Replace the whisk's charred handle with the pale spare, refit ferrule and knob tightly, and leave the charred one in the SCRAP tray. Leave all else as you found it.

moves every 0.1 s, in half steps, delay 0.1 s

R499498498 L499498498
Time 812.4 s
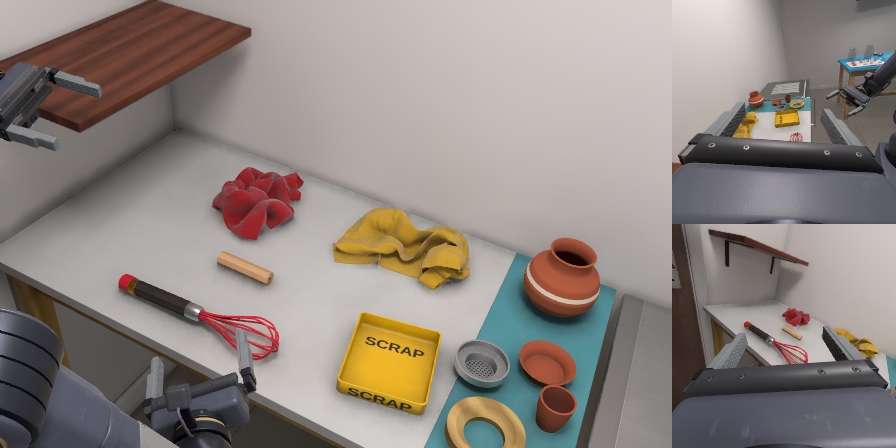C538 R466673399482507598593467519110e442600327 L412626467596507473472525407110e319603417

B502496500
B507486501
L503500497 B514472501
B519460501
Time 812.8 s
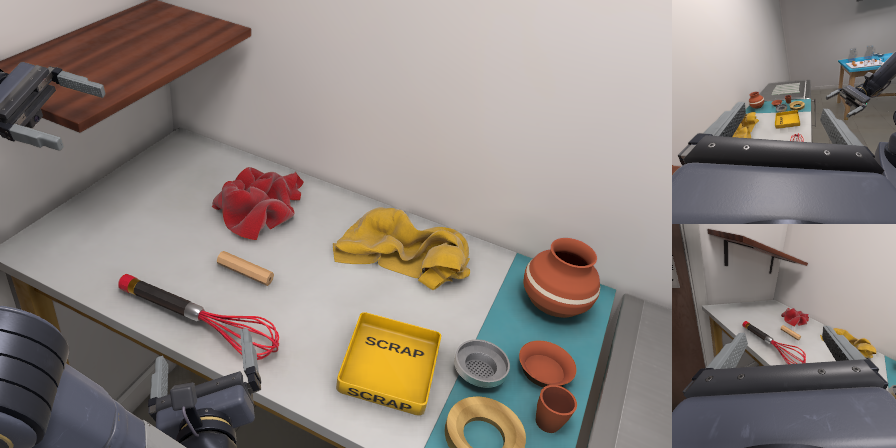C538 R469672399482507598592467519110e444600327 L415626467596507473472525407110e322603416

B523453502
B525449503
B524451502
B522456502
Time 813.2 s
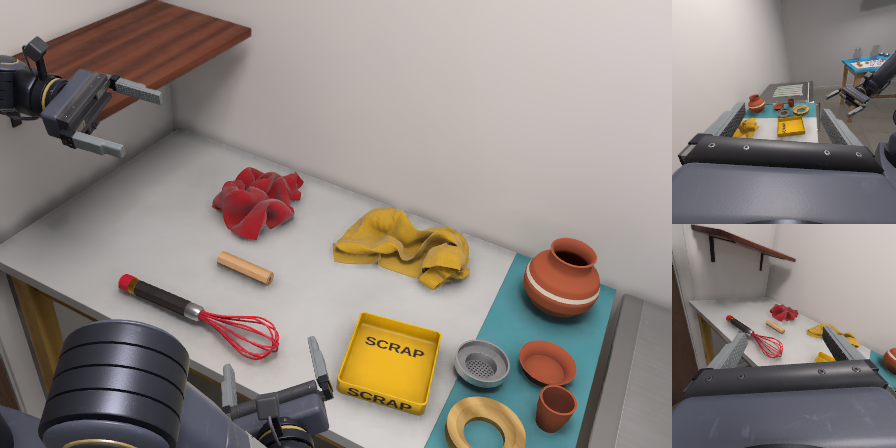C538 R493673398482507598592468520110e466600325 L439626465596507473472525407110e343603414

B517466501
B511478501
hold
hold
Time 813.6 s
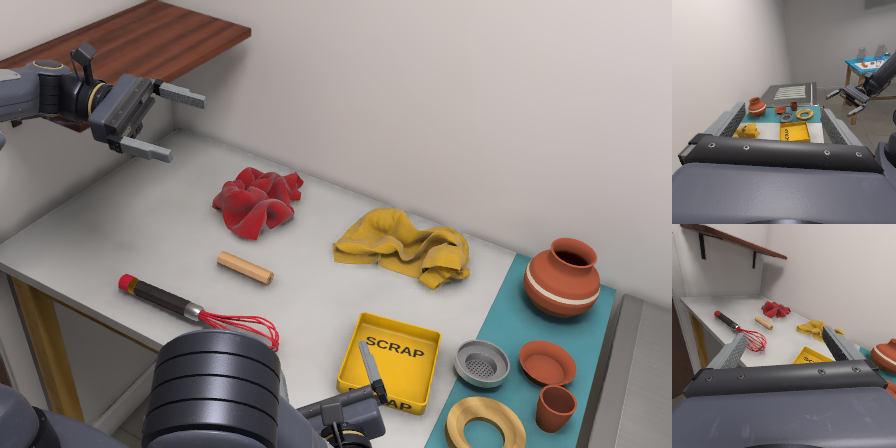C538 R508673397481507598592468520110e483600324 L454626464596507474473525407110e360603413

R494498499
hold
hold
hold
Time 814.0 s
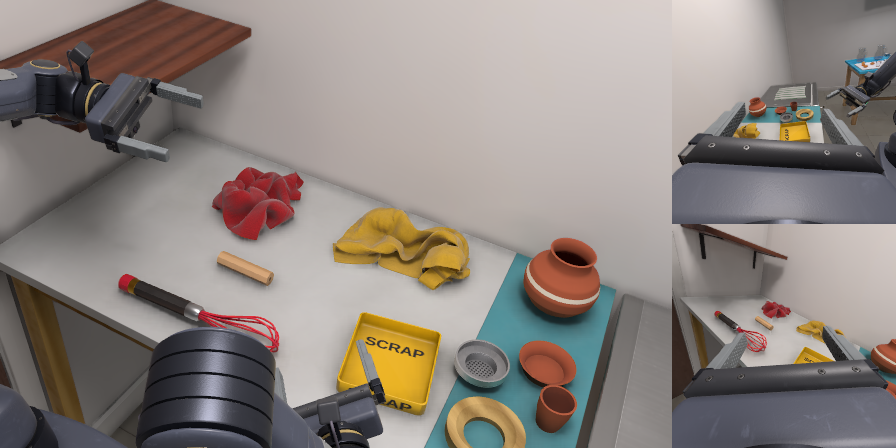C538 R507673397481507598592467520110e484600325 L452626465596507474473525407110e360603413

hold
hold
R487508513493496498460 L505502493507502499460
R473518530485492494460 L513504487516504500460
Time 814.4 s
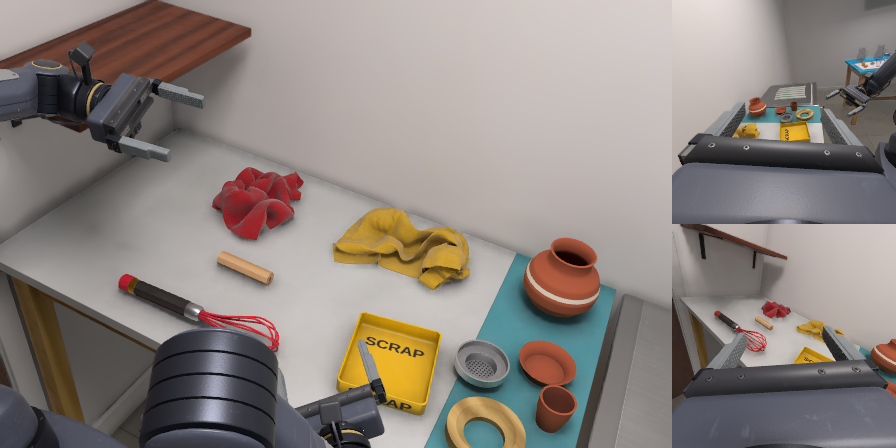C538 R507673397481508598592467521110e484600325 L453626465596507474473525407110e360603413

R459526545480488491460 L519508482523506500460
R451532554474484490460 L521510481529508497500
R449536558471482490462 L523510481532510498500
R446536561470482488500 L522510482534512498460
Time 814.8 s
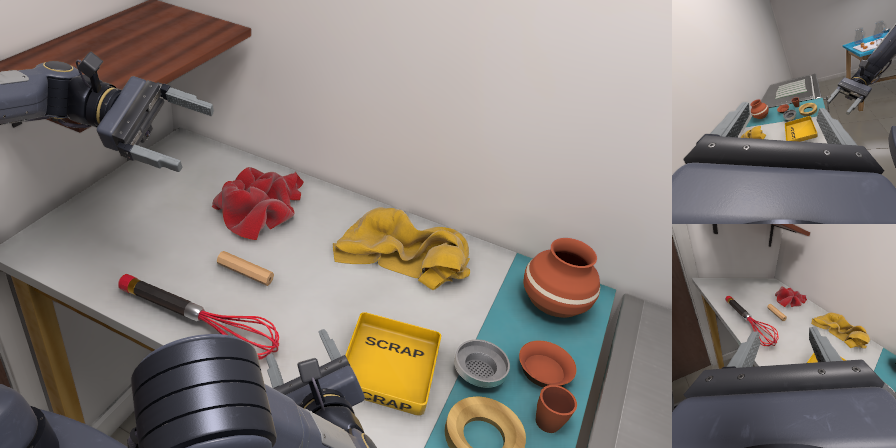C538 R498679408472526592587466536070e482600323 L457628461595512470468542415091e361603414

R446536561470484488500 L519510485533512497463
R448536560470484488500 L516512487532510498500
R449536558470482488500 L514512492532510498500
R447538558470480488500 L512510493533512497500
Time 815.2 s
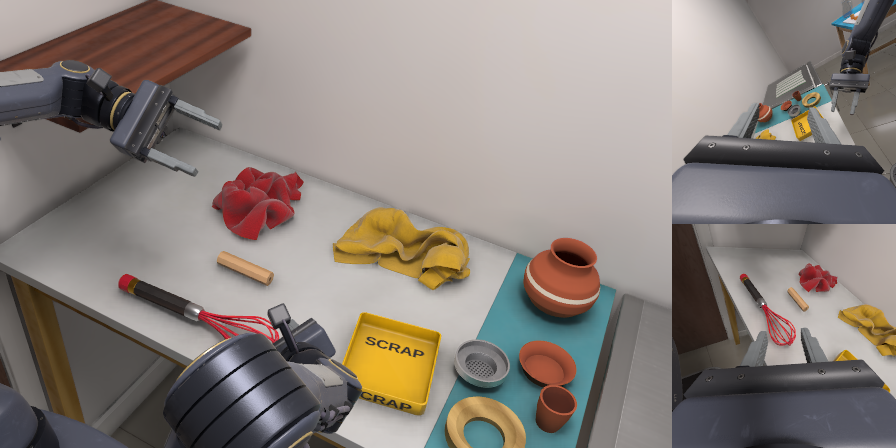C538 R486688422463549579578470555048e490602324 L462631458592518466463563432063e363603416

R448536557470482488500 L509510495532512498500
R448534560470484488500 L505512496532512498500
R449532561473484488500 L500512500532512498500
R448534560470482488500 L498510501533512497500
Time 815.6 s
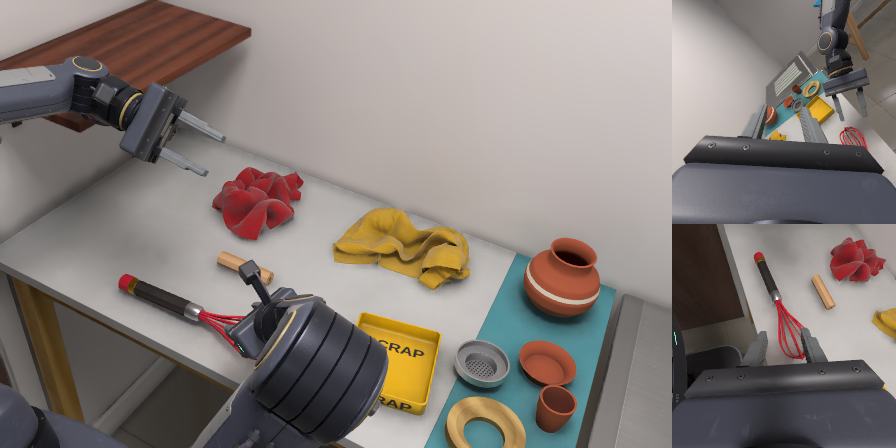C538 R475696436458568561567477571048e504605338 L464633458589525463459578452047e365603418

R448536557469482487500 L497510505530512496500
R450534553470484488500 L495510507527512496500
R452532552473484488500 L497506505523510497500
R453530550473484488500 L497504503517508499500
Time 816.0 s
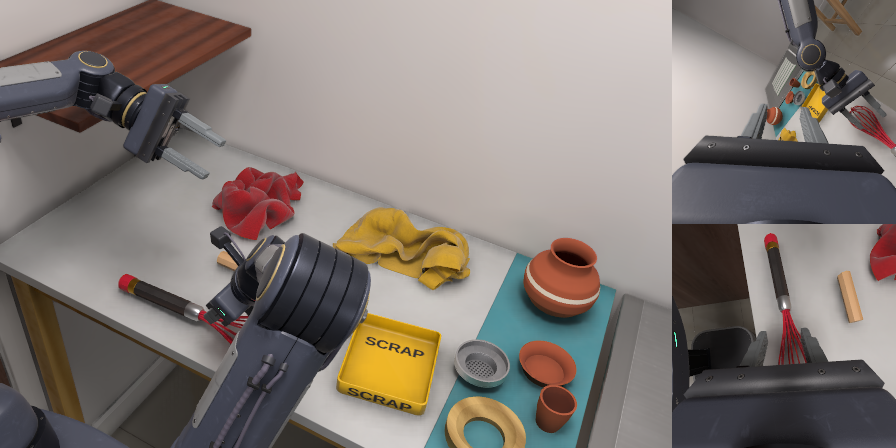C538 R464704449458583537555490583048e502607362 L463636460587531461458587475047e367603420

R463522540478486492500 L497502500
R474516528485490494500
R487508513
R496500501499500498500
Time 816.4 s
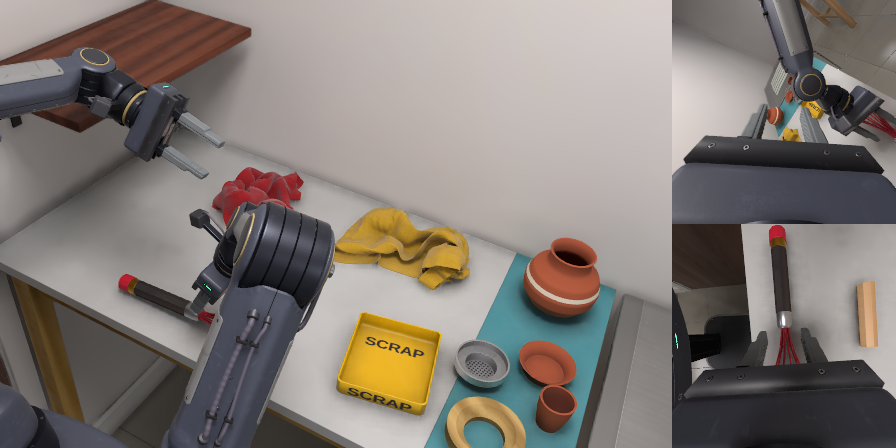C538 R457709457461590520546500589048e494612381 L463637460586533461457588481047e367604421

R500498497500500500500 L499498496502500499500
hold
hold
hold
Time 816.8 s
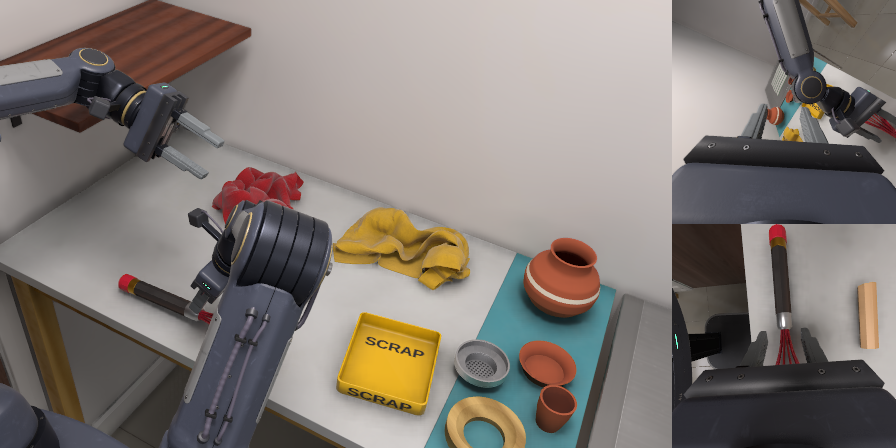C538 R457709457461590520546500589048e493612382 L463636460586533461458589481047e367604420

hold
R500496497 L501498494
R499496496
hold
R500498497
L500498497
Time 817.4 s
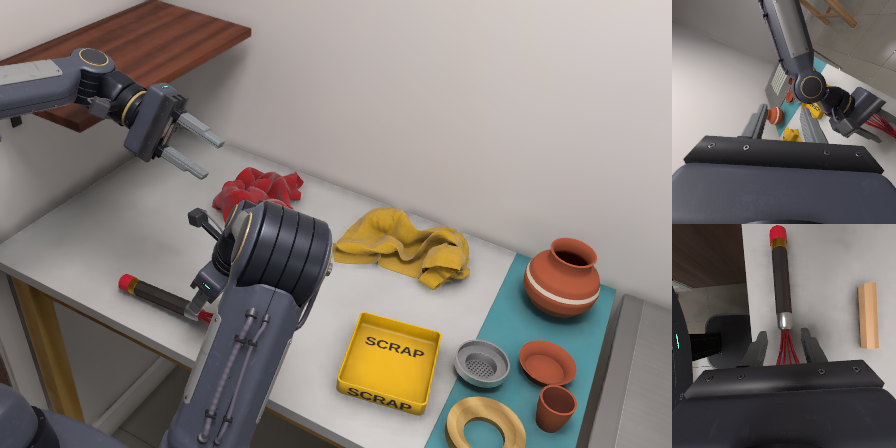C538 R457709457461590520546500589048e493612381 L463636460586533461458589481047e367604420

hold
R496510501 L500498497521508491500
R488528504 L500498497557522475500
R481546508 L500498497582532462500
R478554510501500502500 L500498497590534459500
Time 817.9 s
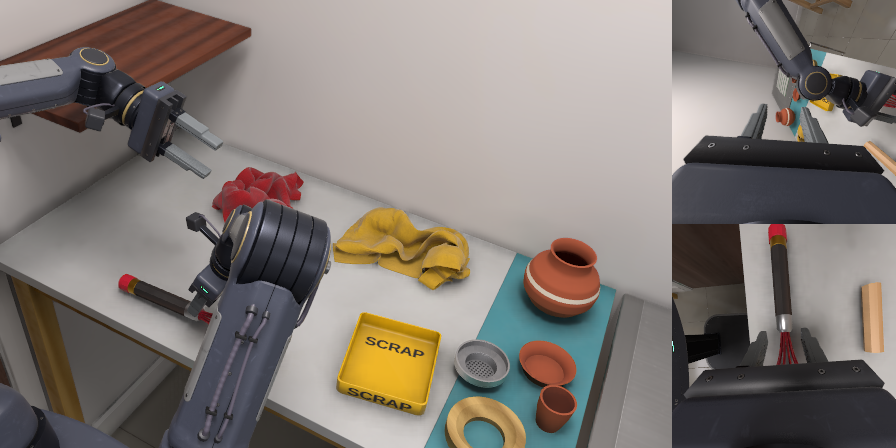C538 R455713458461590520546500589048e493613384 L463636460586533461469594511047e367604421

R479550509 L499500498591534457500
R484536505 L497500497591534457500
R490520503 L499498496570526469500
L502498496536514484500
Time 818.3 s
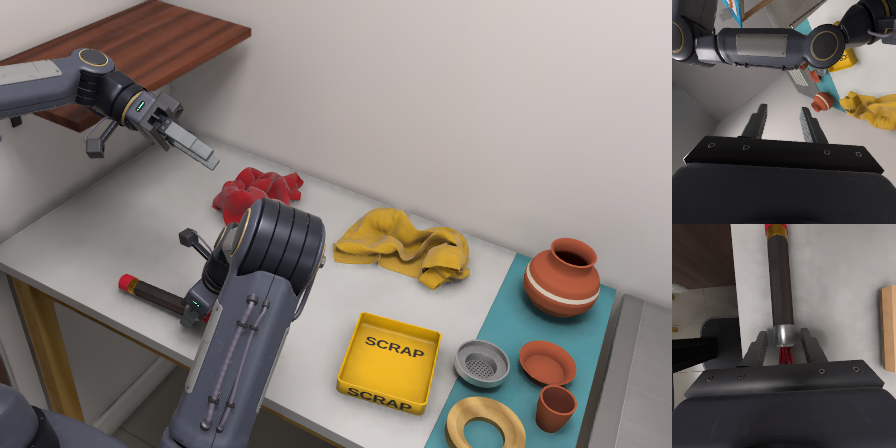C538 R451723460460590520546500589048e492618391 L463636460586532461507569572047e366604421

L502498496
hold
R500498497500500500460
R500498497500500500460
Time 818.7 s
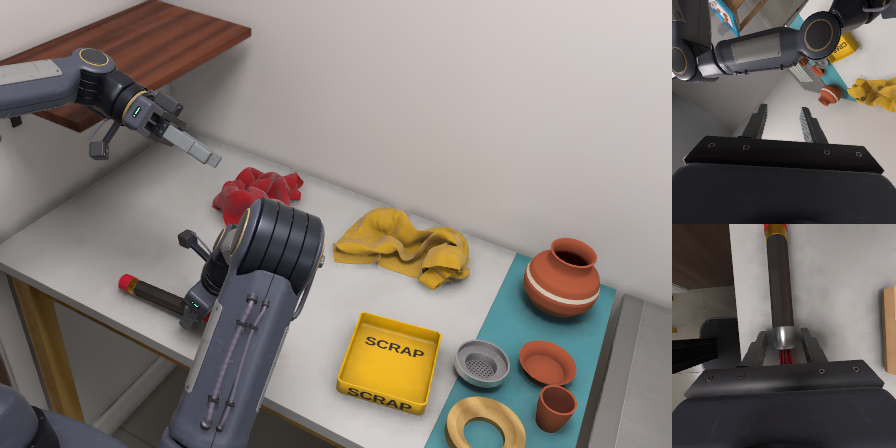C538 R451723460460590521546500589048e491619392 L463636460586532460512562578047e366604421

R500498497500500500460
R500498497500500500462
hold
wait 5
R500476497 L500498497539514484500
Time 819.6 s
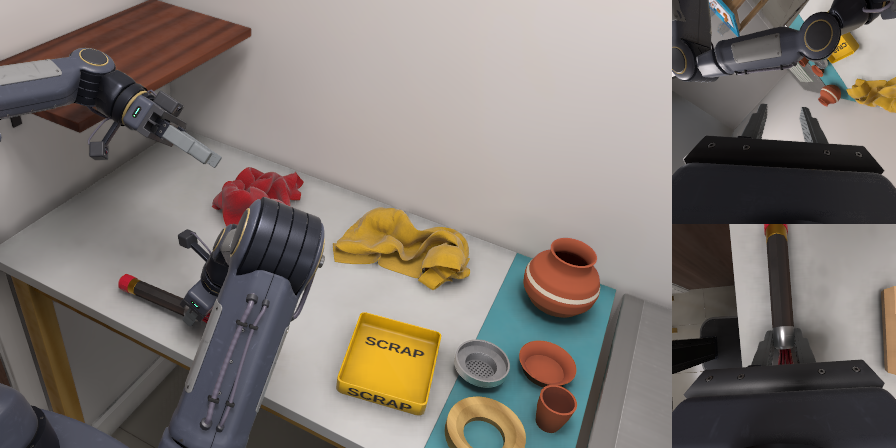C538 R451723460460590520546500589027e492619392 L463636460586532460512562577047e366604421

R505452496 L500498497578528466500
R515436490504500505500 L497498497591534457500
R531438481506502508500 L499498496590534459500
R555448469507502512500 L502500496590534459500
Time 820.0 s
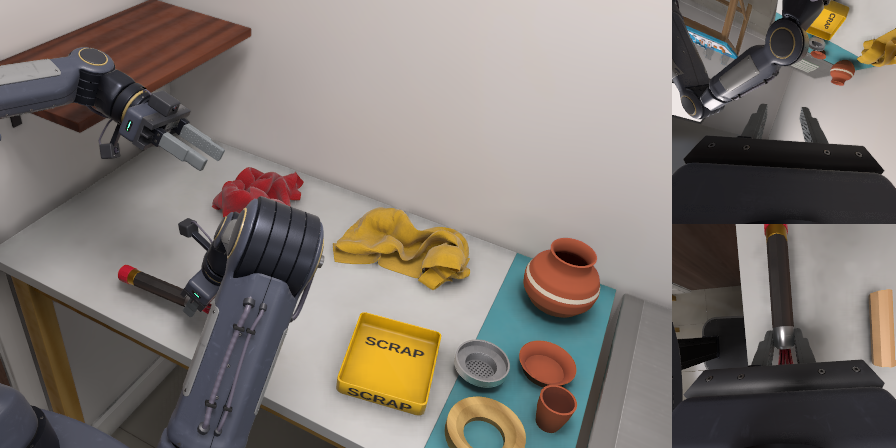C538 R452715460460589521546500589027e492615387 L463636460586533461535517592047e365604421

R570462459508502517500 L502500496590534459500
R579470455511504520500 L502500499593534459500
R583472454511504520500 L500498497593536459500
R585472452511502520500 L499498496590536459500
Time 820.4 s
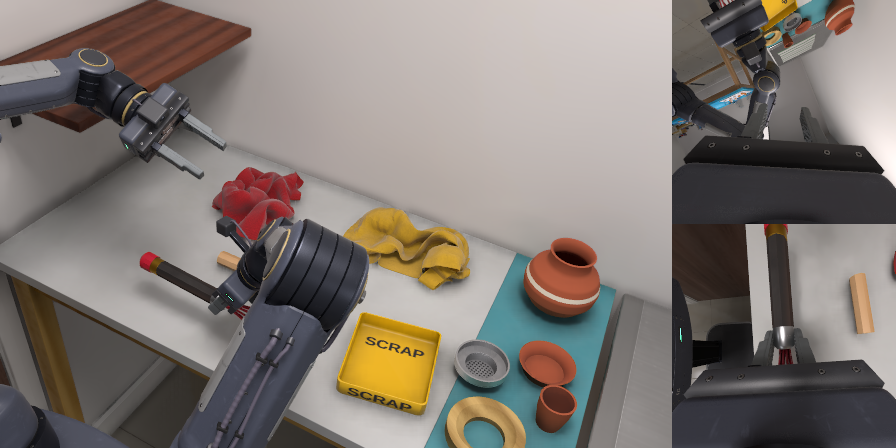C538 R467706452450582528548499588027e504612372 L463636460586533461551445566047e364605422

R583472454511502520500 L500502497584532461500
R585472452511504520500 L508514491554522477500
R586472451512504518500e533508443 L519528485520510497500
R583472454512504518500 L530544476506506508500
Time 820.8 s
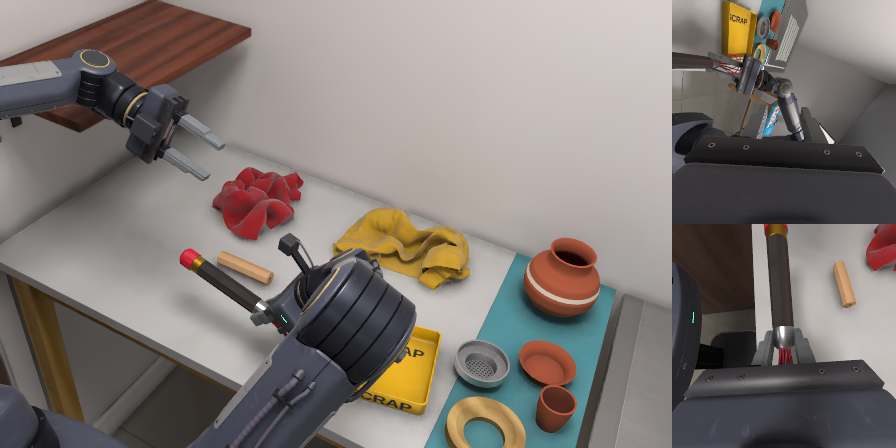C538 R486700442439571536550500586027e514612357 L464638459585533460541409512047e364605423

R583472454511504520500 L537556470504508512500
R585472452511502520500 L543564468504508512500
R579474455509502518500 L543568468504508512500e537508524
R561478464507502515500 L541564467503506513500
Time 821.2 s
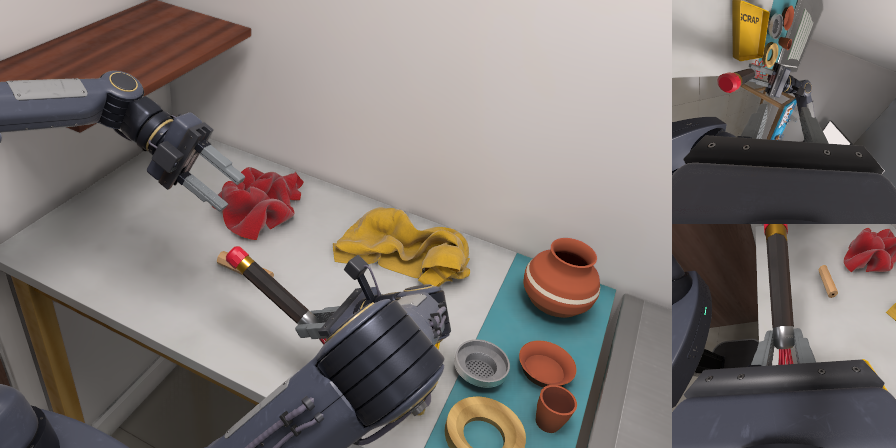C538 R505694431431558543552499585027e519614347 L472650454580541457548412506047e368606428

R543484473506502511500 L537558470504506512500
R522492485 L528546477503506507500
L519532485502504506500
R497498500500500500500 L508516491
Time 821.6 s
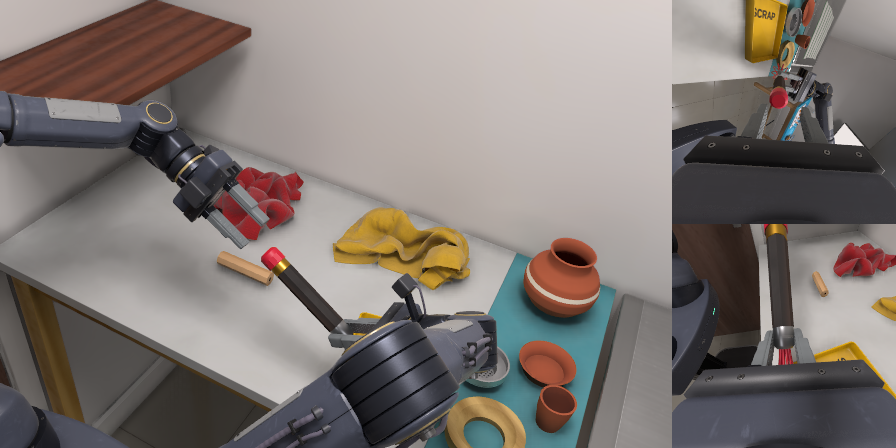C538 R515691425427550546554500584027e521616345 L481663447574548454555416501047e376608432

hold
hold
hold
R497498500501500502500
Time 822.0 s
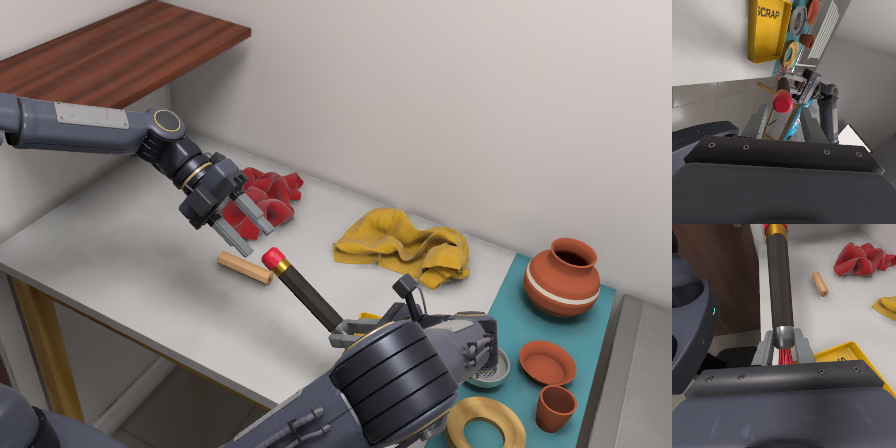C538 R515691425427551546554500584027e521616345 L482665446573550454556417500047e377609433

hold
L496498501
hold
hold
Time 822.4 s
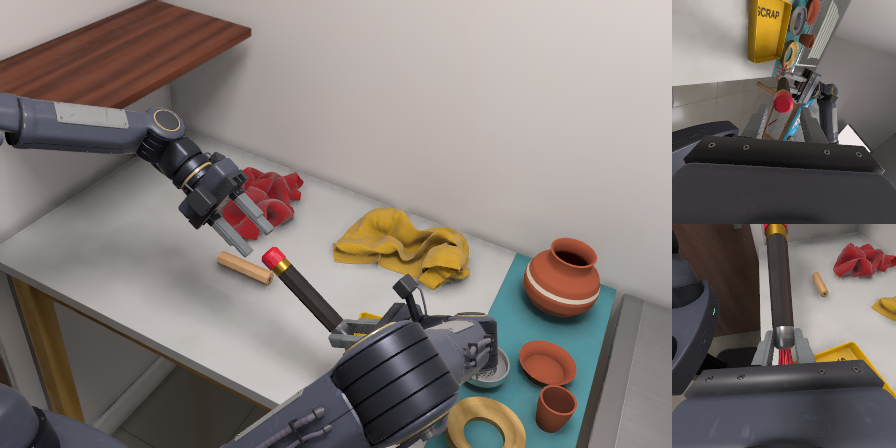C538 R515691426427550547554500584027e522617345 L482665447573550454556417500047e377609433

hold
L507506492498500501500
L519514485
L525518480
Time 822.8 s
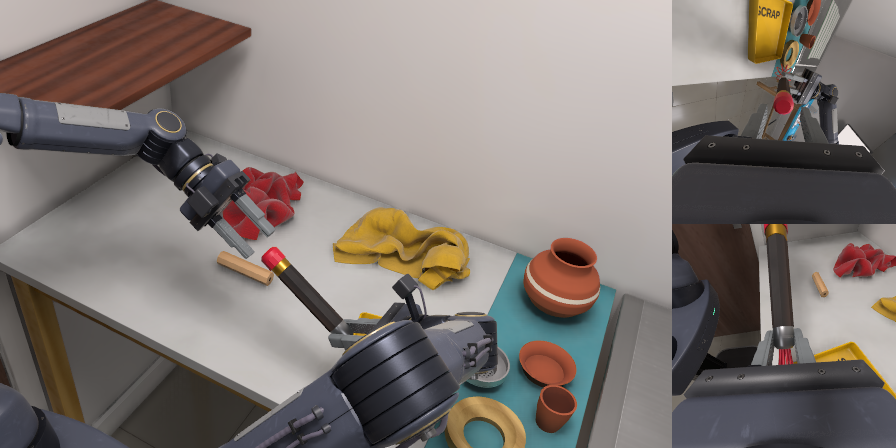C538 R515691426427550547554500584027e522617345 L483666446573550453557418500047e378609433

L525518480
R499496498 L520516484
L513510487
L505504493
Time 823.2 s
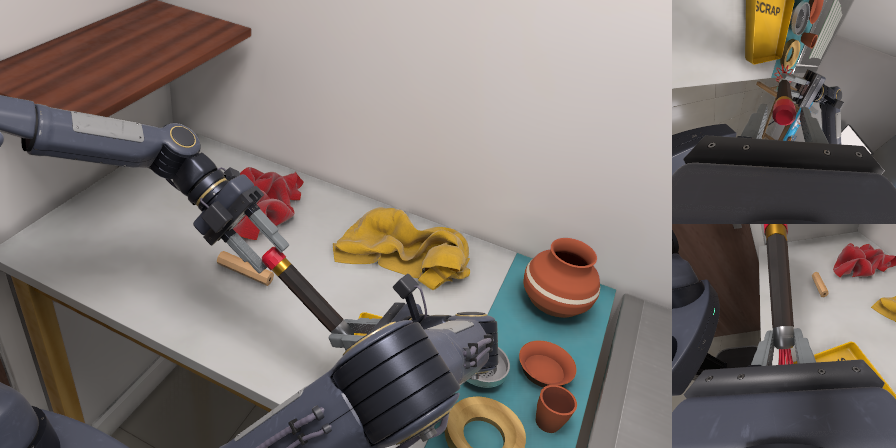C538 R515691426427550547554500584027e522617345 L489670442573550453557418500047e382610436

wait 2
L497498500500500500460
L497498500500500500460
L499498498500500500460
hold
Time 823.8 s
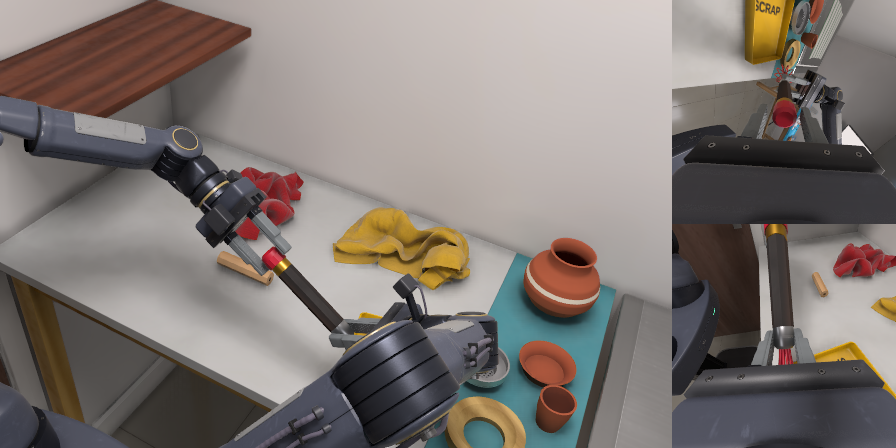C538 R515691426427550547554500584027e522617345 L489670442573550453557418500047e382610436

L496500498500500500460
L496500498500500500490
L496498498500500500490
L497498500500500500490
hold
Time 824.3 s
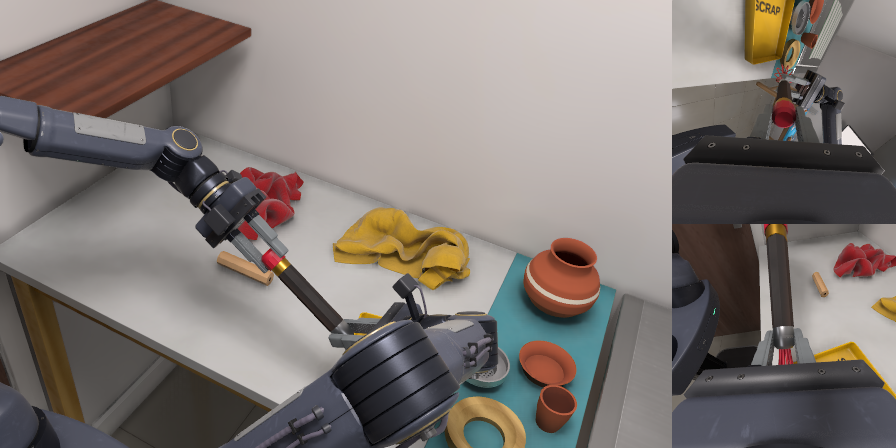C538 R515691426427550546554500584027e522617345 L489670442573550453557418501031e382610436

hold
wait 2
L496498498468478521500
L496498498434456543500
L497498500424448548500
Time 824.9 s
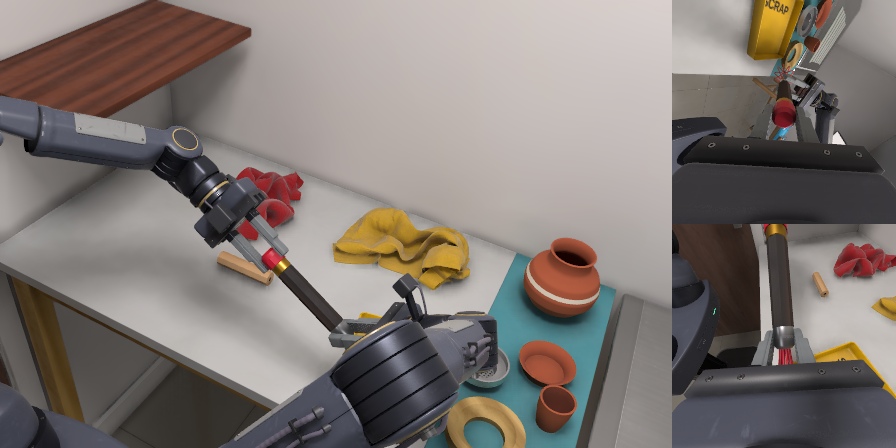C538 R515691426427550546553500585027e522617345 L489670442573550453564426521031e382610435

L497498500424448548500
L497498500422446550500e515490483
L497498500428450548500
L497498500456468528500
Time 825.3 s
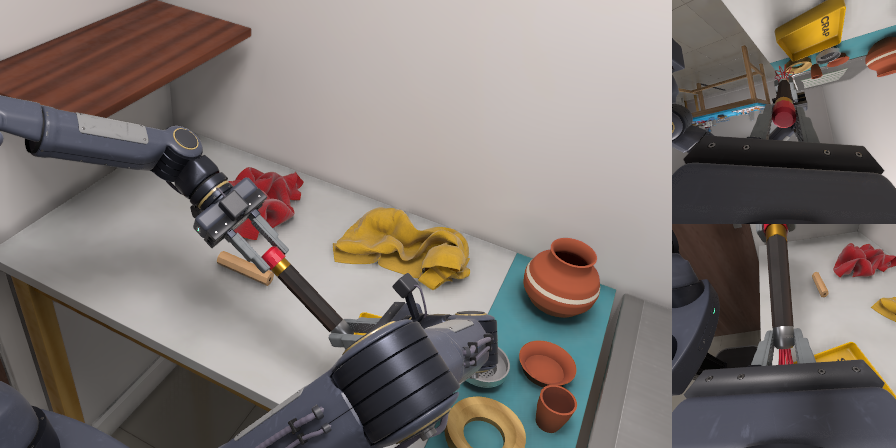C538 R515691426427550546553500585027e522617345 L489670442573550453562481576031e385608433

L497498500485488510500
hold
hold
L497498500468478521500
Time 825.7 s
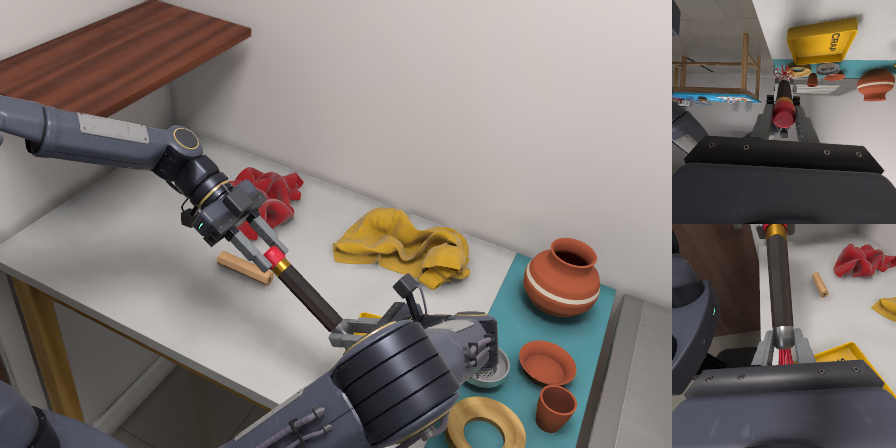C538 R515691426427550546553500585027e522617345 L489670442573550453556497583031e386608431

L496498501436456541500
L494498499424448548500
L494498499424446548500
L496498498422446550500
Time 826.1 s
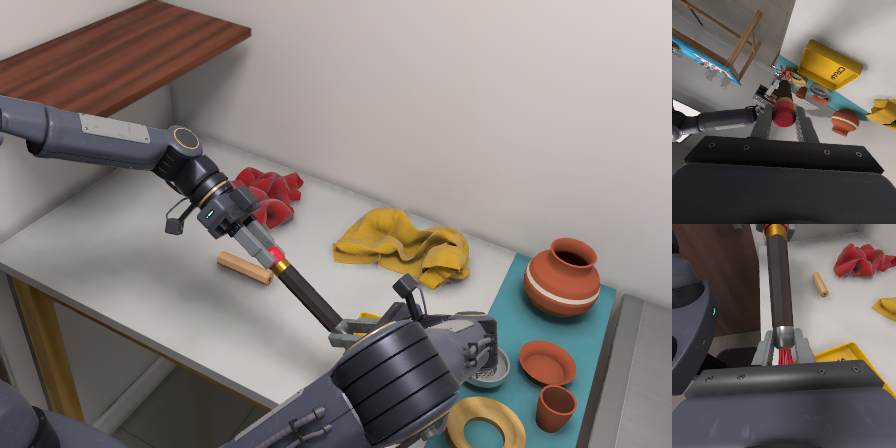C538 R515691426427550546553500585027e522617345 L489670442573550453522548585031e387607430

L497498500422446550500
L496498501425448550500e516496487
L496498501423448551500
L496498501424448548500
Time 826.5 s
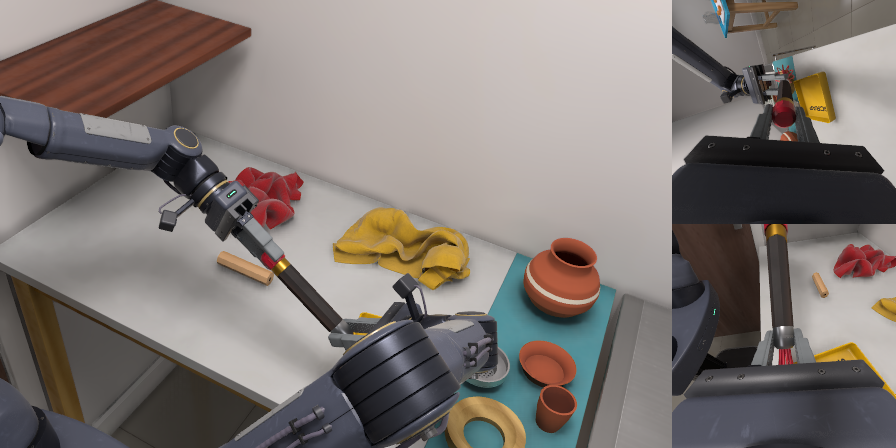C538 R515691426427550546554500584027e522617345 L489670442573550453468585541031e389606428

L494498499422446550500
L494498499425448550500
L494498499424448548500
L496498501422448550500e516496487
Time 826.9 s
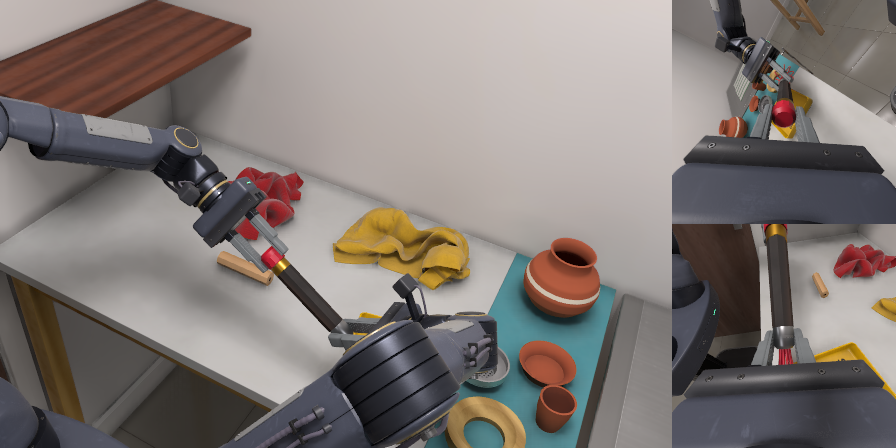C538 R515691426427550546554500584027e522617345 L489670442573550454435570472031e391605425

L496496501422448550500
L494496499422448550500
L494498499420446551500
L493498501422448550500
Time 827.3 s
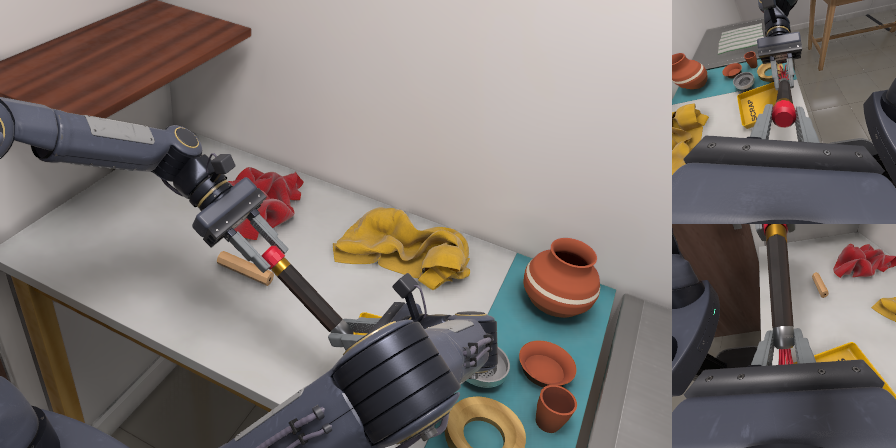C538 R515691426427550546554500584027e522617345 L489670442573550454441511420031e394605423

L493496501422448550500
L494496499422448550500
L494496499422448550500e516500487
L496496501422448550500
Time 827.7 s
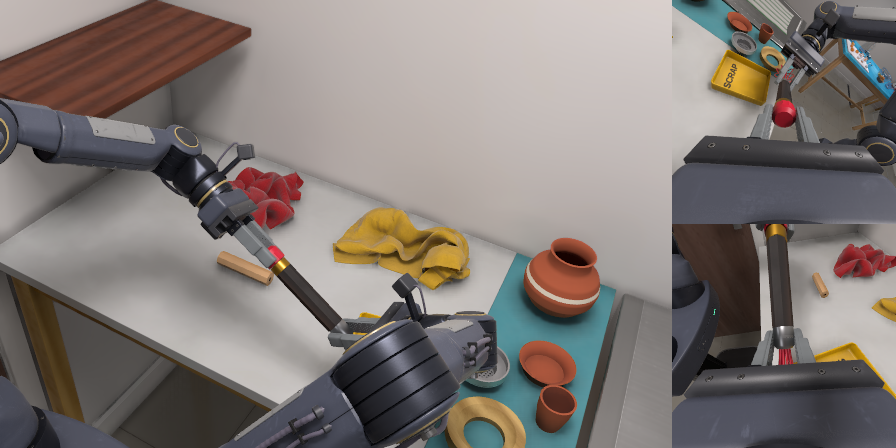C538 R515690426427550546554500584027e522616345 L489670442573550454485446417031e396604421

L494496502422448550500
L493496501424448548500
L493496501427450546500
L493496501454468529500
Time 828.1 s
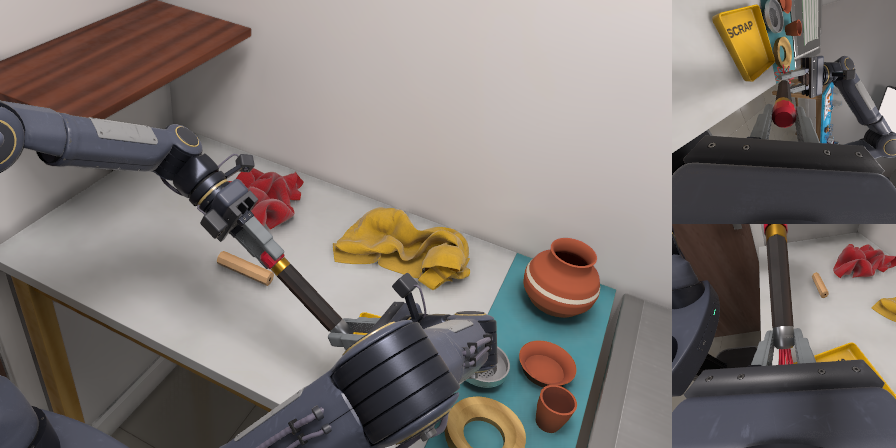C538 R515690426427550546554500584027e522617345 L489670442573550454537414465031e398604418

L494496502485490510500
hold
hold
L493498501506504495510
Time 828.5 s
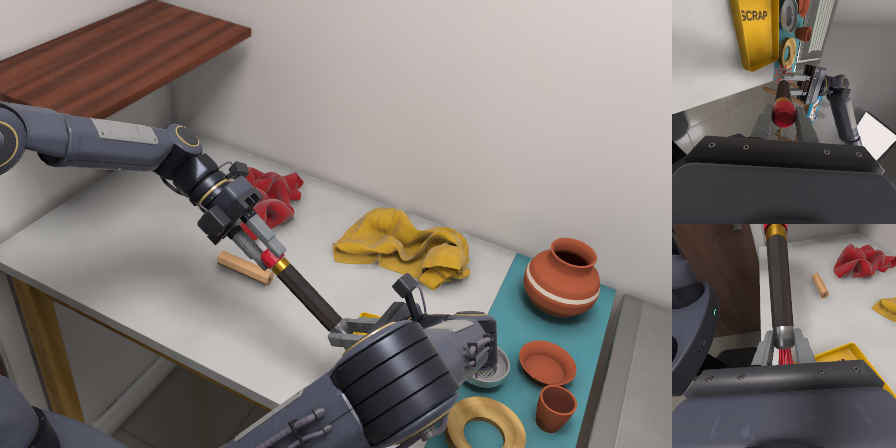C538 R515690426427550546554500584027e522617345 L489670442573550453547414481031e399604418

L493498501516512487509
L494496502542530472500
L497496500567546456500e495500507
L497500497580554449500
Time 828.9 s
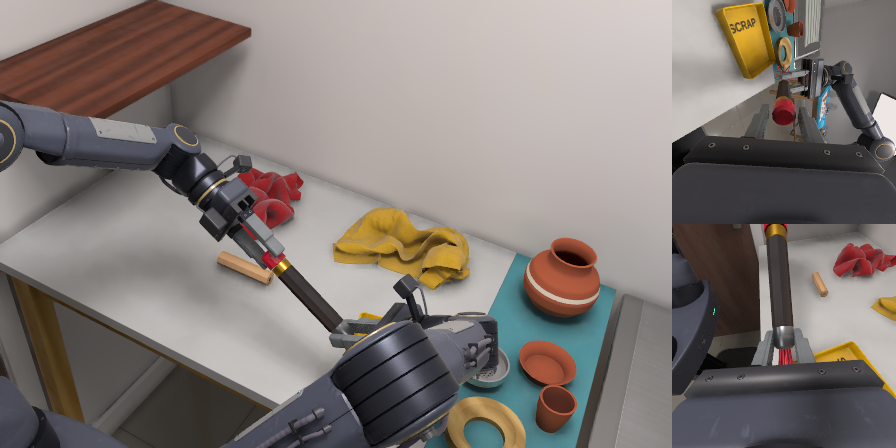C538 R515691426427550547554500584027e522617345 L488669443573550453529415456041e398604419

L497500497581556448500
L497498500580554449500
L497498500580554449500
L497500497580554449500
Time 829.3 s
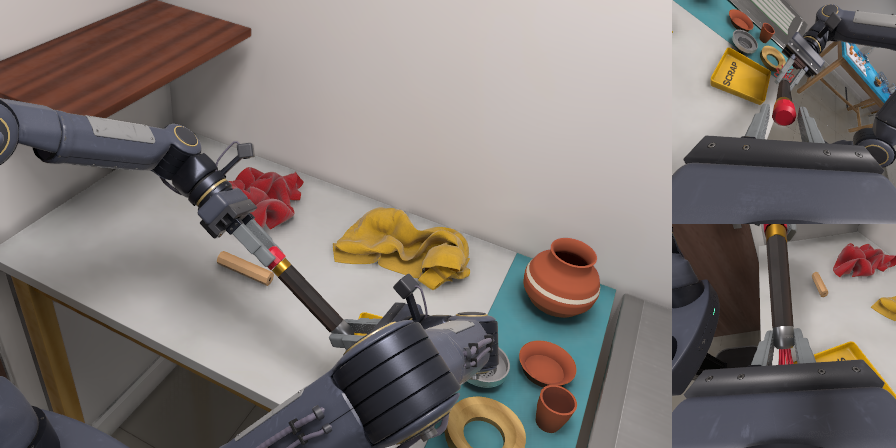C538 R515691426427550547554500584027e522617345 L489670443573550453474458413040e396604421

L499500498580554449500e495502507
L499498498581556448500
L497498497580556449500
L496498498581554448500
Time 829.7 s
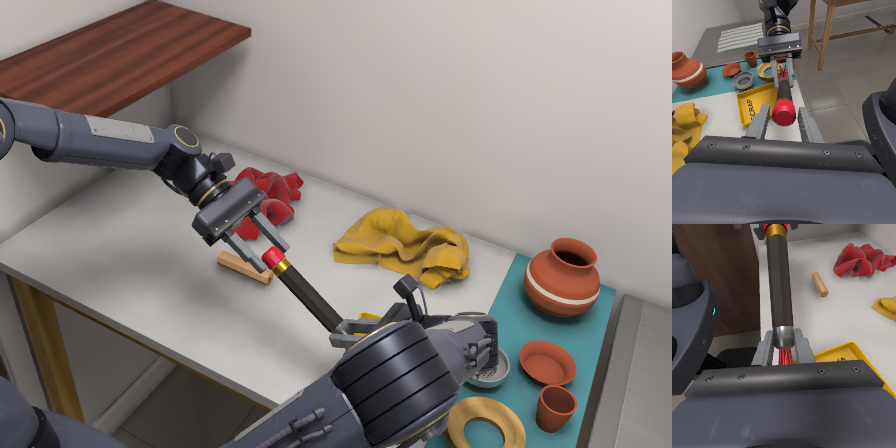C538 R515691426427550547554500584027e522617345 L489670442573550453436527429040e394605423

L497498500581554448500
L499500498580556449500
L499500498581556448500
L499500498581556448500
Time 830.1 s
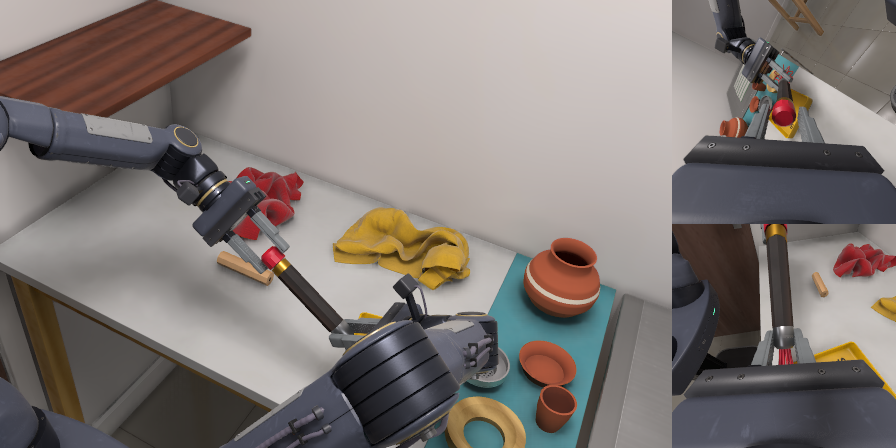C538 R515691426427550547554500584027e522617345 L489670442573550453440579491040e391605426

L496498498581554448500e495502507
L496498498581554448500
L497498497580554449500
L499500498582556449500
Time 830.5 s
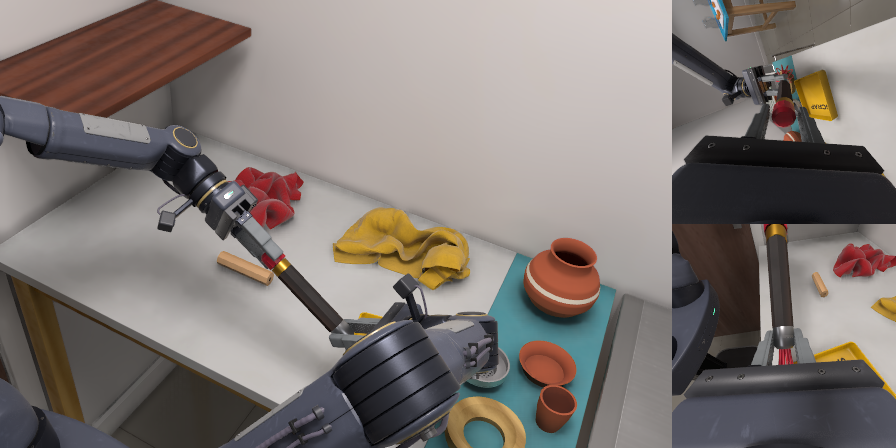C538 R515691426427550547554500584027e522617345 L489670442573550453484579559040e389606427

L499500498580554449500
L499498498581556448500
L497498500580554449500
L497498500581554448500
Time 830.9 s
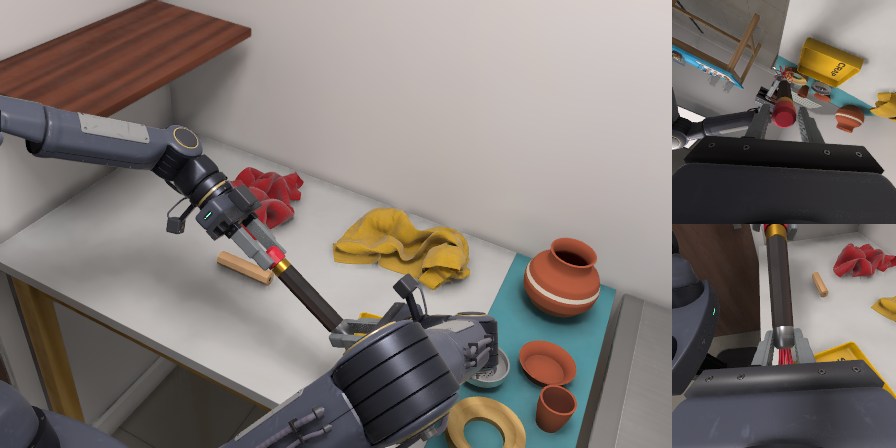C538 R515691426427550547554500584027e522617345 L489670442573550453539526588040e387607430

L496500498581554448500e493504508
L497500497580554449500
L499498498580554449500
L499498498580554449500
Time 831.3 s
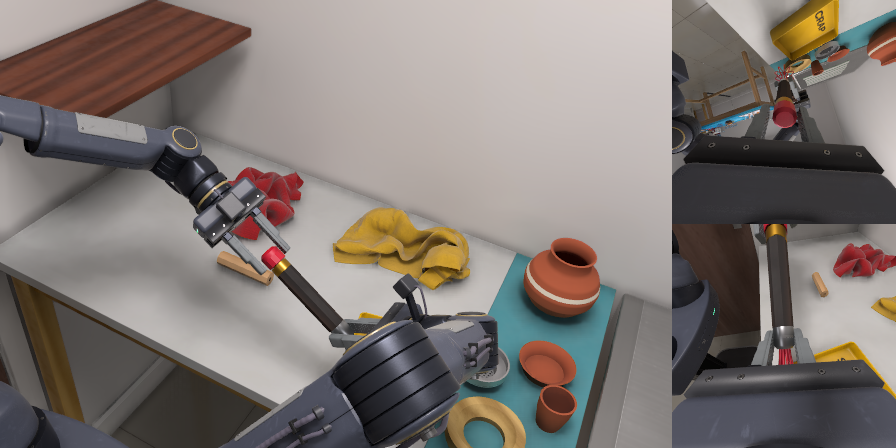C538 R515691426427550547554500584027e522617345 L489670442573550453568456559040e385608432

L499498498575550453460
L497500500541528475500
L497500500502502499500
L497498497460474524500
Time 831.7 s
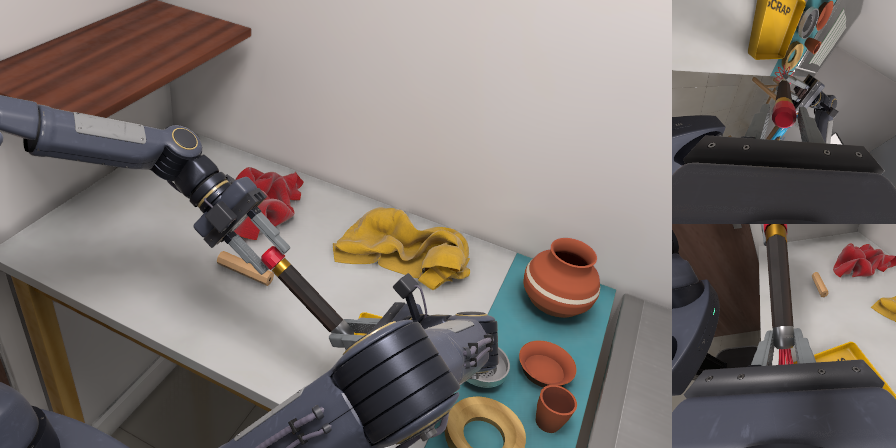C538 R515691426427550547554500584027e522617345 L489670442573550453563424516040e383610435

L497498497434454543500
L496498498424446548500
L497498500420446551500
L497498500420446551500e519492485
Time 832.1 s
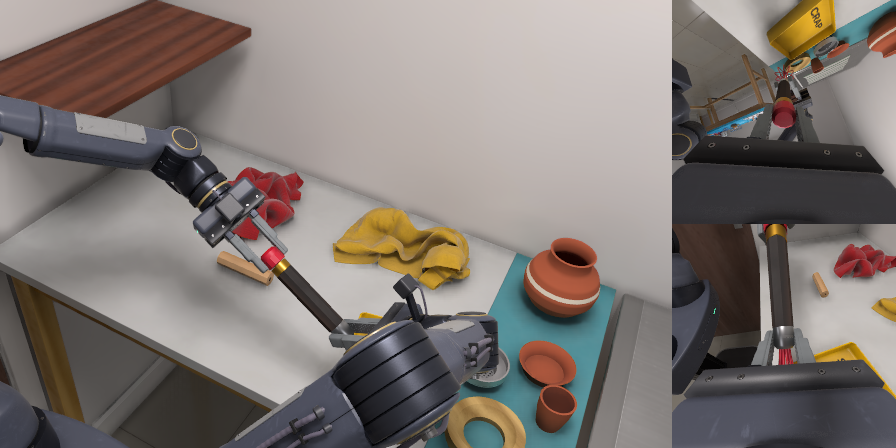C538 R515691426427550546553500585027e522617345 L489670442573550453566466567031e384609433

L497498500420446551500
L497498500420444551500
L497498500420446551500
L496498501419444552500
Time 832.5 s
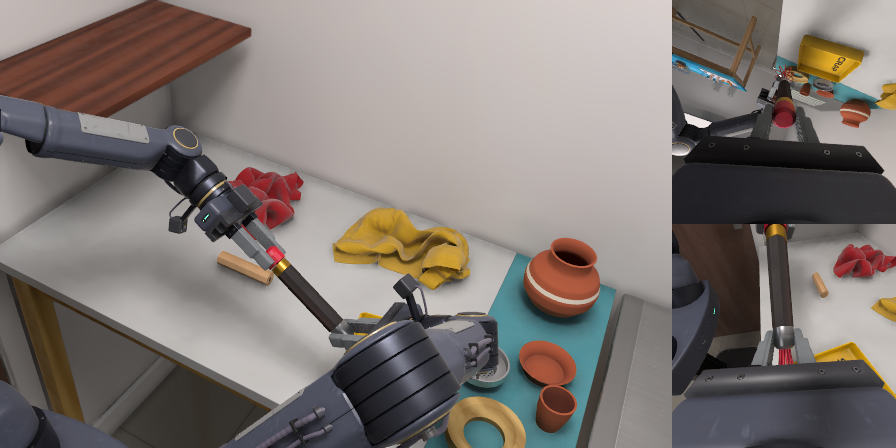C538 R515691426427550546554500584027e522617345 L489670442573550453538528588031e387607430

L496498501419444552500
L496498501422446553500
L496498501420444554500
L496498501419444552500e513496484
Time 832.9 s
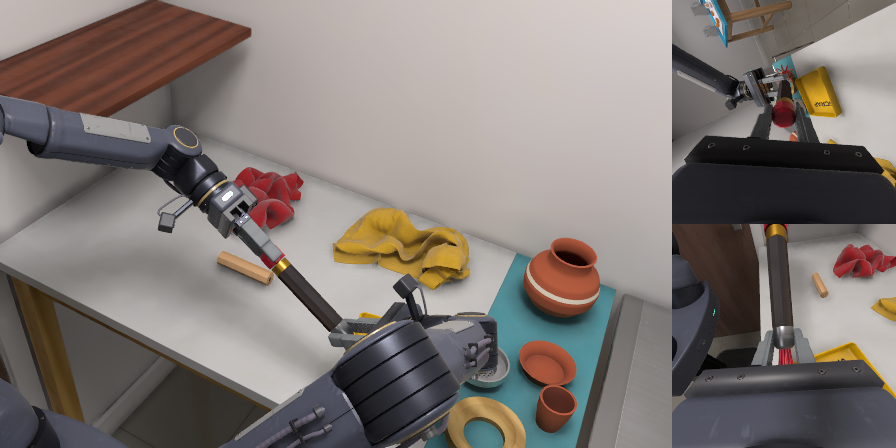C538 R515691426427549547554500584027e522617345 L489670442573549453477583551031e389606428

L494498499419444552500
L494498499422446553500
L496498501420446554500
L496498501420446551500
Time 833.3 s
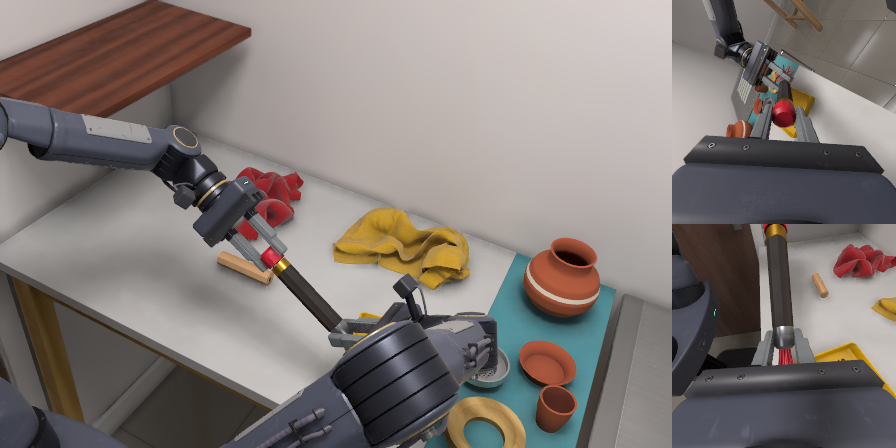C538 R515691426427550547554500584027e522617345 L489670442573549453437574479031e391605425

L494498499420446551500
L494498499419446552500
L494498499417446553500e517496486
L494496499417446553500
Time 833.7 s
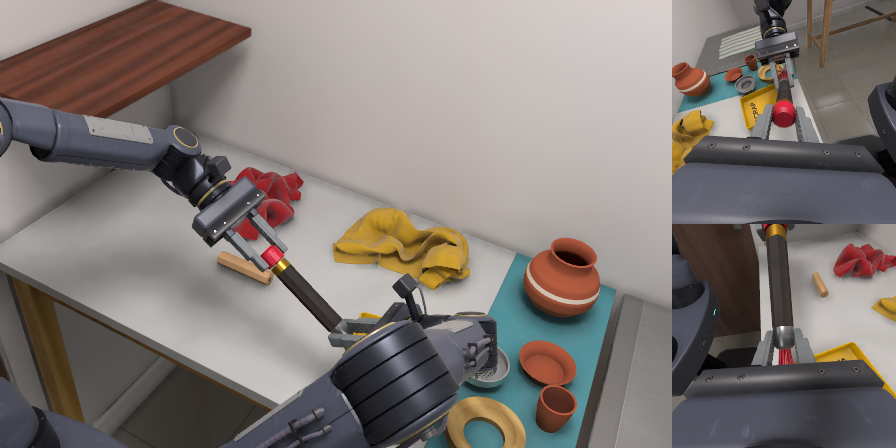C538 R515691426427550547554500584027e522617345 L489670442574549454436527428031e393605423

L494496499419446552500
L494498499419446552500
L493498501419446552500
L493496501420446551500
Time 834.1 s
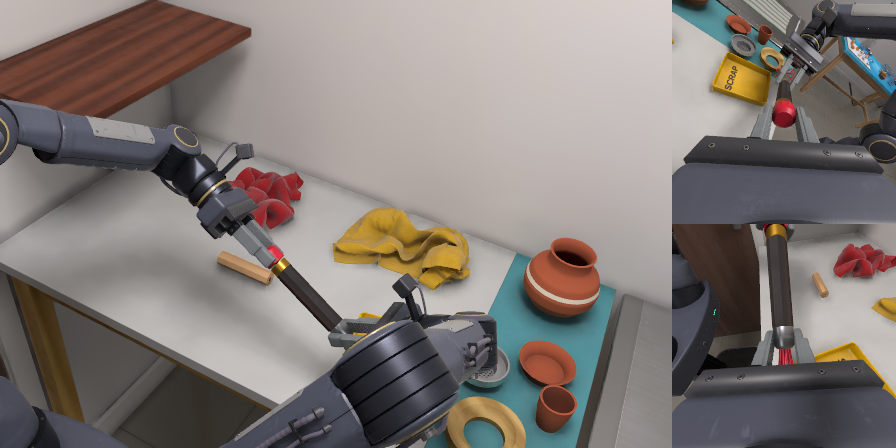C538 R515691426427550546554500584027e522617345 L489670442573550454482449416031e396604421

L494496499419446552500
L496496501419446549500e517500489
L496496501424448548500
L494496499453468530500
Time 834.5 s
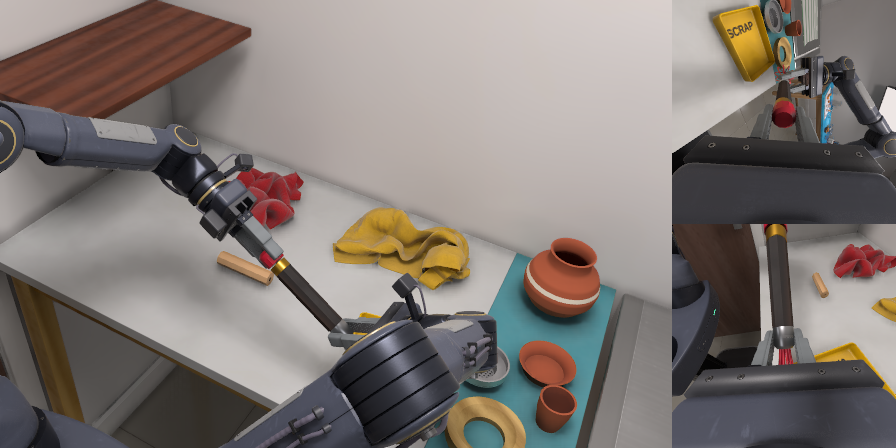C538 R515690426427550546553500584027e522617345 L489670443573550454537414465031e398604418

hold
hold
hold
L494496502506504495510
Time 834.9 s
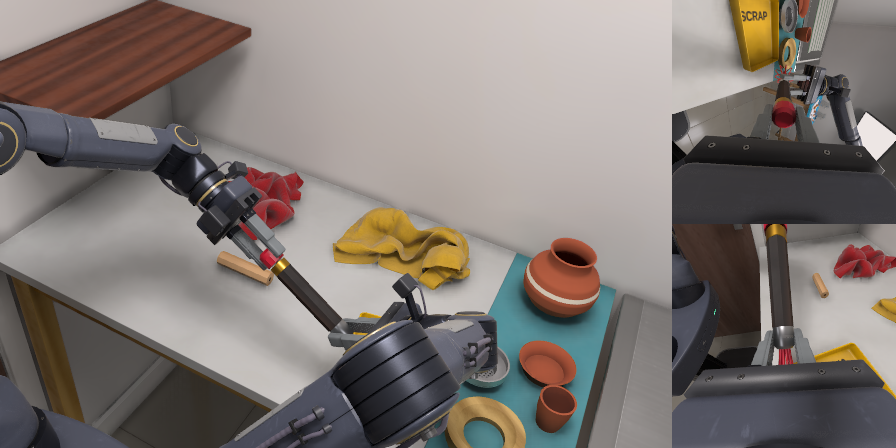C538 R515690426427550546553500585027e522617345 L489670442573550454547414481031e399604417

L494496502516512487509
L496498501542530472500
L496496501567548456500
L494496499580556449500
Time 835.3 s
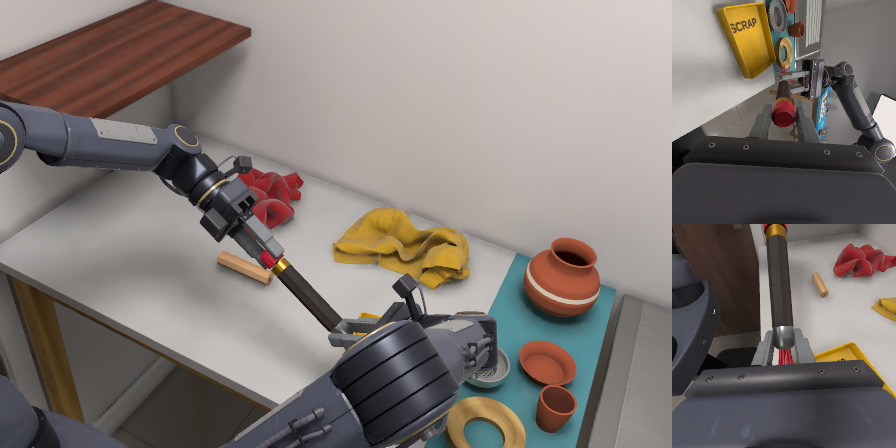C538 R515691426427550547554500584027e522617345 L488670443573550454530415456040e399604418

L496498498581556448500
L497500497581556448500e493502508
L499500498581556448500
L499500498581556448500
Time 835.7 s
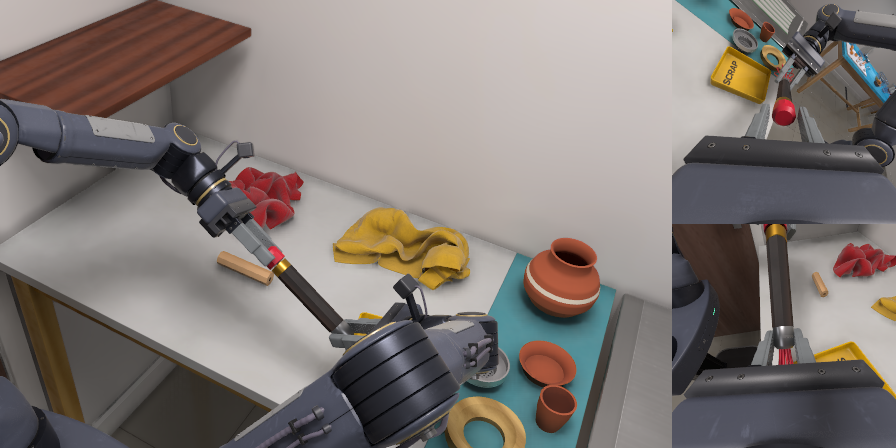C538 R515691426427550547554500584027e522617345 L488670443573550453474457413040e396604420

L497498500581554448500
L496498498581556448500
L497498497580554449500
L499500498581556448500e495502509
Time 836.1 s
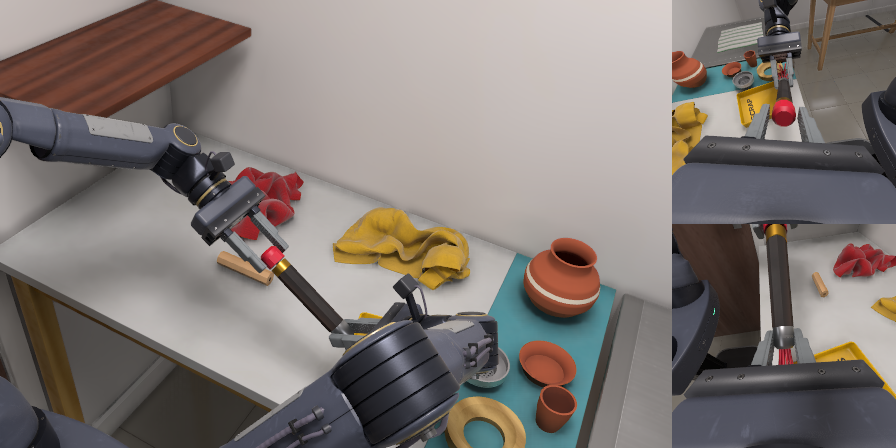C538 R515691426427550547554500584027e522617345 L488669443573550454436528429040e393605423

L497500500580556449500
L499498498580556449500
L497498500580554449500
L496498498580554449500
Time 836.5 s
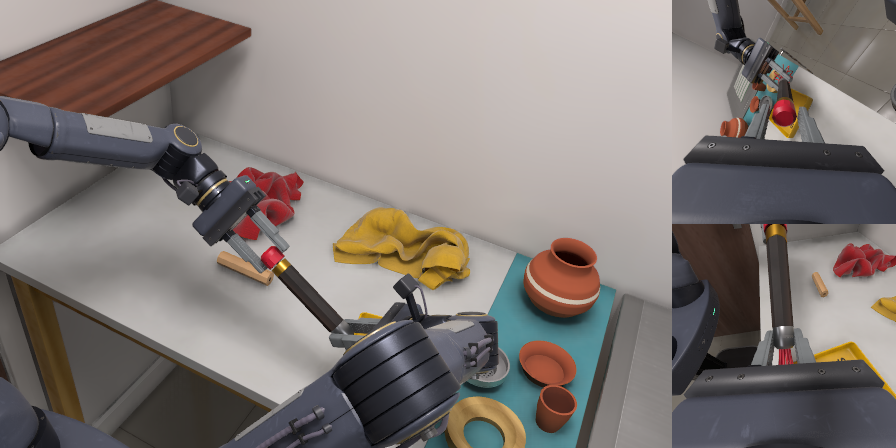C538 R515691426427550547554500584027e522617345 L489670443573550453440580492040e391605425

L497500497580554449500
L499500498581556448500e496504508
L497498500578554450500
L499498498581556448500
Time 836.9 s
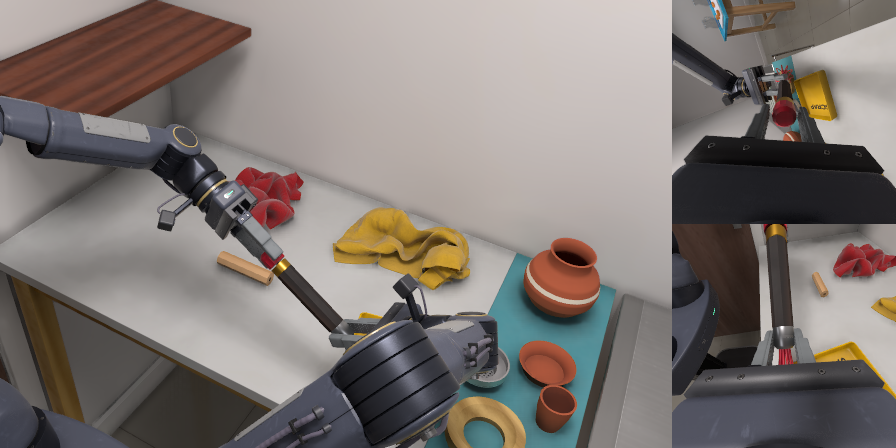C538 R515691426427550547554500584027e522617345 L489670442573550453484579559040e389606427

L499500498581556448500
L497500500580554449500
L496500498581554448500
L497498497580554449500
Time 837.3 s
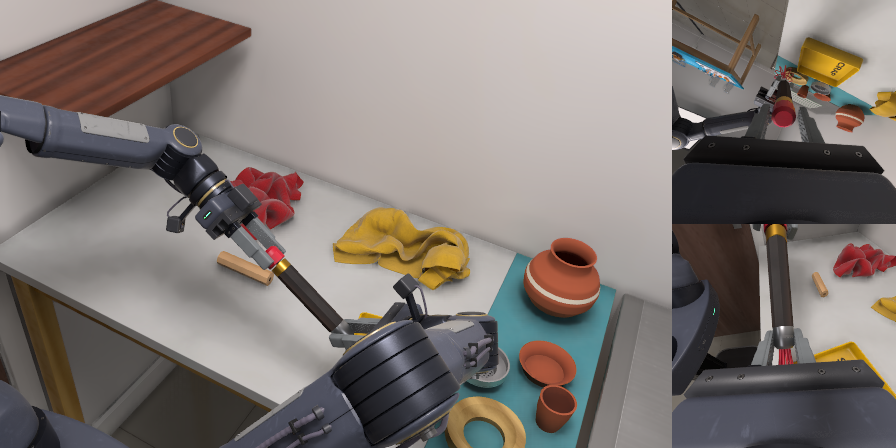C538 R515691426427550547554500584027e522617345 L489670442573550453539526588040e387607430

L499498498581556448500e495504509
L499498498581554448500
L499500498581554448500
L497500500581556448500
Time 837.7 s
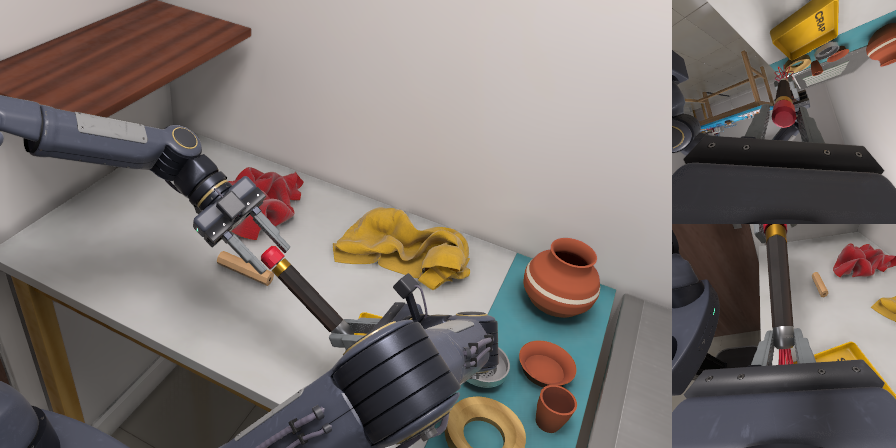C538 R515691426427550547554500584027e522617345 L489670442573550454567456559040e385608432

L497498500573550454460
L497498497540526476500
L497498497502500499500
L499498498462474523500
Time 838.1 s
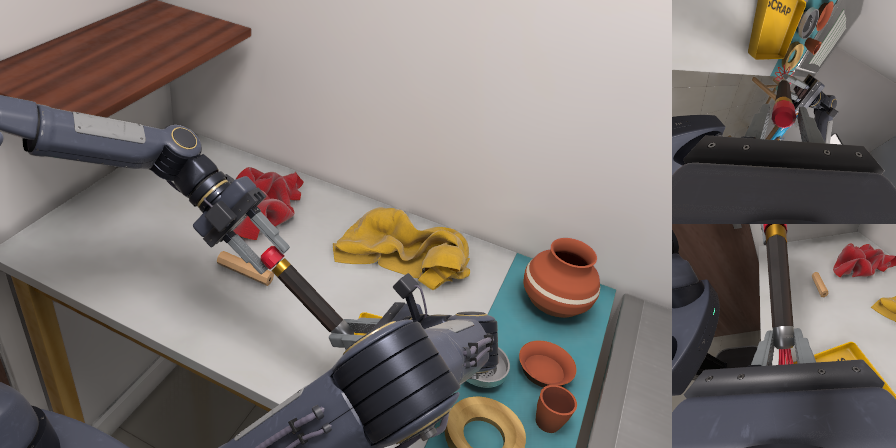C538 R515691426427550546554500584027e522617345 L489670442573550454563424516040e383610435

L497498500431454542500
L497498500420446551500
L496498498419446552500e516492485
L496498498419446552500
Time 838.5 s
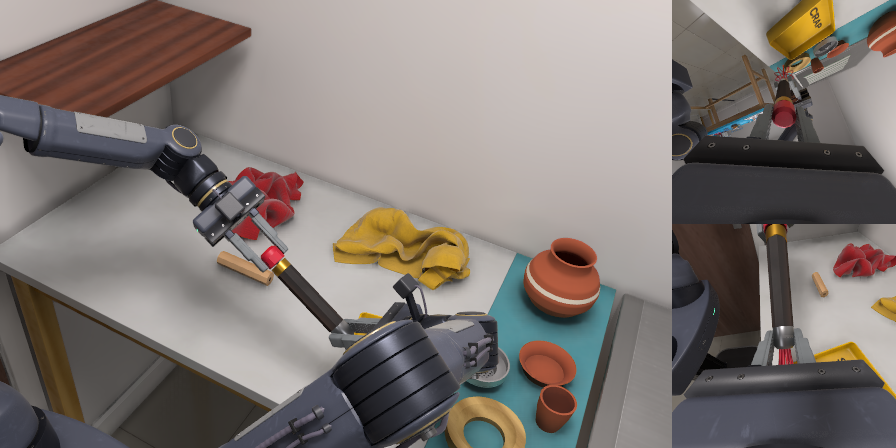C538 R515691426427550546554500584027e522617345 L489670442573550453567458560032e384609433

L497498500419444552500
L497498500420444551500
L496498501419444552500
L496498501419444552500
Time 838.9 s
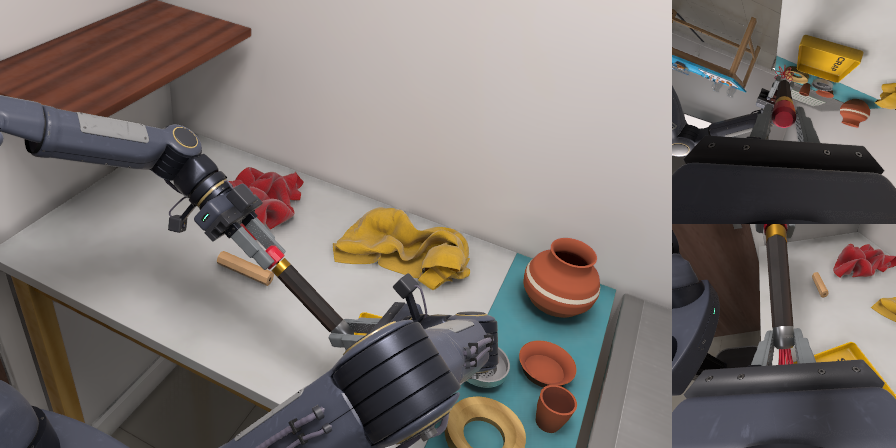C538 R515691426427550546553500585027e522617345 L489670442573550453531536588032e387607430

L496498501420444551500
L497498500420444551500e514494486
L496498501419444552500
L496498501419444552500
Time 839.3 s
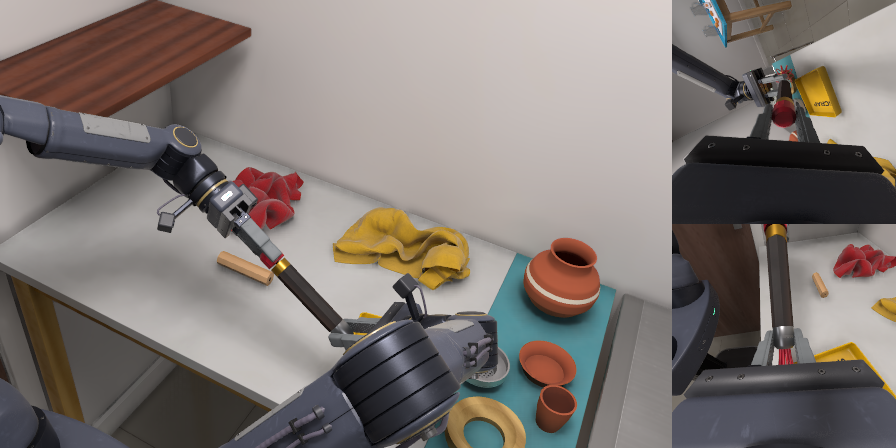C538 R515690426427550546554500584027e522617345 L489670442573550453476583550032e389606428

L496498501420446551500
L494498499419444552500
L494498499419444552500
L494498499419444552500
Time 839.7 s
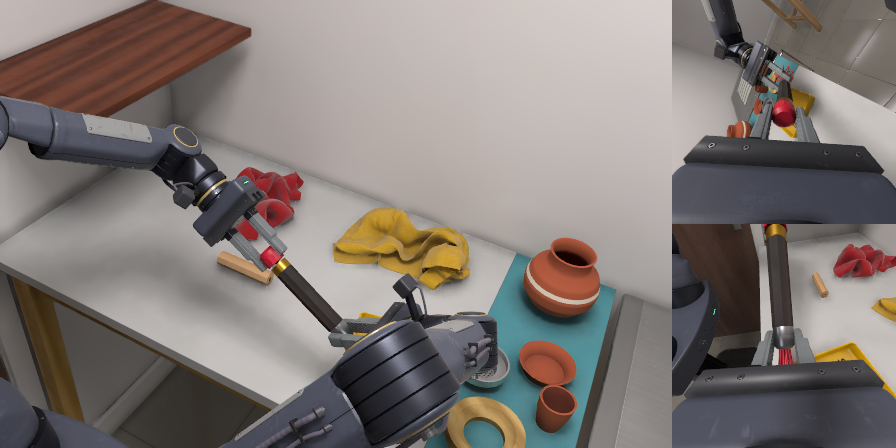C538 R515691426427550546553500584027e522617345 L489670442573549453437575480032e391605426

L496498501419446552500e516498485
L496498501419446552500
L496496501419444552500
L494496499420446554500
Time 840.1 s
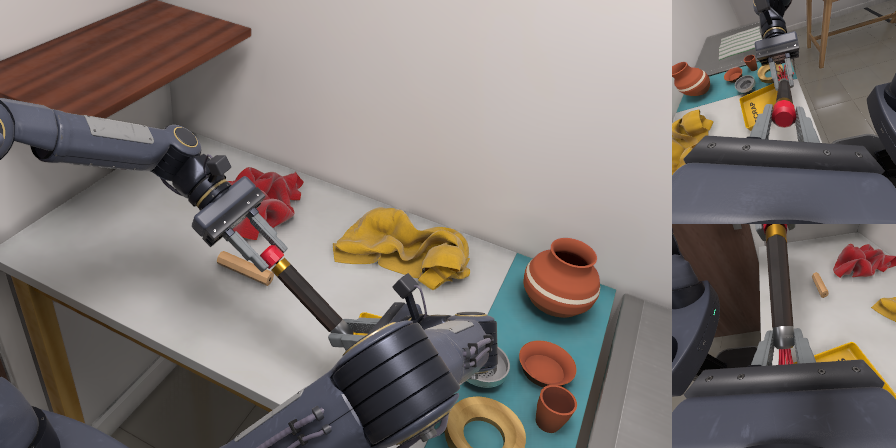C538 R515691426427550547554500584027e522617345 L489670443573549453439517422032e394605423

L493498501420446551500
L493498501419444552500
L494496502419446552500
L496496501420446551500e517498489
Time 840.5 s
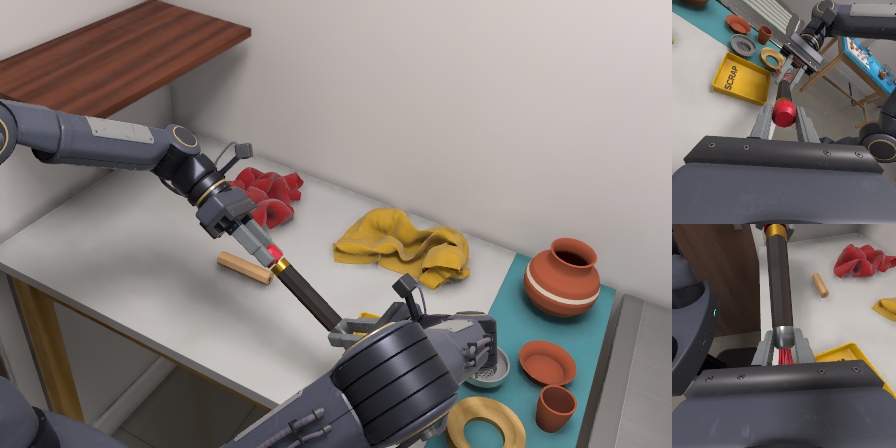C538 R515690426427550546554500584027e522617345 L488669443573550454482448416032e395604421

L494498499419446552500
L494496499419446552500
L493496501425450547500
L494496502454468529500
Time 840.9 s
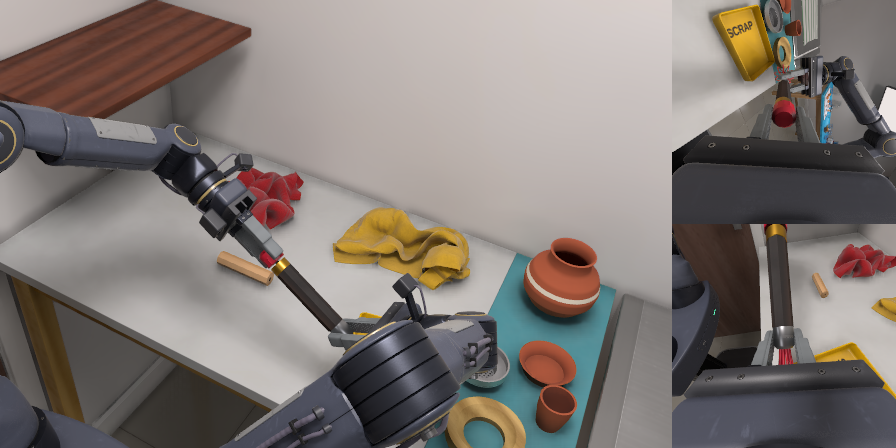C538 R515690426427550547554500584027e522617345 L488669443573550453537414465032e398604418

L494496502483488511500
hold
hold
L494498502506506495510
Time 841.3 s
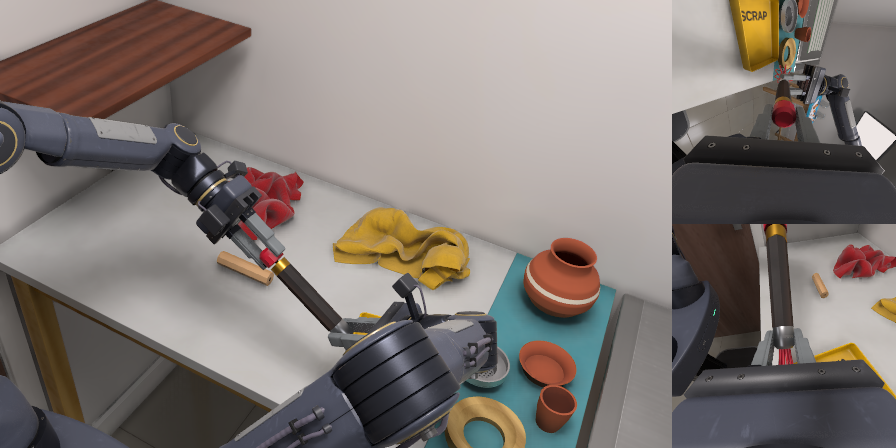C538 R515690426427550547554500584027e522617345 L488669443573550454547414481032e399604418

L494498502517512489508
L494498499540528473500
L494496499564544459500
L496496501576552452500e493502508
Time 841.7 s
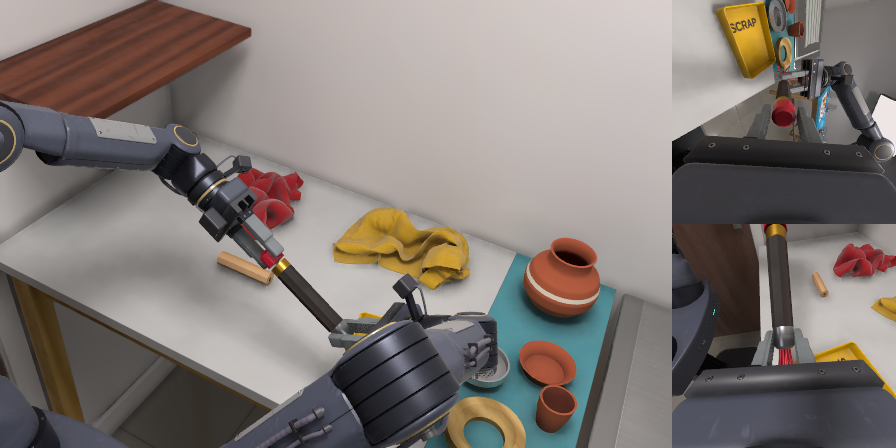C538 R515691426427550547554500584027e522617345 L488669443573550453530415457040e398604418

L497498500578554450500
L497500497576552452500
L497500500578552450500
L496500498578554450500
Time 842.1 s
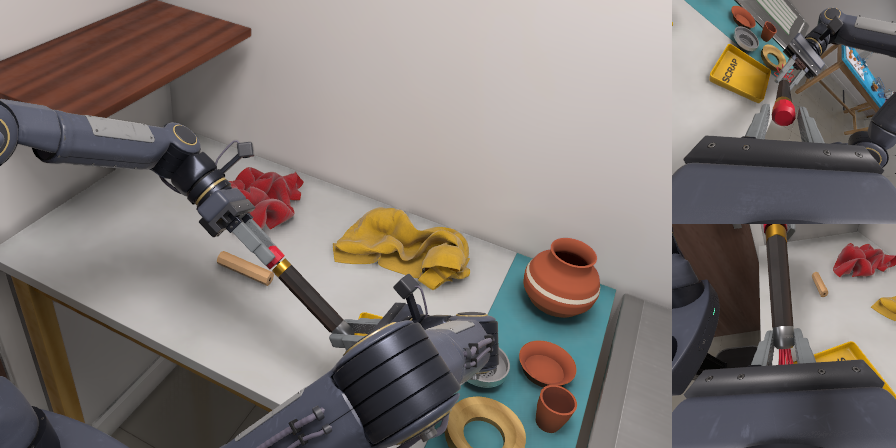C538 R515691426427550547554500584027e522617345 L488669443573550454478453414040e396604420

L499498498578554450500
L499498498576552452500e496502508
L499498498575552450500
L497500497575552450500
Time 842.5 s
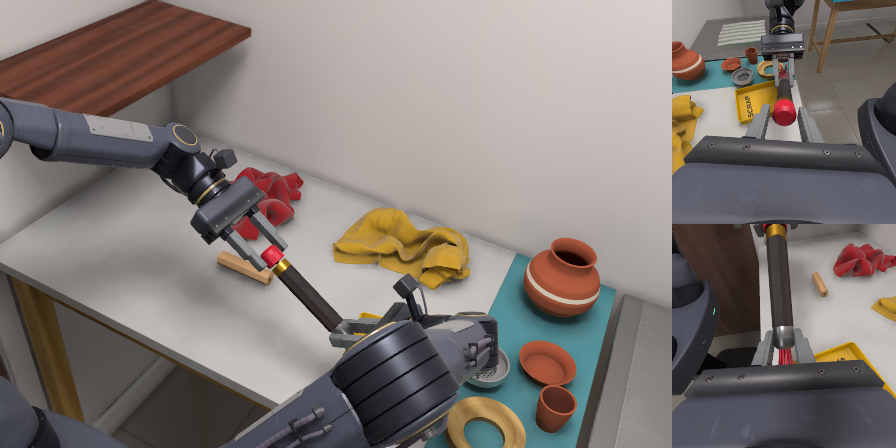C538 R515691426427550547554500584027e522617345 L488669443573550454438520424040e394604422

L496500498576552452500
L497498500576552452500
L499498498576552452500
L499500498578552450500
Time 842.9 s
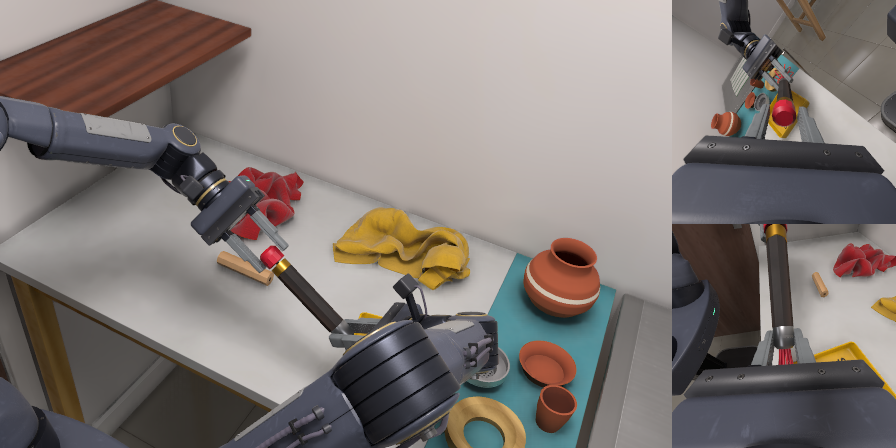C538 R515691426427550547554500584027e522617345 L488669443573550453437575480040e391605425

L496500498576552452500e498502507
L496498498575552453500
L499498498575552453500
L499500498578552450500
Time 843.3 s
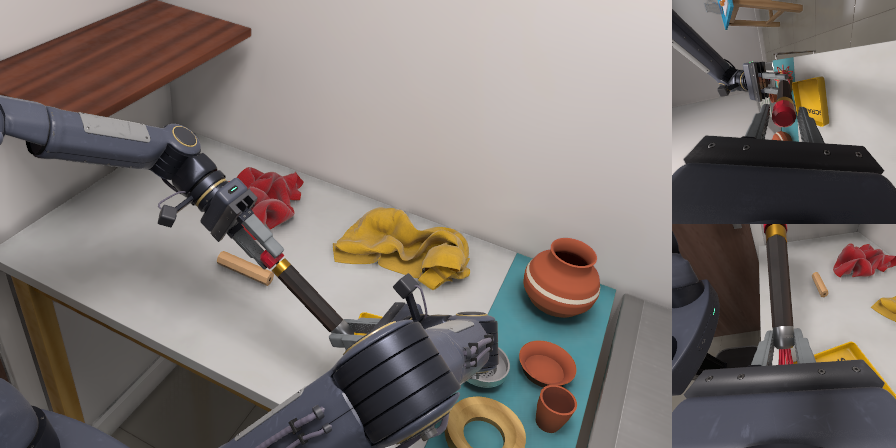C538 R515691426427550547554500584027e522616345 L488669443573550453473584548040e390605427

L499500498576552452500
L497498500578552450500
L497498500575552450500
L497498497576552452500
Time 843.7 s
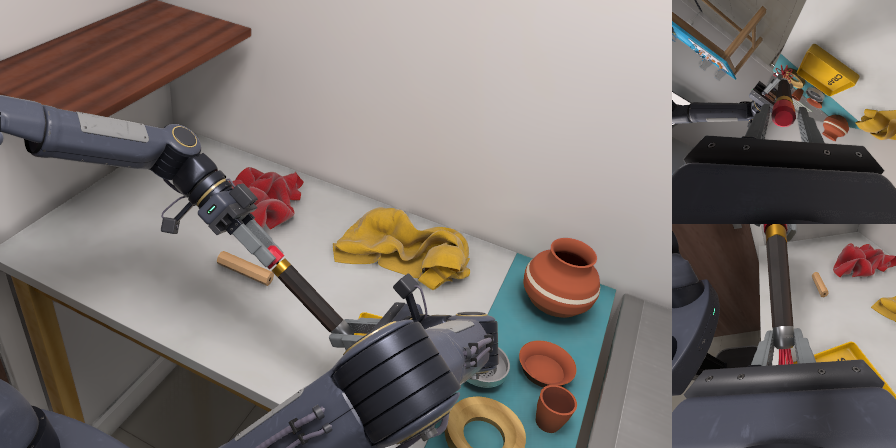C538 R515691426427550547554500584027e522617345 L488670443573550454526543587040e387607429

L499498498578552450500
L497500497576552452500e496504508
L496500498576552452500
L499498498576552452500
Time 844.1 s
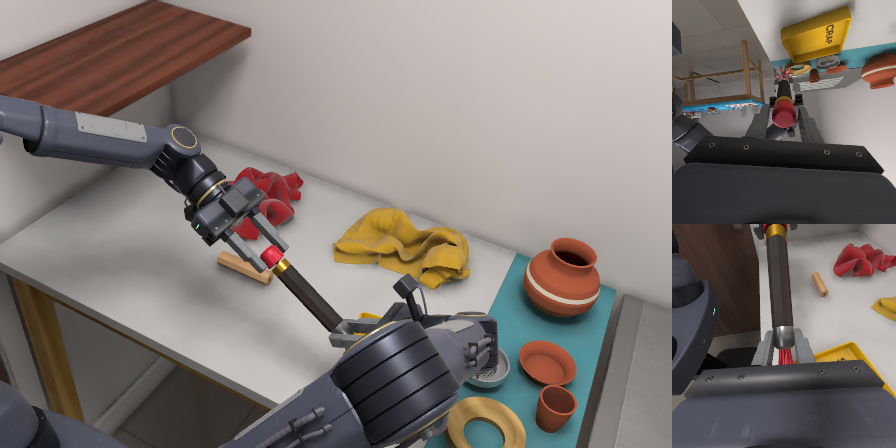C538 R515691426427550547554500584027e522617345 L489670442573550453563476573040e385608432

L497498500576552452500
L497500500575552453500
L499500498572550452500
L499498498543530471500
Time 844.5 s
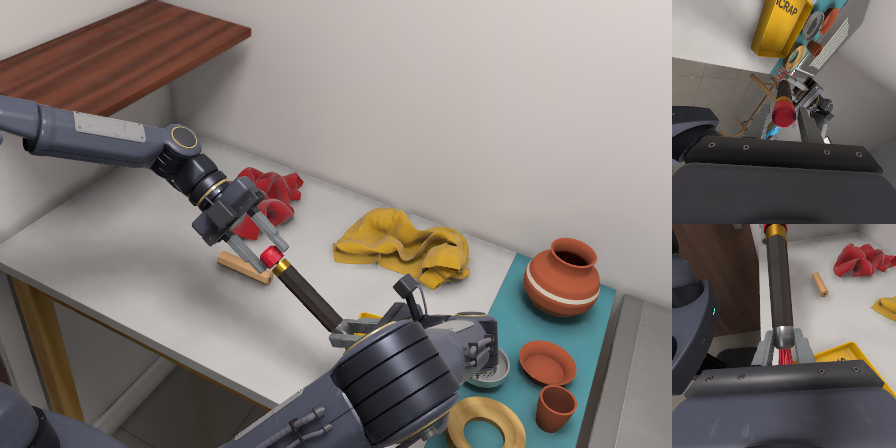C538 R515691426427550547554500584027e522617345 L489670442573550453563424517040e383609434

L497498497517510489500
hold
L497498497500500500460
L497498500
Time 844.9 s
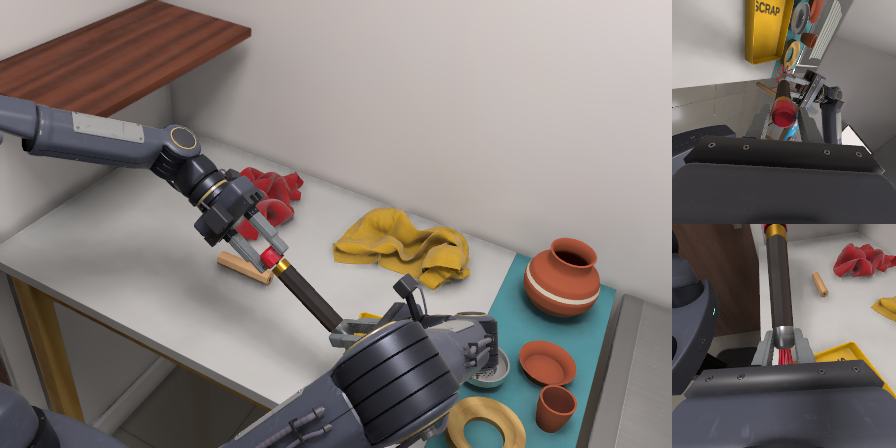C538 R515691426427550547554500584027e522616345 L489670442573550454557418500040e382610436

hold
hold
hold
hold
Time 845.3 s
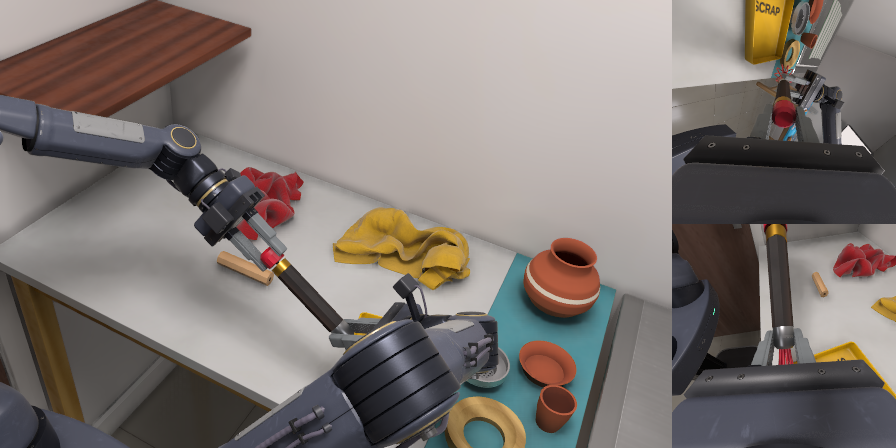C538 R515691426427550546554500584027e522616345 L489670442573550453557418501031e382610436

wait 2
L499498498468478521500
L497498500434454543500e514492486
L497498500422446550500
L496498498422446550500
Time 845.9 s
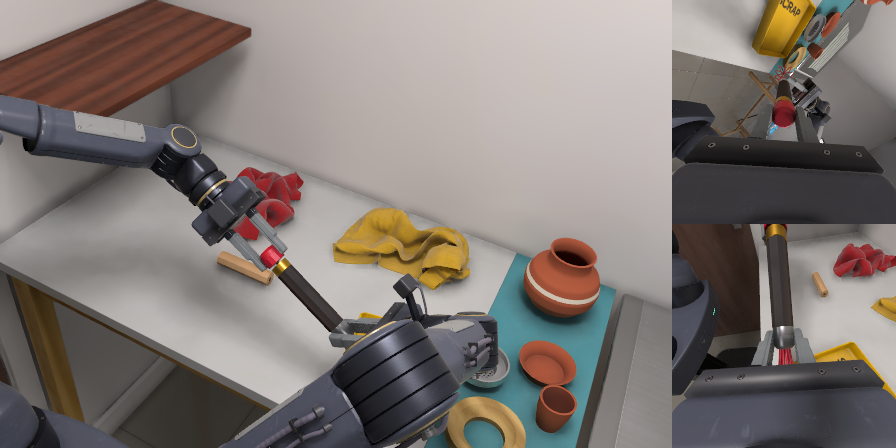C538 R515691426427550547554500584027e522617345 L489670442573550453568437538031e383609434

L497498500424448548500
L497498500424448548500
L497498500424448548500
L497498500424448548500
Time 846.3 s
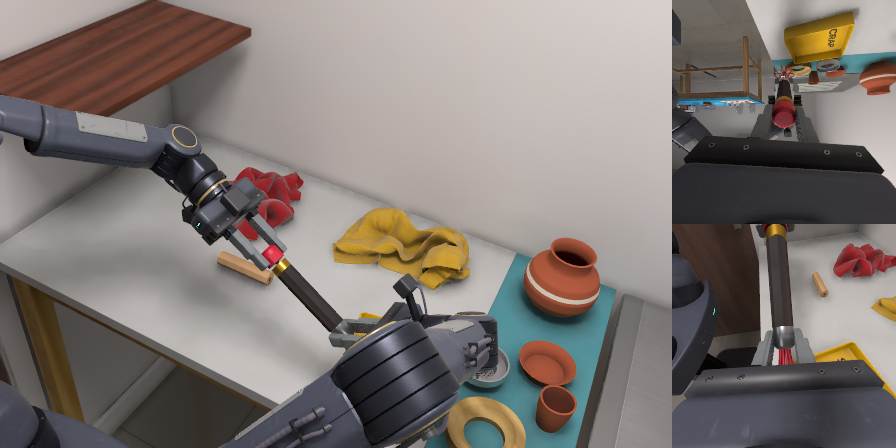C538 R515691426427550546554500584027e522617345 L489670442573550453555499584031e385608432

L497498500422446550500e516494485
L497498500422446550500
L496498498425448550500
L494498499422446550500
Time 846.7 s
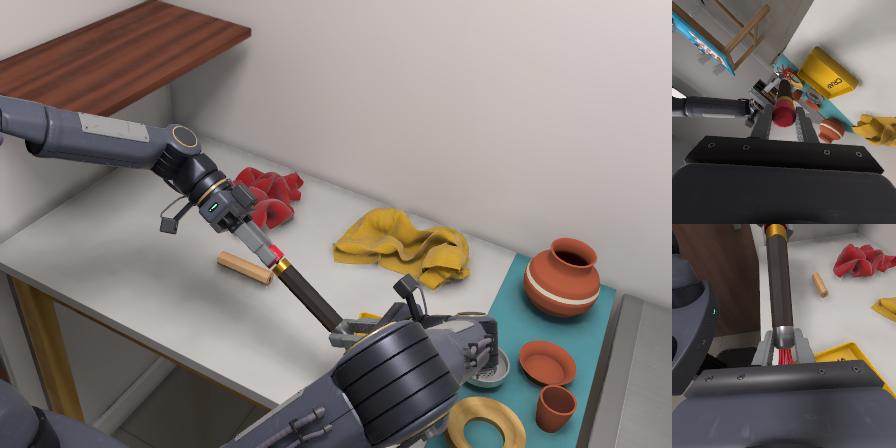C538 R515691426427550547554500584027e522617345 L489669442573550453508562578031e388606429

L496500501422446550500
R499498498 L496498501422446550500
L496498501425448550500
L496498501422448550500
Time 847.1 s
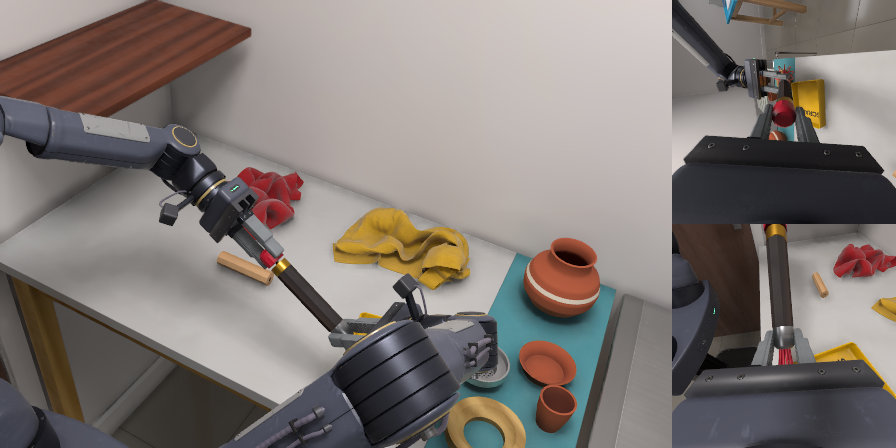C538 R515691426427550546554500584027e522617345 L488669443573550453457587524031e390606427

L496498501422448550500e516496487
L494498499420446551500
L496498498423448551500
L494498499422448550500
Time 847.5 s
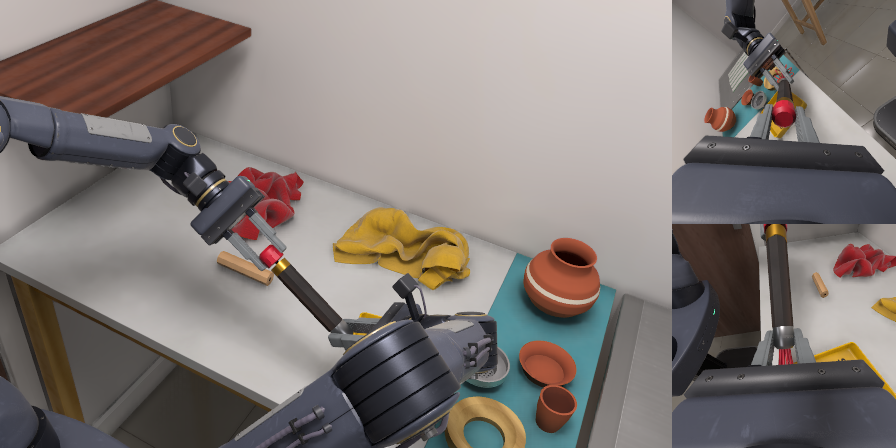C538 R515691426427550546554500584027e522617345 L488670443573550453432558455031e392605424

L494498499422448550500
L494496499424448548500
L494496499422448550500
L496496501420448551500e517500489
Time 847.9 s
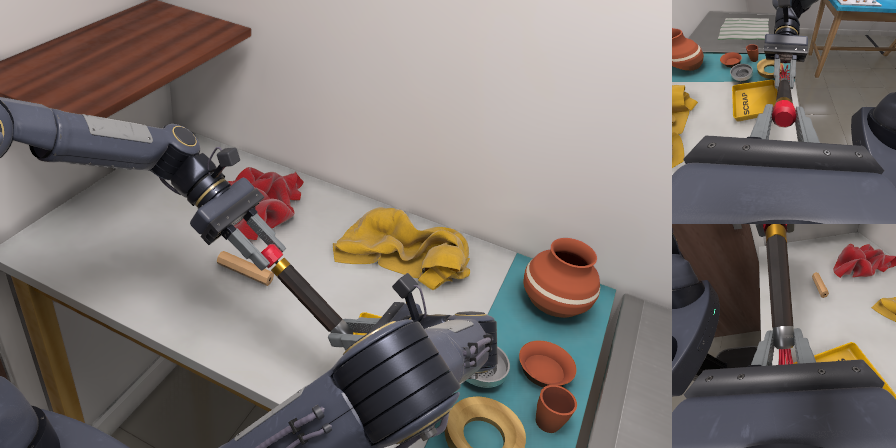C538 R515691426427550546554500584027e522617345 L488669443573550454450494414031e394604422

L496496501420448551500
L494496499422448550500
L494496499422448550500
L494498499422446550500
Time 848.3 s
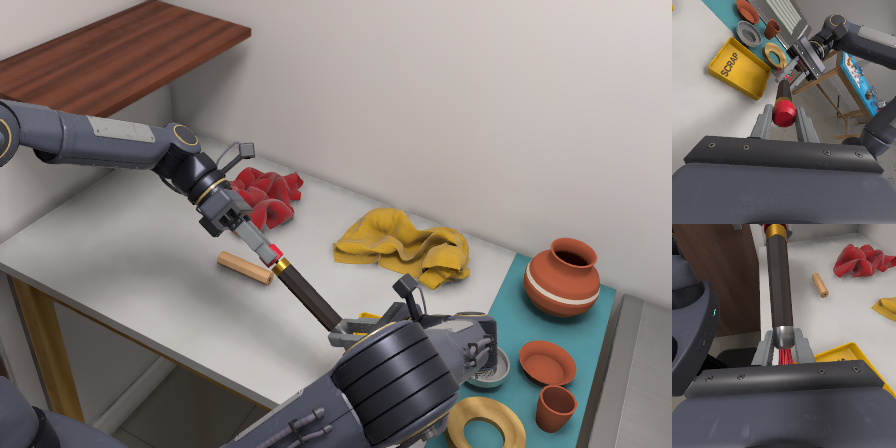C538 R515690426427550547554500584027e522617345 L488669443573550454498433425031e397604420

L494496499422448550500
L493496501427450546500e515500490
L494496502454468529500
hold
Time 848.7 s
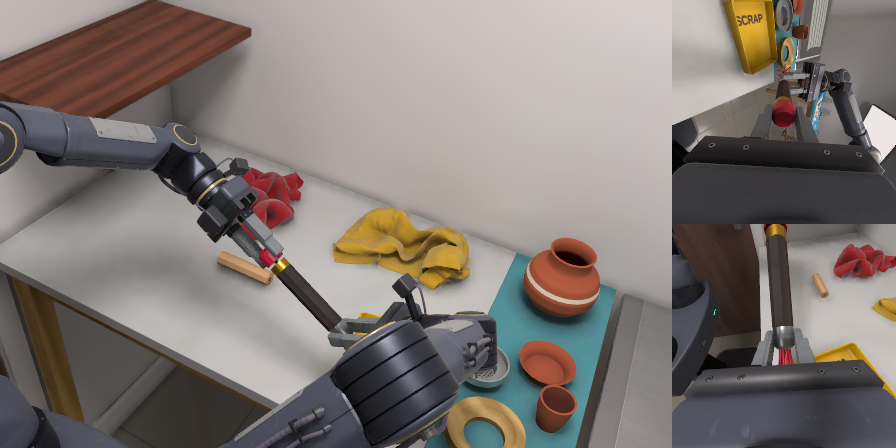C538 R515690426427550546554500584027e522617345 L488669443573550454545414478031e399604418

hold
L496498501499500498500
hold
hold
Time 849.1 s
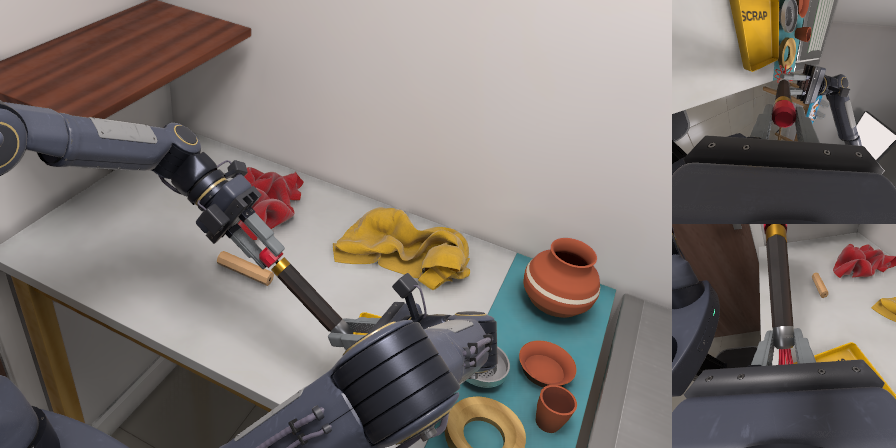C538 R515691426427550547554500584027e522617345 L488669443573550453547414481031e400604417

L493496501506504495510
L493496501517512489509
L496496501542528472500
L496498501566544457500
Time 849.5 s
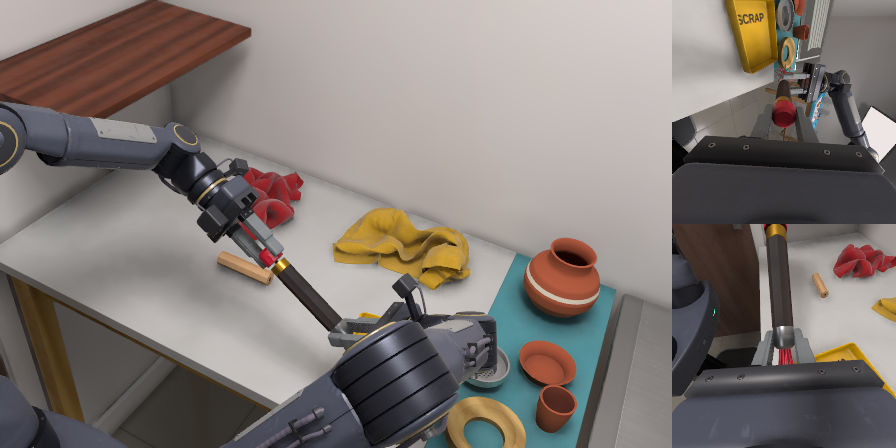C538 R515690426427550547554500584027e522617345 L488669443573550454540414470031e399604417

L494498499575552453500
L496498498578556450500
L499498498575552450500
L499500498575552450500
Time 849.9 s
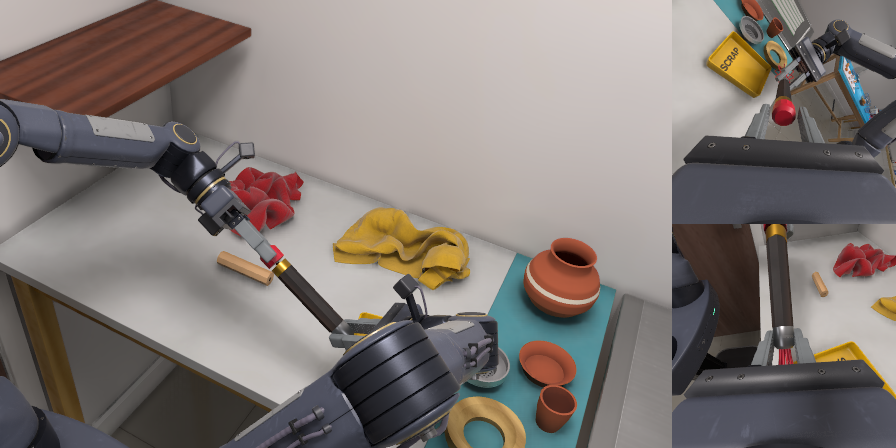C538 R515691426427550547554500584027e522617345 L488669443573550453491440421040e396604420

L497500497578554450500e495502507
L497498500576552452500
L497498497576552452500
L497498500578552450500
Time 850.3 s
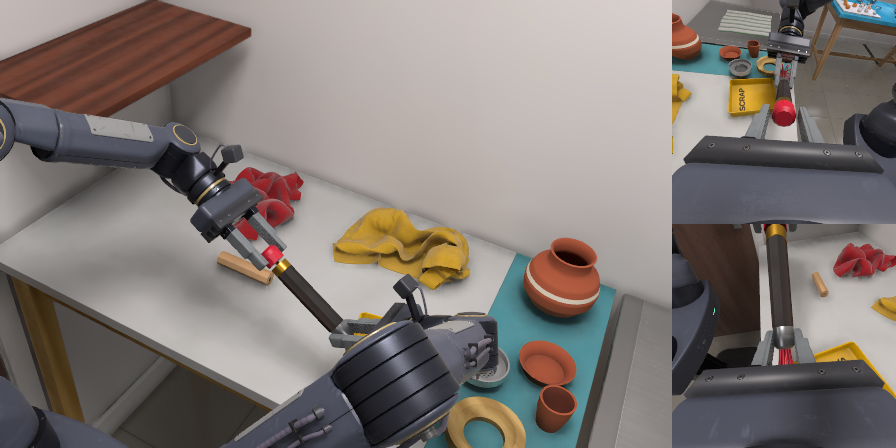C538 R515691426427550547554500584027e522617345 L488669443573550453445503417040e394604422

L497498500577552449500
L497500500575552453500
L499500498576554452500e496502508
L497498497576552452500
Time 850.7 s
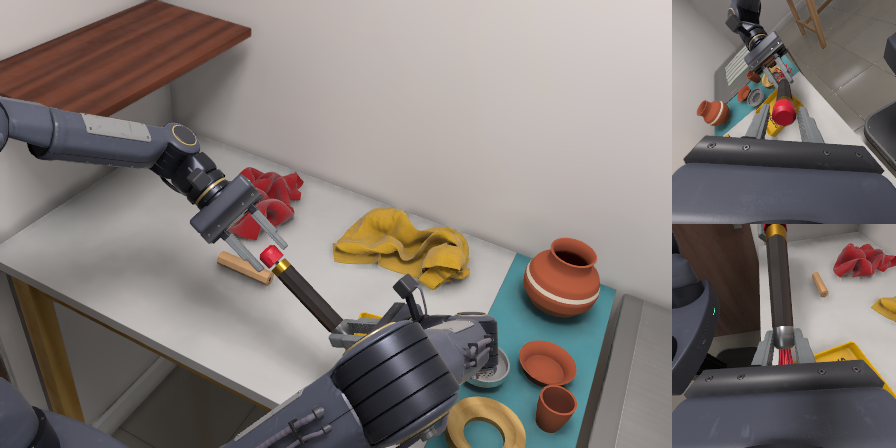C538 R515691426427550547554500584027e522617345 L488669443573550453433564463040e392605424

L497500497578552450500
L497500500576552452500
L497498500575552453500
L499498498576552452500
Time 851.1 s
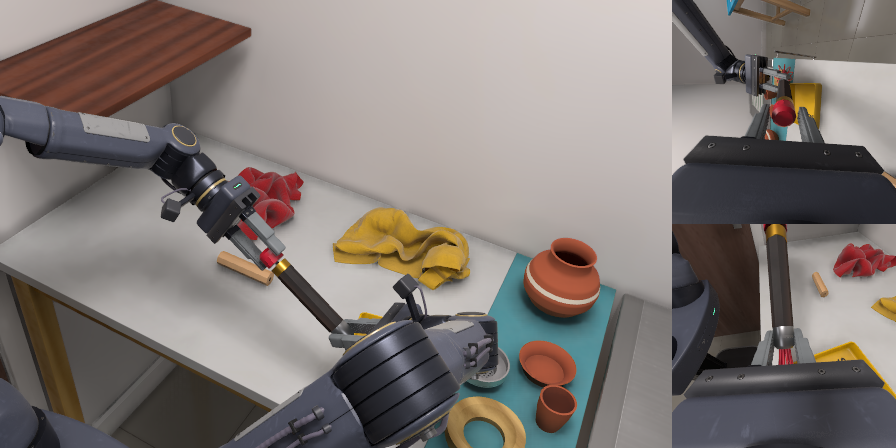C538 R515691426427550547554500584027e522617345 L488669443573550454461586532040e390605426

L499498498575552450500
L496500498576552452500e496504508
L497500500578552450500
L497498497576552452500
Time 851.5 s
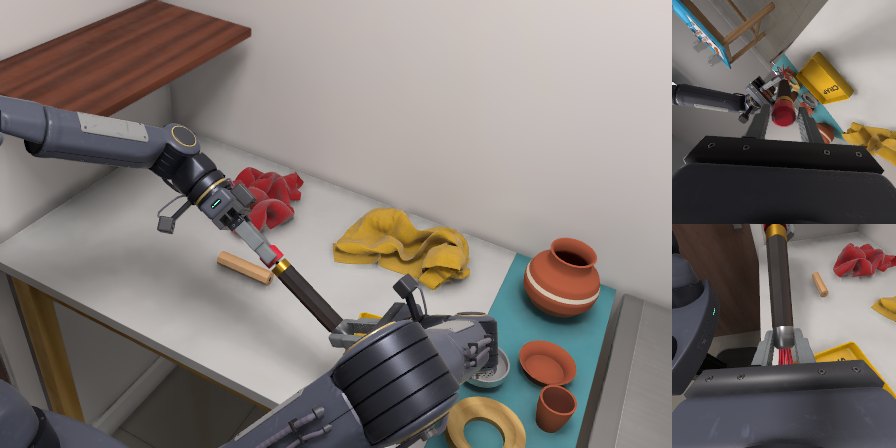C538 R515691426427550546554500584027e522617345 L488670443573550454513556581040e388606428

L497498500576552452500
L499498498578554450500
L499500498578552450500
L497500500575550453500
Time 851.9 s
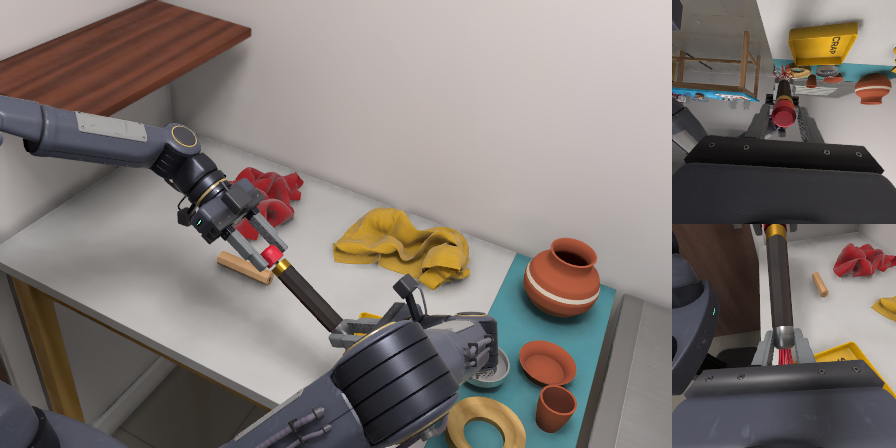C538 R515691426427550547554500584027e522617345 L488669443573550453557493582040e385608431

L496498498576552452500e495504509
L499498498576552452500
L499500498578554450500
L497500500571548454500
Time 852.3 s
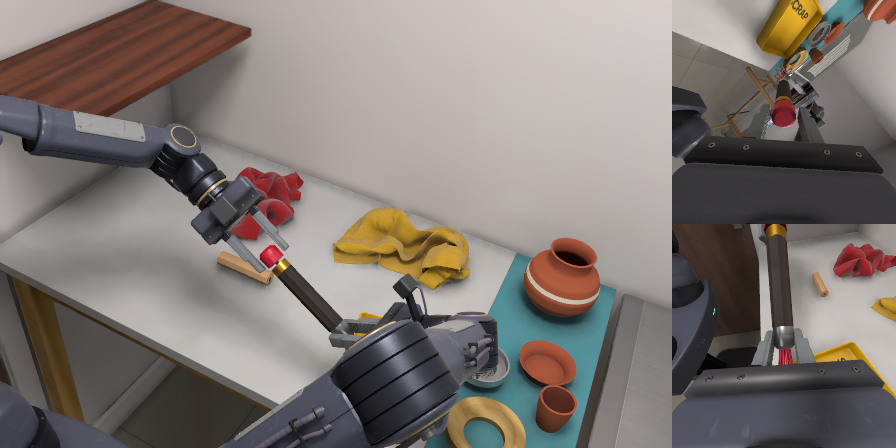C538 R515691426427550547554500584027e522616345 L488669443573550454568439541040e384608433

L497498497542530472500
L497498497515512490500
hold
L497498500500498500460
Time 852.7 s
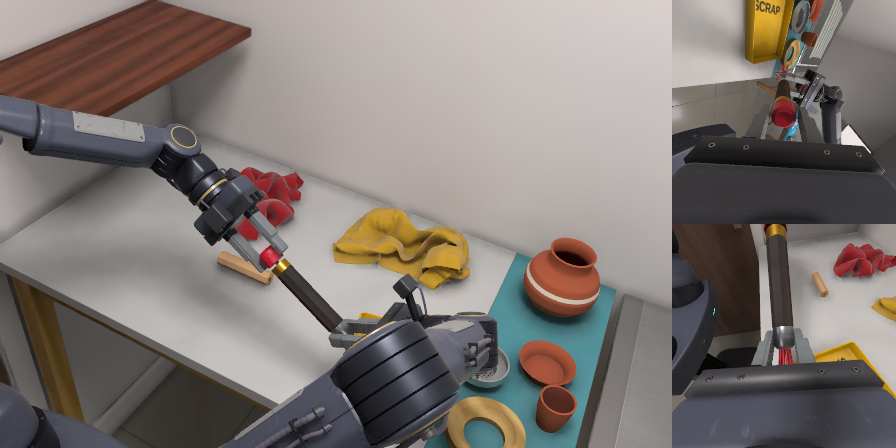C538 R515691426427550546554500584027e522617345 L488670442573550453557418500040e382610435

hold
hold
hold
hold
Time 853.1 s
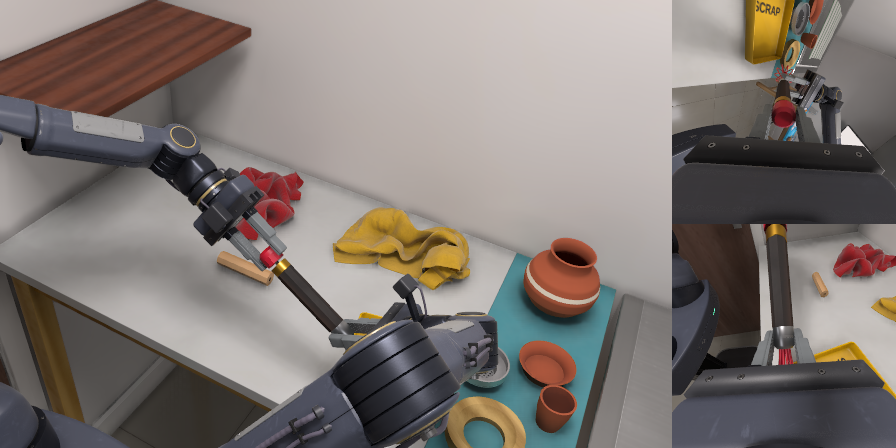C538 R515691426427550547554500584027e522617345 L488670443573550454557418501032e382610435

hold
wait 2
L499500498468478521500
L497500500436456541500
L497498500424448548500
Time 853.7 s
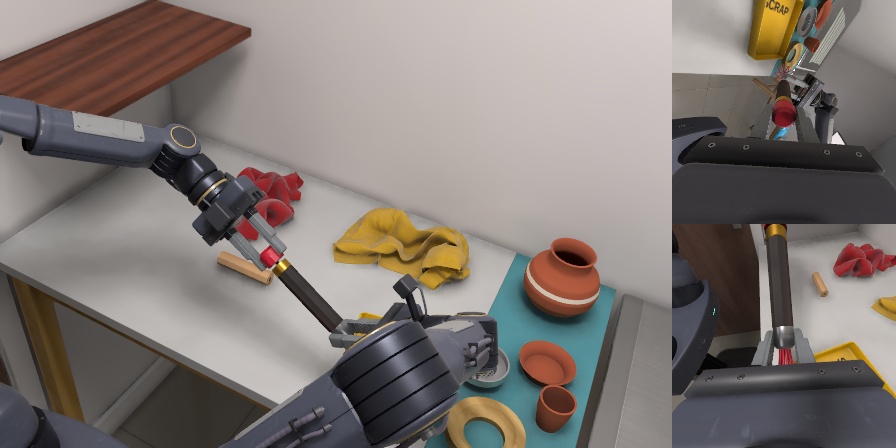C538 R515691426427550547554500584027e522617345 L488670443573550453564426522032e382609435

L496498498424448548500e515492483
L496498498424448548500
L499498498424448548500
L497498500422446550500
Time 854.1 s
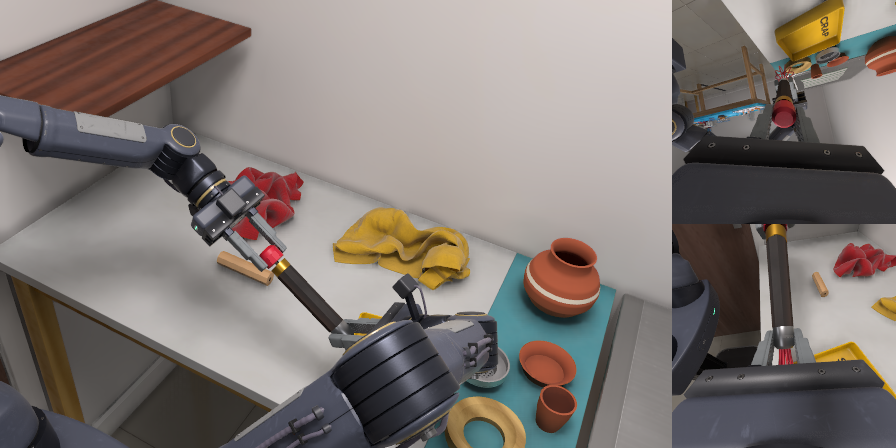C538 R515691426427550546554500584027e522617345 L488670443573550453562481576032e385608432

L497498500422446550500
L497498500422446550500
L497498500422446550500
L497498500422448550500
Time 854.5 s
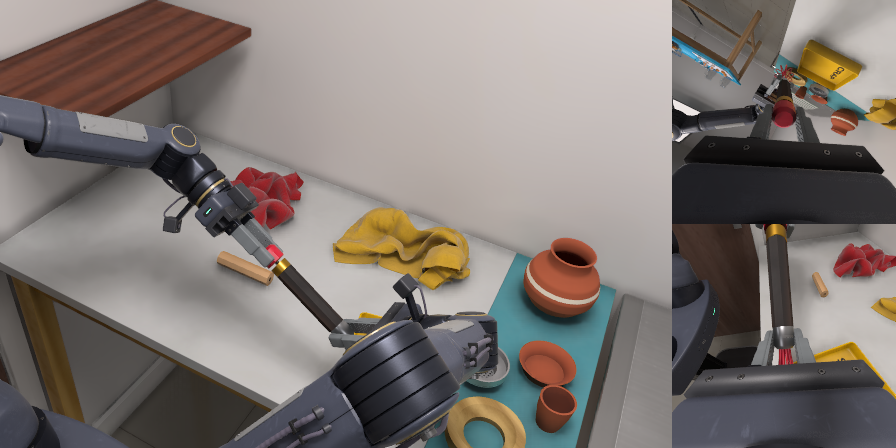C538 R515691426427550546554500584027e522617345 L488669443573550453521549585032e387607429

L496498501424448548500e514494486
L496498501422446550500
L496498498423446551500
L496498498425448550500
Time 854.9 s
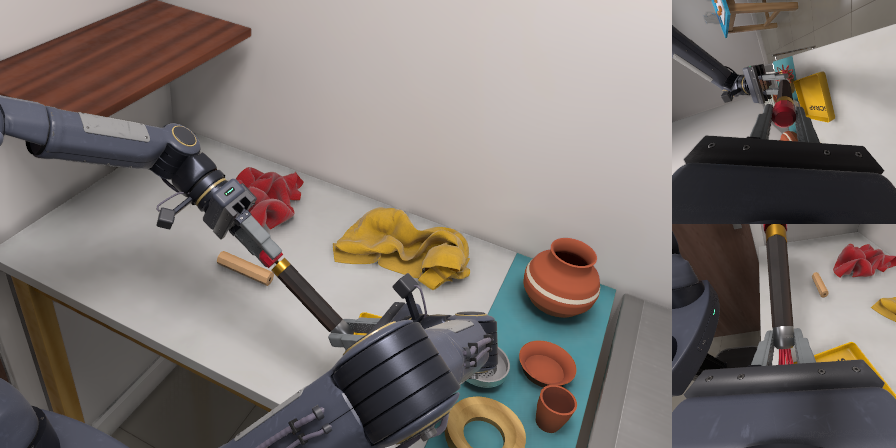C538 R515691426427550547554500584027e522617345 L488669443573550453468586540032e389606427

L496498501424448548500
L496498501422448550500
L496498501424448548500
L494498499422448550500
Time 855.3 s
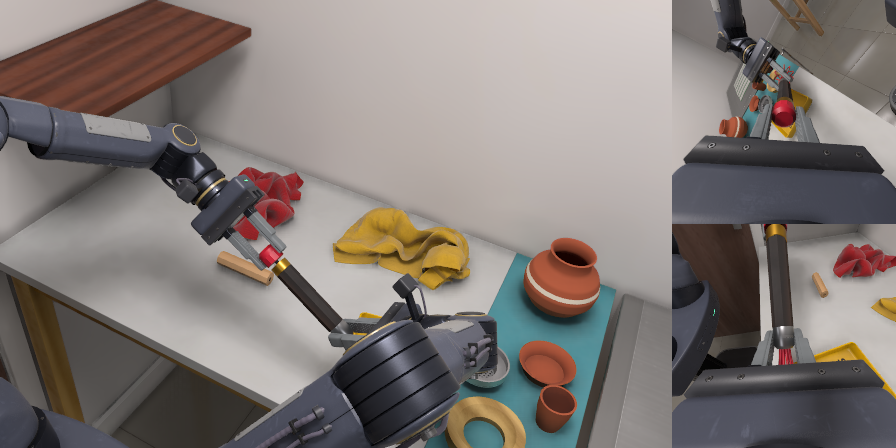C538 R515691426427550547554500584027e522617345 L488669443573550453434570472032e391605425

L494498499420446551500
L494498499420446551500e516496485
L494496499424448548500
L496496501422448550500
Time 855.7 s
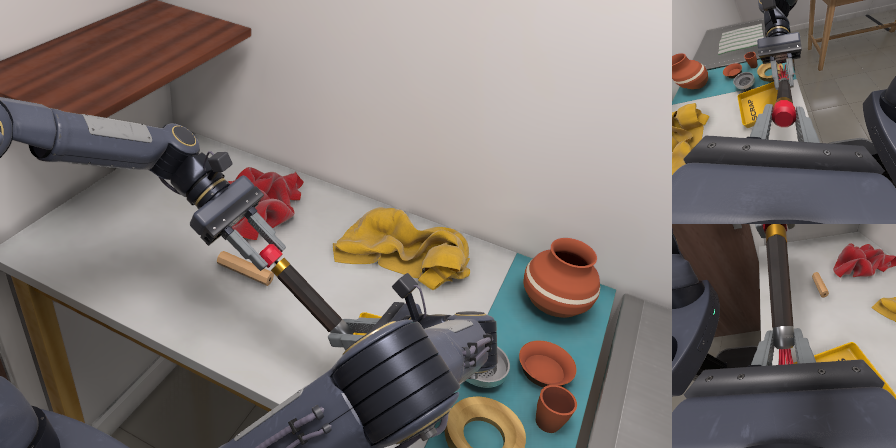C538 R515691426427550546554500584027e522617345 L488669443573549453442511420032e394604423

L496496501422448550500
L496498501422448550500
L494498499422448550500
L496498498424448548500
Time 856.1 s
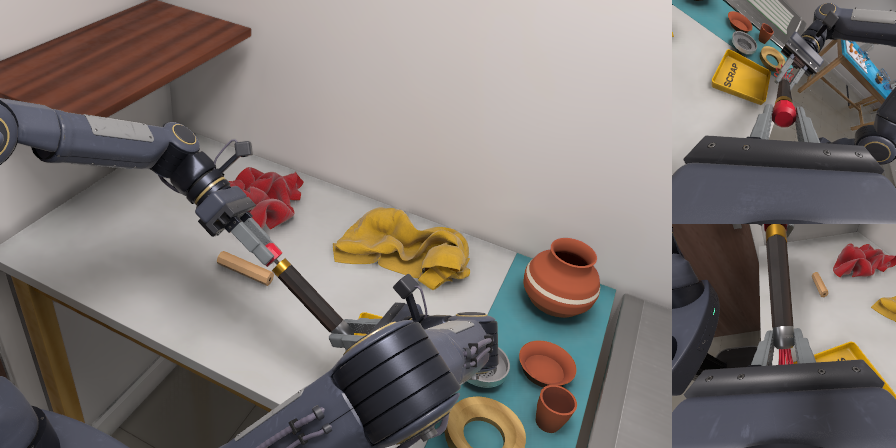C538 R515691426427550547554500584027e522617345 L488669443573550453484445418032e396604420

L496498498422446550500
L497498500422446550500e517500486
L499498498429452546500
L499498498456470528500
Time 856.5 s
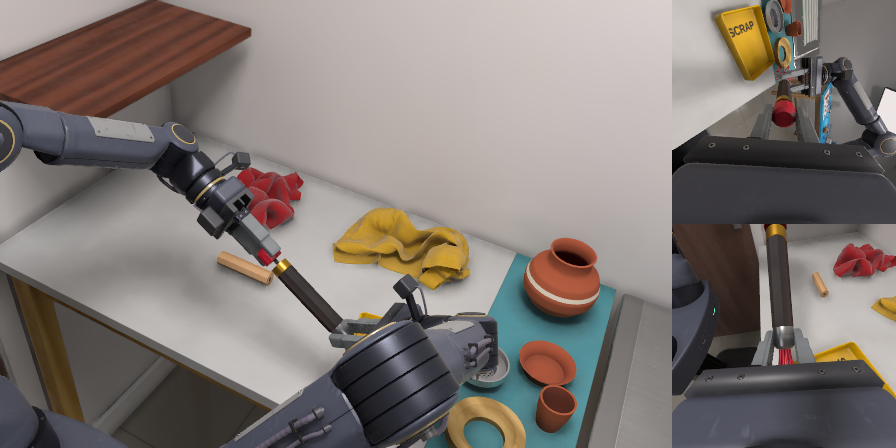C538 R515691426427550547554500584027e522617345 L487669443573550453532415459032e398604418

L496498498485490510500
hold
L497498500
L496498501
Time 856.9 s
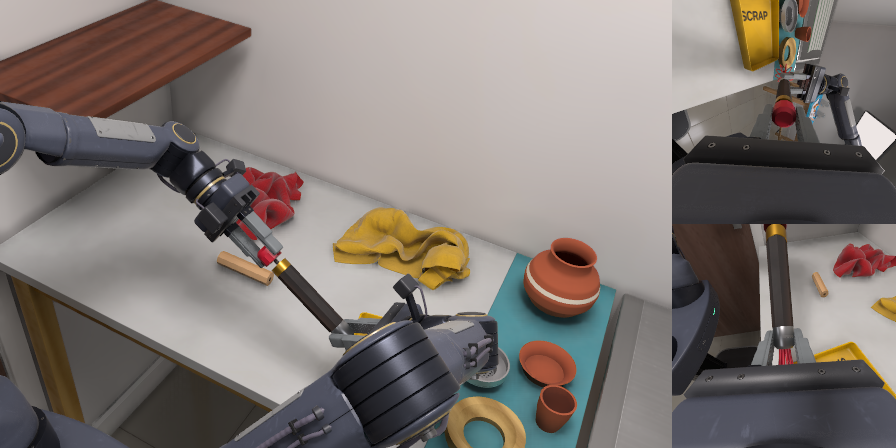C538 R515691426427550547554500584027e522617345 L487669443573550453547414481032e399604417

L482492509
L467490516503500503500
L464504516509504508500
L469524512513506513500
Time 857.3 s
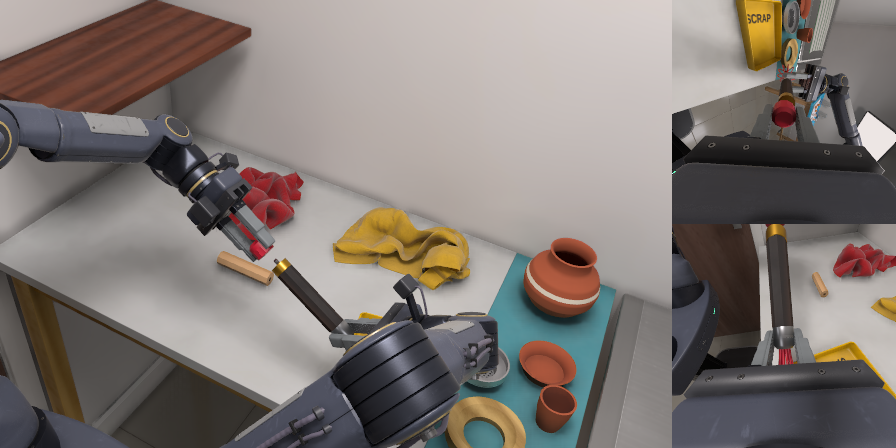C538 R515691426427550547554500584027e522617345 L483668446572552454548415479032e397603417

L467544513518508519500
L461556516523508525500
L457560517524510527500
L456560515524510527500
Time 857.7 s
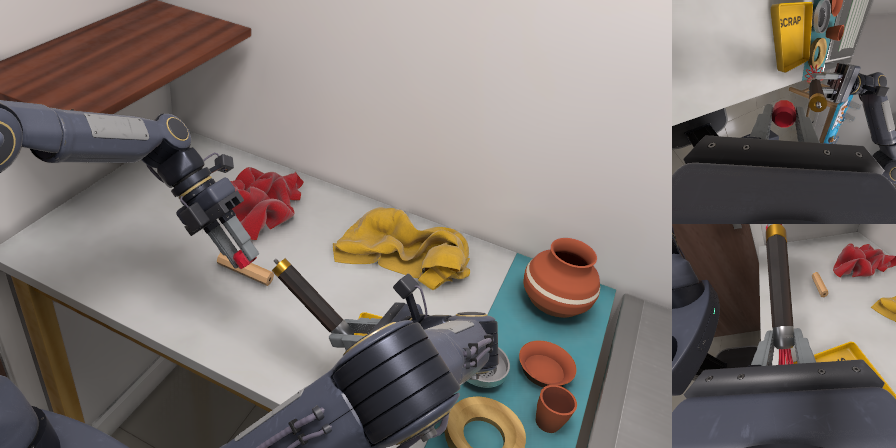C538 R515691426427550547554500584027e522617345 L476678449560569459559428465032e398603417

L455560518525510528500
L455560518525510528500
L457560519524510527500
L457560519525510528500
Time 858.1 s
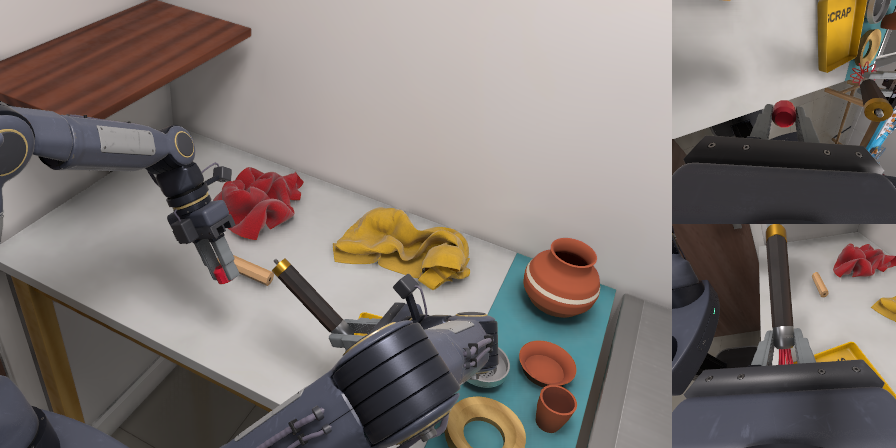C538 R515691426427550547554500584027e522617345 L467692453540586469569449448032e402604415

L455558518525510528500e541506480
L455556518524510527500
L455556521524510527500
L455556521524510527500
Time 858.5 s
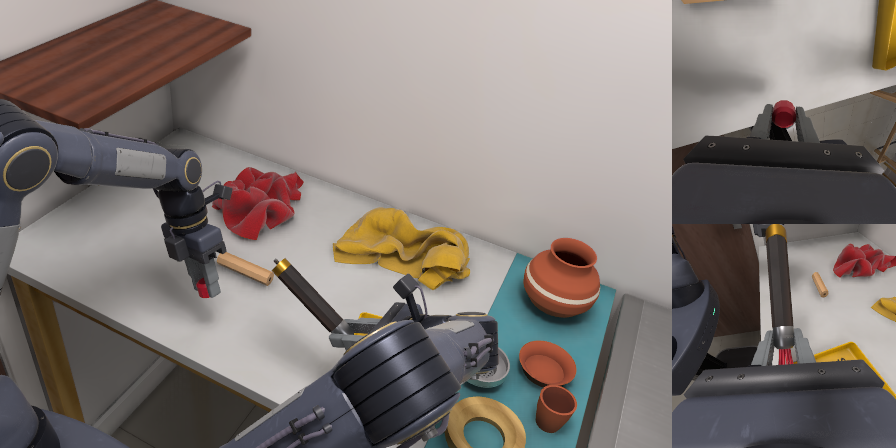C538 R515691425427550547554500584027e522617345 L457705458519597484572475435032e410605411

L461554516522508524500
L469554512518506519500e550524483
L478558510513504513500e557530488
L487558506508502507500e548528502
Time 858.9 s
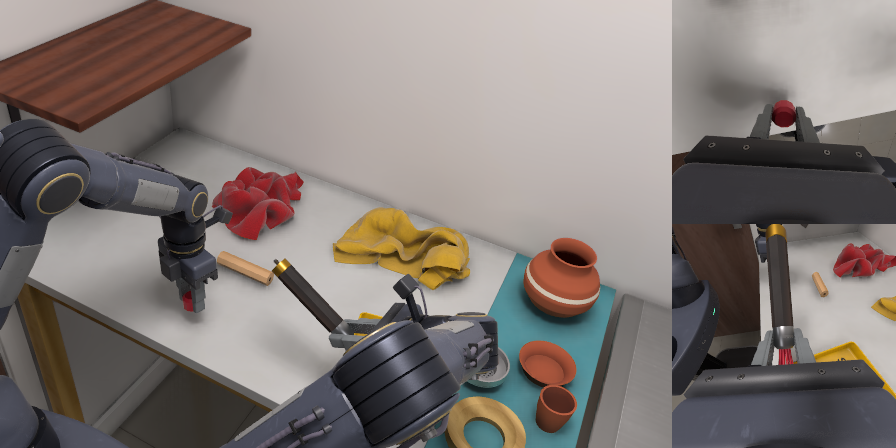C538 R515691425427550547554500584027e522617345 L450718461502600498570497429032e420609408

L491546502e529520510
L497528500500500500515e514514512
L497512500
hold
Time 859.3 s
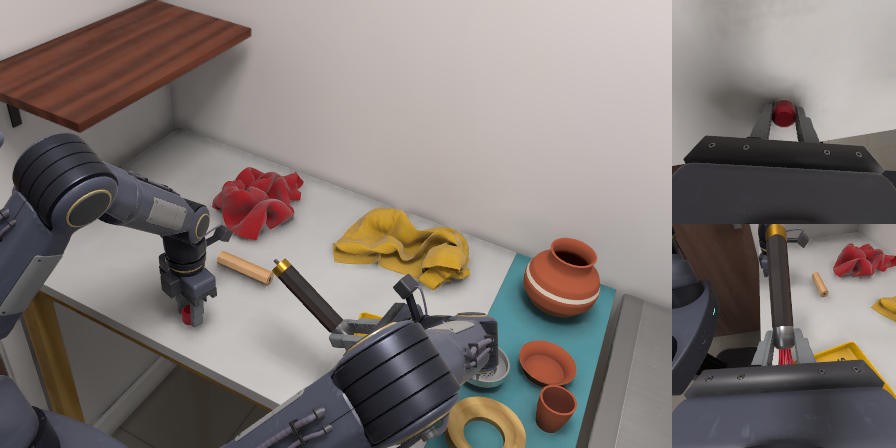C538 R515691426427550547554500584027e522617345 L449726462500600500570500429033e427614409

hold
hold
hold
L499474498
L502448496500502497500
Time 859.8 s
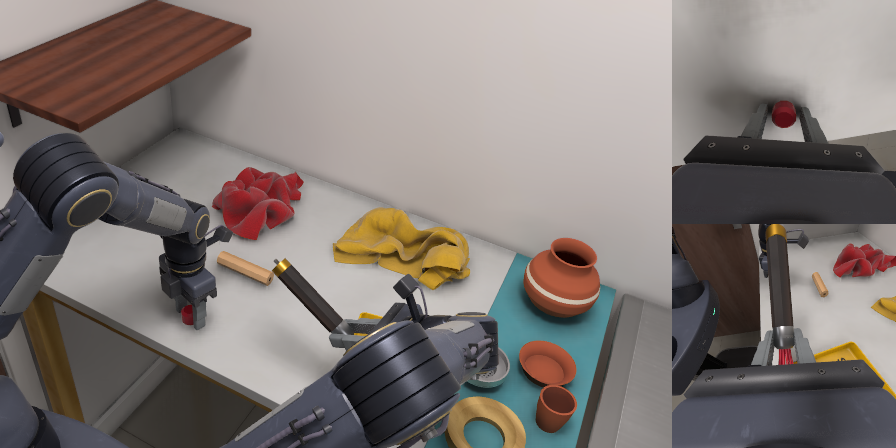C538 R515691426427550547554500584027e522617345 L449726462500600500570500429047e427614409

L508434494498504491500
L517432492495506484500
L525436490492510478500
L532444485492514473500
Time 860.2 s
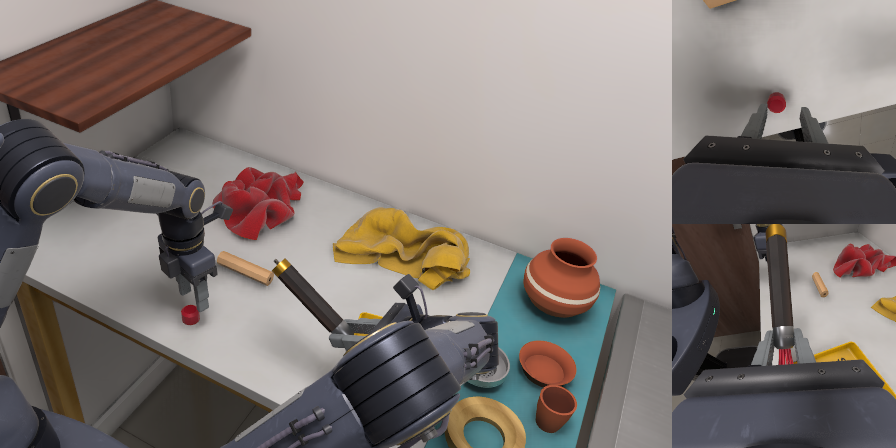C538 R515691425427550547554500584027e522617345 L452712461509600497567492426047e419608406

L535446482491516469500
L536444481488516466500
L536444481488514466500
L536444481489514468500
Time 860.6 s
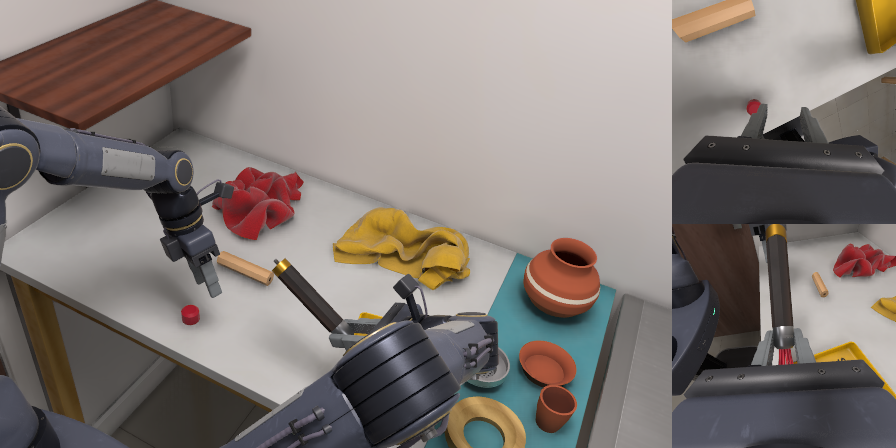C538 R515691426427550547554500584027e522617345 L460700457531594488554472421047e406603409

L538444480491516466500
L536444481490516465500
L535442482488514466500
L536440481489514468500
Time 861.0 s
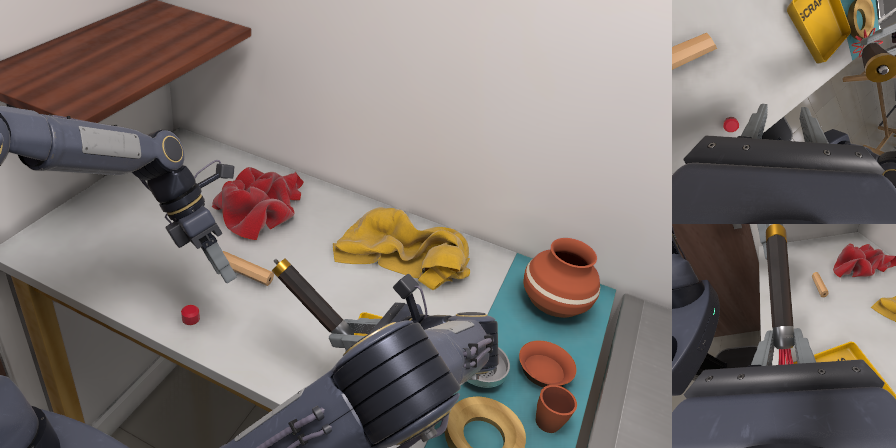C538 R515691426427550547554500584027e522617345 L469688453551583476535454418047e397602413

L535442480489516468500
L533442481488516466500
L532442482489514468500
L531444481491514469500
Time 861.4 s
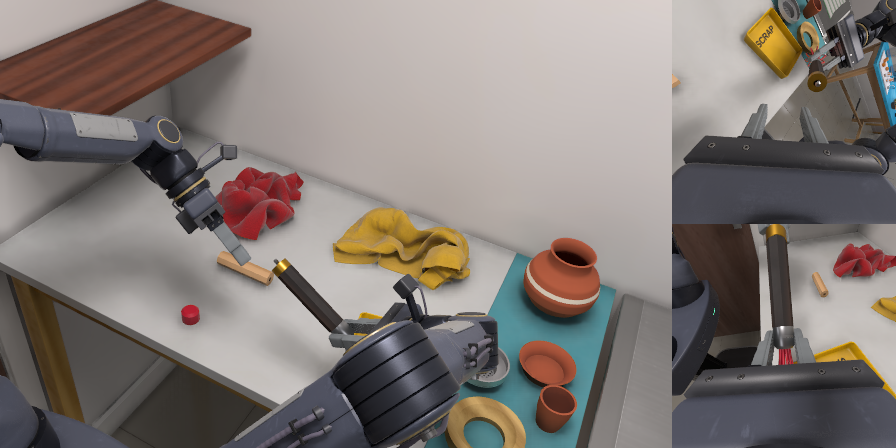C538 R515691426427550547554500584027e522617345 L476677450564568465516443419047e393602416

L528458480492512473500
L528474480494508479500
L537496476496504488500
L543516471499502496500
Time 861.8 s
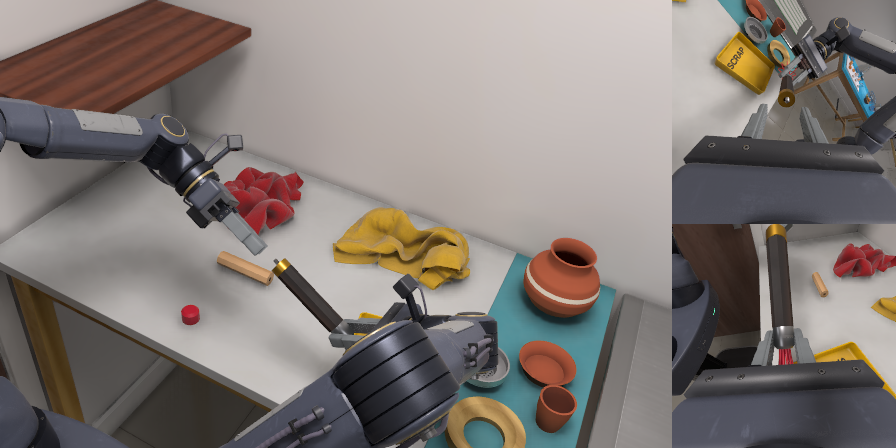C538 R515691426427550547554500584027e522617345 L484668445573551455496437423047e393603419

L537522473
L526518482
L512510490499500498500
hold
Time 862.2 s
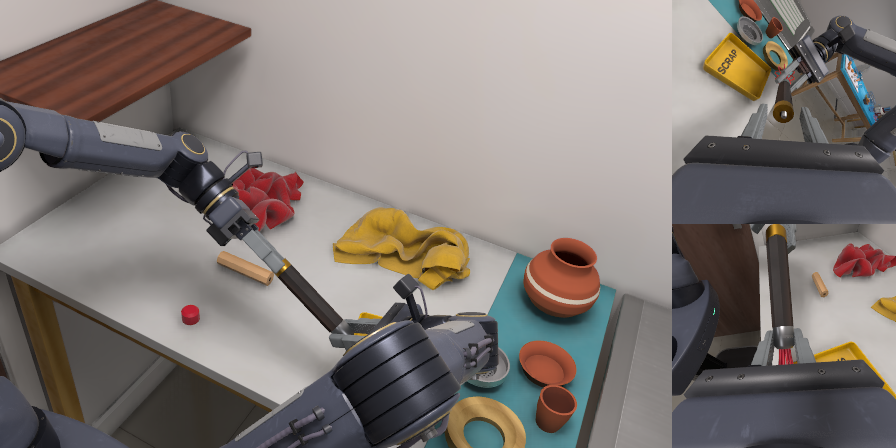C538 R515691426427550547554500584027e522617345 L492672440573550454495437423047e398604420

hold
L496498498500500500460
L496498498500500500460
L497500500500500500460
L497500500
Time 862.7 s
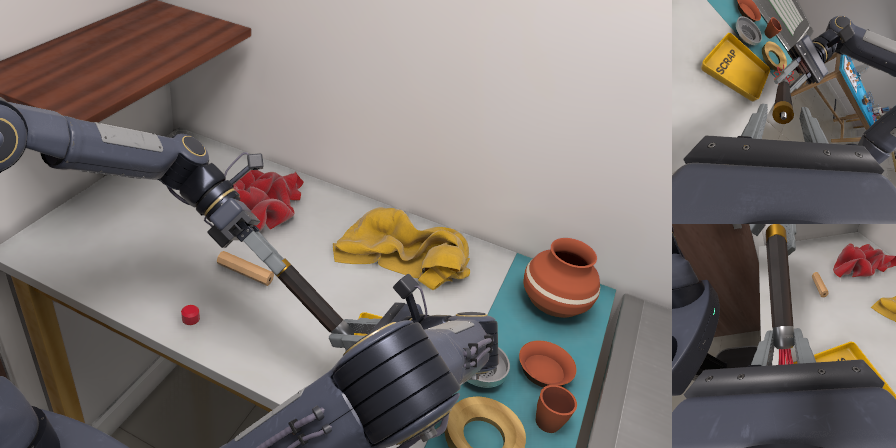C538 R515691426427550547554500584027e522617345 L492672440573550454495436423047e399605420

L497498500500500500460
hold
hold
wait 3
L481488508
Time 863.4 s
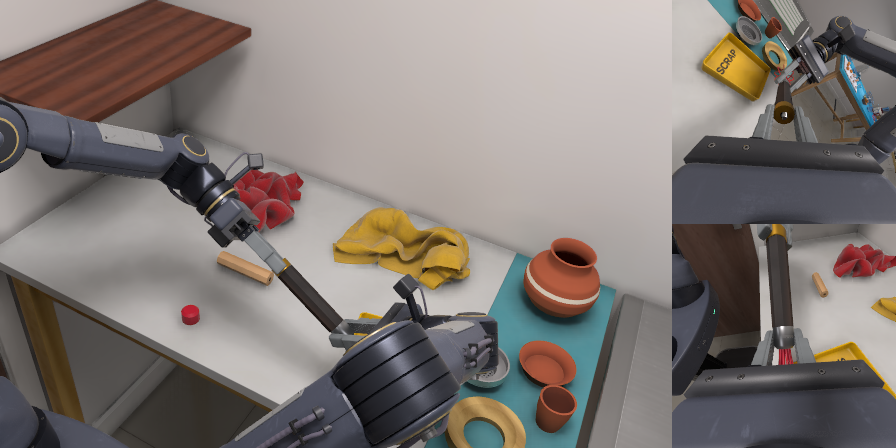C538 R515691426427550547554500584027e522617345 L492672440573550454495436423028e399605421

L465476518
L459476523501500502500
L460482524505502503500
L468502521509504508500e500498497
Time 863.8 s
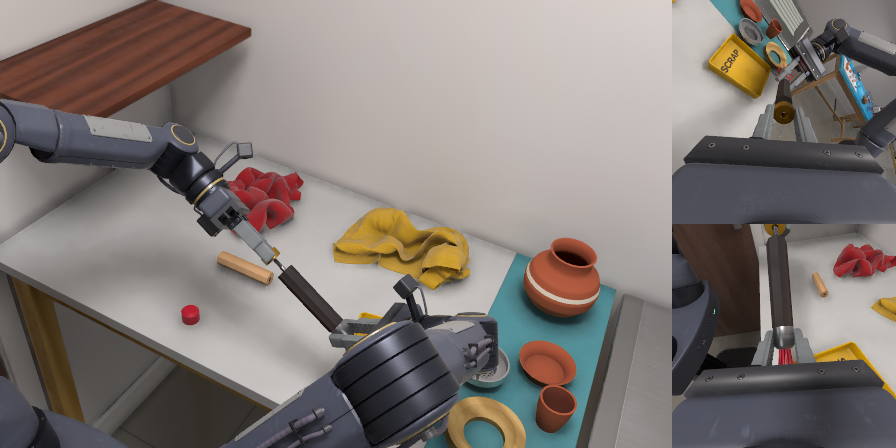C538 R515691426427550547554500584027e522617345 L486669443573550454495436423028e395604420

L475526517513506513500
L477546516519510521500
L472556520523512525500
L470560524524512527500
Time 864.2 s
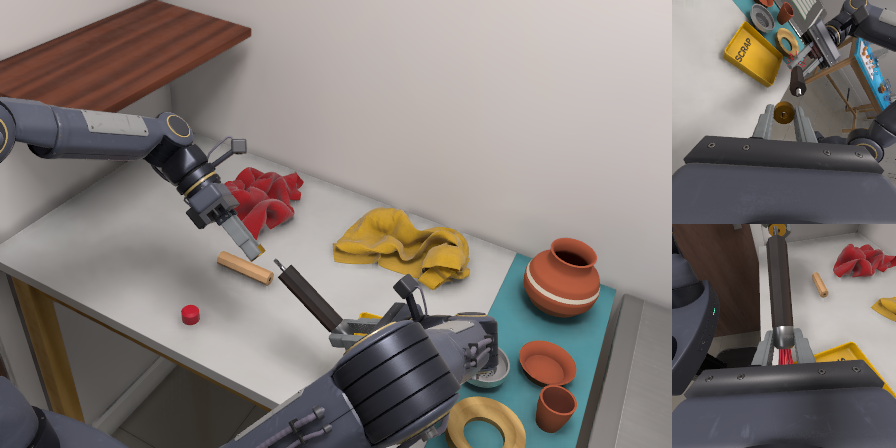C538 R515691426427550547554500584027e522617345 L480674448565562456497444417028e396604420

L470560524526510526500
L470560524526510526500
L469560522526512526500
L469558525524512527500
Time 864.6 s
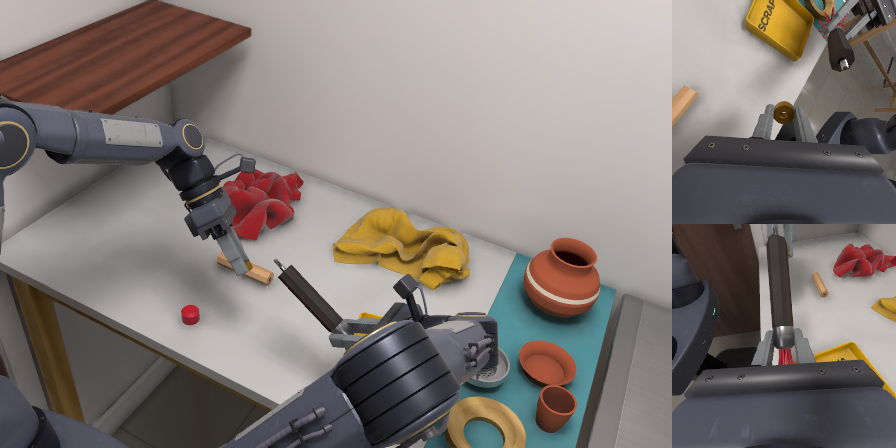C538 R515691426427550547554500584027e522617345 L474687453547581465499460408028e402605419

L469556525524512527500
L469558525526512526500
L469558525526512526500
L470556527526512526500
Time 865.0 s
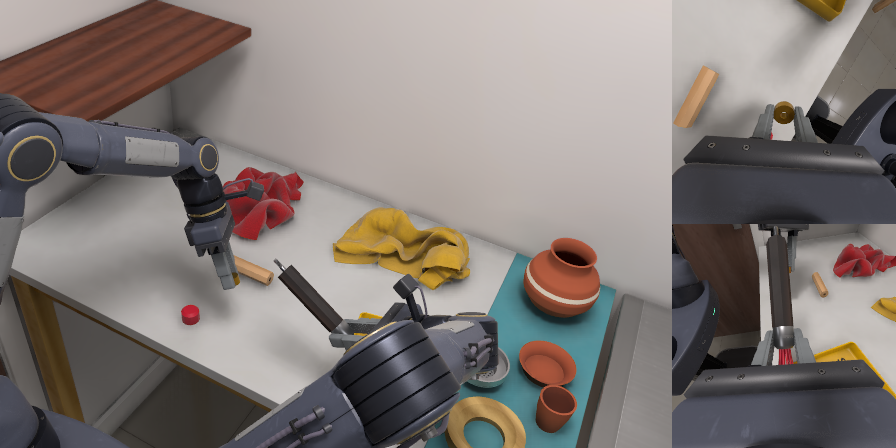C538 R515691426427550547554500584027e522617345 L468700459527594478496478403028e410607418

L470554527526512526500
L472552523522510524500e553522483
L477554519518508519500
L484560513513504513500
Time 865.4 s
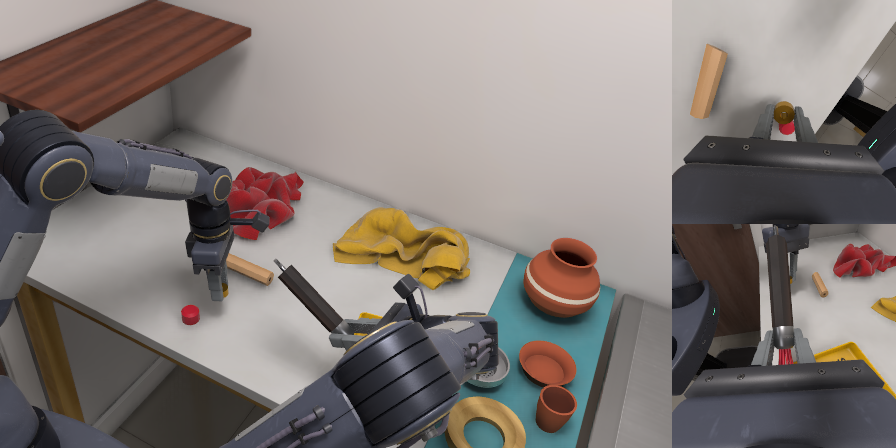C538 R515691426427550547554500584027e522617345 L462713465507600494490494401028e420611415

L489560506508502507500
L494546502
L497528500500500500516
L496512498500500500500
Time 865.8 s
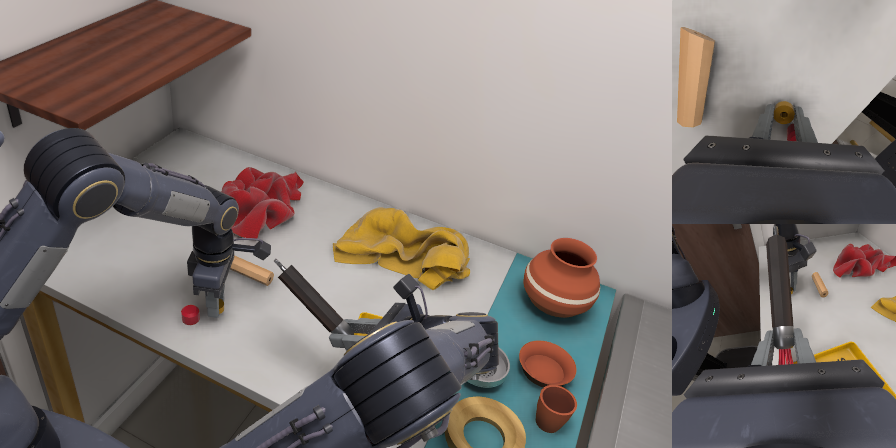C538 R515691426427550547554500584027e522617345 L460725467500600500488500401028e428616416

hold
L497500500
hold
hold
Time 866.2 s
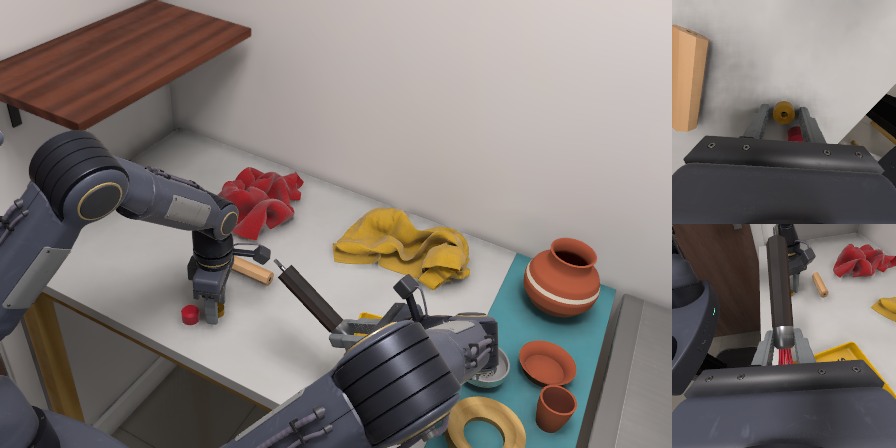C538 R515691425427550547554500584027e522617345 L460727467500600500488500401044e429617416

hold
hold
L499474498
L502446496502504499500
L508420488502510496500
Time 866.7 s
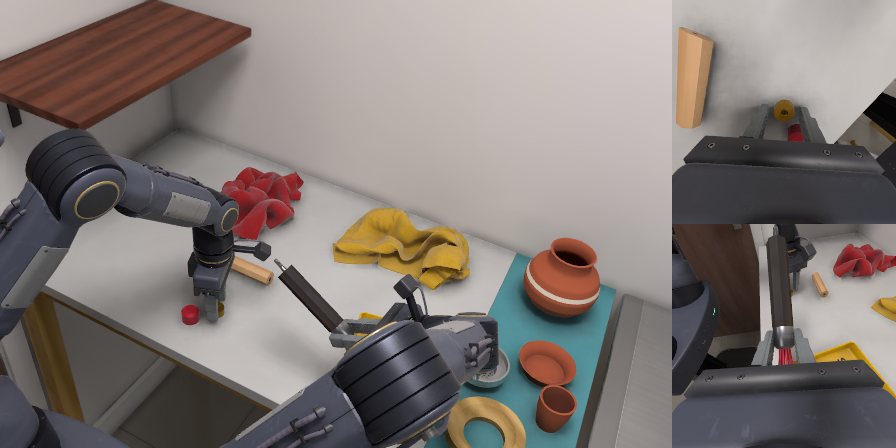C538 R515691426427550547554500584027e522617345 L460723467500600500488500401044e428616416

L517406479502516490500
L527400473504524486500
L535404467506530485500
L538404462506532485500
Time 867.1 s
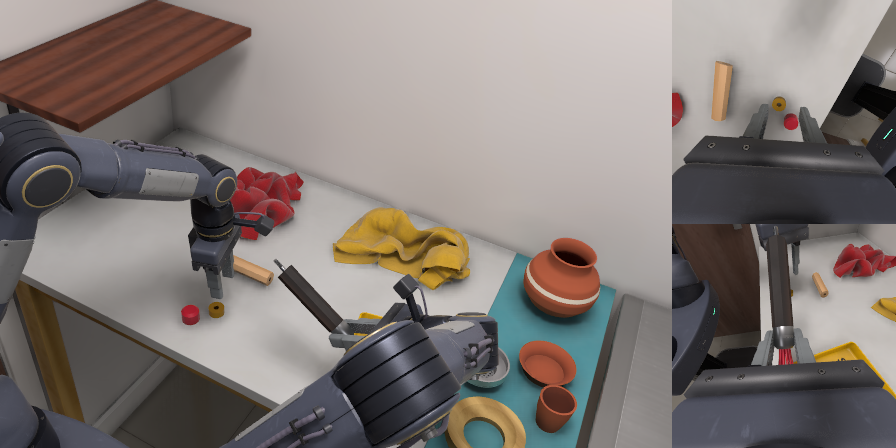C538 R515691425427550547554500584027e522617345 L465703462508600503474505404044e418608409

L537402460506534485500
L538404462506534485500
L537406463506532485500
L534412465505530483500
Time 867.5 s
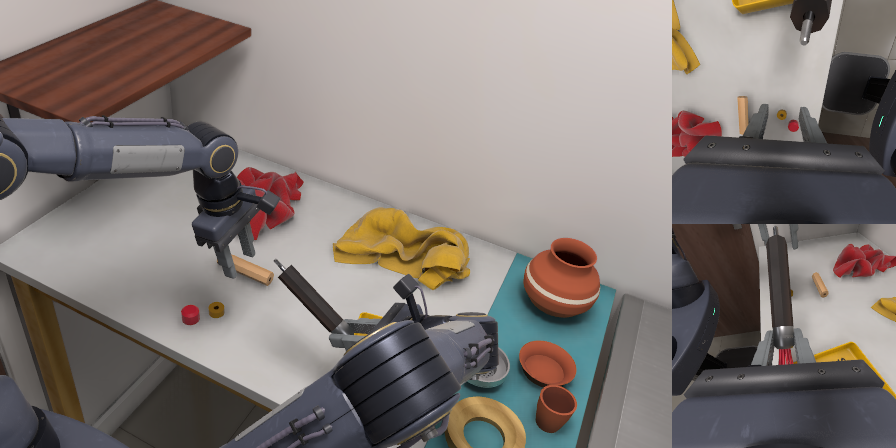C538 R515691425427550547554500584027e522617345 L474682454520598504451514414044e406602404

L534424465504526486500
L533456468502518490500
L539482469502512493500
L545512467
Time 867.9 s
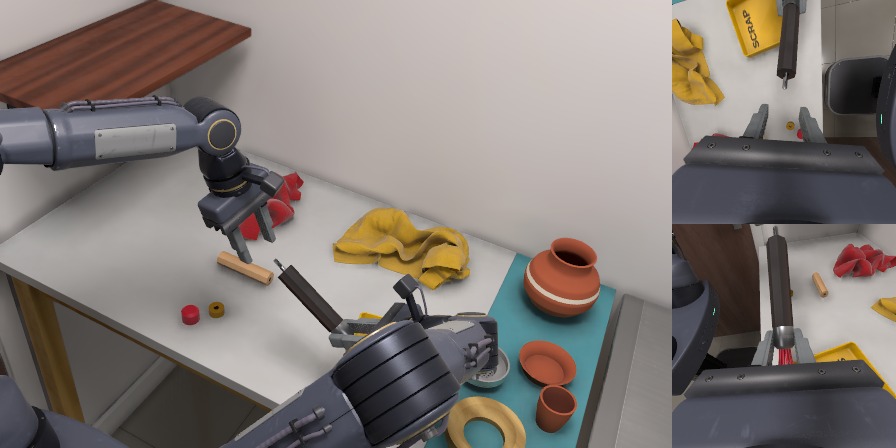C538 R515691426427550547554500584027e522617345 L483669446530595502439521424044e400600402

L556532461
L558540461
L558542461
L549536466
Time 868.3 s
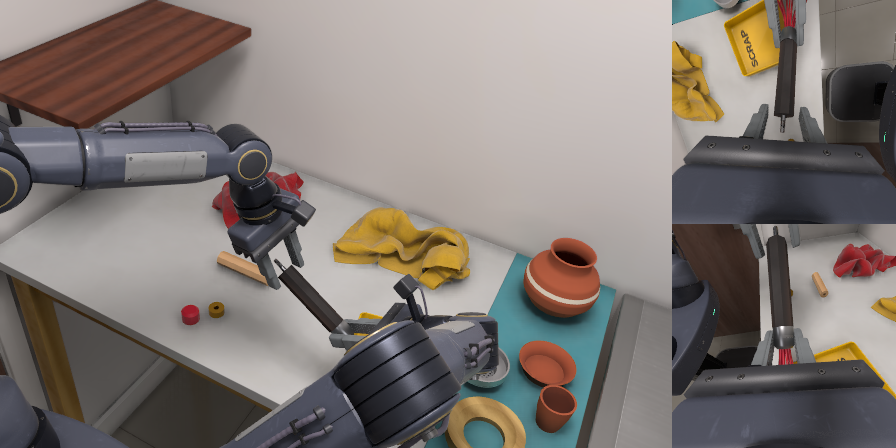C538 R515691426427550547554500584027e522617345 L495676438530595502438521425044e409602400

L536524474
L519512485
hold
hold
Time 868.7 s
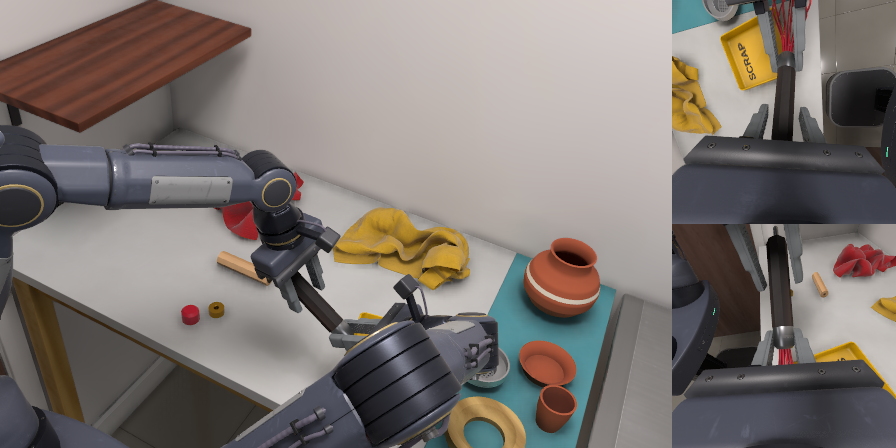C538 R515691425427550547554500584027e522617345 L503681434530595502438522425044e417605398

L496498501500502500460
L497498500500502500460
L497498500502500499460
hold
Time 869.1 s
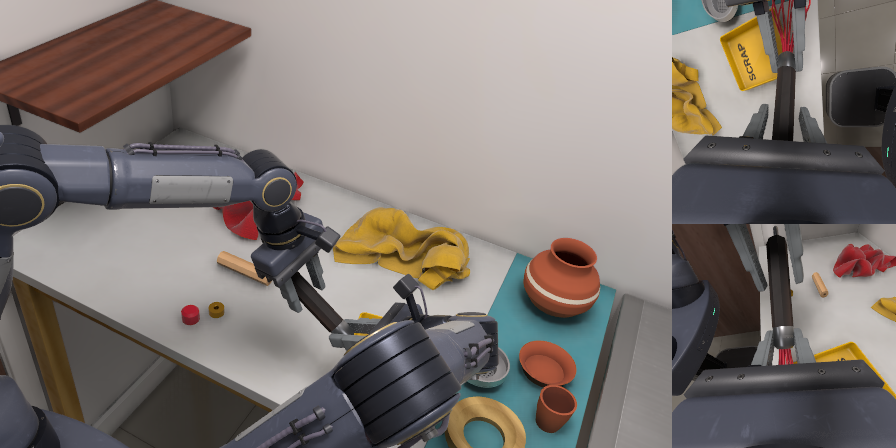C538 R515691426427550547554500584027e522617345 L503681434530595502437522425044e417606398

hold
hold
L496500498500500500460
hold
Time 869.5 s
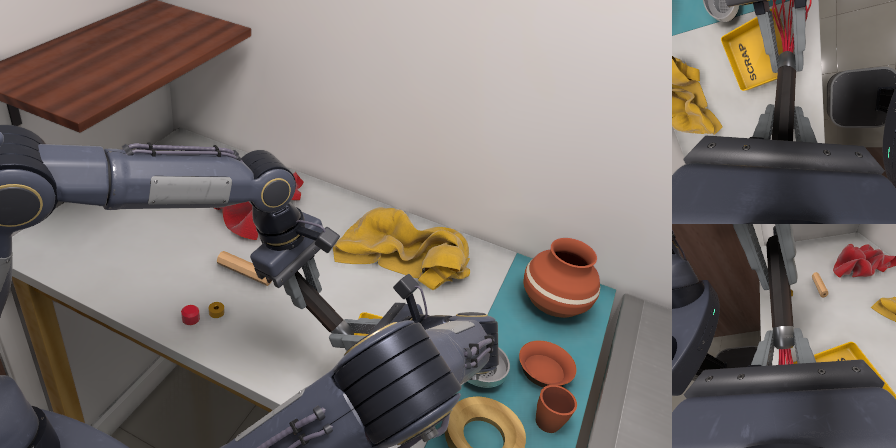C538 R515691426427550547554500584027e522617345 L503681434531595503438522425027e417605398

hold
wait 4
L483488508
L467476519
L451464529
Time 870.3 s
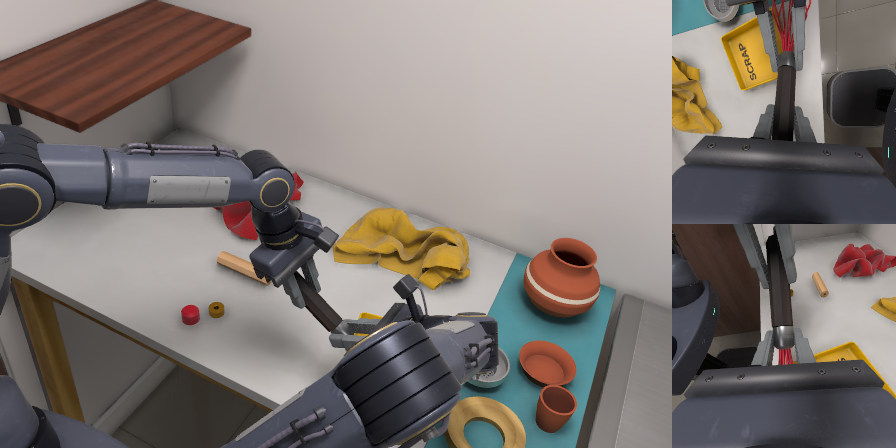C538 R515691425427550547554500584027e522617345 L501680434531595503438522425026e415605398

L441458535
L432454539
L432456539
L431454542
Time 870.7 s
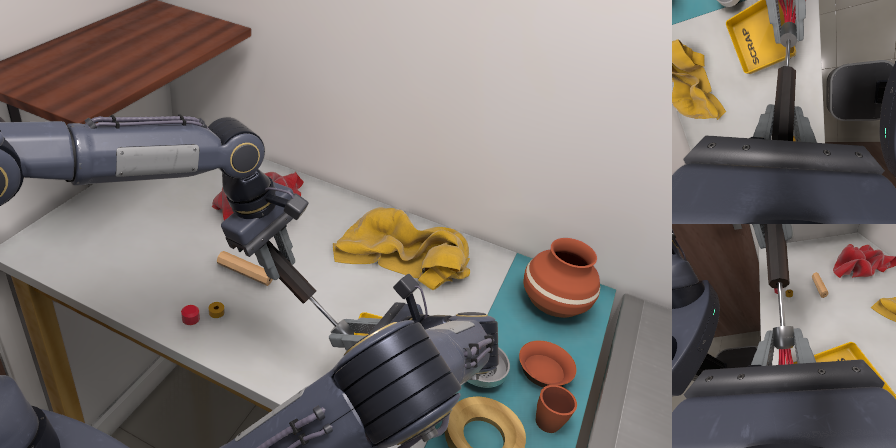C538 R515691426427550547554500584027e522617345 L489671442531595503438522425026e405601401

L433454541
R497498500499500498500 L440458538
L451462534e477498506
L474468538497500500500
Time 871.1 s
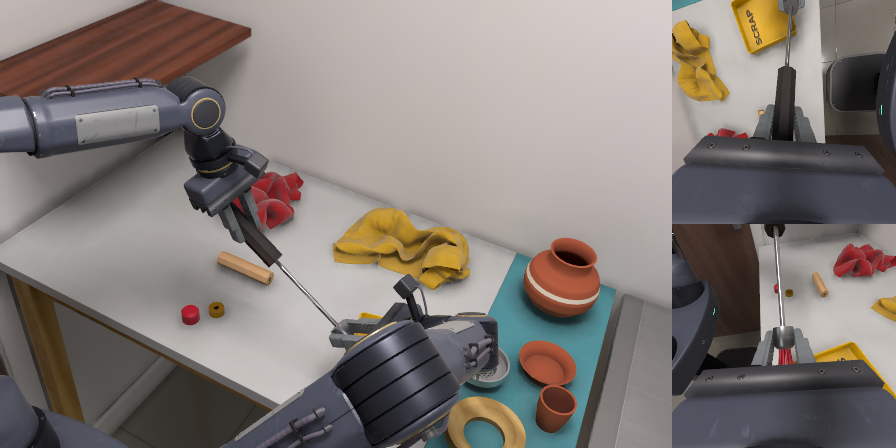C538 R515691426427550546554500584027e522617345 L476662451531595503437522425026e394599403

L500472541493502498500
L523480541492502496500
L537488537491502495500
L548510518489504493500
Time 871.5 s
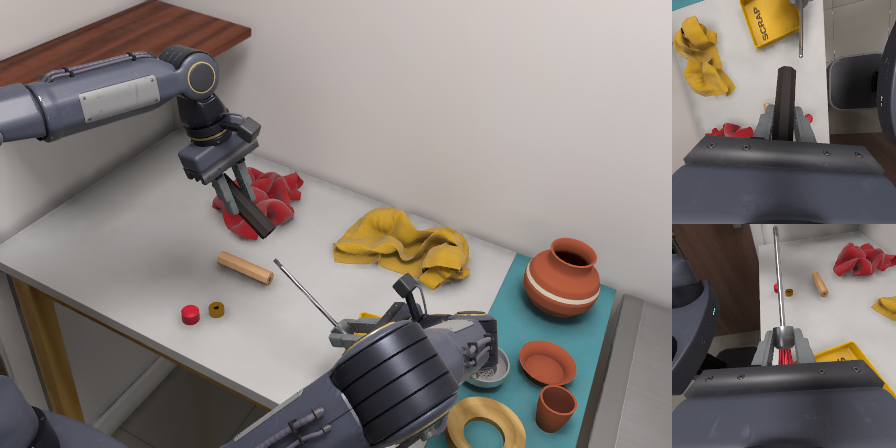C538 R515691426427550546554500584027e522617345 L475656460532595498437520425026e398601408

L554532500487504493500
L564550484487504493500
L574562477485504491500
L578568473484506490500
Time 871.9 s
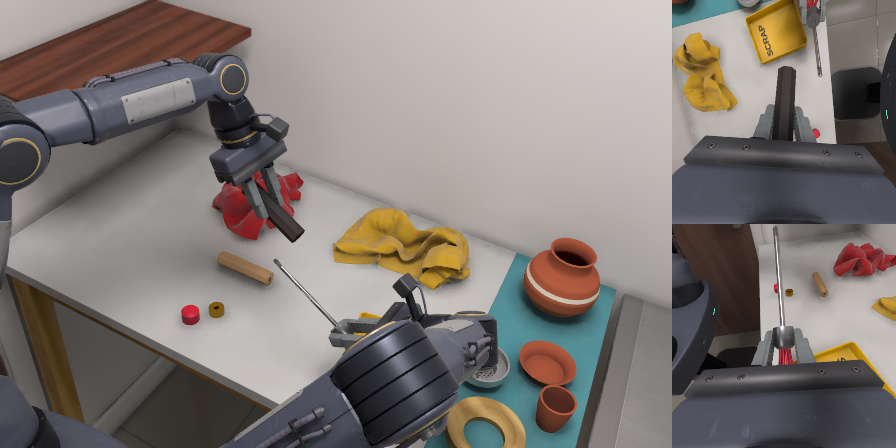C538 R515691426427550546554500584027e521617345 L487662461536593488436515425026e409606414

L576566473483506491500
L576566473484504493500
L577568472485504491500
L576566473485504491500
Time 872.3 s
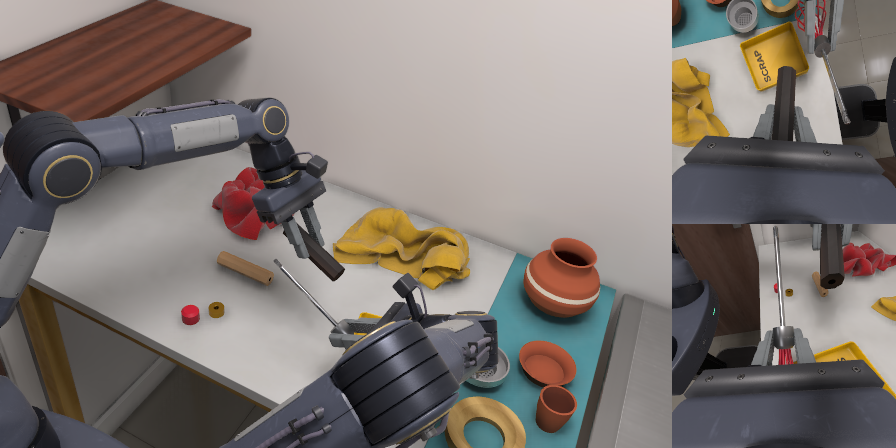C538 R515691426427550546554500584027e521616345 L505678456540588475433509426026e422614421

L577568474484504490500
L577566474484506490500
L576566473484506493500
L576566473484504493500
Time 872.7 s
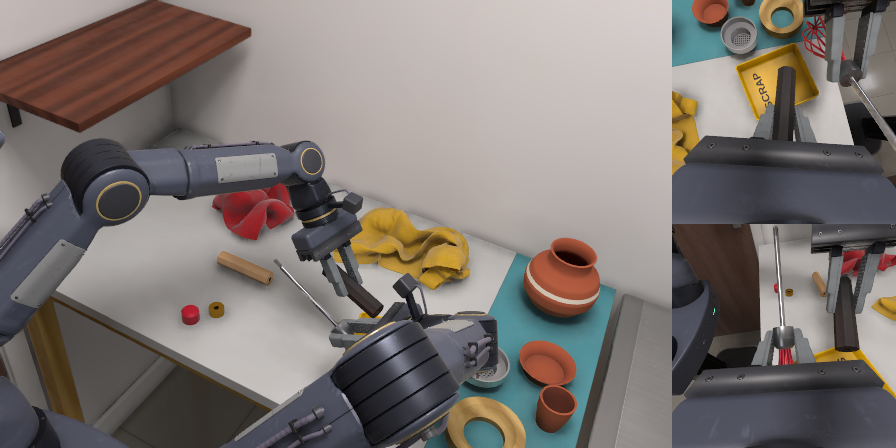C538 R515691426427550546554500584027e521616345 L523693450544582463431505428026e434628427

L571568474485504491500
L555570482488502492500
L538572487491502495500
L518568493
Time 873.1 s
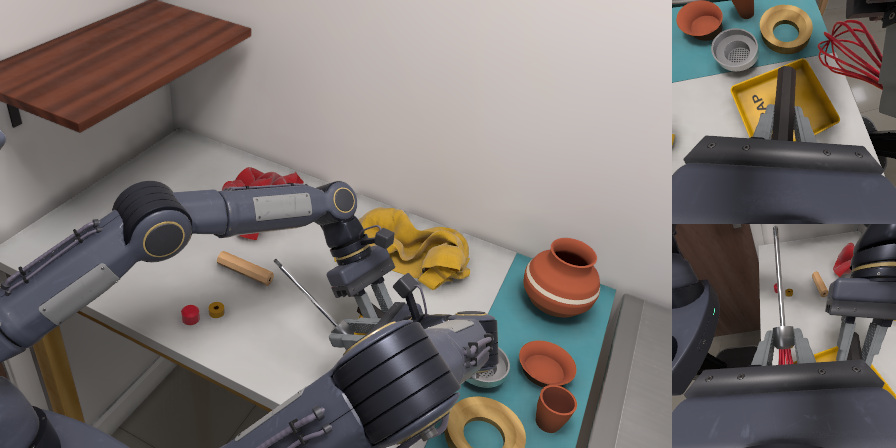C538 R515691426427550546554500584027e521616345 L538709445547575453429500430026e445647432

L503566497
L497546497
L497528497502500499514
L497512500
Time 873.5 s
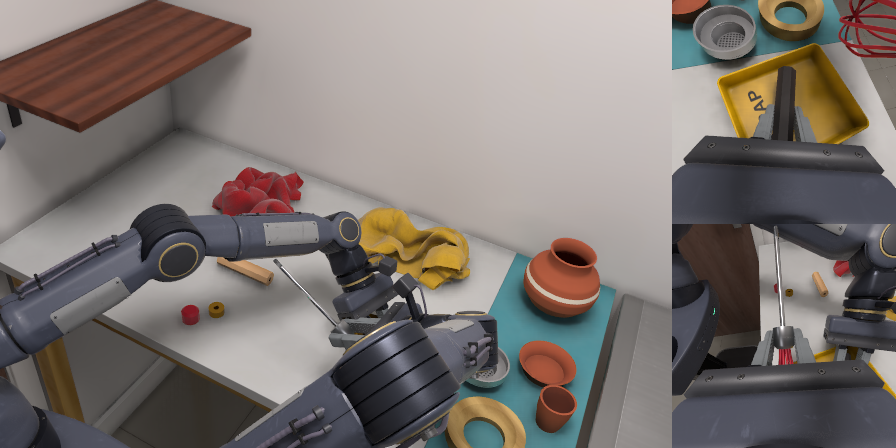C538 R515691426427550546554500584027e521616345 L541722444547573451428500430026e448657434

L496502501500500500500
hold
hold
hold
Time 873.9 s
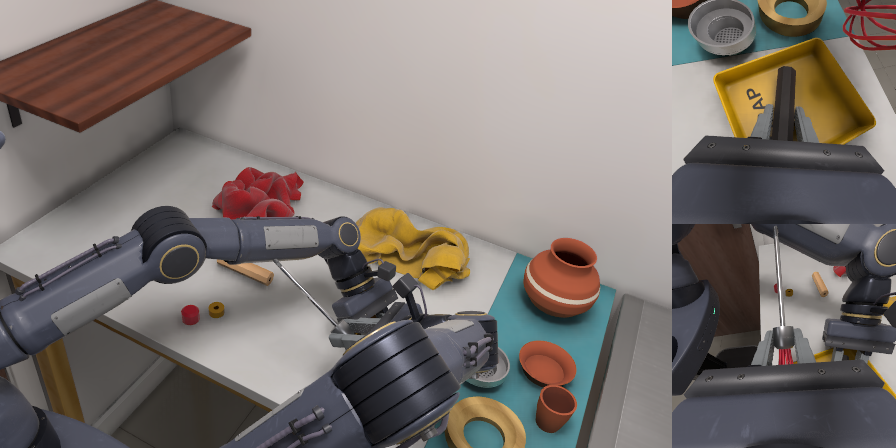C538 R515691426427550546554500584027e521616345 L541724444548573451428500430038e449658434

hold
hold
L496474498
L496452498e500480490
L490438503
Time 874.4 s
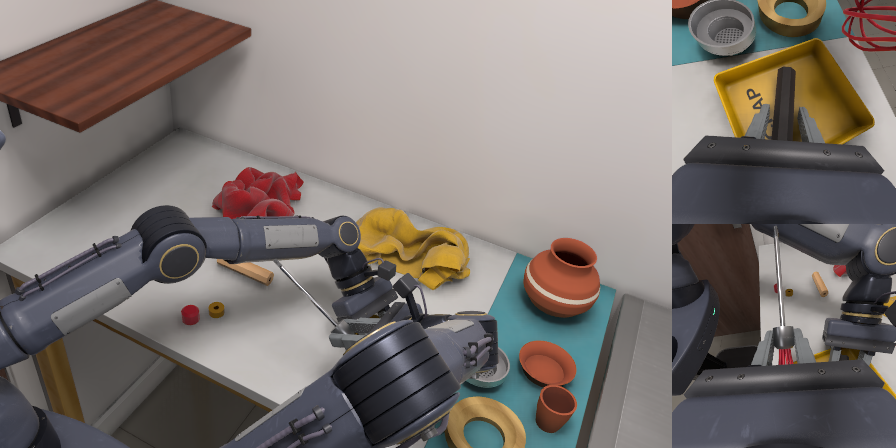C538 R515691426427550546554500584027e521616345 L541722444547573451428500430040e448657434

L483438508500498500507
L466454522501496502500
L449472533503494503500
L433490544503492503500
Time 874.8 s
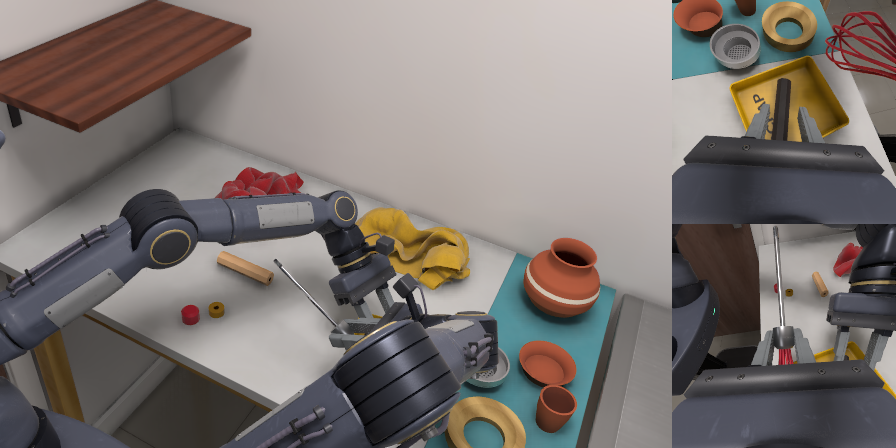C538 R515691426427550546554500584027e521616345 L538710446548574452429500429040e445648433

L420500554504492505500
L415504558504492505500
L412506560504490505500
L413506557505490506500
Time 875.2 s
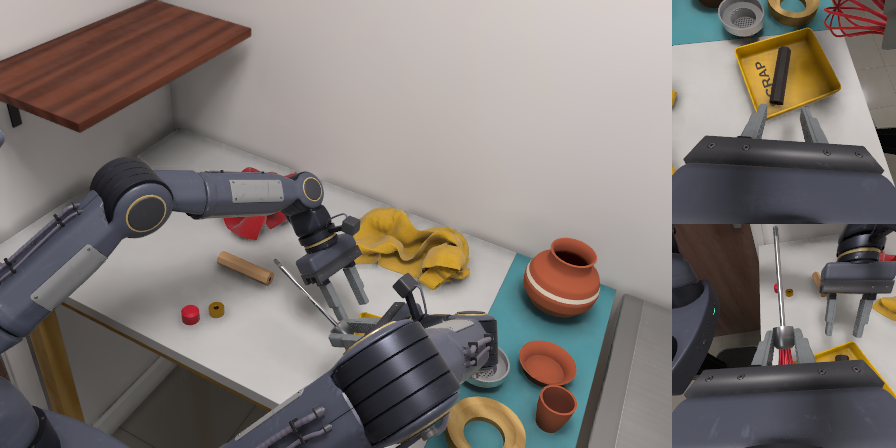C538 R515691426427550546554500584027e521616345 L522710458549576457434500425047e436637437

L414504559505490506500e464476513
L414504559502490506500e466482515
L413506557502490506500
L411506558504490505500
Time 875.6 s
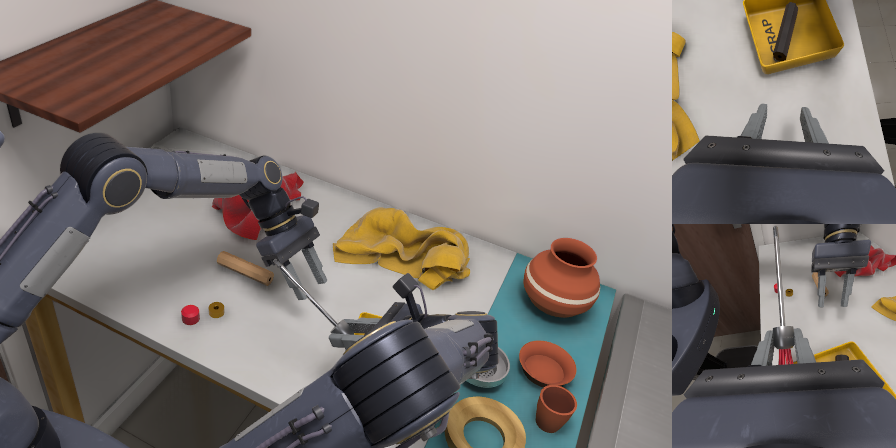C538 R515691426427550546554500584027e521616345 L503711471549579463440499420047e426631440

L412504560505490506500
L415504558505490506500
L415506558504490505500
L414506559504490505500
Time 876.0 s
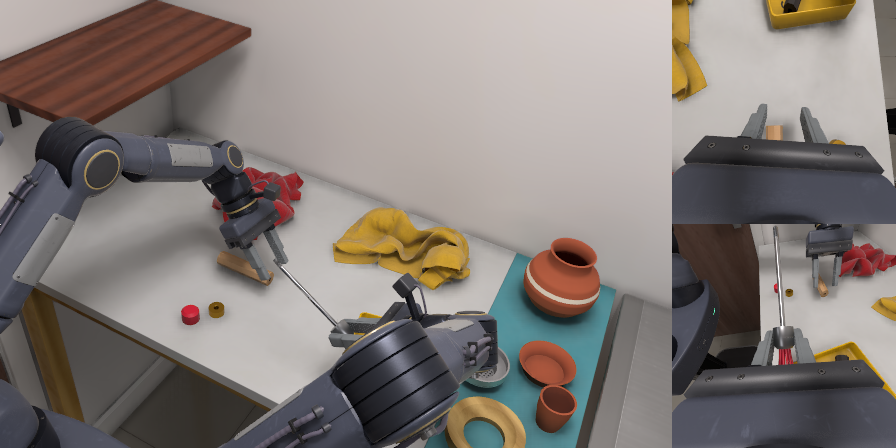C538 R515691426427550546554500584027e521616345 L485713484548582470447500415047e418628444

L420504554504492505500
L434502543504494505500
L453502530503494503500
L474500516
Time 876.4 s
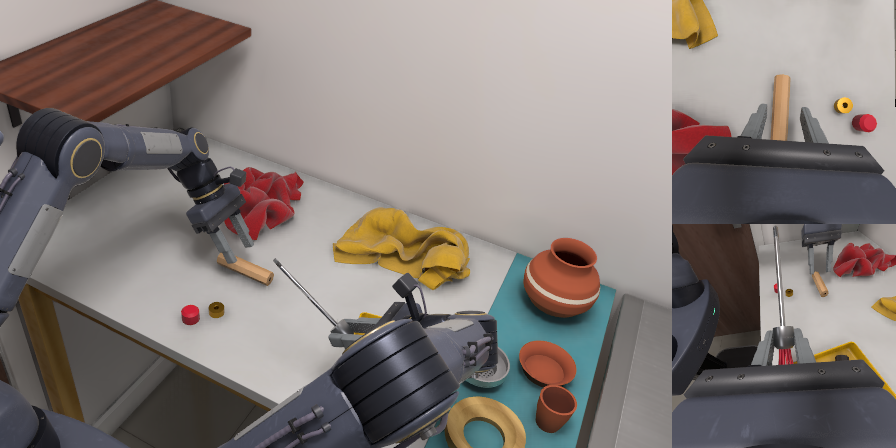C538 R515691426427550546554500584027e521616345 L468714496547585475452500412047e410627448

hold
hold
hold
hold
L502510499
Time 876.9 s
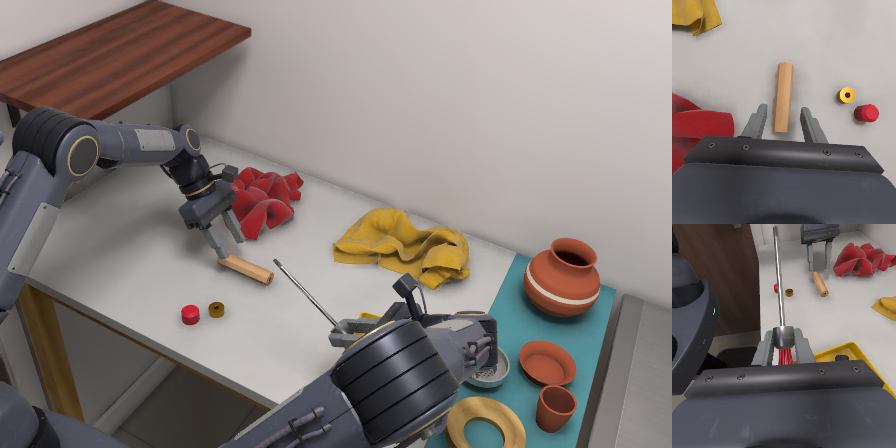C538 R515691426427550546554500584027e521616345 L465714498547585476454500411047e409627448

L504524499
L513536494
L521542488e525522506
L520538487
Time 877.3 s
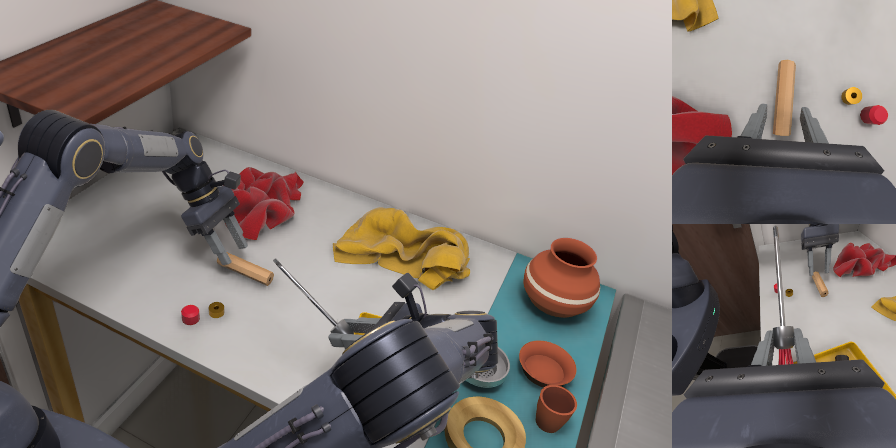C538 R515691426427550546554500584027e521616345 L466719498547585476454500411047e411629450

L512524490
L505512493
L500502497
hold
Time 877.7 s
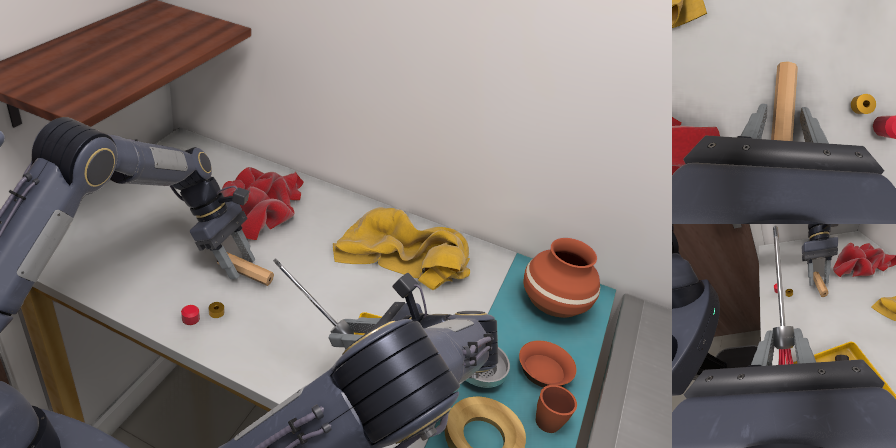C538 R515691426427550546554500584027e521616345 L470725496547585476454500411047e414632450

L497498500500500500460
L497498500500500500460
L499498498500500500460
hold
L499498498500500500460
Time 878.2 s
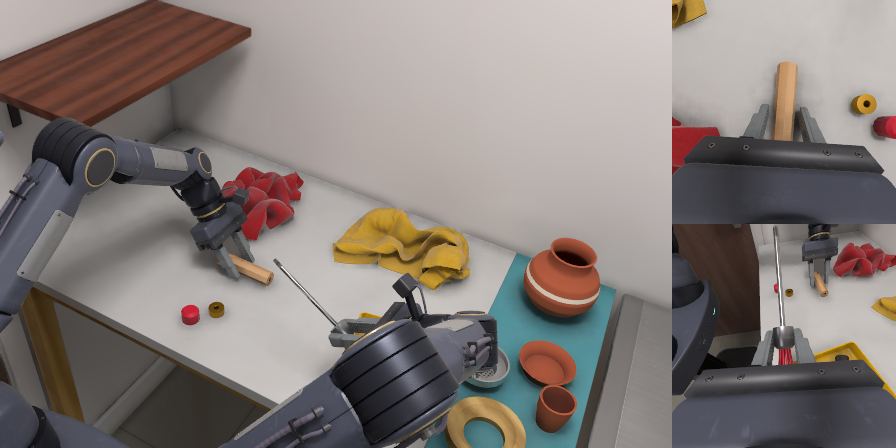C538 R515691426427550546554500584027e521616345 L470725496547585476454500411036e414632450

L497500500500500500471
hold
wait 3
L499474498
L499446496
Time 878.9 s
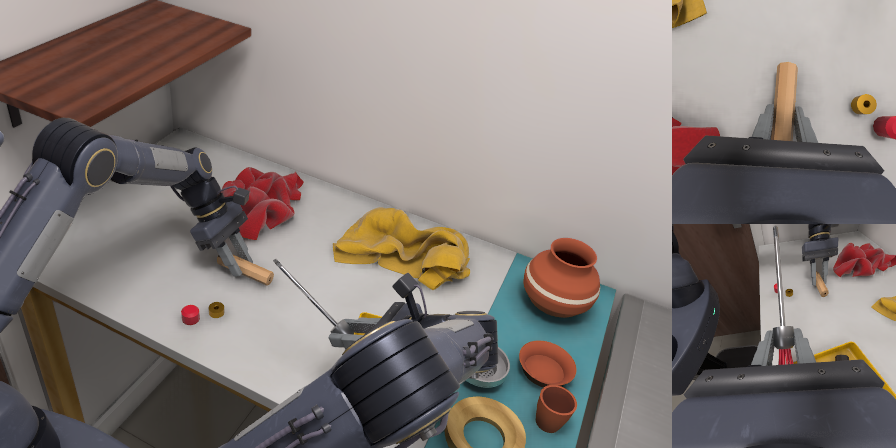C538 R515691426427550546554500584027e521616345 L470725496547585476454500411028e414632450

L499422486507502502500
L496408473512504503500
L498406456519506505500
L498414443525508508500
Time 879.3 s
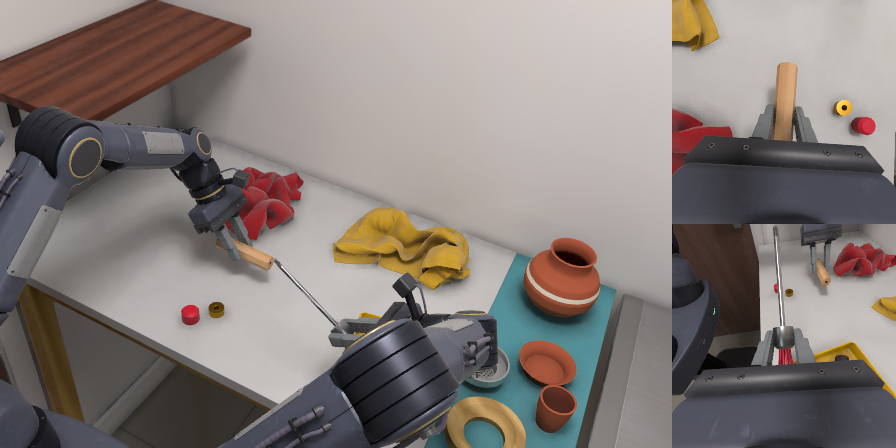C538 R515691426427550546554500584027e521616345 L470710493545587480453504412028e411623443

L500418439529510510500
R499498498 L498416437530510509500
L498418437529510507500
L499416434530510509500
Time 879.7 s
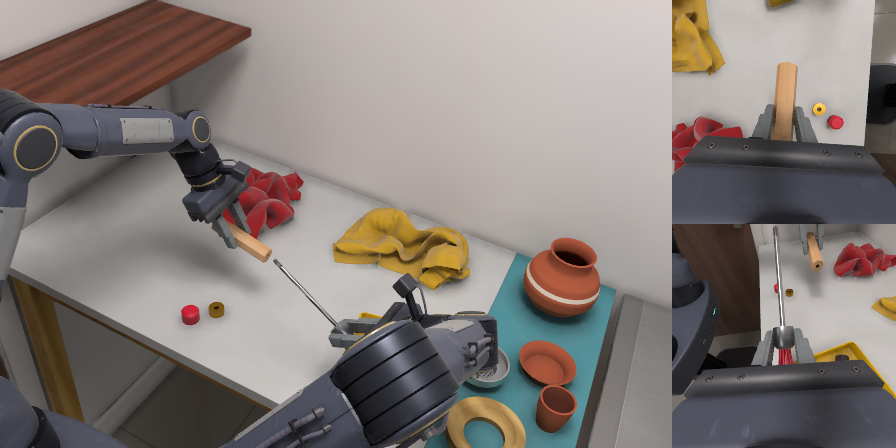C538 R515691426427550546554500584027e522616345 L470692480539592496446519418028e405608423

L499418434530510509500
L498418437530508509500e462474423
L498420440527508509500e464482429
L500422439527508509500e464486442
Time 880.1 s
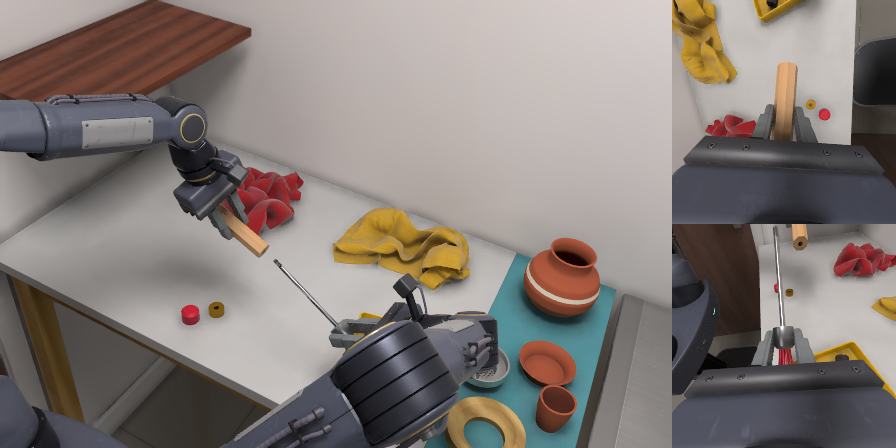C538 R515691426427550546554500584027e522617345 L470674466533593515439533428028e395600405

L504442451521506507500e476492460
L510464458515506506500
L519490469508504504500
L524506476
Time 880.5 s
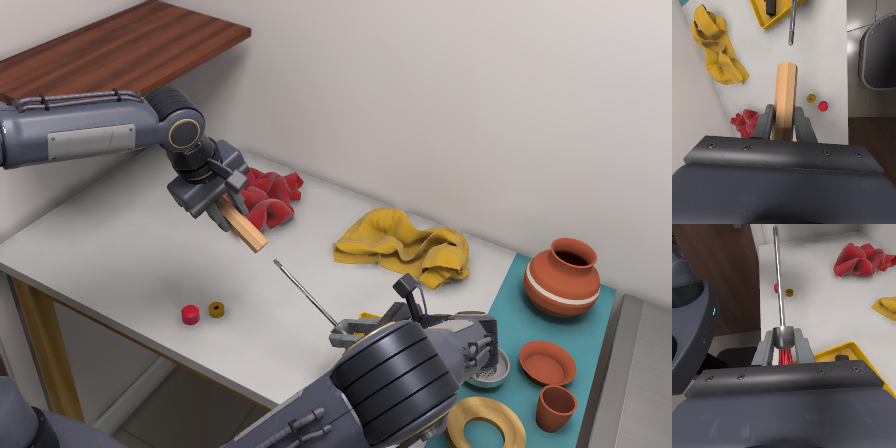C538 R515691425427550546554500584027e522617345 L471661455529591528433541438028e390598395

L514508486502500499500
hold
hold
hold
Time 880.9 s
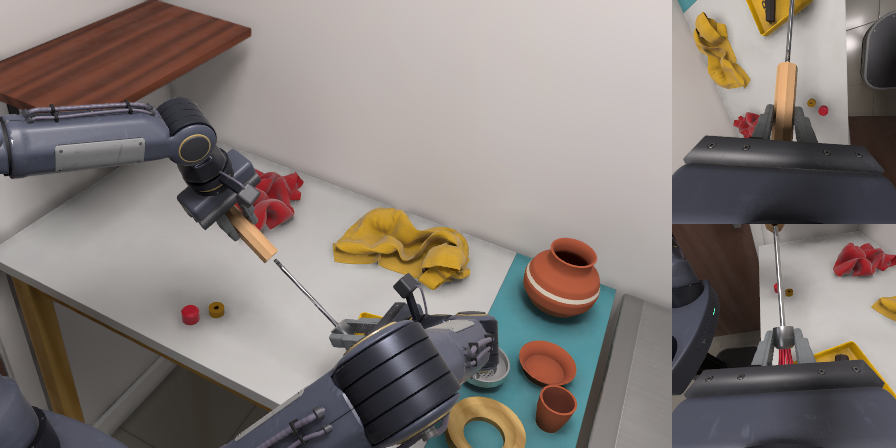C538 R515691426427550546554500584027e522617345 L475662452529591530433542439028e392598393

L502502496
L508504494
L509504492
L507504492
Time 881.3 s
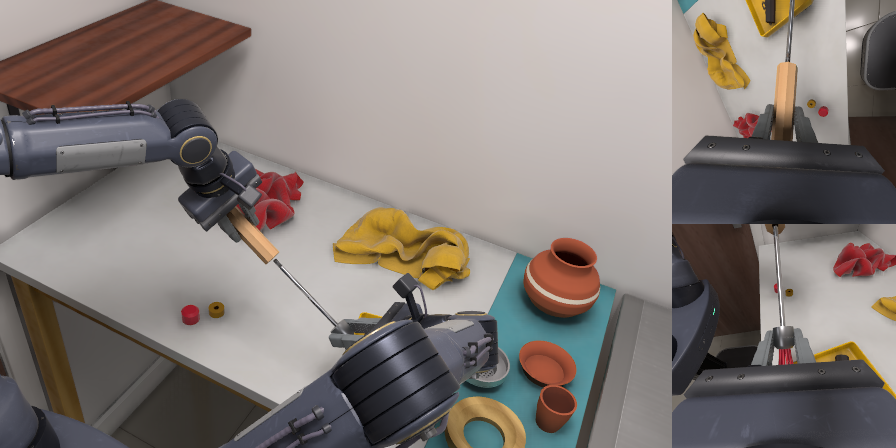C538 R515691426427550546554500584027e522617345 L476663451529591530433542439028e393598393

hold
hold
hold
L502502496
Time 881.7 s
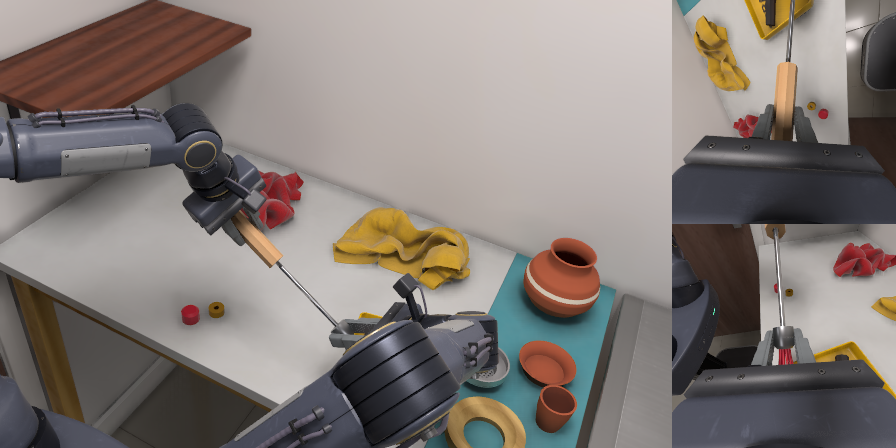C538 R515691426427550546554500584027e522617345 L477663451529591530433542439028e394598393

L509506492
L511508491
L512510490
L522516482
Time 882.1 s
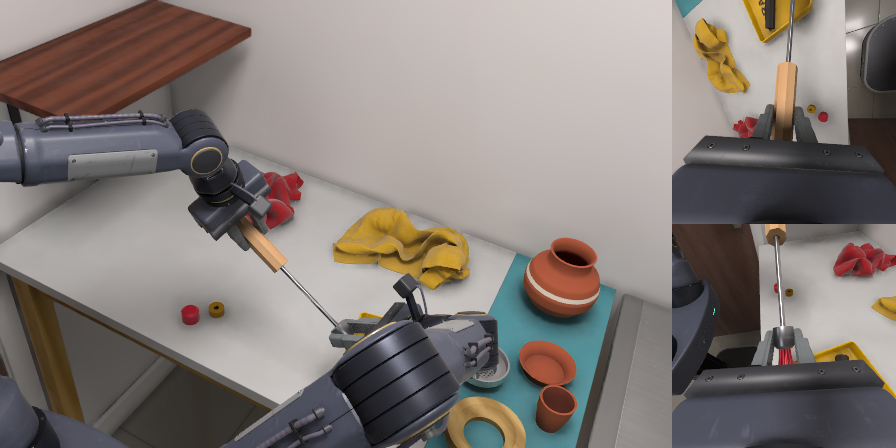C538 R515691426427550546554500584027e522617345 L480665449529591530433542438028e396598392

L534524475
L546530468
L549532466
L551534464
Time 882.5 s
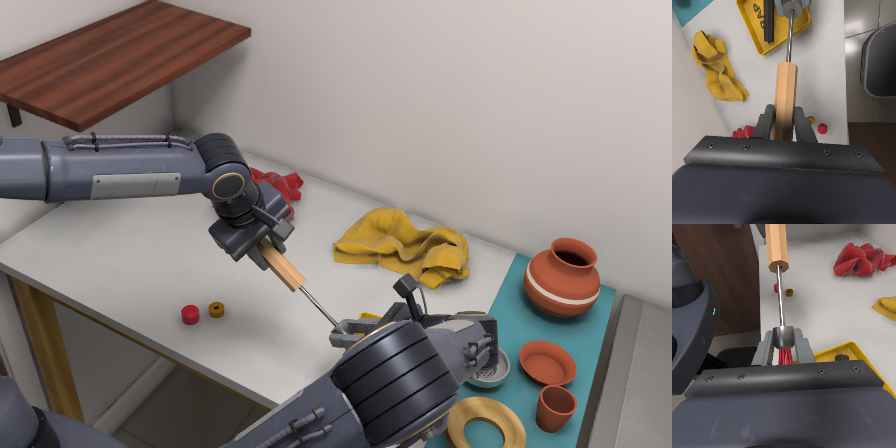C538 R515691426427550546554500584027e522617345 L489671443529591530433542439028e403600390

L548534464
L545530469
L534524475
L523516481
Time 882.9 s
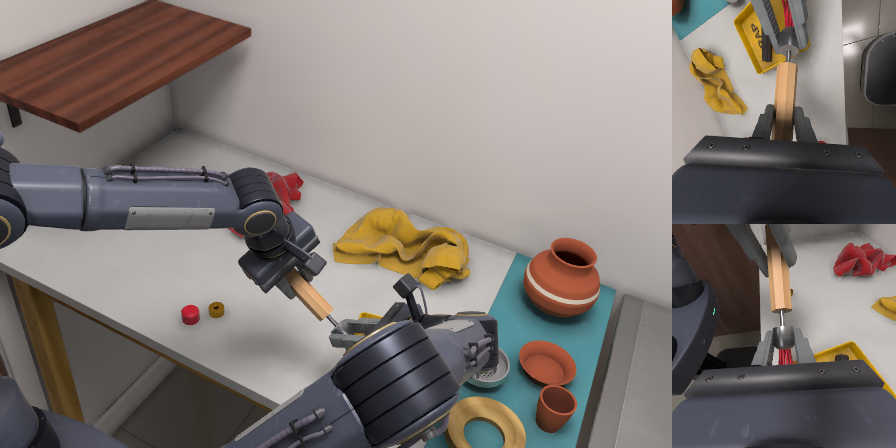C538 R515691425427550546554500584027e522616345 L500678437529591530433542438028e413604386

L514510489500500500515
L505504493
hold
hold
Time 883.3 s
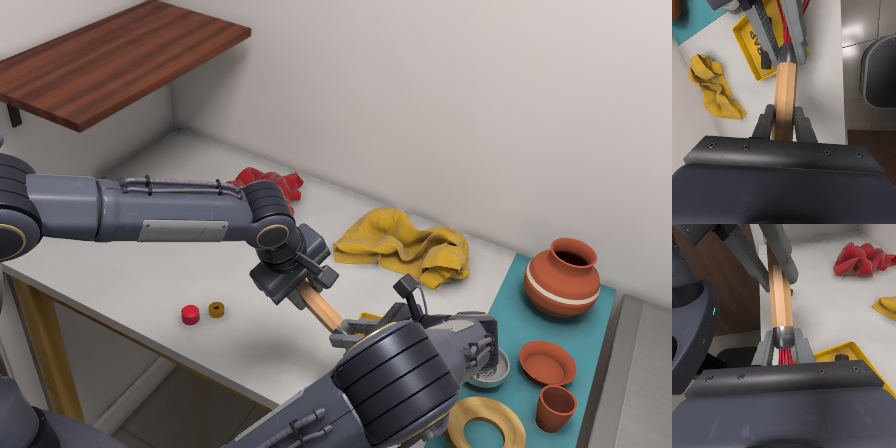C538 R515691425427550546554500584027e522616345 L503681435529591530433541438028e417606385

L499498498
hold
hold
hold
L478486510
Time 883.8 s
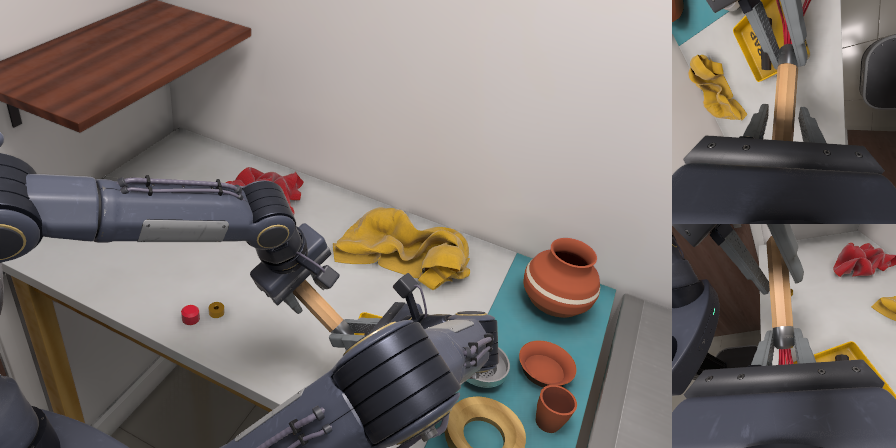C538 R515691426427550546554500584027e522616345 L503681434529591530433541438043e417606385

L459474523
L439460536
L428454542
L430456541
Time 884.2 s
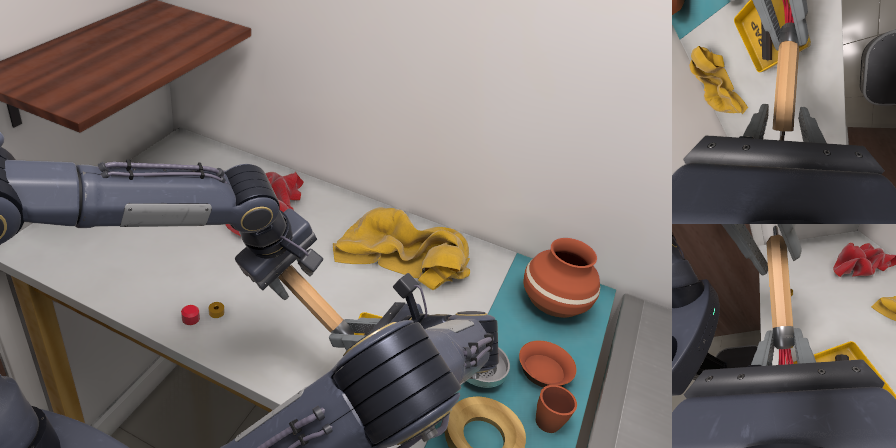C538 R515691426427550546554500584027e522616345 L495676439529591530433542438043e410602387

L436464538500498500500
L449490533497494503500
L462516526493488503500
L466544525488480504500
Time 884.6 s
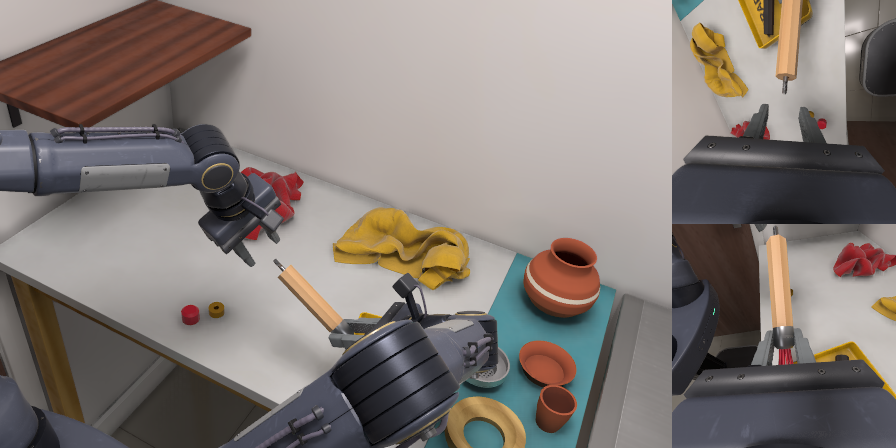C538 R515691426427550546554500584027e522616345 L482669448528591529434541437043e399599391

L466566528485474507500
L466576528483470508500
L464580529483470508500
L463580530483468508500
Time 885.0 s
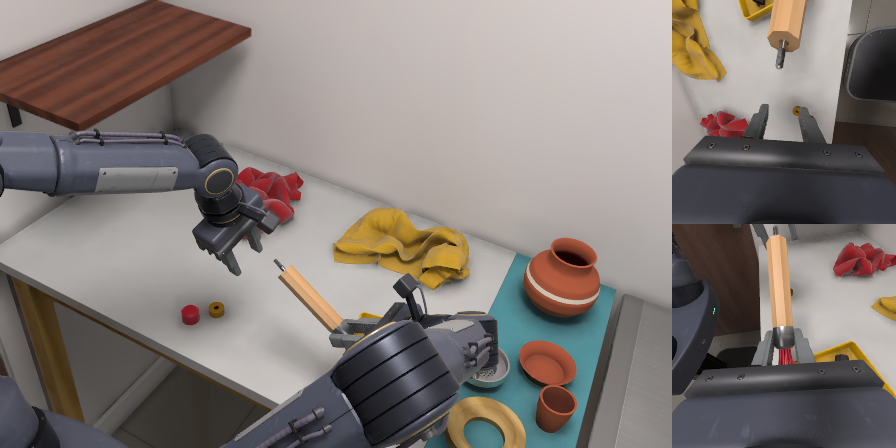C538 R515691426427550546554500584027e522616345 L475682454519595523445530422043e405601395

L461582528481468508500
L466578528482470507500
L464580529482470507500
L466576528483470508500
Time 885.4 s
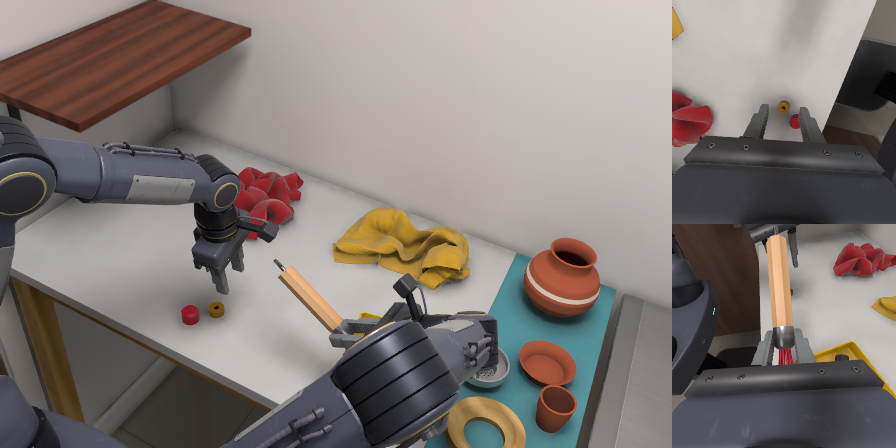C538 R515691426427550546554500584027e522616345 L468701460508599513465515408043e415605402

L464572526483470508500
L472558520488476504500
L480540513491484502500
L489520506496492501500
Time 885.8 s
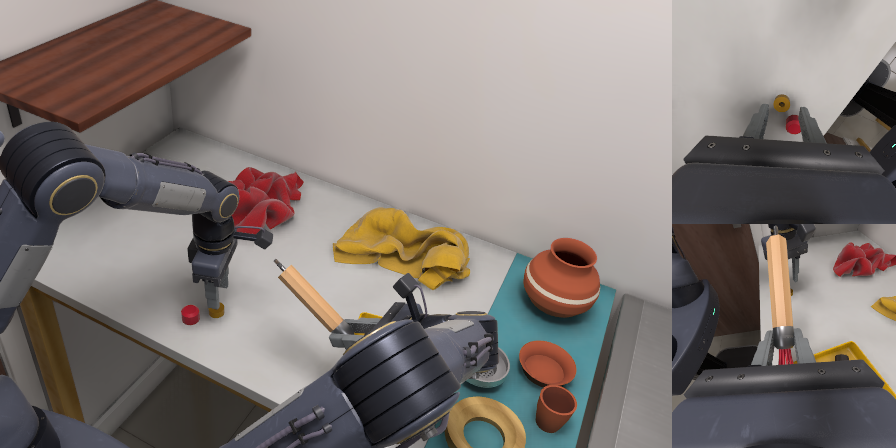C538 R515691426427550546554500584027e522616345 L461716466501600502485502401043e424612412

L496504501498498501500
L497498500
hold
L497502500
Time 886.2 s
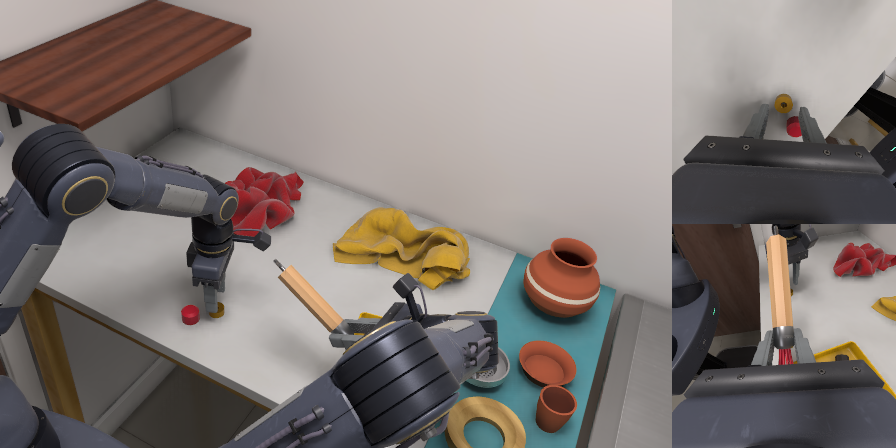C538 R515691425427550546554500584027e521616345 L460719467500600500488500401043e425614414

L497516500
L499532498
L499534498
L497526500
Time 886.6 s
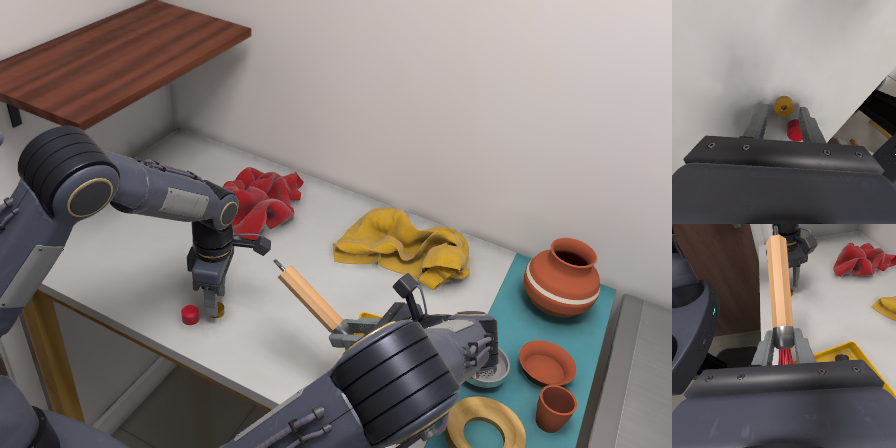C538 R515691426427550546554500584027e522616345 L460723467500600500488500401043e427615415

L497514500
hold
hold
L497498500500500500460
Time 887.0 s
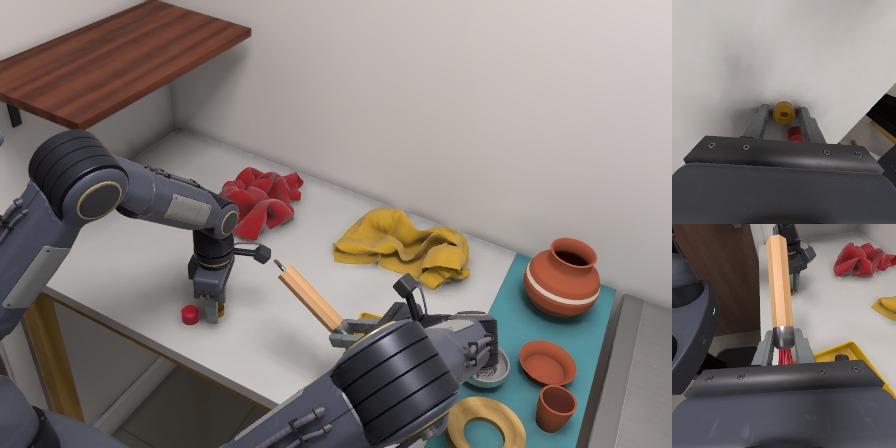C538 R515691426427550546554500584027e522616345 L460727467500600500488500401043e428617416

L497498500500500500460
L497498500500500500460
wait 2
L497500500502500499466
hold
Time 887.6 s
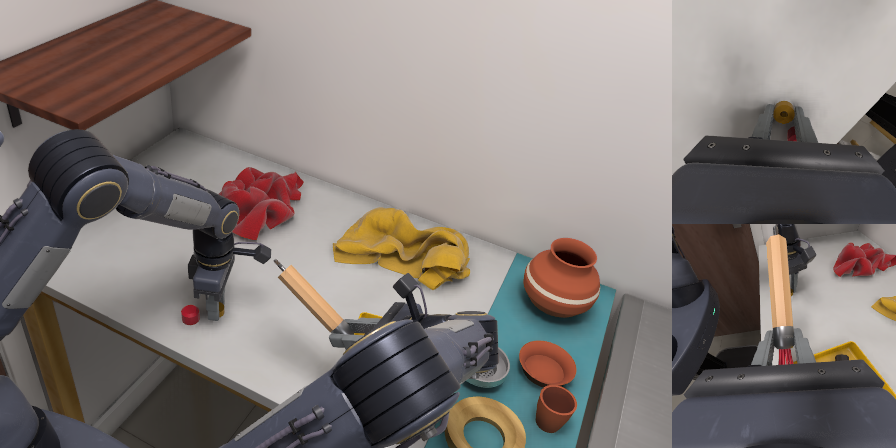C538 R515691426427550546554500584027e522616345 L460726467500600500488500401028e428617416

hold
hold
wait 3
L499476498499500498500
L499450496497498497500
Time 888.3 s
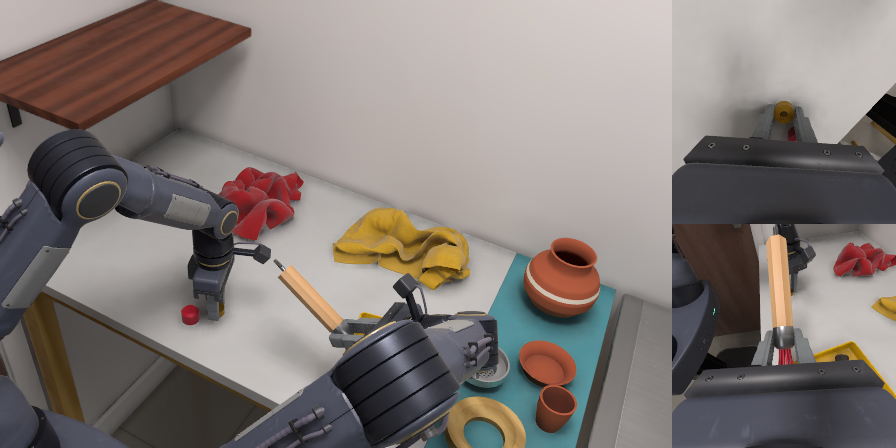C538 R515691426427550546554500584027e522616345 L460726467500600500488500401028e428617416

L504432492495496494500
L510430487488496489500
L515436483483494483500
L518442478480490478500
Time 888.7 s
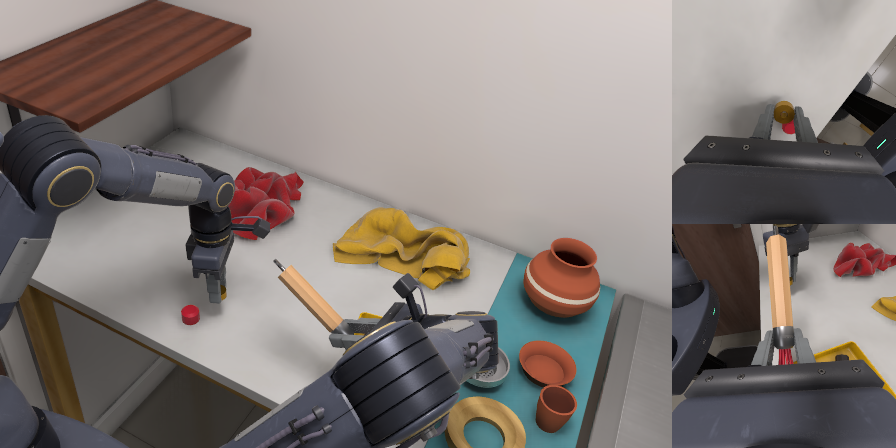C538 R515691425427550546554500584027e522616345 L462712465507600494491495401028e421611414

L521444475476490476500
L522444477476490476500
L524442476476488473500
L523442474476488473500
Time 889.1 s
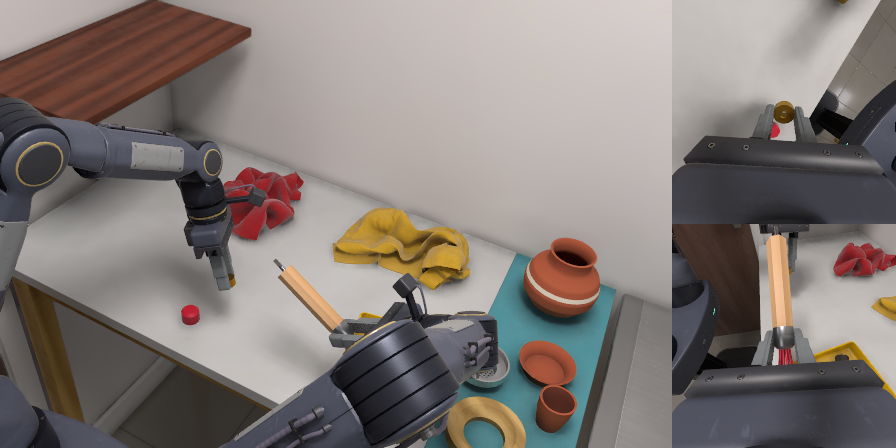C538 R515691426427550546554500584027e522616345 L467700460525594479496479402028e412608417

L523442474474490474500
L522440477474488474500
L522440477476488473500
L523440474476488473500e474494503
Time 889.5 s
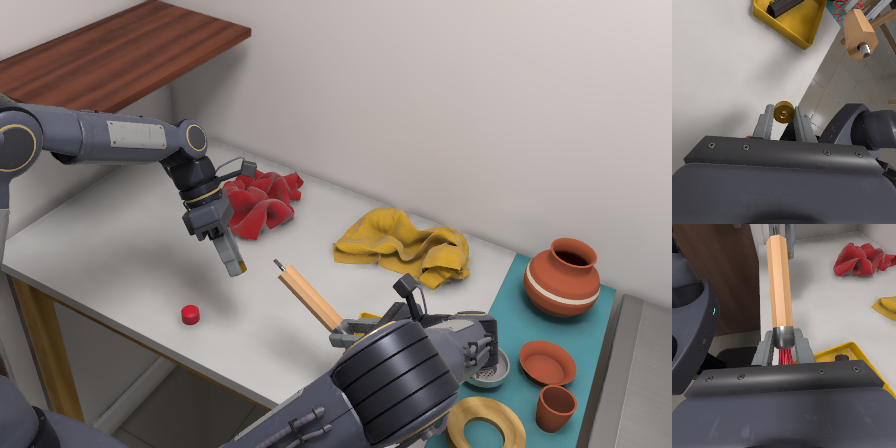C538 R515691426427550546554500584027e522616345 L473687455545582465499461408028e403605419

L521442475476488473500e477496500
L520442477477490475500
L519442479477490475500
L521444481478490476500
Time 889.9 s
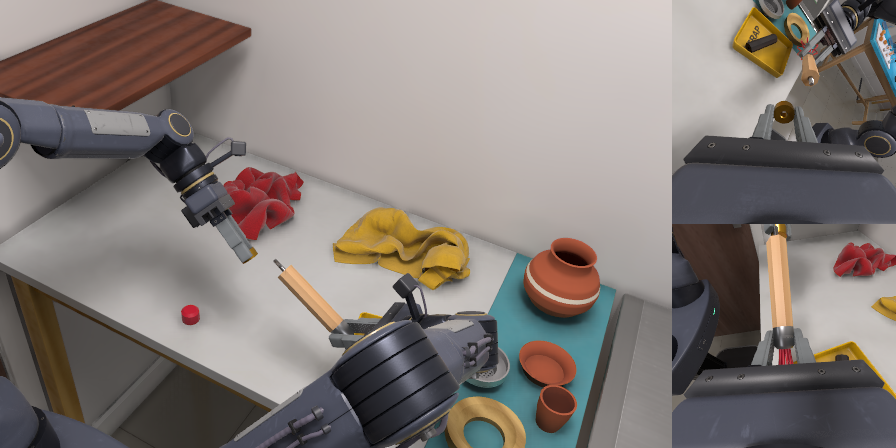C538 R515691426427550546554500584027e521617345 L478674450563564457497446416028e397604419

L519460482482492481500
L521476481487494487500
L525496480494496492500
L527508479
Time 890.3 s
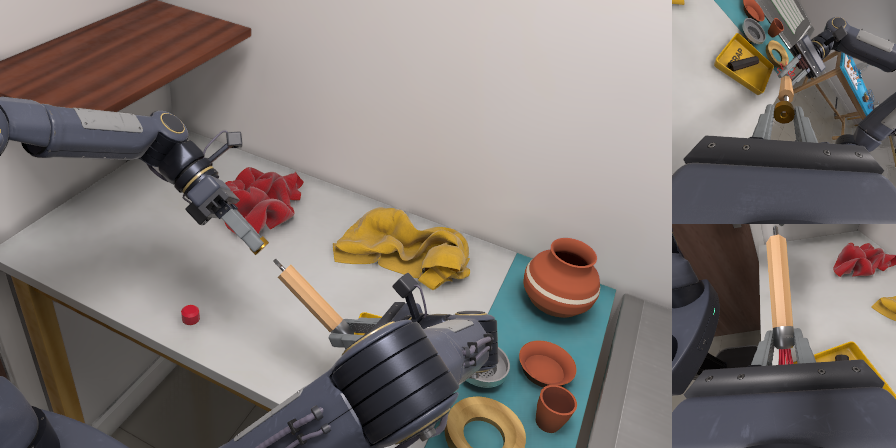C538 R515691426427550546554500584027e521617345 L483667446573550454495437423028e393603420

L514508486
L502502496
hold
hold
L502502496
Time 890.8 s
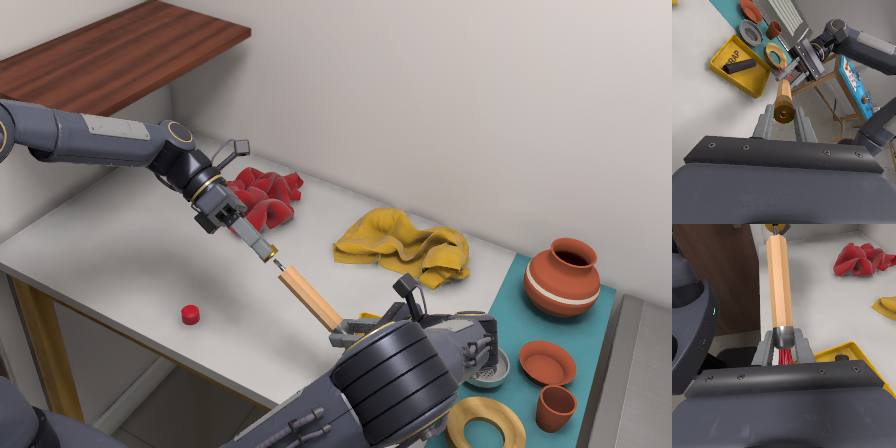C538 R515691426427550546554500584027e521617345 L486668444574549454494436423028e395604420

L505504493499502498500
L507504492
L505504493
hold
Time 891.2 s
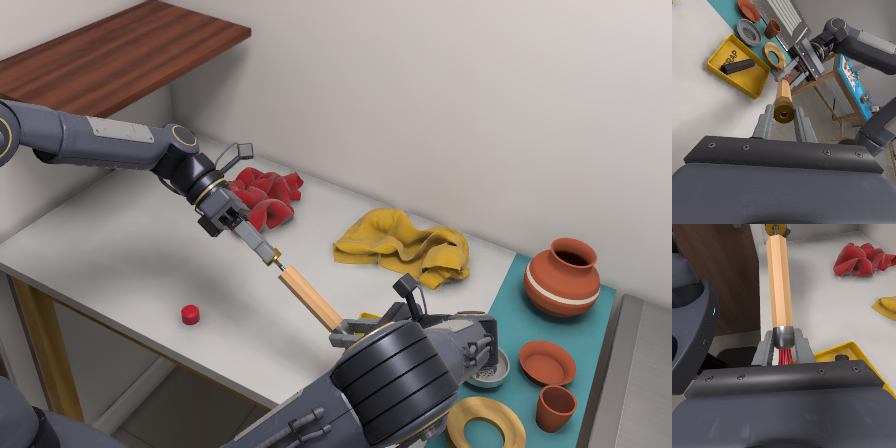C538 R515691426427550546554500584027e521617345 L488670443573549453493436423028e396604420

hold
L497498500
hold
L499500498
L502502496
L505504493
L508504494501498502500
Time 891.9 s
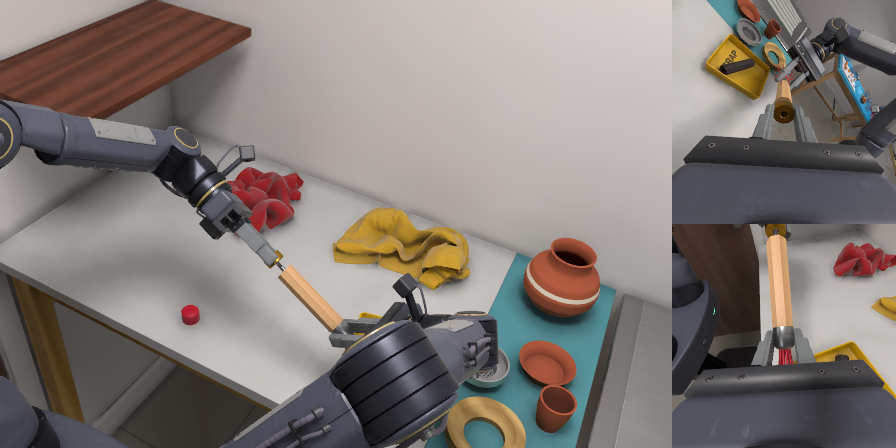C538 R515691426427550546554500584027e521617345 L489670442573549453493436423028e397604420

L509504492
L508506491
L507506492500500500516
L503504495
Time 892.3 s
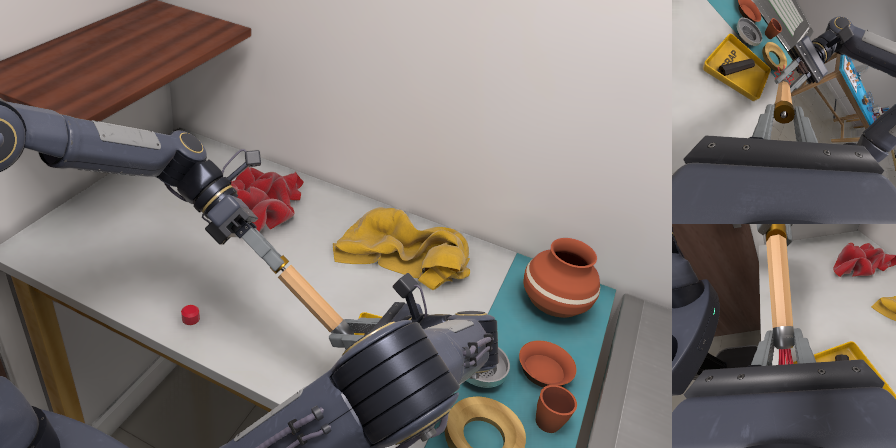C538 R515691426427550546554500584027e521617345 L491671441573550454495436423028e398605420

hold
hold
hold
hold
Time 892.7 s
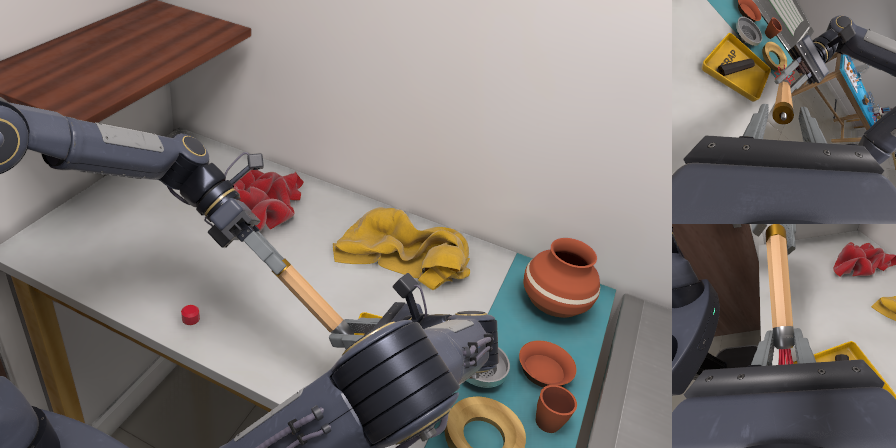C538 R515691426427551546554500584027e521617345 L492672440573550454495436423044e399605420

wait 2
L479486512500500500503
L461474521
L450472530
L448478528503498503500
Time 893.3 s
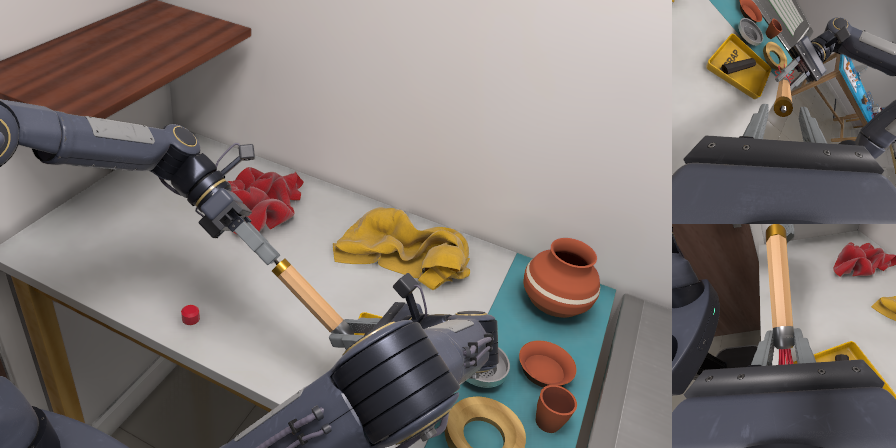C538 R515691426427550546554500584027e521617345 L487669443573550454495436423044e396604420

L456500522504494512500
L467522516505492519500
L470540514506490523500
L466552515510488528500
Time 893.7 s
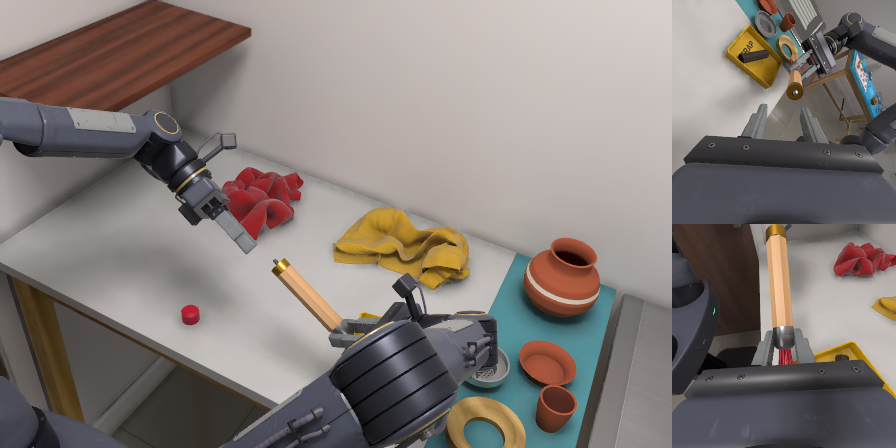C538 R515691426427551546554500584027e521617345 L478671448570558459505439421047e391603419

L464558516511486532500e515494480
L464558516512484534500
L463556514511484532500
L461554516511486532500
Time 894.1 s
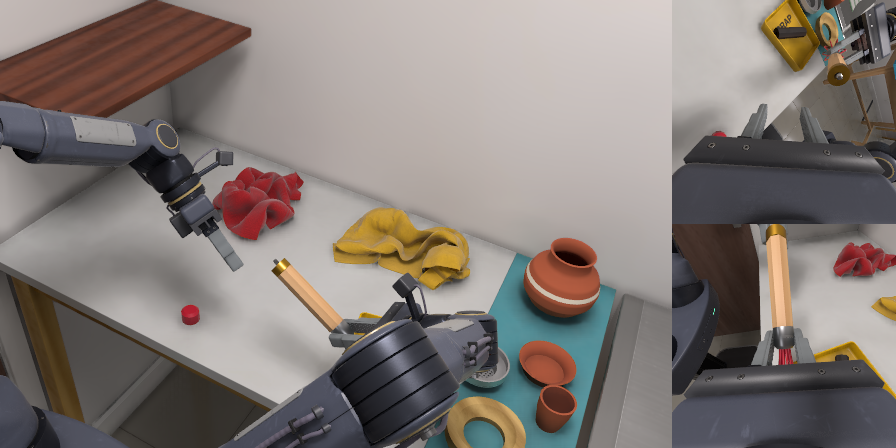C538 R515691426427551546554500584027e521616345 L471683452557577471528449419047e394602415

L461556516511486532500
L463554514511486532500
L461554516511484532500
L458554515511484532500
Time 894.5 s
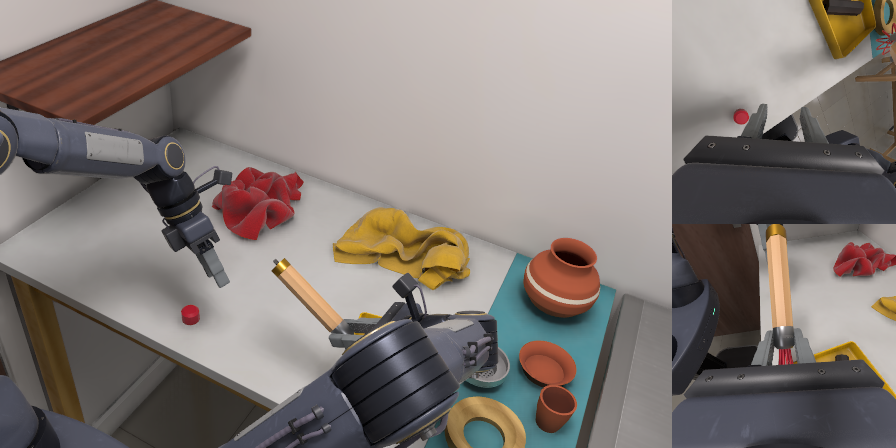C538 R515691426427551546554500584027e522616345 L463696456539591483548465419047e399602412

L458554515511486532500
L460554514511486532500
L461552516511486532500
R497498500501500502500 L462548513509486531500
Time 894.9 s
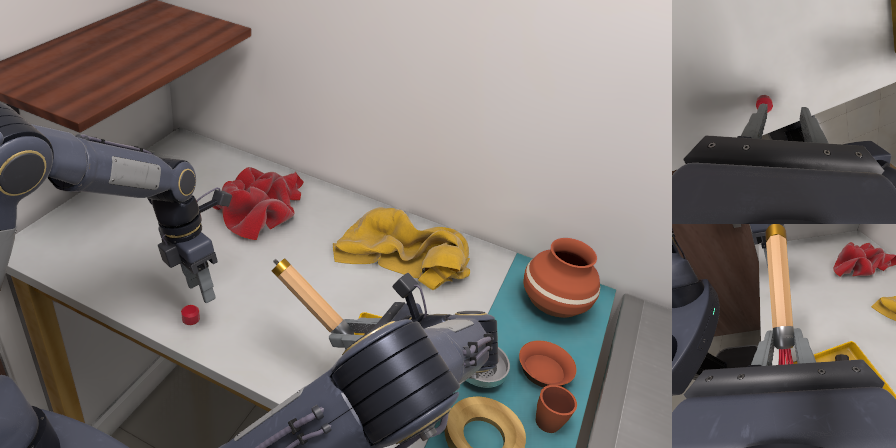C538 R515691426427551546554500584027e522616345 L454708459517598494563485424047e410604408

L469536509509488524500
L476526509507492518500
L485514504
hold
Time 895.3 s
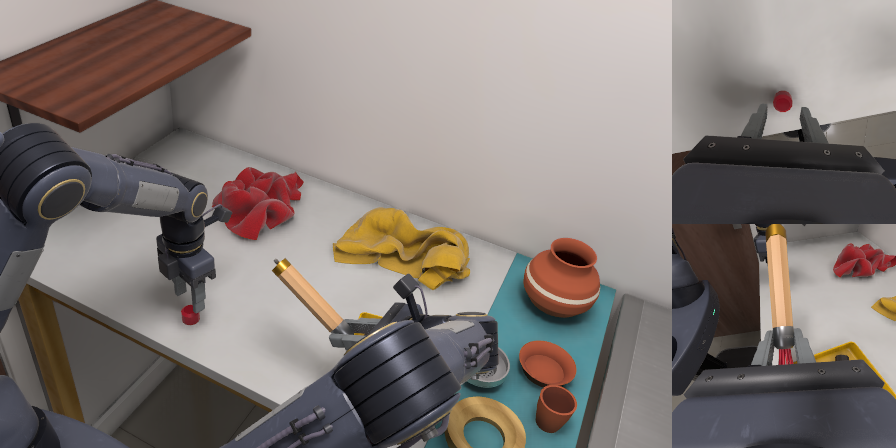C538 R515691426427550546554500584027e522617345 L449716462500600500570500428047e421609406

L497500500500500500500
L499498498
L499500498
L499514498
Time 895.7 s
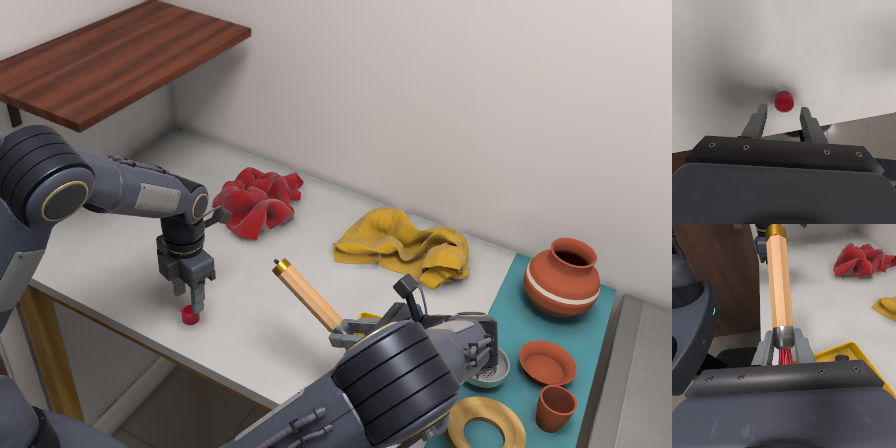C538 R515691426427550546554500584027e522617345 L449716462500600500570500428047e422609406

L497530500
L497536500
L499538498
L499530498
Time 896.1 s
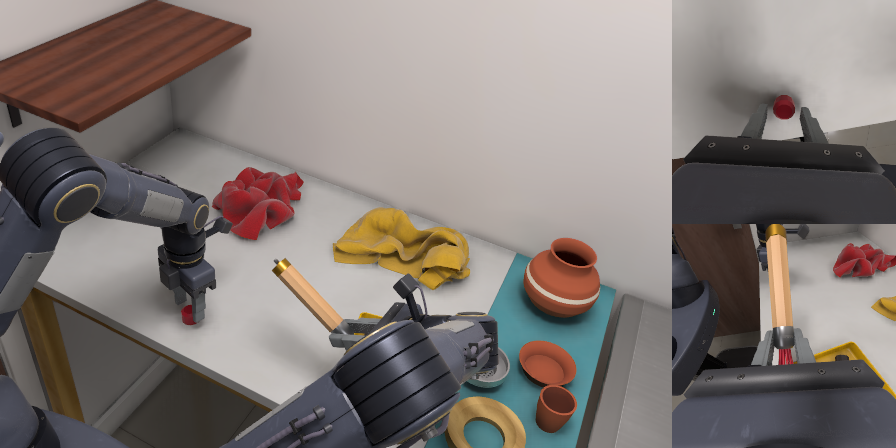C538 R515691426427550546554500584027e522617345 L449723462500600500570500428047e424612408

L496520498
L497510500
L497502500
hold
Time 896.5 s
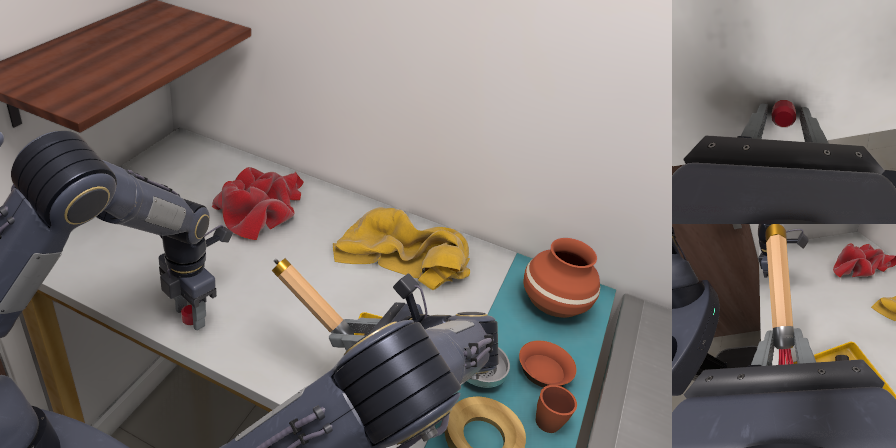C538 R515691426427550546554500584027e522617345 L449727462500600500570500428047e427613410

L497498500500500500460
L497498500500500500460
L497500500500500500460
hold
L499498498502500499463
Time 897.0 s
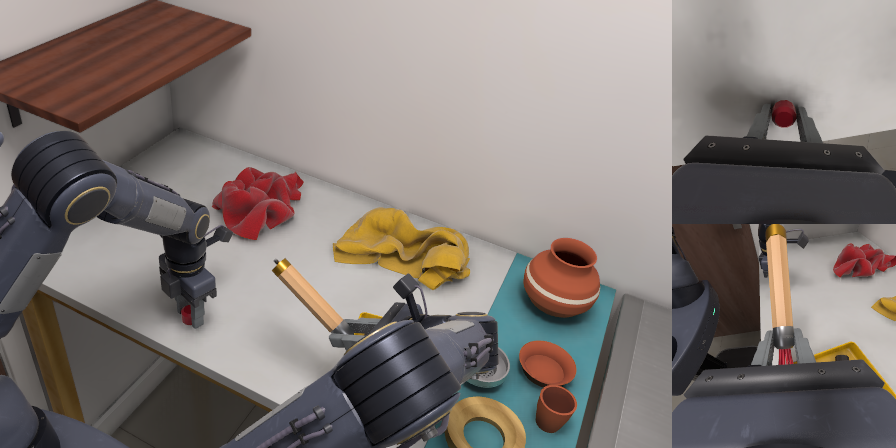C538 R515691426427550546554500584027e522617345 L449727462500600500570500428032e427614410

hold
hold
hold
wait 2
L497476500
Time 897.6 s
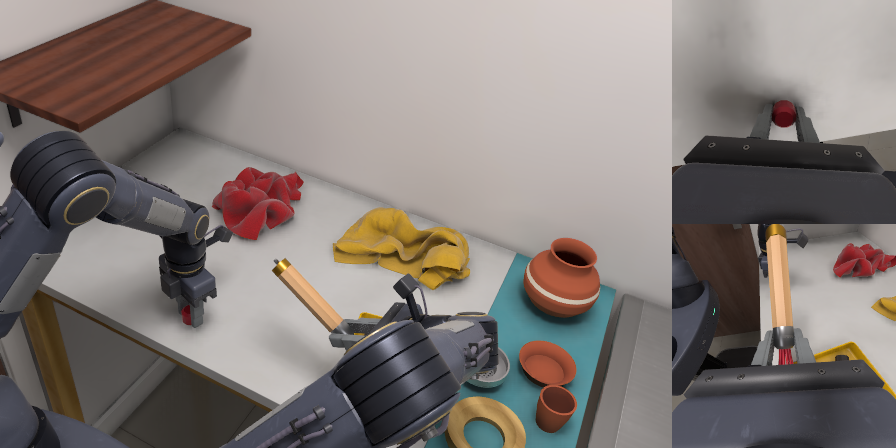C538 R515691426427550546554500584027e522617345 L449727462500600500570500428032e427613409

L500450497499498498500
L507434492492496493500
L514430489488494489500
L524432488483494483500
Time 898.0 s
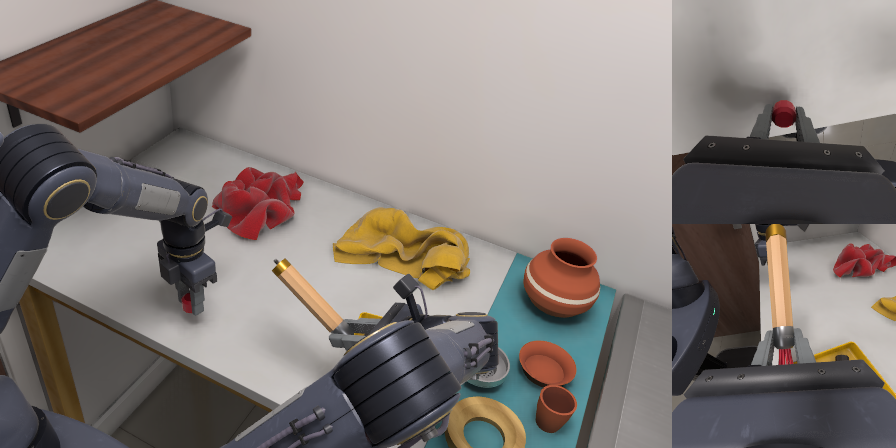C538 R515691426427550546554500584027e522617345 L450716461504600497571495430032e422610407

L530442483480492478500
L533446481476488476500
L533446481476488476500
L535444482476490473500
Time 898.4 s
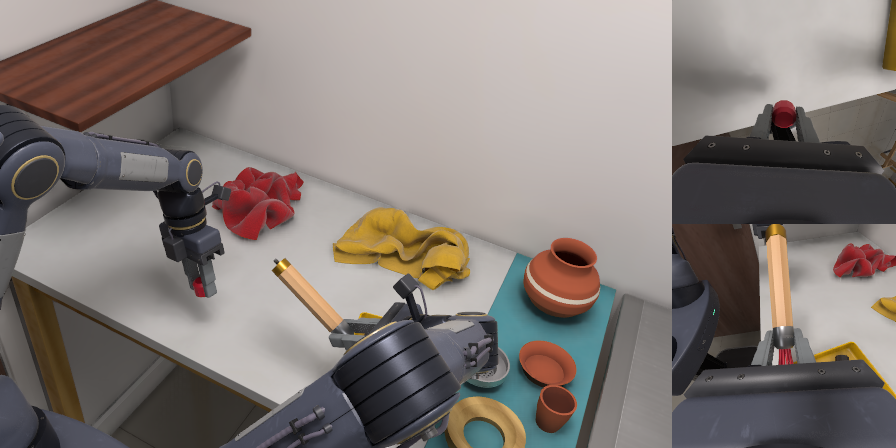C538 R515691426427550546554500584027e522617345 L457704458518597484573476436032e413606409

L536442481476490473500
L536442481476488473500
L536442481476488476500
L536440481476488473500
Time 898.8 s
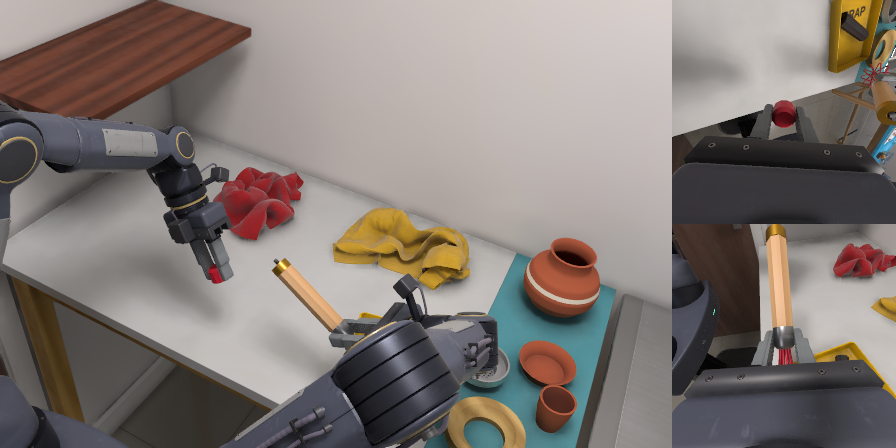C538 R515691426427550546554500584027e522617345 L466690453541586468571449451032e406604413

L535440482476488473500
L532440482476490473500
L533440484477490475500
L533442484476488476500
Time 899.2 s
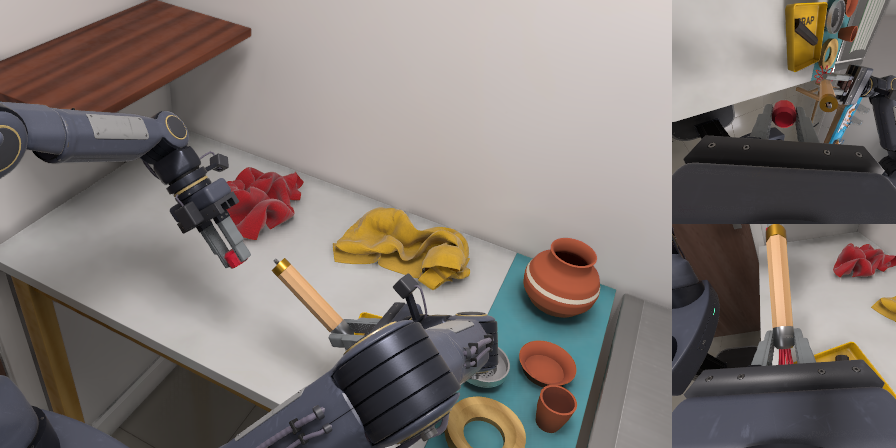C538 R515691426427550546554500584027e522617345 L474677450559569458562428468032e400603415

L532446485477490478500
L529458485482492481500
L527474483489494486500e506502498
L529494482494496492500
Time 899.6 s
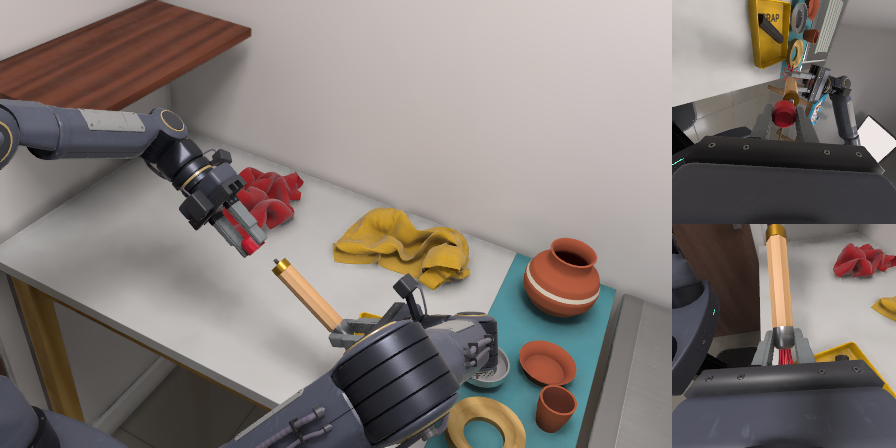C538 R515691426427550546554500584027e522617345 L481667447571553454552416484032e398603416

L528510480497498497500
L516508487
L503502495
hold
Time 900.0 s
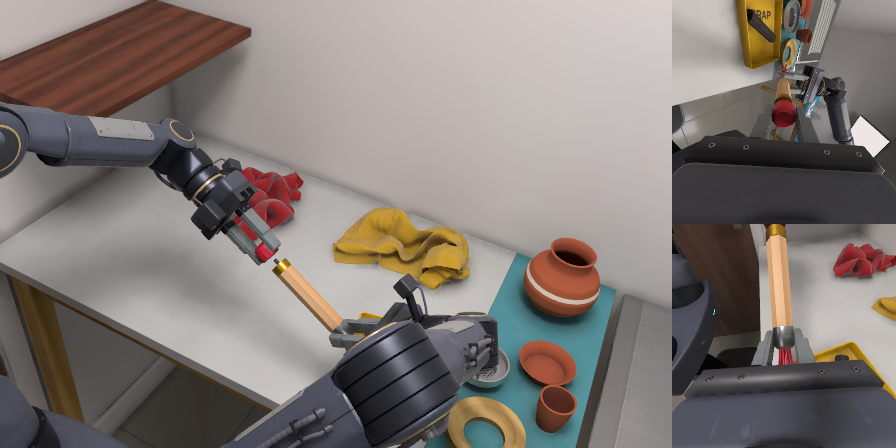C538 R515691426427550546554500584027e522617345 L487668444573550454550414487032e400603416

hold
L500502497
L505506493
L507506492499500498500
L507504492
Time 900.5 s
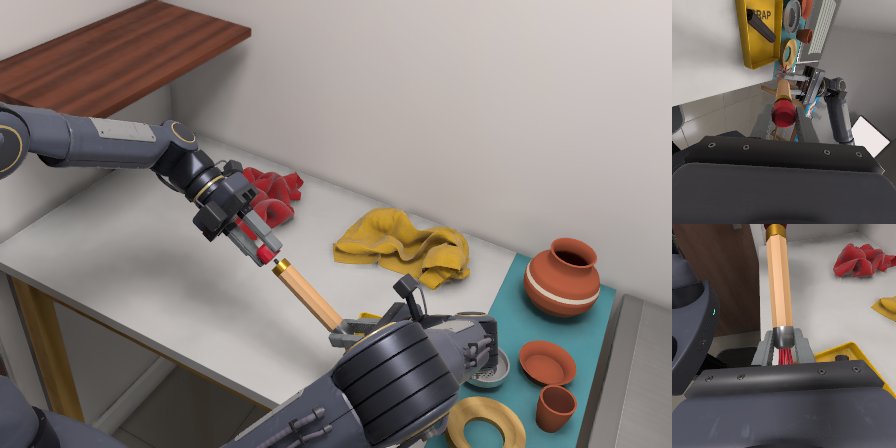C538 R515691426427550546554500584027e522617345 L487669443573550454550414487032e401604416

L502502496
hold
hold
L499500498534522478500
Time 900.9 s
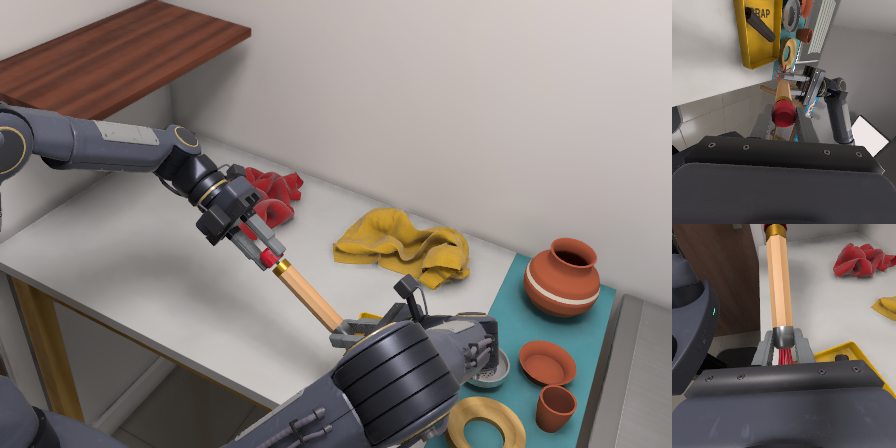C538 R515691426427550546554500584027e522617345 L489670442573549453550414487032e402604416

L499500498566544457500
L497500497576552452500
L497500497578552450500e493500508
L499500498578552450500
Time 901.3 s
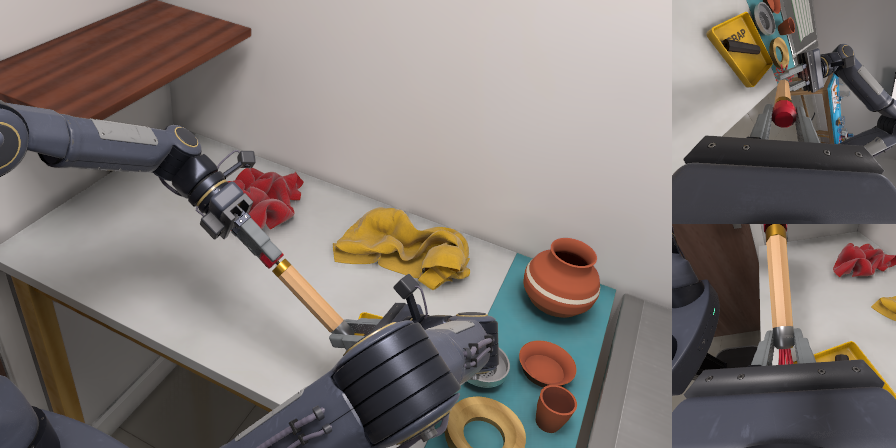C538 R515691426427550546554500584027e522617345 L489670442573549453513422438032e400604418

L499500498578552450500
L499500498578552450500
L499500498578552450500
L499498498578552450500e495502507
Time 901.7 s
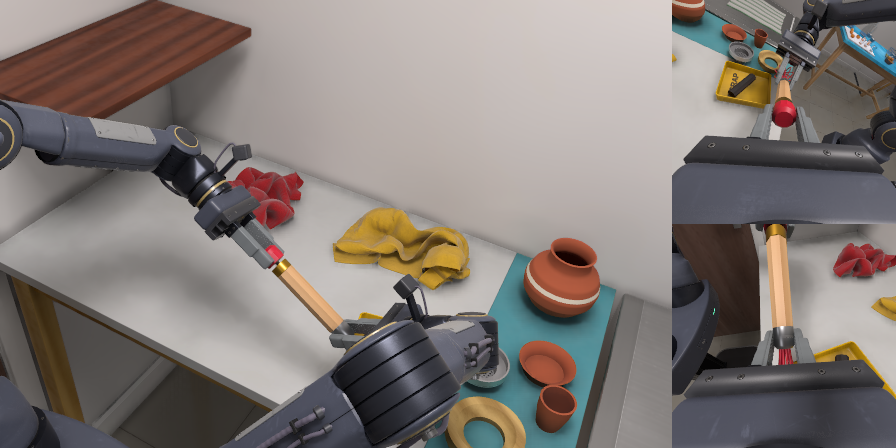C538 R515691426427550546554500584027e522617345 L489670442573549453467466412032e398604420

L499498498578552450500
L499498498578552450500
L499500498578552450500
L499500498576552452500
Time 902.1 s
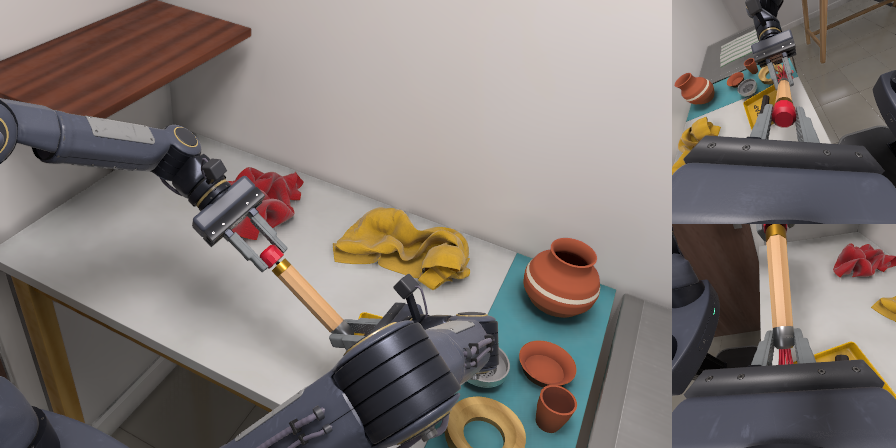C538 R515691426427550546554500584027e522617345 L489670443573550454433542439032e395604421

L499498498578552450500
L497498497578552450500
L497498497578552450500e496502508
L499500498578552450500
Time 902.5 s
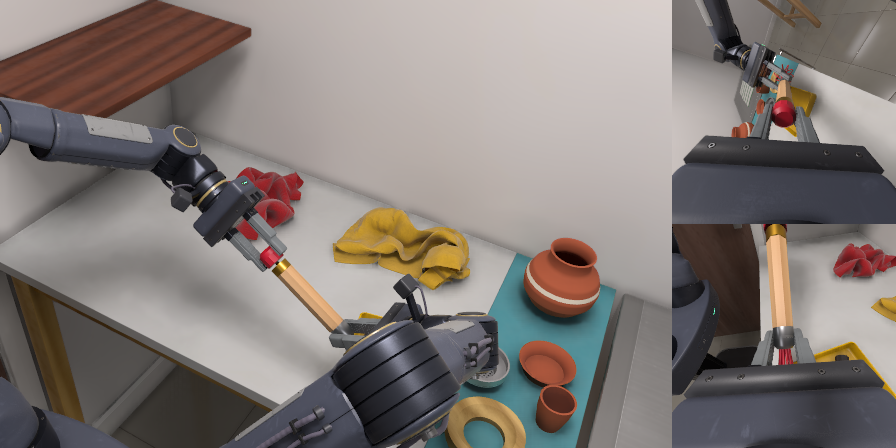C538 R515691426427550546553500585027e522617345 L489670443573550454446584503032e392605424

L499500498576552452500
L499498498576552452500
L499498498578554450500
L497498497580554449500
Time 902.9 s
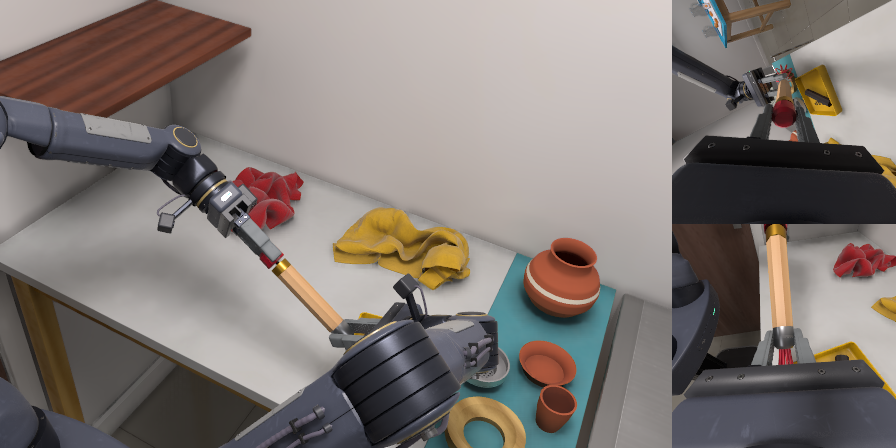C538 R515691426427550546554500584027e522617345 L489670443573550454491575566032e391605426

L497500497578552450500e495504507
L497500497576552452500
L499498498576552452500
L499498498578552450500
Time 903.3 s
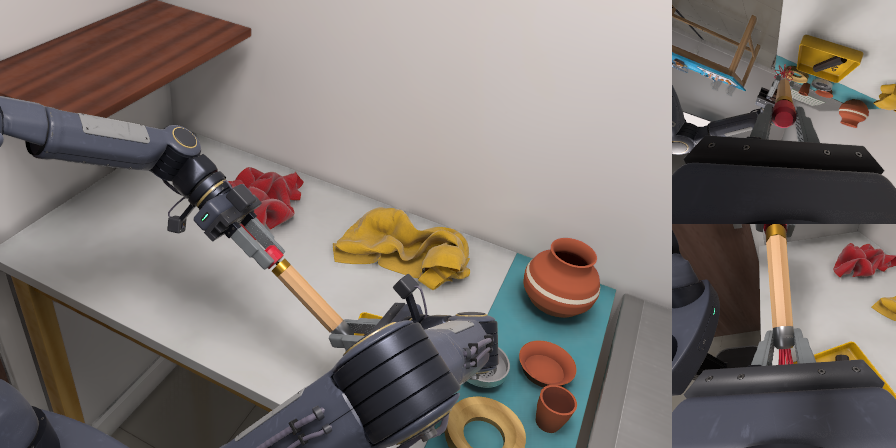C538 R515691426427550546554500584027e522617345 L489670442573549453542520588032e389606428

L497500497578552450500
L497500497578552450500
L499500498576552452500
L499498498578554450500e496504511
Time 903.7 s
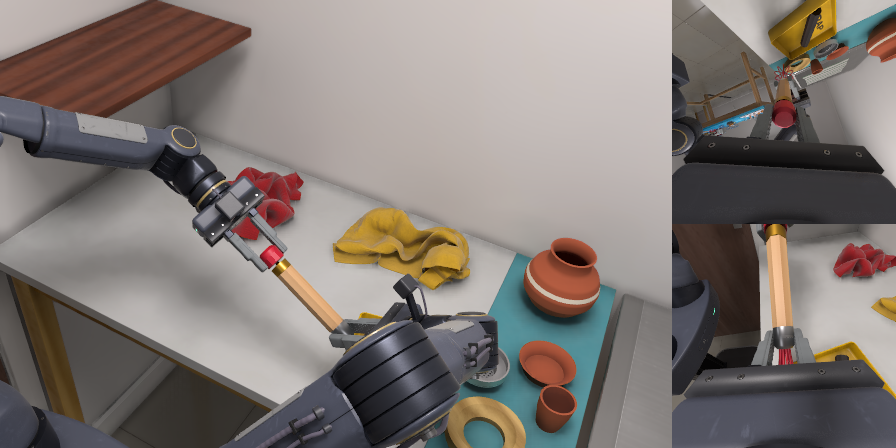C538 R515691426427550546554500584027e522617345 L489670442573549453568453557032e386607430

L497498497572548455500
L497500497546530471500
hold
hold
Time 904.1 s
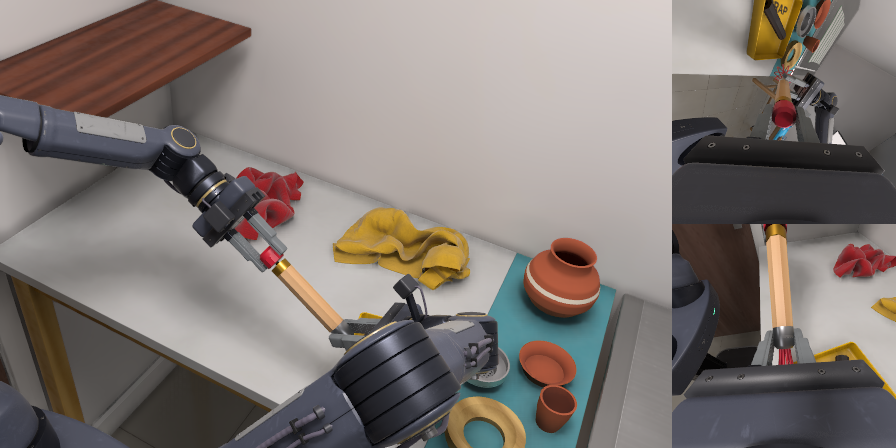C538 R515691426427550546554500584027e522617345 L489670442573549453560421511032e384608432

L499498498500500500500
L499498498500500500510
L499500498495496504508
L499500498485490510500
L499500498457472527500
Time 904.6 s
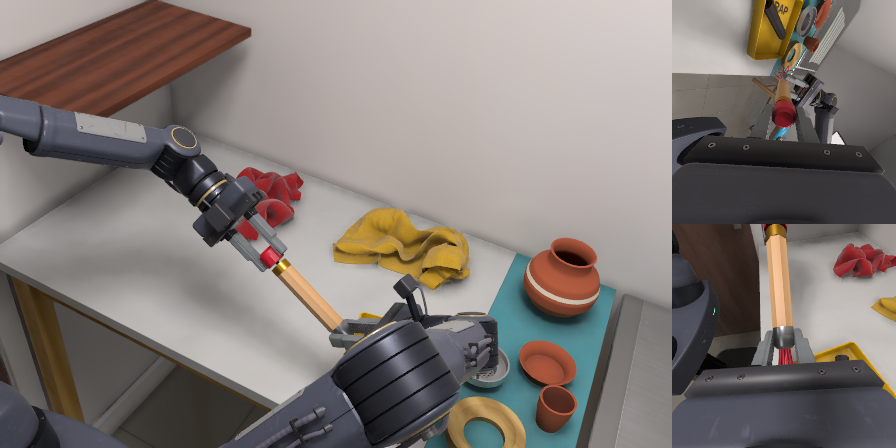C538 R515691426427550546554500584027e522617345 L489670442573550453562423515036e384608432

L497498500433454544500
L496498498422446550500
L496498498419444552500
L497498500420446551500e517494486
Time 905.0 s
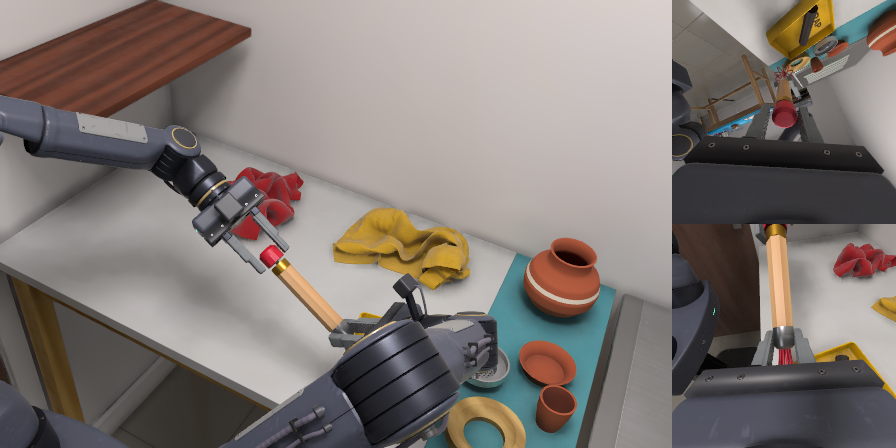C538 R515691426427550546554500584027e522617345 L489670442573550453566465566040e386607431

L499498498418446551500
L499498498420446551500
L497498500420446551500
L497498500420446551500
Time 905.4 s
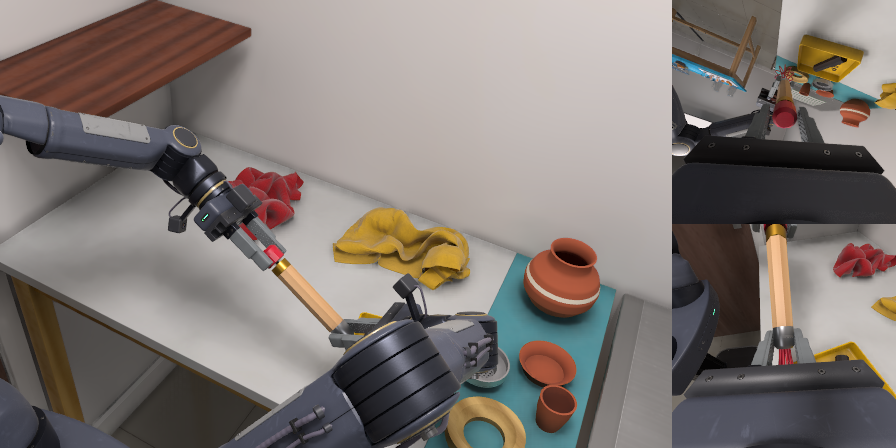C538 R515691426427550546554500584027e522617345 L489670442573550453531536588040e389606428

L496500498420446551500
L497500500419446552500e516498487
L499498498418444551500
L499498498419444549500
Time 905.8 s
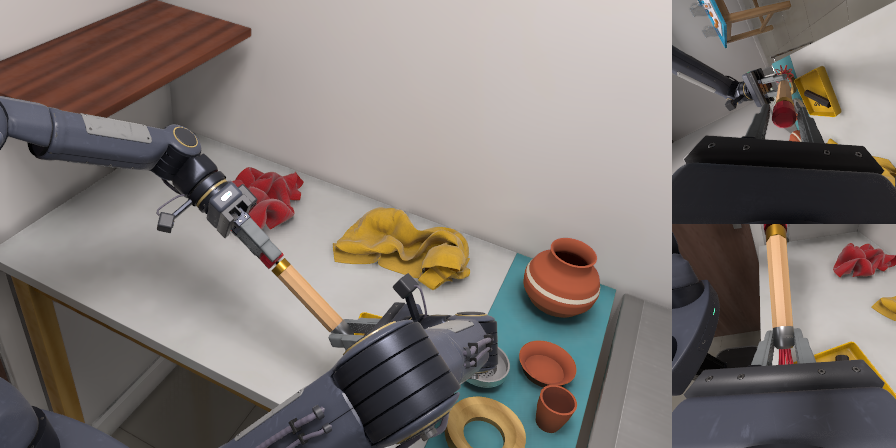C538 R515691426427550546554500584027e522617345 L489670443573550453476583551040e391605426

L496498498420446551500
L496498498420446551500
L497498500420446551500
L497500500419446549500e518498491
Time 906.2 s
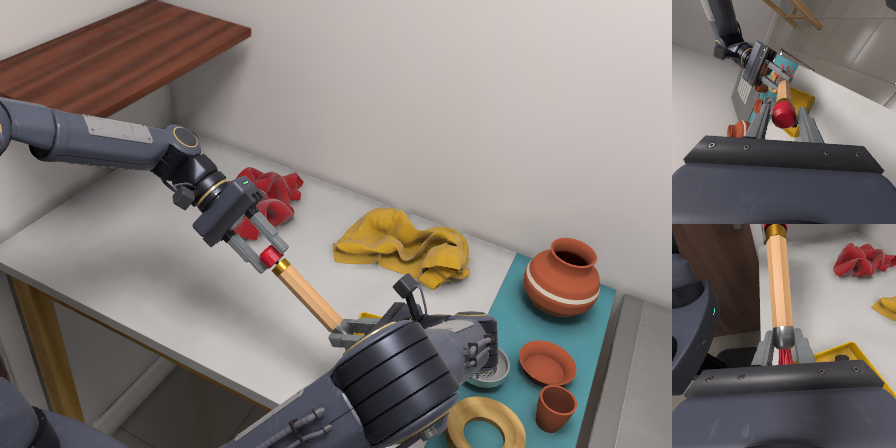C538 R515691426427550546554500584027e522617345 L489670442573550454437575481040e393605423

L499498498418446551500
L497498497420446551500
L497498500420444551500
L496498498418444551500
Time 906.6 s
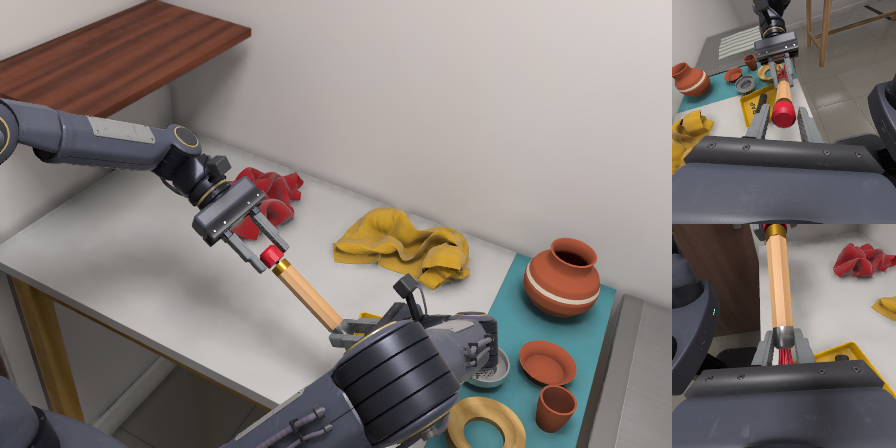C538 R515691426427550546554500584027e522617345 L489670442573550453436527428040e396604421

L497500500418446551500e518500491
L499500498419446552500
L499498498420446551500
L496498498419444552500
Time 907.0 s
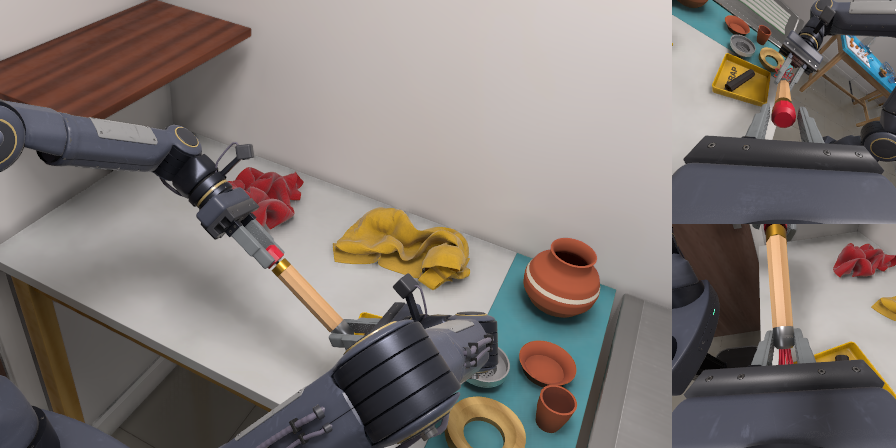C538 R515691426427550546554500584027e522617345 L489670442573550453482448416040e399604419

L496498498420446551500
L497498500420446551500e517502489
L497500500425450547460
L499498498457472527500
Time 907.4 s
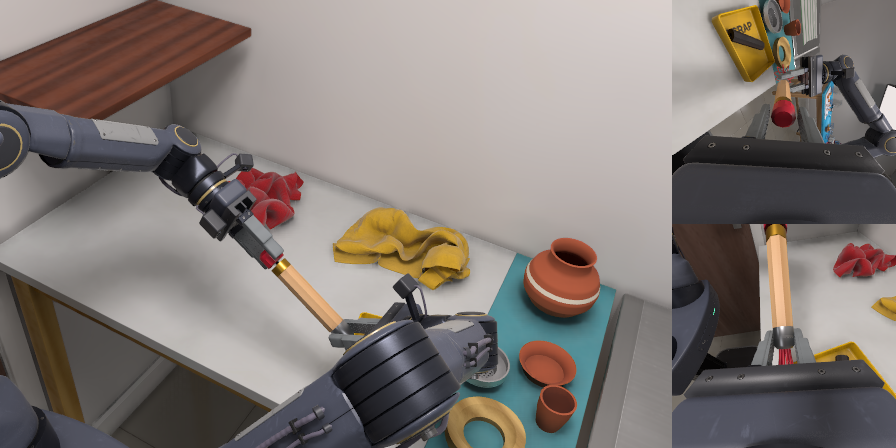C538 R515691426427550546554500584027e522617345 L489670442573550453536414465040e401604417

L497498500500500500500
L497498500538526474500
L496498498567544456500
L496498498578552450500
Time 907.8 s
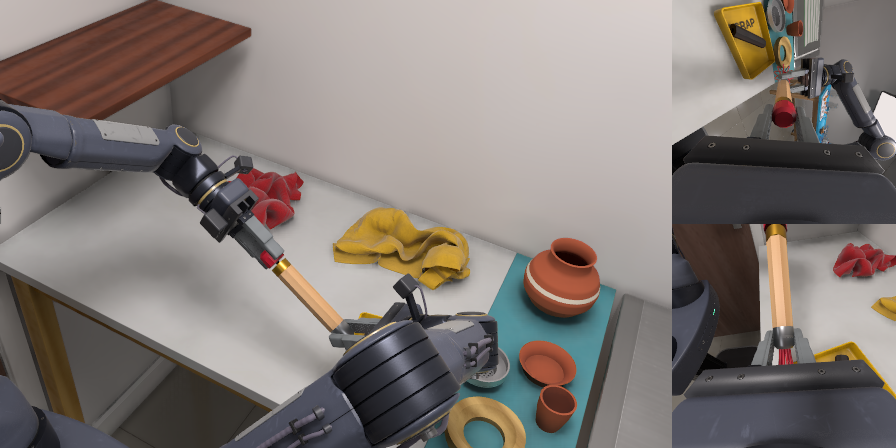C538 R515691426427550546554500584027e522617345 L489670442573550453528415455031e401604417

L497498500580554449500e495502509
L497498500580554449500
L497498500583556447500
L497498500581556448500
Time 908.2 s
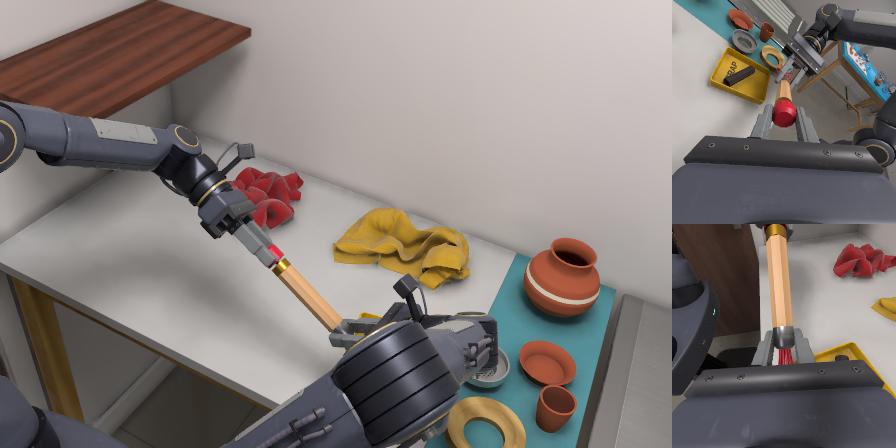C538 R515691426427550546554500584027e522617345 L489670442573550453474458413031e399604419

L497498500581556448500
L496498498581554448500e493502508
L496498498583556447500
L499498498581556448500
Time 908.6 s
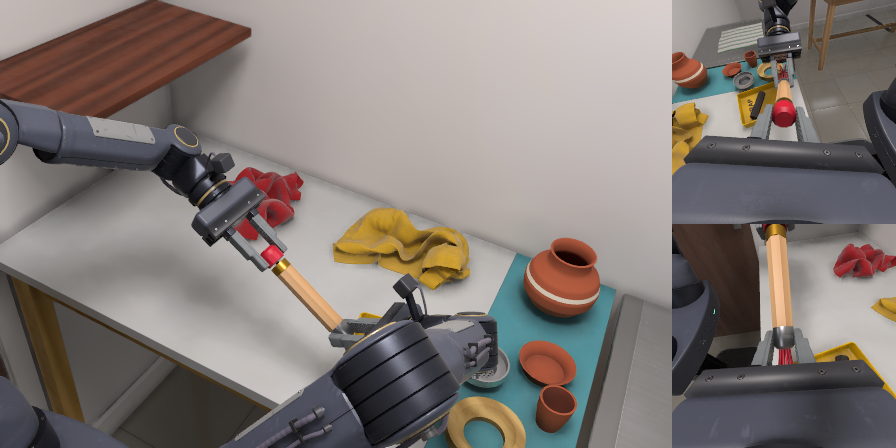C538 R515691426427550546553500585027e522617345 L489670442573550454436528429031e396604421

R499498498 L497498500581556448500
L496498498580554449500
L496498498580554449500
L497498500581556448500e495502509
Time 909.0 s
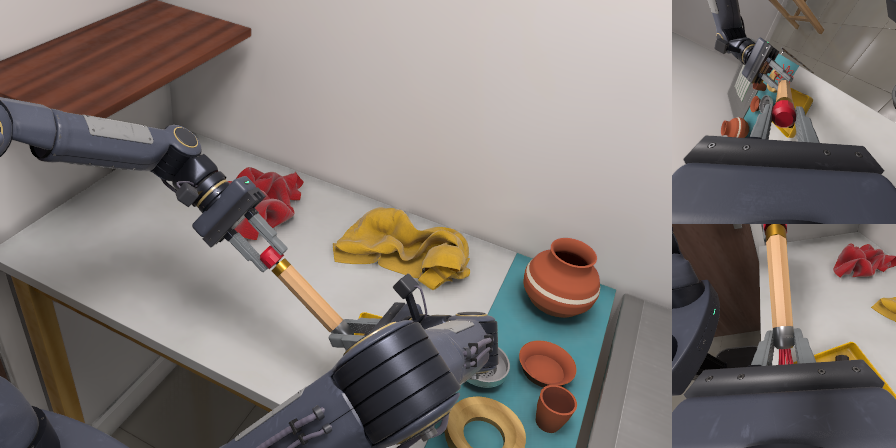C538 R515691426427550546553500585027e522617345 L489670442573550454441580492031e393605423

L497498500580554449500
L496498498580554449500
L496498498580554449500
L497498500581556448500
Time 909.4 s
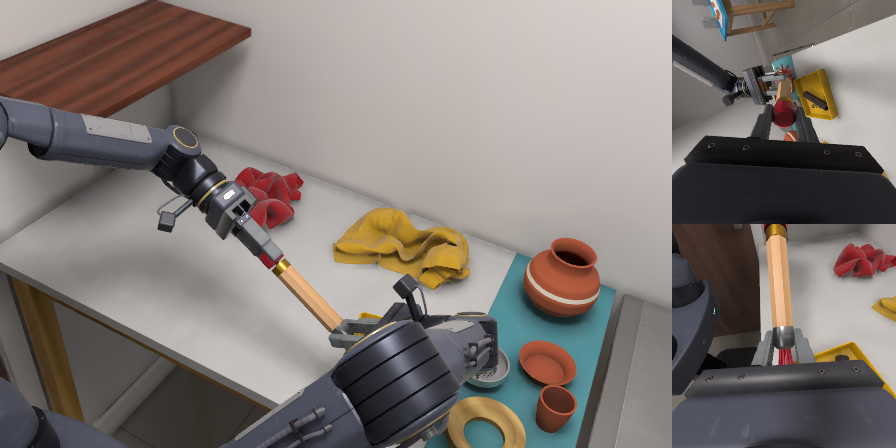C538 R515691426427550546553500585027e522617345 L489670442573550454485579560031e391605425

L497498500580556449500
L496500498580554449500e495504507
L496500498580554449500
L496498498581554448500
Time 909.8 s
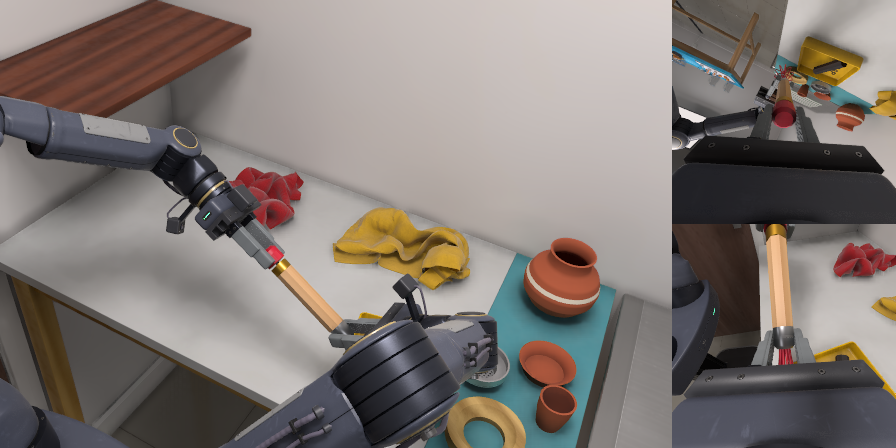C538 R515691426427550546554500584027e522617345 L489670442573549453539525588031e389606428

L497498500581554448500
L497498500582554449500
L497498500582554449500
L497498500580554449500
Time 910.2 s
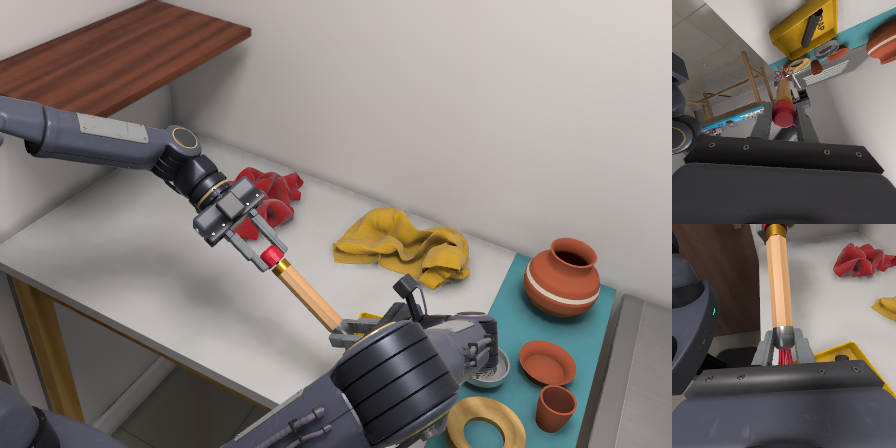C538 R515691426427550546554500584027e522617345 L489670442573550453567455559031e386607430

L497500500576550452500e495504509
L497498500547532470500
hold
hold
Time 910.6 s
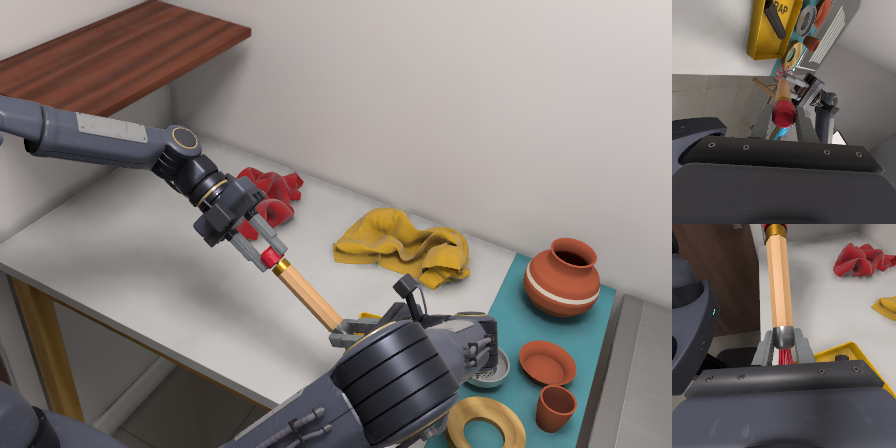C538 R515691426427550547554500584027e522617345 L489670442573550453561421511031e385608432

hold
L496498498495496504510
L496498498485488510509
L497500500459470525500
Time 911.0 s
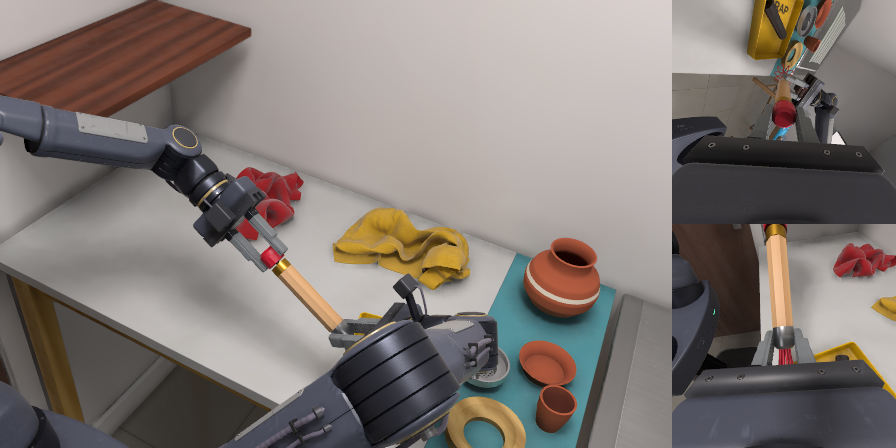C538 R515691426427550546554500584027e522617345 L489670442573550453562423515031e385608432

L497498500433454541500
L496498498422448550500
L496498498420448551500
L499498498419446552500
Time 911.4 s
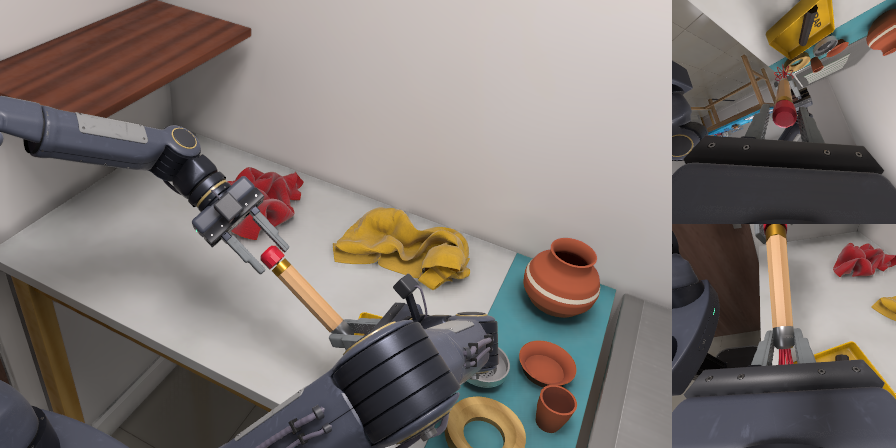C538 R515691426427550546554500584027e522617345 L489670442573550453566465567040e386607431

L499500498420446551500e517494486
L499500498419446552500
L497498497420446551500
L497498500420446551500
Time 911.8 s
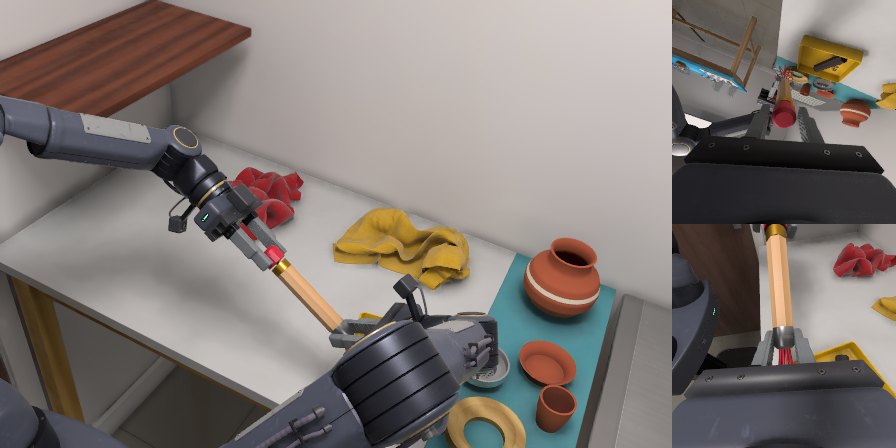C538 R515691426427550546554500584027e522617345 L489670442573550453532536588040e389606428

L497498500418444551500
L497500500418444551500
L497498497419446552500
L497498497419446552500e517496486
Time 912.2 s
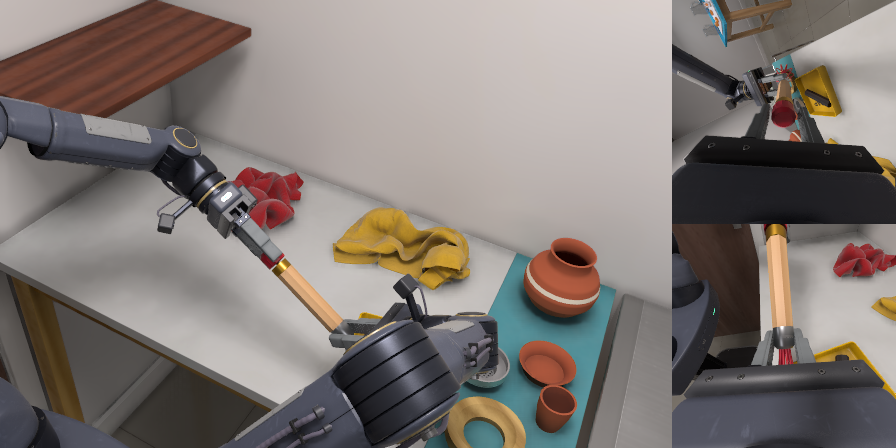C538 R515691426427550546554500584027e522617345 L489670442574549453477583551040e391605426

L497498500419444552500
L497498500419444552500
L497498500420446551500
L499498498419446549500
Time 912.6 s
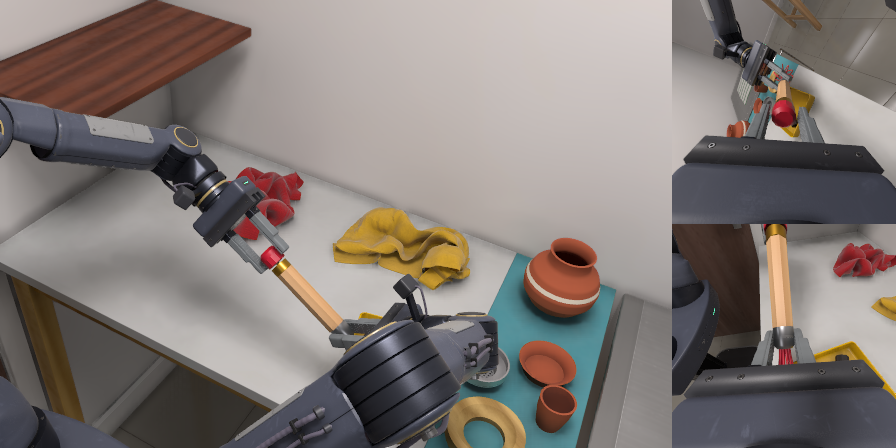C538 R515691426427550546554500584027e522617345 L489670442573550454437575481040e393605423

L497500500418444551500
L496500498419444552500e517498486
L497498497419444552500
L499498498419446549500
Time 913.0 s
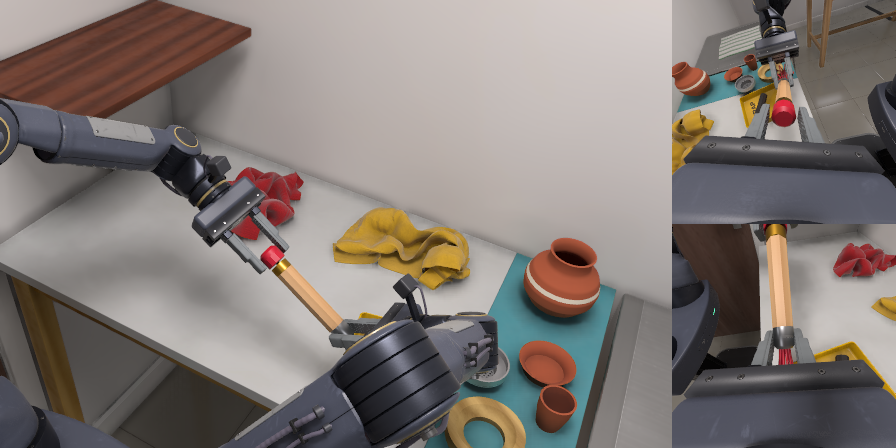C538 R515691426427550546554500584027e522617345 L489670442573550454439518423040e396604421

L497498500419446549500
L497498500420446551500
L496498498420446551500
L497498497419446552500e518500488
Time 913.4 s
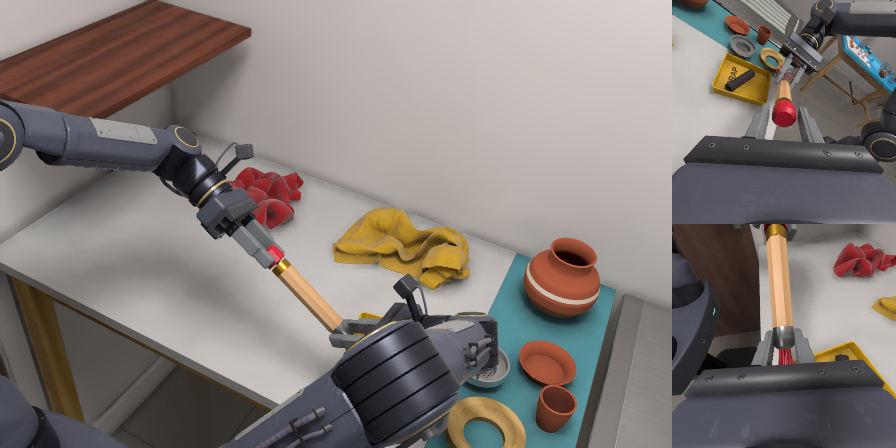C538 R515691426427550546554500584027e522617345 L489670442573550453482448416040e398604419

L497500500420446551500
L499500498419444552500
L497498500427450546460
L497498500459472525500
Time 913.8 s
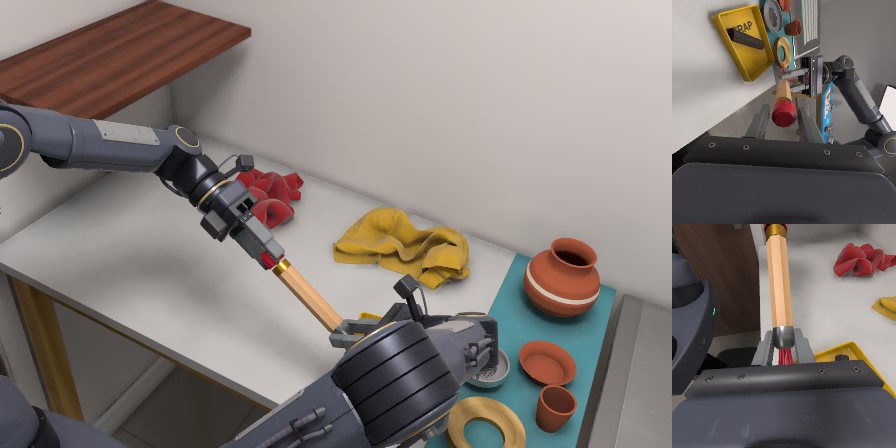C538 R515691426427550546554500584027e522617345 L489670442573550453536414464040e401604417

L497498500498498501500
L497498497540526476500
L496498498567546456500e495502507
L497500500580554449500
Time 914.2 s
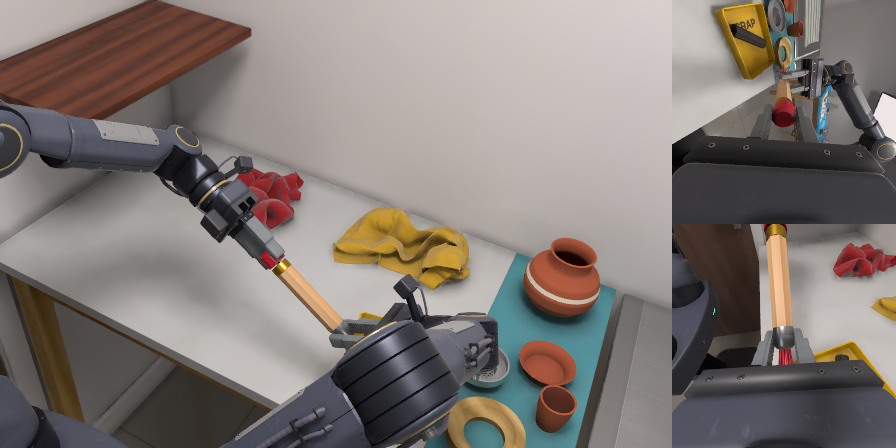C538 R515691425427550546554500584027e522617345 L489670442573550454529416455032e401604417

L497500500581556448500
L497498500581556448500
L496498498580554449500
L496498498581554448500e493502508
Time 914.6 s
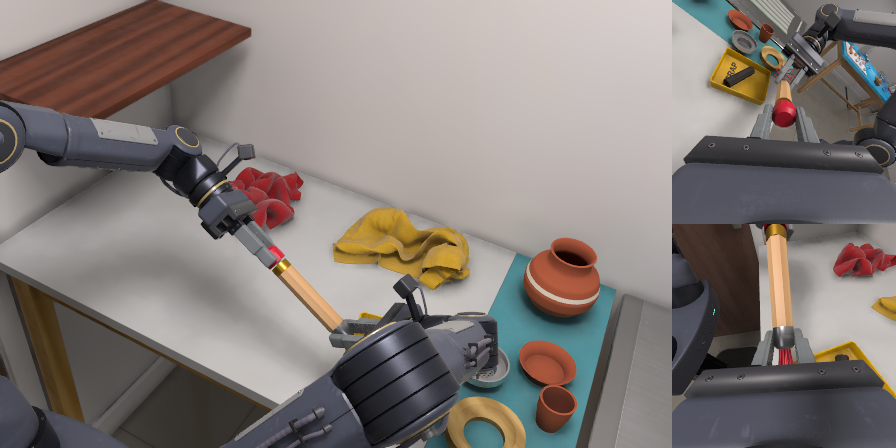C538 R515691426427550547554500584027e522617345 L489670442573550453480450416032e399604419

L496498498580554449500
L499498498580554449500
L497498500580554449500
L497500500581556448500
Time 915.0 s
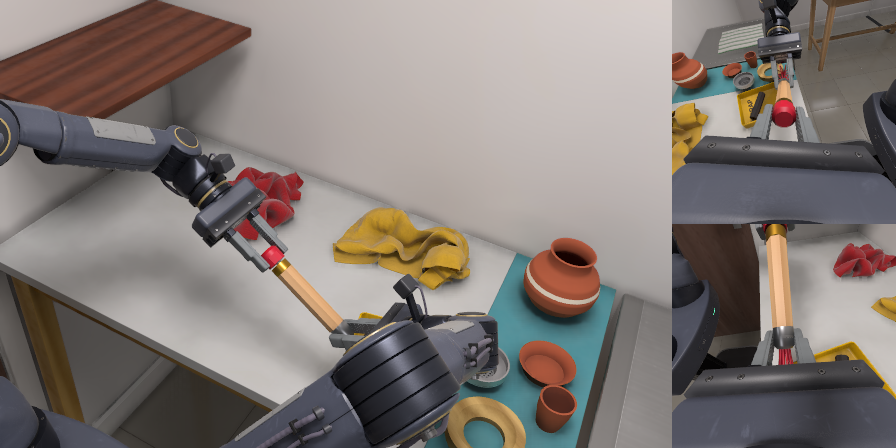C538 R515691426427550546554500584027e522617345 L489670442573549453436528428032e396604421

L497500500581556448500
L496498498581554448500e493502508
L497498497583554447500
L499498498580554449500
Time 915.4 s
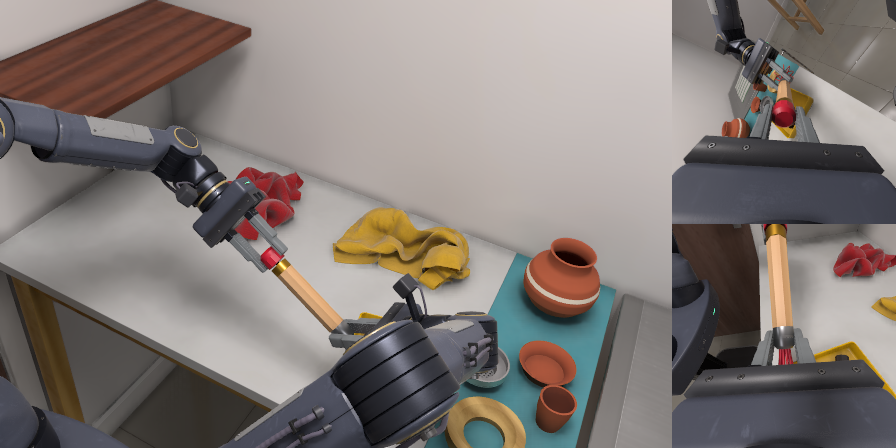C538 R515691426427550546553500584027e522617345 L489670442574549453441580491032e394605423

L497498500582556449500
L497498500581554448500
L496498498583554447500
L496498498581554448500
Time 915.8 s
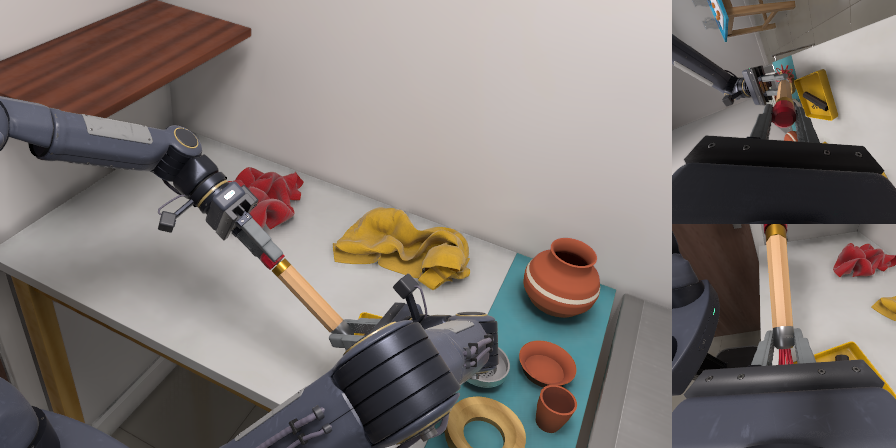C538 R515691426427550546554500584027e522617345 L489670442573549453485579560032e391605426

L499498498580554449500e496502508
L499500498581556448500
L499500498580554449500
L497498500580554449500
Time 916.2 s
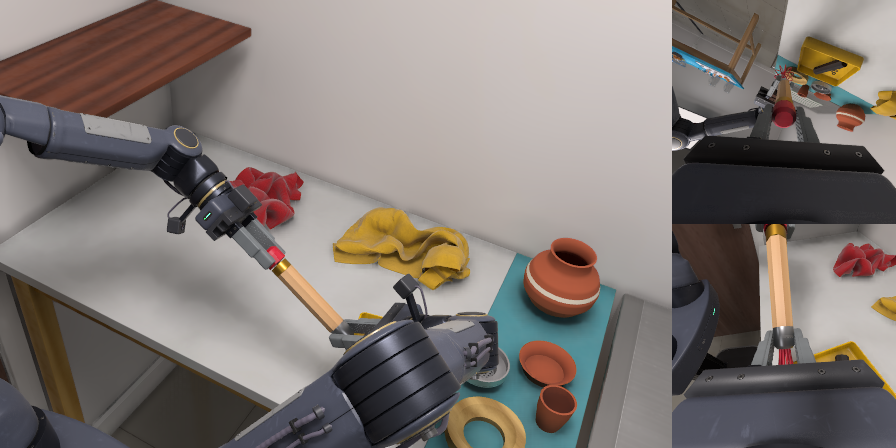C538 R515691425427550546554500584027e522617345 L489670442573550453540525588032e389606428

L496498498580554449500
L496498498580554449500
L496498498581554448500e493504508
L497500500580554449500
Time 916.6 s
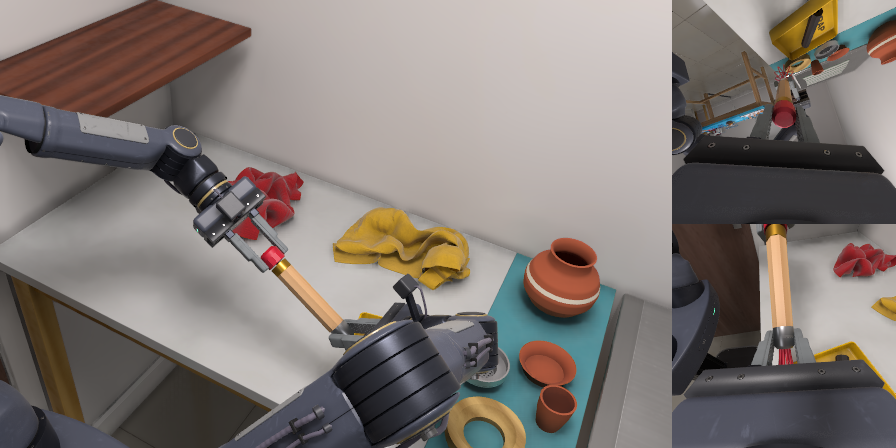C538 R515691426427550546554500584027e522617345 L489670442573550453568455559032e386607431

L499500498576552452500
L497498500547532470500
hold
L497498497503502497500
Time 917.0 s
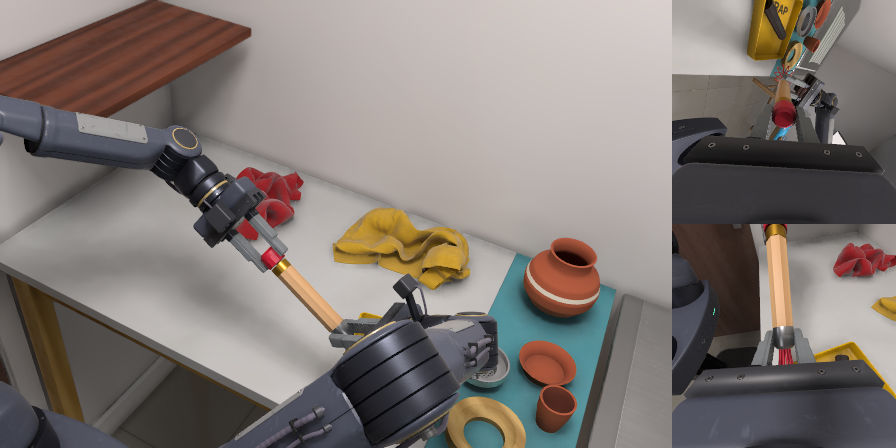C538 R515691426427550546554500584027e522617345 L489670442573550453561421511032e385608432

hold
hold
L497498500493496503510
L497498500483488511508
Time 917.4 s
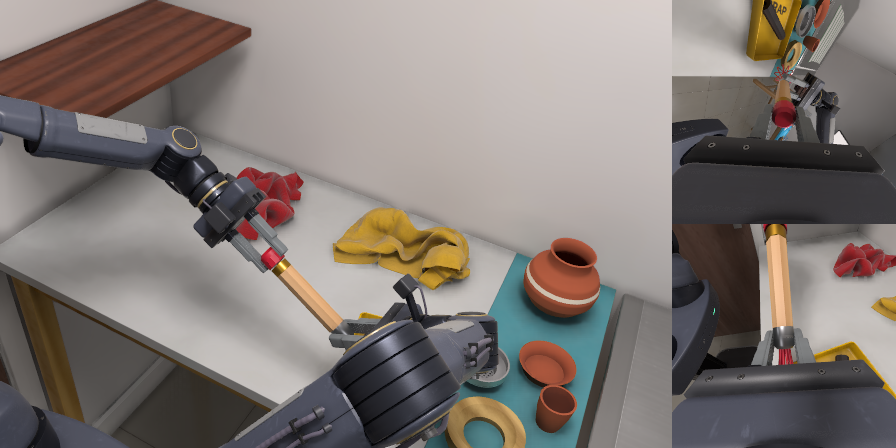C538 R515691426427550546554500584027e522617345 L489670442573550453561421511032e385608432

L499498498457472527500
L499500498433454541500
L497500500422448550500
L496498498420448551500
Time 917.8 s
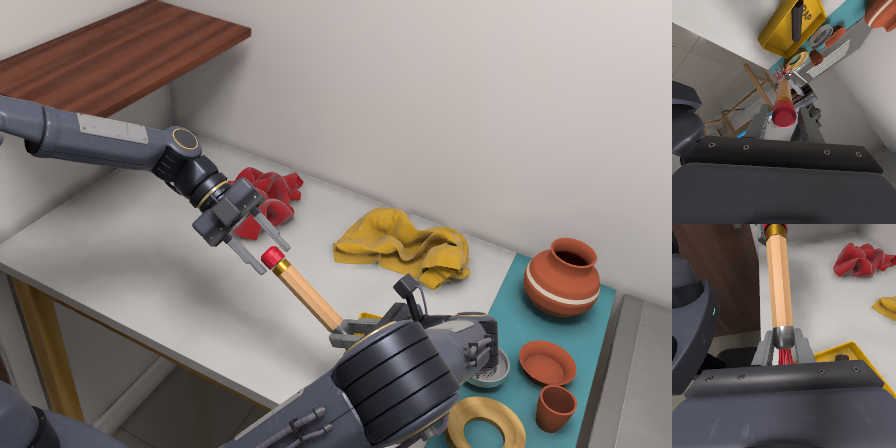C538 R515691426427550546554500584027e522617345 L489670442573549454568449553042e386608431

L497498500420446551500e516494485
L499498498420446551500
L497498497419444552500
L496500498420446551500
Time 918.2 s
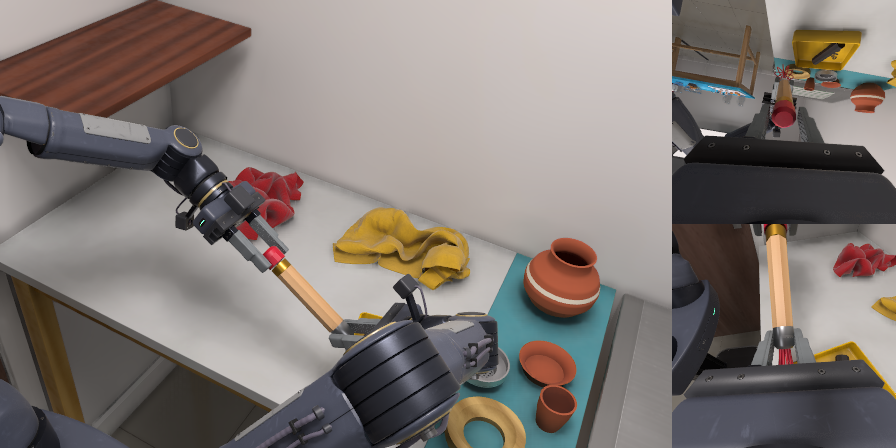C538 R515691426427550546554500584027e522617345 L489670442573550453549510587040e389606428

L497498500419446549500
L497498500420446551500
L499498498419446552500
L499498498419444552500e517496486
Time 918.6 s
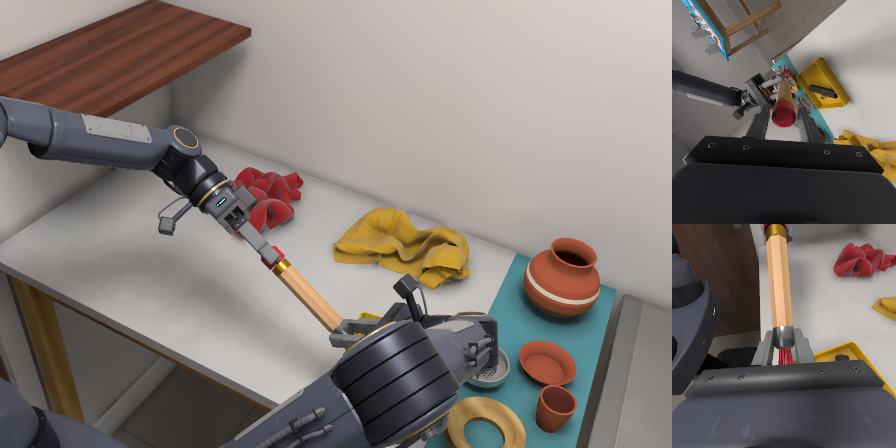C538 R515691426427550546554500584027e522617345 L489670442573550453490575565040e390606426

L499500498420444551500
L497500497421446548500
L496498498419446549500
L497498500419446552500
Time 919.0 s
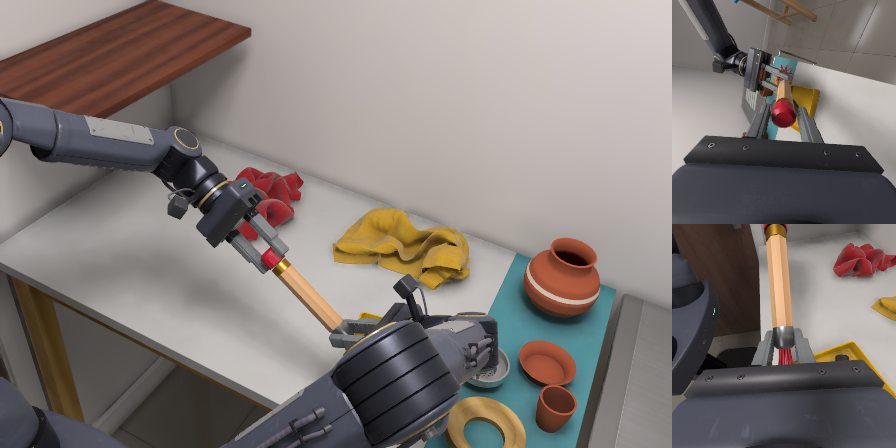C538 R515691426427550546554500584027e522617345 L489670442574549454444583499040e393605424

L497498500419446552500
L497498500418444551500e516498487
L496498498418444551500
L497498497420446551500
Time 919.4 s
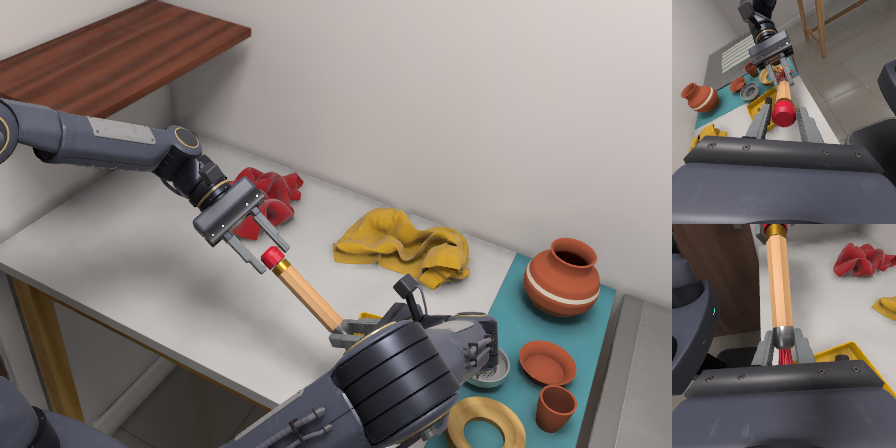C538 R515691426427550546554500584027e522617345 L489670442573549453434534433040e396604421

L497500500420446551500
L499498498420446551500
L497498500419444552500e517500489
L497498500420446551500
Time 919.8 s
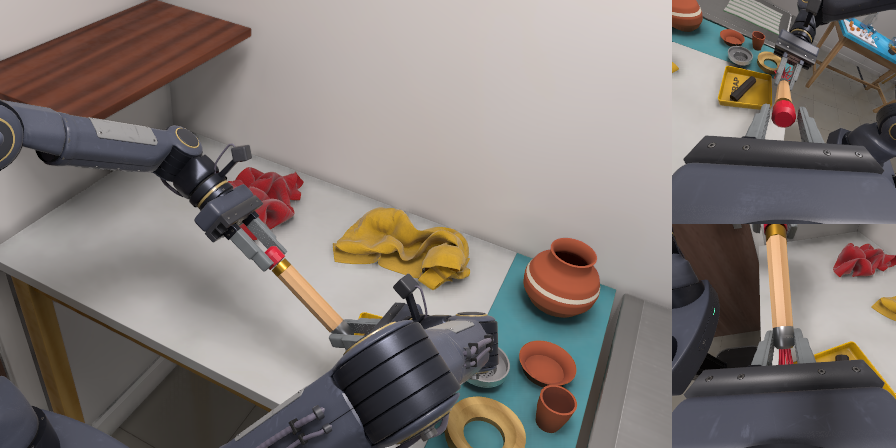C538 R515691426427550546554500584027e522617345 L489670442573550453468464412040e398604419

L497500497419446549500
L497500500419446549500
L497498500419444552500
L497498500428450548460e516500487
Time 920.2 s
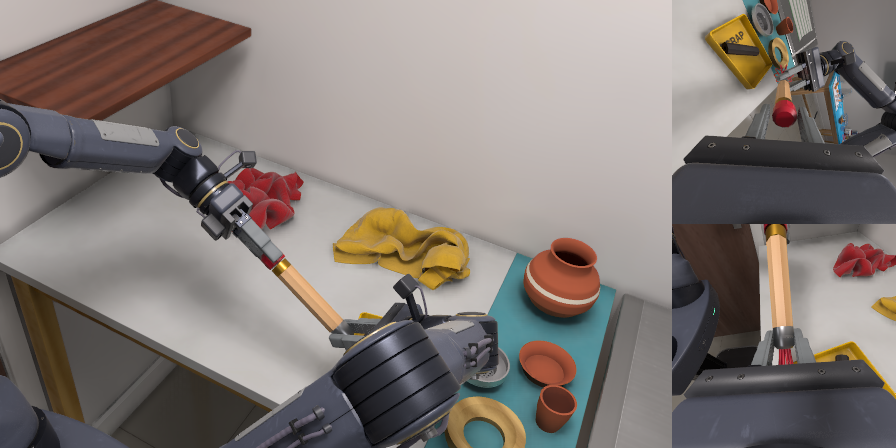C538 R515691426427550546554500584027e522617345 L489670442573549453523417449040e400604417

L497498497457472527500
L499498498500500500500
L497498500538526474500
L497498500567544456500
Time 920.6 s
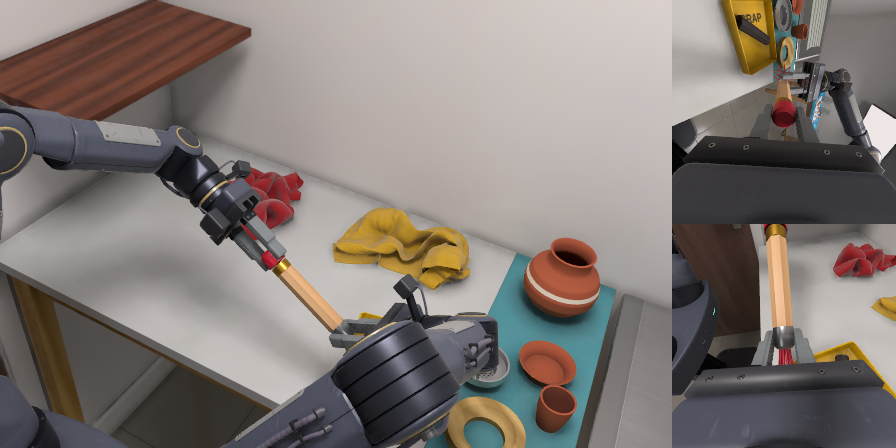C538 R515691426427550547554500584027e522617345 L489670442573550453539413469032e402604416

L496498498578552450500
L497498500580554449500
L497498500581554448500e493502508
L497498500581554448500
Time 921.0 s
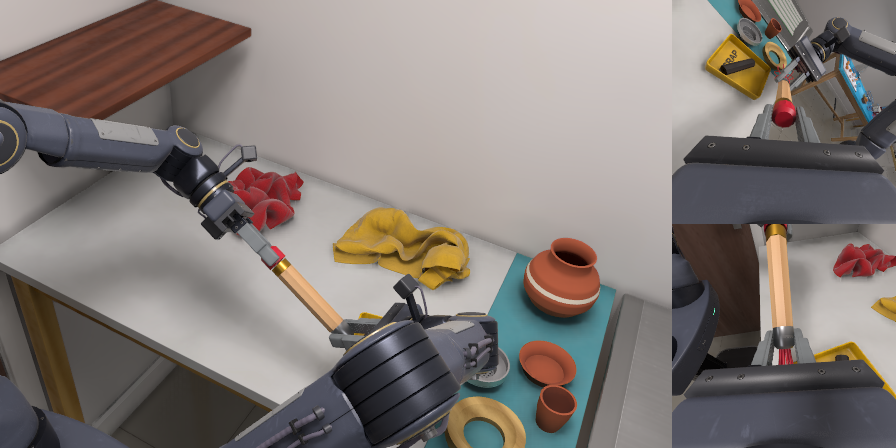C538 R515691426427550547554500584027e522617345 L489670442573550453487443419032e399604418

L496498498581554448500
L497498500581554448500
L497498500581556448500
L497498500581554448500e495502509
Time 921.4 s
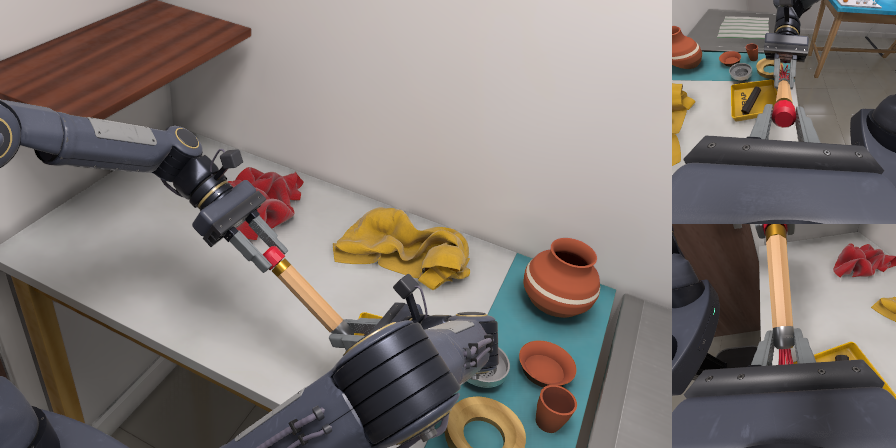C538 R515691426427550546554500584027e522617345 L489670442573550453441511420032e397604420

L496498498580554449500
L496498498583556447500
L497498500581554448500
L497498500580554449500
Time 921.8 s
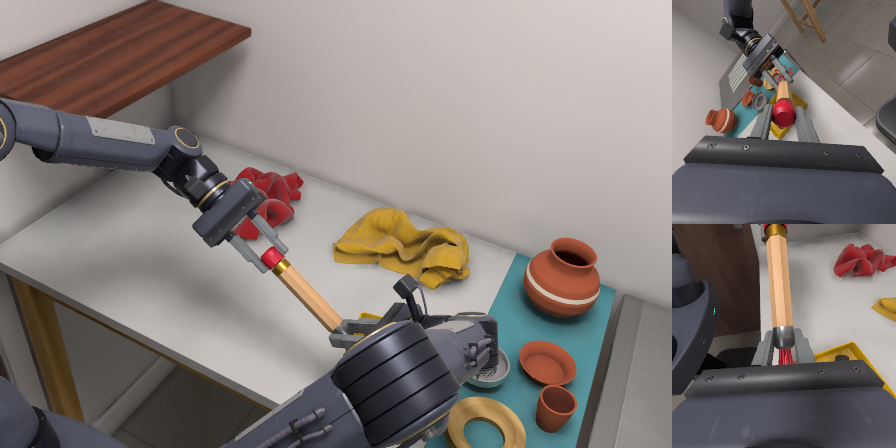C538 R515691426427550546553500585027e522617345 L489670442573550454435572474032e395605422

L497498500580554449500
L497498500581556448500e495502509
L496498498580554449500
L496498498580554449500
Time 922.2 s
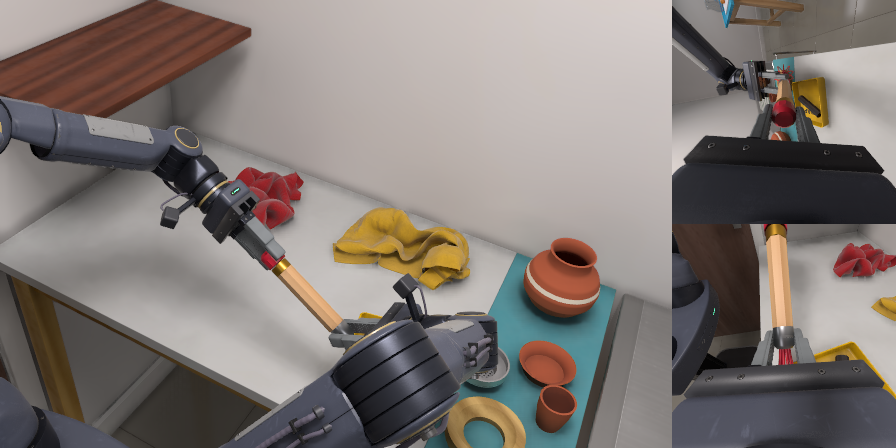C538 R515691426427550546554500584027e522617345 L489670442573550453471585545032e392605425

L496498498581556448500
L497498500581554448500
L497498500580554449500
L497500500580554449500e495504509
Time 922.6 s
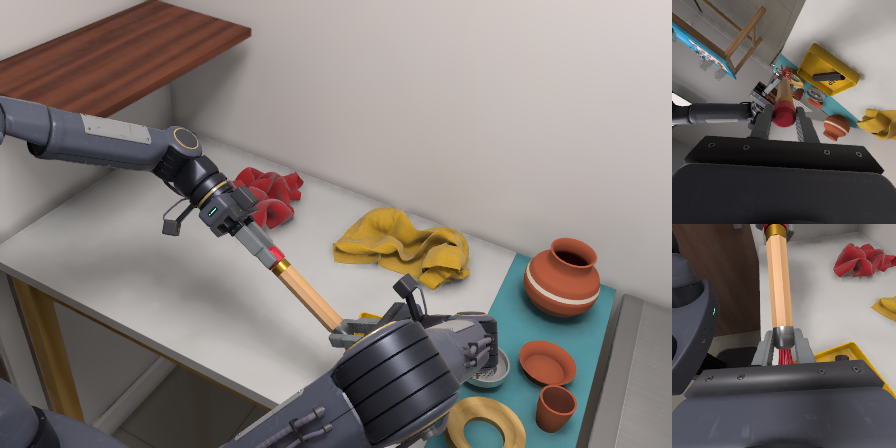C538 R515691426427550546554500584027e522617345 L489670442573550454527542587032e390606427

L497500500580554449500
L496498498583556447500
L496498498583556447500
L497498500580554449500
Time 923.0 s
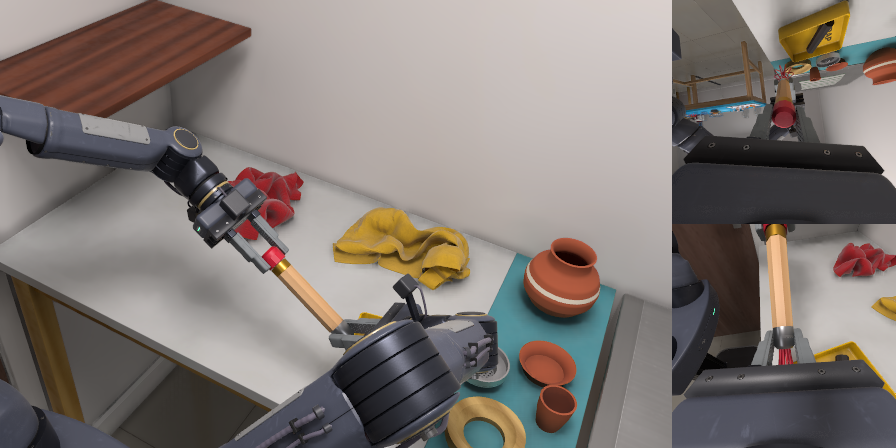C538 R515691426427550546554500584027e522617345 L489670442573549453564471571032e388607430

L497498500580554449500
L497498500576552452500e493504508
L496498498547532470500
hold
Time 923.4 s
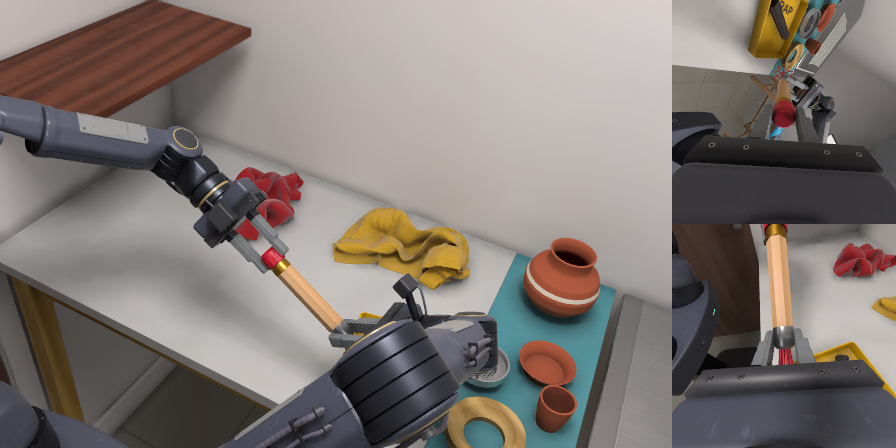C538 R515691426427550547554500584027e522617345 L489670442573550453562423514032e385608432

hold
hold
L497498500495496504510
L497498500485490510508
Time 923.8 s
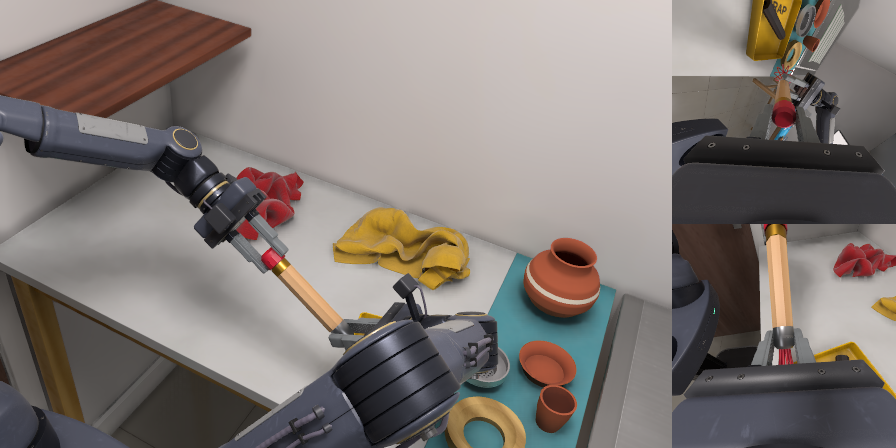C538 R515691426427550546554500584027e522617345 L489670442573550453561421511032e385608432

L497500500459472525500
L497500500436456541500
L497498497427450546500
L497498497424448548500
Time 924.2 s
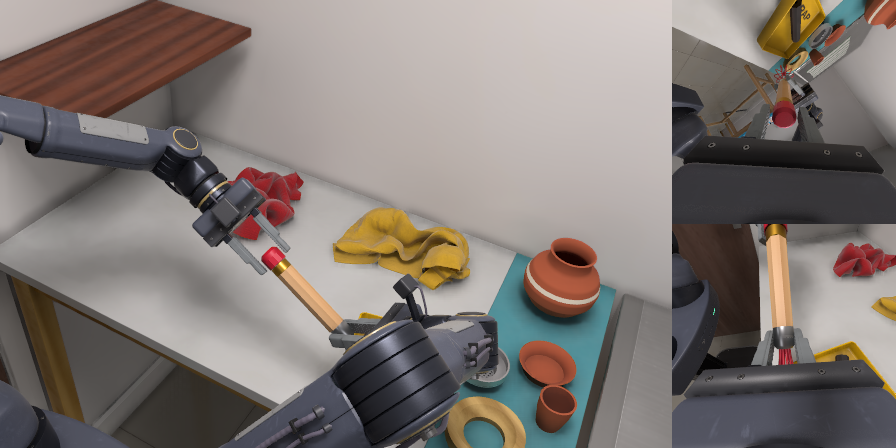C538 R515691426427550546554500584027e522617345 L489670442573550454568448551040e386608431

L497498500424450548500
L497498500425450547500e516496487
L499498498422448550500
L497498497424450548500
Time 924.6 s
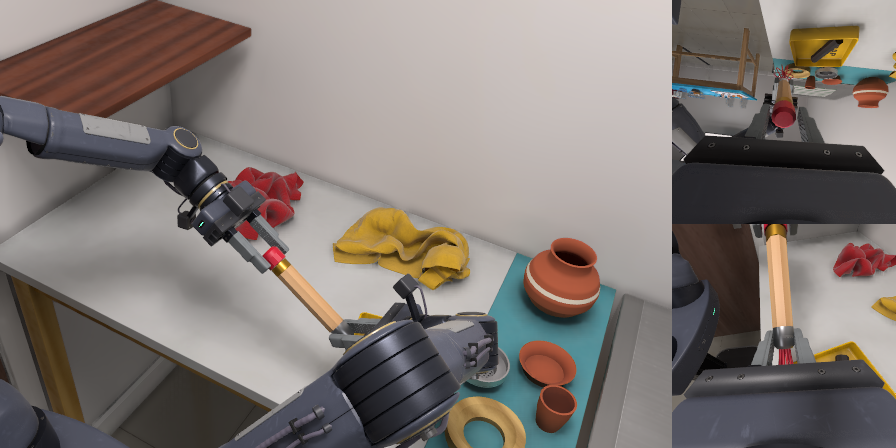C538 R515691426427550546554500584027e522617345 L489670442573550454547512587040e388607429

L497500500424448548500
L497500500425448547500
L497498497424448548500
L497498497424448548500e516496487
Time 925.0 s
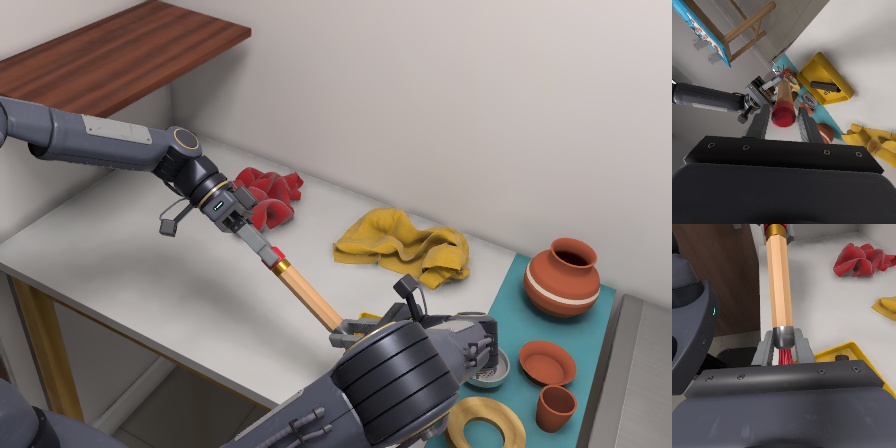C538 R515691426427550546554500584027e522617345 L489670442573549454498570571040e390606427

L497498500425450547500
L497498500424450548500
L497498500424448548500
L499498498424448548500
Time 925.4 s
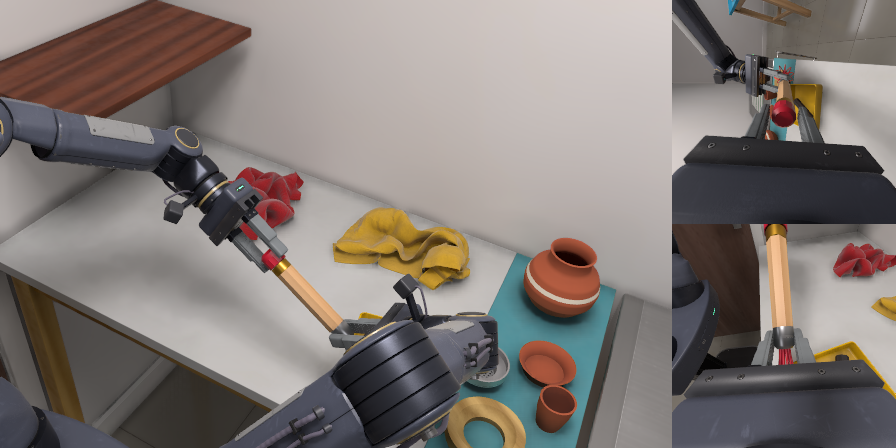C538 R515691426427550546554500584027e522617345 L489670442573550453450586513040e393605424

L497500497425450547500
L497500500425450547500e516498487
L497498500425448547500
L497498497425448547500
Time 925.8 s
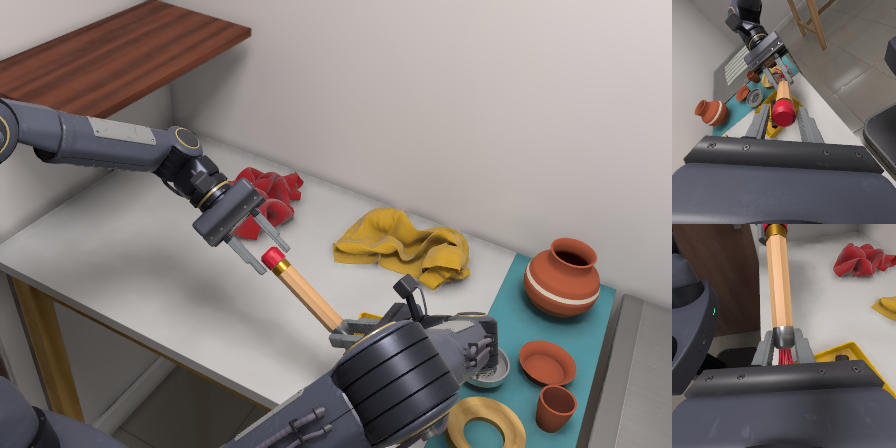C538 R515691426427550546554500584027e522617345 L489670442573550453432557454040e395605422

L496498498424448548500
L497500500424448548500
L499498498425450547500
L497498500424448548500e517500489
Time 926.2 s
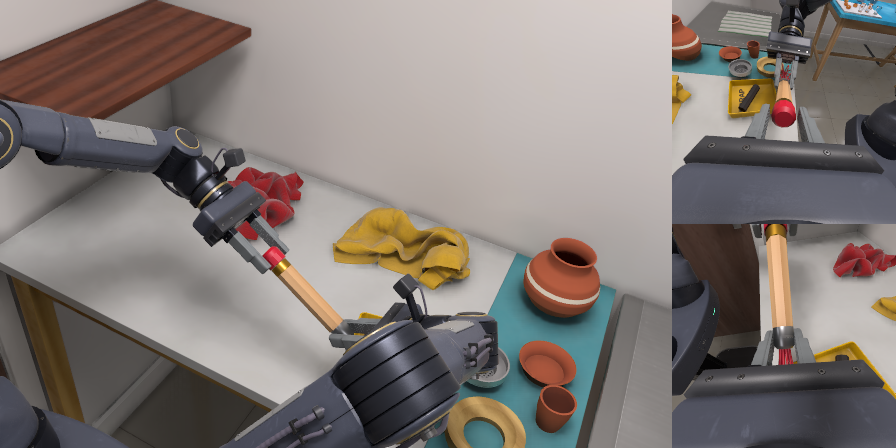C538 R515691426427550546554500584027e522617345 L489670442573550453454485412040e397604420

L497498500425450547500
L497498497425450547500
L499498498425448547500
L497500500422446550500
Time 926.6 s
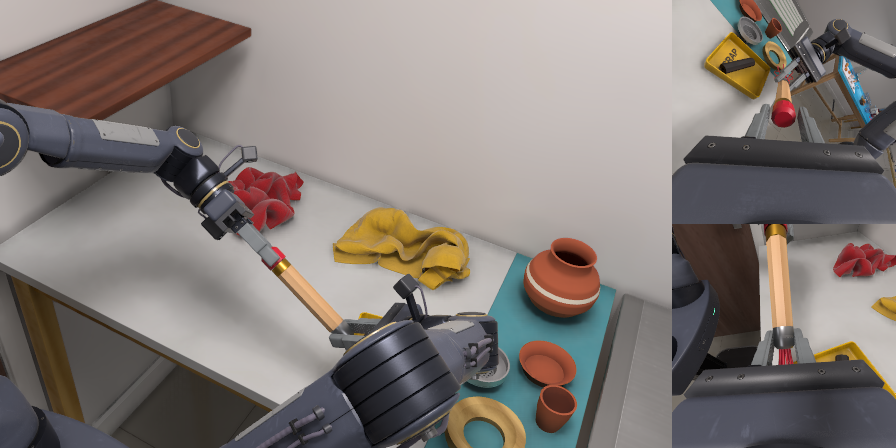C538 R515691426427550546554500584027e522617345 L489670442573550453503429430040e400604418

L496500498425450547500e517500489
L496498498430452543500
L497498500456470528500
L497498500483490511500
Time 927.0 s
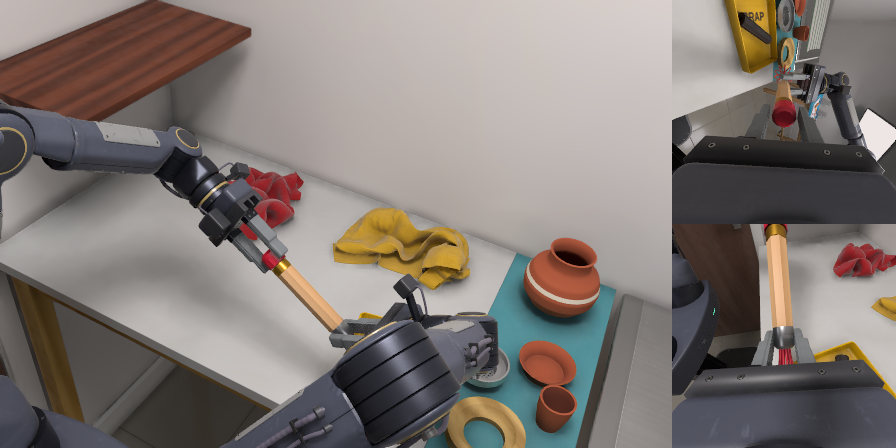C538 R515691426427550546554500584027e522617345 L489670442574549454547414483040e402604415

hold
L497500500502500499460
L497500500502500499500
hold
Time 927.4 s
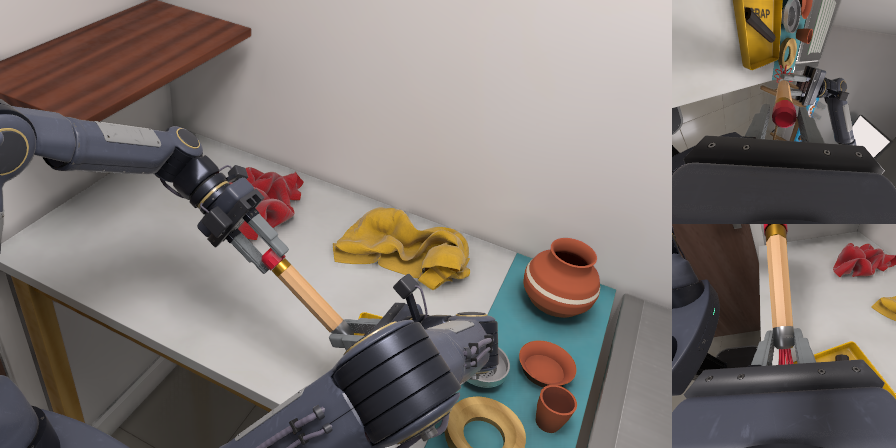C538 R515691426427550546554500584027e522617345 L489670442573549453549414486040e403604415

hold
hold
hold
L497498497505504496500
L497498497534524478500
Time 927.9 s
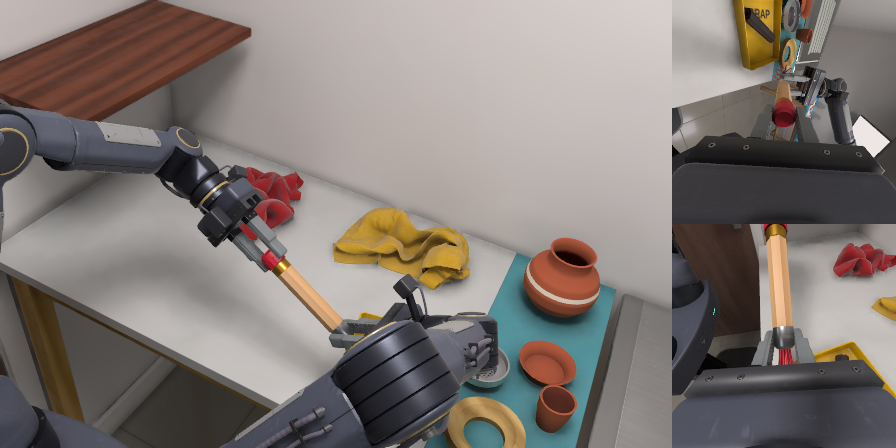C538 R515691426427550546554500584027e522617345 L489670442573549453549414486032e403604416

L497498497564544459500
L497498500580554449500
L497498500581556448500e493502508
L496498498581556448500
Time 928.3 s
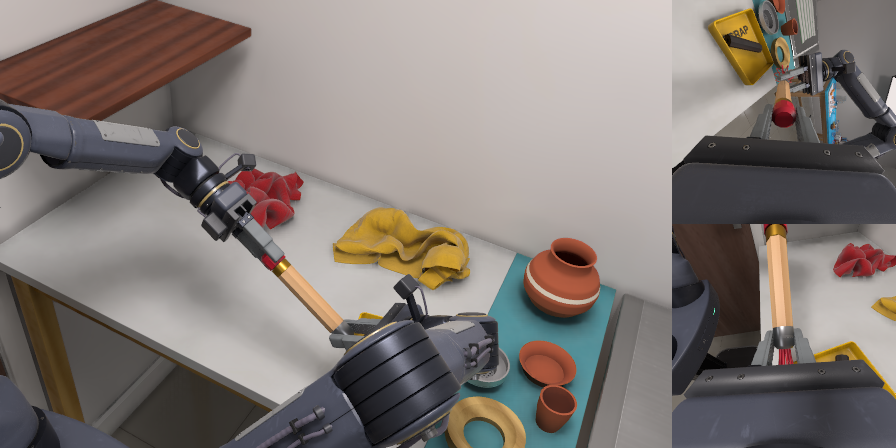C538 R515691425427550546554500584027e522617345 L489670442573549453518420443032e401604417

L497498497581556448500
L496498498581554448500
L497500500580554449500
L497500500581556448500
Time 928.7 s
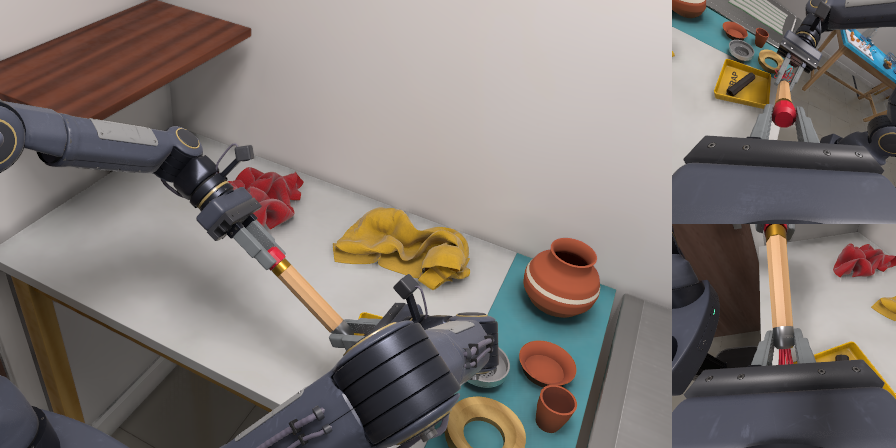C538 R515691425427550546554500584027e522617345 L489670442573549454463471411032e398604419

L497498500582556449500e496502508
L497498497582554449500
L497500497581556448500
L497500500581556448500
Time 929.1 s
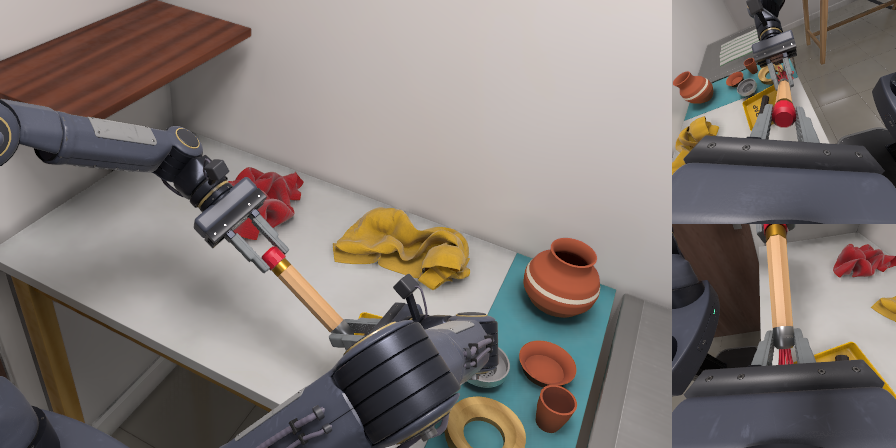C538 R515691426427550547554500584027e522617345 L489670442573550453433542439032e396604421

L497498500580554449500
L497498497582554449500
L497498497580554449500e495502507
L497500500581556448500
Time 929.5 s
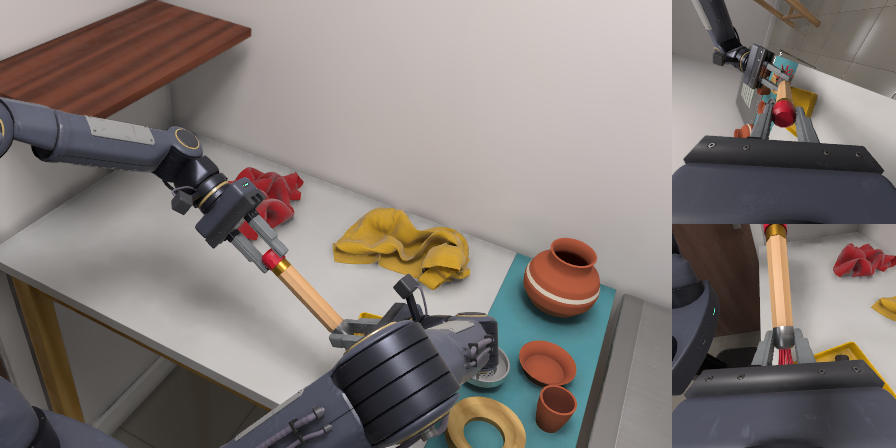C538 R515691426427550547554500584027e522617345 L489670442573549453447585506032e393605424

L497500500580554449500
L497498500581554448500
L497498497584554448500
L499498498581554448500
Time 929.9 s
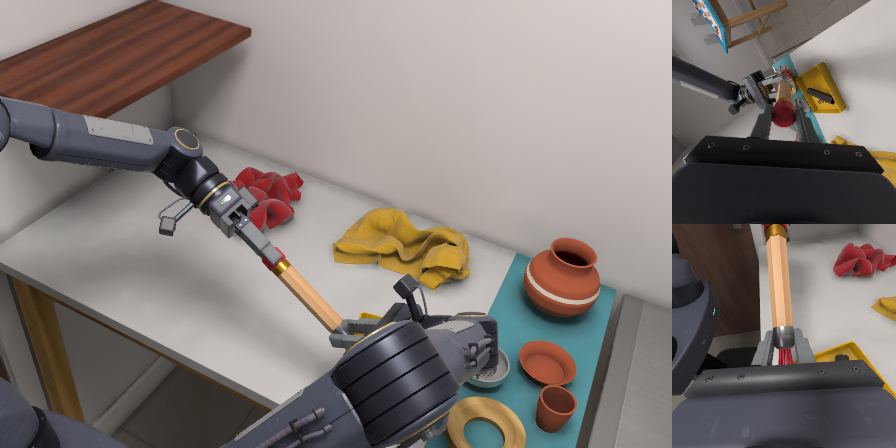C538 R515691426427550546554500584027e522617345 L489670442573549453497571570032e391606426

L499498498580554449500e496504508
L497498500580554449500
L497498497583554447500
L497498497581554448500
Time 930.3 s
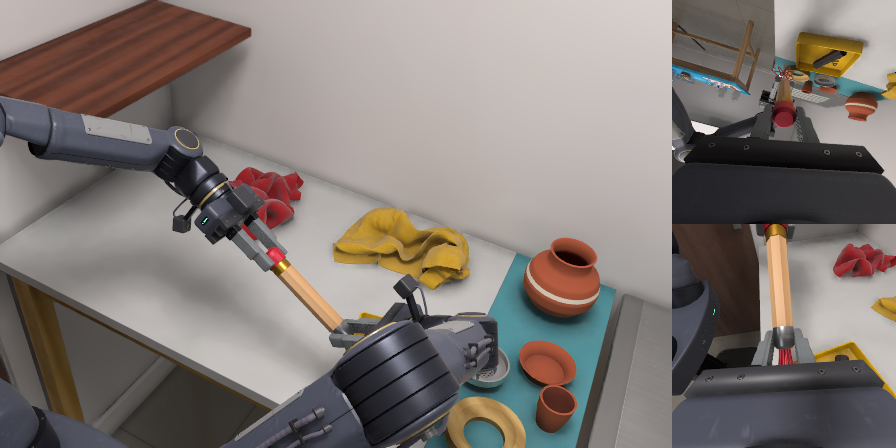C538 R515691426427550547554500584027e522617345 L489670442573550453548510587032e389607428

L497498500576552452500
L499498498549534468500
L499498498517512486500
hold
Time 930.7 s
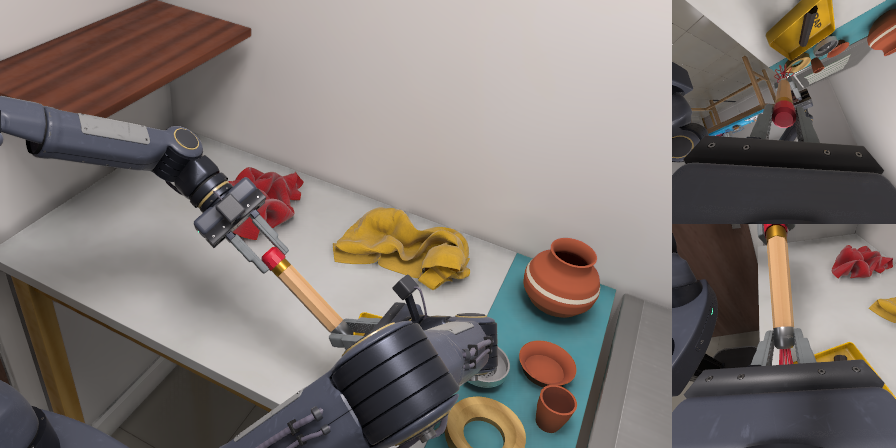C538 R515691426428550548554498584028e521616344 L489670442573550454568455558032e387607431

hold
L499496498500502497516
hold
hold
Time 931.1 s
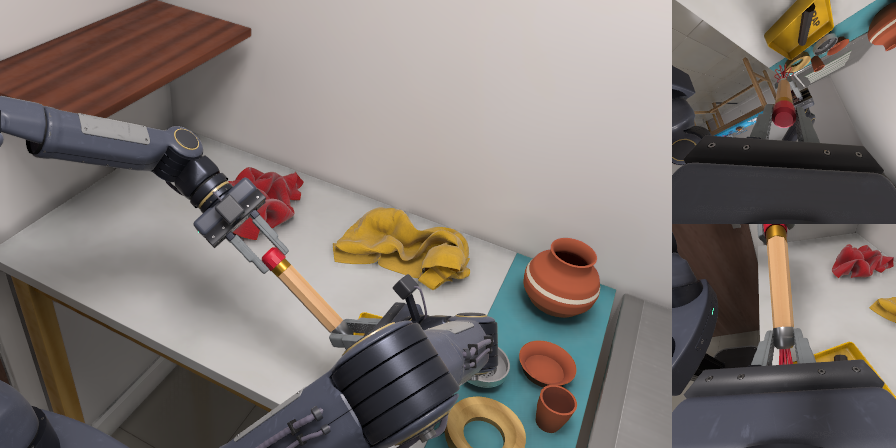C538 R515691426427550547554499584027e521617344 L489670442573550453568454556032e387608431

L497498497502500496500
hold
hold
L494498502
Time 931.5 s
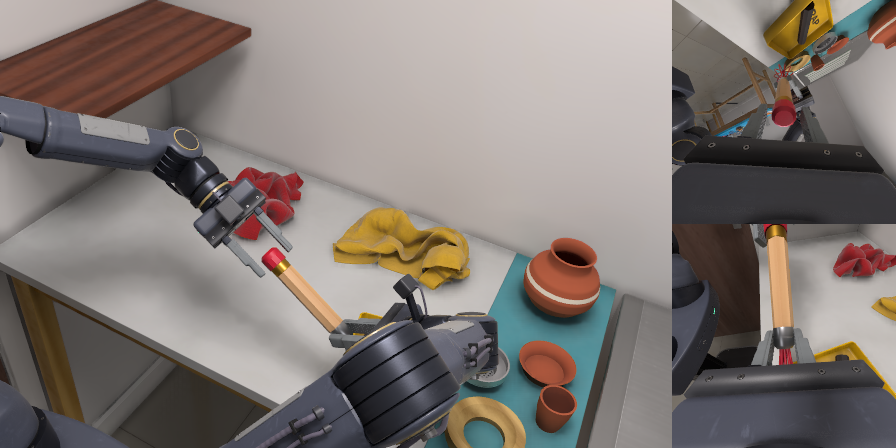C538 R515691426427550546554500584027e522617345 L489670442573550453568452556048e387607431

L482490509
L468478515
L458470515
R494498499 L453468509
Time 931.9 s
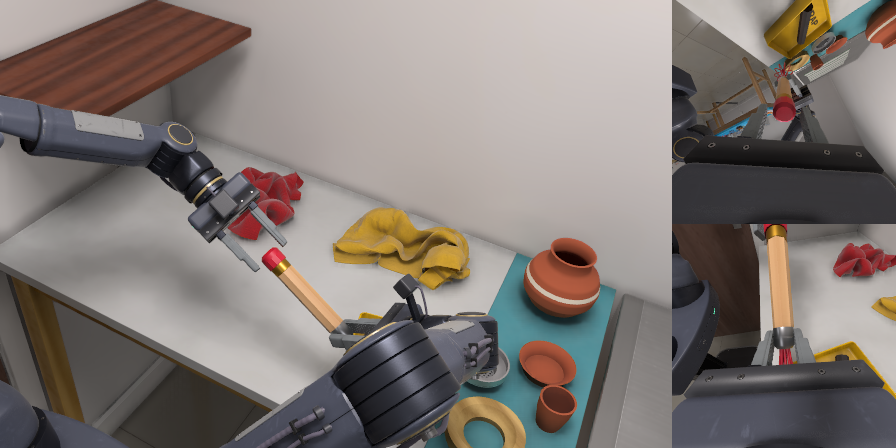C538 R515691426427550546554500584027e522617345 L486668444574549453568452556048e384607430

R479502509499500496500 L447462491
R459508520495498491500 L442456475
R438514529492498486500 L433450467
R425520537492498483500 L430448467
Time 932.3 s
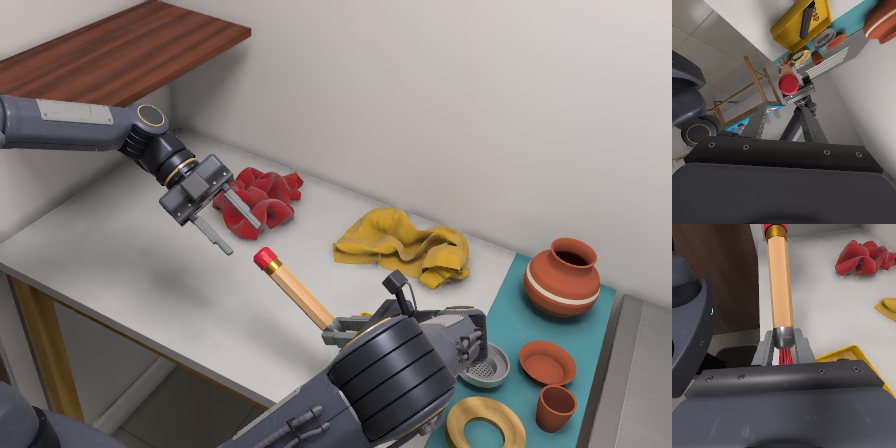C538 R511692428428553545553500585027e520616346 L475660443574549454567452556048e374604423

R416522542491496482500 L430446467
R414524543491496482500 L435450467
R417524543491498482500 L450462473
R419522542489498483500 L465474482
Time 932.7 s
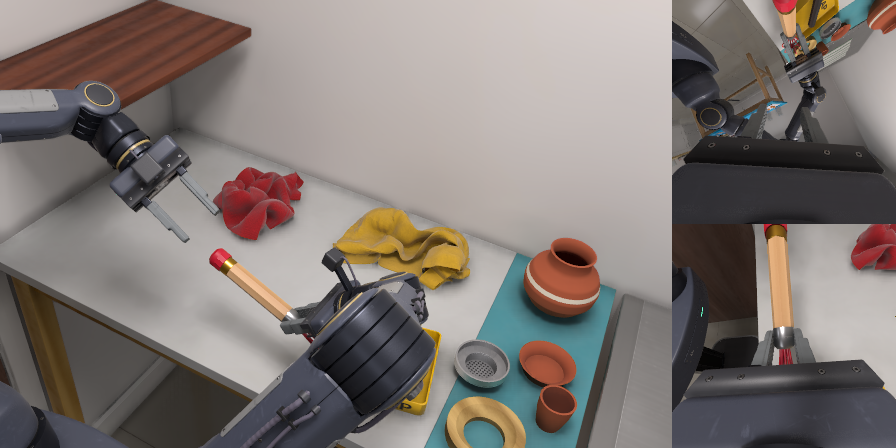C538 R494697437436566539551499586027e516613352 L460649436574549454567452556048e361602411

R419522542489496483500 L481486489
R420522541492496483500
R417520543492496483500
R419520542491498482500
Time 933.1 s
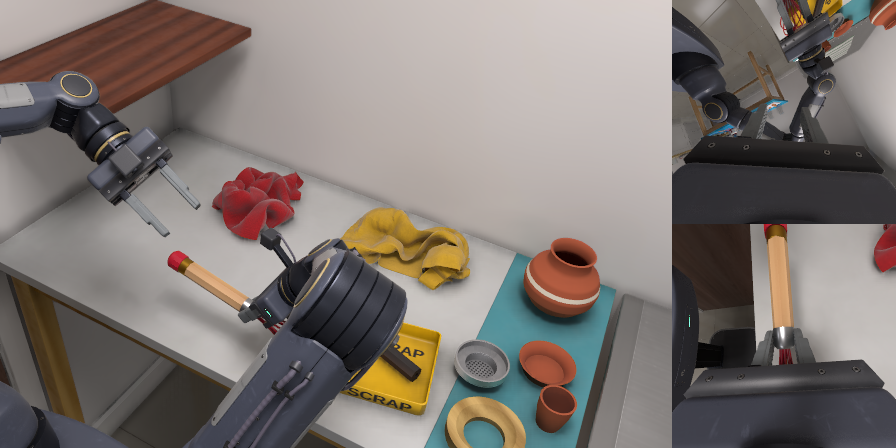C538 R475703447445577531549500587027e510613364 L456645433574549454568452556048e357602407

R420520541491498482500
R422524537492496483500
R434532533494496487500
R450542524495498491500
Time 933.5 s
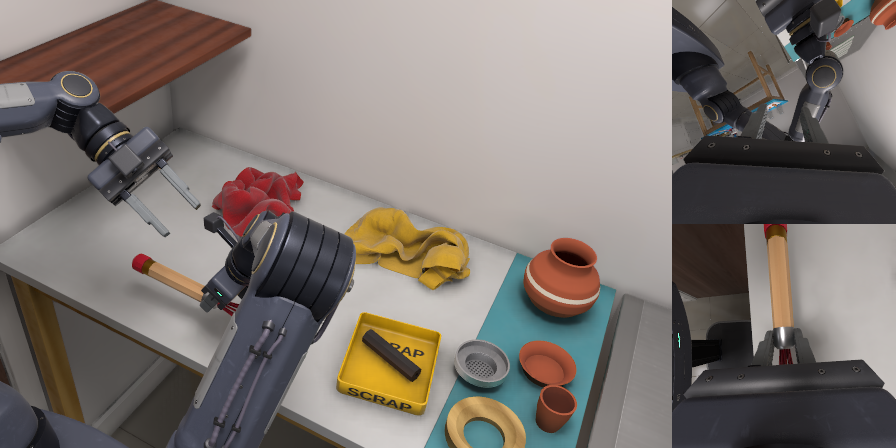C538 R458709456456587524547500588027e497613379 L456645433573549453568452556048e357602407

R474548513496500495500
R488548504
R496538501500500500500
R499524498502500499521e507514515
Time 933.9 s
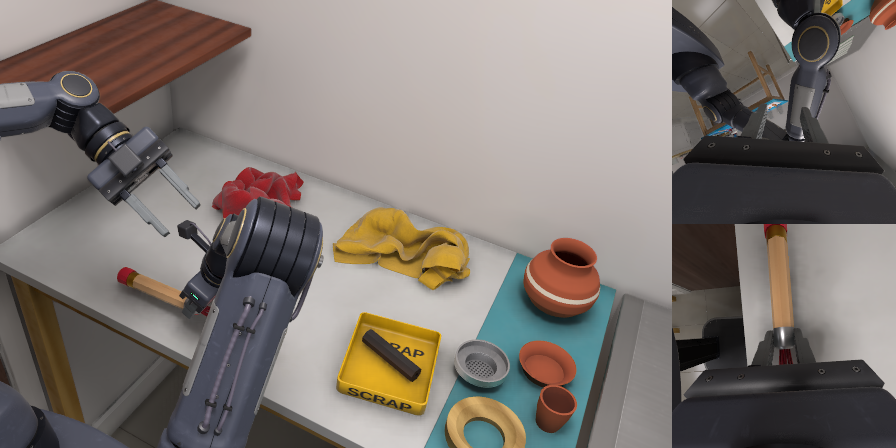C538 R451719460460589520546500589027e491617390 L456645433574549453568452556048e357602407

R500510497
R502502496500500500500
hold
hold
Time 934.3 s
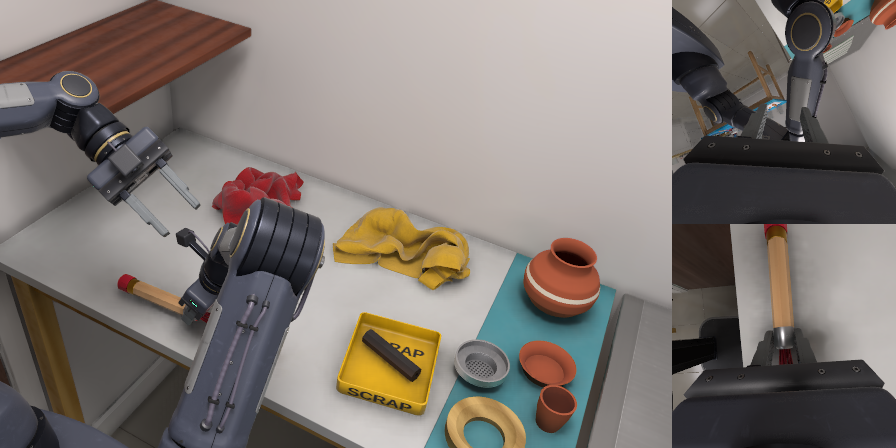C538 R450723460461590521546500589036e492619392 L456645433574549453568452556048e357602407

hold
hold
hold
hold
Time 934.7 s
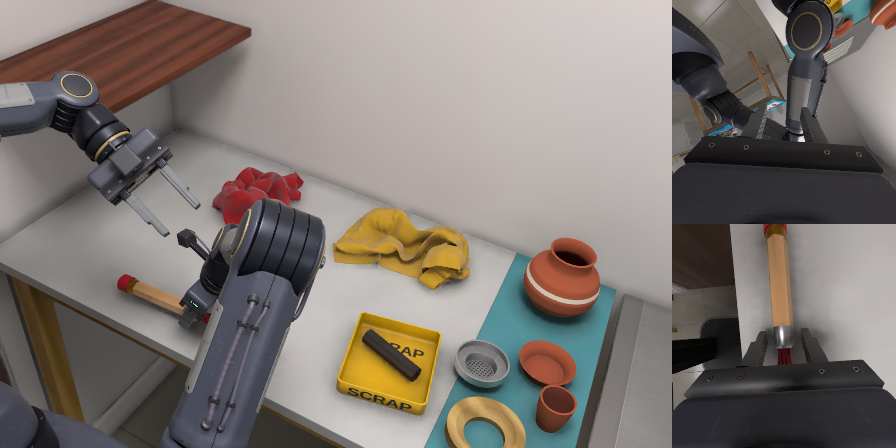C538 R451723460461590521546500589048e492619392 L456645433574549453568452556048e357602407

hold
L502498496
hold
hold
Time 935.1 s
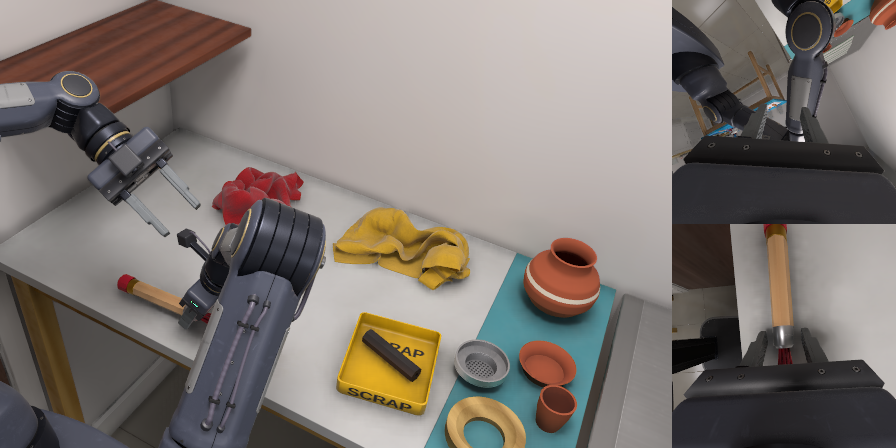C538 R451723460461590521546500589048e492619392 L456645433574549453568452556048e357602407

hold
R506480495
R514456492
R522434485
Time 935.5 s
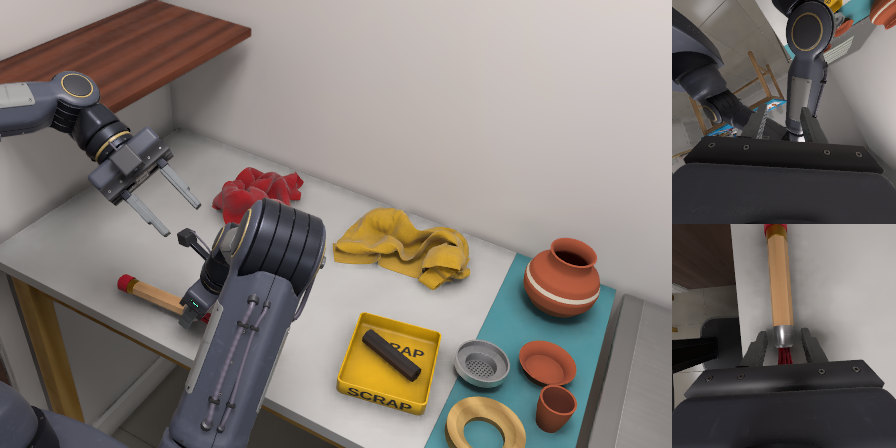C538 R451721460461590520546500589048e492618391 L456645433574549453568452556048e357602407

R527420483
R529414482
R527416483
R523434487
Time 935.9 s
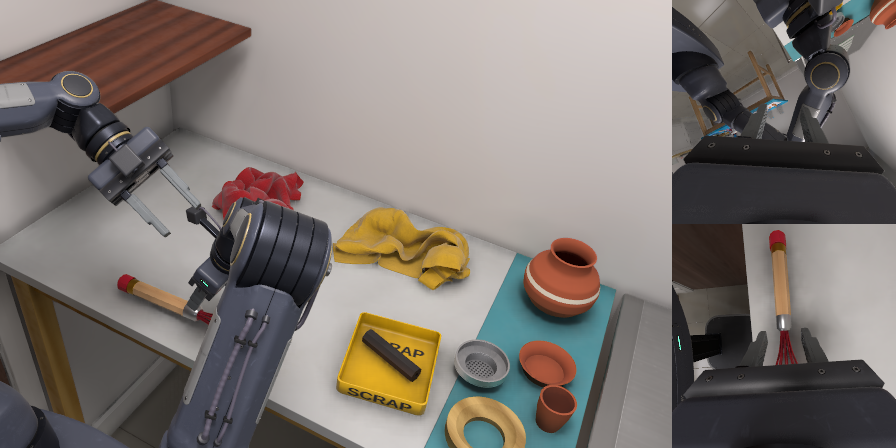C538 R457705457461590521546500589048e493611379 L456645433574549453568452556048e357602407

R517452489
R508474494
hold
hold
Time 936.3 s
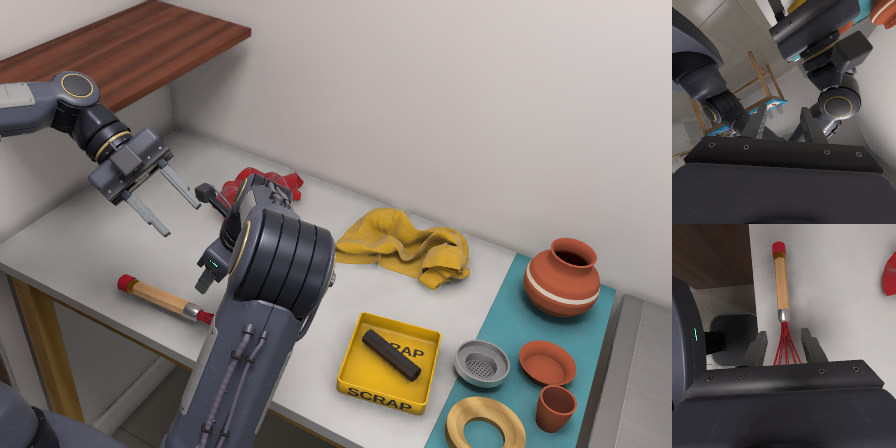C538 R460694455461590521546500589048e494608373 L456645433574549453568452556048e357602407

hold
hold
hold
hold
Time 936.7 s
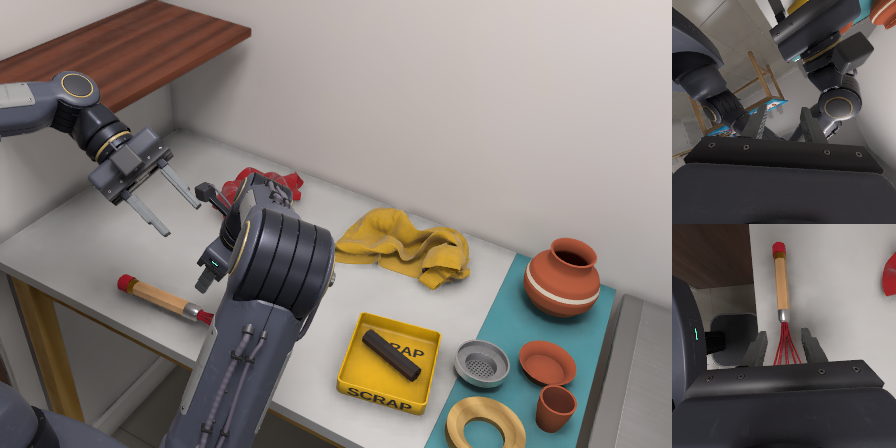C538 R460694455461590521546500589048e494608373 L456645433574549453568452556048e357602407

hold
hold
hold
hold
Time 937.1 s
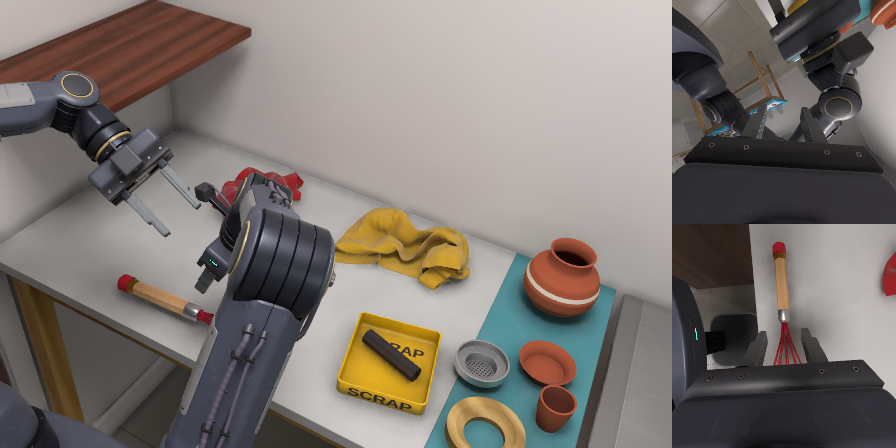C538 R460694455461590521546500589048e494608373 L456645433574549453568452556048e357602407

done
